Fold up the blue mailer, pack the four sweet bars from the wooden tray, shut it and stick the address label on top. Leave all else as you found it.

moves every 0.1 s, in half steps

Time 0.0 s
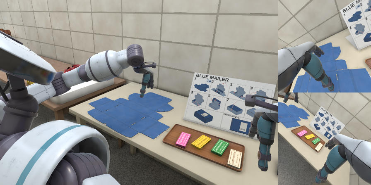C525 R590592354500600500537500593119t521486652i530630654m506630655e568614247 L512607492500600500463500407119t522514652i530370654m506370654e393592468

hold
R500494500 L500494500e506514496
R500480500e505502518 L500478500e521530488
R499464497e509498527 L501462498e529530481
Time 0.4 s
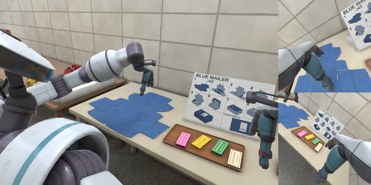C525 R590590354500600500537500593119t521486652i530630654m506630655e568614249 L512604492500600500463500407119t522514652i530370654m506370654e396595467

R500454500e511484528 L501450498e534520476
R500448500500500500500e512472526 L498446499502500501500e535510474
R500448500e510468520 L500450500e532500475
R499458502e506470516 L500460500e526496479
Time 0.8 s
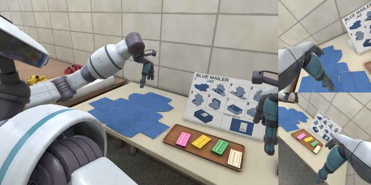C525 R590579353500600501537500593119t521486652i530630654m506630655e571609254 L512593491501600500463501407119t522514652i530370654m506370654e403597462

R499464502e504474515 L502464501e527498477
R500466500e504476515 L502468501e528502474
R502476501e500484513 L500482500e526512473
Re500498513 L500498500e525522476
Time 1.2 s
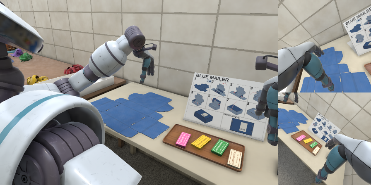C525 R590572354500600500537500593119t521486652i530630654m506630655e571604258 L512586492501600500463501407119t522514652i530370654m506370654e409598456

R499502502 L500504500499500502500
L502504501
hold
hold
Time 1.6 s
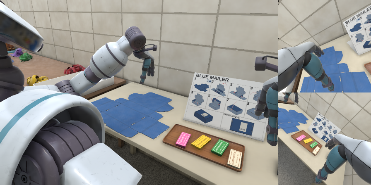C525 R590572354500600500537500593119t521486652i530630654m506630655e571605259 L512587492500600500463500407119t522514652i530370654m506370654e410600455

hold
hold
R500504504
R498508508499498502500e501504507
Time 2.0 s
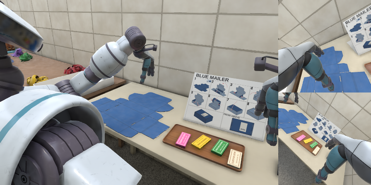C525 R590573354500600500537500593119t521486652i530630654m506630655e571605258 L512587492500600500463500407119t522514652i530370654m506370654e410599455

R498510513e502508510
R496510518502496501500e501510512
R494514522502496501500e501512512
R494518526502496501500e502514514
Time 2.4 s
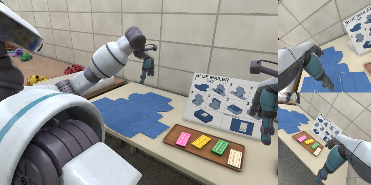C525 R589575358499600500535500594119t521486652i530630654m506630655e571607261 L512587492500600500463500407119t522514652i530370654m506370654e410599455

R492522530502494501500e501516516
R490524535502492501500e501518521
R487524540504492502500e501520525
R485526544504492502500e500522527 L500500500
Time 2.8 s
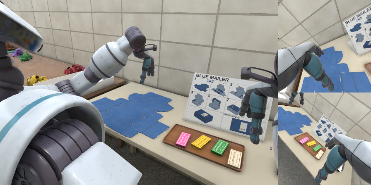C525 R586581367498600502529499596119t521486652i530630654m506630655e572610265 L512586492500600500463500407119t522514652i530370654m506370654e410599455

R481528549504492502500e501522530
R477528553504490502500e502522532
R475530557504488502500e502524537
R470530561504488502500e501528538
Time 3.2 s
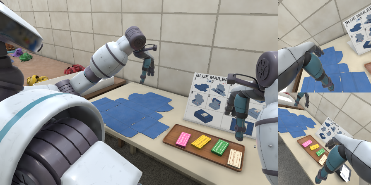C525 R582586377497600503522498597119t521486652i530630654m506630655e572615272 L512586492500600500463500407119t522514652i530370654m506370654e410599455

R466530566506488501500e501526545
R461526568506486501500e502524547
R454526571506484501500e502522550
R449524573507482499500e501522554
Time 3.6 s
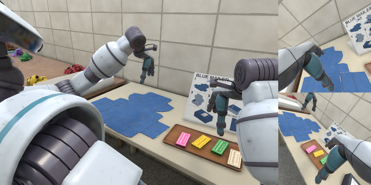C525 R571593394495600506510494599119t521486652i530630654m506630655e573619282 L512586492500600500463500407119t522514652i530370654m506370654e410599455

R444522575507482499500e500522555
R438520577507482499500e501518558
R432518576505480498500e502514561
R428516576506480496500e501512563
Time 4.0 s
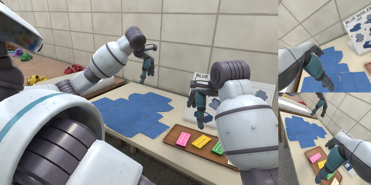C525 R559597408496600508497491600119t521486652i530630654m506630655e574622295 L512586492500600500463500407119t522514652i530370654m506370654e410599455

R424514574508480497500
R419510572509478495500
R416508568509478495500e500502564
R413508569508480497500e501498563
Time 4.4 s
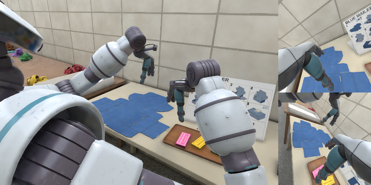C525 R542600424498599512481488597119t521486652i530630654m506630655e575622310 L512586492500600500463500407119t522514652i530370654m506370654e410599455

R412510571509482500500e497496565
R409510574508486502500e496496567
R410510572507488503500e496492567
R408508567507486503500e496488564
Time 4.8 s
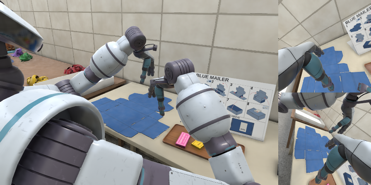C525 R520602441496599516469483594119t521486652i530630654m506630655e574620326 L512586492500600500463500407119t522514652i530370654m506370654e410599455

R409508560507486503500e495486560
R410508554508488502500e495484557
R412510549508488502500e495480556
R417508542505490503500e497476552
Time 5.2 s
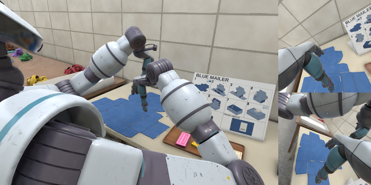C525 R500604453494598520460480589119t521486652i530630654m506630655e573616340 L512586492500600500463500407119t522514652i530370654m506370654e410599455

R427508536503492504500e498472546
R433506532503494504500e499470539
R442506528503496504500e499470535
R448506524500496504500e500470533
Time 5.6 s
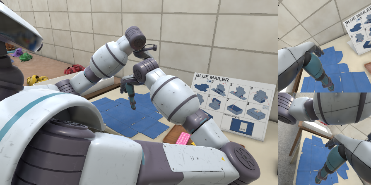C525 R486606459492598520457479588119t521486652i530630654m506630655e572609350 L512586492500600500463500407119t522514652i530370654m506370654e410599455

R452508521500496504500e501468530
R458508518e501470525
R464508514499498502500e499476524
R467508513e499478521
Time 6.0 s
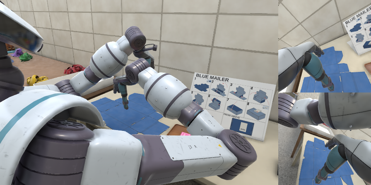C525 R477608463491598519455479587119t521486652i530630654m506630655e572602357 L512586492500600500463500407119t522514652i530370654m506370654e410599455

R471508510500498500500e501478516
R476506508e499480515
R480506508500498500500e501484512
R485506508e500486509
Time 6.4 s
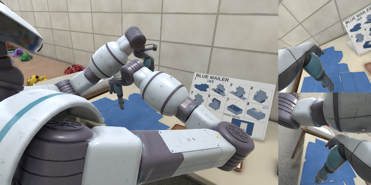C525 R472609465491598519454479586119t521486652i530630654m506630655e572598361 L512586492500600500463500407119t522514652i530370654m506370654e410599455

R488504506e501486507
R492504503e500492504
hold
hold
R500500500
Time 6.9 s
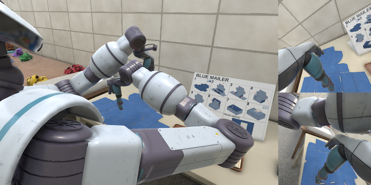C525 R470610465491598519454479586119t521486652i530630654m506630655e572596362 L512586492500600500463500407119t522514652i530370654m506370654e410599455

hold
hold
R500500500499498502500t500501500i500499500m500499500 L450508507500496500500t500499500i500501500m500501500e434488526
Rt500504501i500496501m500495500 L399518516498494499500t500496501i500504501m500505500e374478544
Rt500507501i500493501m500492500 L374520521496494500500t500493501i500507501m500508500e348466544
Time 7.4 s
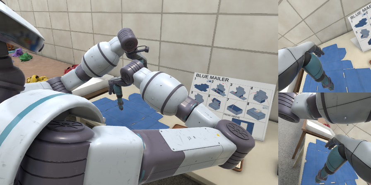C525 R471610465489598518454479586119t521488652i530628654m506629654e572596362 L502588493500600500465500406119t522512652i530372654m506371654e397597460

Rt500510501i500491501m500490500 L375520520496494500500t500491501i500509501m500510500e351460532
Rt500511500i500490500m500489500 L380520518496494500500t500489500i500510500m500511500e354462521
Rt500511500i500490500m500489500 L383522517493494501500t500489500i500510500m500511500e370484506
Rt500511500i500490500m500489500 L382520519493492501500t499489500i500510500m500511500e387506494
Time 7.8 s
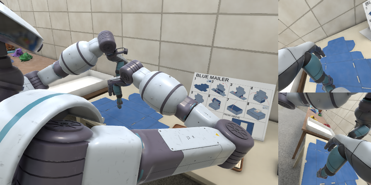C525 R470611465490598518453479586091t522502653i530614655m508614654e572596362 L473593497500600497471497404089t529495654i530386655m506386654e366591464

Rt500511500i500489500m499489500 L380522518495494502500t497490500i500511500m500511500e393516486
R507496503t500511500i500489500m497488500 L373524519496496503500t488493500i500511500m500511500e388518479
Rt500511500i500490500m498490500 L375524515495496502500t493495500i500511500m500511500e386516474
Rt500511500i500490500m500489500 L380520518495494502500t499491500i500510500m500511500e392508470
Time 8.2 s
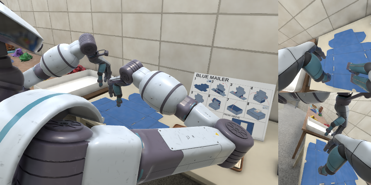C525 R470610465490598518453479586065t522515653i530601655m506601654e572596362 L446598500499600494476494403064t521484654i530400655m506400654e342594460

Rt500510500i500489500m500489500 L382522519496494503500t500491500i500511500m500511500e395506465
Rt500509500i500489500m500489500 L382522519496494503500t500492500i500511500m500512500e395504460
Rt500509500i500489500m500489500 L390520516497494501500t500491500i500506500m500505500e405502458
Rt500509500i500489500m500489500 L433510510497496501500t500497500i500505500m500505500e441498474
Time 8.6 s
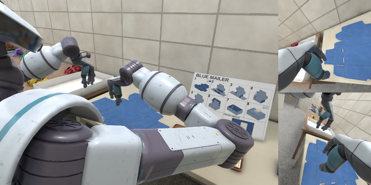C525 R470610465490598518454479586040t522526653i530587655m506587655e572596362 L422602504499600493480492402043t521474654i530411655m506411655e320595451

Rt500509500i500489500m500489500 L479504503t500497500
Rt500510500i500488500m500489500 Lt500498499i500504499
Rt500510500m500489500 Lt500491498i500507499m500503499
Rt500511500i500493500m500495500 Lt500499500i500501500m500501500
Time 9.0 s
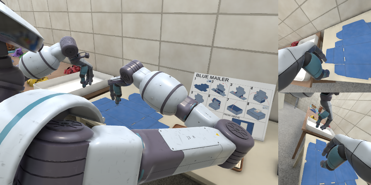C525 R471610465490598518454479586015t522538653i530575655m506573655e572596362 L421603504498600492480492402033t522469653i530416654m506414654e317595450

Rt500501500i500497500m500499500 Li500498500m500499500
Rt501508497i500490497m500496498 Lt500503501
R498500499t500501500i500498500m500498500 L499500502i500498500m500499500
Rt500503500
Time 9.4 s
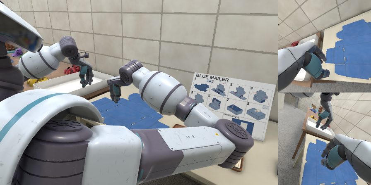C525 R470610465490598518454479586005t522544652i530568654m506571654e572596362 L421603504498600492480492402038t521471653i530413654m506413654e317595450

Ri500503501
Rt500503499i500498499m500498499
Rt501513496i500491496m500495498
Rt500499500i500501500m500499500 B500501499
Rt500504500i500498500m500499500 B501504496
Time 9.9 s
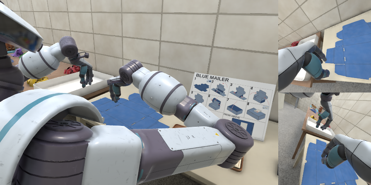C525 R470610465490598518454479586000t522550651i530566653m506568653e572596362 L421603504498600492480492402038t521471653i530413654m506413654e317595450

Rt500502500i500499500 B503509492
Rt501509497i500494498m500498499 L497500501 B505515489
Rt499496501i500504501m500502501 B507520485
B508523481
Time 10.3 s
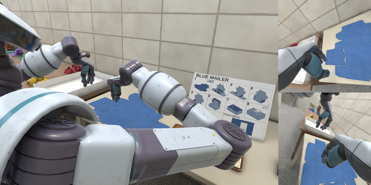C525 R471610467490598519456479588000t522550651i530566653m506568653e569596361 L423602508498600492477492403038t521471653i530413654m506413654e317595457

R499500502m500503501 B509527478
B511530476
L500500500 B512532474
B512534472
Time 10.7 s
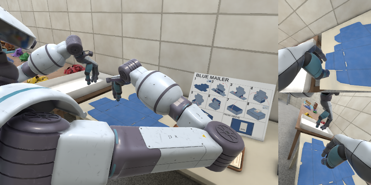C525 R472610472492598519463479590004t521545653i530570655m506571654e562596358 L427602515497600492470492405038t521471653i530413654m506413654e319595473

B512536471
B513536470
B513536470
B513536471
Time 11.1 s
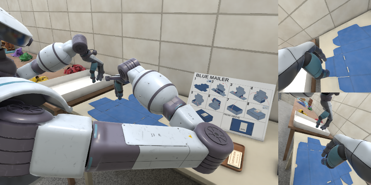C525 R474610477493598520471479593004t521545653i530570655m506571654e553596356 L433602525497600492461492408038t521471653i530413654m506413654e322595492

B512534472
B511532474
B510529476
B509526479
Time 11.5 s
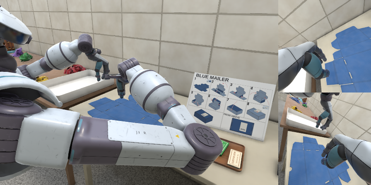C525 R476610482495598520479479596004t521545653i530570655m506571654e546596354 L439602532496600493454492412038t521471653i530413654m506413654e326595509

B508522482
B506518485
B505514489
B503509493
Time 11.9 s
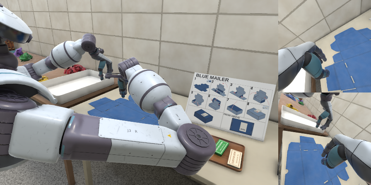C525 R478610484496598520483479596004t521545653i530570655m506571654e541596354 L444603537496600493450492414038t521471653i530413654m506413654e329595519

B501504497
hold
hold
hold
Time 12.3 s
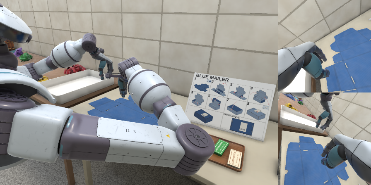C525 R478610485496598520484479596004t521545653i530570655m506571654e541596354 L444602537496600493450492414038t521471653i530413654m506413654e329595520

hold
hold
R489536504515504501500 L539518530496498503500
R480572506530508503500 L579536558491494505500
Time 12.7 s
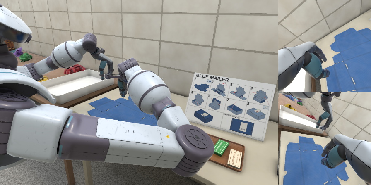C525 R477612485496597525485475596004t521545653i530570655m506571655e540599352 L446603540496600492450491414038t521471653i530413654m506413654e332595520

R478590505533510505500 L597546567491492505500
R478588505534508503500 L596544568493494505500e595502501
R474584503530508501500 L591542569493494505500e597496498
R477580502526506501500 L589540568492492503500e601494493
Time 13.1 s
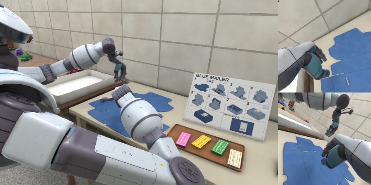C525 R472630487496588547492453588005t521545653i530570655m506571655e532621341 L467613554491598483455481413038t521471653i530413654m506413654e354596520

R487574500515504501500 L591544569495492502500e604492488
R496570500506502501500 L593546569494494504500e606484482
R497554501 L592544567494494504500
R498540499 L587542564496492503500
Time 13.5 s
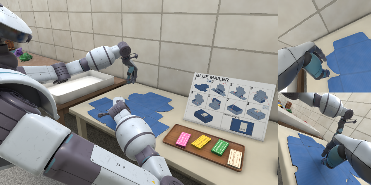C525 R470644488496585553494447585005t521545653i530570655m506571655e525632336 L486622569489596475460472412038t521471653i530413654m506413654e379592517

R499528497 L577544557497494501500
R501526498 L567546550497494501500
R500532500t500497501 L548558534499496502500
R501540503 L525572517
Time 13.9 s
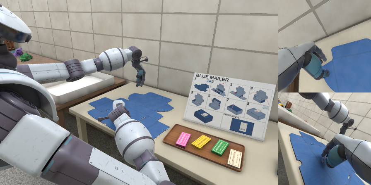C525 R470648487496584553494446584000t521554650i530570655m506571655e524634334 L501632579488594470465467412038t521471653i530413654m506413654e404585508

R502540505t500489504 L506564510
R501534507t500483506 L501534507
Rt500478507
Rt500475508
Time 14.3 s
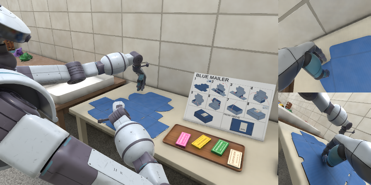C525 R470650487496584554494446584000t521559648i530573655m506571655e523635333 L501640580488595471465469412038t521471653i530413654m506413654e404589507

Rt500472508
Rt500469509
Rt501467508
Rt501464508 L504508506
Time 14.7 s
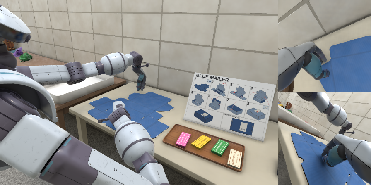C525 R470649487496584555494445583000t521558649i530572655m506571655e523635333 L501640580489595471465469412038t521471653i530413654m506413654e404589507

Rt501462508 L505510507
Rt501460508
Rt501458508
Rt501456507
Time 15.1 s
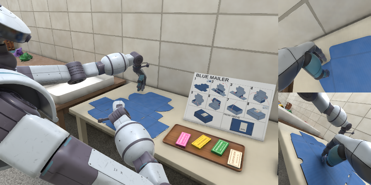C525 R470649487496584555494445583000t522556650i530572655m506571655e523635333 L502641580489595471465469412038t521471653i530413654m506413654e405589507

Rt502454506
Rt502452505 L502510505
R500544504t502451505 L503524508
R501546503t502450505 L503536508
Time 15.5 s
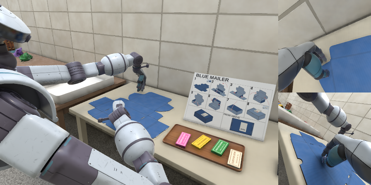C525 R470648488496583555494445583000t521554650i530571655m506571655e523635334 L501642581489595471465469412038t521471653i530413654m506413654e406589506

R501548503t502450506 L502534505
R501546503t503449506 L502526505
L502522505
L503522504
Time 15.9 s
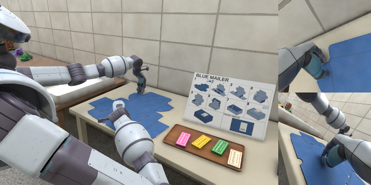C525 R470648488496583555494445583000t522554650i530571655m506571655e523635333 L501647581489595471465469412037t521471653i530414654m506413654e406591505

Rt504449506
L501520503
Li500497501
hold
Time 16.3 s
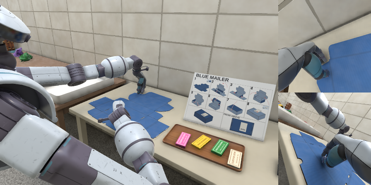C525 R470648488496583555494445583000t522554650i530571655m506571655e523636333 L502647581490595472464470411036t521471653i529416654m506413654e406591506

Rt504449506 L500518500
Rt505449506 L498516495i501495502
L495514491
L496514489
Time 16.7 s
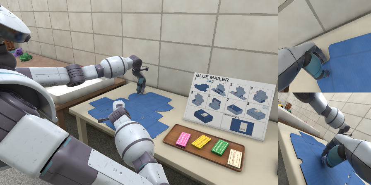C525 R470648488496583555494445583000t522554650i530571655m506571655e523636333 L501647580490596473464471411038t521471653i530412655m506413654e404593506

L497516488e486506506
L496516489
Rt505449506 L496516489
L496518489m500504500
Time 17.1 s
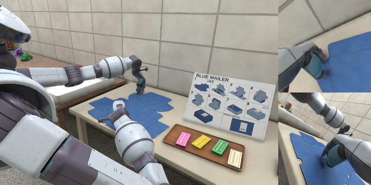C525 R470648488496583555494445583000t523554650i530571655m506571655e523636333 L500646578490596473464471411041t521471653i530410656m506408655e400594508

L497516488i499501500m500506499
L496512489i499503500m500508499
Rt505449505 L497508492i499504499m500511498
L498502495i500506499m500514498
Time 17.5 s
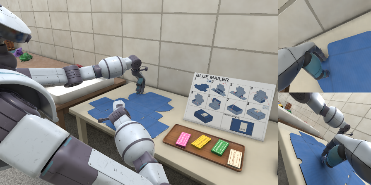C525 R470648488496583555494445583000t523554650i530571655m506571655e523635333 L500646577489596473464471411045t521471653i530408656m506404656e398595509

L498496495i500507498m500516497
L499488493i500508498m500517496
L499484493i500509498m500518495
Rt504452506 L500478491i500509498m501518494
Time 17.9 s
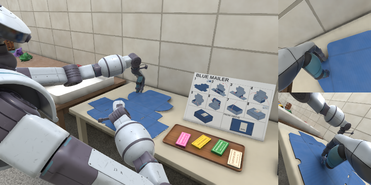C525 R470648487496583555494445583000t525551649i530571655m506571655e523635333 L499642577489596473464471411042t521471653i530410655m505407656e398593509

Rt503453506 L498476490i500509498m501519494
Rt502454507 L495474487m501519493
Rt501455507 L493472483i500509499m501520494
Rt501456507 L490470480m501520493
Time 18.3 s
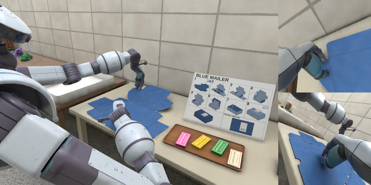C525 R470648487495584555494445583000t525552650i530571655m506571655e523635333 L498634576489596474464472411041t521471653i530411655m505409655e396591511

Rt500456506 L487470476i500509499m501521493
Rt499457506 L484472472i500509498
L481476471m501520493
Rt499457507 L480482468e472498511
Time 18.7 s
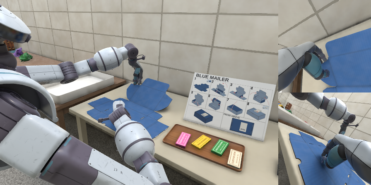C525 R470649487495584555494445583000t525553649i530571655m506571655e523635333 L494624571490596474464472411033t521471653i530411655m506424650e390591513

Rt498457507 L483492472
Rt498458507 L498512495i500514498m500490504
L515538514i500516497m500484506
Rt498459507 L523552522i500516497m500485506
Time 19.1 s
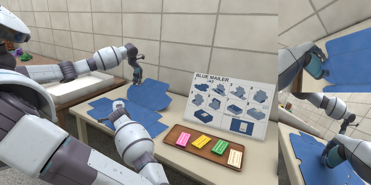C525 R470649487496584555494445583000t524553649i530571655m506571655e523635333 L494624571490596473465471411036t521471653i530409655m506421652e390590514

Rt498459507 L523554522t500497500i500506499m500495503
L521552521t500495499m500501500
Rt497460507 L520550523t500493498m500503499
L522544528496502503500t500495499
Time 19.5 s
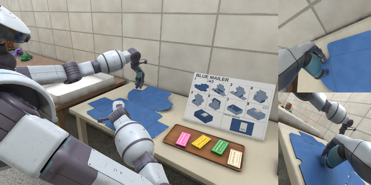C525 R470649487496584555494445583000t523553649i530571655m506571655e523635333 L498635576488595471465469412030t522465652i530414654m506417654e397590510

L522540533496500503500t500496500i500502500m500502500
Rt497461507 L521538535497500501500t500497500i500502500
L517536530497500501500t500504501m500499501
L511522519
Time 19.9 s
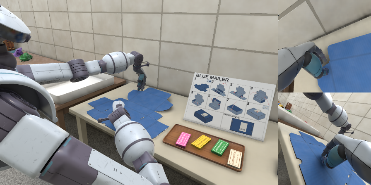C525 R470649487495584555494445583000t523553649i530571655m506571655e523635333 L502641582487594468465465413027t522464653i530416654m506418654e410584504

Rt497462507 L506512510
hold
hold
hold
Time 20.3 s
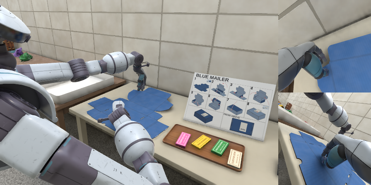C525 R470649487495584555494445583000t523553649i530571655m506571655e523635333 L502641582487594469465466413031t522467653i530416654m506417655e411584504

Rt497463508
L505510504
hold
Rt497462507
hold
Rt496460506
Rt496459506
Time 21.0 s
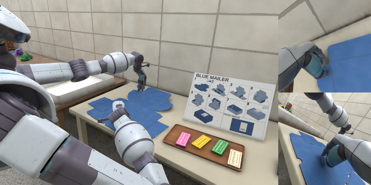C525 R470649487495584555494445583000t523555650i530571655m506571655e523635333 L502641582487594469465466413031t522467653i530416654m506417655e412584504

L504516502496500498500
Rt496458506 L503528495494500495500
L498534490492500494500
L494530488491498496500
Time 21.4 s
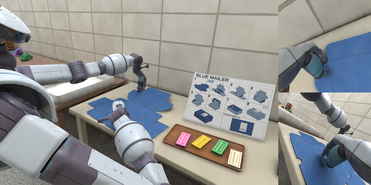C525 R470649487495584555494445583000t523554649i530571655m506571655e523635333 L502645580490593466464464414031t522467653i530416654m506417655e409588505

Rt495458507 L489518486493494497500
L486512482494494499500t500499500i500499500m500501500
L484502488493492497500t500497500i500502500m500503500
L485492490490490493500i500501500m500501499
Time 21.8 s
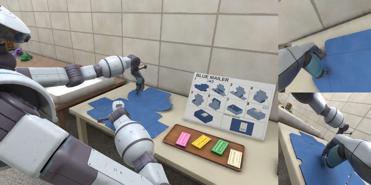C525 R470648487495584555494445583000t523553649i530571655m506571655e523635333 L499646576494592461467462414030t522467653i530416654m506418655e400594508

L485484495486488489500t501489498i500506499m500503499e456510519
L487478496483486485500t501481495i499511497m500505498
L486474498482488482500t502476492i499516496m500507498
Rt496458506 L487474496481490480500t503473488i499518493m500509496
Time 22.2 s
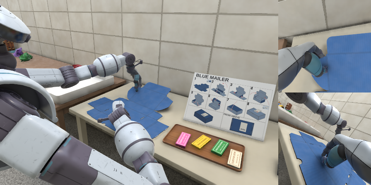C525 R470648487495584555494445583000t523553649i530571655m506571655e523635333 L496639573509588452470457415008t523451650i530424652m506423653e390597512

L486478498480492477500i500516494m500507497
L484480497479494474500t502480492i500517494m500508498
L481478498477496473500t502482493i500517494
L481478498478496472500i499518494m500507498
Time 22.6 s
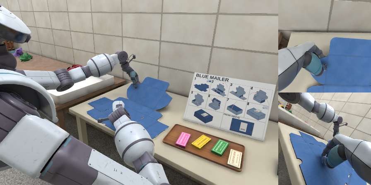C525 R470649487495584555494445583000t523554649i530571655m506571655e523635333 L493632570526577441465451420000t523445648i530427652m506428651e381603513

Rt496458507 L482488505484496479500t502480491i499520492m501509497
L488502516491498491500t502479490i500520492
L493508519t502478490i500520492
L498508514498500499500t502477489i500520492m500508497
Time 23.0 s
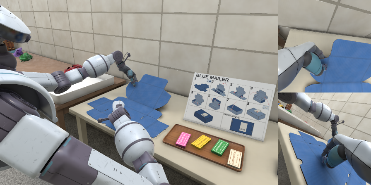C525 R470649487495584555494445583000t523554649i530571655m506571655e523635333 L491630571534569436462448423000t523446649i530429652m507430651e377606513

Lt502476489
hold
Li500521491m500509496
hold
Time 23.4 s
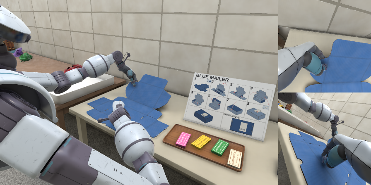C525 R470649487495583555494445583000t523554649i530571655m506571655e523636333 L491630571534569436461448424000t523446649i529429653m506431652e377606513

hold
L497502507501500498500
L480478495503506488500
L462454482509512478500
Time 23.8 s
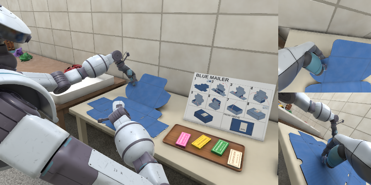C525 R470649487495583555494445583000t523555649i530571655m506571655e523636333 L489627570535569436458451424000t523447649i529429653m505431652e373608514

L453446473513514473500
L452448466513514473500t502475489i500521491m501510496e413534500
L455452460517516475500
L456458459518516476500
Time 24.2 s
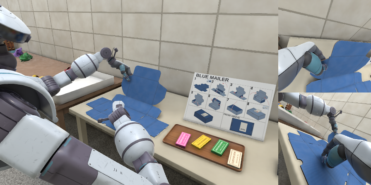C525 R470649487495583555494445583000t523555649i530571655m506571655e523636333 L480615561542569441442471424000t522447650i527430653m506431652e355616513

Rt495456507 L453466455520514476500t502474487i502521491m501510495
L452474452522512477500
L450480451522510477500
L451486450522510477500
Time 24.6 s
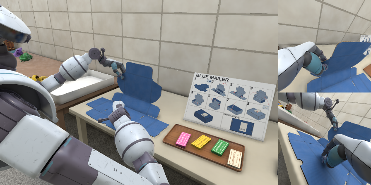C525 R470649487495583555494445583000t523555649i530571655m506571655e523636333 L471608551548571449433492426000t523448651i531430653m506431652e337624509

L453494451524510478500
Rt495455507 L452502452524510478500
L451508454526508479500
L451514454526508479500
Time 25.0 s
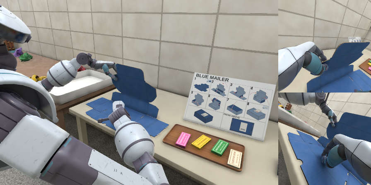C525 R470649487495583555494445583000t523555649i530571655m506571655e523636333 L461606537558572462430522432000t524448651i531430653m506431652e320631501

Rt494455507 L453518455525508481500
L452522457525506481500
Rt494454507 L453528459526504479500t500472487i498519492m501511495
L454532462527504480500
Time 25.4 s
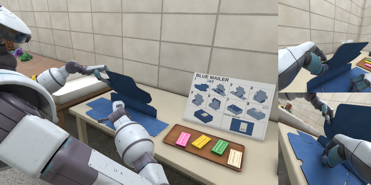C525 R470649487495583555494445583000t523555649i530571655m506571655e523636333 L452609525568569475432546442000t524448651i532430653m506431652e303639489

L457538466527504482500
L458542468527504482500
Rt494453506 L458546471527504482500
R507538499t493449506i500503500m500504500 L465546476525504485500t502470485i497520491m499510496
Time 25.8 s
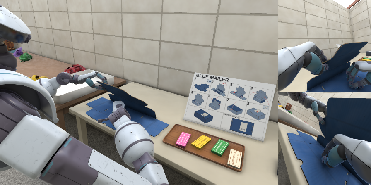C525 R470649487495583555494445583000t523555649i530571655m506571655e523636333 L445614517576563486438564455000t525448651i532430653m507431653e289645474

R512516479495498497500t493447505e513478477 L478534494518504491500
R520490454495496497500t495466507i500499500m500499500e530452457 L491520514509502495500
R536482431493494497500t497488504m500497500e538430430 L499512520504502500500
R550482415492492498500t499501501m500497500e540412408 L502512519502502501500
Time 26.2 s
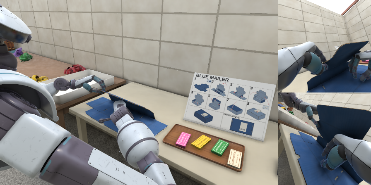C525 R473645478495584553491446584015t520536654i530572655m506572655e528627325 L442619515580559492442574465000t524448651i529430653m506431653e285645470

R560480404496490500500t501506500e538390389 L503510512502500501500
R564478400496490500500t501509498i500497499m500498500
R567472412492490498500t500505499i500499500m499500500
R566464432489488499500m500501500
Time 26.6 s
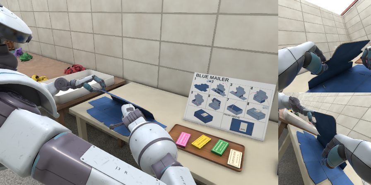C525 R487640458492586550485450585005t521544653i530569654m506570654e535603302 L442619516581559493443574466000t523448651i529430653m505431653e285645470

R564460451489488499500i500501500m500501500
R561456470487488498500
R556452480485488499500 L503506504499500502500
R555448487483488498500
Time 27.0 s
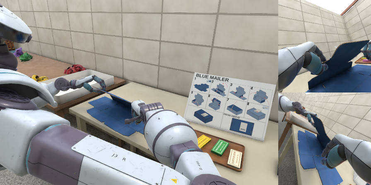C525 R500631450490590542477457587005t521545653i530570654m506571654e538583295 L442619516581559492443574465000t523448651i529430653m505431653e285645470

R565436503480486495500e510484525 L501508503
R575420525477482493500
R562424561476482495500
R542436596478486494500
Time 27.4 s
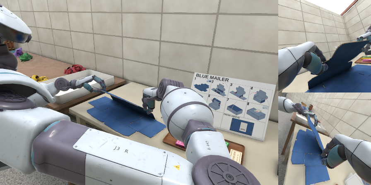C525 R513618452490595528466470589005t521545653i530570654m506571654e542580306 L442619516581559492443574466000t523448651i529430653m505431653e285645470

R522454620479490492500e529488665
R505468627479490492500e518478673
R481490622481490498500e505486665
R459512611484492501500e493498648
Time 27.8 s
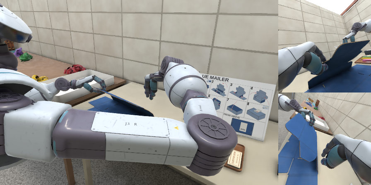C525 R515610480491599511456487589005t521545653i530570654m506571654e545578342 L442619516580559492442574466000t523448651i529430653m505431653e285645470

R446528603488492503500e485504633
R439536599487492505500e477508626
R438538597487494505500e470510621
R439538595489494504500e464512616
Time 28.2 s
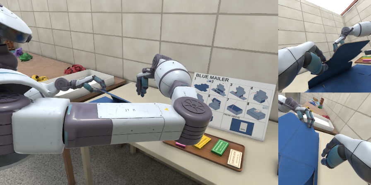C525 R503616501487599499451494587005t521545653i530570654m506571654e540580370 L442619516580559492442574466000t523448651i529430653m505431653e285645470

R458526564495496502500e473510574
R483510525e490502526 Lt505470485m501510495
R500500500500500500500
hold
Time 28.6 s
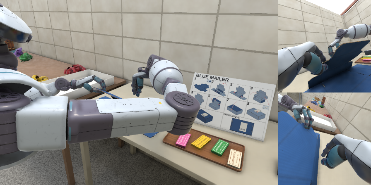C525 R497619509486599495449497586005t521545653i530570654m506571654e537581380 L442619516581559492443574466000t523448651i529430653m506431653e285645470

hold
hold
hold
R502502501
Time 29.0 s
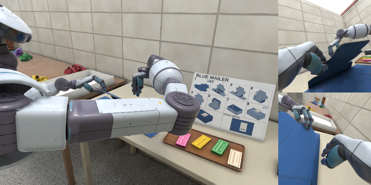C525 R497619509486599496449497586005t521545653i530570654m506571654e537581380 L442620516581559492443574465000t523448651i529430653m506431653e285645470

R504504500
hold
hold
hold
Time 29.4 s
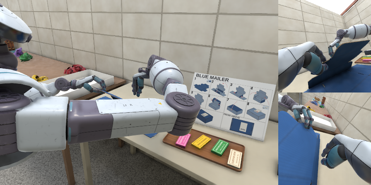C525 R498620509486599496449497586005t521545653i530570654m506571654e537581380 L442620516581559492443574465000t523448651i529430653m506431653e285645470

R492516494500502500500
R486532489500504500500
R482540487500506500500
R484538488500506500500
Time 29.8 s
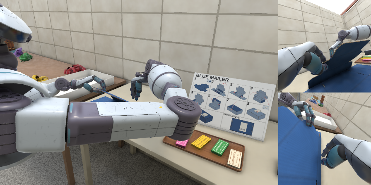C525 R495626506486599496452497588005t521545653i530570654m506571654e537584377 L442620516581559492443574465000t523448651i529430653m506431653e285645470

R486532491502504501500
R494526495
R498524499e501502498
R500522500e501502498 L499504502499500502500
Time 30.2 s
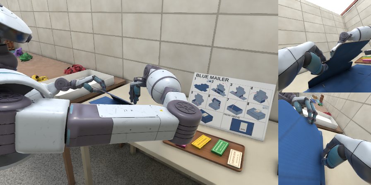C525 R493632505486599497453496588005t521545653i530570654m506571654e537586375 L442620516580559492442574465000t523448651i529430653m506431653e285645470

R495518496 L488504503490500502500
R492520489 L476504504481502502500
R490520489 L479502503480502506500
R488516488 L487504498481500511500
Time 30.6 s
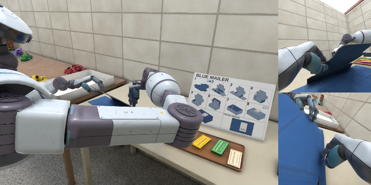C525 R491635503486599497453496588004t521546653i530570654m506571654e538588373 L438620516579559484440568457000t523448651i529430653m506431653e282643470

R490514489 L494510495488500512500
R493512492 L493516492494500508500
R494510495t501499501 L494518490t506469484i500518492
R495510496 L495518493
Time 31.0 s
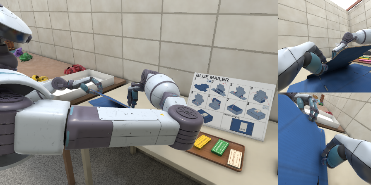C525 R490637501486599497453496588003t520546653i530570654m506571654e538589372 L436623514577562482438564455000t523449652i528431653m506429653e279640470

Rt502498501 L498514495
hold
Rt503497501
R498506499
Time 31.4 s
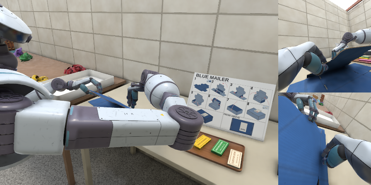C525 R490637501486599497453496588003t520547653i530570654m506571654e538589372 L436623514577561483439565455000t523449652i528431653m506429653e279641469

Rt504497501
hold
Rt505496501
hold
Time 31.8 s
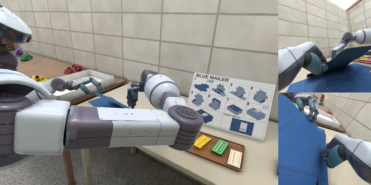C525 R490637501486599497453496588005t521545653i530570654m506571654e538589372 L436623514577561483438565455000t523449652i528431653m506429653e279641469

hold
R500508500
R498514499
R496518498
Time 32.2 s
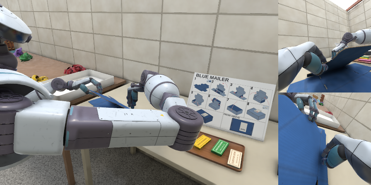C525 R490638501486599497453496588005t522545653i530570654m506571654e538589372 L436623513577561482438564455000t523449651i528431653m506429653e279641469

R496522498
R496528498
R495532497
R495534497
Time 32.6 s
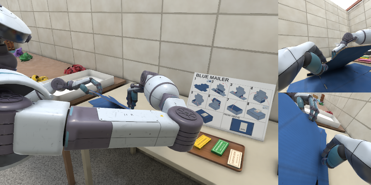C525 R489639501486599497453496588003t520547652i530570654m506571654e538590372 L436623513577562482438564455000t523449651i528431653m506429653e279641469

R495538497t504496502
R493542497t505495502
R491546496t506494503
R491548496t506493503
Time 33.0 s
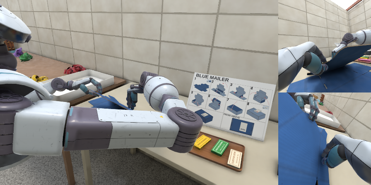C525 R489640501486599498453495588001t519548652i530569654m506571654e538591372 L436624513577562482438564455000t523449651i528431653m506430653e279640469

R491550496497500501500t507492503i500502501 Lt508469484i501517493m501512495
R492550494t508491503
R490552493i500503501
Rt509490503
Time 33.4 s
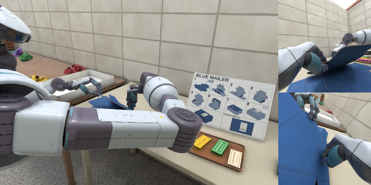C525 R489640501487599498453496588001t519549653i530569654m506571654e538591372 L436624513576562482438564455000t524449651i530431653m506430653e279640469

R490554493t510489503i500504501
R490554493i501504502
R488554492t511488503
R488554492t511487503i501504502
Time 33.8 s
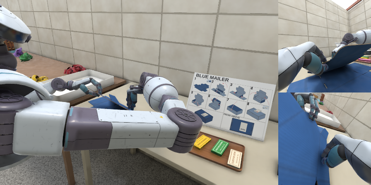C525 R489641501487599498453496588001t519548652i530568654m506571654e538591372 L436624513576562482438564454000t524449651i530431653m506430653e279640469

R489556490t512487503i500506502
Rt512487503
Rt512487504i500507502
R487556489t513486504i501507502
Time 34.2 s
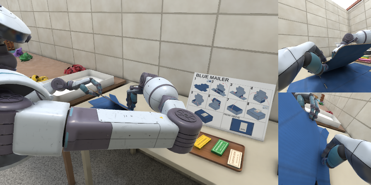C525 R489641501487599498453496588001t519548652i530569654m506571654e538592371 L436624513576562482438563454000t524449651i530431653m506431653e279640469

Ri501508502
Rt513486503i501506501
R491548496t511487503i500498499
R492550494i499495499
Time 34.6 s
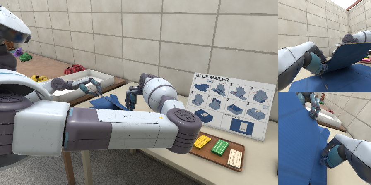C525 R488642500487599497453497588008t523544653i531574655m506571654e537592372 L435623513576562482438564455000t524448651i530431653m506431653e278640469

R492552494t510488503
R492554494t510488503
R490556493t509488503
hold
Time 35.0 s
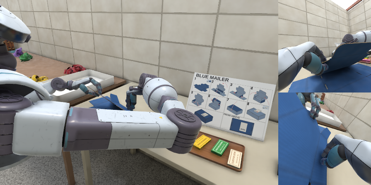C525 R488643500487599496453497588005t523545653i530571655m506571654e537592372 L436623513576562482438564455000t524448651i530431653m506431653e279640469

R492556494t509489503
R492558494t508489503 Lt508469484m500512494
hold
hold
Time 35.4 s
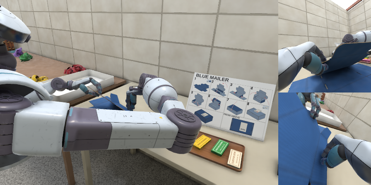C525 R488643500487599496453497588005t523545653i530571655m506571654e537592372 L436623513576562482438564455000t524448651i530431653m505431653e279640469

Rt507488503
hold
Rt506488503
hold
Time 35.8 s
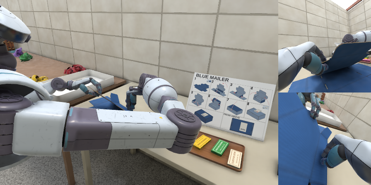C525 R488643500487599496453497588005t523545653i530571655m506571654e537592372 L436624513576562482438564455000t524448651i530431653m505431653e279640469

hold
R492558494t505489503
hold
hold
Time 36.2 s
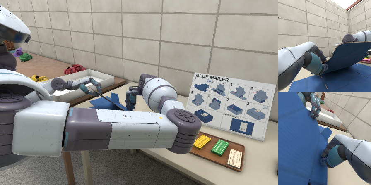C525 R488643500487599496453497588005t523545654i530571655m506571654e537592372 L436624513576562482438563455000t524448651i530431653m505431653e279640469

Rt504489502
hold
hold
R494556495
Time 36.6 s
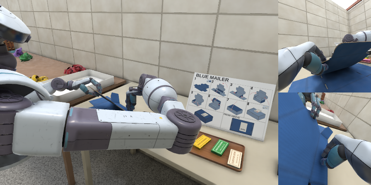C525 R488643500487599496453497588006t523544653i530571655m506571654e537593372 L436624513576562481437563455000t524448651i530431653m505431653e279640469

Rt503490503
R494556495
hold
R493556497t502490503
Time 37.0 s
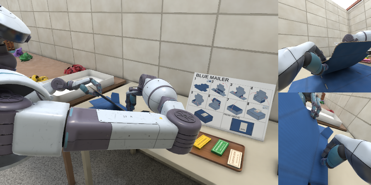C525 R488644500487599496453498588006t523544653i530571655m506571654e537593372 L436624513576562481437563454000t524448651i530431653m505431653e279640469

hold
R494556495
Rt501491503
R495556496
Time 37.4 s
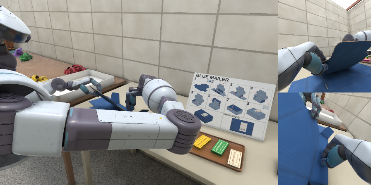C525 R487644500487599496453498588006t523544654i530571655m506571654e537593372 L436624513576562481437563454000t524448651i530431653m505432653e279640469

Rt501491502
R495556496t500491502
R495556496t499492502
R495556496t499492502
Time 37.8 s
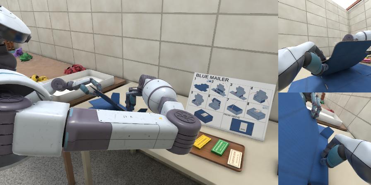C525 R487644500487599496453498588006t523544654i530571655m506571654e537593372 L436624513576562481437563454000t524448651i530431653m505432653e279640469

hold
Rt498492501
hold
Rt497493501
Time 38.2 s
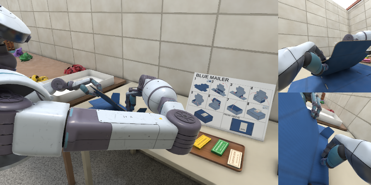C525 R487645500487599495453498588006t523544653i530571655m506571654e537593372 L436624513576562481437563454000t524448651i530431653m505432653e279641469

hold
hold
Rt497494502
hold
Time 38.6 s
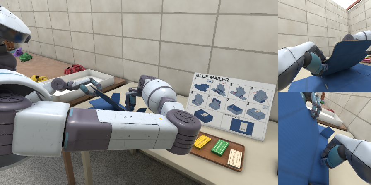C525 R487645500487599495453498588006t523544653i530571655m506571654e537593372 L436624513576562481437563454000t524448651i530431653m505432653e279641469

Rt496494502
hold
R502532501t496494501 L501502503
R512494503500500500500 L500506500
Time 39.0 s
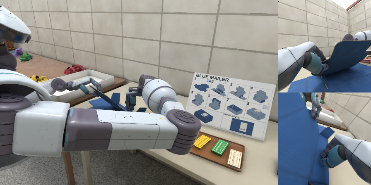C525 R487644500487599494453499588005t522545654i530571655m506571654e537593372 L436624513576562481437563454000t525448651i530431653m505432653e279641469

R518464509t495494501 L507494508496500505500
R520450514502502501500t497496501e504474506 L522466524489500510500
R518452518t501504499e501474512 L534448536483500516500e552478567
R518462522502500501500t503506499e498480517 L541444544478498523500e589508563
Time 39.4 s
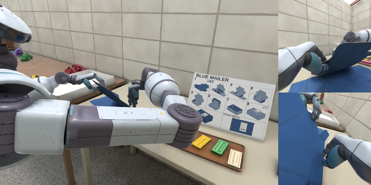C525 R492634503486599495453498588009t519541654i530571655m506571654e538589374 L441617518571566475432553449000t525448651i530431653m505432653e284638477

R526468524t503504499i500502500m500502500 L539452543478498523500e601520553
R542464523t502499499i500504499m500504500 L530468534484498515500e569506540
R553458519 L518482522491498509500e536490531
R556458509i500502500 L515490516492498507500
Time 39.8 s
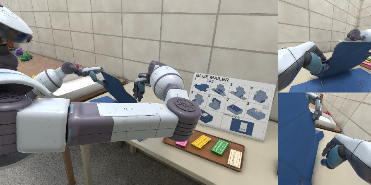C525 R501626507486599495453498588011t521542653i530574654m506574654e537585377 L446610525564570468428540443000t525448651i530430653m505432653e300639487

R562464496 L514490518492496507500
R574472476 L515490519491496509500
R578478458e516486463 L518488518492498507500
R581480448e517486451 L519490516490498506500
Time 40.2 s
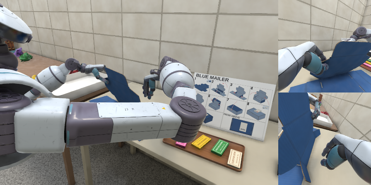C525 R517620501486599495453498588012t521542653i530574655m506575654e539582372 L450608528561570464427532439000t525448651i530430653m505432652e305636492

R579478447e515488454 L514492513492498507500
R578480449e512492457 L505496507t505470484m502510494
R573482446e511492459 L505496507496498503500
R563486439e512492452 L515494516491496505500
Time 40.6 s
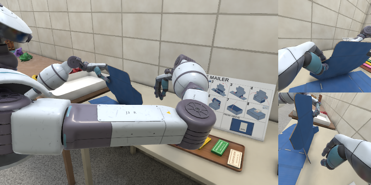C525 R533615489486599496453497588012t521541653i530574655m506575654e542580362 L452606531560571462427527437000t526448651i530430653m506432652e309634495

R555488433e512494448 L524492525487496509500
R555488431e510494443 L526490528485496513500
R546492442e507494452 L526490528485494513500
R523496471 L526492528485494513500
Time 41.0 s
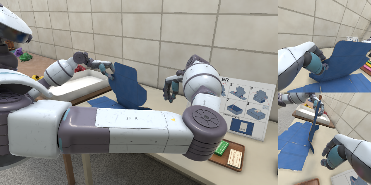C525 R543613477486599496453497588012t521541653i530574655m506575654e545578350 L457604536556571456428515432000t526447651i530430653m507433652e318630501

R505500494 L525494530486494515500
L526496533486494515500
L527498531484496515500t504471485i499520491
L528496529484496515500
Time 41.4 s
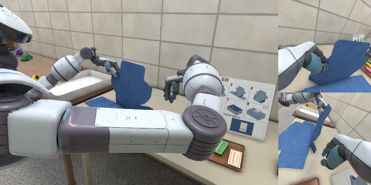C525 R544613476486599495453498588012t521541653i530574655m506575654e545578350 L463604543548571448430496429000t526447651i530429654m507433652e328625507

R492500498 L516496526487494514500
R467500500 L490500522490494511500
R447500499 L466502519492496507500
R440498500 L457500519493498505500
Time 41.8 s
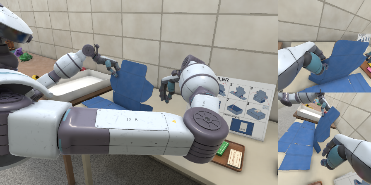C525 R536613476486599495453498588012t521541653i530574655m506575654e545579348 L459604548545570444433485427000t526447651i530429654m507433652e331621510

R442498501 L460502518493498505500
R445500500 L462504519492498507500
R454500498 L468504516495498506500t502482492i499512495m500505497
R476500499e501494498 L483502507498500504500t500497499i500502500m500501500
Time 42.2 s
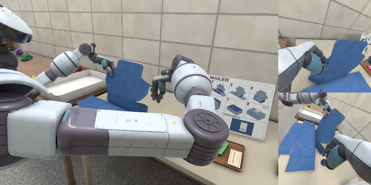C525 R525613476487599495453498588012t521541653i530574655m506575654e545580347 L452604551543569442435480427000t526447651i529429654m506432652e327619510

R494500499 L496500500t500501500i500499500m500499500
hold
Lt500500499i500499499m500499499
R500500500 Lt500500499i500499500m500499500
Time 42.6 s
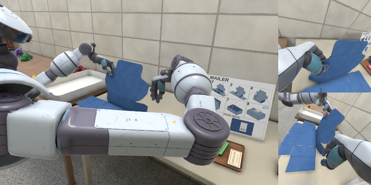C525 R525613476486599495453498588012t521541653i530574655m506575654e545579346 L452604551543569442434479427000t526450651i530427654m506431652e327618510

Lt500503500i500496500m500496500
Lt498512501i500491500m500490501
Lt497514502i500491501m500490502
Lt497511502i500495501
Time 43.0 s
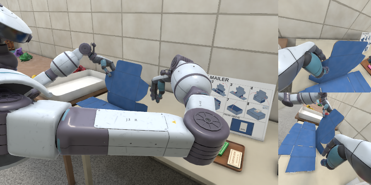C525 R525613476486599495453498588012t521541653i530574655m506575654e545579346 L452604551543569442434479427021t524461652i530418654m506421653e327618510

Li500500501
hold
Lt499501500
Lm499499501
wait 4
L498498499
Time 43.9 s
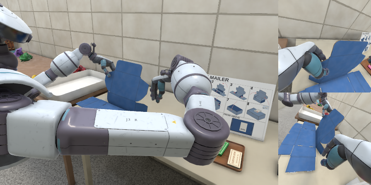C525 R525613476486599495453498588012t521541653i530574655m506575654e545579346 L452604551542569442434479427025t522465653i530419655m505419655e327618510

L496496498
L497494496
hold
hold
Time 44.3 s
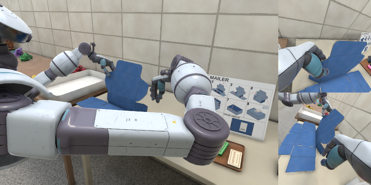C525 R525613476486599495453498588012t521541653i530574655m506575654e545579346 L451603550543569442434479427025t522465653i530419655m505419655e326618510

R500500500
hold
Rt500499501i500502501
Rt499489503i499515503m500494495
Rt499470503i496534503m502479473
Rt500458501i494547499m502480454
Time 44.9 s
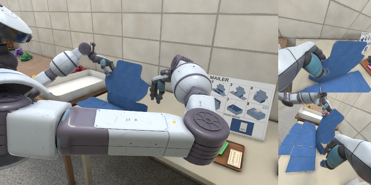C525 R525613476486599495453498588026t520531656i529589658m506566647e545579346 L451603550542569442434479427025t522465653i530419655m505419655e326618510

Rt501457497i493540495m502489453
Rt501470495m501500466
Rm500501483
Rt500494498
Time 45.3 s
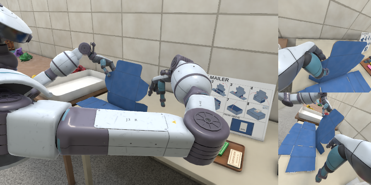C525 R525613476486599495453498588083t521488652i522628653m508555596e545579346 L451603550543569442434479427025t522465653i530419655m505419655e326618510

hold
Le491490505
Le472468511
Le462450515
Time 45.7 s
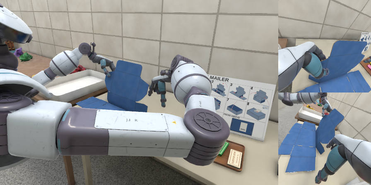C525 R525613476486599495453498588085t521486652i522629653m508554594e545579346 L451603550542569442434479428025t522465653i530419655m505419655e324615512

Le460444514
Le463446513
R500500500 L500500500e465446512
Le471446510
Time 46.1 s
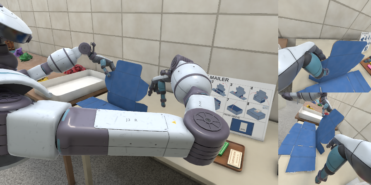C525 R525613476486599495453498588085t521486652i522629653m508554594e545579346 L451603550542569442434479428025t522465653i530419655m505419655e316603514

Le471446508
Le476448508
Le477450507
Le484454506
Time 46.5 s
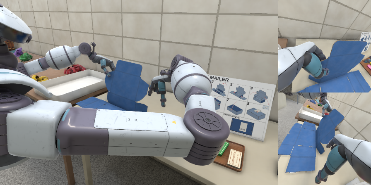C525 R525613476486599495453498588085t521486652i522629653m508554594e545579346 L451603550542569442434479428025t522465653i530419655m505419655e310592516

Le487456505
L500500500e487454505
Le485452504
Le488456503
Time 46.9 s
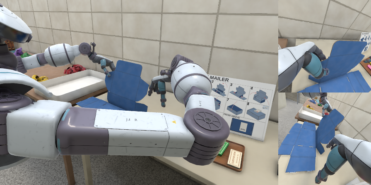C525 R525613476486599495453498588085t521486652i522629653m508554594e545579346 L451603550542569442434479428025t522465653i530419655m505419655e308582517

hold
hold
hold
hold
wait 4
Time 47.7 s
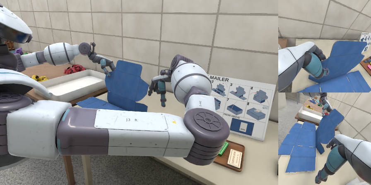C525 R525613476486599495453498588085t521486652i522629653m508554594e545579346 L451603551543569442435479427025t522465653i530419655m505419655e307579517

R479498474502510496500t500507502i500498501 L486478520
R457498450503522493500t500511502i500495502 L472456535t500499501i500503500m500502500
R447494439507526490500t500514501i500492501 L463448526504506500500t500496501i500506500m500506500
R445494438507524490500t500513500i500490501e499484420 L457460506513514500500t500496500
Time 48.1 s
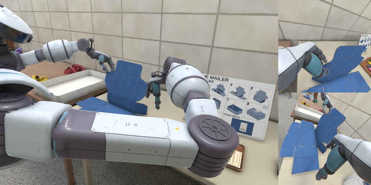C525 R518613467491600499465498594072t522496654i522623655m508554593e546578334 L446596556542570442433480428022t522464654i530422655m505421655e306577517

R444498446506524492500t500510500i500490500e497480428 L455480474522526500500t500498500i500502500m500501500
R441502456505526494500t500509500i500493499 L455496447529536501500t500492498i500505499m500502499
R438506468505528494500t500509499i500493499 L453504433531538500500t499499500i500501500m500501500
R438508481505528494500t500510494i499492500 L453504428531540500500t500497499i500503499m500502499e454490480
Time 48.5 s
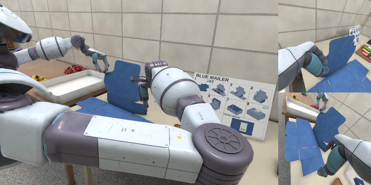C525 R506613457497600505485495599054t522509653i522612655m508554593e545575321 L436594546529581449418494443011t522457653i530427654m505425654e297575514

R437512496504528497500t501509490i500491496 L456504430531540500500t500495498i500504498m501503499e456484481
R438516510502530501500t500504494i501490490 L465510434531540500500t500500501i500502500m500502500e466490483
R437520525501530503500t499500499i500496496 L483522439531540500500t500498501i500501501m500503501
R437520534502528501500t500501498i500497494 L505532444531540500500
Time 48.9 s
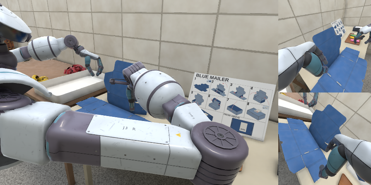C525 R494615458500600507504493600039t522517645i522600648m508554593e545577328 L428596533518591463406504466008t522456653i530429654m506427654e289573510

R437524538500528500500t501504497i500499502m500500499 L531546455532540502500t500497500i500501500m500501500
R437524538502528501500t501501496i500499498e497522594 L553556459532540502500t500499500m500501500
R437524538502526501500t500502499i500498500 L567564463531540500500
R437522538502526501500t500504500i501494498m501500497 L572568466531538500500e567526526
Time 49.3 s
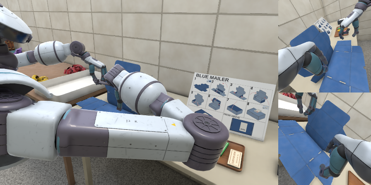C525 R478621467500600509528492596037t523519643i522598647m508554593e544582348 L438609523508599485400508501005t522455653i530430654m506429655e299579514

R437522538500528500500t499500500i500501500m501500500 L574568467532538498500i500499500
R437522538500528500500t500498500i500501498m500500501 L569568467532538498500
R437522538502528501500i500503498e466524608 L556570476525530499500
R438524537502528501500t500498500e460522605 L543574485518520500500
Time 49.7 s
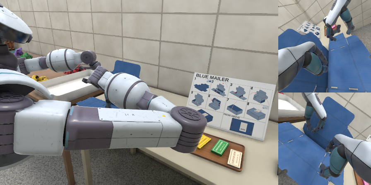C525 R465626475501600510548491587037t522519643i522598645m508554593e538589371 L452625518506600506404504529005t522455653i530429654m506429655e314585519

R439528535501528498500e458528602 L524574496510510498500
R445532531501526498500e453532593 L511576505
R459536525500518500500e460530565 L505576507
R476538517500508500500e472526535 L505570507
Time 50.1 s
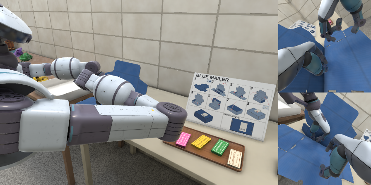C525 R453632482502599510563491577037t522518643i522598645m508554593e529595389 L456641519507599510406504534005t522455653i530429654m506429655e317591518

R489544508e483526512 L503558504
R496544503e491522500 L502544501
R499544502500500500500e496520494 L500540500
R501546503e497520492 L500554500
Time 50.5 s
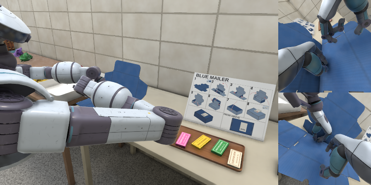C525 R451641483503599510564490576037t522518643i522598645m508554593e527600390 L457648519508599511406504533005t520454653i529429654m506429655e318594518

R505530504500500500500 L499556502
R506514505
L500556504497502501500t502501501i501500501
hold
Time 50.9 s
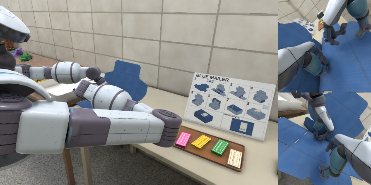C525 R452645483503599511564490576037t522518643i522598645m508554593e527602390 L457648519508599511406504534005t520454653i529429654m506429655e318594518

Lt502501501
hold
Lt502501501
R505506509
R507508512
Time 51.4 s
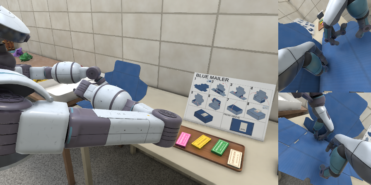C525 R452645483503599511564490576037t522518643i522598645m508554593e527602390 L457648519508599511406504534005t521455653i530430655m506429655e318594518

R507508512 Lt503501501
Li501498501
hold
hold
R505518507 L499556502
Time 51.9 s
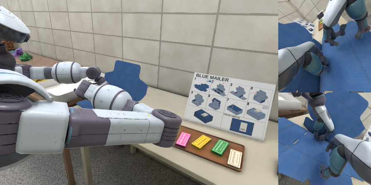C525 R452645484503599511564490576037t522518643i522598645m508554593e527602390 L457648519508599511406504534005t521455653i530430655m506429655e318594518

R506528510 L499554502
R505528509
R504522506
R504520506 Li500497500
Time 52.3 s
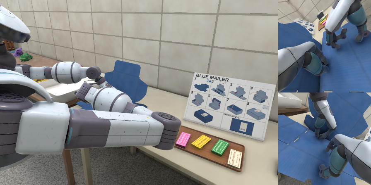C525 R452650484503599510564490576037t522518643i522598645m508554593e526605389 L457648519508599511406504534005t521455653i530430655m506429655e318594518

R504520506
hold
R506518505
Rt501498501
Lt504503501
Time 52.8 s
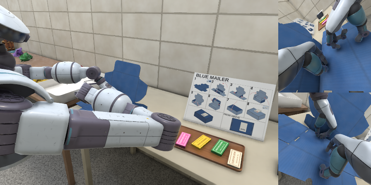C525 R452650484502599510564491577036t522519642i522598645m508554593e526605389 L457648519507599511406503534004t521454653i530429654m506429655e318594518

R505514507t501498501 Li500499501
R503498504e504490502
R499484497e505484504 Lt504503501
R485484481e500496504
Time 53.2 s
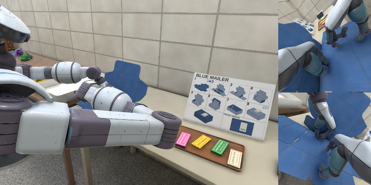C525 R451647483503599510564490576038t523518643i522598645m508554593e526603389 L457648519507599511406503534005t521455653i530430654m506429655e318594518

R470496466e498504504
R466506459
R468510460t500502497i500498497 Lt505502501i500497501
R476522471501500498500t501505492i502495492
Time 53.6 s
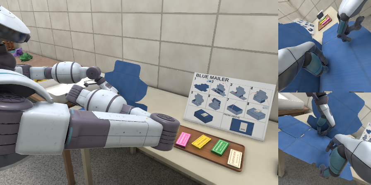C525 R444648473503599511564489576036t523519642i523597643m508554593e525606389 L457648519508599511406504534005t521455653i530430654m506429655e318594518

R484534483t501505492i502495492
R492542494502500496500t501505493i501496494e494516499
R498542499504500497500t500502501i500499500
R502536505504500497500t501508500i501493499m500500497 Li501496502
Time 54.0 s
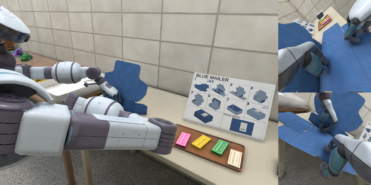C525 R442654470505599514564486576029t524524634i524592636m508554593e524610389 L457648519508599511406504534005t521455653i530430654m506429655e318594518

R505530509t500501499i500499500m501500500 Lt506502502
R509530513t500502499i500496499m500500499
R512526517t500505499i501492499m500500497 Lt506502501
R513522520 L499554502
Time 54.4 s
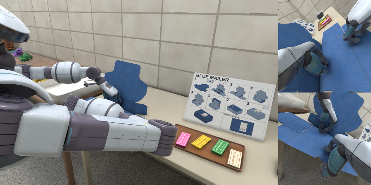C525 R443655472507598517564483575026t524524635i526587632m508554591e524611388 L457648519508599511406504534004t521454654i530430655m506429655e318594518

R514518522t500508499m500500496 Li500495501
R514512522t501508498i500498502m500500496e503490504
R513506520t501507498i500500503m500500496e504486506
R515500520t500506498i499502503m500500496
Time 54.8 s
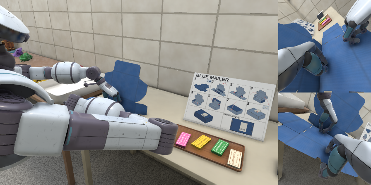C525 R443655472506599516563484576027t523522636i526584632m508555585e524610388 L457648519508599511406504534005t520455653i530430655m506429655e318594518

R515496520t500505498i499504502m500500496 Lt507502501i501495501
R515492520t501504498i499504502
R515490520i499504501m500500499 Lt507503501
R515488520t502504496i499504501m500499510
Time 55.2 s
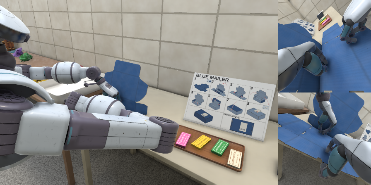C525 R444653474506599515563484576028t523523636i525588634m508555582e525608389 L457648519508599511406504534005t521454653i530429654m506429655e318594518

R512490517t501504496m500499510
R506490510m500501508 Lt507503502
R505494507m500501503 Li500496502
Rt500502498
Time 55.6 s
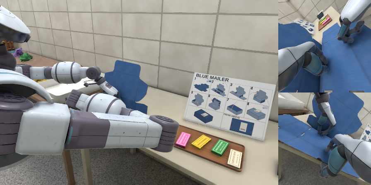C525 R445651475506599515563484576027t524525633i525591635m508554592e525608389 L457648519508599511406504534005t521454653i530429655m506429655e318594518

Lt507504502
R504504506 L504506506500500500500
hold
R503500504500500500500
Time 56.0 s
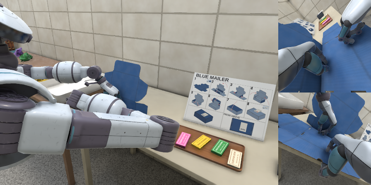C525 R446652476506599515563485576026t524526632i525591635m508554593e525608389 L458647520508599511406503534008t526456654i530425656m506429655e318594518

Lt501502500i500502499
Rt500501500 Lt500502500i500504499
Lt499502500
Li500502499
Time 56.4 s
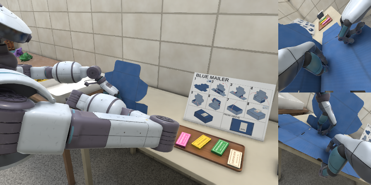C525 R446652475507599515563484576026t524526633i525591635m508554593e525608389 L458647520508599511406504534006t525456654i530429655m506429655e318594518

R500500500 L498520499t498501500
R498492499499500502500 L494546495497500501500
R499484502t501500500 L492564494t498501500
R502478505 L493564497t499502501
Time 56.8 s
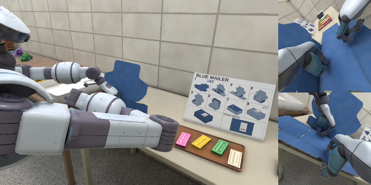C525 R445649475506599516563484576026t524526633i525591635m508554593e525607389 L457648519508599512406504534005t521454653i529430654m506429655e318595517

R506478512
R510476516t500500499
R512474517e505478507 Lt502503501
R515474520e508474506 Li501500501
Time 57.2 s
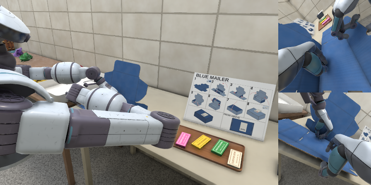C525 R446643477506599516563484576027t525525634i525591635m508554593e525604390 L457648519508599512406504533004t520454653i529430654m506429655e318595517

R519474525t499501499
R522476528 Lt503503502
R520480527 L496564500496502503500i501498501
R513490520t499502499
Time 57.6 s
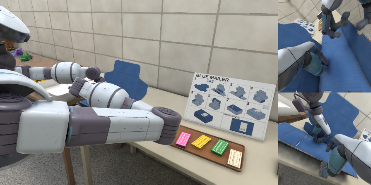C525 R449637481506599515563484576027t524525633i525591635m508554593e526600391 L457648519508599511406504533004t520454653i529430654m506429655e318595517

R508502511 L497564501t503503502i501498501
Lt504504502i501498501
hold
R510504511
R522496524499498502500 Lt504505501
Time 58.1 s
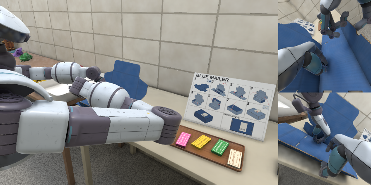C525 R450637481506599515563484576027t524525633i525591635m508554593e527600391 L457648519508599511406504534004t521453653i530430655m506429655e318595517

R534492536e509480495 Li501497501
R537496542e508480497
R536502544t500502499 L496564500t504505501
R536510544
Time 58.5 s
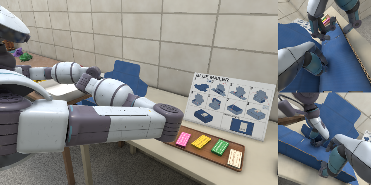C525 R455635488506599515563485577026t524525633i525591635m508554593e528597391 L457648519508599511406504534004t521455653i530431654m506429655e318595517

R537518542t500501500i500498500 Lt505505502i501496501
R540524533500500500500t500501500i500499500
R539530525t500504499i501496499m500500498e508500484 Li501495501
R537534520i500498499m500500497
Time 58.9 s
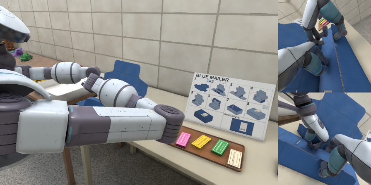C525 R462638495506599515562485577025t525526633i525589635m508554592e529597389 L457648519508599511406504534004t521454653i530430654m506429655e318595517

R532536520i500497499
R526536519t499504500i500498500m500500498
R521536517
R521540517 Lt506507502i501497502
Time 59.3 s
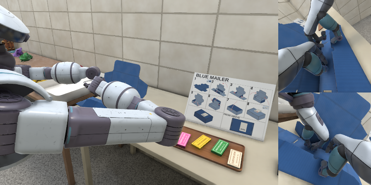C525 R466642497505599515562485577022t526528632i525586634m508554589e529599387 L457648519508599511406504534004t521453653i530429654m506429655e318595517

R521544517t499504501i500499500
R518538513t498504501i500498500m500500499
Rt499505502
Ri501498499m500500498 Lt507507503
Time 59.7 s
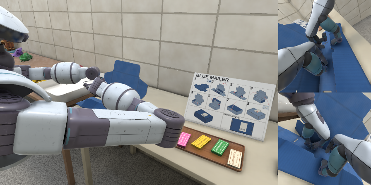C525 R466644497505599515562485577019t526530630i526584634m508554588e529600387 L457648519509599511406505534004t520454653i530430655m506429655e318595517

Rt499505502i501497499
Rt499506502m500500498
R521540517t499506502i500497500 Li501495501
R522544519t499507501i500497499m500500498 Lt508509502
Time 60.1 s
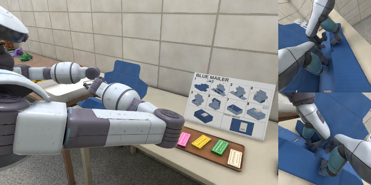C525 R466644497505599516562485577016t526532629i526581633m509554586e529600387 L456648519509599512406505534003t520453653i530430655m506429655e318595517

R524548520t499507501i500497499m500500498
R524548520t499499504i499504502m500500507 Lt509510502
R524548520t499497506m500500507 Lt510510502
R523550522t499495508m500500507 Lt511510502
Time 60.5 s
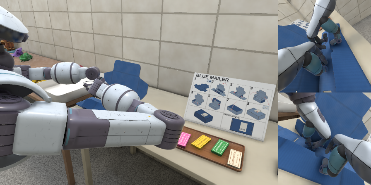C525 R466645497505599516562484577013t525534627i526583635m509554591e529601387 L457648519509599512406505534004t519454653i530429654m506429655e318595517

R524552520t499495509
R524552520 Lt512509503
R524554520t499495510 Lt511509503
R524556520t499494511 Lt505501500i500499500m500501499
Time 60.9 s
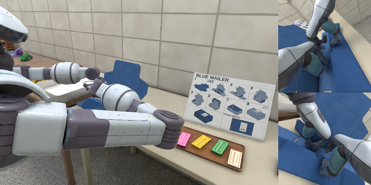C525 R466645498505599516562484577015t524534627i525584635m509554593e528601387 L457648519510599512406505534005t519454653i530429654m506429655e318595517

Lt503496499i500503499m500502499
Rt500493511 Lt503494499i500505499m500503499
R525558521 Lt504491498i500506499m500503499
Lt505488497i501509498m500503499
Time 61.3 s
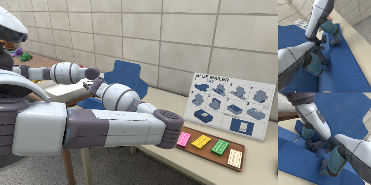C525 R466645498505599516562484577016t523533629i525584635m509554593e528601387 L457648518510599511406506534001t518452652i529430654m506432654e317596517

R524558518t501494511 Lt504491497i501507498
R524558518 Lt501507502i501497501m500497501
Li501496502
R523558518 Li501496502
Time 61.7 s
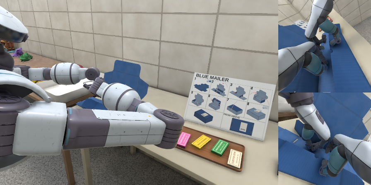C525 R466644498505599515562485577017t524531630i525584635m509554593e528601387 L457648518511599510406507534000t521448651i529432653m506430654e317596517

R523558518 Lt501509503i502496503
Rt501496509 Lt501509503i502495502
Rt501497508 Lt501510504i502495503
R521558517 Lt501511503i502494502
Rt501498508 Lt501512504i503494503
Lt501514503
Rt501499508 Lt500515504i503493503
Lt500516504
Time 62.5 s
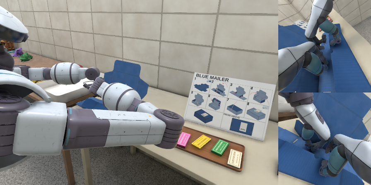C525 R467644498505599515562485577018t524531630i525584635m509554593e528601387 L457648518511599510406507534000t521450652i530432654m506430654e317596517

Rt501500507 Li502491503
Lt501516503
Lt501517503i502490502
Rt500501507 Lt502518504i501489502
Lt502518504
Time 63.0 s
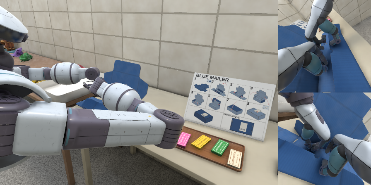C525 R466644498505599515562485577018t524531630i525584635m509554593e528601387 L457648518510599510406506534001t520452652i530431654m506430654e317596517

R520558519 Li501490503
Rt501501506 Lt503520504i501490503
R523558518 Lt504521504
Rt501501506 Lt505521505
R522558519t501501507 Lt505522505
R522558519 Lt506522505i501489503
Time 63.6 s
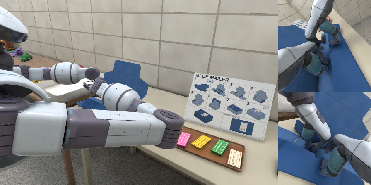C525 R466645498505599515562485577016t524532629i525584635m509554593e528601387 L457648518510599511406506534001t519451652i530430654m506430654e318596517

Rt501501507 Lt506523505i501489503
Lt507524505
Lt507525505
R524558520 Lt508525505i501489504
Lt508526505
Lt509527505
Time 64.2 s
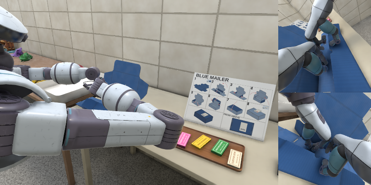C525 R466645498505599516562485577016t524532629i525584635m509554593e528601387 L457648518510599511406505534002t520453653i530431655m506430654e318596517

hold
Lt509526504i501487503
R524560520 Lt509526504
hold
R524558520 Lt510526504
hold
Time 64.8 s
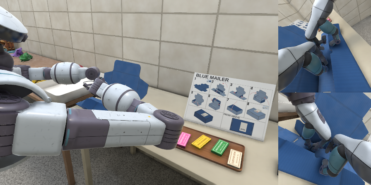C525 R466645498505599516562485577016t524533629i525584635m509554593e528601387 L457648518509599511406505535003t520454653i530430655m506430654e318596517

Li500486503
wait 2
Lt511527504
Li501486503
Lt512527504
hold
Rt502500508 Li501486503
Lt512527504
R524560520 Lt513527504
hold
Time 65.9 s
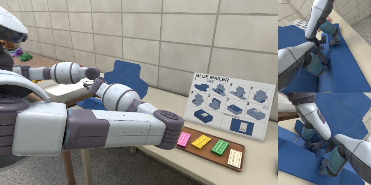C525 R466645498505599516562485577016t524532629i525584635m509554593e528601387 L457648518509599511406505535004t520454653i530429654m506430654e318595517

R524558520
hold
hold
Rt501500508
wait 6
Lt512526504
Li500486504
Rt500500508
hold
hold
R524560520
Lt510523504
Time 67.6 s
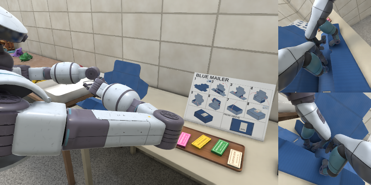C525 R466645498505599516562485577016t524532629i525584635m509554593e528601387 L456648518509599511406505535007t522456653i529429655m506430654e318595517

Lt509522504
Lt509521504
hold
Lt508520503i501487502
R524554518t501499508
R525538517496502498500 Lt507519503
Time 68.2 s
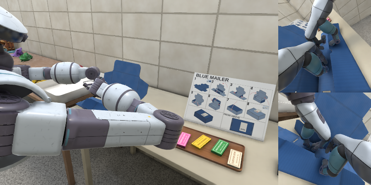C525 R467644498505599515562485577016t525532630i525584635m509554593e528601387 L456648518508599511406504534007t522456653i530428655m506430654e318595517

R523520511
R515508501 Lt506518504i501489503
R503500488498502499500t499502504e508490493
R489492477 Lt505517504i501490503
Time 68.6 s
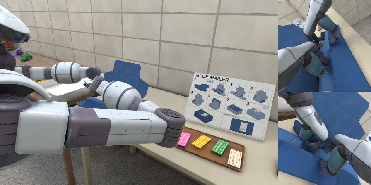C525 R467641496506599514563486576016t526532636i525584635m509554593e529599387 L457648518508599511406503534008t524457653i530427655m506430654e318595518

R477486469t498501501 Lt504516504
R472488466t498500499 Li500491502
R470496466e504498497 Lt503515503
R472502466t498500498 Lt503515503i500492502
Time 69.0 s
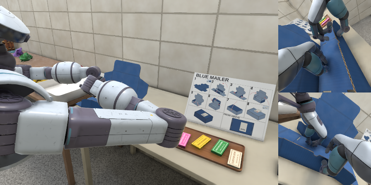C525 R460637487506599515563485576016t524532636i525584635m509554593e530599386 L457648518507599511406503534008t524456654i530426655m506430654e318595518

R475498470t500500498 Lt502514503i500493502
R481480480 Li500494502
R494460486497496501500t501499498e508474502 Lt501513503i500494502
R515450478496488500500e527460471 Lt501512503i500495502
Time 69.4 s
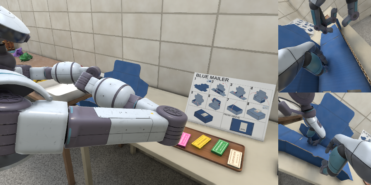C525 R457630480506599514561485578017t524532634i525584635m509554593e530597386 L457648518507599510406503534008t523456654i530427656m506430654e318595518

R539454465496478500500
R564462451496466500500e546496378 Li500496501
R582472440496456500500e540530339 Lt500511502
R590476437496454500500e538506325
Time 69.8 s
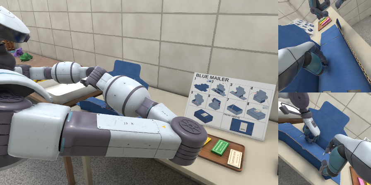C525 R470621467504599513538487592017t524532633i525584635m509554593e539595363 L457648518507599510406503534008t523456654i530427656m506430654e318595518

R590476437498454499500 Lt500511502i500497500
R590472437498452499500 Lt500510502
R585474439496456500500 Lt499509502i501497500
R557484465497472501500 Li501498500
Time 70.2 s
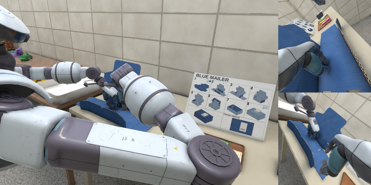C525 R485615454502599512509488599017t524532633i525584635m509554593e544587327 L457648518507599511406503534008t523456653i530426655m506430654e318595518

Lt499509502i501499500
R508508511 Li500500501
Lt499508502i500501501
Ri500501500
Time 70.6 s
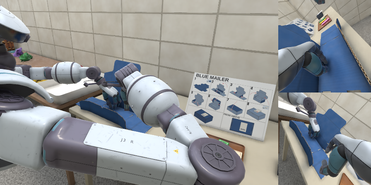C525 R488614453501599512504488599017t524532633i525584635m509554593e544585323 L457648518507599510406503534008t522457654i530427655m506430654e318595518

Rt516508503i499510504m500500507 Lt499507502i500501500
Rt545529500i500541510m498514538 Lt499506502
Rt559552487i503568501m496567561 Li500501500
Rt547569468i507577481m498620535 Lt498505502
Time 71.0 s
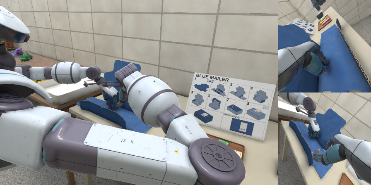C525 R488614453501599512504488599020t566555635i525623646m506568633e544585323 L457648518507599511406503534008t522456654i530427655m506430654e318595518

Rt511571457i511553475m500621494
Rt487552466i510521486 Lt498505501i500503499
Rt492523480i506504496m501515490 Lt498505501
Rt493503500i503495505m500491507
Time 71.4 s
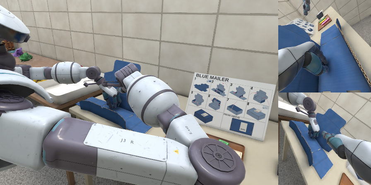C525 R488614453501599512504488599031t580626590i537673624m506683633e544585323 L457648518507599511406503534007t522456654i530427655m506430654e318595518

Rt495489514i503484514m500432527 Lt498504501i501504499
Rt484482522i504477519m501382494
Rt471477521i502474518m501383446
Rt466483514m500431426 Lt497503501i500505499
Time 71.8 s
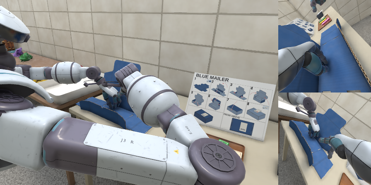C525 R488614453501599512504488599000t569603616i540647644m507555614e544585323 L457648518507599511406503534007t522456654i530428655m506430654e318595518

Rt472494505i501491505 Li500505498
Ri501497502
Rt491494495i500493503m500501495 Lt497502500
R509510509499496502500t497487499 L500562509t497505501i500498500m500498500
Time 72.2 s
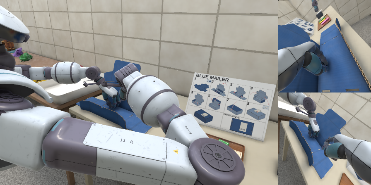C525 R487614453501599512504488599000t546600617i540639648m507550581e544585323 L456648518506599511406502534001t521453653i530433653m506430654e318595518

R537522511499480502500t498495499 L503544508t497510501i499493501m500496500
R568532511499464502500t499497500 L503522508
R582534511499458502500 L504502506t497512502i499492502e489494499
R581532508501456503500 L497484501497504496500t497512502e493486501
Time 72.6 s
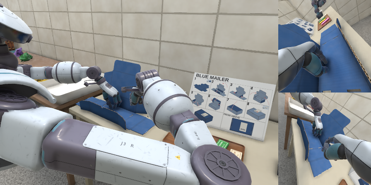C525 R501620454497599511478488597000t544596617i540636649m507550581e543585316 L457648518506599510406502534015t519461654i529425655m506426654e318594518

R575532505501456503500 L484482483495514497500
R574530503502456501500 L471488464493522501500t502495500i501502500m500501501
R574530503502456501500e501512521 L469502458492524503500t503492499m501500500
R576532503500456500500 L475510464492524503500t503485497i500507498m500502499
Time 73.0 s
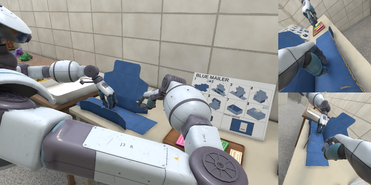C525 R517626455492599511447486584000t544596617i540636649m507550581e543587317 L451646511507600504413504548013t521459654i530426655m506426655e315593517

R577534506500456500500 L485522480494514504500t501495499i500503500m500502500
R569532504499458502500 L496532494t501495499i500503499m500501500
R541522502500474500500 L501536498t501490497i500506498m500503499
L501544498t501482493i499512495m500506497
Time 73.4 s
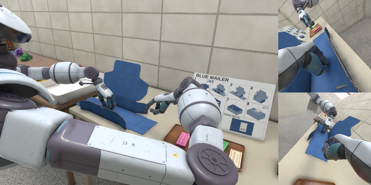C525 R528630456488599510429484568000t544596617i540636649m507550581e543592326 L449648510506600503414504551003t522452652i530430654m506428654e315595517

R504504502496498498500 L501546498t501484495
Lt502488496i500505498m500503499
R505508507 Lt502491497i500503499
Lt502492498m500499501
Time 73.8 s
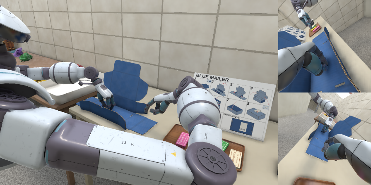C525 R528630456489599509428486568000t544596617i540636649m507550581e543592327 L449649510505600503414503551000t521449650i529435652m506433652e315595517

Lt502492498
Lt502492498i500502499
R504506502 Lt502493498
Li500502500m500499500
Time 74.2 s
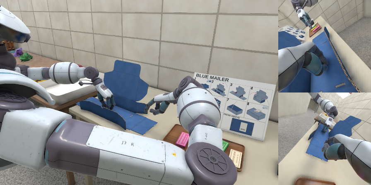C525 R528630455489599509428486568000t544596617i540636649m507550581e543592326 L449649510505600503414502551000t521449651i529434652m506433653e315595517

Lt501494499i500502500
hold
hold
R514520545500502500500 Lt501494499i500501500
R524536585e500514578 L506546496
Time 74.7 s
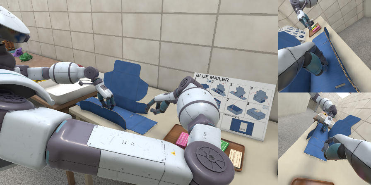C525 R529632461489599509429486568000t544596617i540636649m507550581e543593329 L449648509505600504414502551000t520450651i529435653m506432653e315595517

R526546602499502502500 L507546499496502498500t502495499i500501500
R528544602500504500500 Li500499500m500499501
R527546600 Lt501497500
R526544597e484510597
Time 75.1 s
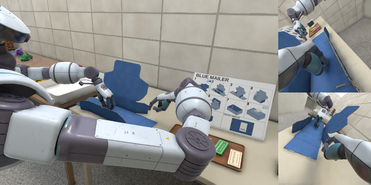C525 R534640482488599509430485569000t544596617i540636649m507550581e541597351 L449648509505600503415502552000t521450651i530434653m506431653e315595517

R526544599499504497500 Lt501498500
R522544597 Li500499500
R497546585
R474544563501502498500
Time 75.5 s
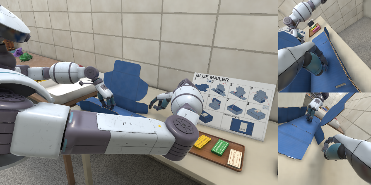C525 R535648500489599509431486571000t544596617i540636649m507550581e535599371 L449648510505600503415502552000t521450651i530433653m506431654e315595517

R469532514e499512493 Lt501497500i500501500
R475518464e516506443 Lt501496500
R482508436e521506419 Lt501495499i500502500m500501500
R485506430e518506417
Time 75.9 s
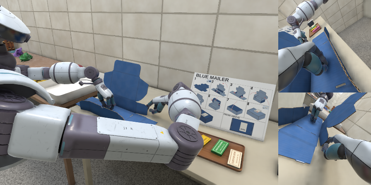C525 R529651491490599510431487571000t544596617i540636649m507550581e537601364 L449648510505600503415502552000t521450651i530434653m506431654e315595517

R476508435e513504422 Lt501496499i500501500
R463506444i500500501e510502429 Lt501498500i500499500m500499500
R448504457499504502500e508500437 Lt501499500
R438504468499512502500e507498444 Lt501500501i500498501
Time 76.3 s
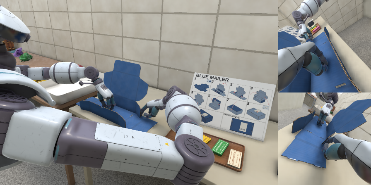C525 R519651479491599510433486573000t544596617i540636650m507550581e540602348 L449648510505600503415503552000t521450651i530434653m506431654e315595517

R435504478499522502500e506494447
R434504484499530502500i501501499 Lt501497500i500500501
R439502493499534502500
R445504500499536502500 Lt501498500i500499500
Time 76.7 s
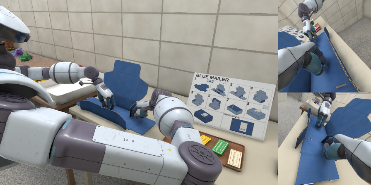C525 R506650475493599511449487585000t544596617i539636650m507550581e541600338 L449648509505600503415503552000t521451652i530434653m506430654e315595517

R450504507499536502500 Lt501499500i500498500
R454506509500534500500i501501500 Lt500500501i500497501
R456506512502534501500 Lt500501501
R458506518502534501500e495516515 Lt500500501
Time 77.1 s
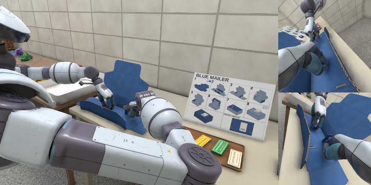C525 R494650476496599513478486597000t544596617i540636650m507550581e541601337 L449648509505600503415503552000t521450652i530434653m506430654e315595517

R462506524500536500500i501501499 Lt501501501
R465506527498536499500 Lm500499501
R468508529500536500500 Lt501502501
R472508531500536500500 Li500497501
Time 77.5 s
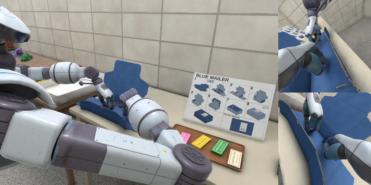C525 R485650481499599514505486599000t544596617i541636649m507550581e538607344 L449648509505600503415503552000t521451652i530434653m506430654e315595517

R475506533498536499500
R479508534498532499500e480528559 Lt500503501
R490508526499520497500
R500506513499508497500i500502500
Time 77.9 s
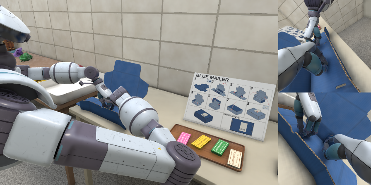C525 R481650486503599513523486596000t544596617i541636649m507550581e534613355 L449648509505600503415503552000t521451652i530434653m506430655e316595517

hold
Ri499502500
Ri499501499 Lt501501501
Ri499502499
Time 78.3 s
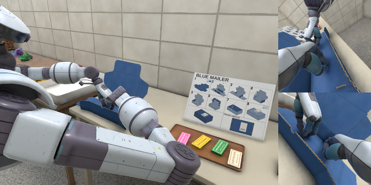C525 R481650486503599513523486596000t544596617i540637649m507550581e534614355 L449648509505600503415503552000t521451652i529434653m506430655e315595517

R505506504
Ri499501500
Ri499500500
Ri499499500
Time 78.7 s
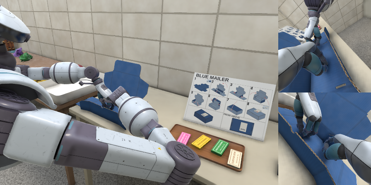C525 R481650486503599513523486596000t544596617i540638649m507550581e534614355 L449648509505600503415503552000t521451652i529434653m506430655e315595517

hold
hold
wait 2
Ri501500500
R505506503499498502500
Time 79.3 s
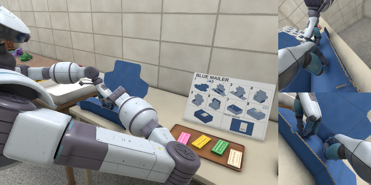C525 R481650486503599513523486596000t544596617i540636649m507550581e534614355 L449648509505600503415503552000t521451652i529434653m506430655e315595517

R517504493499484502500
R527504482500470500500
R534502476500464500500
R536502475499464502500
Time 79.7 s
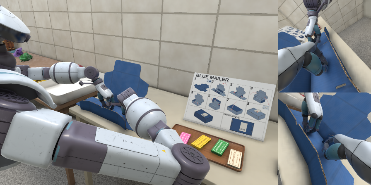C525 R486650481501599514502486599000t544596617i540636650m507550581e537609347 L449648509505600503415503552000t521451652i529434653m506430655e315595517

R539502479498464504500
R544504483499462502500e518452462 Lt500502501
R548504488499462502500e515456469
R552504489498464504500e511466477
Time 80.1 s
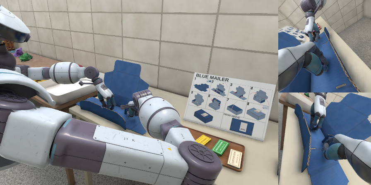C525 R495650476497599513474487596000t544596617i540636649m507550581e541600338 L449648509505600503415503552000t521451652i529434653m506430655e315595517

R556502494498464504500
R559502497499464502500
R560500500499464502500
R556500498499466502500
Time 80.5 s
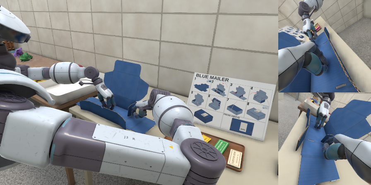C525 R506649475493599512450486585000t544596617i540636649m507550581e542596337 L449648509505600503415503552000t521451652i529434653m506430655e315595517

R537502502499478502500
hold
Lt501501501
hold
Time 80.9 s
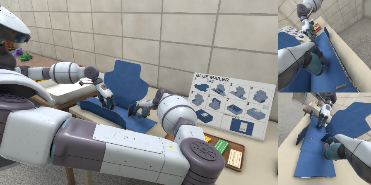C525 R509649474492599511444486582000t544596617i540636649m507550581e542597338 L449648509505600503415503552000t521451652i529434653m506430655e315595517

hold
hold
hold
R504506506
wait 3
R493504463499504502500e503486457
R483500421500508500500e502478412
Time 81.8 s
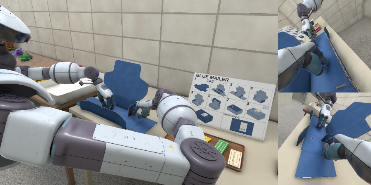C525 R508649472492599511445486583000t544596617i540636649m507550581e542596335 L449648509505600503415503552000t521451652i530433654m506430655e315595517

R479498401500508500500e499476393 Lt500502501
R478498403499508502500e493476399
R478498407499510502500e489474399
R475500408499510502500e483472401
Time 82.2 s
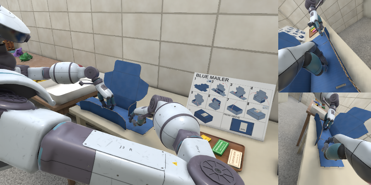C525 R503647449493599512452486586000t544596617i540636649m507550581e541590312 L449648509505600503415503552000t521451652i529434653m506430655e315595517

R471504413499508502500e480474408
R465508425497506501500e481478424
R458520471e493498472 Lt500501501
R462528519e505520522
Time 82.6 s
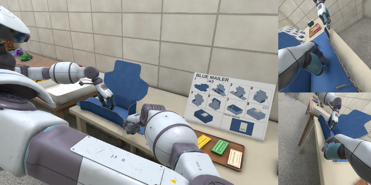C525 R494648434494599513456486589000t544596617i540636649m507550581e538586297 L449648509505600503415503552000t521452652i529434653m506430655e316595517

R494526548e511522545 Lt501501501
R531516560499500502500e511516550
R547508565499496502500
R543506567499492502500
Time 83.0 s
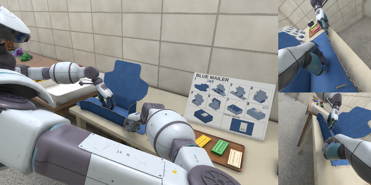C525 R496651443493599512455486588000t544596617i541636649m507550581e540590308 L449648509505600503415503552000t521451652i530433654m506430655e315595517

R532504576500488500500
R519504580500484500500i499500500 Lt501502501
R502504579500486500500e507516583
R485506577500490500500e505512582
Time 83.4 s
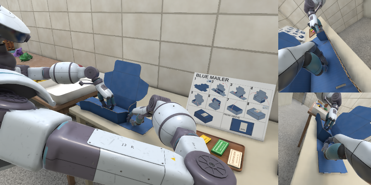C525 R500651461491599511445486582000t544596617i541635650m507550581e542595325 L449648509505600503415503552000t521451652i530433653m506430655e315595517

R467504568500492500500i499501500
R452506557500490500500 Lt501501501
R448506544500484500500i499502500
R449506531500478500500
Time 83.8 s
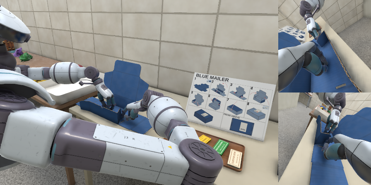C525 R490651472490599510438486577000t544596617i539635650m507550581e541599340 L449648509505600503415503552000t521451652i530433654m506430655e316595517

R459504520500470500500i500502499
R471506515500468500500i501502499e495504542
R484506510500480500500
hold
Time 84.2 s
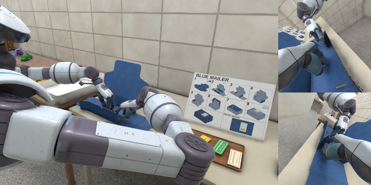C525 R483651475489599509424486564000t544596617i539637650m507550581e540600349 L449648509505600503415503552000t521451652i530433654m506430655e315595517

hold
R505504504499500502500i501500499
hold
hold
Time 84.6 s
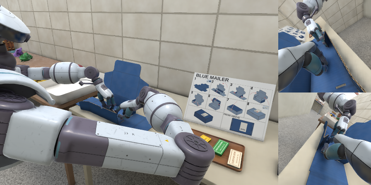C525 R483651475489599509424486563000t544596617i540637649m507550581e540600349 L449648509505600503415503552000t521451652i530433654m506430655e315595517

Ri501500500
Ri501499501
Ri501498501
Ri501499501
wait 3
R507506503500502500500
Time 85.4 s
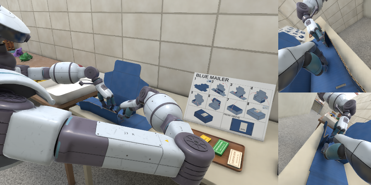C525 R483651475489599509424486563000t544596617i541636650m507550581e540600349 L449648509505600503415503552000t521451652i530433654m506430655e315595517

R518504500500514500500
R531502495497528501500
R546502487497530501500
R558502481500526500500
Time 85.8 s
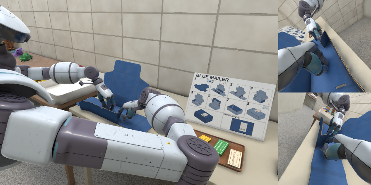C525 R489650473490599510435486575000t544596617i541636650m507550581e541598342 L449648509505600503415503552000t521451652i530433654m506430655e315595517

R567500468500520500500i499500500e507480435
R566496450500514500500e505476425
R547486430500514500500e501472410
R527480416500516500500e496468398
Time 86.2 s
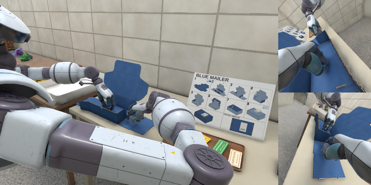C525 R501648461492599512446486583000t544596617i540636650m507550581e542593325 L449648509505600503415503552000t521451652i530433654m506430655e315595517

R514476411500518500500e491464394
R509476418497518501500e488464401
R506488452497510501500
R504500487
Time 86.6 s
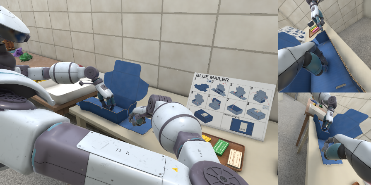C525 R503642444494599513456486589000t544596617i540636650m507550581e540586305 L449648509505600503415503552000t521451652i529433654m506430655e315595517

hold
Lt501502501
R504504506
hold
R504504506
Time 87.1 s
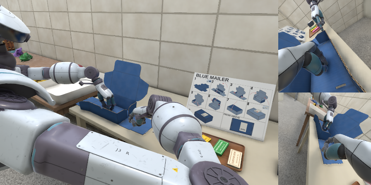C525 R503642444494599512456486589000t544596617i540636650m507550581e540586305 L449648509505600503415503552000t521451652i530433653m506430655e315595517

R505504507 Lt501501501
hold
R505504504
hold
hold
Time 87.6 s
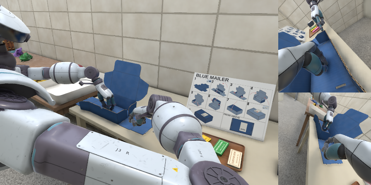C525 R503642444494599512456486589000t544596617i540636650m507550581e540586306 L449648509505600503415503552000t521451652i530433654m506430655e315595517

R463502498499510502500
R427498491499518502500
R411498499500520500500
R413500518500518500500
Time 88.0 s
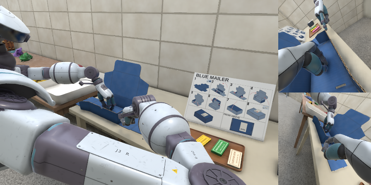C525 R487641443495599513467486593000t544596617i540636650m507550581e540587305 L449648509505600503415503552000t521451652i529433654m506430655e316595517

R422504538500516500500
R437506552500514500500e508532575
R469506545500510500500
R501504534
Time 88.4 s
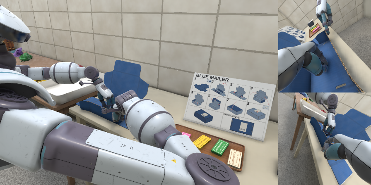C525 R476641451497599513476487596000t544596617i540636650m507550581e541593319 L449648509505600503415503552000t521451652i530433654m506430655e315595517

R518506527
R524504520499498502500
R528506489499492502500i499503499
R538504458500484500500
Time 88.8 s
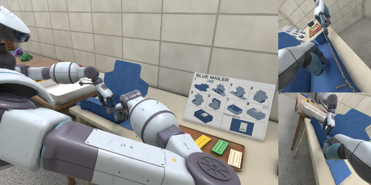C525 R480641450495599513470486595000t544596617i541636650m507550581e542593319 L449648509505600503415503552000t521451652i530433654m506430655e315595517

R563496453500482500500i498503499
R585490470500482500500i499500500 Lt500502501
R592498507503480504500
R588510543507478508500i500499500
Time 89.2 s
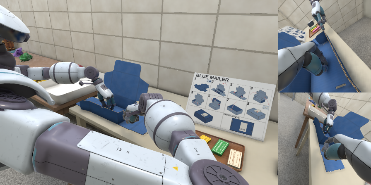C525 R496639447493599515457483589000t544596617i540636650m507550581e541587307 L449648509505600503415503552000t521451652i529433654m506430655e315595517

R581518566508480511500e507518546
R572524577511480510500e507528563
R567526581514480509500
R566528583513480511500
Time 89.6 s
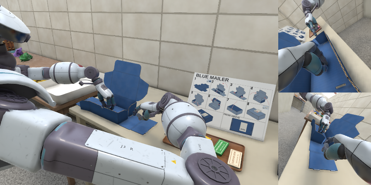C525 R511643463482596522445472578000t544596617i540636650m507550581e542593319 L449648509505600503415503552000t521451652i529433654m506430655e315595517

R566528583511480510500
R566528583512480508500e491546593
R565528582512480508500e488540599
R560526582512482508500e484536608
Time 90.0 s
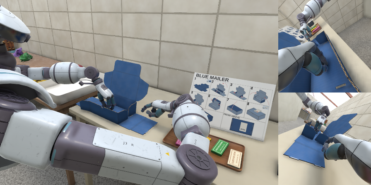C525 R524647481471592527436460566000t544596617i540636650m507550581e539604340 L449648509505600503415503552000t521451652i529433654m506430655e315595517

R530526585512484508500e478534605
R494522586511488510500e474530596
R460518583511492510500e473528578
R443512572509496509500e477524558
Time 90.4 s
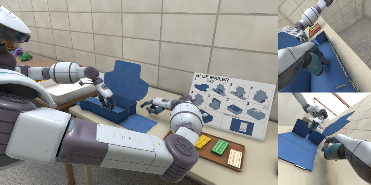C525 R520650498460586532434449555000t544596617i540636650m507550581e534612361 L449648509505600503415503552000t521451652i529433654m506430655e315595517

R451510541505498504500 Lt501501501
R467508509502500501500
R479506488502500501500
R491506482
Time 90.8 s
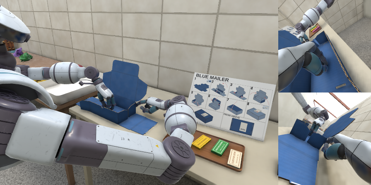C525 R512650499459585533435447554000t544596617i539636650m507550581e532615363 L449648509505600503415503552000t521451652i530433654m506430655e315595517

R523504489498500499500
R556502494495500496500i501500500
R569494482491502491500e517466493
R566488465485506486500e527452471
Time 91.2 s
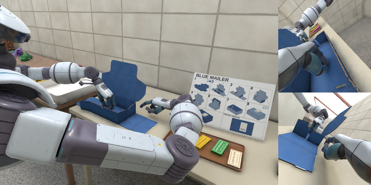C525 R523649494464588530433453557000t544596617i540636649m507550581e534611361 L449648509505600503415503552000t521451652i530433654m506430655e315595517

R561480447482508482500e530446452
R553478437481508480500e530444443 Lt500502501
R537474429483506481500e527448431
R520476423485502486500e521456428
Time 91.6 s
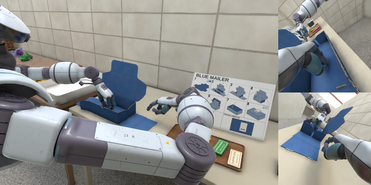C525 R533643478479596520431471566000t544596617i540636649m507550581e540600348 L449648509505600503415503552000t521451652i529433654m506430655e315595517

R510474420486500489500e516458426
R503472419487500489500e512460426
R500474418487500489500e509462427
R499476424486500491500e504468436
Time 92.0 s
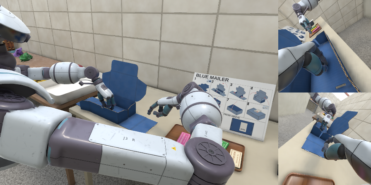C525 R533636459489599512429484568000t544596617i540636650m507550581e543591331 L449648509505600503415503552000t521451652i529433654m506430655e315595517

R503486457e502480463
R504498491
R504508506497498501500
Lt501501501
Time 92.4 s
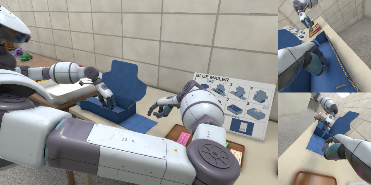C525 R533635455490599510428486568000t544596617i540636650m507550581e543588326 L449648509505600503415503552000t521451652i529433654m506430655e315595517

hold
R505506504t500492509i497499501
Rt496467527i491498502m501501503
Rt488425538i489495503m501501507
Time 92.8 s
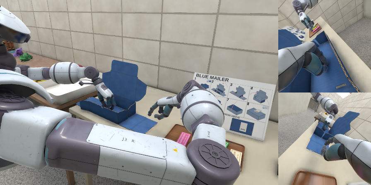C525 R533635455490599509428486568000t544587627i537636650m507551581e543588326 L449648509505600503415503552000t521451652i529433654m506430655e315595517

Rt482412528i487494502m501503511
Rt483424510i491495502
Rt487453496i493497500m500503506
Ri496499500
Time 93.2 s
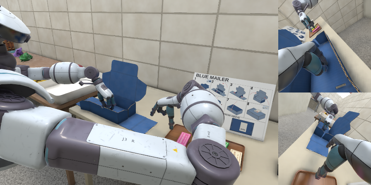C525 R533635455490599509428486568079t524492653i523629653m508554592e543588326 L449648509505600503415503552000t521451652i529433654m506430655e315595517

hold
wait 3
Lt501502501
Rt499502501i500497501
R491510514t500510501i500489502
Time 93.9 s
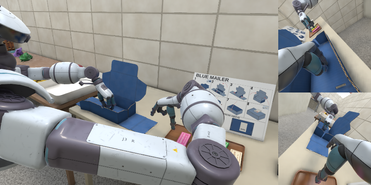C525 R533635455490599509428486568085t522486652i521629653m508554593e544588326 L449648509505600503415503552000t521451652i529433654m506430655e315595517

R471516528500498500500t500513501i500486502
R458520537498496499500t500514501i500486501 Lt501501501
R452520539t500511500i500488500
R455520538498498499500t500511500i500489500e500504531
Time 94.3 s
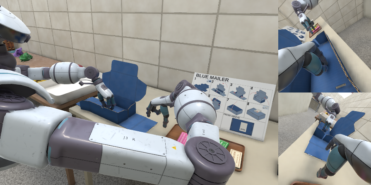C525 R524637461490599509427487567061t522502653i521612654m508554593e543591331 L449648509505600503415503552000t521451652i529433654m506430655e315595517

R455522538t500510499i500489495e500504533
R465526532500498500500t500511494i501489489e499508526
R476532522t502512487i501494492
R489534513t502510485i501496492
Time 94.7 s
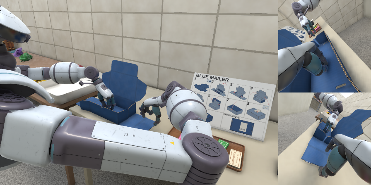C525 R516642466491599508426488566039t522517648i522598645m508554593e543592337 L449648509505600503415503552000t521451652i529433654m506430655e315595517

R498532508t501505492i501498496
R501534507t500503495i502495491
R504534506t499500498i501498496
R504526506t500500498i500500498
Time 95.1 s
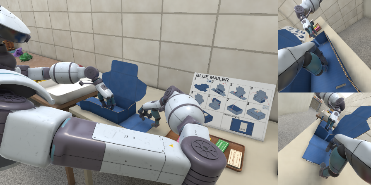C525 R515648467491599508426487566030t523523638i524593638m508554593e542595337 L449648509505600503415503552000t521451652i529433654m506430655e315595517

Rt500499499
R503510504
R503514504
R503520504497498501500
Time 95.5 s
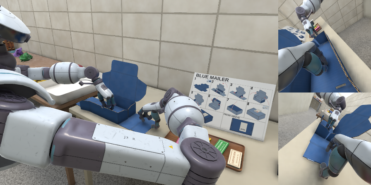C525 R515650467491599508426487566032t523522637i524595639m508554593e542596337 L449648509505600503415503552000t521451652i529433654m506430655e315595517

R504520506
R504520506
R505520504
R505516504
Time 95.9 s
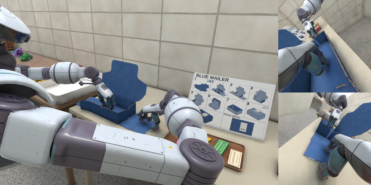C525 R515653467490599508425488566031t523523636i524595639m508554593e542598338 L449648509505600503415503552000t521451652i529433654m506430655e315595517

R503516504
hold
Rt501498502
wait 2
R501516507t501498502
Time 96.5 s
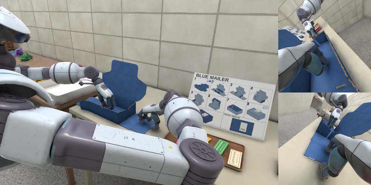C525 R515653467491599507425488566031t523522636i524595639m508554593e542597338 L449648509505600503415503552000t521451652i529433654m506430655e315595517

R497516510
R492516512t501498502
R489516514e499500506
R488516516 Lt501502501
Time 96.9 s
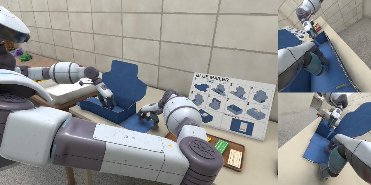C525 R513652468491599507426489566034t524520637i524595639m508554593e542597340 L449648509505600503415503552000t521451652i529433654m506430655e315595517

R489516514501500503500
R489512513t501502501
R492508512t501503500
R492504512t501504499 Lt501500501
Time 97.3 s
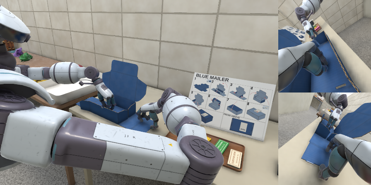C525 R512651469492599507425489566037t524517639i524595639m508554593e542596340 L449648509505600503415503552000t521452652i529434653m506430655e316595517

R490498511t501506498
R490488511t501507497
R487482514t501508496
R482480518t501509495 Lt501501501
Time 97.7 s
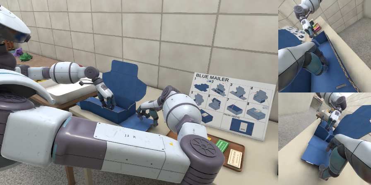C525 R512648469491599508425488566037t523516640i524595639m508554593e542596340 L449648509505600503415502552000t521452652i529433654m506430655e315595517

R476478522t501510495
R472478526t502511494 Lt501501501
R472488526t502512493
R474502521t502513492
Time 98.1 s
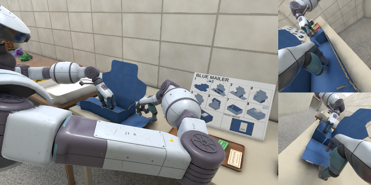C525 R510641471492599507426490566036t524517638i524595639m508554593e543593342 L450648509505600504415502552002t521453653i529432654m506430655e316595517

Rt501513493
Rt502512493 Lt501501501
Rt502511495 Li500498501
hold
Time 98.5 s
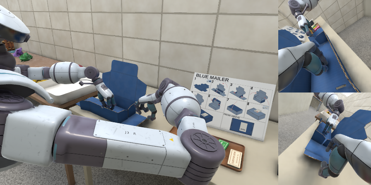C525 R510640471493599507426489566027t525527630i524595639m508554593e543592343 L449648509505600504415502552002t520453653i529432654m506430655e316595517

Rt501505499
Rt500503502
Rt500501504
R481528520t500500505
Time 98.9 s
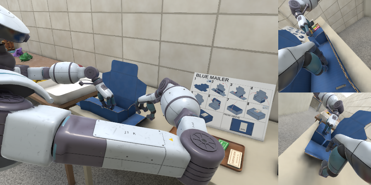C525 R509639471492599508426489566026t524527629i524595639m508554593e543592343 L449648509505600504415503552001t520452653i529432654m506430655e316595517

R466514533t499499506e498502523
R452500544t499499507e499496535
R450494545t498499507
R456490541t498498507
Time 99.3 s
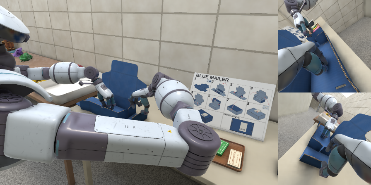C525 R499633478492599507426489566027t523527634i524595639m508554593e543590349 L449648509506600503415503552001t520452652i529431654m506430655e315595517

R461486539t499496506
R482484523t499495505
R526490488t501497501
R563496462t501499499e508490446
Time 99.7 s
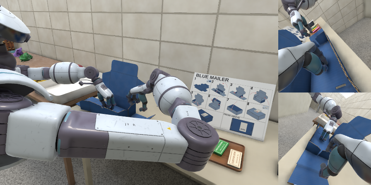C525 R499630478491599508426488566032t523522639i524595639m508554593e543589352 L449648509506600502415504552001t521451652i530431655m506430655e315595517

R579498452t501500498e508488442
R579496452t500500498e505490443
R576496452e504492446
R578496453e503490453
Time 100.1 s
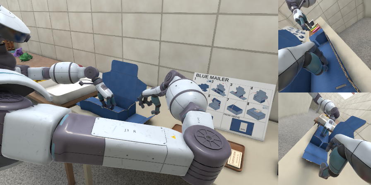C525 R514628468491599508426487566032t523522637i524595639m508554593e544587339 L449648509505600503415503552001t521452653i530432654m506430655e315595517

R579496452e501490452
R566496461e500492462
R535502483
R510506503
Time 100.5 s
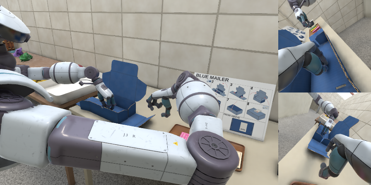C525 R526626459490599508426487566032t523522637i524595639m508554593e544586331 L449648509505600503415503552001t520452653i529432654m506430655e315595517

hold
hold
hold
hold
R504508506
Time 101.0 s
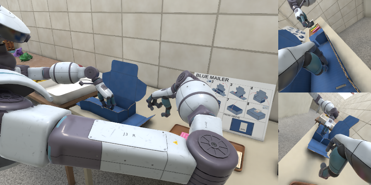C525 R526626459490599508426488566032t523522637i524595639m508554593e544586331 L449648509505600503415503552001t521452653i530432654m506430655e315595517

hold
R504508506
hold
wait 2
Rt513506503i500510503m500500505
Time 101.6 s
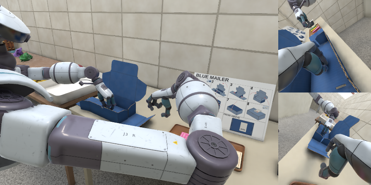C525 R526626459490599508426488566032t523522637i524595639m508554593e544586331 L449648509505600503415503552001t521452653i530432654m506430655e315595517

Rt545528501i502537505m499510534
Rt562553487i504564494m497560561
Rt553573468i508563483m498615541
Rt516578456i511544478m499618503
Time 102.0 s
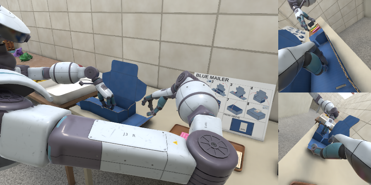C525 R526626459490599508426488566043t586568629i527655636m506608656e544586331 L449648509505600503415503552001t521452653i530432654m506430655e315595517

Rt488560462i510519486m500576476
Rt484532477i507509492m501527482
Rt489508497i504499501m500498502
Rt493493511i503486513m500443524
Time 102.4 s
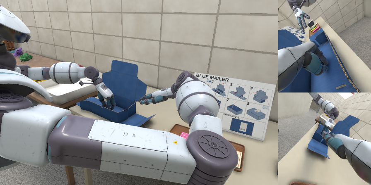C525 R526626459490599508426488566032t578625591i538675622m506682633e544586331 L449648509505600503415503552001t521452653i530432654m506430655e315595517

Rt488483520i503477520m501383500
Rt477476521i502472521m501380451
Rt474480514m501425429
Rt479487506
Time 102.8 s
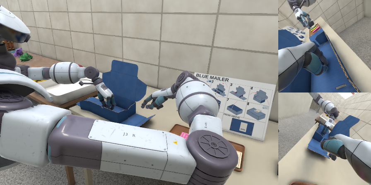C525 R526626459491599508426488566000t551601616i540645646m507550594e544586331 L449648509505600503415503552001t521452653i530432654m506430655e315595517

Rt490497498i500490505
Rt496496501m500500492
R507508503t500497503m500501494
R535528497504502506500t500496503
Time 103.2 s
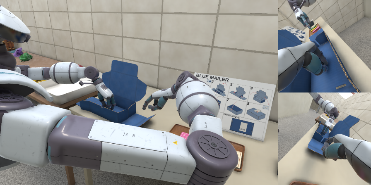C525 R527627459490599508426487566000t545597617i540637650m507550581e544586331 L449648509505600503415503552001t521452653i529432654m506430655e315595517

R570552489510504511500t500498501
R583566485512506512500
R576570486512504512500e492530480
R547576494507502508500e493526492
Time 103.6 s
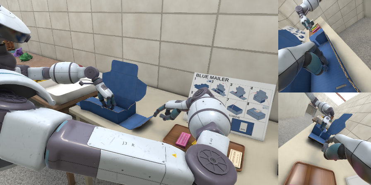C525 R541638456482597517429475566000t545596617i540636650m507550580e543593326 L449648509505600503415503552001t521452653i529432654m506430655e315595517

R516580503
R495578511
R488568516
R474542527
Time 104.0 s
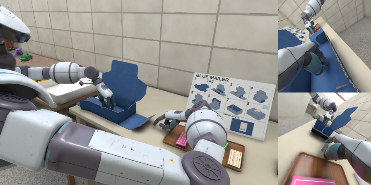C525 R540654457481597518430474566000t545596617i540636650m507550580e541599328 L449648509505600503415503552001t521452653i529432654m506430655e315595517

R454518540e499506520
R446504547e502500523
R446502547e501502525
R445504545e499506526
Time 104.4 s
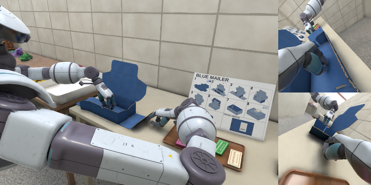C525 R528654466481597517430474566000t545596617i540636650m507550580e541600333 L449648509505600503415503552001t521452653i529432654m506430655e316595517

R447500545e499504526
R453486542e501498525
R454468540i500503498e503492526
R457460539501500503500i500503498e502490523
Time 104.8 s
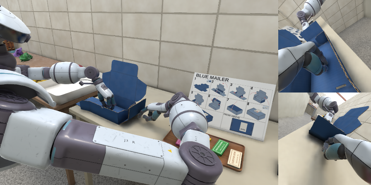C525 R517649473481596518430474566000t545596617i540633651m507550580e541600338 L449648509505600503415503552001t521452653i529432654m506430655e316595517

R462460537504500506500i500504498e502492519
R463472535504500506500i500504498
R464486534505500504500
R477496524i500504498
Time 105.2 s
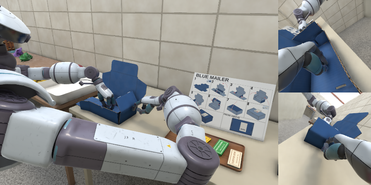C525 R509642480478595521431470565000t545596617i539634650m507550580e541599343 L449648509505600503415503552001t521452653i530432654m506430655e315595517

Ri500503499
hold
Ri501502500
Ri500499501
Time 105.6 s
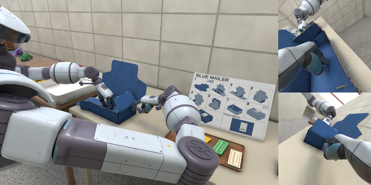C525 R508642480478595521431469565000t545596617i539635650m507550580e541600343 L449648509505600503415503552001t521452653i530432654m506430655e316595517

Rt499494508i499499501m500499504
Rt496471526i496498502m500499524
Rt488426538i493495503m499528561
Rt481410529i493496503m499566568
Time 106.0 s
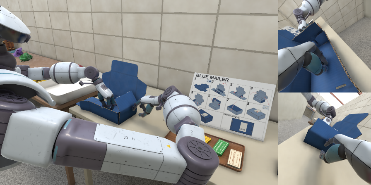C525 R508642480477595521431469565021t538552651i534630653m507557624e541600343 L449648509505600503415503552001t521452653i529432654m506430655e316595517

Rt483422511i496496502m498578548
Rt487452497i497501500m499557516
Rt494478495i497503499m500527501
hold
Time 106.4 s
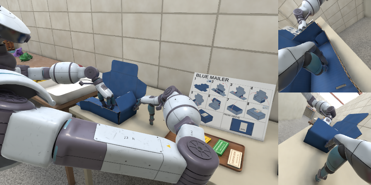C525 R508642480477595521431469565119t522488652i530630654m506627655e541600343 L449648509505600503415503552001t521452653i530432654m506430655e316595517

Rm500506499
Rm500504499
Ri501500500m500504499
Rm500503499
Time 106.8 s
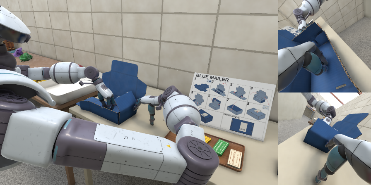C525 R508642480478595521431469565119t522487652i530630653m506631655e541600343 L449648509505600503415503552001t521452653i530432654m506430655e316595517

R500506504t500502501i500497501m500500499
R486500498501496503500i500497501m500498499
R471494491504494506500t500505501i500496501m500499499
R476496495504494506500i500496501m500496500
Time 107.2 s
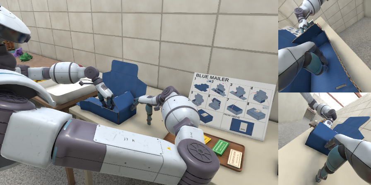C525 R504641478475594522430467563118t522489653i530627654m506628654e541601342 L449648509505600503415503552001t521452653i530432654m506430655e316595517

R492502503503498504500t500506502m500498501
R498506508503498504500t500515503i500491502m500494501
R500508509t500525503i500485503m500491501
R499508511500500504500t500533502i499479503m501489501
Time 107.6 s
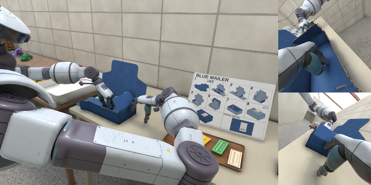C525 R502640478472593524430463561087t522509656i530614657m505619655e540602341 L449648509505600503415503552001t521452653i529432654m506430655e315595517

R499506511503500504500t501530499i499481501m500490500
R499506511503500504500t501520497i500486499m500492499
R498506508t501513496i500491498m500493499
R498506508501500503500t499483498i501503497m500489499
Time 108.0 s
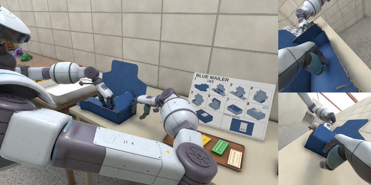C525 R501640479470592526431461561048t523534654i529596657m506609654e540604342 L449648509505600503415503552001t521452653i529432654m506430655e315595517

R499506511503500504500t498489500i501496498m500481500
R499508511503500504500t498487500i501500498m500483499
R500508509501500503500t499495500i500500499m500490500e499500502
R500506509501500503500t500492500i500506500m500502500e499498502
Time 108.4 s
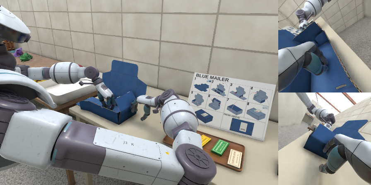C525 R500640480468591528432458560053t521520653i530597654m506590654e539605342 L449648509505600503415503552001t521452653i529432654m506430655e315595517

R500502509503500504500t500499500i500500501m500500501e499502502
R497494510502500505500t500498500i500502501m500505501
R497484510502500505500t500501500i500499500m500504501
R494476513503500504500t500497500i500504500m500510500
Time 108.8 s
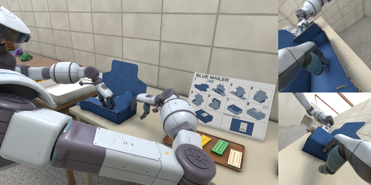C525 R499637481465589530433454559058t521517654i530598655m506594655e539605342 L449648509505600503415503552001t521452653i529432654m506430655e315595517

R490474515503500504500t500501500i500499500m500506500
R485478522t500499500i500501500m500507500
R479486525t500502500i500499500m500499500
R474494527t500502500m500498500e501494521
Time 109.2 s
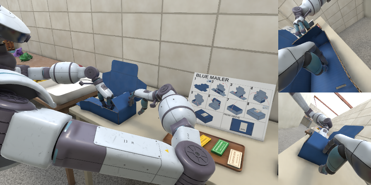C525 R495631484465588531434453559055t521517654i530589654m506597654e539604344 L449648509505600503415503552001t521452653i529432654m506430655e316595517

R470502530i500503500e500496522
R467506531t500504500m500500501e497500525
R464510534t500501500i500509502m500502502e496504527
R458516535498500499500t500504499i500512503m500503502e496504531 Lt501501500
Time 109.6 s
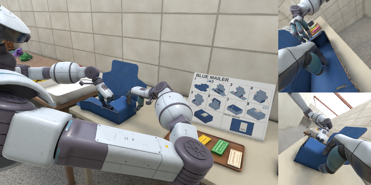C525 R491630488464588532434452558045t521520654i530580651m506592654e539603349 L450648509505600504415502552002t521453653i529432654m506430655e316595517

R461524535495500496500t500504499i500508503e496500536
R482520533488500488500t501513498i500491499m500496499e501474543
R499518529479500479500t501507499i500492499m500498500
R503518521475500474500t500503500i500495500m500498500
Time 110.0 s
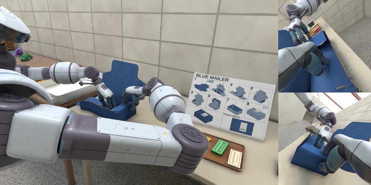C525 R485634494475594521429467562040t523527652i530585654m506590654e539599358 L450648509506600503415503552002t520453652i529432654m506430655e315595517

R499522515474500472500t499502500i500497500m500499500
R498526513474500472500t499502500m500498500 Lt501500501i500498500
R500528509475500473500t500503500i500498500m500498500
R504532506482500478500t500503500i500498500m500498500e497462539
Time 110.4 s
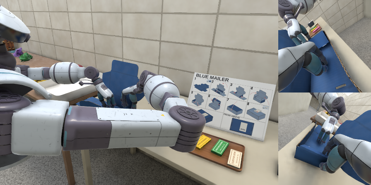C525 R485638494495600504425493566036t522528652i530583654m506588654e539588369 L449648509505600503415503552001t521452652i529431654m506430655e315595517

R506534505487500485500t500503500m500498500
R508534502492500494500t500503500i500497500m500498500
R509532500496500498500t500503500m500498500
R509528500i500496500m500498500
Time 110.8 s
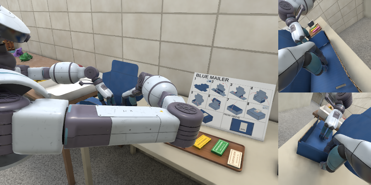C525 R487644494500600500425500566031t522532653i530581654m506586654e538586372 L449648509505600503415503552001t521452652i529430654m506430655e315595517

R508524502t500502500m500498500
R508518502t500503499i500495499m500497500
R508514502t500504499i500494499
R509512500t500505499i500494499m500497500
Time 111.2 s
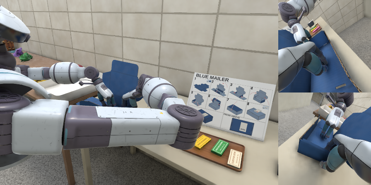C525 R487646493500600500425500566026t522535652i530579654m506583654e538588371 L449648509505600503415503552001t521451652i529430654m506430655e315595517

R509512500t500504500i500494499
Rt500505500i500493499m500497500 Lt501502501
R506508501t500505499i500492498m500497499
R504504500t500506499i500491498m500496499
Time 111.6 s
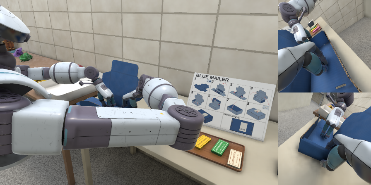C525 R487646493500600500425500566019t522540652i530578654m506582654e539588371 L449648509505600503415503552001t521452652i529430654m506430655e315595517

R504502500t500506499i500490498m500495499
R506498501t501506498i500489497
R505496503t501508498i499488497m500494499
R505494503t501509498i499486496m500493498
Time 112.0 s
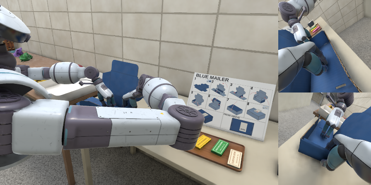C525 R487646492500600500425500566017t522541651i530577655m506580654e539588370 L449648509505600503415503552001t521452652i529430654m506430655e315595517

R505490503t501509498
Rt502511497i500485496m500493498
Rt502513496i500485495m500493498
Rt502514496i500484495m501493498
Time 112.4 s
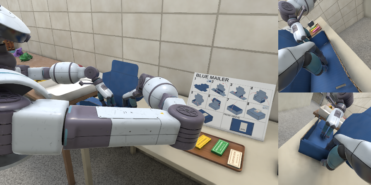C525 R487645492500600500425500566014t522542652i530575655m505578654e539587370 L449648509505600503415503552001t521452652i529430654m506430655e315595517

Rt502515495i500484494m501492497
Rt502515495i499483494
Rt502516495i499483494
Rt502517495i499482494m500492497
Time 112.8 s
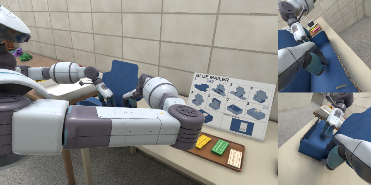C525 R487645492500600500425500566012t522543652i529574655m506577654e539587370 L449648509505600503415503552001t521452652i529430654m506430655e315595517

Rt503518494
hold
R505494504t503519493i500481493m500492497
R505492504t503521492i499479492m500490496
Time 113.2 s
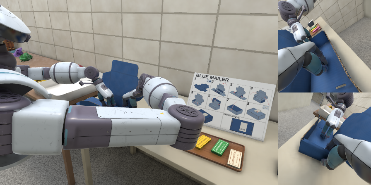C525 R488645492500600499425500566011t522544652i530573655m506577654e539587370 L449648509505600503415503552001t521452652i530430654m506430655e315595517

R505490504t503522492i499478491
Rt503523491m501490496 Lt501501501
hold
Rt504525490i500477491m501490496
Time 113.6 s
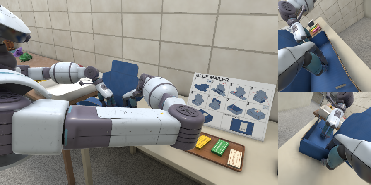C525 R488645492500600499425500566009t522544652i529573655m506576654e539587370 L449648509505600503415503552001t521452652i530430654m506430655e315595517

hold
Rt504526490i499476490m500489496 Lt501502501
Rt503527489
hold
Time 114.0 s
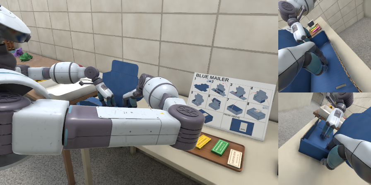C525 R488645492500600499425500566008t522544652i530571655m506575654e539587370 L449648509505600503415503552001t521452652i530430654m506430655e315595517

R504490506t504528488i499476489m500489495
Rt504529488i499475489
R504492506t505532487i498473488m501487495 L502544501
R502508505t504533486m501488495e501494503 L502522501t501507501i500495501m500495500
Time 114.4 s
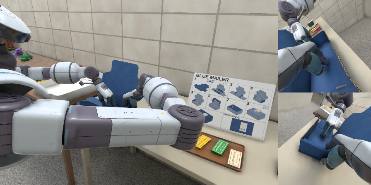C525 R488645492500600500425500566005t522545652i531569654m506572654e539587370 L449648509505600503415503552001t521452652i529430654m506429655e316595517

R502524505 L503496499t501516501i500486501m500486500e497492501
R502524505t506533485i499475488 L503466493t501522501i500483501m500483500e500482504
Rt505532486m501489495 L504440487498502499500t500518501i500484500m500485500e504478506
L509428471498504504500t500510500e517476510
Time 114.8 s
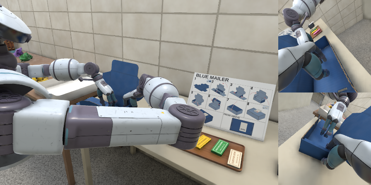C525 R488645492500600500425500566003t521546651i531568654m506571654e539587370 L450641507505600502415503553037t521471653i529415655m506413654e316592518

L516422457497506507500e531474513
L524430445497506507500e542480514
L534444439497504505500e551484514
L548470432e563492513
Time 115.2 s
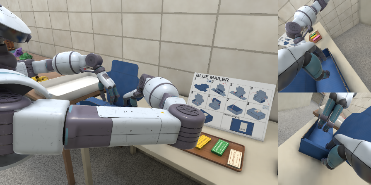C525 R488645493500600500425500566003t522546651i532568654m506571654e539587370 L455626495501600500417501556044t521474653i530410655m506410654e324587521

L559492433
L562508437
L556516445
L533512469
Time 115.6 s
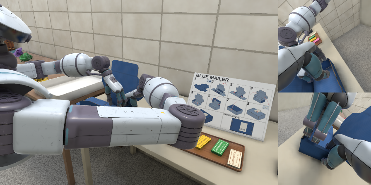C525 R488645493500600500425500566003t522546651i532568654m506571654e539586370 L467626481500600500417500556044t521474653i530410655m506410654e340589522

L511506492
L501502503498500499500
hold
L502502505
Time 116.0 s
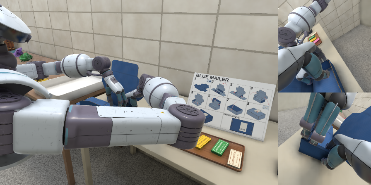C525 R488645493500600500425500566003t522546651i532568654m506571654e539586370 L468626480500600499417501556044t521474653i530410655m506410654e341590522

L505502509
L508506511
L507516508
L503524504
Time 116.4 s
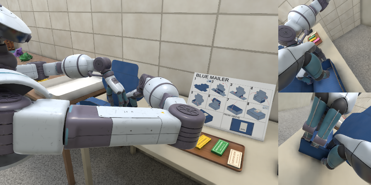C525 R488645493500600500425500566003t522546651i532568654m506571654e539586370 L469628481500600499417501556044t521474653i530410655m506411654e342590522

L501522503
L500526504m500498501
L500530504m500497502e498502499
L498534504m500496503
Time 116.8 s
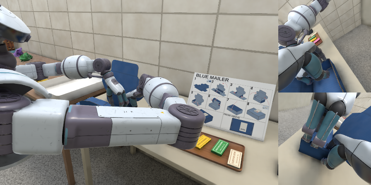C525 R488645493500600500425500566003t522546651i532568654m506571654e539586370 L470628481503600499417503556043t521474653i530410655m506413652e341591522

L498538504i500499500m500494504
L497544505501498507500
L497544505m500492505
Li501498501m499491506
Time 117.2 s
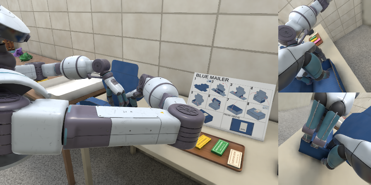C525 R488645493500600500425500567003t521546651i532568654m506571654e539587370 L470629481504600498417504555042t521474653i530410654m506413651e340591522

Lm499491506
Lm499490507
Lm499489507
Lm499488507
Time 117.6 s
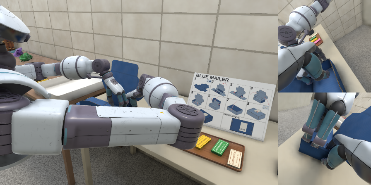C525 R488645493500600500425500567003t521546651i532568654m506572654e539587370 L470629481505600498417505555043t521474653i530410655m506413652e339592522

Li500498500m499487507
Lm499486507
Lm499485507
Lm498484507
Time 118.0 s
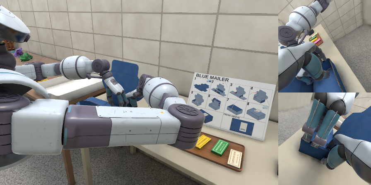C525 R488646492500600500425500567003t521546651i532568654m506572654e539587370 L470629481505600499417505555043t521474653i530409654m506413653e339592522

Lm498484507
Lm498483507
Lm498482507
hold
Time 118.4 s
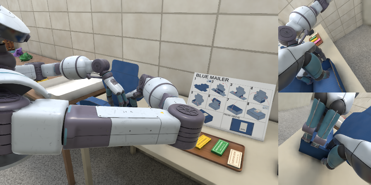C525 R488646492500600500425500567003t521546651i532568654m506572654e539587370 L469629481505600499417505555044t521475653i530408655m506412653e339592522

Li500501500m498482507
Lm498481507
hold
L503540504i500502500
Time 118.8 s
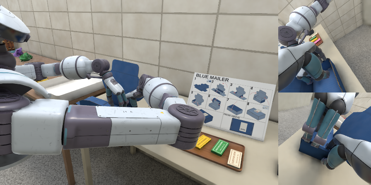C525 R488646492500600500425500567003t521546651i532568654m506572654e539587370 L469629481505600499417505555045t521475653i530408655m506412654e339592522

L503526504m498480506
L502510505i500503500m498480506
L503494504
L504484502i500504500
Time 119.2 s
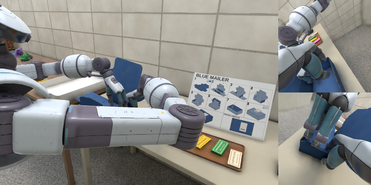C525 R489646492500600500425500567003t521545652i532567654m506571654e539587370 L469627481502600499417502555049t521475653i530410655m505400659e340590522

L504486502i500501500
Li500499500m501507497
Lm502514496
Lm502515495
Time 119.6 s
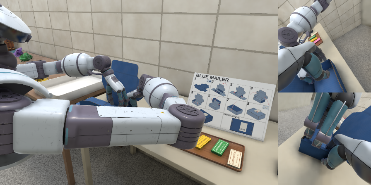C525 R488646493500600500425500566003t521546651i532567654m506571654e539587370 L469625481500600499417500555048t521475653i530410655m505403657e342589522

hold
hold
L503504504
L502506505m500501500
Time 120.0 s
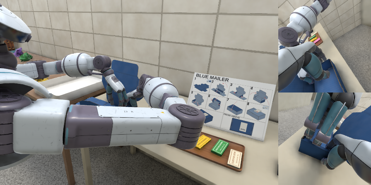C525 R488646493500600500425500566003t521546651i532567654m506571654e539586370 L469625481500600500417500555045t521475653i530410655m506409654e342589522

hold
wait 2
L502504501
L503508499
L503516499
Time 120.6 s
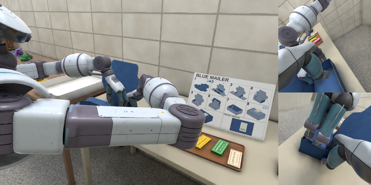C525 R488646493500600500425500566003t521546651i532567654m506571654e539586370 L469626481500600499417500555045t522475653i530410655m506409654e342590522

L502524501
L503524504
L500524504
L500530504e496502500
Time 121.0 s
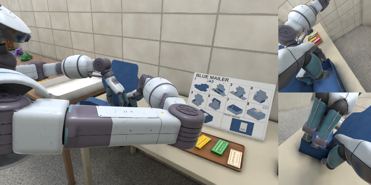C525 R488646493500600500425500566003t521546651i532567654m506571654e539587370 L470628481501600499417502555044t522475653i530411654m506411654e341591522

L500536504m499498501
L500540504i500498501
L500546504m499496502
L499552506i500497501
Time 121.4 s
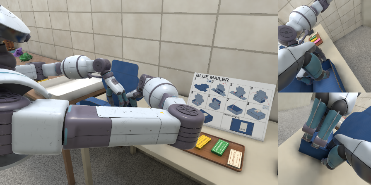C525 R488646493500600500425500566003t521546651i532567654m506571654e539587370 L470628480503600497417504555042t522474653i530412654m506412653e340591522

L499558506i500496502m499494503
Li500495502
Lm499492503
Li500494502
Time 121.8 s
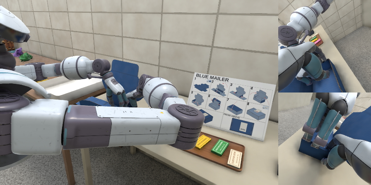C525 R488646493500600500425500567003t521546651i532567654m506571654e539587370 L470629480505600496417506555042t522474653i530412653m506413653e340592521

Li500494503m499491504
L499554506i500494503
L499534506i500494503m500491504
L499514506
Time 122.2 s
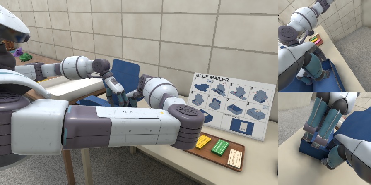C525 R488646492500600500425500567003t521546652i532567654m506571654e539587370 L470628481504600496417506555045t522474653i530409655m506409654e339592521

L499494506m500493503
L495474511i500499500m499494503
L465458536i500503498m499496501e469466505
L431458564i500504498m500505498e428464501
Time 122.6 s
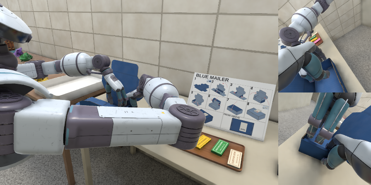C525 R488646493499600500425500566003t521546651i532568654m506571654e539587370 L466623484501600499417501555049t522474653i530407656m505403657e337588522

L410468581500498500500m500506497e401474492
L406476584498496499500e398480486
L408486584497496496500m500502499e392484479
L408496584495494496500e393488473
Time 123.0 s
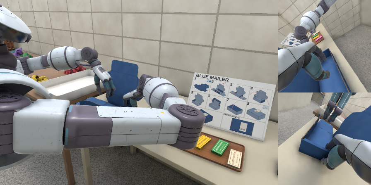C525 R488646493500600500425500566003t521546651i532568654m506571654e539587370 L446617501503600499416503554045t521475653i530409655m505408654e315583519

L405500585494492495500e398484468
L405500585494492495500e399482465
L405498585496494494500e411480464
L406498584496494494500e418478463
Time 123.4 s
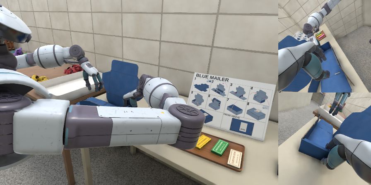C525 R488646493500600500425500566003t521546651i532567654m506571654e539587370 L425616519509600496413510549045t521475653i530409655m505409654e293579511

L408498584495492496500
L413498578495492496500
L447502550
L482504518
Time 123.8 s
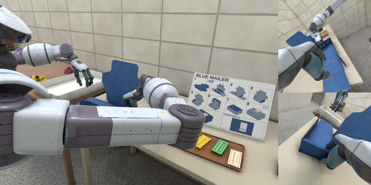C525 R488646493500600500425500566003t521546651i532567654m506571654e539587370 L407615534513599493411515544045t521475653i530409655m505409654e280575504

R500520500
hold
L504502502
hold
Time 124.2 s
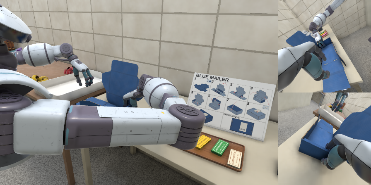C525 R488646493500600500425500566003t521546651i532567654m506571654e539587370 L407615534513599494411514544045t521475653i530409655m505409654e280575505

hold
L504502502
hold
hold
hold
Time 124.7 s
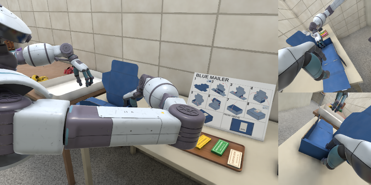C525 R488646493500600500425500566003t521546651i532567654m506571654e539587370 L408615534512599494411514544045t521475653i530409655m505409654e281576505

R525520485500498500500
R549520472500494500500
R562520463497494501500
R564520464497496501500e508504466
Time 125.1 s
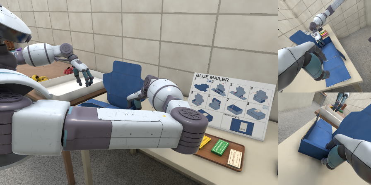C525 R494646489500600501423499564003t521546651i532568654m506572654e540588365 L407615534512599494411514544045t521475653i530409655m505409654e280576505

R563518466498496499500e508502461
R561518465498494499500e506504465
R561520465497494501500e505504471
R562518463497494501500e505504467
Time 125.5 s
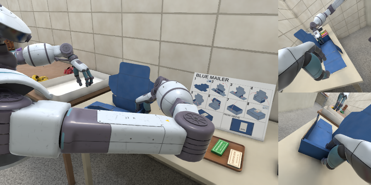C525 R509646481499600500421499561003t520546651i532567654m506572654e542587357 L407615534512599494411514544045t521475653i530409655m505409654e281575505

R562520463498494499500e504504469
R561518465498494499500e503502475
R561520465e502504477
R561518465497496501500t504525490i497482492m500491496e502504477
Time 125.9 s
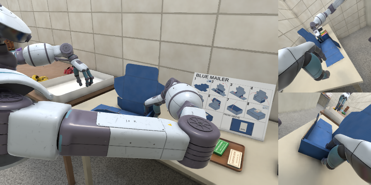C525 R522646474500600501419499558003t520546651i532567654m506572654e543587351 L408615534512599494411514544045t521475653i530409655m505409654e281575505

R565520462497494501500t501509498i499494498m500497499e502502477
R564520464498494499500t500499500i501500500m501500500
R544520477i501500500m500501500
R515516492t501500500i500501500
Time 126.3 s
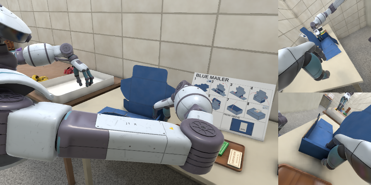C525 R533648468499600500417499555006t520544652i533569655m507573654e544587347 L408615534512599494411514544045t521475653i530409655m505409654e281575505

Rt501500500m500501500
Rt501498500i500502500m500503500
Rt501493500i500509500m500507500
Rt501491500i500513499m500507500
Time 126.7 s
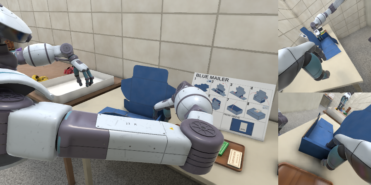C525 R533648468500600500417500555012t520541652i533571654m506576654e544587347 L408615534512599494411514544045t521475653i530409655m505409654e281575505

Rt501492501i499514500
Rt501497501i498511500m499501501
R501500503t500500501i498502501 B499500500
R505502504i497499500 B497500500
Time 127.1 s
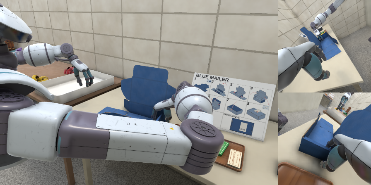C525 R533648468500600500417500555028t521534653i531585654m506580655e543587347 L408615534512599493411514544045t521475653i530409655m505409654e280575505

R507502508t500501500i498497500 B494500500
R510502511i498497500 B492500500
R513502515i499497500m500501500 B490500500
R516502517i500497500 B489500500
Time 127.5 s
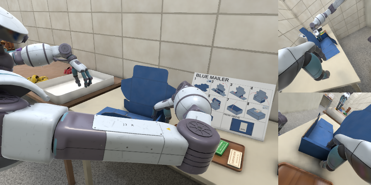C525 R533648468499600500417499555025t521535653i529582655m505580655e541588348 L406615532512599493411514544045t521475653i530409655m505409654e278575502

R517502519 B487500500
R521502521 B486500500
R521502521i501498500 B485500500
R521502521e497494530 B485500500
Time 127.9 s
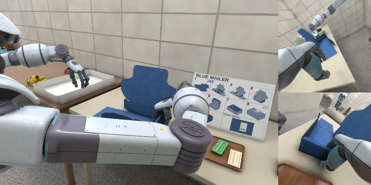C525 R534648468499600500417499555025t521535653i529580654m505581655e536588349 L402615527512599494411514544045t521475653i530409655m505409654e274575498

R520502523 B485500500
R520502523 B485500500
R518502522 B485500500
R519502520i500501501 B486500500
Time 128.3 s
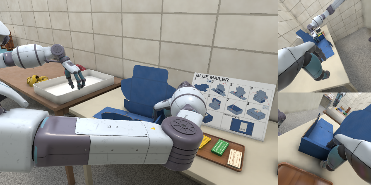C525 R533648468499600500417499555024t521535653i530579654m505581655e530588350 L397615522512599494411514544045t521475653i530409655m505409654e270575493

R517502519 B488500500
R515502516i500502500 B489500500
R511504514 B491500500
R508504511 B493500500
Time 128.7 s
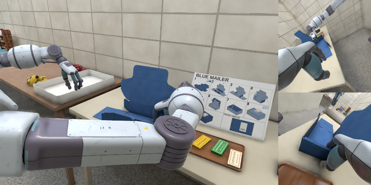C525 R533648468499600500417499555024t521535653i530579654m505581655e526588351 L394615518512599494411514544045t521475653i530409655m505409654e267575489

R505502507i501503500 B495500500
R505502504
Ri501502501
Ri500501501
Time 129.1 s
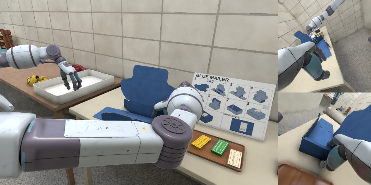C525 R533648468500600500417500555025t521535653i531581654m505581655e525588352 L393615517512599494411514544045t521475653i530409655m505409654e266575488

hold
hold
R500500500i499501500
Lt519493501i501487501m500495502
Ri499500500 Lt550468491i503460496m500474504
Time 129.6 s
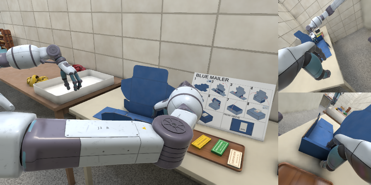C525 R533648468500600500417500555025t521535653i530582655m505581655e525588352 L393615517512599493411514544047t531472654i530403655m505406656e266575488

Ri500499500 Lt564442472i506432480m500432494
Lt547424452i506434471m501414474
Lt504422443i505453470m501432469
Lt487449461i502479482
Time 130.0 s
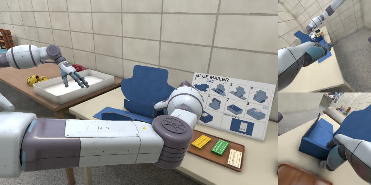C525 R533648468500600500417500555025t521535653i530581655m505581655e525588352 L393615517512599493411514544050t593397609i536332629m506322637e266575488

Lt484478484i501495495m500496496
Lt491498502i501506506m500511510
Lt495510513i502513512m500566527
Lt488518520i503527520m501620498
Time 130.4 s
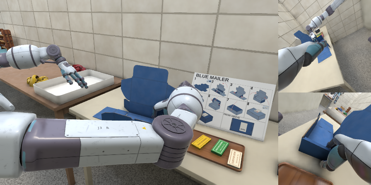C525 R533648468500600500417500555025t521535653i530581655m505581655e525588352 L393615517512599493411514544015t573379600i538335632m506353653e266575488

Lt477524520i502529519m501619448
Lt474520513i501523514m501571428
Ri500499499 Li500513507
Lt490506502i500506503
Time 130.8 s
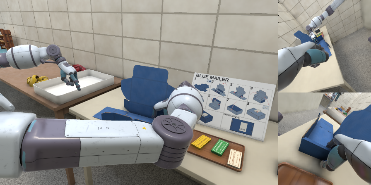C525 R533648468500600500417500555025t521535653i530580655m505581655e525588352 L393615517512599494411514544000t547401616i540361649m507451588e266575488

Lt497504502m500500493
Ri500501500 L507502499t499502501m500499495
Ri500501501 L541516493500494500500t499502500
R500496500 L579532487500488500500t500501499
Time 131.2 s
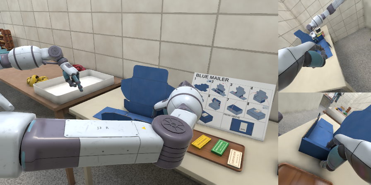C525 R533648468500600500417500555025t521535653i530581655m505581655e525588352 L399618517512599494410514542000t544404617i540364650m507450580e268577489

R501472503500498500500 L600542486500486500500
R501444503 L603542485503486499500
R499428502500498500500 L599540483503486499500e565526527
R497426501500496500500 L590536484501488498500e562522523
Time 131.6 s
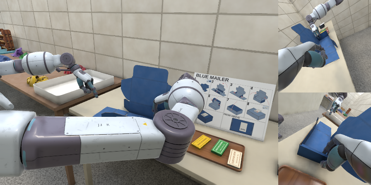C525 R533636468500600500416500554025t521535653i530581655m505581655e526583352 L421626514512599495406513532000t544405617i540364650m507450580e283584496

R496426503 L558520490501492498500
R489434504500498500500t500501500i500497500m500498500e504468502 L520508494
R448460506504496500500t500505500i500494500m500495500e506484487
R407488508509494500500t500508500i500494500m500494500e507506477 L498500499
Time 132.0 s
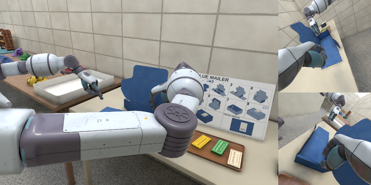C525 R529624469500600502415499552022t521536653i530578655m505579655e526578351 L426628513513599496406513530000t544405617i540364650m507450580e288585498

R402520510508496502500t500504500i500494500m500494500e503522479
R420540510506496501500t500504500i500495500m500494500e500528487
R454560507504498502500t500504500e497532492
R484574501e495536496
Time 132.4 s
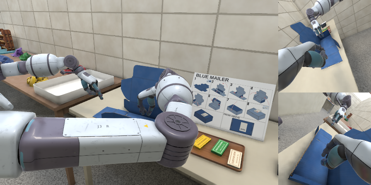C525 R511632471501600506413498550008t521543653i530572655m505572655e527583348 L426628513513599496406514530000t544405617i540364650m507450580e288586498

R498578499t500504499i500496499m500498499e494538499
R500576500t500501500i500499500m501500500e492538498
R500562500e494528499
R500546500e496520500
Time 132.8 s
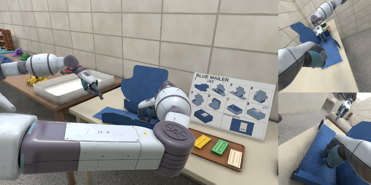C525 R511648471499600506413496550004t522546653i530570655m506571655e525590348 L426628513513599496406514530000t544405617i540364650m507450580e288586498

R500536500i500501500e496516500
R500550500m499500500e496520500
R500552500
Rt500499501
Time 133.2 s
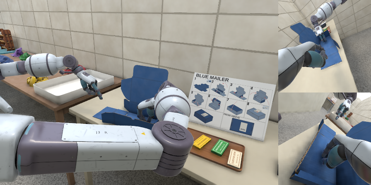C525 R511648471501600507414497550004t521546653i529570654m506571655e525590348 L425628512513599496406514530000t544405617i540364650m507450580e288586498

Rt500498501
hold
Ri501501500
Ri501502500
L506506505
R500552500t500497502 L507508508
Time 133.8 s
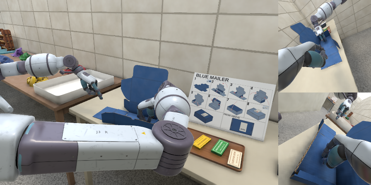C525 R511648471501600506414498550004t522547653i530571654m505571655e525590349 L425628512513599496406514530000t544405617i540364650m507450580e288586498

hold
hold
Rt500495502
Ri500500501
R499550502t500494502 L520512519
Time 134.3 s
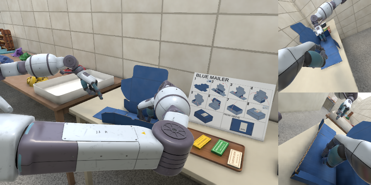C525 R511648471502600506413498550003t521547653i530571655m505571655e525590348 L426628513513599496406514530000t544405617i540364650m507450580e288586498

R499542502i499500501 L550526544500498500500
R501540503t501494501 L572538563e575520520
R504538502t501494501 L581540568e586522519
R502538501i500502500 L581538568500498500500e588522516
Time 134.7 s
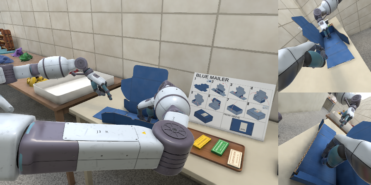C525 R511648471501600506413498550004t521546653i530570655m505571655e525590348 L440635525513599495405514529000t544405617i540364650m507450580e302591502

Rt501494501 L579538567500496500500e591522513
L579538567e591520509
R502538501 L579538567503496499500e592514507
Ri500503501 L579540553
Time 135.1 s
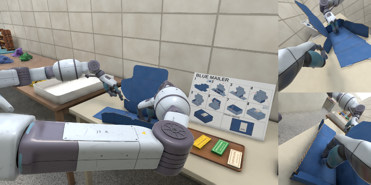C525 R511648471501600506413498550004t521546653i530570654m505571655e525590348 L456642539514599495405514527000t544405617i540364650m507450580e323595504

Rt501494502 L577542524
L556536494
L511526468
L469516454
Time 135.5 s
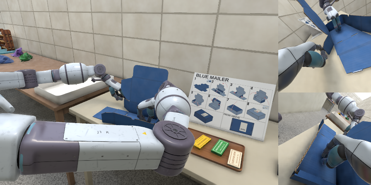C525 R511648471500600506413497550004t521546653i530570655m505571655e525590348 L463648535513599496405514527000t544405617i540364650m507450580e332598503

L447512452e425498499
L448508451e426492497
Rt502493503 L461508443e436494496
L477508433497498501500
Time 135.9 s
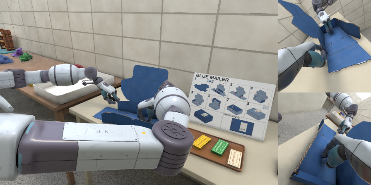C525 R511648471501600506413498550004t521546653i530571655m505571655e525590348 L453649523514599497405514526000t544405617i540364650m507450580e316598502

L495506429497492501500
L508506428499484502500
Ri501500500 L514506429499474502500
Rt501492501i500499499 L521506434500468500500
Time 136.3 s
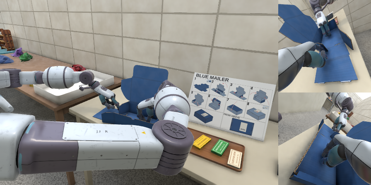C525 R511648471501600506413498550005t521546654i530572655m505571655e525590349 L454650507513599499401513511000t544405617i539364650m507450580e310597502

Ri500498499 L524504445500466500500i501500500
L527504453498466499500
L529504458498464499500e518512500
L532504462500464500500i501499499
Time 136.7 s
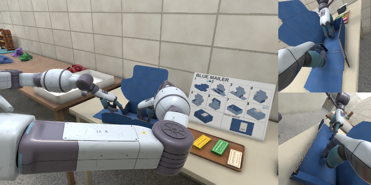C525 R511648471501600506413498550004t521546653i530571654m505571655e525590348 L458650497514599501402514487000t544405617i540365650m507450580e312598501

L536504466500464500500i501499499
L538506472500464500500i501498499
L540504477502464501500
Rt501492502 L541504480501464503500
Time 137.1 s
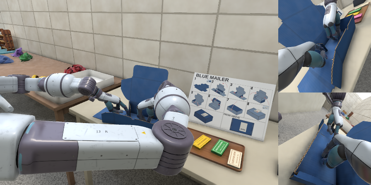C525 R511648471501600506413498550005t521545653i530571654m505571655e525590348 L466649489513599505410514458000t544405617i541364650m507450580e322605500

L544504483502464501500
L543504490502464501500e571524492
L543506494501464503500i500498499e575518492
L537506498501470503500
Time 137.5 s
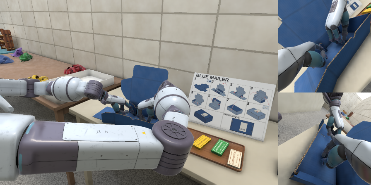C525 R511648471501600506413498550005t521545653i530570654m505571655e525590349 L474649487511599508423514438000t544405617i541364649m507450580e337611499

Ri500500501 L522506500
hold
Rt501491503 Li500499500
hold
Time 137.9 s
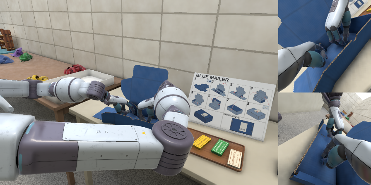C525 R511648471501600506413498550004t521545653i530569655m505571655e525590348 L476649486510599509427514434000t544405617i541363649m507450580e341612498

Ri500502500 L505504504
Ri500502500 L497504507500506500500i499500500
L481504511500520500500
L466504515500532500500
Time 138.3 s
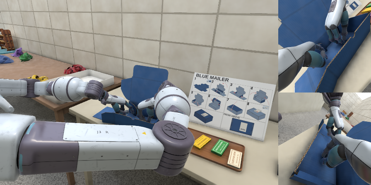C525 R511648471501600506413498550004t521546653i530571655m505571655e525590348 L473649487511599509420514441000t544405617i540364649m507450580e337611499

L463502518497538501500
L464502520497538501500e428466512
L465504526498536499500e433462510
Ri500499500 L467506531498536499500
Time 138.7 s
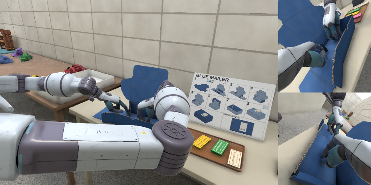C525 R511648471501600506413498550005t521546654i530571655m505571655e525590348 L464649491513599506407514466000t544405617i540364649m507450580e322604501

L468506534497538501500
L468502538497538501500
L471500546497536501500
L472502549497536501500
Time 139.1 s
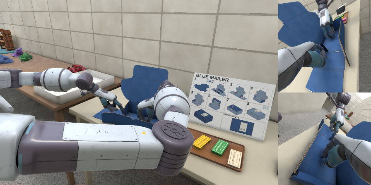C525 R511648471501600506413498550004t521546654i530570655m505571655e525590348 L458648498514599503402514489000t544405617i540363649m507450580e311597502

Rt502491502 L473500551497538501500
L479500543496530500500
L493502523496516500500e495488502
hold
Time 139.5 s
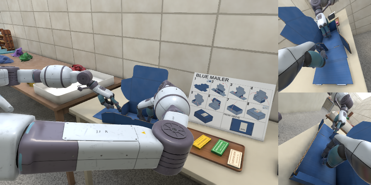C525 R511648471501600506413498550005t522545653i530570655m505571655e525590348 L452648505514599499402514510000t544405617i540363649m507450580e308593502

L505504504
Li500501500
Rt501491502 L489504490500498500500
Ri500501500 L458500462500494500500
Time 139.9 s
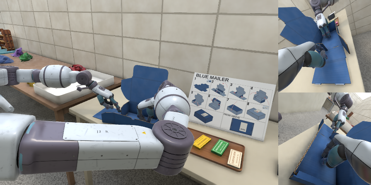C525 R511648471501600506413498550004t522546653i530570655m505571655e525590348 L450647503514599499401514509000t544405617i540364649m507450580e307593502

L435498442500490500500
Rt501490502 L428494434500490500500
L429496435499492502500e425482480
L431498436499492502500e428478479
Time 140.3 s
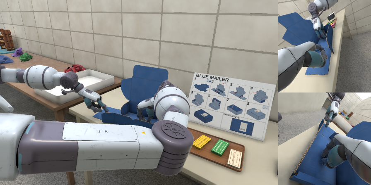C525 R511648471501600506413498550005t521545653i530571655m505571655e525590349 L434646488514599501401514502000t544405617i540364649m507450580e290590498

L435500433497490501500e432482476
Rt501491502 L441504429497490501500e442488477
L468512438499494502500
L515524456
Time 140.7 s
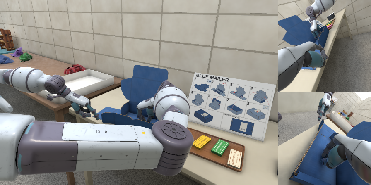C525 R511648471501600506413498550006t521544653i530570655m505571655e525590349 L424646473515599502401515496000t544405617i540364649m507450580e278587493

L545526490
Rt502492502 L547520532
L538510560
L538504569500506500500
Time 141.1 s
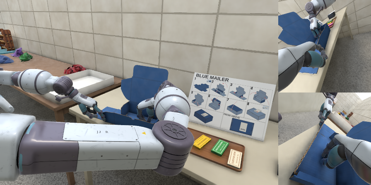C525 R511648471501600506413498550006t521545653i530571655m505571655e525590348 L432649480514599501401514497000t544405617i540365649m507450580e287592496

L546504566500510500500
L556504558500514500500e553496519
L565504545500516500500i500500501
Rt502493503 L572502530500514500500
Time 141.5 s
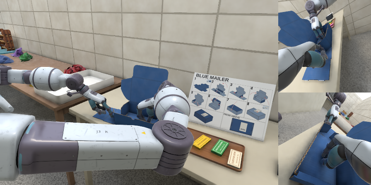C525 R511648471501600506413498550006t521544653i530571655m505571655e525590349 L444649491514599499401514508000t544405617i540366650m507450580e297591500

L576504512500510500500i500498500
L577504493500508500500
L570504478500512500500i500497499
L559504471500520500500
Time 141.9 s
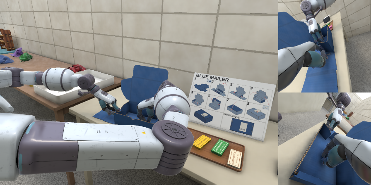C525 R511648471501600506413498550004t521546654i530571655m505571655e525590349 L458649489514599498402514515000t544405617i540365651m507450580e313595503

L546504469500526500500i500497498e553504506
L535504474500530500500i501497498e547500505
Rt501491502 L524506483500526500500
L512506493500514500500
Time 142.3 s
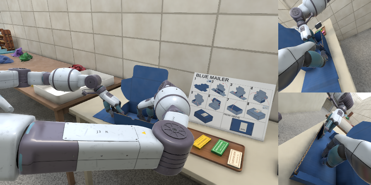C525 R511648471501600506413498550004t522546654i530571655m505571655e525590349 L465649483513599496408514536000t544405617i540362649m507450580e323596504

Rt501491501
hold
Li500500501
Li500501501
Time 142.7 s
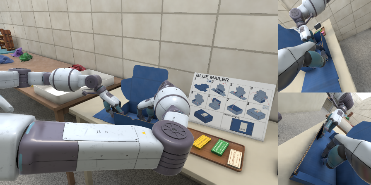C525 R511648471501600506413498550005t521545653i530570654m505571655e525590349 L465649483513599496408514536000t544405617i540362649m507450580e324596504

L498504508499494502500
Rt501498501i500499500m500499500 L489504519499480502500
Rt501504499i500496499m501498499 L477502529498470499500
Rt501508498i500494498m501497499 L466500534498470499500
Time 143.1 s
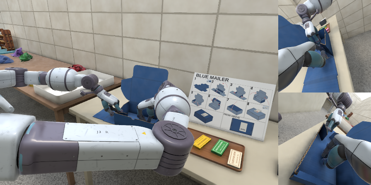C525 R511648471500600506413497550004t521545653i530570655m506570654e525590348 L461649487514599497403514521000t544405617i540363650m507450580e319595503

Rt501508498 L450500538500476500500i501501500
L435498538500484500500i500501500e424478492
Rt501505499 L422492524500488500500e417472489
Rt501503500i500499500 L414482498500486500500e410472483
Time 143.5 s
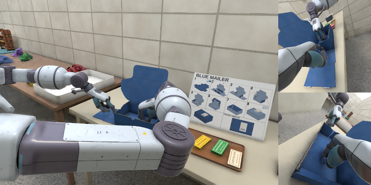C525 R512648470501600506413497550000t521549651i530566653m506568654e525590348 L446646492514599499401514508000t544405617i540364650m507450580e303591501

Rt501502500 L414478476499482502500
Ri500501500m500501500 L416474466499480502500
Rt501501500 L434478470499484502500
Rt501500501i500503501 L469492487
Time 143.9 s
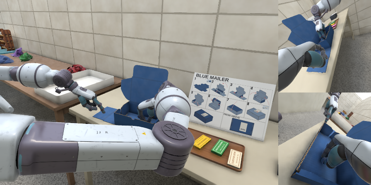C525 R512648470501600506413498550000t521548652i530566653m506569654e525590348 L429641485514599501401515496000t544405617i540364650m507450580e284586496

Ri500502501 L496502500
Rt501501500i500501500
Rt501500500i500501500
Lt500501502i499500500
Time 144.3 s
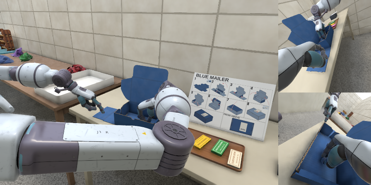C525 R512648470501600506413498550000t521548652i530567653m506569654e525590348 L429641485514599501401514496000t544405617i540364650m507450580e283586496

Lt499516517i495501501m500500502
Lt492553537i489503503m501499506
Lt486586536i487505503m501499507
Lt481584521i490506503m501497509
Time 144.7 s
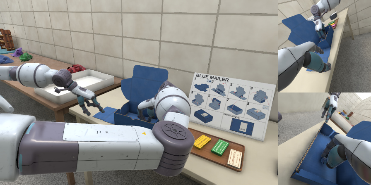C525 R512648470501600506413498550000t521548652i530567653m506569654e525590348 L429641485514599501401514496037t535466656i528367652m508449586e283586496

Lt483563501i491505501
Lt489534494i495502500m500497506
Lm500498503
hold
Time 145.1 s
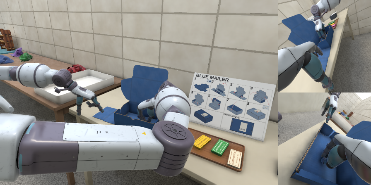C525 R512648470501600506413498550000t521548652i530567653m506569654e525590348 L429641485514599501401514496084t521513652i522371653m508446593e283586496

Rt501503500i500499500 L511504514500506500500t500494501i500503501
Rt501504500i500498500m500499500 L525502536500516500500t500489502i499506502
Rt501504499 L535500552499524502500t500486502i499509502
Rt501503499i500499500 L538500559499528502500t500487500i500510501e547498518
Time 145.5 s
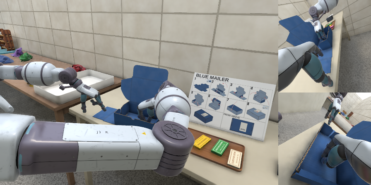C525 R512648470501600506413498550000t521549652i530566653m506568654e525590348 L433640491513599500401513507073t521504654i521376654m508446593e288586498

Rt501501500i500501500m500501500 L540498559499528502500t500489500i500511500e551500518
Rt501500500 L538500559499528502500t500491500i500510500e552506516
Rt501500501i500502501 L537504553499526502500t500492499i500510500
L531514546499522502500t500491494i500510497
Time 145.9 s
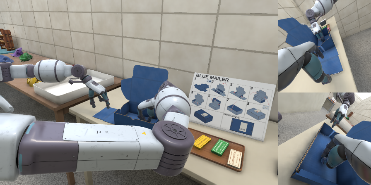C525 R512648470501600506413498550000t521548652i530566653m506569654e525590348 L441640504512599496405513529051t521490653i521392655m508446593e299587501

Rt501502500i500501500 L522522533500514500500t502489487i501510493
Rt501501500i500501500 L512532517t502491484i502510487
Rt501500500i500502500 L506534505t502495489i501505492
Ri500502501 L505534504502500501500i501504492
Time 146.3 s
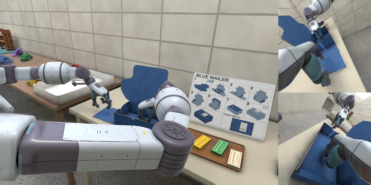C525 R512648470501600506413498550000t521548652i530567653m506569654e525590348 L443645507512599496407513533034t524479637i523403643m508446593e304591502

L505530504t499499499i500501497
Rt501502500i500500501 Lt500500499i501502495
Rt501503500 L503510504
L503512504
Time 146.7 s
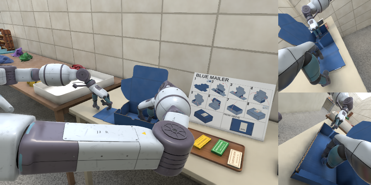C525 R512648471501600506413498550000t521548652i530566654m506569654e525590348 L443648507512599496407512533032t524478636i524406638m508446593e304592502

Rt501502500 L503518504
Rt501500500i500502500 L503518504
Ri500503500 L503518504
Rt501499501m500501501 L503520504
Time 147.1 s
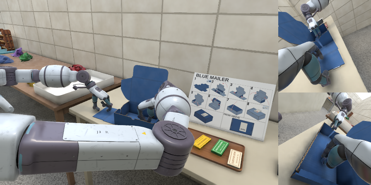C525 R512648470501600506413498550000t521548652i530567653m506569654e525590348 L443651507512599496407512533032t524478636i524406638m508446593e305593501

L503518504
Rt501502500i500500501m499500500 Le499492502
Ri500499500
Rt501501500 Lt500500501
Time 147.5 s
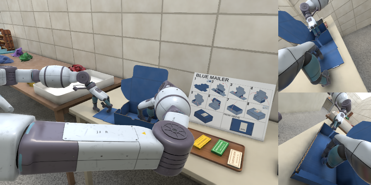C525 R511648471501600506413498550000t521548652i530567654m505569654e525590348 L443652507512599497406512533032t524478636i524406638m508446593e305593502

Rt501500500i500501500
Rt501499500i500502500m500501500 L504508502
L506512501
Rt501500500i500501500 L509514500
Rt501503500i500499500m501499500 L514514498
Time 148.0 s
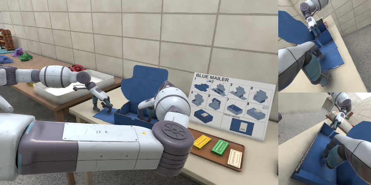C525 R511648471501600506413498550001t521547652i530568653m505570654e525590348 L444652506511599497406512533032t523478636i524406638m508446593e305593502

Rt501508498i500496499m501497499 L520514496
Rt502511497i500494498m500496498 L520514494t500501501
Rm500497499 L519512493t500500501
Rt501497502i500506502m500503501 L518508495
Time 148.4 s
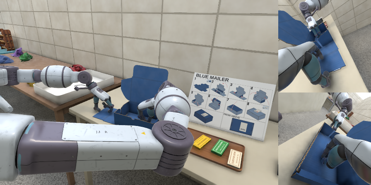C525 R512648470501600506413498550000t521549651i530564652m506566653e525590348 L446652506511599497406511533036t523482638i524406638m508446593e307593502

Rt501496502m500504502 L515506496t501497500
Rt501495502 L512504497t500495499
Rt501496502 Lt500494498
Rt501496502i500503501 Lt500493498
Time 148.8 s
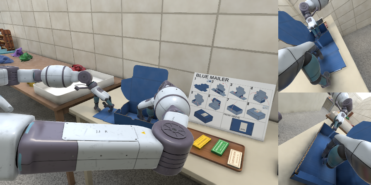C525 R511648471501600506413498550003t521546653i530569654m506570654e525590348 L446651506511599497406511533036t523482639i524406638m508446593e308593502

R505506503500500500500 L505504503500500500500t500492497
hold
R503508504501500503500 Lt501494497
Ri500499500
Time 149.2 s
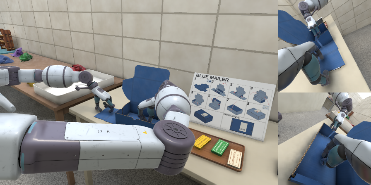C525 R512648471502600505413499550007t522543654i530571655m506570654e525589348 L447652506511599497407511534031t523477636i524406638m508446593e308593502

Lt501497498
Rt501501500
R500514500t501502499
R498530499502500505500t501503499 L505498494498500499500t501498500
R496546500502498505500 L505494489t501499500
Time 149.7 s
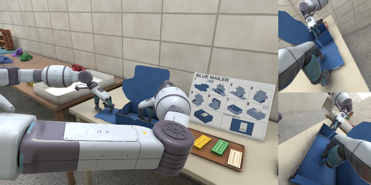C525 R512648471501600506413498550008t521542654i530570655m506570654e525590348 L447651506511599497407512534031t523477636i524406638m508446593e308593502

R496548500t501504499 L509488491
Rt501505499 L513484495497498501500
R496548503 L517482497
R496548503501500507500t503506499 L520480494t502496499
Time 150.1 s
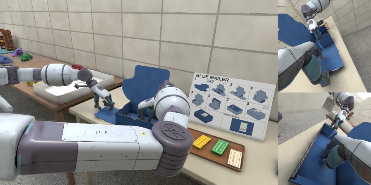C525 R512648471502600506413499550008t520542654i530570655m506570654e525590348 L447648504511599496406512533033t523479637i524406638m508446593e308592502

Rt503507499 L527476491
Ri500501500 L529478490
Rt504509498 L524490492
Lt502493498
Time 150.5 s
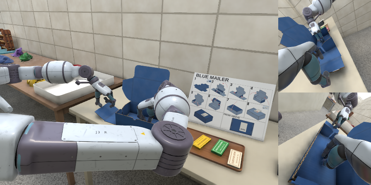C525 R511648471502600506413499550009t520541654i530571655m506570654e525591348 L449642503511599497406511533035t523481638i524406638m508446593e310590503

Rt504510498
Rt505511498 Lt503492497
L519508493
Rt505512498i500499500 L536496486
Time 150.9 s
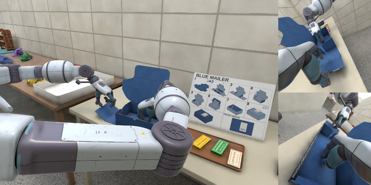C525 R512648471502600506413499550008t520542654i530571655m506570654e525591348 L450640503510599497406511533034t523480637i524406638m508446593e311590503

R496548503 L553484477t503491497e539494508
Rt506514497 L562480472e545492508
L562482472e546496507
Rt507514496 L558482477t503496501e547496505
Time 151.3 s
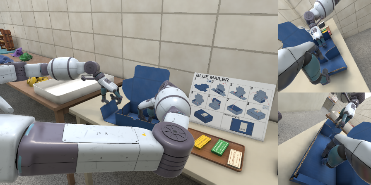C525 R512648470502600507413498550005t520545653i530571655m506570654e525591348 L462633496510599496406511533027t525472634i524406638m508446593e320587505

L540478486t502500502e530492503
L492482512499500497500t499505502e487492500
Rt507511497 L446494534t498506502e442494496
L423498545e426494493
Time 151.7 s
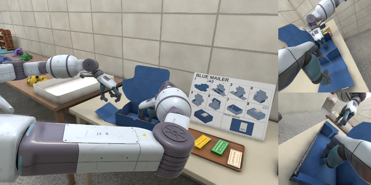C525 R512648470501600507413497550005t520545653i530571655m506570654e525591348 L457629499511599496406512533031t525476636i524406638m508446593e318585505

L420496546e423492489
Rt508512497 L422496547e424490488
L422494547e431488487
L422494547e432488485
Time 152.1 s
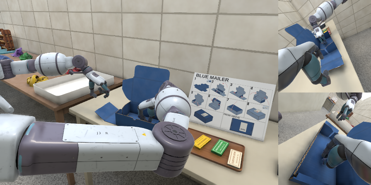C525 R512648470501600507413498550005t521545653i530570655m506570654e525591348 L441627507512599496406513533032t524478637i524406638m508446593e301583503

Ri500501500 L428496543e441486485
L458500527
Rt508513497
hold
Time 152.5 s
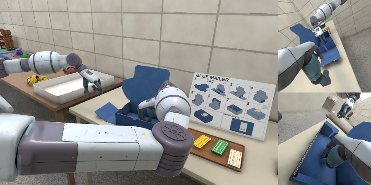C525 R512648470502600507413498550005t521545653i530571654m506570654e525591348 L430625512512599496406513533032t524478637i524406638m508446593e293582500

L506506505
hold
hold
L501506507
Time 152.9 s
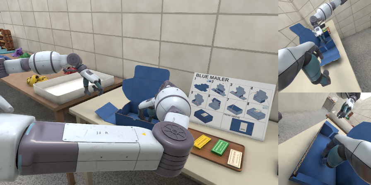C525 R512648471502600507413498550005t521545653i530571654m506570654e525591348 L430625512512599496406512533032t524478637i524406638m508446593e293582500

hold
Rt508512497 L502506505
hold
Rt508511497i501500500
hold
Lt505498501i500496502m500500501
Lt532482503i500477507m499501518
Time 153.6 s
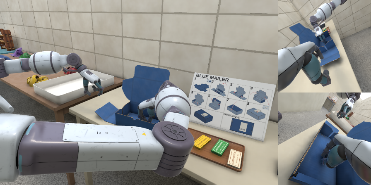C525 R512648471502600507413498550005t521545653i531571654m506570654e525590348 L430626512511599496406512533032t527477637i524403639m508446594e293582500

Rt507511497 Lt557457494i502445500m497464555
Ri499500500 Lt560434476i506434488m497400553
Lt532422459i513443476m499374518
Lt497432458i510474485m501403484
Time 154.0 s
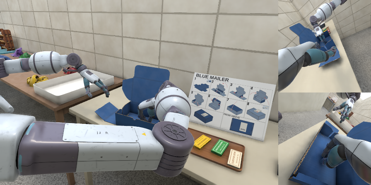C525 R512648471502600507413498550005t521545653i530571654m506570654e525591348 L430626512511599496406512533048t593416619i529336631m505359654e293582500

Rt507510497 Lt481456473i508487489m501457477
Lt486483489i504498498m500491493
Lt492501506i503507507m500523514
Rt507510498i500500501 Lt491513516i503518516m500592518
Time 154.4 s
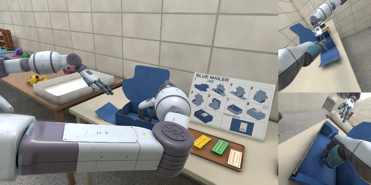C525 R512648471502600507413498550005t521545653i530570654m506570654e525591348 L430626512511599496406512533030t576375594i538327624m506322636e293582500

Lt482522522i502532523m501627473
Lt472524517i502526517m501602433
Rt507511498i500502500 Lt476515509m501545432
Lt487510504i500509505
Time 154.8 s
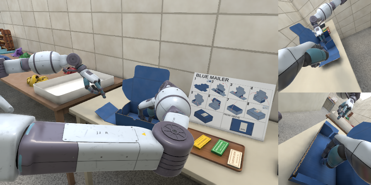C525 R512648471502600507413498550005t521544654i530570655m506570654e525591348 L430626512512599496406512533000t547400617i540358647m507450586e293582500

Lt496504500i500506503m500500489
Lt499503501m500500496
L492522521497500496500
L472552549494498488500t499502501
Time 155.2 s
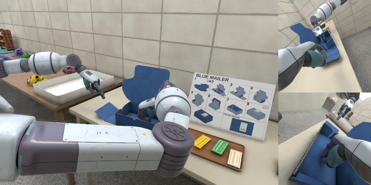C525 R512648471502600507413498550005t521545654i530571655m506570654e525590348 L428628514514599495407515533000t545403617i540364649m507450580e292582500

Ri500499500 L460576565493496483500
L460584565493496483500
L473586547495496487500e477528484
Rt507510497 L491588522e493524492
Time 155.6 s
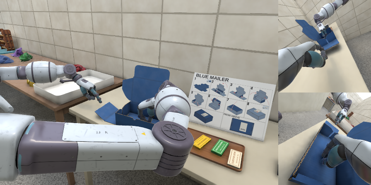C525 R512648471502600507413498550005t521544654i530570655m506570654e525590348 L421645525525596492408526530000t544405618i540364649m507450580e284589496

L515576501e512524499
L537554487e526520506
L554528480
Ri500501500 L567512472
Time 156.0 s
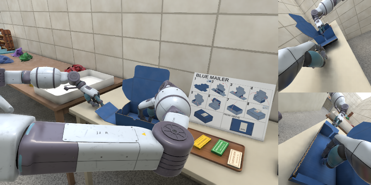C525 R512648471502600507413498550005t521544653i530570655m506570654e525591348 L429654521525597492408526530000t544405618i540364650m507450580e289594497

L572504470
L573504469
L568496470e547502514
Rt507510498 L564480473e544492515
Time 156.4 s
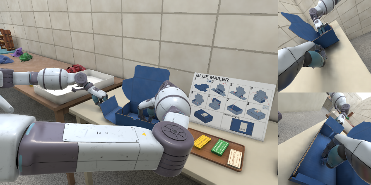C525 R512648471502600507413498550006t521544653i530571655m506570654e525591348 L444652514525597492408526529000t544405618i540367651m507450580e300596499

L559464475i500498499
L556456476499500497500i500496499
L552460481498500495500i500496499
L553474481496500494500
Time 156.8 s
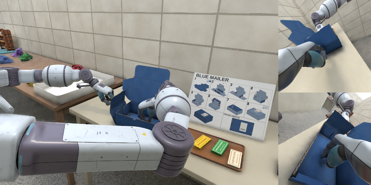C525 R512648471502600507413498550006t521544654i530571655m506570654e525591348 L455643508527596491409529529000t544405618i540365650m507450580e308594502

Ri500499500 L543490485496500494500i500497499
L522500495i500496498
hold
hold
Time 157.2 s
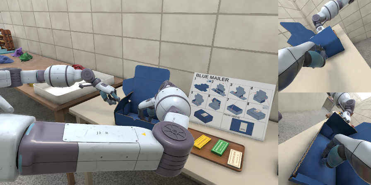C525 R512648471502600507413498550006t521544654i530571655m506570654e525591348 L459642506529595490409531529000t544405618i540364650m507450580e311596502

hold
Lt500502502i500501500m500500501
Lt499518518i497502501m500502514
Lt491557537i495505503m500487549
Lt485590534i492505503m499448569
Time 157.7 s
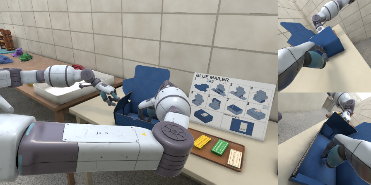C525 R512648471502600507413498550006t521544654i530571655m506570654e525591348 L459642506530595490410531529000t543422636i537367651m507453597e311596502

Lt484583519i493507504m499422558
Lt484561500i496503502m499432527
Li497499500m499463504
Ri501500499 Lt494513496i498496499m499486499
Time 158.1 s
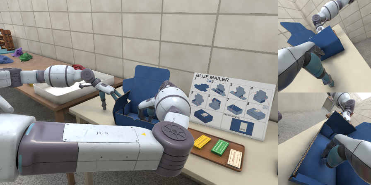C525 R512648471502600507413498550006t521544654i530571655m506570654e525591348 L459642506530595490410531529115t523509653i531372654m506376655e311596502

Li499498499m499492499
Lm499494499
Ri500500501 Lm500495499
Ri499500501
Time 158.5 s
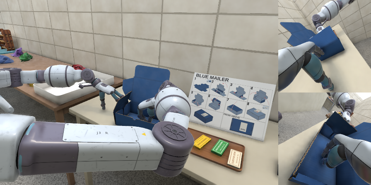C525 R512648471502600507413498550005t521544654i531571654m506570654e525591348 L459642506530595490410531529119t521513652i530370653m505370654e311596502

hold
L504504497t500498501i500503501m500501500
L504498478499504497500m500502500e494496499
L505494467496506494500t500495501i500505501m500503500e492498498
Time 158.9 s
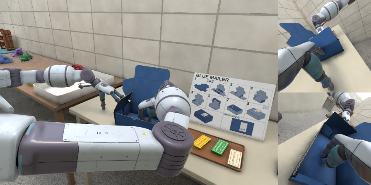C525 R512648471502600507413498550005t521544654i530570655m506570654e525590348 L459641504530595490410532530119t521513652i530372654m505370654e311595502

L506498478496504494500t500496501m501505500
Ri500501500 L507504495497502496500t500491502i500506501m501502500
L510506503499502497500t500480503i500513502m501506501
Rt507511497 L510506503499500497500t501474503i500517503m500507501
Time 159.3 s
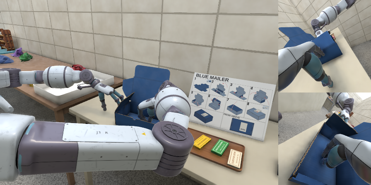C525 R512648471502600507413498550006t521544654i530571655m506570654e525590348 L460640500534593488412536531105t521502655i529380655m506375655e310596502

L510506503497500496500t501465501i500522502m500512501
L509506504497500496500t501475498i500516500m500510500
L509506504497500496500t501479497i500514499m500509500
Rt507510498i500499500 L508506502t499520498i500494498m500506500
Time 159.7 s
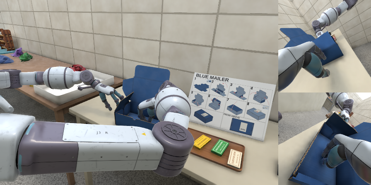C525 R512648471502600507413498550005t521545653i530571655m506570654e525590348 L461640500536592487413539531055t522470655i529401657m506387655e310598501

L508506502499500497500t499520499i500493498m500510499
L510506503497500496500t499510499i500502498m500520498
L510506503497500496500t500499499i500505499m500516498
L510506503499500497500t500505500i500496500m500502500
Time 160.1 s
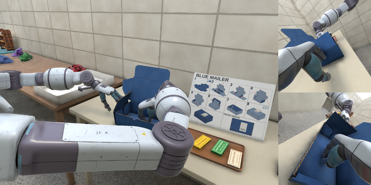C525 R512648471502600507413498550005t521544654i530570655m506570654e525590348 L463640500539591486414542530057t522482653i529402655m506407654e310599501

L508506502499500497500t500510500i500489500m500490500
L510502503497500496500t500501500i500499500m500496501
L510492503497500496500t500499499i500501499m500495500
L511480501497500496500i500502500m500496501
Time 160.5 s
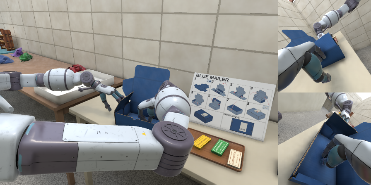C525 R512648471502600507413498550005t521544654i530570655m506570654e525590348 L464639499542590485415544530066t522486653i529398655m506403654e311601500

L513474500498500495500t500499500i500501500m500496500
L521476497t500498500i500502500
L528482493i501502500m500501500
L533488491t500498500i501502500m500502500e525490508
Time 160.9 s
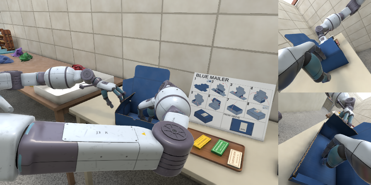C525 R512648471502600507413498550005t521544654i530570655m506570654e525590348 L467633498544588485417547530065t522485653i529401654m506399654e313600501

L537496489i500500501m500500501e530492508
L540500486t500490499i500501500m500502500e533498505
L541508484t501477497i500506499m500504499e534502503
L545512484t501474496i500505500m500506500e537502502
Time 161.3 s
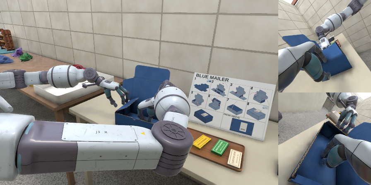C525 R512648471502600506413499550007t521543654i530570655m506570654e525591348 L473630495545588485417547529042t522475652i529421651m506406653e318598502

L547518481t502472494i500506500m500510499e540500504
Rt507512497 L545526484502502510500t501485497i500497503m500508500
L540532495507502523500t499515504i501473509m500499502
L533536505511500532500t498520505i501469509m500498502
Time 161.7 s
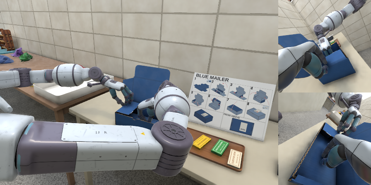C525 R512648471502600507413499550007t520543654i530570655m506570654e525591348 L480629493538591486414540531015t524455648i529425652m506415653e328594504

Rt507512496 L529546505514500536500t497522505i501475504
Rt508513496 L522556504513500537500t495519505i500490501m500502500
Ri500501500 L517566506513500537500t495513504i500505499m500499500
Rt509512497 L512548508511498532500t499494500i499513498m500501500e555466500
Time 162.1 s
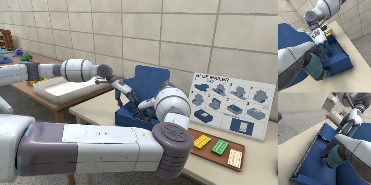C525 R512648470501600507413498550005t520545653i530570655m506570654e525591348 L483635493516599494407517534046t521474653i530402656m506413654e342586506

L501532507511498523500t501489498i500512498e538470500
Rt508509498 L497532505506500514500
L497534505503500508500
Rt508507498 L498530508i500501500
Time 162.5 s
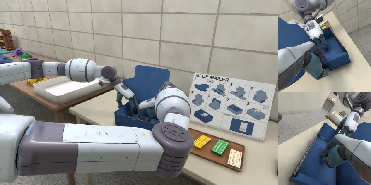C525 R512648471500600507413497550002t522548652i530570654m506570654e525591348 L482642493500600500406500534031t522465652i530415654m506413654e347582506

Rt507506499 L497526507t500498500i500502500
L497522507
Rt506505500 L499518506t500497500i500502500m500502500
Rt506504500i500502501 L501512507t500496500i500503500m500503500
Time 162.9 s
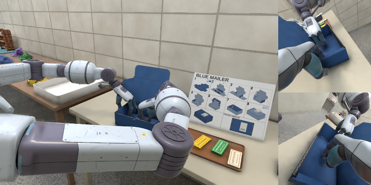C525 R512648471500600507413497550001t522549652i530570654m506570654e525591348 L481646494500600500406500533028t522463652i530416654m506413654e346584506

Rt506503500 L502508505t500496499i500504499
Rt506502500 Lt500495499i500505499m500504499
R503506504500500500500t505501500i501503501 Lt500495499i500505499m500504499
Rt505500500 Lt500495499i500505499
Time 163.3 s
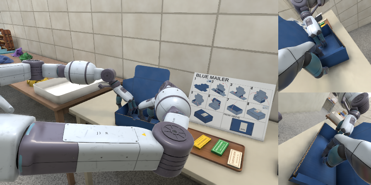C525 R512648471501600506413498549000t525550653i530570655m506570654e525591348 L480646494500600500406500533019t522458651i530420653m506417654e345584506

Rt501498501 Lt500495499i499505499m500503499
R500506500t496496501i500501500 Lt500494498i499505499m500503499
Rt495495501i499501500 Lt500493498i500505499m500504499
Rt494494501 Lt501492498i500505499m500503500
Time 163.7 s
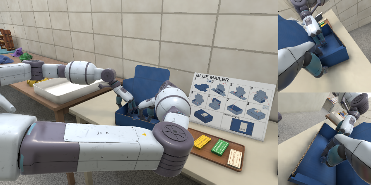C525 R512648471500600507413497549001t526550653i530571655m506570654e525591348 L480646495500600500406500533014t522456651i529423653m506420653e345584506

Rt495494501 Lt501492498i500505499m500503500
Rt495494501i500499500 Lt501491498i500505499m500503500
Rt495494501 Lt501490497i500506498m500504499
R502512501 L503500499t501489497i500507498m500504499
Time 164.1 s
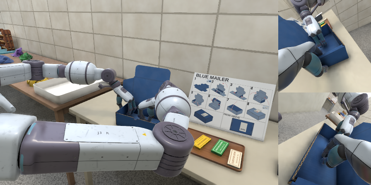C525 R512648471501600507413497550004t523546653i530571655m506570654e525591348 L481646495500600500406500533007t522452651i530426653m506423653e345584506

R501528498499500502500t495495500 L504500497t501489496i500508498m500504499
R499542497 Lt501488496i500508498m500504499
R498544499t496495501 Lt502486495i500509498m500504499
L503502499t503485495i500509497m500505499
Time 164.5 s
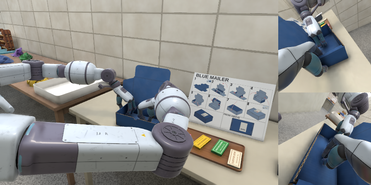C525 R511648471500600507413497550004t521545652i529569654m506570654e525592348 L480646494500600500406500533005t521452651i530428653m506425653e346584505

R501544498 L500502500t503483494i500510497
Ri501502500 L501500498t504482493i500511496m500506498
L501498498t504481493i499512496m500507498
Rt498495502i501502501 L503494499t504480492i499513495
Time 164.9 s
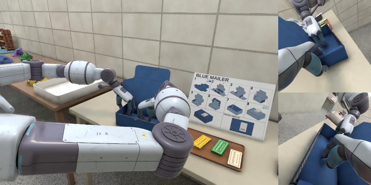C525 R511648471501600506414498550004t520546652i530570654m506570654e525592348 L480646494500600500406500533005t521451651i530428653m506425653e345584506

L502492501t504479492i499514495m501508497
L504488502t504477491i500515494m501509496
R502544501 L504486502
Rt499494502i500502501 L504484502t505476490i500517494m500510496
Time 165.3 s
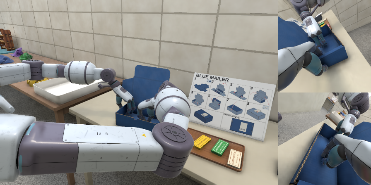C525 R511648471501600506413498550003t520546653i530570655m506570654e525592348 L480646494500600500406500533004t521451651i530428653m506425654e345584506

L505484503t505475489i499518493m500511496
Rt499493502i499502501 L505486503t505474489i499519493
Lt505472488i499520492m501512495
Ri499503501 Lt505471487
R502540501501500503500t500491502i499505501m500502500 L505492504t506470486i500521491m501513494
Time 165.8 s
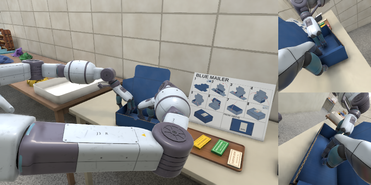C525 R511648471500600506413497550003t520546653i530569655m506570654e525591348 L480645494500600500406500534004t521451652i529428654m506426654e345584506

R504518502t500487502i500509500m500505500e500502496 L505504503t506469486i500522491
R502492501t500482501i500514500m500509500e504490497 L504514502t506468485
R496462498499498502500t501477501i500516499m500511500e504482495 L501514503
R487434494t501485499i500511500m500511500e507472495 Lt506466484i500523490m501513494
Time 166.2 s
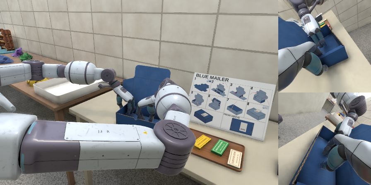C525 R510643470500600505413497549034t521527654i529584654m506580654e525589348 L480646494500600500406500534003t521451652i528429654m506426654e345585506

R472420489496496500500t501494499i500508500m500511500e507464499
R460420487493494501500m500508500e506462501 L499512502
R444430491493494501500t500501499m500505500e504468506
R434444499493494501500t500501500e500472513
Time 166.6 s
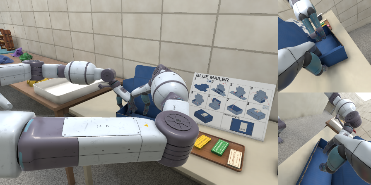C525 R500626467500600501411499546045t521525653i529590654m506590654e527582348 L481646494500600500406500534003t520451652i525429654m506427654e345585506

R421470511e497484521
R413494520e493498528
R415510524e491506527
R430514522
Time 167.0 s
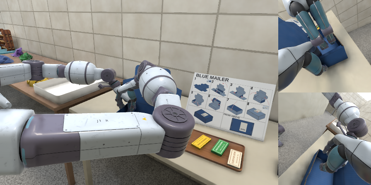C525 R482625471500600500411500545044t521525653i529590654m506590654e526580353 L481646494500600500406500534003t519451652i525429654m506427654e345585506

R461510512
R488504503
hold
hold
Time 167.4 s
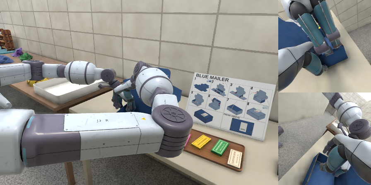C525 R479626472500600500411500545044t521525653i529590654m506590654e525581355 L481646494500600500406500534003t519451652i525429654m506427654e345584506

hold
R501502503
R500500500
R499498497
hold
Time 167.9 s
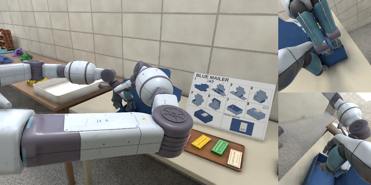C525 R479625471499600500411499545044t521525653i529590654m506590654e525581355 L481646494500600500406500534003t519451652i525429654m506427654e345584506

hold
hold
R505504503500498500500
R512506503500494500500
R510516503
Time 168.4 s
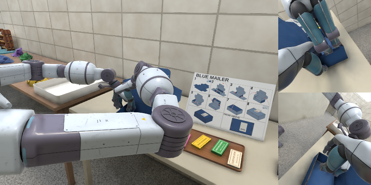C525 R480626472500600500410499543044t521525653i529590654m506590654e525581355 L481646494500600500406500534003t519451652i525429654m506427654e345584506

R504524502
R502524501
R502520501
R503524499
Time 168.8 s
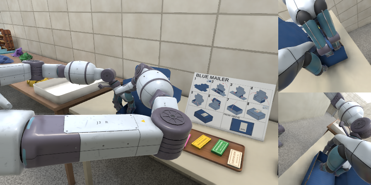C525 R480628472499600501409499542044t521525653i529590654m506589653e525583355 L480646494501600500406500534003t519451652i525429654m506426654e345585506

R504530500m500502502
R505534498m500502503
R505538498m500503504 Lt509466484i504524490m500514494
Rm500504505e500502500
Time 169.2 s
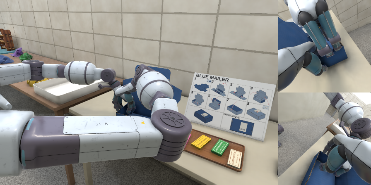C525 R479629472498600503409497542043t521525653i529590654m506588651e524584354 L480646494501600500406501534003t520451652i527429654m506426654e345585505

Ri501501500m500505506
Li495519492
Rm499506507
Rm499507507
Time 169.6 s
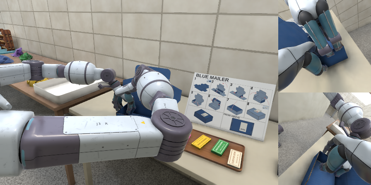C525 R479629472497600503410496542043t521525653i530591654m506588652e525584354 L480646494501600500406501533003t520451652i531428654m505426654e345585506

R507538499m499508507 Lt510466483i498522490m501514493
Rm499509507
hold
Rm499510507
Rm499511507
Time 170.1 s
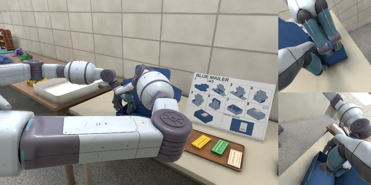C525 R479628472497600504410496542043t521525653i530591654m506588653e525584354 L480646494501600500406501533003t520450652i532429654m505426654e345585506

hold
Rm499512507
Rm499513507 Lt511467483
R504538500
R504522500m500508504
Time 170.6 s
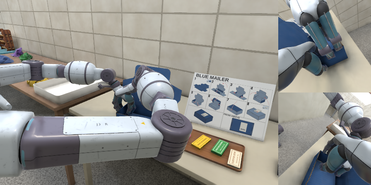C525 R479630472497600503410496542049t521525653i530591654m505600660e525584354 L480646494501600500406501533003t520451651i532429654m505426654e345585506

R504496500i499500501m500497498
R504478500m501493496
R502468501
R500478500i500499500m501493496
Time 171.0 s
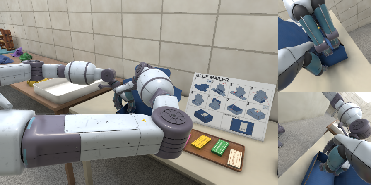C525 R480625472499600500410499543047t521525653i529591655m506595657e525582355 L481646494500600500406500534003t520451651i532429654m505426654e345585506

hold
Rm500497498 Lt511466484
hold
R501502503
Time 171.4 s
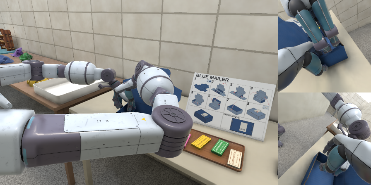C525 R480625472500600500410499543045t521525653i530591655m506590654e525581355 L481646494500600500406500534003t521451652i532429654m505426654e345585506

R501506503
R501510503
R501518503e500500500 Lt512466483
R502526501
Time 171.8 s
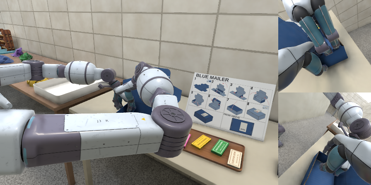C525 R480627472500600500410500543045t521525653i530591655m506590654e525581356 L481646494500600500406500534003t521451652i532429654m505426654e345585506

R502524501
R502520501
R503526499
R503530499m500502502
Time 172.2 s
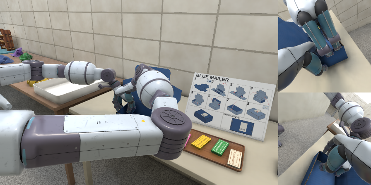C525 R480629472499600502409498542044t521525653i530591655m506589652e525583355 L480646494501600500406501534003t521451651i532429654m505426654e345585506

R505534498m500503504
R505540498
R505544498m499504505 Lt513466483i497522490m501514493
R507550499494500495500m499505506
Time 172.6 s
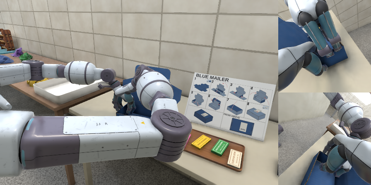C525 R479629472498600503410496542043t521525653i530590655m506587650e525584355 L480646494501600500406501534003t521451651i532429654m505426654e345585505

Rm499506507
Rm499507507
Ri501500500m499508508
Rm499509509
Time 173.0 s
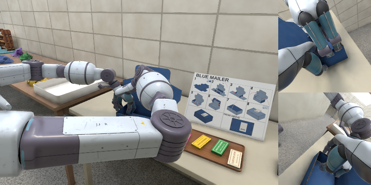C525 R479629472498600504409496542043t521525653i530590655m506587650e525585354 L480646494501600500406501534003t521451651i531429654m505426654e345585505

Rm499510509
Rm499512509
Rm499513509 Lt514466484i498523490m501515493
Ri499500500m499513509
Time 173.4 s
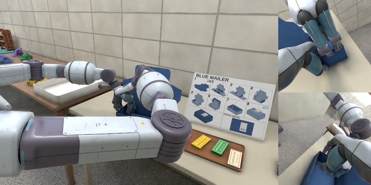C525 R479629472497600504409496542043t521525653i530590655m506587652e525585354 L480646494501600500406500534003t521451651i533429654m505426654e345585505

Rm499514509
R507552499
Rm498515508
Lt514466483i494524489
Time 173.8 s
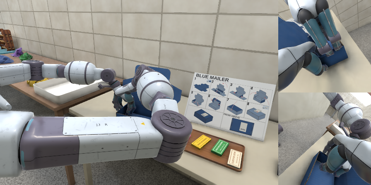C525 R479629472497600505409496542043t521525653i530590655m506587653e525584354 L480646494501600500406500533003t522451652i535429654m506426654e345585506

R507550499m498516507
R507534499m498517507
R506512501e498484513
R504494502m499516506e500476513
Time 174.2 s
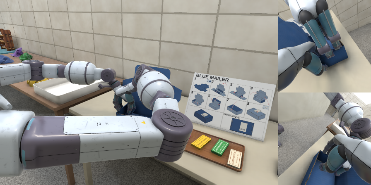C525 R480629472498600503409497542049t521525653i530590655m505599659e525583354 L481646494501600500406500534003t523451652i535429654m506426654e345585506

R500472504m501499499
R499474502m501490496
R500488500m501489495
Rm501492497
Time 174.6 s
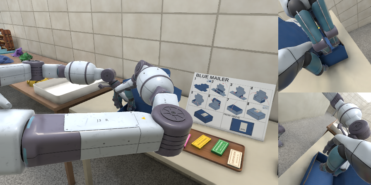C525 R480625472500600500409500543046t521525653i530590655m505593656e525580356 L481646494501600500406500534003t523451652i535429654m506426654e345585506

Rm500496498 Lt514466483i494525488
Rm500498499
R505506498
R509510495 Li501523490m501514493
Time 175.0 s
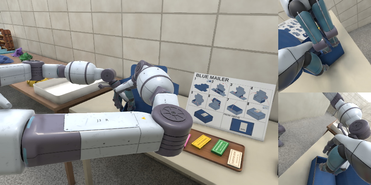C525 R481625472500600500409500543045t521525653i530590655m506590654e525580355 L481646494500600500406500534002t525451652i526428654m506431653e345585506

R507518495499498502500 Lt511466483m501509495
R503524499 Lt505466483m501505497
R500526500 Lt502467484
R500522500
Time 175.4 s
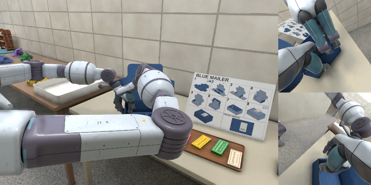C525 R481628471500600500409500542045t521525653i530590655m506590654e525583355 L481646494500600500406500534000t531450652i525428654m506434651e345585506

R500526500
R502532501 Lt501468484i504525489
R502540501
R502546501e499516493 Lt499468484i503526489
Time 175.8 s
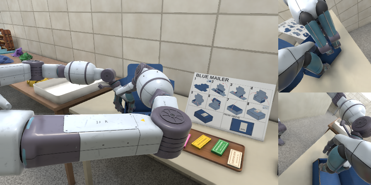C525 R481629471502600499409502542045t521525653i530590655m506590654e525582356 L481646495501600501406501533000t532450652i529427654m507434651e345585506

R502546501500500504500e499516493
R503546499t500501501 L499510497499502502500t497468484i501527488m500504498
hold
Lt497468484
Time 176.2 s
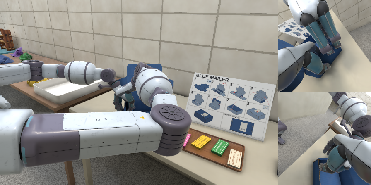C525 R481629471504600498409504542044t522525653i530590655m506590654e525581356 L481646495501600501406501533000t535451652i534427655m507436650e345585506

R503544499 Lt492468485i496526489m500502500
hold
Lt489468484m500500501
Lt492467484i499527488
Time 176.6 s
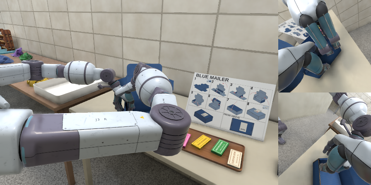C525 R481629471504600498409505542044t521525653i530590655m506590654e525581356 L480646494501600501406501533000t531450652i528426655m506434651e345585506

hold
Lt492468484i500528487m500502498
Lt491469484
Lt490468484i499526488m500502499
Rt500501502
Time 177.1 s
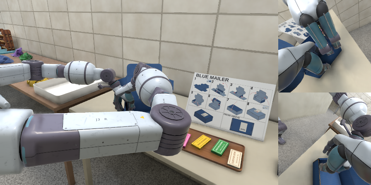C525 R481629471504600498409505542044t521525653i530590655m506590654e525580356 L480646495501600501405501532000t533451652i534427655m506435650e345585506

Lt487468484m500501500
Lt486467484i491524490m500503499
hold
hold
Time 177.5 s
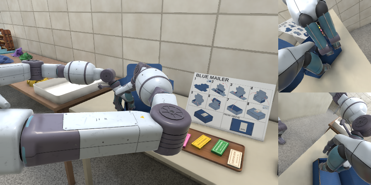C525 R481629471504600498409505542044t521526654i530590655m506590654e525580356 L480646494501600501405501532000t530451652i532426655m506435651e345584506

L502512501t488468484i497527488m500504498
Rt501500500
R504540500
R504532500 Lt491469485i503528488m501506497
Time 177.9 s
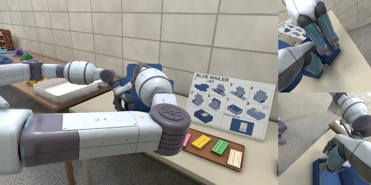C525 R481629471504600498409505542044t520526654i530590655m506590654e524581356 L480646493501600500406501533000t527450652i526426654m506434651e345585505

R504524500t502500500
R504516502 Lt490469485i504528488
R504510502
R502502501t502499500
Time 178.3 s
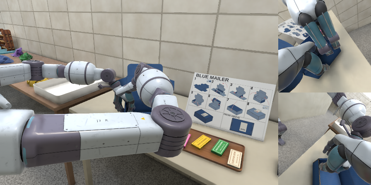C525 R481629471502600499409502542044t522526653i530590655m506590654e525581356 L481646494501600500406501533000t530451652i533426655m506435651e345585506

R502494501 Lt486468484i496526489
R502482501t499499500 Lt485466483i494521491
R503478499 Lm500510495
R500480500 Lt492468484i500524489m501512494
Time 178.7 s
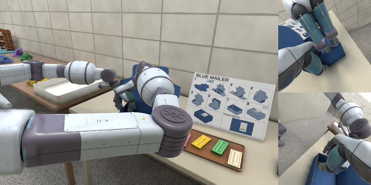C525 R481626471500600499409501542045t522525654i530590655m506591654e525581355 L481646494500600500406500533002t523452652i530428654m506429653e345585506

hold
R501496503 Li498523490
hold
hold
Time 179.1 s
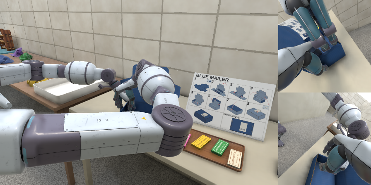C525 R481624471500600500409500542045t522525654i530590655m506591654e525580355 L481646494500600500406500533003t522452652i529428654m507430653e345585506

R505504503500492500500 Lt492470486i501522491m500510495
R511506505500482500500e494498517 Lt491476489i501518492m500509496
R512508508500480500500e492498525 Lt492480491i501516494
R512506508500480500500e492500521 Lt492482492i499513495m500508496
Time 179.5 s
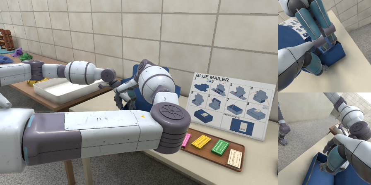C525 R483624472500600500406500534045t522525654i530590655m506591654e524580358 L481646494500600500406500533003t521452652i530428654m506429653e345585506

R507510503500488500500 Lt493483493i500512495
R504512502 Lt494484494i500510496m500507497
R500516500 Lt494485494
R500514500 Lt495486495i500509497
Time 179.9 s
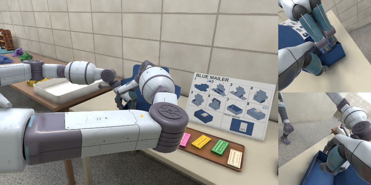C525 R484626472500600500404500527045t522525654i530590655m506591654e523581360 L481646494500600500406500534004t521453652i530428654m506430653e345585506

R500514500 Lm501506497
R501512503 Li500508497
R502514501 Lt496486495
R502516501 Lt496487495
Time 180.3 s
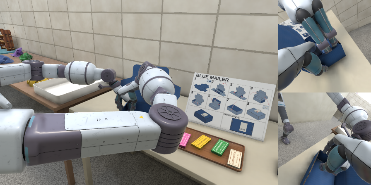C525 R484628472499600500404499527044t522525654i530590654m506591654e523582360 L481646494500600500406500534004t520453652i530428654m506429653e345585506

R502516501
hold
R502516501
Ri501501501
hold
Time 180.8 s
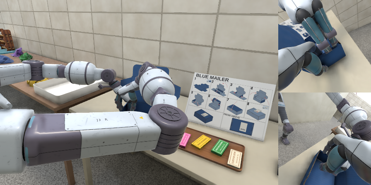C525 R484628472498600500404498527044t522525654i530590654m506590654e523583360 L481646494500600500406500534004t521453652i530428654m506429653e345585505

R502518501
R502522501
R502526501i500502500
R502528501498502495500
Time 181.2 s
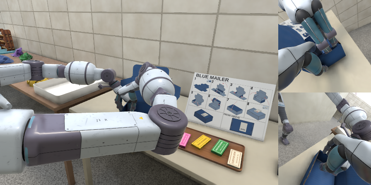C525 R484628473498600500404498528044t522525654i530589654m506590654e523583360 L481646494500600500406500534004t520453652i530428654m506429653e345585505

R502530501i500503501 Lt497488496i499508498m500507497
R501532503500502496500
R501534503m500501501
R502536501498502495500i500505502m500502501
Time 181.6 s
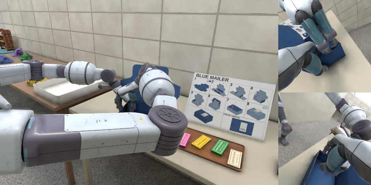C525 R483628473497600501404497529043t522525654i530588654m506589654e523584360 L480646494500600500406500534004t520453652i530428655m506429653e345585505

R504536502
R504536502i499506502
Ri499506502m500503501
Ri499507502
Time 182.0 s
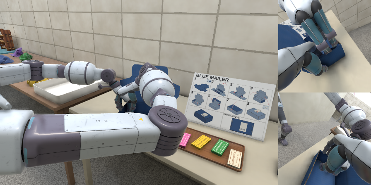C525 R483628473497600501404497529043t522525654i530589654m506590654e523584360 L480646494500600500406500534004t520453652i530428655m506429653e345585505

R504532502
R502514501i499507502 Lt499488496m500508496
R504492500e504480495
R524470496m500499500e507470495
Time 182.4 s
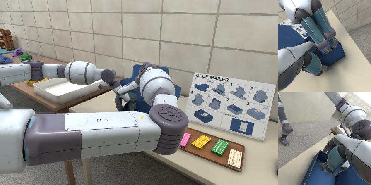C525 R484627473498600500404499529048t522525654i529595656m506592655e523583360 L481646494500600500406500534004t520453652i530428655m505429653e345585506

R552452489i500499499e509470486
R586454484i500496499e509472482
R606460478500504500500i501495499e510474478 L498508504500502500500
R595472468502520501500e517484451 L495506515500508500500
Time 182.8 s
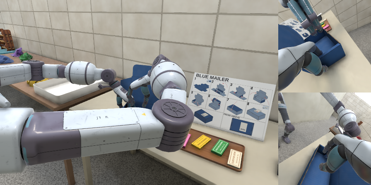C525 R503617468499600500405499532045t522525654i530592655m506591655e525577356 L480646494501600500406500535004t520453652i530428655m505429653e345585505

R572480457503538504500e523494416 L492506530500516500500
R561482452505548504500e523498402 L492506536500522500500
R559484451506548505500e518498398 L492504536499522502500
R558486453506548505500 L492504536499522502500
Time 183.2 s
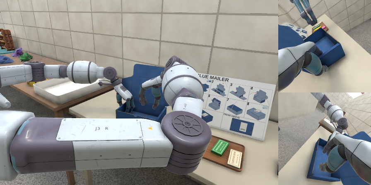C525 R517613458497600505422494563045t522525654i530591655m506591655e530576336 L479646502500600500413501549004t520453652i530428655m505429653e347586505

R558486453506548505500 L492506539500522500500
R557486452506548505500 L493504537502520501500
R558484453506548505500e501488405 L494504530501520503500t500491497i500506498m501506497
R558484453506546505500e498486412 L496504518t500497499i500502499m500502499
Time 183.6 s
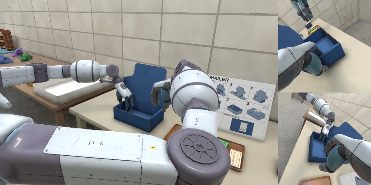C525 R529610448495599510451489586045t522525654i530591655m506591655e531574315 L477646508500600500421500562005t521453652i530427655m506429653e350588504

R555486455506544505500e494488420 L498504508500504500500t500501500i500499500m500499500
R532492471503526504500
R509498491502508501500 L499498502t500501500i500499500m500499500
L501470503500494500500i500499500m500499500
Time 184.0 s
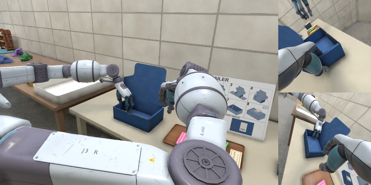C525 R535608444495599513466486593045t522525654i530591655m506591655e530572304 L477646509500600500421501562008t521455653i530426655m505428653e351588504

L503434504500488500500t500503500i500497500m500497500e487460509
L503414499502486501500t500508500i500494500m500492500
L501412498502484501500t500513500i500491500m500487500
R501500498 L503416499500484500500t500513500i500490500m500487501
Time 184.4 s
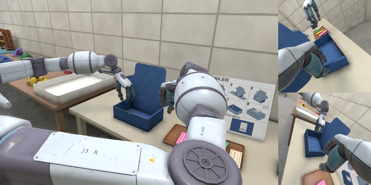C525 R535608444495599514466486593045t522525654i530591655m506591655e530573304 L478628509500600501415500552026t521465653i530418655m505417653e348579506

L504424502498486499500m500493501e493458505
L502456501e498472504
L500484500
Lt501501501
hold
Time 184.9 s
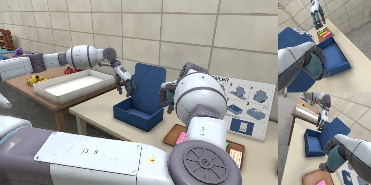C525 R535608444495599513466486593045t522525654i530591655m506591655e530573304 L478619509501600500413501548038t521471653i530413655m505413654e347574507

hold
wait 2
R498500499 L500498496
L498496495
hold
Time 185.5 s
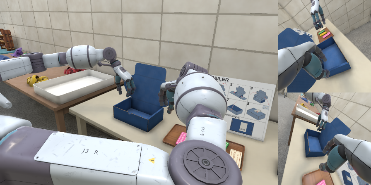C525 R535608444495599513466486593045t522525654i530591655m506591655e530573304 L478619508501600500413501548038t521471654i530413655m505413654e347573507

hold
hold
L458472495500488500500
R501500498 L412444489500478500500
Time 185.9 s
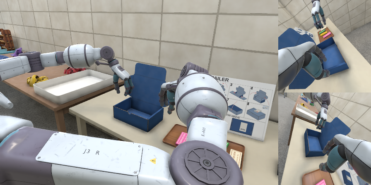C525 R535609444495599513466486593045t522525654i530591655m506591655e530573304 L475617508500600500411500546038t521471654i530413655m505413654e343572507

L390428489500476496500
L391432487499476497500e377466498
L394434489499476497500e380462491
L399436489496476498500e381468485
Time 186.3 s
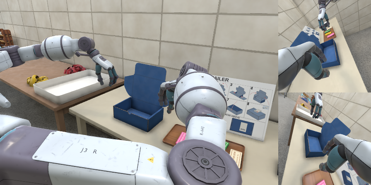C525 R535608443495599513466486593045t522525654i530591655m506591655e530572304 L449600505504600501403503526038t521471654i530413655m505413654e316565507

R502502501 L397436488496476498500
L395434487498476499500
L392432488498476499500
L394432489498476499500
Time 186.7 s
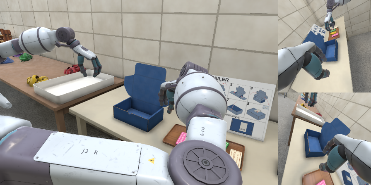C525 R535608443495599514466486593045t522525654i530591655m506591655e530573304 L426585502506600501400506508038t521471654i530413655m505413654e291560501

L397434488498476499500
L397432488498476499500e406484455
L395434487498476499500e407484448
L395432487498474499500
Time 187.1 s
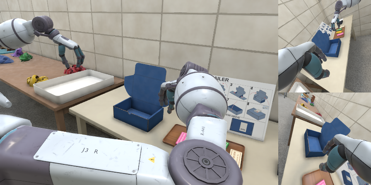C525 R535608443495599513466486593045t522525654i530591655m506591655e530572304 L403571498508600502401508489038t521471654i530413655m505413654e270557491

L394434489498474499500
L405438490498478499500
L441462494498486499500
L480486499
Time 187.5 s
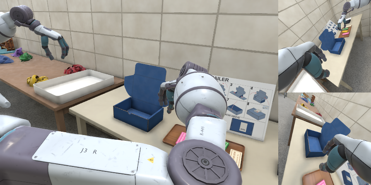C525 R535608443495599514466486593045t522525654i530591655m506591655e530572304 L387560496510600503404510475038t521471654i530413655m505413654e255557480

hold
hold
hold
hold
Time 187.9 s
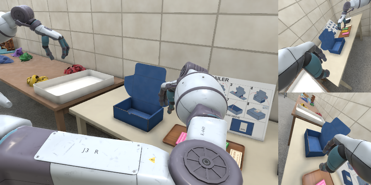C525 R535608443495599513466486593045t522525654i530591655m506591655e530572304 L387560497509600502403509475038t521471654i530413655m505413654e256557481

L496498498
hold
hold
hold
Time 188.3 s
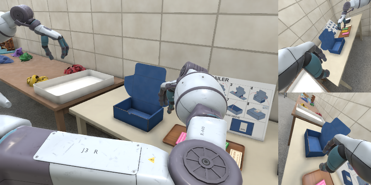C525 R535608443495599513466486593045t522525654i530591655m506591655e530572304 L387560496509600502403509475038t521471654i530413655m505413654e255557480

B500499500
B500495501
B501489503
B501483505
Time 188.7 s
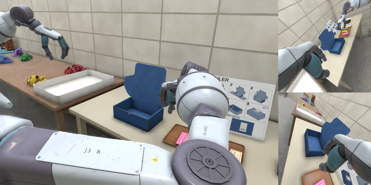C525 R536608443495599513465486593045t522525654i530591655m506591655e532572303 L388560495509600502404509475038t521471654i530413655m505413654e257557479

B502479507
B502474508
B502470509
B502468509
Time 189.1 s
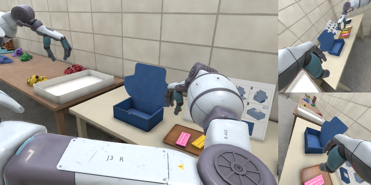C525 R542608441495599513463486592045t522525654i530591655m506591655e542572301 L393560490509600502404509473038t521471654i530413655m505413654e262557470

B503466510
B503465511
B503465511
B502465510
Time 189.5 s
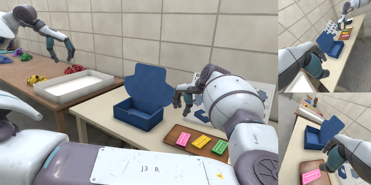C525 R552608437494599513460486591045t522525654i530591655m506591655e555572298 L401560481508600503405509470038t521471654i530413655m505413654e270557458

B502466510
B502469509
B502473508
B502477507
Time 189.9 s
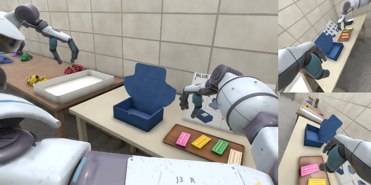C525 R561608434494599513457486589045t522525654i530591655m506591655e567572295 L409560473508600503406509467038t521471654i530413655m505413654e278557447

B502481506
B501486504
B500491503
hold
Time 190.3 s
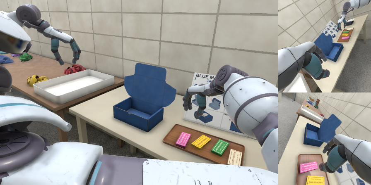C525 R564608433494599513456486589045t522525654i530591655m506591655e573572294 L412560471508600503406509466038t521471654i530413655m505413654e282557442

hold
hold
hold
hold
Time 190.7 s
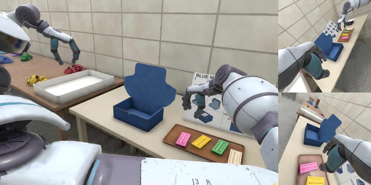C525 R563608434494599513456486589045t522525654i530591655m506591655e573572294 L411560471508600503406509466038t521471654i530413655m505413654e282557442

hold
hold
hold
R505502503498498499500
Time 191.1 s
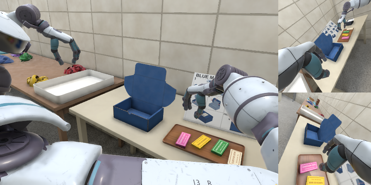C525 R564608433494599513456486589045t522525654i530591655m506591655e573572294 L411560471508600503406509466038t521471654i530413655m505413654e282557442

R538516509495482497500t500497500i500503500m500503500
R572532517492466494500t500494500i500507500m500506500
R581546521488462492500t500492500i500508500m500508500
R572552521488464492500
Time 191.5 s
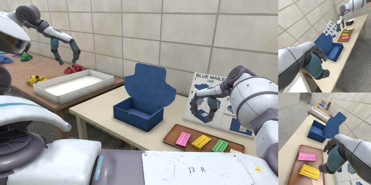C525 R578615437496600505436493577058t522519654i530597655m506597655e573575307 L411560471508600503406509466038t521471654i530413655m505413654e282557442

R551570514492476494500e492516567
R534584508495490496500e493522537
R519558502
R506520501
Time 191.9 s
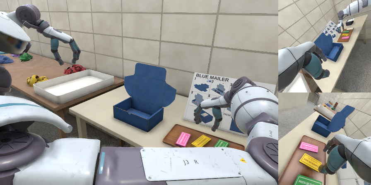C525 R585629438497600502430496572061t522517654i530599655m506599655e571579316 L411560471508600503406509466038t521471654i530413655m505413654e282557442

hold
R498500499500500500500
hold
R499506497
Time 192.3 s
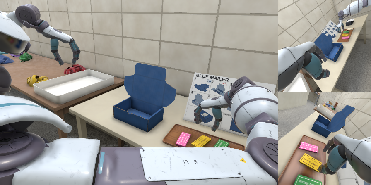C525 R585629438497600503430496572061t522517654i530599655m506599655e571579316 L411560471508600503406509466038t521471654i530413655m505413654e282557442

R489528486
R477552473500502500500
R477560473
R483554481500502500500e500518473
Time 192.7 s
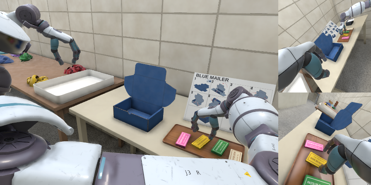C525 R581639433498600502431497572061t522517654i530599655m506599655e571584310 L411560471508600503406509466038t521471654i530413655m505413654e282557442

R491546491e499510484
R496536498
R500526500
R500520500
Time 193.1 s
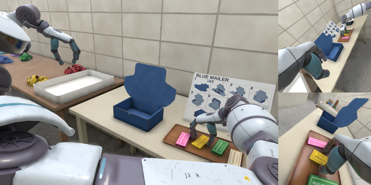C525 R580646433497600502431497573061t522517654i530599655m506599655e571586309 L411560471508600503406509466038t521471654i530413655m505413654e282557442

R500512500
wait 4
R500504500
R500508500t500499499
hold
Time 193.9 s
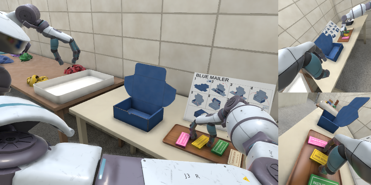C525 R580647433498600502431497573061t521517653i530599655m506599655e571587309 L411560471508600503406509466038t521471654i530413655m505413654e282557442

hold
Rt500499500
hold
Rt500502501i500497500m500497500
Rt500506501i500494500m500494500
Rt500509501i500491500m500491500
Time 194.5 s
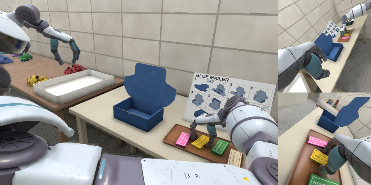C525 R580647433498600502431497573059t521517653i530596655m506597655e571587309 L411560471508600503406509466038t521471654i530413655m505413654e282557442

Rt500512500i500489499m500490499
Rt500512500i500493500m500494500
Rt500512500i500494500m500494500
Rt500503499i500498499m500499499
Rt501511498i499493498m500497499
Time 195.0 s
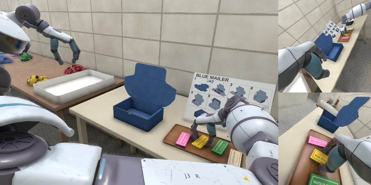C525 R580647432498600502431498573045t521522654i530587655m506588655e571586309 L411560471508600503406509466038t521471654i530413655m505413654e282557442

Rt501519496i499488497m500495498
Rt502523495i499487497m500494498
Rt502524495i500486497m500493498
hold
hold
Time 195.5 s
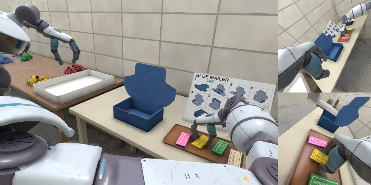C525 R580647432498600502431498573042t521524653i530586654m505587654e571587309 L411560471508600503406509466038t521471654i530413655m505413654e282557442

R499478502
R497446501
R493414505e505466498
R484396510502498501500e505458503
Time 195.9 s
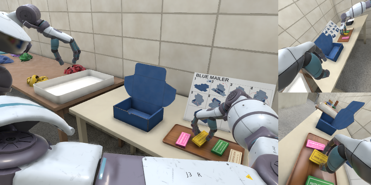C525 R579637433498600502431497573023t522537651i530578653m506583653e572583309 L411560471508600503406509466038t521471654i530413655m505413654e282557442

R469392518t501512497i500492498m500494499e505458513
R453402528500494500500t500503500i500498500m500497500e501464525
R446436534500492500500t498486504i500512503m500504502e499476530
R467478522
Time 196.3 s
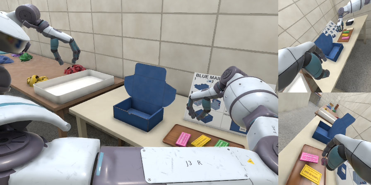C525 R572618437498600503429496570007t523547649i530571651m506578652e572575313 L411560471508600503406509466038t521471654i530413655m505413654e282557442

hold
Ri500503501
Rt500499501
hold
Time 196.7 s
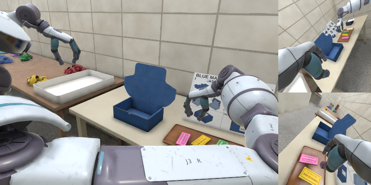C525 R569617439498600503428496570031t521532653i530584655m506584654e572575314 L411560471508600503406509466038t521471654i530413655m505413654e282557442

hold
R530524497500502500500t500498500i500502500m500503500
R562548492500504500500t500494500i500506500m500506500
R573558491t500491500i500509500m500509500
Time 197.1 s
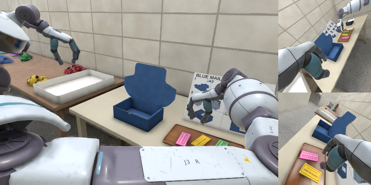C525 R575622438498600503429496571035t521530653i530586655m506586654e572577314 L411560471508600503406509466038t521471654i530413655m505413654e282557442

R566552492500504500500t500489500i500511500m500511500
R539532497t500489500i500510500m500510500
R512510499
R500498500
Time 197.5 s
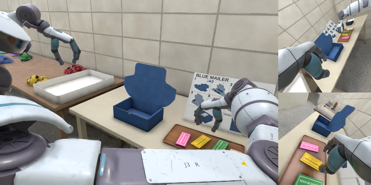C525 R585629437497600503431496572059t521518653i530598655m506598654e571581315 L411560471508600503406509466038t521471654i530413655m505413654e282557442

hold
hold
hold
hold
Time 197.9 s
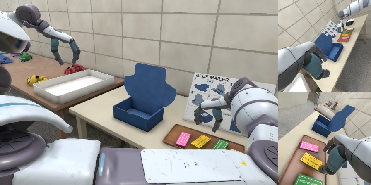C525 R585629437498600503431496572061t521517653i530599655m506599654e571580315 L411560471508600503406509466038t521471654i530413655m505413654e282557442

hold
hold
R488526488500502500500e502504481
R476554477498504499500e503510461
R476564475500504500500
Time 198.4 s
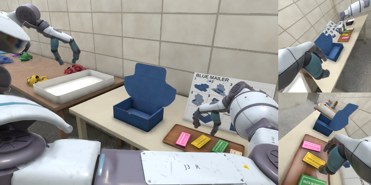C525 R582635435498600502432497573061t521517653i530599655m506599654e572581311 L411560471508600503406509466038t521471654i530413655m505413654e282557442

R482556482500504500500
R489546490
R496536498
R500526500
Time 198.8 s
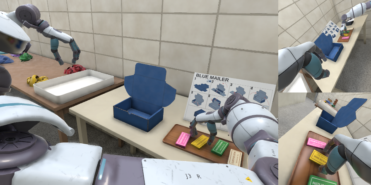C525 R580645432498600502433497574061t521517653i530599655m506599654e571586308 L411560471508600503406509466038t521471654i530413655m505413654e282557442

R500520500
hold
R500504500
Rt501506500i500496500m500497500
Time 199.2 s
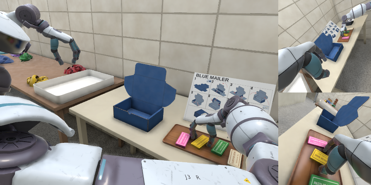C525 R580647432498600502433497574061t521517653i530599655m506599654e571587308 L411560471508600503406509466038t521471654i530413655m505413654e282557442

Rt501509500i500493500m500493500
Rt501513500i500490500m500490500
Rt500512500i500489500m500489500
Rt500502500i500498500m501500500
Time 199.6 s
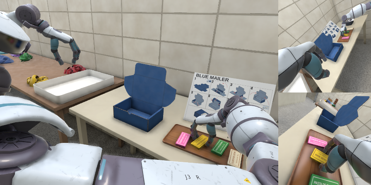C525 R580647432499600502433498574045t521524654i530590655m506590654e571587308 L411560471508600503406509466038t521471654i530413655m505413654e282557442

Rt500507499i500496499m500500499
Rt501516497i500492498m500498499
Rt502521495i500488497m500495498
hold
Rt502522496i500485497m500492499
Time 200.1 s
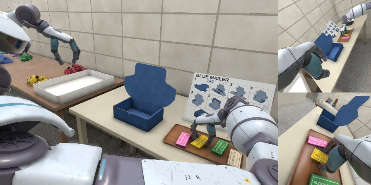C525 R580647432498600502433498574042t521526653i530588655m506589654e571587308 L411560471508600503406509466038t521471654i530413655m505413654e282557442

Rt502521496
hold
Ri499486497m500493498
R500488500
R500462500e504482497
R496428505e505468498
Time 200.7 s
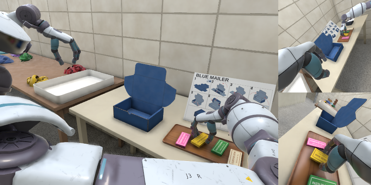C525 R580642433498600502433497574042t521526653i530588655m505589654e571585308 L411560471508600503406509466038t521471654i530413655m505413654e282557442

R488402507502498501500e505462503
R476392513500496500500e505460513
R462394524499496502500e503460526
R438416541499492502500e499472539
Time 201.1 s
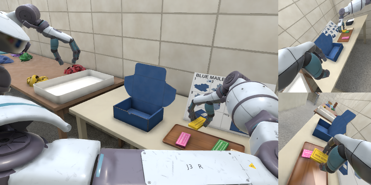C525 R573619436498600502431497572042t521526653i530588655m505589654e572577310 L411560471508600503406509466038t521471654i530413655m505413654e282557442

R412450558500486500500e495484557
R393480566500482500500e490494566
R386492570500482500500e486500571
R388496570500484500500e481502580
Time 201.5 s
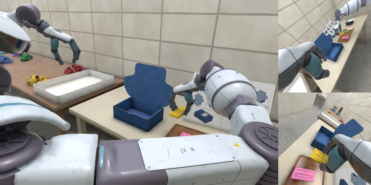C525 R550615451498600502422497563042t521526653i530588655m505589654e570575324 L411560471508600503406509466038t521471654i530413655m505413654e282557442

R392500572499486502500e477502584
R395502574501492503500e475502579
R401506576502496501500e472504577
R405506576e468502580
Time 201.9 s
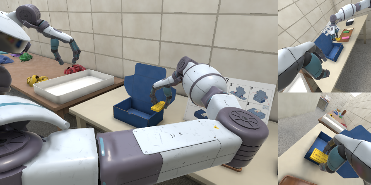C525 R527616467497600501419497558042t521526653i530588655m505589654e564575342 L411560471508600503406509466038t521471654i530413655m505413654e282557442

R405508576e464504578
R407508577e460504578
R407508577502498501500e455500580
R420520568e456504572
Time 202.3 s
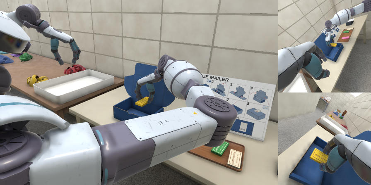C525 R507618484497600501418497557042t521526653i530588655m505589654e555575360 L411560471508600503406509466038t521471654i530413655m505413654e282557442

R443540553
R469540532
R489522513
hold
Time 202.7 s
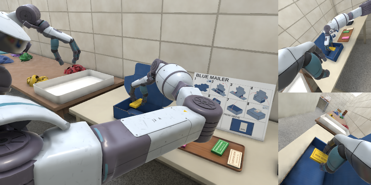C525 R501624490497600502418497557042t521526653i530588655m505589654e549578368 L411560471508600503406509466038t521471654i530413655m505413654e282557442

hold
hold
R500530500
R500560500
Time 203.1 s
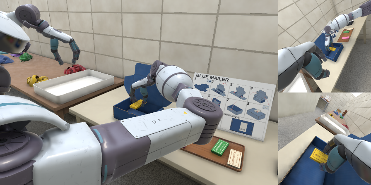C525 R500628489497600502418496557042t521526653i530588655m505589654e549580368 L411560471508600503406509466038t521471654i530413655m505413654e282557442

R498574499e496532498
R498566499
R498560499501498498500
R501552498
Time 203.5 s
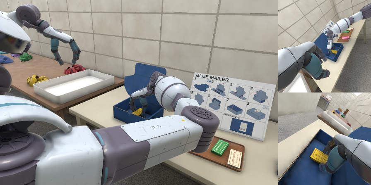C525 R500642489497600502418497557042t521526653i530588655m505589654e548587367 L411560471508600503406509466038t521471654i530413655m505413654e282557442

R500540500500500500500
R500530500t501516497i500490498m501495499
R500514500t500506499i500496499m500498499
Rt500499500i500501500m500501500
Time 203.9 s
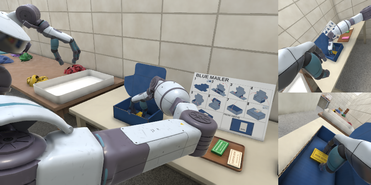C525 R500648489497600502418497557043t521525653i530589655m506590654e547591367 L411560471508600503406509466038t521471654i530413655m505413654e282557442

hold
Rt500499500i500501500m500501500
Ri500501500m500501500
Rt500497500i500503500m500503500
Rt500495500i500505500m500505500
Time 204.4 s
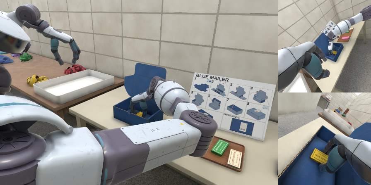C525 R500648489497600502418497557048t521523653i530591655m506592654e547591367 L411560471508600503406509466038t521471654i530413655m505413654e282557442

Rm500504500
Rt500498500
Rt500501500
hold
hold
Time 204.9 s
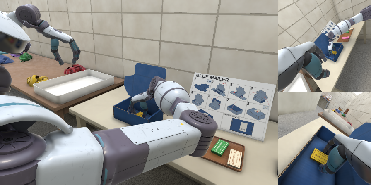C525 R500648489497600502418497557055t521520653i530595655m506595654e547591367 L411560471508600503406509466038t521471654i530413655m505413654e282557442

R500452500e507472499
R500404500e512446503
R500382500e511438505
R503392495t500498500i500501500m500502500e509446500
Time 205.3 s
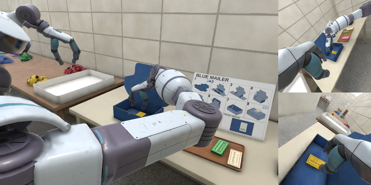C525 R500628489497600502418497557054t521521653i530595655m506595654e549582367 L411560471508600503406509466038t521471654i530413655m505413654e282557442

R527404477t500496500i500504500m500504500e520454481
R556426454e535466455
R585460430e546484431
R601484415e550498415
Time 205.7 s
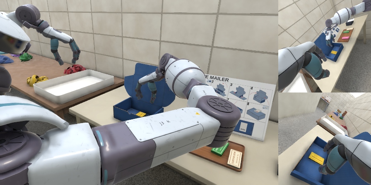C525 R511615480498600502418497557061t521517653i530599655m505599654e556574358 L411560471508600503406509466038t521471654i530413655m505413654e282557442

R609496408499498502500e547504407
R608498410e541502411
R609502413498496499500e534502416
R611506414498494499500e528504424
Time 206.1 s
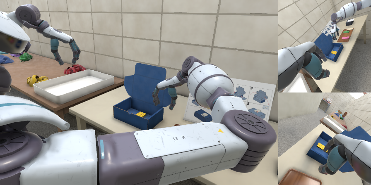C525 R538614458498600503417496555062t521517653i530599655m505599654e566575338 L411560471508600503406509466038t521471654i530413655m505413654e282557442

R613512417497488501500e520506436
R610524424501484498500e514510447
R587562440514488489500e514528429
R559592455526496484500e513542413
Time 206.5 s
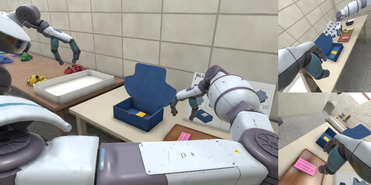C525 R559623444502599511412496547062t521517653i530599655m505599654e570578323 L411560471508600503406509466038t521471654i530413655m505413654e282557442

R530568475520498487500
hold
R499500502501500498500
R497502501
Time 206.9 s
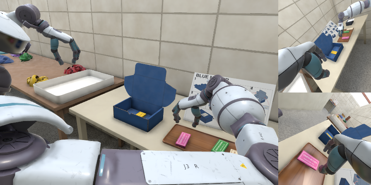C525 R561629442505598517412497547062t521517653i530599655m505599654e571582315 L411560471508600503406509466038t521471654i530413655m505413654e282557442

hold
R500506496499500502500
R494528486490500506500
R488552474479502512500
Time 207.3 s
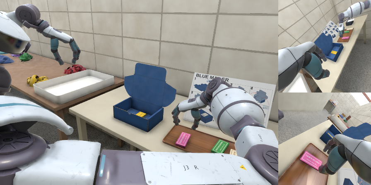C525 R560633440502599512412496547062t521517653i530599655m505599654e571583315 L411560471508600503406509466038t521471654i530413655m505413654e282557442

R488562474479502512500
R492558480485502508500e497514507
R494548490491500505500
R499534497
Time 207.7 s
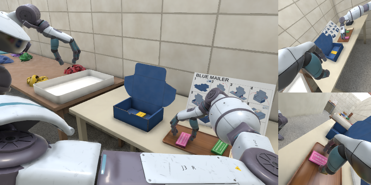C525 R558644436497600502413496548062t521517653i530599655m505599654e570587317 L411560471508600503406509466038t521471654i530413655m505413654e282557442

R500526500
R500520500
R498512499
hold
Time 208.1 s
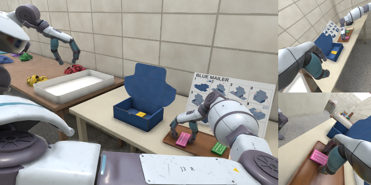C525 R558647436497600502412497548062t521516653i530599655m505599654e569589317 L411560471508600503406509466038t521471654i530413655m505413654e282557442

R500506500
Rt501503500i500498500m500498500
Rt501507500i500495500m500495500
Rt501510500i500491500m500491500
Rt500513500i500489500m500490500
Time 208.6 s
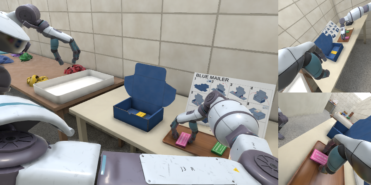C525 R558647436498600501412497548052t521520653i530593655m506593654e569589317 L411560471508600503406509466038t521471654i530413655m505413654e282557442

Rt500512500i500489500m500489500
Rt500499500i500495500m500495500
Rt501503499i500498499m500499499
Rt501513497i500494498m500498498
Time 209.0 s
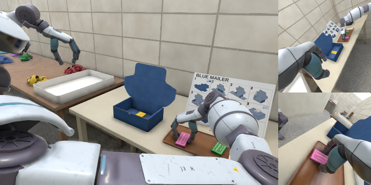C525 R558647436498600501412497548045t521522653i530587655m505588654e569589317 L411560471508600503406509466038t521471654i530413655m505413654e282557442

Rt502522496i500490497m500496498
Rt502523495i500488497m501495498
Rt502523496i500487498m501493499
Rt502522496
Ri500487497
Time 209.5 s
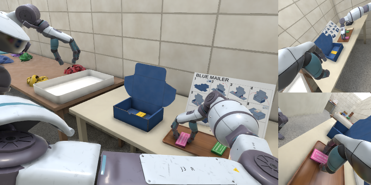C525 R558647436497600501412497548042t521524653i530586655m506588654e569589317 L411560471508600503406509466038t521471654i530413655m505413654e282557442

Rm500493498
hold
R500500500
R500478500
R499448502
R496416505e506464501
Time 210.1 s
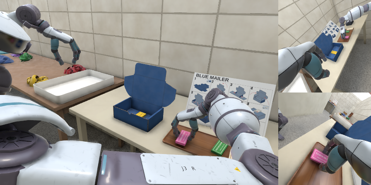C525 R558644436497600502412497548042t521524653i530587654m506588654e570587317 L411560471508600503406509466038t521471654i530413655m505413654e282557442

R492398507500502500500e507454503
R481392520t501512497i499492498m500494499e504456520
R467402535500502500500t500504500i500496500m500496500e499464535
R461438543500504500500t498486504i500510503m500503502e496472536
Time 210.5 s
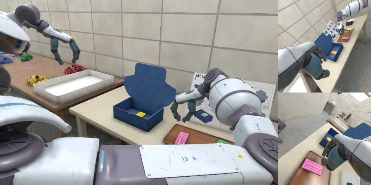C525 R554620440497600502413497549007t523548649i529571651m506578652e571578320 L411560471508600503406509466038t521471654i530413655m505413654e282557442

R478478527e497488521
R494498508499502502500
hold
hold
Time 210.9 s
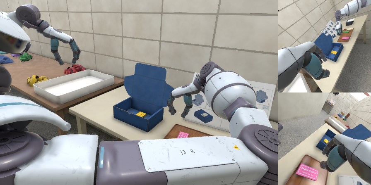C525 R551617444497600501414497551030t521533653i530583654m506583654e570576323 L411560471508600503406509466038t521471654i530413655m505413654e282557442

hold
hold
R520524496509498495500t500498500i500503500m500503500
R538546490516496490500t500494500i500506500m500507500
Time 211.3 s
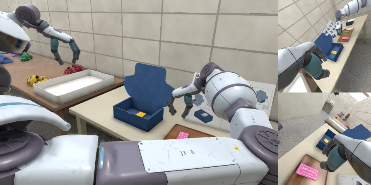C525 R551617444497600503414496551031t521532653i530583654m506583654e570577322 L411560471508600503406509466038t521471654i530413655m505413654e282557442

R546556487520494487500t500491500i500509500m500509500
R543550490519494489500t500489500i500511500m500511500
R525532494512496493500t500489500i500510500m500510500
R507510499
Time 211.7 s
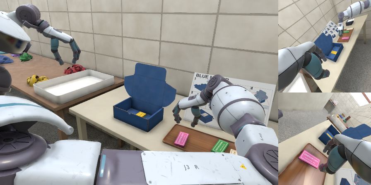C525 R561629442505598517412497547055t521521653i530596654m506596654e571583315 L411560471508600503406509466038t521471654i530413655m505413654e282557442

hold
hold
hold
hold
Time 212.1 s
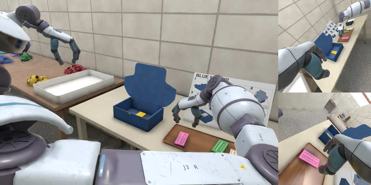C525 R561629442505598517411497546062t521517653i530599654m506599654e571583315 L411560471508600503406509466038t521471654i530413655m505413654e282557442

R488528488488498506500e498502508
R477556478479494512500e496510518
R478564481479494512500
R485556486484496510500
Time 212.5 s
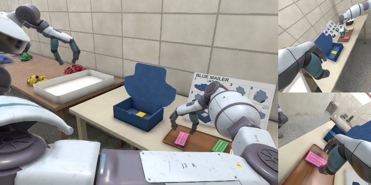C525 R558637439500600507410497544062t521517653i530599654m506599654e570585318 L411560471508600503406509466038t521471654i530413655m505413654e282557442

R491544491491498505500
R498536495
R498526499
R500520500
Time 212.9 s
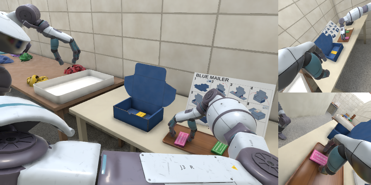C525 R556646437497600501410497543062t521517653i530599654m506599654e569589319 L411560471508600503406509466038t521471654i530413655m505413654e282557442

R500512500
hold
Rt500505500i500497500m500497500
Rt500508500i500493500m500493500
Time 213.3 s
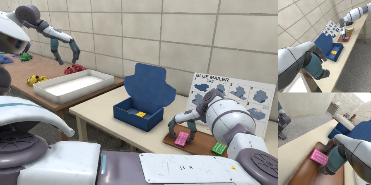C525 R556647437497600501410497543061t521517653i530598654m506599654e569589319 L411560471508600503406509466038t521471654i530413655m505413654e282557442

Rt500511500i500490500m500490500
Rt500512500i500489500m500489500
Rt501511500i500495500m500495500
Rt501499500i500501500m499500500
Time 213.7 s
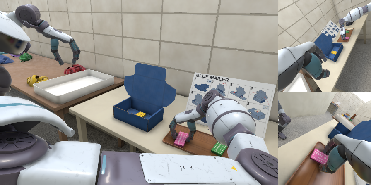C525 R556647437498600501410497543045t521523653i530589654m506589655e569589319 L411560471508600503406509466038t521471654i530413655m505413654e282557442

Rt501507499i500497499m500499499
Rt502514497i500491498m500495498
Rt502521496i500487497m500493498
hold
Rt502521496i499487498m500492499
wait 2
Ri500487497
hold
R499490502
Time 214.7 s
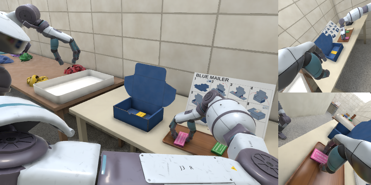C525 R556647437497600502410497543042t521524653i530587654m506588655e569589319 L411560471508600503406509466038t521471654i530413655m505413654e282557442

R499464502e504480502
R499432502e506466501
R496406505500502500500e506460501
R488396512e504462511
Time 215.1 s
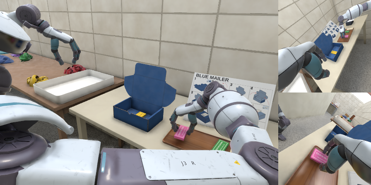C525 R556634437497600501410497544042t521524653i530587654m506588655e570583319 L411560471508600503406509466038t521471654i530413655m505413654e282557442

R479392525500504500500e502458523
R462414546499508502500e497464539
R438446572499514502500t501522495m501493497e489476555
R422476589500518500500e484488566
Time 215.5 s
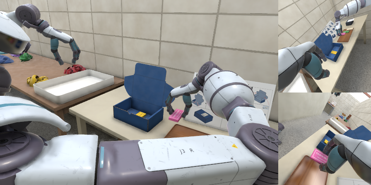C525 R547616447497600501413496550042t521524653i530587654m506588655e569576327 L411560471508600503406509466038t521471654i530413655m505413654e282557442

R414492590500516500500e479496570
R413502584502510501500e477500571
R411504579e473498574
R410508576e468502576
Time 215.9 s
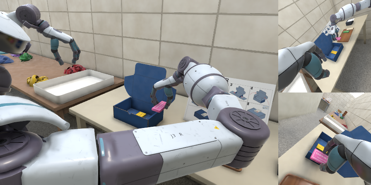C525 R528616466497600501418497556042t521525653i530587654m506588654e564575343 L411560471508600503406509466038t521471654i530413655m505413654e282557442

R410508576e463504576
R409510574e461504577
R409510574e456502577
R421520566e458504569
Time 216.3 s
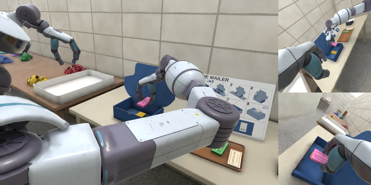C525 R508617482497600501417497556042t521525653i530587654m506588654e555575361 L411560471508600503406509466038t521471654i530413655m505413654e282557442

R444538551
R470542530
R490522511502502501500
R500506500
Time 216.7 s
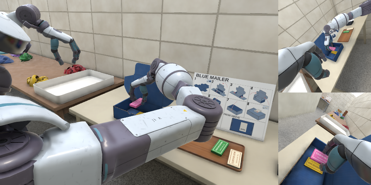C525 R500624489497600501418496557042t521525653i530587654m506588654e549578368 L411560471508600503406509466038t521471654i530413655m505413654e282557442

hold
R500500500
hold
hold
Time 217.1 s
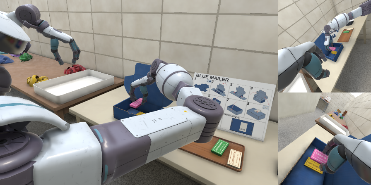C525 R500624489497600502418496557042t521525653i530587654m506588654e550578368 L411560471508600503406509466038t521471654i530413655m505413654e282557442

R499500502
hold
hold
hold
R500534500
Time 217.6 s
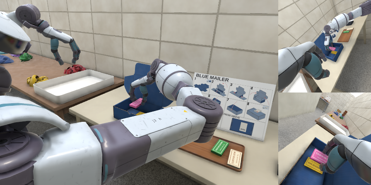C525 R500624490497600502418496557042t521525653i530587654m506588654e549578368 L411560471508600503406509466038t521471654i530413655m505413654e282557442

R500570500
R500582500e495536497
R502570501501500498500
R501552498501500498500
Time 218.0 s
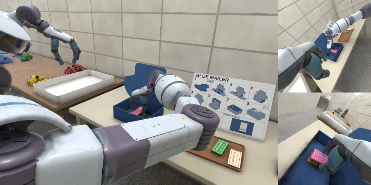C525 R500641490497600502418496557042t521525653i530587654m506588654e548585368 L411560471508600503406509466038t521471654i530413655m505413654e282557442

R499538497t501516497i500490498m500495499
R500518500t500505499i500497499m500498499
Rt500499500i500501500m500501500
hold
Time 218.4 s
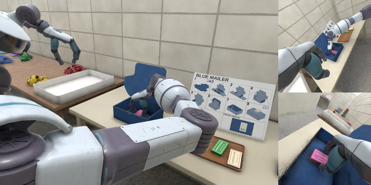C525 R500644489497600502418496557044t520523653i530588654m506589654e548589367 L411560471508600503406509466038t521471654i530413655m505413654e282557442

Ri500501500m500501500
Rt500499500i500501500m500501500
R500500500t500498500i500503500m500503500
Rt500496500i500506500m500505500
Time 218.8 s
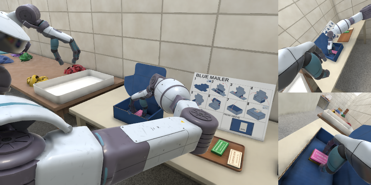C525 R500644489497600502418496557048t520522653i530590655m506590654e548588367 L411560471508600503406509466038t521471654i530413655m505413654e282557442

Rt501497500
Rt501499500
Rt501501500
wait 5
R499500497
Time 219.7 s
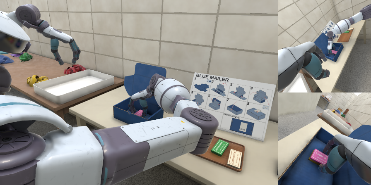C525 R500644490497600502418496557054t521521653i530595655m506595655e548589367 L411560471508600503406509466038t521471654i530413655m505413654e282557442

hold
hold
hold
R502454501
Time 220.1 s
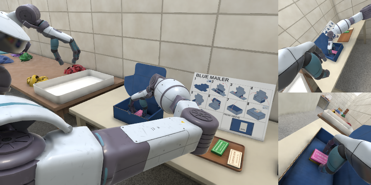C525 R500644489497600502418496557054t521521653i530595655m506595655e548589367 L411560471508600503406509466038t521471654i530413655m505413654e282557442

R502408501e509452504
R500388500e510440503
R506398492t500498500i500502500m500502500e510448498
R534416472e523458476
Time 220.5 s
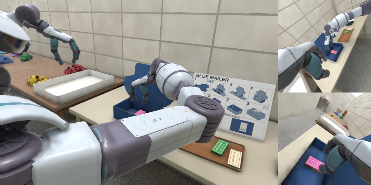C525 R501620488498600503418497557055t521520653i530596655m506596655e550578367 L411560471508600503406509466038t521471654i530413655m505413654e282557442

R565442447i500501500e539472448
R588470427e547490425
R597488418e548500414
R602498414e544504413
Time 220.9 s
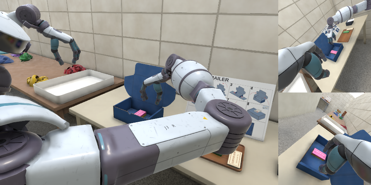C525 R518614474498600503418496557057t521519653i530597655m506597655e560574352 L411560471508600503406509466038t521471654i530413655m505413654e282557442

R603500416497502501500e539500414
R605500420e533500418
R610500424498502499500e526504428
R615504431496504498500e520500436
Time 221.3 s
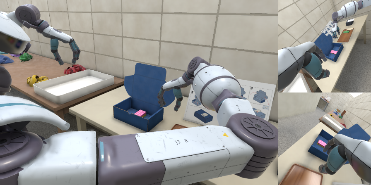C525 R544614455498600503419497559057t521519653i530597655m506597655e567575334 L411560471509600503406509466038t521471654i530413655m505413654e282557442

R616504438496504498500e514498447
R619504442496506498500e512498457
R620504445496506498500e509494462
R622506446498506499500e509492473
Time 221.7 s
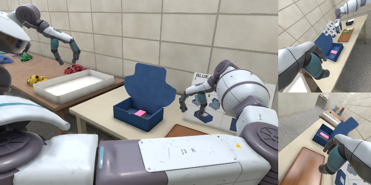C525 R570615443498600501421498562057t521519653i530597655m506597655e570574323 L411560471508600503406509466038t521471654i530413655m505413654e282557442

R621506447499506497500e506492474
R617514446500506496500e505496476
R612528447502506492500e504502473
R594558452512504484500
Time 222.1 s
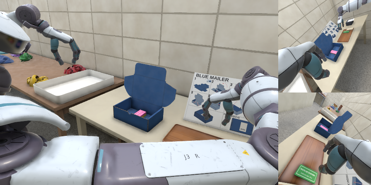C525 R593618433501600503424499565057t521519653i530597655m506597655e572574317 L411560471508600503406509466038t521471654i530413655m505413654e282557442

R572580461522502477500
R540558477517500484500
R512520493
hold
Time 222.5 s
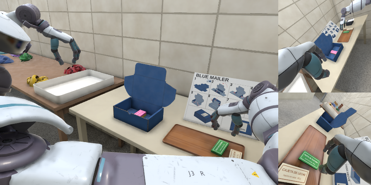C525 R603629428511599513424499565057t521519653i530597655m506597655e572579308 L411560471508600503406509466038t521471654i530413655m505413654e282557442

hold
hold
hold
hold
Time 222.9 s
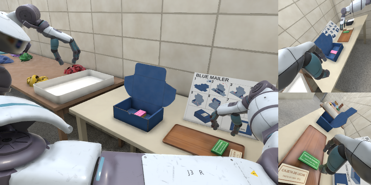C525 R603629428511599513424500565057t521519653i530597655m506597655e572579308 L411560471508600503406509466038t521471654i530413655m505413654e282557442

R501502498
hold
R500500500
hold
hold
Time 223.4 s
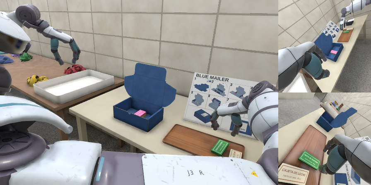C525 R603629428511599513424500565057t521519653i530597655m506597655e572579307 L411560471508600503406509466038t521471654i530413655m505413654e282557442

R490528489489500508500
R481556480481500515500e498510519
R482566482481500515500
R491554487486500511500
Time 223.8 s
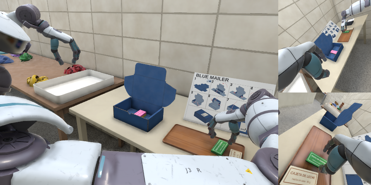C525 R600640424502600502424500565057t521519653i530597655m506597655e572581310 L411560471508600503406509466038t521471654i530413655m505413654e282557442

R493544492493500505500
R497534496
R500526500
R500520500
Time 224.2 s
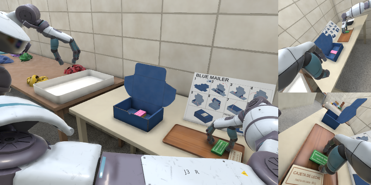C525 R599647423500600500424500565057t521519653i530597655m506597655e571585312 L411560471508600503406509466038t521471654i530413655m505413654e282557442

R500512500
hold
hold
Rt500504500i500497500m500496500
Rt500508500i500493500m500493500
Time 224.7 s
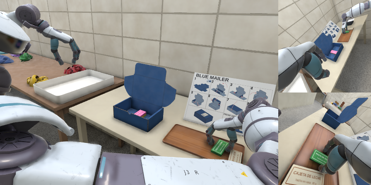C525 R599647423500600500424500565057t521519653i530597655m506596655e571586312 L411560471508600503406509466038t521471654i530413655m505413654e282557442

Rt500501500i500490500m500490500
Rt500501500i500496500m500498500
Rt500508499i500496499m500498499
Rt501517497i499493498m500497498
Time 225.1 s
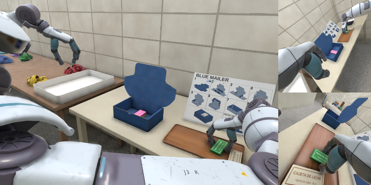C525 R599648423500600500424500565045t521524653i530590654m506590654e571586312 L411560471508600503406509466038t521471654i530413655m505413654e282557442

Rt502523496i499488498m500494498
Rm500493498
Ri500487497m500492498
Rt501519496
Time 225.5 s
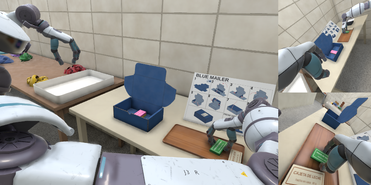C525 R599648423500600500424500565042t522527653i530589654m506590654e571586312 L411560471508600503406509466038t521471654i530413655m505413654e282557442

hold
hold
R500474500
R499444502e504472495
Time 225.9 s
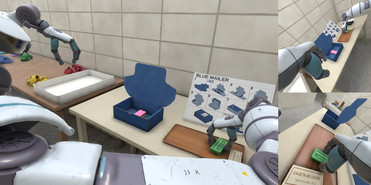C525 R599644424501600500424500565042t522526653i530589654m506589654e571585312 L411560471508600503406509466038t521471654i530413655m505413654e282557442

R490418506
R480404510
R467398517499498502500
R454404527e502462510
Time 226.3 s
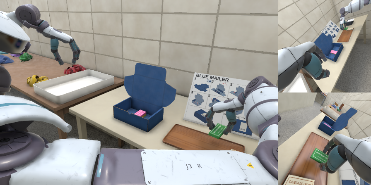C525 R594623426500600500424500565042t522526653i530589654m506589654e572578311 L411560471508600503406509466038t521471654i530413655m505413654e282557442

R431430542501496503500e500472518
R410456554e499484526
R395482560501496503500e496498531
R392494563501494503500e493504537
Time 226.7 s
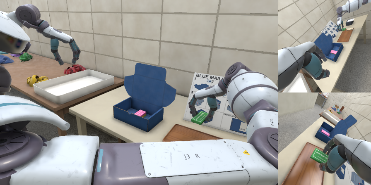C525 R573615438499600500422499562042t522526653i530589654m506589654e572573317 L411560471508600503406509466038t521471654i530413655m505413654e282557442

R392498563501494503500e492504545
R392498563504494502500e490508544
R392496563504494502500e487506549
R393498561501494503500e485504555
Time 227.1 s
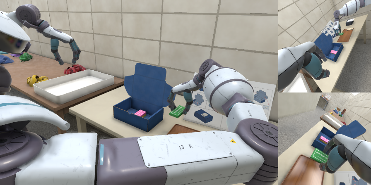C525 R549615452498600501419498559042t522526653i530589654m506589654e569574327 L411560471508600503406509466038t521471654i530413655m505413654e282557442

R395500565e482504560
R401504568502498501500e478508563
R406504570e475506566
R410506572502498501500e471502570
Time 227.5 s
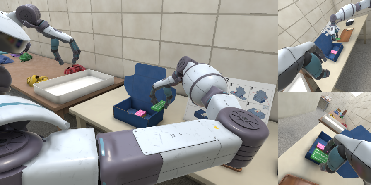C525 R528616466498600501418498558042t522526653i530589654m506589654e564575342 L411560471508600503406509466038t521471654i530413655m505413654e282557442

R410508572e467500573
R412506573e463500571
R412508573502500501500e459500576
R415512570e456504572
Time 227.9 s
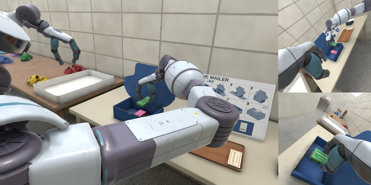C525 R508618482497600501418497557042t522526653i530589654m506589654e556575359 L411560471508600503406509466038t521471654i530413655m505413654e282557442

R435528555e463516553
R461540539e473518538
R484532519
R496512505
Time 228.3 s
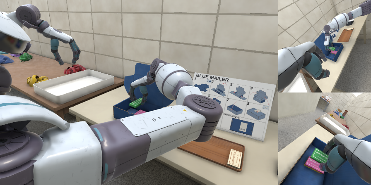C525 R500624489497600501418497557042t522526653i530589654m506589654e549578368 L411560471508600503406509466038t521471654i530413655m505413654e282557442

hold
hold
R500498500
Rt500520496
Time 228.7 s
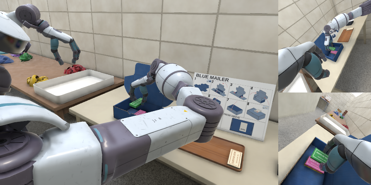C525 R500624489497600502418497557042t522526653i530589654m506589654e550578368 L411560471508600503406509466038t521471654i530413655m505413654e282557442

R499498502
R499498502
hold
hold
R500530500
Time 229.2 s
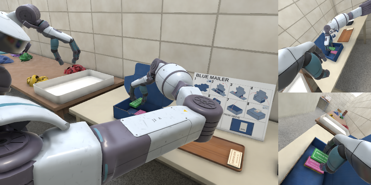C525 R500624490497600502418497557042t521526653i530589654m506589654e549578368 L411560471508600503406509466038t521471654i530413655m505413654e282557442

R501562498
R501570498
R502558501e496524498
R500544500
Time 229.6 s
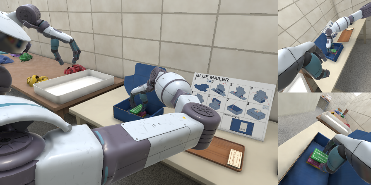C525 R500637490497600502418497557042t521526653i530589654m506589654e548585368 L411560471508600503406509466038t521471654i530413655m505413654e282557442

R498530499t501515497i500491499m500494499
R498514499t500505500i500497500m500498500
R500504500t500499500i500501500m500501500
hold
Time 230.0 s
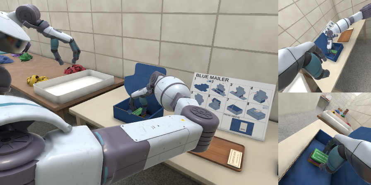C525 R500641489497600502418497557044t520525653i530590654m506590655e548587367 L411560471508600503406509466038t521471654i530413655m505413654e282557442

hold
Rt500500499i500501500m500501500
Rt500498500i500503500m500503500
Rt500496500i500504500m500504500
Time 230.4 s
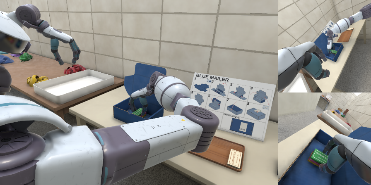C525 R500641489497600502418497557047t520524653i530591654m506592654e548587367 L411560471508600503406509466038t521471654i530413655m505413654e282557442

Rt500497500i500503500m500503500
Ri500501500
Rt501499500
Rt501500500
Ri500501500
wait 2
R500452500
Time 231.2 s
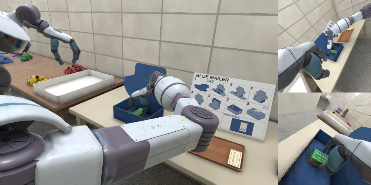C525 R500641489497600502418497557054t521521653i530595654m506595654e548587367 L411560471508600503406509466038t521471654i530413655m505413654e282557442

R503404499t500499500i500502500m500502500e509452500
R511382492e513438500
R521398479e519448485
R557432452e535468455
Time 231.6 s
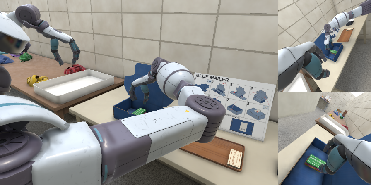C525 R502619487498600502418497557056t521520653i530597654m506597654e551576366 L411560471508600503406509466038t521471654i530413655m505413654e282557442

R591468426e549486426
R608490410e553500408
R610496406499498502500e548504405
R609498408e541504406
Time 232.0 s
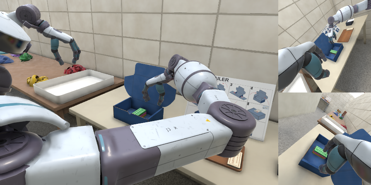C525 R524614470497600503418496557056t521520653i530597654m506597654e562574347 L411560471508600503406509466038t521471654i530413655m505413654e282557442

R610500411e535500415
R612502414496498498500e528498420
R617504419e521504430
R620504422496498498500e516500439
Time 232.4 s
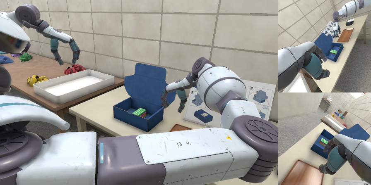C525 R548614451498600502417497556056t521520653i530597654m506597654e569575329 L411560471509600503406509466038t521471654i530413655m505413654e282557441

R620506422496496498500e514496449
R619506424e511494454
R621504425498496499500e508492460
R620504422e508494466
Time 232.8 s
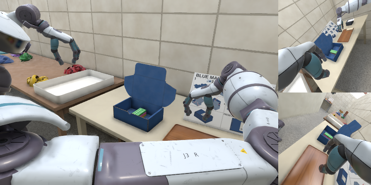C525 R574615435498600502416498554056t521520653i530597654m506597654e572574318 L411560471508600503406509466038t521471654i530413655m505413654e282557442

R620508422497498496500e506496474
R619516424498496495500e503498479
R613530428503496495500e502502477
R598562434515498487500e504518446
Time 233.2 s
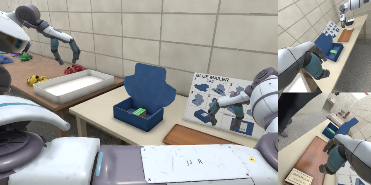C525 R597616421500600502414499552056t521520653i530597654m506597654e572574311 L411560471508600503406509466038t521471654i530413655m505413654e282557442

R578582444525500481500
R544558464518500486500
R516520485
R499502502
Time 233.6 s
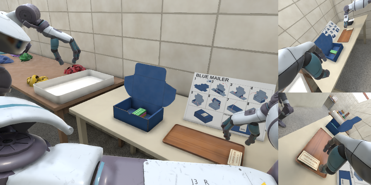C525 R611629411508599515414499551056t521520653i530597654m506597654e573579301 L411560470508600503406509466038t521471654i530413655m505413654e282557442

hold
R500502500
hold
R502502496
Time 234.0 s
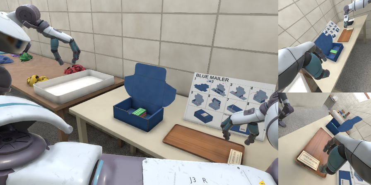C525 R611629411508599515414500551056t521520653i530597654m506597654e573579301 L411560471508600503406509466038t521471654i530413655m505413654e282557442

R502502496
hold
hold
hold
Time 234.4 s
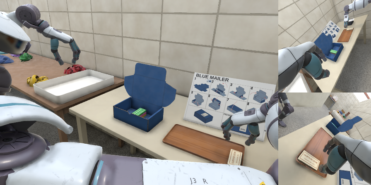C525 R611629411508599515414500551056t521520653i530597654m506597654e573579300 L411560471508600503406509466038t521471654i530413655m505413654e282557442

R499506497497500501500
R494528486488502506500
R488552474480502513500
R488560474480502513500
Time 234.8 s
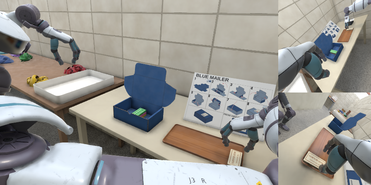C525 R609637407503600505415500552056t521520653i530597654m506597654e573580302 L411560471508600503406509466038t521471654i530413655m505413654e282557442

R491556482485502508500e497514512
R494542490e499508506
R496530498497500501500e498506504
R492516503
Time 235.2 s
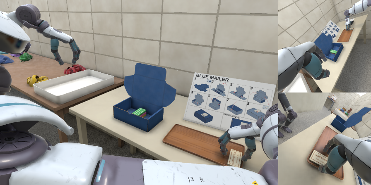C525 R608645405500600500415500553056t521520653i530597654m506597654e572583304 L411560471508600503406509466038t521471654i530413655m505413654e282557442

R487504509
R484500510
R483500512
R483500512
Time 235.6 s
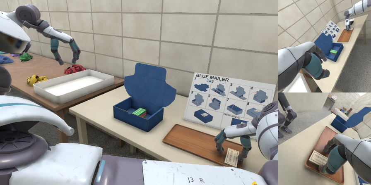C525 R604645407500600500415500553057t521519653i530597654m506597654e572583304 L411560471508600503406509466038t521471654i530413655m505413654e282557442

R484500510t501500501
R495500502
R506502496
R507506495
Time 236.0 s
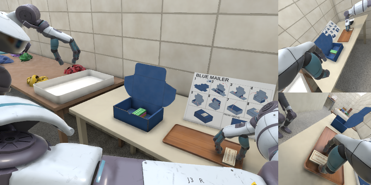C525 R604646407500600500415500553057t522519654i530597654m506597654e572584303 L411560471508600503406509466038t521471654i530413655m505413654e282557442

R503510499
R500512500
R500510500
R500506500t500500499
hold
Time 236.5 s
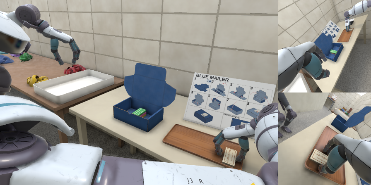C525 R604648407501600500415500553057t522519653i530597654m506597654e572585304 L411560471508600503406509466038t521471654i530413655m505413654e282557442

Rt499502499i500499500m500498500
Rt500506500i500496500m500495500
Rt500510500i500492500m500492500
Rt500512500i500489500m500490500
Ri500490500m500495500
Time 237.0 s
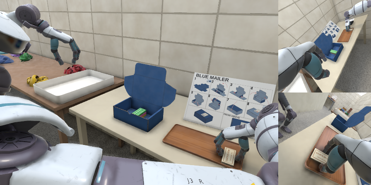C525 R604648407500600500415500553045t521524653i530590654m506590655e572585304 L411560471508600503406509466038t521471654i530413655m505413654e282557442

Rt500502499i500501500m500499499
Rt501510498i500497499m500497498
Rt501519496i500492498m500494498
Rt501521496i500490498
Rt501521496i499488498m500491498
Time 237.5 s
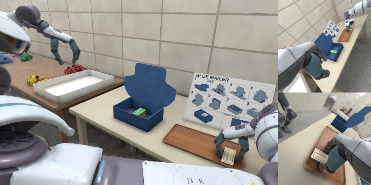C525 R604648407500600500415500553043t522526653i530589654m506590654e572585304 L411560471508600503406509466038t521471654i530413655m505413654e282557442

hold
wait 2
R502476501
R499444502
R489412510e504464495
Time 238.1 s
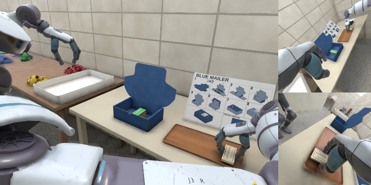C525 R604642408500600500415500553042t522526653i529589654m505590654e572583303 L411560471508600503406509466038t521471654i530413655m505413654e282557442

R475396519e504458500
R461392530499502502500e505458509
R444404542
R424434561501502503500
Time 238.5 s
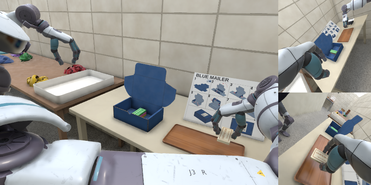C525 R595620414500600500415500553042t522526653i529589654m505590654e573574305 L411560471508600503406509466038t521471654i530413655m505413654e282557442

R406466575e498496532
R399488580e495502538
R396494583502502501500e494504544
R393498584503502504500e493502548
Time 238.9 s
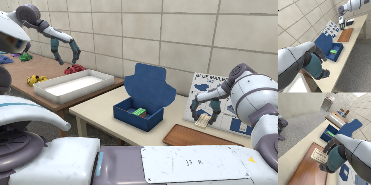C525 R577615428500600500416500554042t522526653i529589654m505590654e572574313 L411560471508600503406509466038t521471654i530413655m505413654e282557442

R391498583503502504500
R394500582
R394500582504502502500e486506562
R393502584e482502569
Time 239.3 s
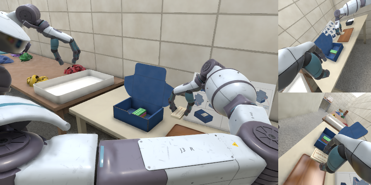C525 R553615446498600501417498556042t522526653i529589654m505590654e569575327 L411560471508600503406509466038t521471654i530413655m505413654e282557442

R396502583502502501500e478502574
R399504580501502503500e474502576
R404506580e471502575
R404508578e466504579
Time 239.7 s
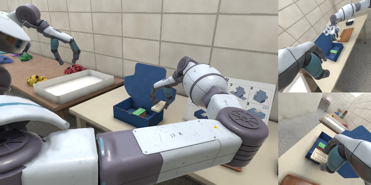C525 R528616466497600501418497557042t522526653i529589654m505590654e563575344 L411560471508600503406509466038t521471654i530413655m505413654e282557442

R404508578e463504577
R404508578t500521496m501491498e458502578
R410512576e455502576
R428528563e459510562
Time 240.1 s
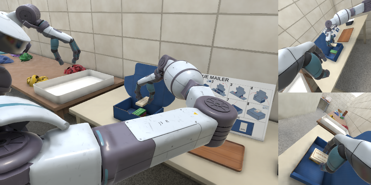C525 R507618483497600501418497557042t521526653i529589654m506590655e554575362 L411560471508600503406509466038t521471654i530413655m505413654e282557442

R454544544
R480534524
hold
hold
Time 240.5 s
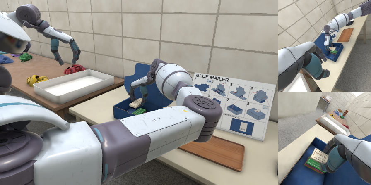C525 R500624489497600501418497557042t521527653i529589654m506590655e549578368 L411560471508600503406509466038t521471654i530413655m505413654e282557442

hold
hold
hold
R499500502
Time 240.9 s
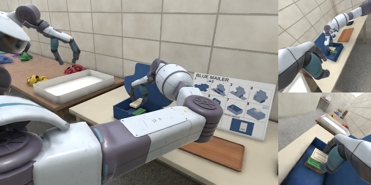C525 R500624489497600502418497557042t521527653i529589654m506590655e549578368 L411560471508600503406509466038t521471654i530413655m505413654e282557442

R498500504
hold
hold
hold
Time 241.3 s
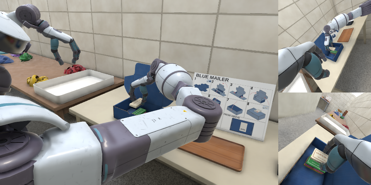C525 R500624490497600502418497557042t521527653i529589654m506590655e549578368 L411560471508600503406509466038t521471654i530413655m505413654e282557442

R500524500
R501548498
R501556498
R502548501502502501500e500520496
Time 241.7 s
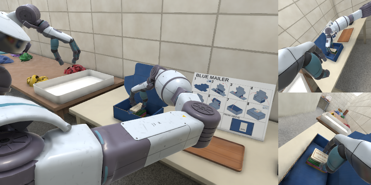C525 R500633490497600502418497557042t521527653i529589654m506590655e549583368 L411560471508600503406509466038t521471654i530413655m505413654e282557442

R500536500
R498524499t500515497i500491498m500493498
R498510499t500505499i500497499m500498499
R500502500t500499500i500501500m500501500
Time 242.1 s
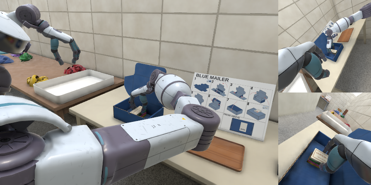C525 R500638489497600502418496557044t521526653i529590654m505590655e548585367 L411560471508600503406509466038t521471654i530413655m505413654e282557442

hold
Ri500501500m500501500
Rt500499500i500501500m500501500
Rt500498500i500503500m500503500
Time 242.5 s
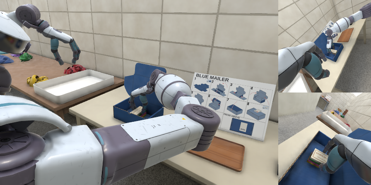C525 R500638489497600502418496557047t521524653i529591654m505592655e549585367 L411560471508600503406509466038t521471654i530413655m505413654e282557442

Rt500495500i500505500m500504500
Rt500496500i500504500
Rt500498500i500502500
hold
hold
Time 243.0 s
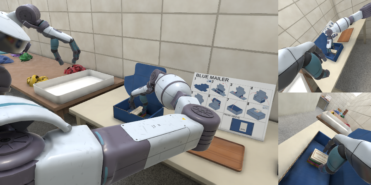C525 R500638489497600502418496557055t521520653i529596654m505596655e549585367 L411560471508600503406509466038t521471654i530413655m505413654e282557442

R501452498m500499500 L541504520501494498500t500497500i500503500m501503501
R505408494t500503500i500499500m500497500e512448499 L583510540501486498500t500495499i500503499m501500500
R531400473498510499500t500506500i500495500m500494500e532442466 L602514547501484498500t501490498i500506499m500502499
R555424442498522499500t500509500i500492500m500491500e552456430 L604512546503484499500t500498500i500501500m500501500
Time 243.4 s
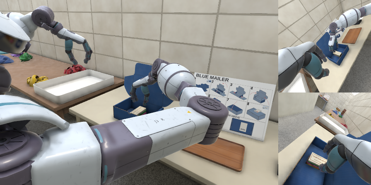C525 R504621485498600502421497562048t521524653i529593654m505592655e552577364 L427562480509600503410510457028t522465652i530418654m506415654e293555451

R575440418498530499500t500505500i500489500m500494500e563462402 L603512543503484499500t500501500m500502500
R581454406498534499500t500504500i500496500m500494500e562468386 L602510542504482497500
R585460403498534499500t500504500i500496500e555470382 L599512543504482495500
R585460406498534499500e546470382 L600512546504484497500
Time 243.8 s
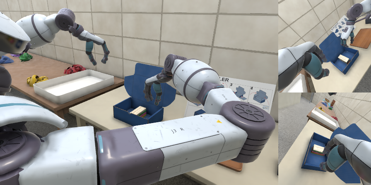C525 R522610465500600502439499580035t521530653i529585654m505585655e565569340 L449565490510599505417511446031t522467653i530416655m506416654e312553464

R586454413497536501500t501504499i500496499m500498499e535470390 L600512546504484497500
R584450423496538503500t500501500i500499500m500499500e525470401 L601510544504484497500
R567448453496542509500t500501500e515472432 L602506542503482499500
R545452484496546518500e508480461 L604504542502482501500
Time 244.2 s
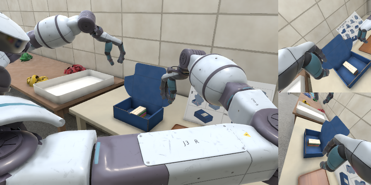C525 R538600451495600500467498594031t521532653i529584654m506584655e572563319 L471566499509599507424511436031t522467653i530416655m506416654e334551472

R534452508498546523500e503484479 L607502541499482502500
R532452516497546525500e501480489 L608500539496482505500
R531448519498548523500 L608496534495482506500
R527450522498548523500 L609492533497482507500
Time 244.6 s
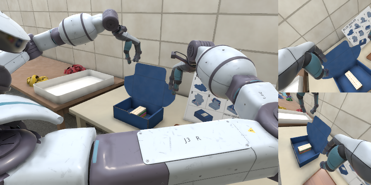C525 R544589455477597503503498600031t521532653i529584654m506584655e572559317 L494566508504600502433505426031t522467653i530416655m506416654e360546476

R528460529499546524500 L607494532497482507500e632472493
R532470540499546524500 L603498530497482507500e623470484
R537494558496546527500 L583514522498486504500
R540514577495544529500e488502557 L556528514499490502500
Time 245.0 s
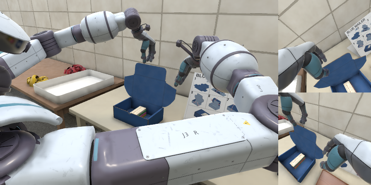C525 R550583464462592510534503594031t521532653i529584654m506584655e571557321 L512566513500600499441499419031t522467653i530416655m506416654e387542474

R541532591495544529500e484508570 L524524510
R537534589496542527500e481508571 L506510505
R522522555498526517500
hold
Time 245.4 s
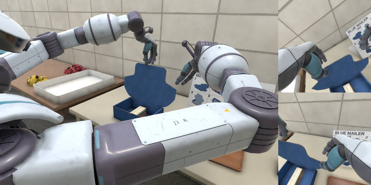C525 R557589482448583519556516581031t521532653i529584654m506584655e567558335 L515570515499600499443499418031t522467653i530416655m506416654e390542473

hold
hold
hold
hold
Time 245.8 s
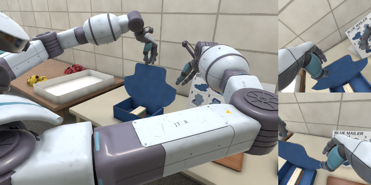C525 R557589481449584520557515581031t521532653i529584654m506584655e567558334 L515570514500600499443499418031t522467653i530416655m506416654e390542473

R498502504
L501502503
hold
R500502500
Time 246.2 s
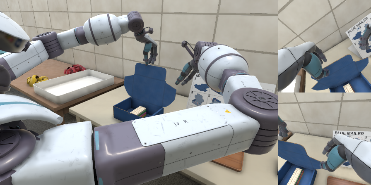C525 R557589481449584520557515581031t521532653i529584654m506584655e567558335 L515570515500600499443499418031t522467653i530416655m506416654e390543473

hold
hold
L499520497499500502500t500498500i500503500m500502500
L496540494i500502500m500501500
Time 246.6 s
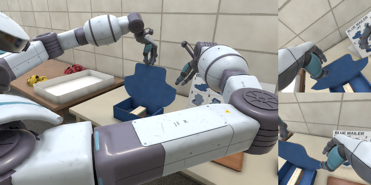C525 R557589481449584520557515581031t521532653i529584654m506584655e567559335 L515571514499600499443499418030t522467653i530417655m506416654e390543473

L497550492t500492498i500506498m500502499
L496546494497500501500t500499500i500501500m500502500
L497528496t500497500i500503500
L499510497t501492498i500506499m500503499
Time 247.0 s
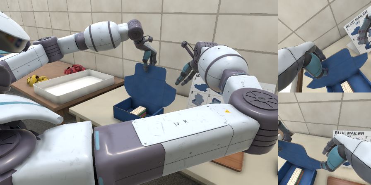C525 R557589481449584520557515581031t521532653i529584654m506584655e567559335 L514581513498600498443497418024t522463652i530420654m506419654e389548474

Lt500502500i500499500m500499500
Lt500497500i500502500m500502500
Lt499505502i500498501m500499501
Lt500500502i500503501m500504501
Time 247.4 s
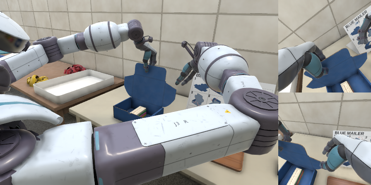C525 R557589481449584520557515581031t521532653i529584654m506584655e567559335 L514581513498600498443497418020t522462653i530423654m506420654e389548474

Lt500498501i500504501m500504501
Lt500495500i500505500m500505500
Lt500494500i500507500m500506500
Lt500495500i500507500m500506500
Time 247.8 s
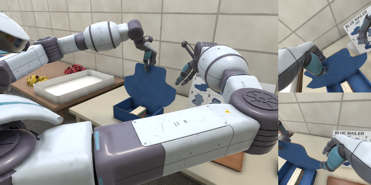C525 R557589481449584520557515581031t521532653i529584654m506584655e567559335 L514581513498600498443497418010t522457653i530429655m506426655e389548474

Lt500495500i500506500m500505500
Lt500495500i500506500m500506500
Lt499495500m500506500
Lt500500499i500502499m500506499
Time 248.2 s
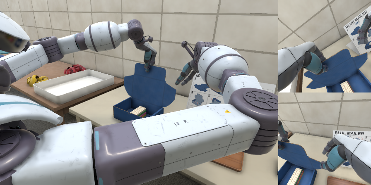C525 R557589481449584520557515581031t521532653i529584654m506584655e567559335 L514581513498600498443497418001t522454654i530433656m506432655e389548474

Lt500492497i500508497m500501498
Lt502484494i500512495m500503497
Lt502477492i499515494m500504497
L498498499503500499500
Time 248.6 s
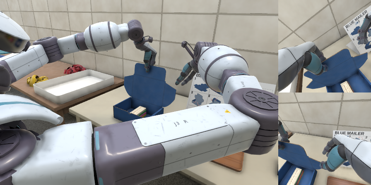C525 R557589481449584520557515581031t521532653i529584654m506584655e567559335 L514581513498600498443497418000t522452653i530435655m506433654e389548474

L495500496513500491500i499515494
L492502489524500483500
L487504485530500479500e438514510
Re500506500 L487506485531500477500e440516509
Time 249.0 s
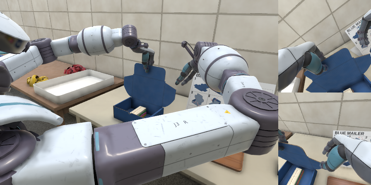C525 R557589481449584520556515581031t521532653i529584654m506584655e567559335 L513581511511598516444520420000t522451653i531434655m506433654e380550476

R500500500 L489510486531500477500e446522507
Re500490500 L490512489530500479500
L490516489528502478500
L492518489528502478500i498517493
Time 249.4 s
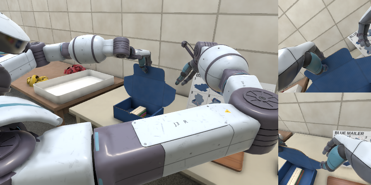C525 R557589481449584520557515581031t521532653i529584654m506584655e567558335 L512581509527589538449546427000t522451653i531434655m506433654e370555477

L492522489531500477500
L492526489531500477500
L491528491531500477500e473548500
L493528492531500477500
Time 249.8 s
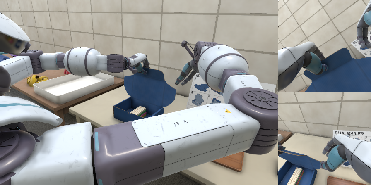C525 R557589481449584520557515581031t521532653i529584654m506584655e567558335 L510582507538575554458567439000t521451653i529433655m506432654e364565477

L493530492530500479500
L492532494530500479500
L494534495531500477500e494556495
L494534495531500477500t503482493m501507497
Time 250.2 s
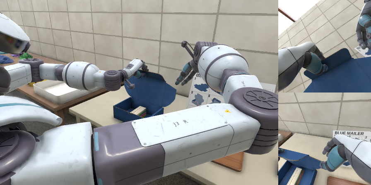C525 R557589481449584520557515581031t521532653i529584654m506584655e567558335 L509585505550550571472587459000t521450652i529433656m506432654e361576477

L494532495530500479500
L495534496530500479500
L496536498531500477500e509552491
L496536498531500477500e513546491
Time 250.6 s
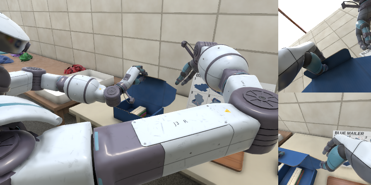C525 R557589481449584520557515581031t521532653i529584654m506584655e567558335 L508589503556523579487597481000t521450652i529433655m506432654e361587475

L496536498530498479500e518546491
L497540501529498481500e522546491
L502550505517500488500e518538491
L505554509506500496500e512526493
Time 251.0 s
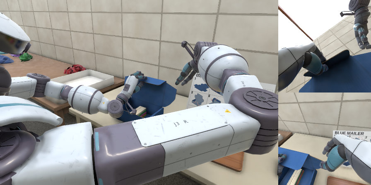C525 R557589481449584520557515581031t521532653i529584654m506584655e567558335 L508596503558503582498600497000t522451653i529433655m506432654e365596473

L504540506
L501520503
L500496500494500504500
L498476499489500508500
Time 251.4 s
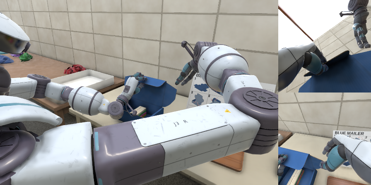C525 R557589481449584520557515581031t521532653i529584654m506584655e567558335 L508596503558504582498600497000t522451653i529433656m506432654e365597473

L499466502480500515500e480464508
L502462505473500520500e481454511
L504468506472500522500e484454510
L504478506472500522500e487456509
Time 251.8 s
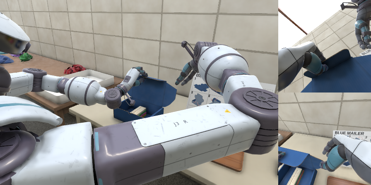C525 R557589481449584520557515581031t521532653i529584654m506584655e567558335 L508590504555527579485596478000t522451653i529433655m506432654e362589475

L505478509470500521500i500518492m500506497e492454507
L504482506473500520500t502487495i500514494m500504498e495458506
L503488504482500514500t500495499i500505499m500501500
Lt500501500i500499500m500499500
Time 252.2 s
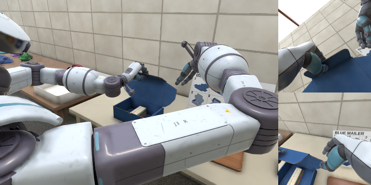C525 R557589481449584520557515581031t521532653i529584654m506584655e567558335 L509587504551545573474589463000t522451653i529433656m506432655e361581476

hold
Li500499499m500499499
Lt500501500
Lt500503500i499498500m500497500
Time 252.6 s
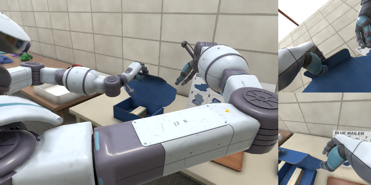C525 R557589481449584520557515581031t521532653i529584654m506584655e567558335 L509588505551545573474589463002t521453653i529431655m506430654e360580476

Lt500508500i499492499m500493500
Lt500511500i500486499m500490500
Lt500512500i501488499m500490500
Lt500507500i501493500
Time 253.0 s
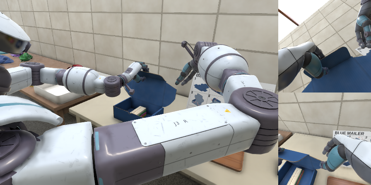C525 R557589481449584520557515581031t521532653i529584654m506584655e567558335 L509588505551545573474589463025t521464653i529418654m506420654e360580476

Li501499500
hold
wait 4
L501500498
L500498496
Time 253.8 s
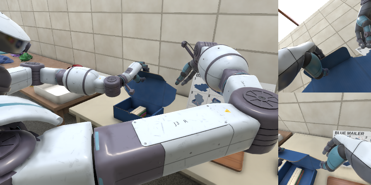C525 R557589481449584520557515581031t521532653i529584654m506584655e567558335 L509588504551545573474589463028t521466653i530418654m506418654e361580476

hold
L500500500
hold
L497496496t500502500i500498500m500498500
L484476479496500503500
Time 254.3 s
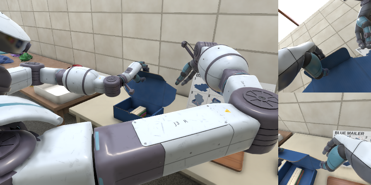C525 R557589481449584520557515581031t521532653i529584654m506584655e567558335 L508587503551546573474589462029t521467653i530417654m506417654e360580476

L466452466490500506500e472462502
L443444479480504510500e440448500
L424452501468510511500e403442493
L406466525458514513500e380440482
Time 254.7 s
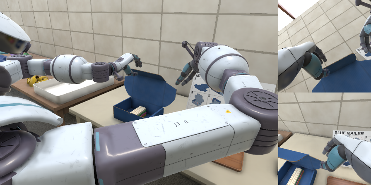C525 R557589481449584520557515581031t521532653i529584654m506584655e567558335 L495577500550561561466579449032t521468653i530416654m506416654e348571476

L397470543455516514500e365438471
L402478551454518513500
L413482551455516511500
L436496558453512510500
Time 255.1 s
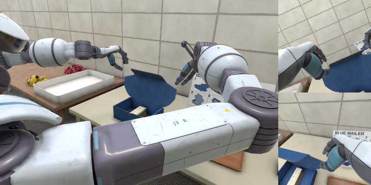C525 R557589481449584520557515581031t521532653i529584654m506584655e567558335 L474574509549581531453555431032t521468653i530416654m506416654e322560469

L459510567450510511500
L482526574450508511500e510472503
L499536580448506511500
L508544579448504511500
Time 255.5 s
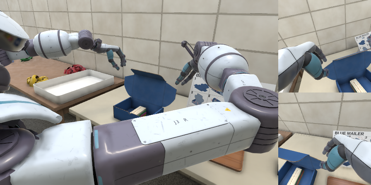C525 R557589481449584520557515581031t521532653i529584654m506584655e567557335 L471580524543590494445521419032t521468653i530416654m506416654e323555469

L513548579451502510500
L513548579451502510500
L514548578451504510500
L510532549468502507500
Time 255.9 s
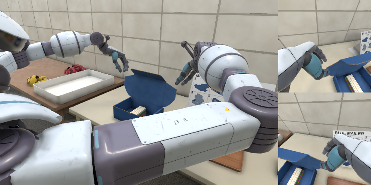C525 R557589481449584520557515581031t521532653i529584654m506584655e567558335 L473589538537585464443490419032t521468653i530416654m506416654e342558475

L505514518
hold
hold
hold
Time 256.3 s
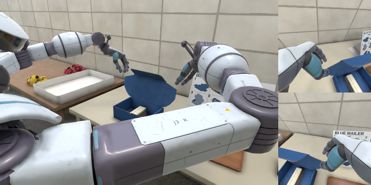C525 R557589481449584520557515581031t521532653i529584654m506584655e567558335 L473590540536584460443486419032t521468653i530416654m506416654e346559475

L501502503500500500500
R501512507499498502500t500503500i500498500m500497500 L505510498497498501500t500498500i500502500m500502500e500494500
R493532519498490504500t500502500i500499500m500498500 L514530489495490506500t500499500i500501500m500500501
R486548524496488505500t500508498i500495499m500496499 L522544482493486510500t501493499i500504499m500502499
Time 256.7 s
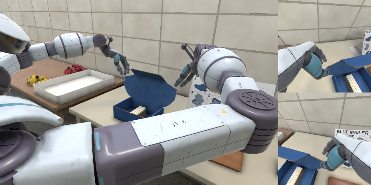C525 R556592483447583518554516583027t522534653i529583654m506582655e567560337 L474594539536584459446483418030t521467653i530417654m506417654e346558476

R481548522t500501500i500498500m500499500 L524546483t500499500i500501500m500502500
R476544513500498500500t500504499i500498499m500498499 L520544481t500499500i500501500
R472540507t500497501i500502501m500501500 L515540478t500493498i500505499m500503499
R476530504i500500501 L513532482t500501500i500501500m500501500
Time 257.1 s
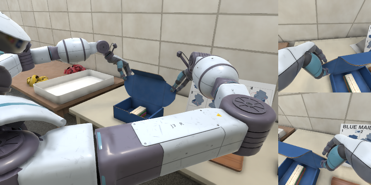C525 R551603486446583515551518584023t522537653i529581654m506580654e565565341 L479604534535584459449480416021t522461652i530421654m506420654e348561476

R488516503t500498501 L507518490t500498500i500501500m500501500
Lt499505502i500497501m500499501
R500502500 Lt500501500i500500501m500500501
Rt500503500i501496500m500497500 Lt500494499i500504499m500503499
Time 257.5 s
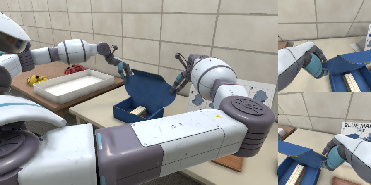C525 R550604486446583515551518584025t521535654i529580655m506581654e565566341 L480606533535584459449480416024t521464653i530419655m506419655e348562476

Rt500506500i501493500m500495500 Lt500499500i500501500m500502500
Lt500498501i500504500m500505500
Rt500505500i500493499m500495500 Lt500499501
Rt500505499i500493499m500495500 Li500504500m500505500
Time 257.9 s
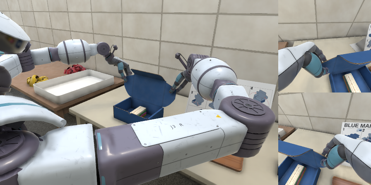C525 R550604486446583515551518584011t522542654i530572655m506575654e565566341 L480606533535584459449480416016t522461653i530424655m506424655e348562476

Rt500505500i500494500m500495500 Lt500496500i500505500m500505500
Rt500505500i500495500m500495500 Lt500496500i500505500m500505500
Rt500499500i500495500m500495500 Lt500496500i500504500m500505500
Rm500495500 Lt500496500i500505500m500505500
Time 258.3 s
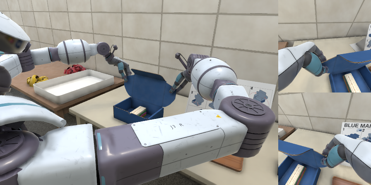C525 R550604486446583515551518584003t522544654i530566655m506569655e565566341 L480605533535584459449480416006t522456653i530429655m506430655e348562476

Ri500499500m500495500 Lt500496500i500505500m500505500
Rt500509498i499497499m500499499 Lt500496500i500505500m500505500
Rt501517495i499492496m501498498 Lt500496500i500505500m500501500
Rt502524492i499487494m501497497 Lt500494498i500504498m500502498
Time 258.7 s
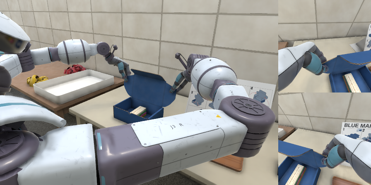C525 R550604486446583515551518584000t521547653i530565655m506566654e565566341 L480605533535584459449480416000t522454654i530433655m506433655e348562476

Rt502520493i499486494m501495497 Lt501486495i500508496m500505497
Lt502480492i499512494m500507496
hold
Lt502481493i499513495m501508497
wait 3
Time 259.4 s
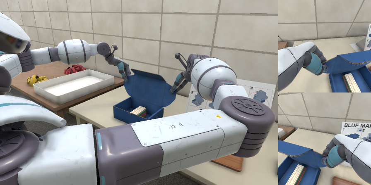C525 R550604487446583515551518584000t521548653i529565654m506566653e565566341 L480606533535584459449480416000t522452653i529434654m506434655e348562476

hold
R495498493496514500500e504480487 L495498493498484504500e488482497
R489496486494530499500 L492496485499468506500e478470496
R486494482493536497500 L491494478501464507500e482468496
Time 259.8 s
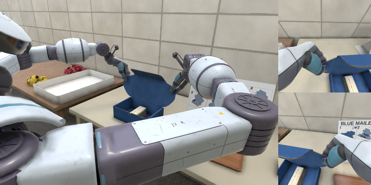C525 R549604485449583520563520575000t521548653i529565654m506566653e566563339 L479605532539585464463479410000t522452653i529435654m506434655e346559475

R484494483490536497500 L491494478498464508500
R483494490492536498500 L496496480498462508500
R481502489492536498500 L499504479498462508500
R480494490492536498500 L501496479499464506500
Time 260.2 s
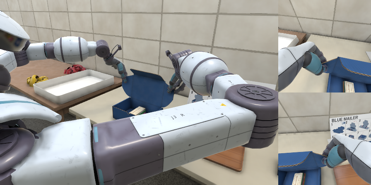C525 R546603482456585528579522557000t520548652i529564654m506568654e566556337 L478605529543586474488477404000t521452653i529435654m506433655e343554475

R478494491492536498500 L503494475497464505500e514476502
R474494494494536499500 L503494475497462505500
R475494497493536501500e488474525 L505494476499462506500
R474496499493536501500t505518494m500493497 L509496478499464506500
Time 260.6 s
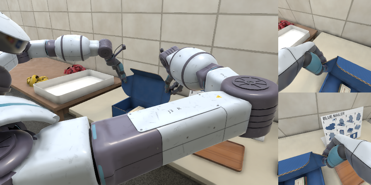C525 R543602480466587535593524528000t520548652i529564654m506568654e565552340 L478604524546588487520476405000t521452653i529434654m506434655e346550475

R474496499494538499500 L511498477497464505500
R474498499494538499500 L511498477497464505500
R473496500494536499500 L511498477497464505500e547482503
R474496503496536500500 L514498476498464504500e550480502
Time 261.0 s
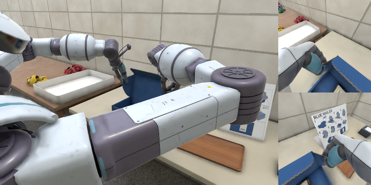C525 R538602480478589540597524500000t520548653i529565654m506567653e561549348 L479603520545589499546475415000t522452653i529434654m506435654e354547475

R473496505496536500500 L516498477498464504500e548484501
R475498506496536500500 L518500471498472499500
R472498507496536500500 L521504466499482493500
R464500509501528503500e476496541 L507512463511492486500
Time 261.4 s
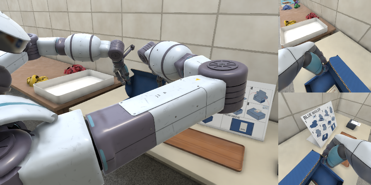C525 R534602481489589543593524474000t522547653i529567655m506565653e556547357 L482603515547588509561475425000t523453653i529433655m506435654e361545476

R458502509508520502500e485498526 L490518462523500480500
R461510494517510493500m500499499e501504503 L482524458527504477500
R463516480525502485500e514510480 L484528459527504475500e470518497
R467524473529498481500e511508486 L486532460529504476500e456534499
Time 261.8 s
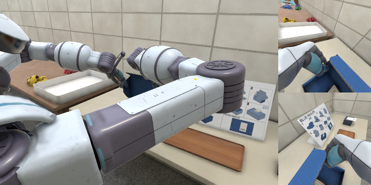C525 R528603478501582557593521469000t523547653i529569655m506565652e556547358 L478606509560575528558484420000t523452653i529432655m506435654e352548475

R468524474529496481500e517518475 L488534461529504476500e455564501
R467526475529494481500e518540477 L486540464527504475500t499481492m500505497e460588501
R469528476529494481500e518568482 L489542468527506475500t500480493m500506497e464600496
R471534477529496481500e514604485 L490546471527506475500e466610492
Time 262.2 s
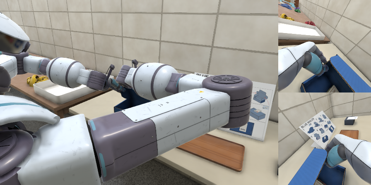C525 R523608472512566574596512474000t523547653i529569656m506565652e559555353 L474612503570556543556493417000t523452653i529432655m506435654e343564475

R475536479531496482500t501519493m500500501e510630483 L493546472527504475500e469612487
R479536483528496483500e502628481 L495546478527504477500e477606484
R482534487526496484500e497614483 L498544481523504480500e478608476
R483532490524496483500e493600483 L496542485522504482500e475612470
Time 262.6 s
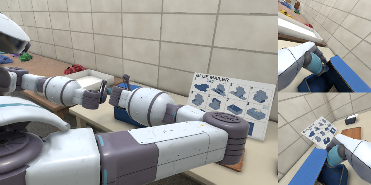C525 R520614467520548585597504476000t523547653i529570656m506565653e560581349 L472618499577536553556502417000t523453653i529432655m505434654e339587472

R484532492521496484500e489592481 L496542489521504484500e473610465
R486534493521498484500t500519493e487586480 L495542493521504484500e472608457
R489536490524498483500e485590475 L493538497516504485500e474588461
R493542488527498482500e479602465 L496526498508504493500e482546478
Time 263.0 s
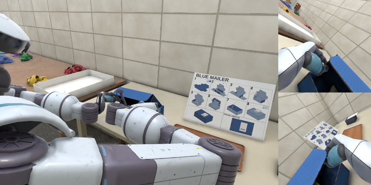C525 R518618465524533591597497475000t523548653i529569656m506565653e558600345 L470623497579522557557507418000t524453653i529432655m505435654e335608464

R496540489524500483500e478590467
R499524497e486550482 L502508501
Rt499517493i500479491
hold
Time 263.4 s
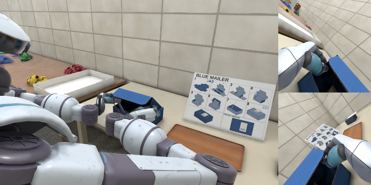C525 R518622463527520594596493474000t523549653i528569655m506565653e555612341 L470624498579520557557508418000t522453653i529432655m505434654e334610463

R498506504
Ri502481492
Lt501489496i500508497m501504498
Lt500499500i500501500m500501500
R497504505499498497500t497517493i498483493 Lt500501500i500499500m500499500
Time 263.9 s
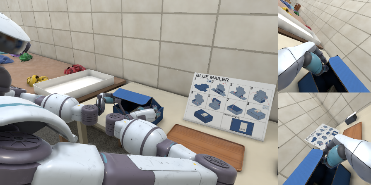C525 R518623463527521594596493474000t525548653i532569655m506566653e555612341 L470624498580520557557508418000t523454653i529432655m506434654e334610463

hold
Lt500500499i500500499m500499499
Rt497516494i499481492 Lt500501499i500500499
Lt500504500i500497500m500496500
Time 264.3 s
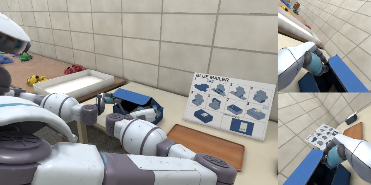C525 R518623463527520594596492474000t523549652i530569655m506566654e555612341 L470625497580520556556508417004t523455653i529429655m505432654e333610463

Lt499509500i500492499m500489500
Lt499510500i500489499m500487500
Lt499507500i501490499m500491500
Lt500503500i501494500
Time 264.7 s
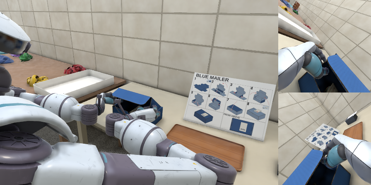C525 R518623464527521594596492475000t523548653i531568655m506566654e555612341 L470625497580521556556508417025t522464653i529418654m505420654e333610463

Li500500501
L491498487i500503500e492508494
L474492461i500503500e475528479
L460488445501500503500t500504500i500498500m500495500e463540467
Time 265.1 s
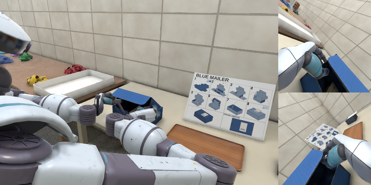C525 R518623464526521594596492475000t523548653i531568655m506566654e555612341 L468624493580521556555508417026t522465653i530419654m505419654e331612461

Rt496516494i498481492m500498499 L456482448505500509500t500506500i500495500m500494500e459540465
L463482467508500520500e465530472
L472482489517500535500i500497500e477504489
L478480505520500545500e486476506
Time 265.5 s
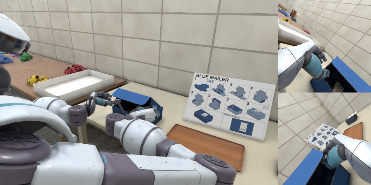C525 R518623464526521594596492475000t523548653i530568655m506566653e555612341 L460620486576530557553522418037t522471653i530414654m505414654e324617456

L480480510520500550500e489462514
L480480510520500550500e489460514
L480480510520500550500e489460514
L481482511520500550500e491462514
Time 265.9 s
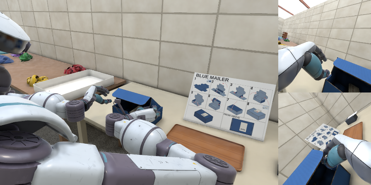C525 R518623464526521594596492475000t523548653i530568655m506566653e555612341 L454616488561547563539552424037t522471653i530414654m505413654e321609459

L481482511520500550500e492464512
L482482509520500550500e493466510
L485480508520500550500e495468511
L490480506520500550500e500468513
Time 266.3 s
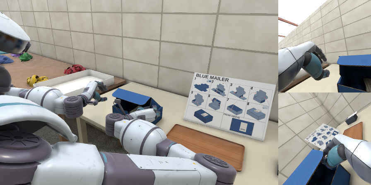C525 R518623464526521594596492475000t523548653i530568655m506566653e555612341 L450613490541556572514574434037t522471653i530414654m505413654e320602461

L495480506520500550500e507472512
L498474508510506545500t500503500i500496500m500496500e497462510
L501460512490518535500t500507500i500493500m500493500
Rt495516494i499481492 L508446511474526527500i500493500m500493500
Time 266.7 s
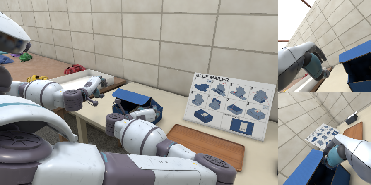C525 R518623464526521594596492475000t523548653i530568655m506566653e555612341 L449608492525561575488579440040t522472653i530412654m505412654e318593463

R500500500 L518438509465530523500
L530436503461532521500
L538440500460534523500e499432511
L553450492462528519500e533444523
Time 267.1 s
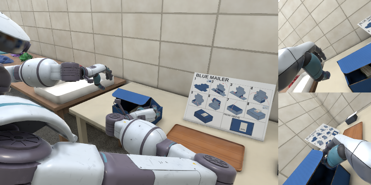C525 R518623464526521594596492475000t523548653i532567655m506566653e555612341 L454595493525584547457554427052t522478653i530406654m505406654e316578465

L576464477469518514500e578468536
L595484464477510511500e609486541
L607506454481506511500e630498538
L609522448484502510500e636506532
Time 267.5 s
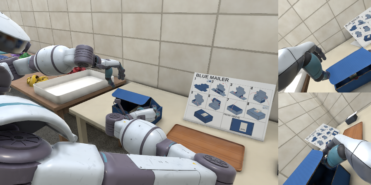C525 R518623464526521594596492475000t523547653i532567655m506566653e555612341 L473592485520594528446534423052t522478653i530406654m505406654e337574473

L610524447488500507500e643506522
L588520456490500506500e609506513
L544510477
hold
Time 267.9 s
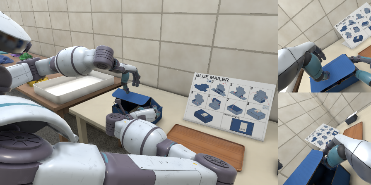C525 R518623464526521594596492475000t523547653i532567655m506566653e555612341 L491596476515597521444525421052t522478653i530406654m505406654e360575477

hold
hold
hold
L502518505500496500500
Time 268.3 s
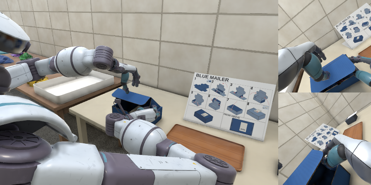C525 R518623464526521594596492475000t523547653i532567655m506566653e555612341 L491596476515597521444526421052t522478653i530406654m505406654e360575477

L499536511500494500500
L499544511500494500500
Rt496513495i498487495m500499500 L499538511500492500500
Rt499504499i499495499m500499500 L499524506
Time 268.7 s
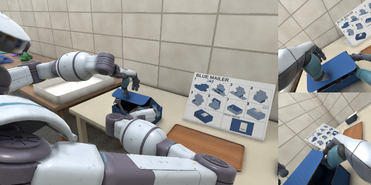C525 R518623464526521594596492475000t523547653i532567655m506566653e555612341 L491604478514597521448525418052t522478653i530406654m505406654e360580476

Rt500499500i500501500m500501500 Lt500501500
hold
Rm500502500
Rt500499500i500501500 Lt499501501
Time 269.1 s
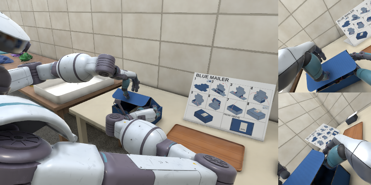C525 R518623464526521594596492475002t523545653i532569655m506567653e555612341 L491605478514597521449525418052t522478653i530406654m505406654e360580476

Rt499497500i500503500m500503500
Rt499493499i500509499m500508500
Rt499490500i499512499m500511501
Rt499492500m500510501
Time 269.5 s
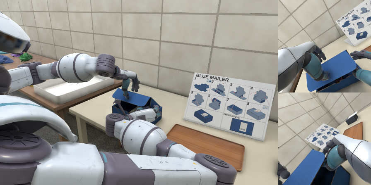C525 R518623464526521594596491475019t522537653i531578654m506576654e555612341 L491605478514597521449525418053t521479654i530406654m505406654e360580476

Rt499496500i499505500
Ri499501500m500503500
R497500496
R481496480500496500500e494528480 Lt500500499
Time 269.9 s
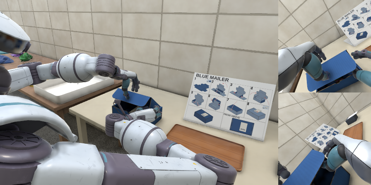C525 R517623463526520594597491475025t521535653i530581654m506580654e555612341 L491605478514597521449525418053t521479654i530406654m505406654e360580476

R465492463500494500500e487556463
R460492454502492501500e483564456
R464490456499492497500t500497500i500502500m500503500e481562456 L501502498503500499500e497496501
R485486466485496484500t500494500i500506500m500507500e486544464 L499512497512500493500e489506499
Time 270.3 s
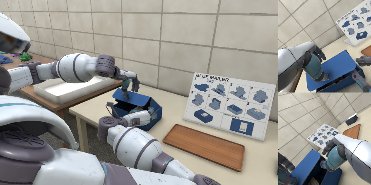C525 R509621454521523595598489481027t521534653i530582654m506582654e552624332 L491605478515596523449528419053t521479653i530406654m505406654e360580476

R506482478474500472500m500506500e494524475 L495522496522500486500e480522495
R514480485467500466500e498514481 L495530496526500484500e478532494
R516480485464500465500e499508484 L499530502527500482500
R518480486464500465500 L505528507526500484500
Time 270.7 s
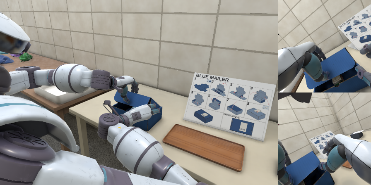C525 R513617450529540587591461488036t521530653i530587654m506587654e551628327 L491610479526588541453548426053t521479653i530406654m505406654e356585475

R518482486466500466500 L508526511523500484500
R515482487466500466500 L509526513516500490500t500500501
R515482487466500466500e525450508 L507526512510500494500
R515482487464500465500e527446509 L505518509
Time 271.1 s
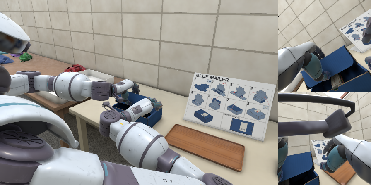C525 R517613446542552575577436501037t521530653i530587654m506587654e556619328 L493615481531581549457558431053t521479653i530406654m505406654e355591474

R515484487463502467500e522450510
R515484487465502467500e521450508
R515482487465500467500e520448505 L501502503t501499500m501500500
R515484487463500467500e519450502
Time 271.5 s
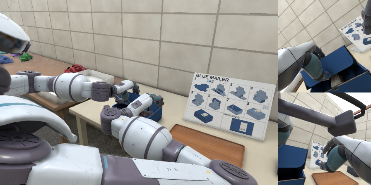C525 R521610442557557559558421520037t521530653i530587654m506587654e561608330 L493615481531581550457559431053t521479654i530406654m506406654e355591474

R514486489466500470500e516456503
R509492495478500481500
R503498499
hold
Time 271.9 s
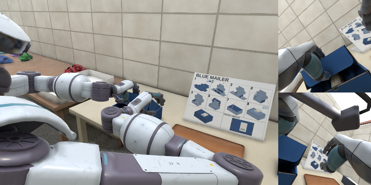C525 R522608441564557551547418531037t521530653i530587654m506587654e563601330 L493615481531581550457559431053t521479653i530406654m506406654e355592474

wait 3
R503500499
R503498499
hold
R500500500
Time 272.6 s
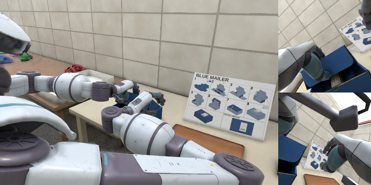C525 R523608440564557552548418531037t521530653i530587654m506587654e563601330 L493615482531581550457559431053t521479653i530406654m506406654e355592474

Lt501499499
hold
L500506500
L498516495
L498524495496498503500
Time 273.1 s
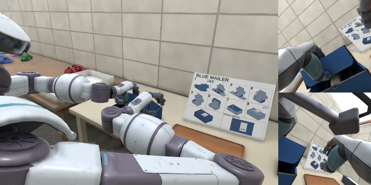C525 R523608440564557552548418531037t521530653i530587654m506587654e563601330 L492617481531581549457558431054t521479653i530405654m506405654e354592473

L499526497494498504500m499501500e504502500
L501526498493500505500t500497500i500502500
L500528500493500505500t501493500i500504500m500502500
L500530500491500505500
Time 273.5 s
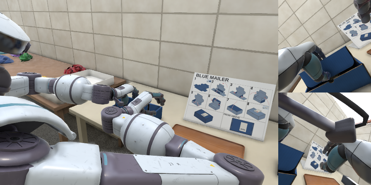C525 R523608440564557552548418531037t521530653i530587654m506587654e563601330 L492622480528584546455554428054t521479653i530406654m506405654e355593473

L500530500491500505500
L500524500494500504500t500495500
L502516501496500503500
L501508503
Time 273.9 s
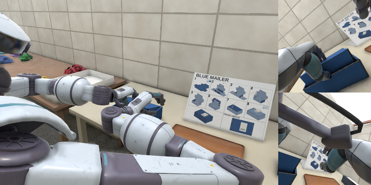C525 R523608440564557552548418531037t521530653i530587654m506587654e563601330 L492625480527586543455551427052t521478653i530407654m506405655e355595473

Lt500496500i500501500
Lt500497500i500499500
Lt500498500m500501500
L504502502493500505500t500499500i500499500
L504498502481500511500i500499500e515476505
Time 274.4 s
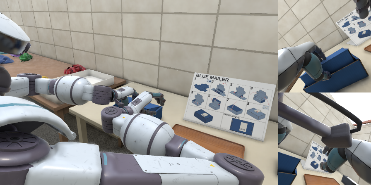C525 R522608440564557552548418531037t521530653i530587654m506587654e563601330 L492625479526587541454549426054t521480654i530406654m506405655e355594473

L504494500474500516500m500501500
L504494497471500519500i500501500
L501500494471500519500
L497502492472502517500t500500499i500501500
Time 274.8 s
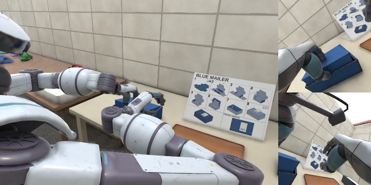C525 R523608441564557552548418531037t521530653i530587654m506587654e563601330 L492624478514596523449527418053t522478654i530406654m506403655e359589475

L494506490472502517500t500501500i500499500e513480504
L494508490472500517500t500501500i500499500m500504499e518482504
L494514490474500516500e517492502
L495522491478500514500m500504499e513500500
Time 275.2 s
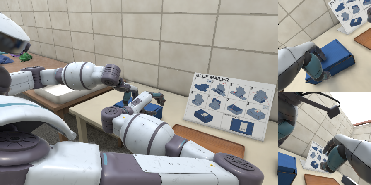C525 R523608440564557552548418531037t521530653i530587654m506587654e563601330 L490626476503600505447506415053t522479653i530406654m506404654e362586475

L498526495484500510500
L498522499m500499500
L498520499
Li500502501
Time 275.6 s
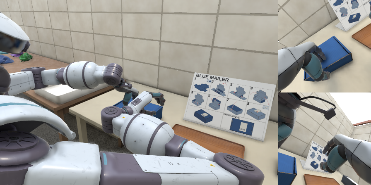C525 R522608440564557552548418531037t521530653i530587654m506587654e563601330 L490629474499600497447497415053t522479653i530404654m506406654e363586475

hold
hold
R550506471500502500500t500503500i500498500m500497500e519488442 L496484503i500503500
R598510439498504499500t500502500i500499500m500499500e534474383 L495452506496502505500t500498500m500501501
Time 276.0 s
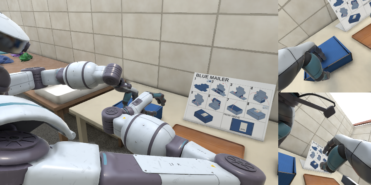C525 R526609438565557551548418531036t521530653i530587654m506586654e565600325 L489628475499600496447496415053t522479653i530406655m506406654e363586475

R617508423499504497500t501509499i500495499m500498499e532466360 L498440514498516504500t500495500i500505500m500504501
R614506420501506498500t500501500i500499500m500499500e525460361 L493456523499534502500t500491500i500507500m500508500
R610508424t500502500i500499500e513460362 L486474538500544500500t500489500i500510500m500510500
R610510429499504497500t500507498i500495499m500496499e504460367 L485484544499546497500t500489500i500511500m500511500
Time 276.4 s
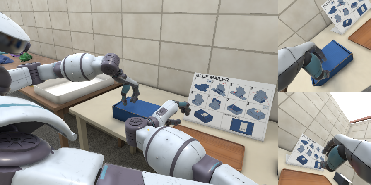C525 R552611421567556549548417529029t522534652i530584654m506584654e570592294 L487618479496600497430495429037t522471653i530413655m506413655e358581476

R613510428499506497500t499498501i500499501m500499501e497462372 L485488546499548497500t500489500m500511500
R613508426501506498500t500503500i500498500m500499500e490460382 L486488542499548497500t500497500i500506500m500506500
R613508423501506498500t500494502i500503501m500502501e485456388 L486486542499548497500t500497500i500505500m500505500
R612508425499506497500m500501500e481458397 L485486544501548498500t500499499i500503499m500501499
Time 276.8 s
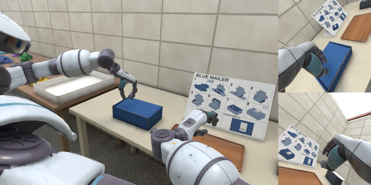C525 R577613405570555545548417527026t522536653i530582654m506583654e569583268 L484615489496600498409495459020t522463653i530423655m506423655e350579475

R611510427498504499500e476460402 L485488544501546498500t500491498i500506498m500503499
R613510426498504499500t500498500e474462416 L486488542499546497500t500498500i500501500m500501500
R612510425501506498500 L486488542499548497500t500497500i500503500m500502500
R612510425501506498500 L486488542499548497500t501493498i500505499m500503499
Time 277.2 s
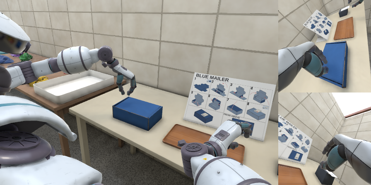C525 R601615389572554542548416526031t522532653i530584655m506584654e563575249 L481612498497600499400497494013t522459653i530426654m506425654e349579475

R612510425499504497500 L486488542500546500500t500501500i500498500m500499500
R611508427499504497500 L486488542500546500500
R611508427501506498500 L486488542500548500500i500495501
R608512428501506498500 L488490539500544500500e542492505
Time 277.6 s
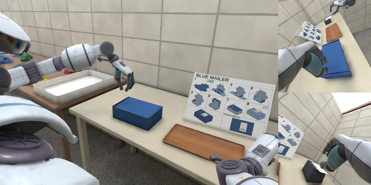C525 R626617373575553539548415524031t522532653i530584655m506584654e558570239 L478609507499600500404499529014t522459653i530425654m506424654e355580476

R596526440500504496500 L493494523500528500500e525488503
R575546454502504492500 L498498508e513494502
R543566476505502489500
R515572496506500487500
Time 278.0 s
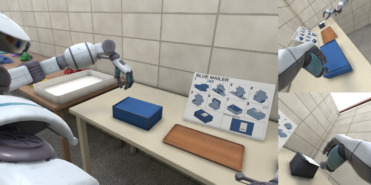C525 R643626363578549539544413522031t522532653i530584655m506584654e558571239 L477608510499600500409499541015t522459653i530424654m506424654e359579476

R501550507
hold
R498500499
hold
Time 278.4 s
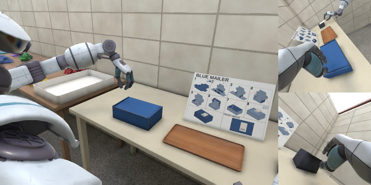C525 R643632364580545540541411520031t522532653i530584655m506584654e560575242 L477609510499600500409499541015t522459653i530424654m506424654e359579476

hold
hold
R502502501 L501502503
hold
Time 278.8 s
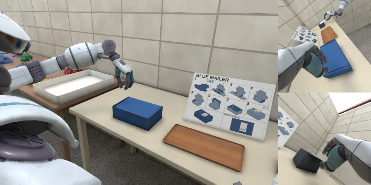C525 R643632364580546539541411520031t522532653i530584655m506584654e560575242 L477609510499600500409499541015t522459653i530424654m506424654e359579476

hold
hold
R508506515t500503500i500497500m500497500
R515510529t500504500i500498500m500499500
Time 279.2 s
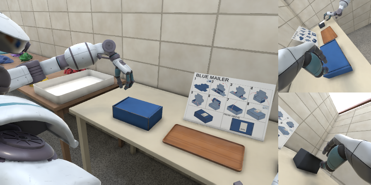C525 R645633366580546539541411520029t522533653i530583655m506583654e560575243 L477608510499600501409499541015t522459653i530424654m506424654e359579476

R517508535t500502500i500499500m500499500
R518502527t500501500i500499500m500499500e513506528
R517498524t500505499i500496499m500498499e512502526
R516496521t500501500i500499500m500499500e509506522
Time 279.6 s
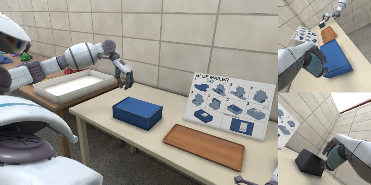C525 R648633371580545539541411520025t522536653i530581654m506581654e563577249 L477609510499600500409498541015t522459653i530424654m506424654e359579476

R508500515m500499500e505508513
hold
hold
Rt500501500i500499500m500499500
Rt500505500i500495500m500495500
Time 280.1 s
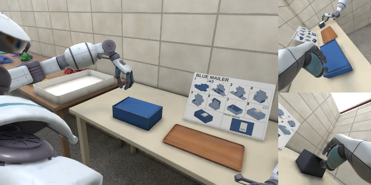C525 R649633373580546539541411520024t522536653i530581655m506580654e564578251 L477609510499600500409499541015t522459653i530424654m506424654e359579476

hold
Rt500504500i500495500m500495500
Rt500504500i500495500m500495500
Rt499504500i500495500m500495500
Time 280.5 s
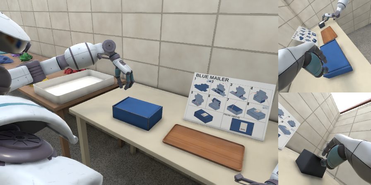C525 R649633373580546539541411520011t522542653i530574655m506574654e564578251 L477609510499600500409499541015t522459653i530424654m506424654e359579476

Rt499504500i500495500m500495500
Rt500504500i500495500m500495500
Rt500505500i500495500m500495500
Ri500494500m500495500
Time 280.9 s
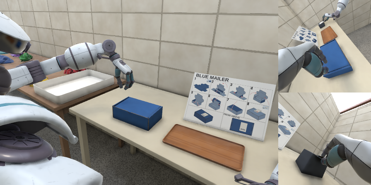C525 R649633373580546539541411520001t521547654i530568655m506568655e564578251 L477609510499600500409499541015t522459653i530424654m506424654e359579476

Rt500501500i500497500m500499500
Rt500504499i500498499m500499499
Rt501509497i499496498m500498498
Rt501512496i499494497m500496498
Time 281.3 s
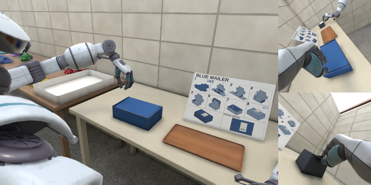C525 R649633373580545539541411520000t521548653i530566655m506568655e564578251 L477609510499600500409499541015t522459653i530424654m506424654e359579476

hold
Rt501511496i500493497m500494497
hold
R499500497
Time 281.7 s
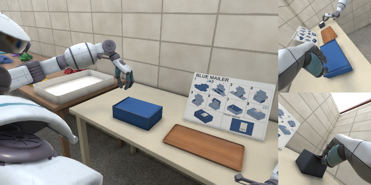C525 R649633373580545539541411520000t521549653i530565654m505568654e564578251 L477609510499600500409499541015t522459653i530424654m506424654e359579476

Rm501494498
hold
hold
R495494493
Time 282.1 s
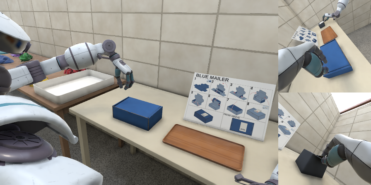C525 R649633373580545539541411520000t521549653i530566654m506567654e564578251 L477609510499600500409499541015t522459653i530424654m506424654e359579476

R492488489
R489484486
R487480485
R488478483
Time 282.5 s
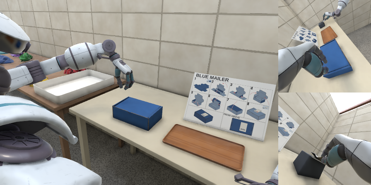C525 R647629370580545539541411520000t521550652i530565654m506565654e562576247 L477609510499600500409499541015t522459653i530424654m506424654e359579476

R487476480t501507498i500495498m500498499
R484468479t501506499i500496499m500499500
R483458476
R484450479m500499499
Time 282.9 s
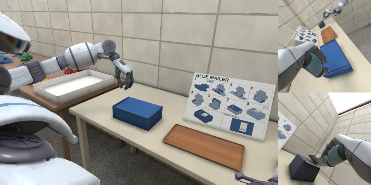C525 R643622365580546539541411520000t521550653i530565654m506565654e559572241 L477609510499600500409499541015t522459653i530424654m506424654e359579476

R488444483
R494436490
R496438494
R497460496
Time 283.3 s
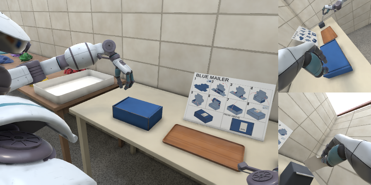C525 R642609363580546539541411520000t521550653i530566654m506566654e556567234 L477609510499600500409499541015t522459653i530424654m506424654e359579476

hold
hold
hold
hold
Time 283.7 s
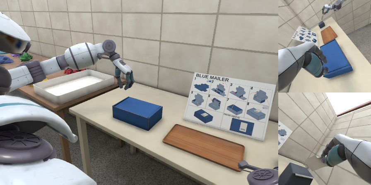C525 R642608363580546539541411520000t521550653i530566654m506566654e556567234 L477609510499600500409498541015t522459653i530424654m506424654e359579476

R470486525
R442472552
R429468564t502507497i499495498m500498499
R429470564t502505498
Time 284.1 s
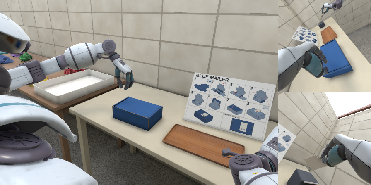C525 R629603373580546539541411520000t521550653i530565654m506566654e557568237 L477609510499600500409499541015t522459653i530424654m506424654e359579476

R429474564
R427480565
R423488567t502506498e526522557
R420496573501500498500e530522568
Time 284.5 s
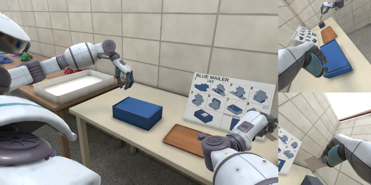C525 R613599388580545539541411520000t521550653i530565654m506565654e562572246 L477609510499600501409498541015t522459653i530424654m506424654e359579476

R421498577e531526575
R419502576500498500500t502508497e526532579
R420502574t502506499i500496499e524534585
R418504574e523532591
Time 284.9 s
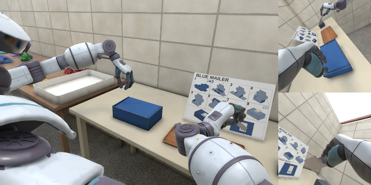C525 R595599404580545540540411520000t521550653i530565654m506565654e568579263 L477609510498600501409498541015t522459653i530424654m506424654e359579476

R419504576501498498500e518534595
R419502576t501506498e514532600
R419502576e510534603
R417502575e506532607
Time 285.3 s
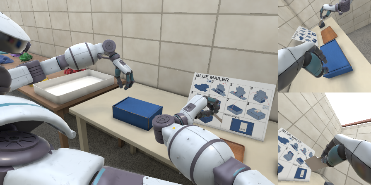C525 R577599420580544541539410521000t521550653i530565655m506565654e571586285 L477609510498600500409498541015t522459653i530424654m506424654e359579476

R418504574500498500500e498530610
R420502574e493532607
R420502574e487532609
R418504574501498498500e480530610
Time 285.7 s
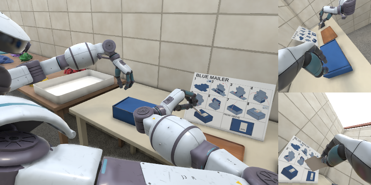C525 R559600437579544542539410521000t521550653i530565655m506565654e570593309 L477609510498600501409498541015t522459653i530424654m506424654e359579476

R417504575e476524610
R420502574e472520609
R418500574500498500500e464522607
R417502575t502507498i500495498e453540602
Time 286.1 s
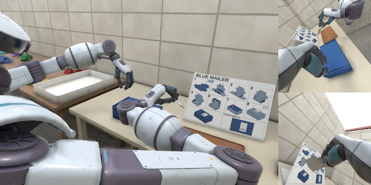C525 R543600451579543543538410521000t521550653i530565655m506565654e563598333 L477609510498600500409498541015t522459653i530424654m506424654e359579476

R417504575t502506498m500499500e441568589
R418504574501498498500e429590577
R420504573t502508498i499495498e417598571
R420504573t502509497i499494498m500498499e407596568
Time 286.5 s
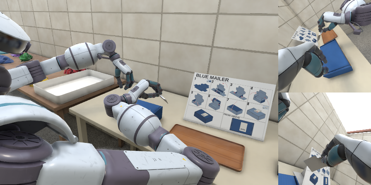C525 R523601469579543543538410521000t521550653i530565654m506566654e547616352 L477609510498600501409498541015t522459653i530424654m506424654e359579476

R420504573501498498500t502510497e397592566
R418504574i500493497m500496498e401568563
R418504574501496498500m500497499e416530568
R425502568e433504565
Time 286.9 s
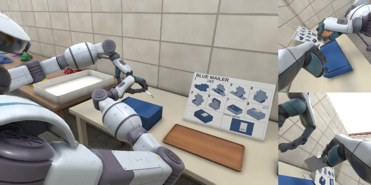C525 R505602485579543544537410522000t521550653i530565654m505565654e526629367 L477609510499600500409498541015t522459653i530424654m506424654e359579476

R453502542e463498540
R485500513503498499500
R503500499
Rt502507498i499495499m501498500
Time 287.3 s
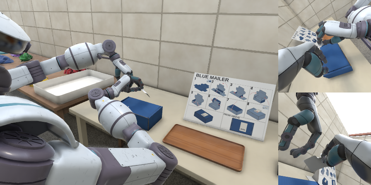C525 R501602489578542545537409521000t521550653i530565654m505565654e521629372 L477609510499600500409498541015t522459653i530424654m506424654e359579476

hold
Rm500498499
R501500503
R501500503
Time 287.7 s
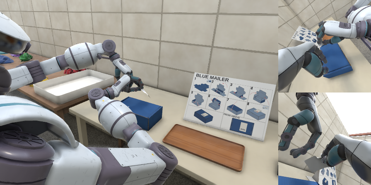C525 R501602489578542546537409521000t521550653i530565655m506565654e521629372 L477609510499600500409499541015t522459653i530424654m506424654e359579476

hold
hold
hold
R500514500
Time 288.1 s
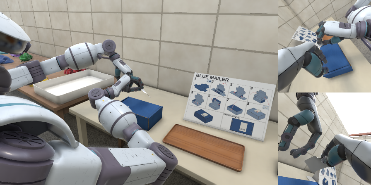C525 R501602489578542546537409521000t521550653i530565655m505565654e521629372 L477609510499600500409499541015t522459653i530424654m506424654e359579476

R502526501
R502532501
R500530500 L505502498
R498530499e499508493 L531506491
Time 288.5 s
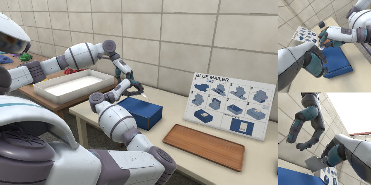C525 R501609489578542546537409521000t521550653i530565655m505565654e520632371 L478609510499600500409499541015t522459653i530424654m506424654e359579476

R497530496e499506493 L557514483
R497528492 L572516479
R494528488 L572516479
R491524487 L571516477
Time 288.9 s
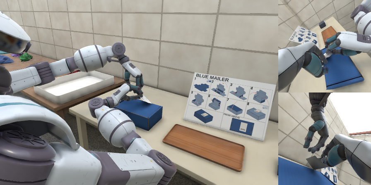C525 R500615487578542546537409521000t521550653i530565655m505565654e519634369 L493612506498600500409498541015t522459653i530424654m506424654e371580476

R490524484 L568518479
R490524484 L561524479e551504496
R490524484 L553532477e538504496
R491524487 L539540479
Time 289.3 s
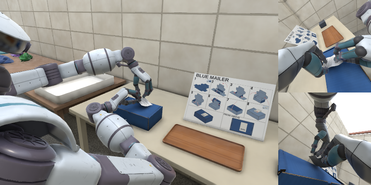C525 R498620484578542546537409521000t521550653i530565655m505565654e519638366 L506618501498600500409498541015t522459653i530424654m506424654e382582475

R493522492e498506495 L521544484
R497512496 L510542489
R498504499 L502536496
L500528500
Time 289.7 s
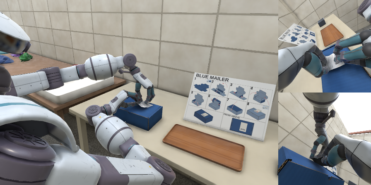C525 R497622483578542546537409521000t521550653i530564655m505566654e518639365 L508627499498600500409498541015t522460653i530424654m506425654e384586474

L500520500
Rt502509497i500496498 L500520500
Rt502511496i500496498m501496498 L499520502
Rt502513496i500496498m501495498 L498520504t499499501m500497502
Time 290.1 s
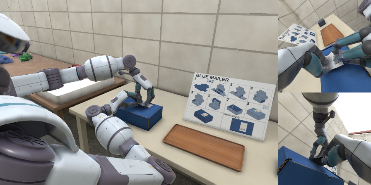C525 R497623483578542545537409521000t522548653i530563654m506567655e518639365 L508628499499600500409499541015t522461653i530425654m506426653e384588474

hold
Rt501513496 Li500499501
Rm500494497 Lt499499500m499496503
hold
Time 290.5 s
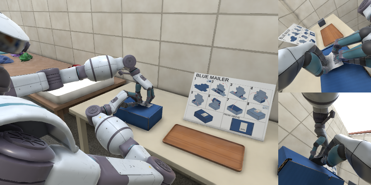C525 R497623483578542545537409521000t521549653i530563654m506567655e518639365 L508628499499600500409499541014t522460654i530425654m506426654e384588474

L499518502m499495503
L499516502t499499499
L495516497i500499501
L490516489m500494502
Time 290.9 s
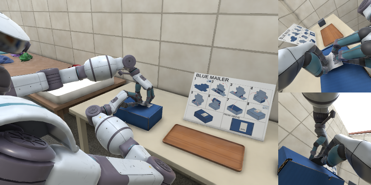C525 R497623483578542546537409521000t521549653i530563654m505567655e518639365 L508628499500600501409499540014t521459653i529425655m505425655e383588474

L486516482
L485516480t501500500i501498500
L487516480t502501500
L487516480t503501500
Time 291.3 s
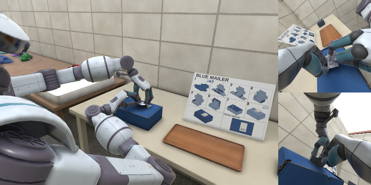C525 R497622483578542546536409521000t521549653i530564654m505567655e518639365 L506628495500600501408499540015t519459653i530425655m506423655e379589474

L487516480
Rt502509497i500496499m501495498 L487514480t504501500
R504502506t501503499i500498499m500498499 Lm500498502
R505500507t500499500i500500499m500501500 Lt505501501
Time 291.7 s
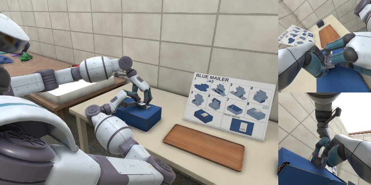C525 R497621483579542546536409521000t520548653i530564654m506567654e518639365 L504628493500600501409499540016t519460653i530425654m506423655e377589474

R505500507i500501500 L496514494m500499501
R503502504t501499500m500501500 Lt503496499i500502499m500501499
R499500497i500502500m500501500 Lt503492498i500505499m500503499
R494500488t502497500i500503500m500504500
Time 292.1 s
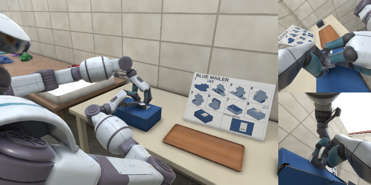C525 R496621482578542546537409521000t519547653i530565654m505569655e518639365 L504628492500600501409499541014t520460653i530426654m506425654e376589474

R492500485t503493500i500508500m500507500 Lt502491498i500505499
R488500483t503489500i500511501m500509500
R484496474t503487499i500512501m500509500e492518489 Lt502493499i500503499
R475496464t503489499e480536477 Lt502495499i500501500m500499500e499496502
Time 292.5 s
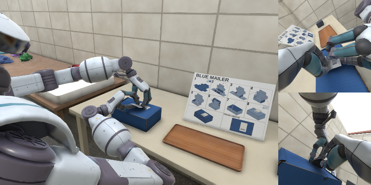C525 R494621478578542546537409521020t521536653i530576655m505577654e518641363 L503628492499600501409499541012t520459653i530428654m506427653e376589474

R473498458t502492499e470546470 Lt502497499i500499500
R477494456498500499500t500501500e474544465 L500510500t502498500m500498501
R497490452496488503500t499504501e505536443 L499496497t501499500i500498501
R515484445495474506500t499505501e533532414 L495482491
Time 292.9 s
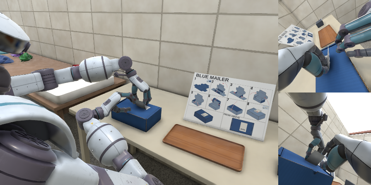C525 R490619467574545550537411526027t522533653i530580655m505580654e514650354 L503628492499600500409499541011t521458653i530427654m506425654e376588475

R528478438492466507500e557516401 L487478476
R526476437492466507500e573494404 L481486466t500502500i500498500
R527474440494466508500i500501500e580476408 L484496477
R529476445493466510500e581466406 L494500495
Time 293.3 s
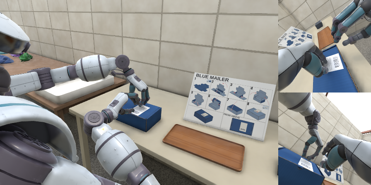C525 R495613454556552564534415540025t522535653i530580655m505580655e529650333 L500625486499600501409498541014t521459653i530425654m506425654e372587475

R536478444490470511500e582456404
R544476441489474510500e577446404
R555474436488484512500e571442412
R568472433485494513500e563438420
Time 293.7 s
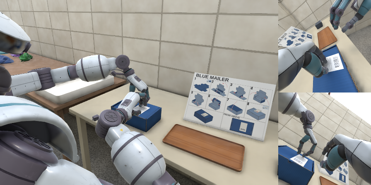C525 R505609441541562566533422553025t522535653i530581655m505581655e546639313 L500625486499600501409499541014t521460653i530425654m506425654e372587475

R574470434483500512500e558432421
R573472442484500510500e552430425
R544484464490500506500
R515494487
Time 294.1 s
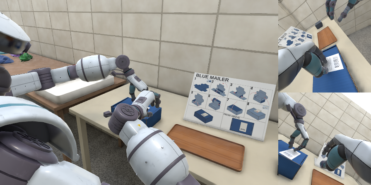C525 R516604430537570561537429560025t522535653i530581655m505581655e556626298 L500625486499600501409498541014t521460653i530425654m506425654e372588475

hold
hold
L492504489500502500500
L485506480500504500500
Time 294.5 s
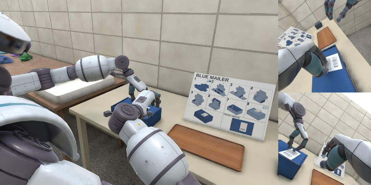C525 R516604430537571560537429560025t522535653i530581655m505581655e556626298 L500626486499600500409499541014t521460653i530425654m506425654e371588475

L486510482
L491516491500502500500
L496520498
L500520500
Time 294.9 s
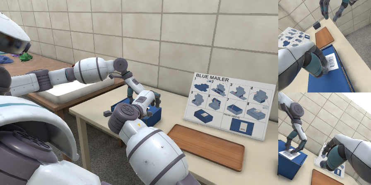C525 R516604430537570560537429560025t522535653i530581655m505581655e556626298 L498629483499600501410499543014t521460653i530425654m506425654e369590475

L500512500
L498510499m500499501
L498496499t501500501i500498501
L495484496m500498501
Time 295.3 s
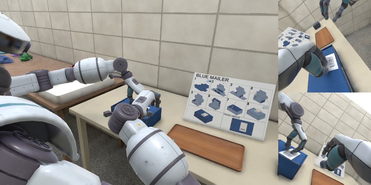C525 R516605430537571560537429560025t522535653i530581655m505581655e556626298 L497628483499600501410499543015t521460653i529424655m506425655e368590475

L489482486
L482490473m500499500e481490502
L482504473i500501500m500501500
L486512482m500501500
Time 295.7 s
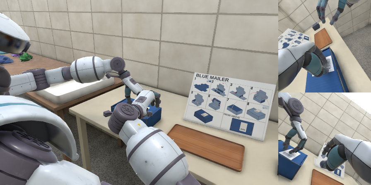C525 R516604430537570560537429560025t522535653i530581655m505581655e556626298 L494627478499600501410498543016t521460654i529424655m506424655e365588475

L493520492
L499518497
L503512499
L500506500t500499499
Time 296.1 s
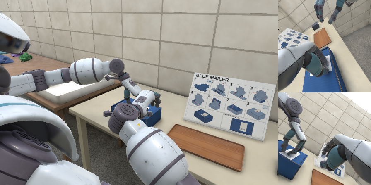C525 R516604430537570560537429560025t522535653i530581655m505581655e556626298 L494629477499600501410499543015t521461654i529425655m506425654e363590475

L496480503m500499500
L488450507i501498500m500498500
L457438515499494497500t500504500i500495500m500495500e458470504
L426448520498486495500t500508500i500492500m500492500e414474498
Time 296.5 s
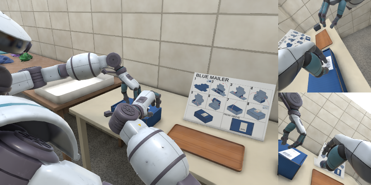C525 R517605430537571560537429560025t522535653i530581655m505581655e556626298 L487619479500600501408500540019t521461653i530422655m506422655e359586475

L402460528499482493500t500511500i500490500m500490500
L391470532497480492500t500512500i500489500m500489500
L390476531495478491500t500511500i500490500m500490500
L390476529497478492500i500493500e376480467
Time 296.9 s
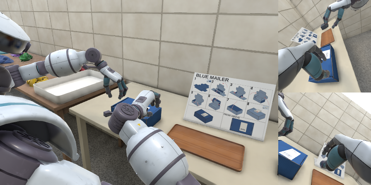C525 R516604431537570560537429560025t522535653i530581655m505581655e556626298 L464612486507600500403507525045t521474653i530409655m506409655e334584471

L390474529496480494500
L390474529496480494500
L390476531497480492500
L397478530497480492500
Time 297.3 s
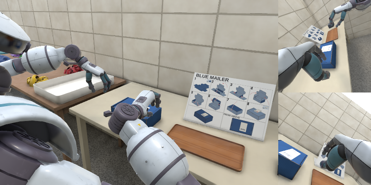C525 R517604430537570560537429560025t522535653i530581655m505581655e556626298 L443607491512599500401512511049t521477653i530407655m506407655e308579461

L437486516
L480496504
L504500502499500502500
hold
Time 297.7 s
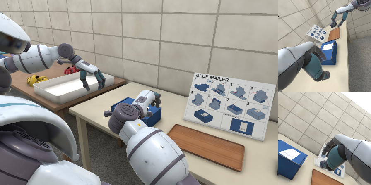C525 R517605430537571560537429560025t522535653i530581655m505581655e556626298 L435605493514599499401514506050t521477653i530407655m506407655e300577456

hold
hold
hold
hold
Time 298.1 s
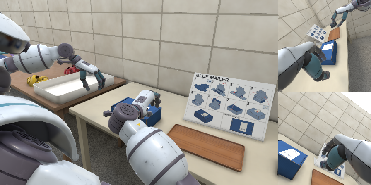C525 R516604430537570560537429560025t522535653i530581655m505581655e556626298 L435605493514599499401514506050t521477653i530407655m506407655e301577457

hold
hold
hold
hold
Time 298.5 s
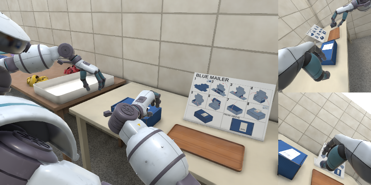C525 R516604430537570560537429560025t522535653i530581655m505581655e556626298 L435605493514599499401514506050t521477653i530407655m506407655e301577457

hold
hold
hold
hold
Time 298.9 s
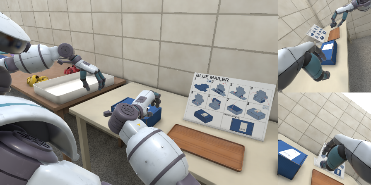C525 R516604430537570560537429560025t522535653i530581655m505581655e556626298 L435605493514599499401514506050t521477653i530407655m506407655e301577457

done
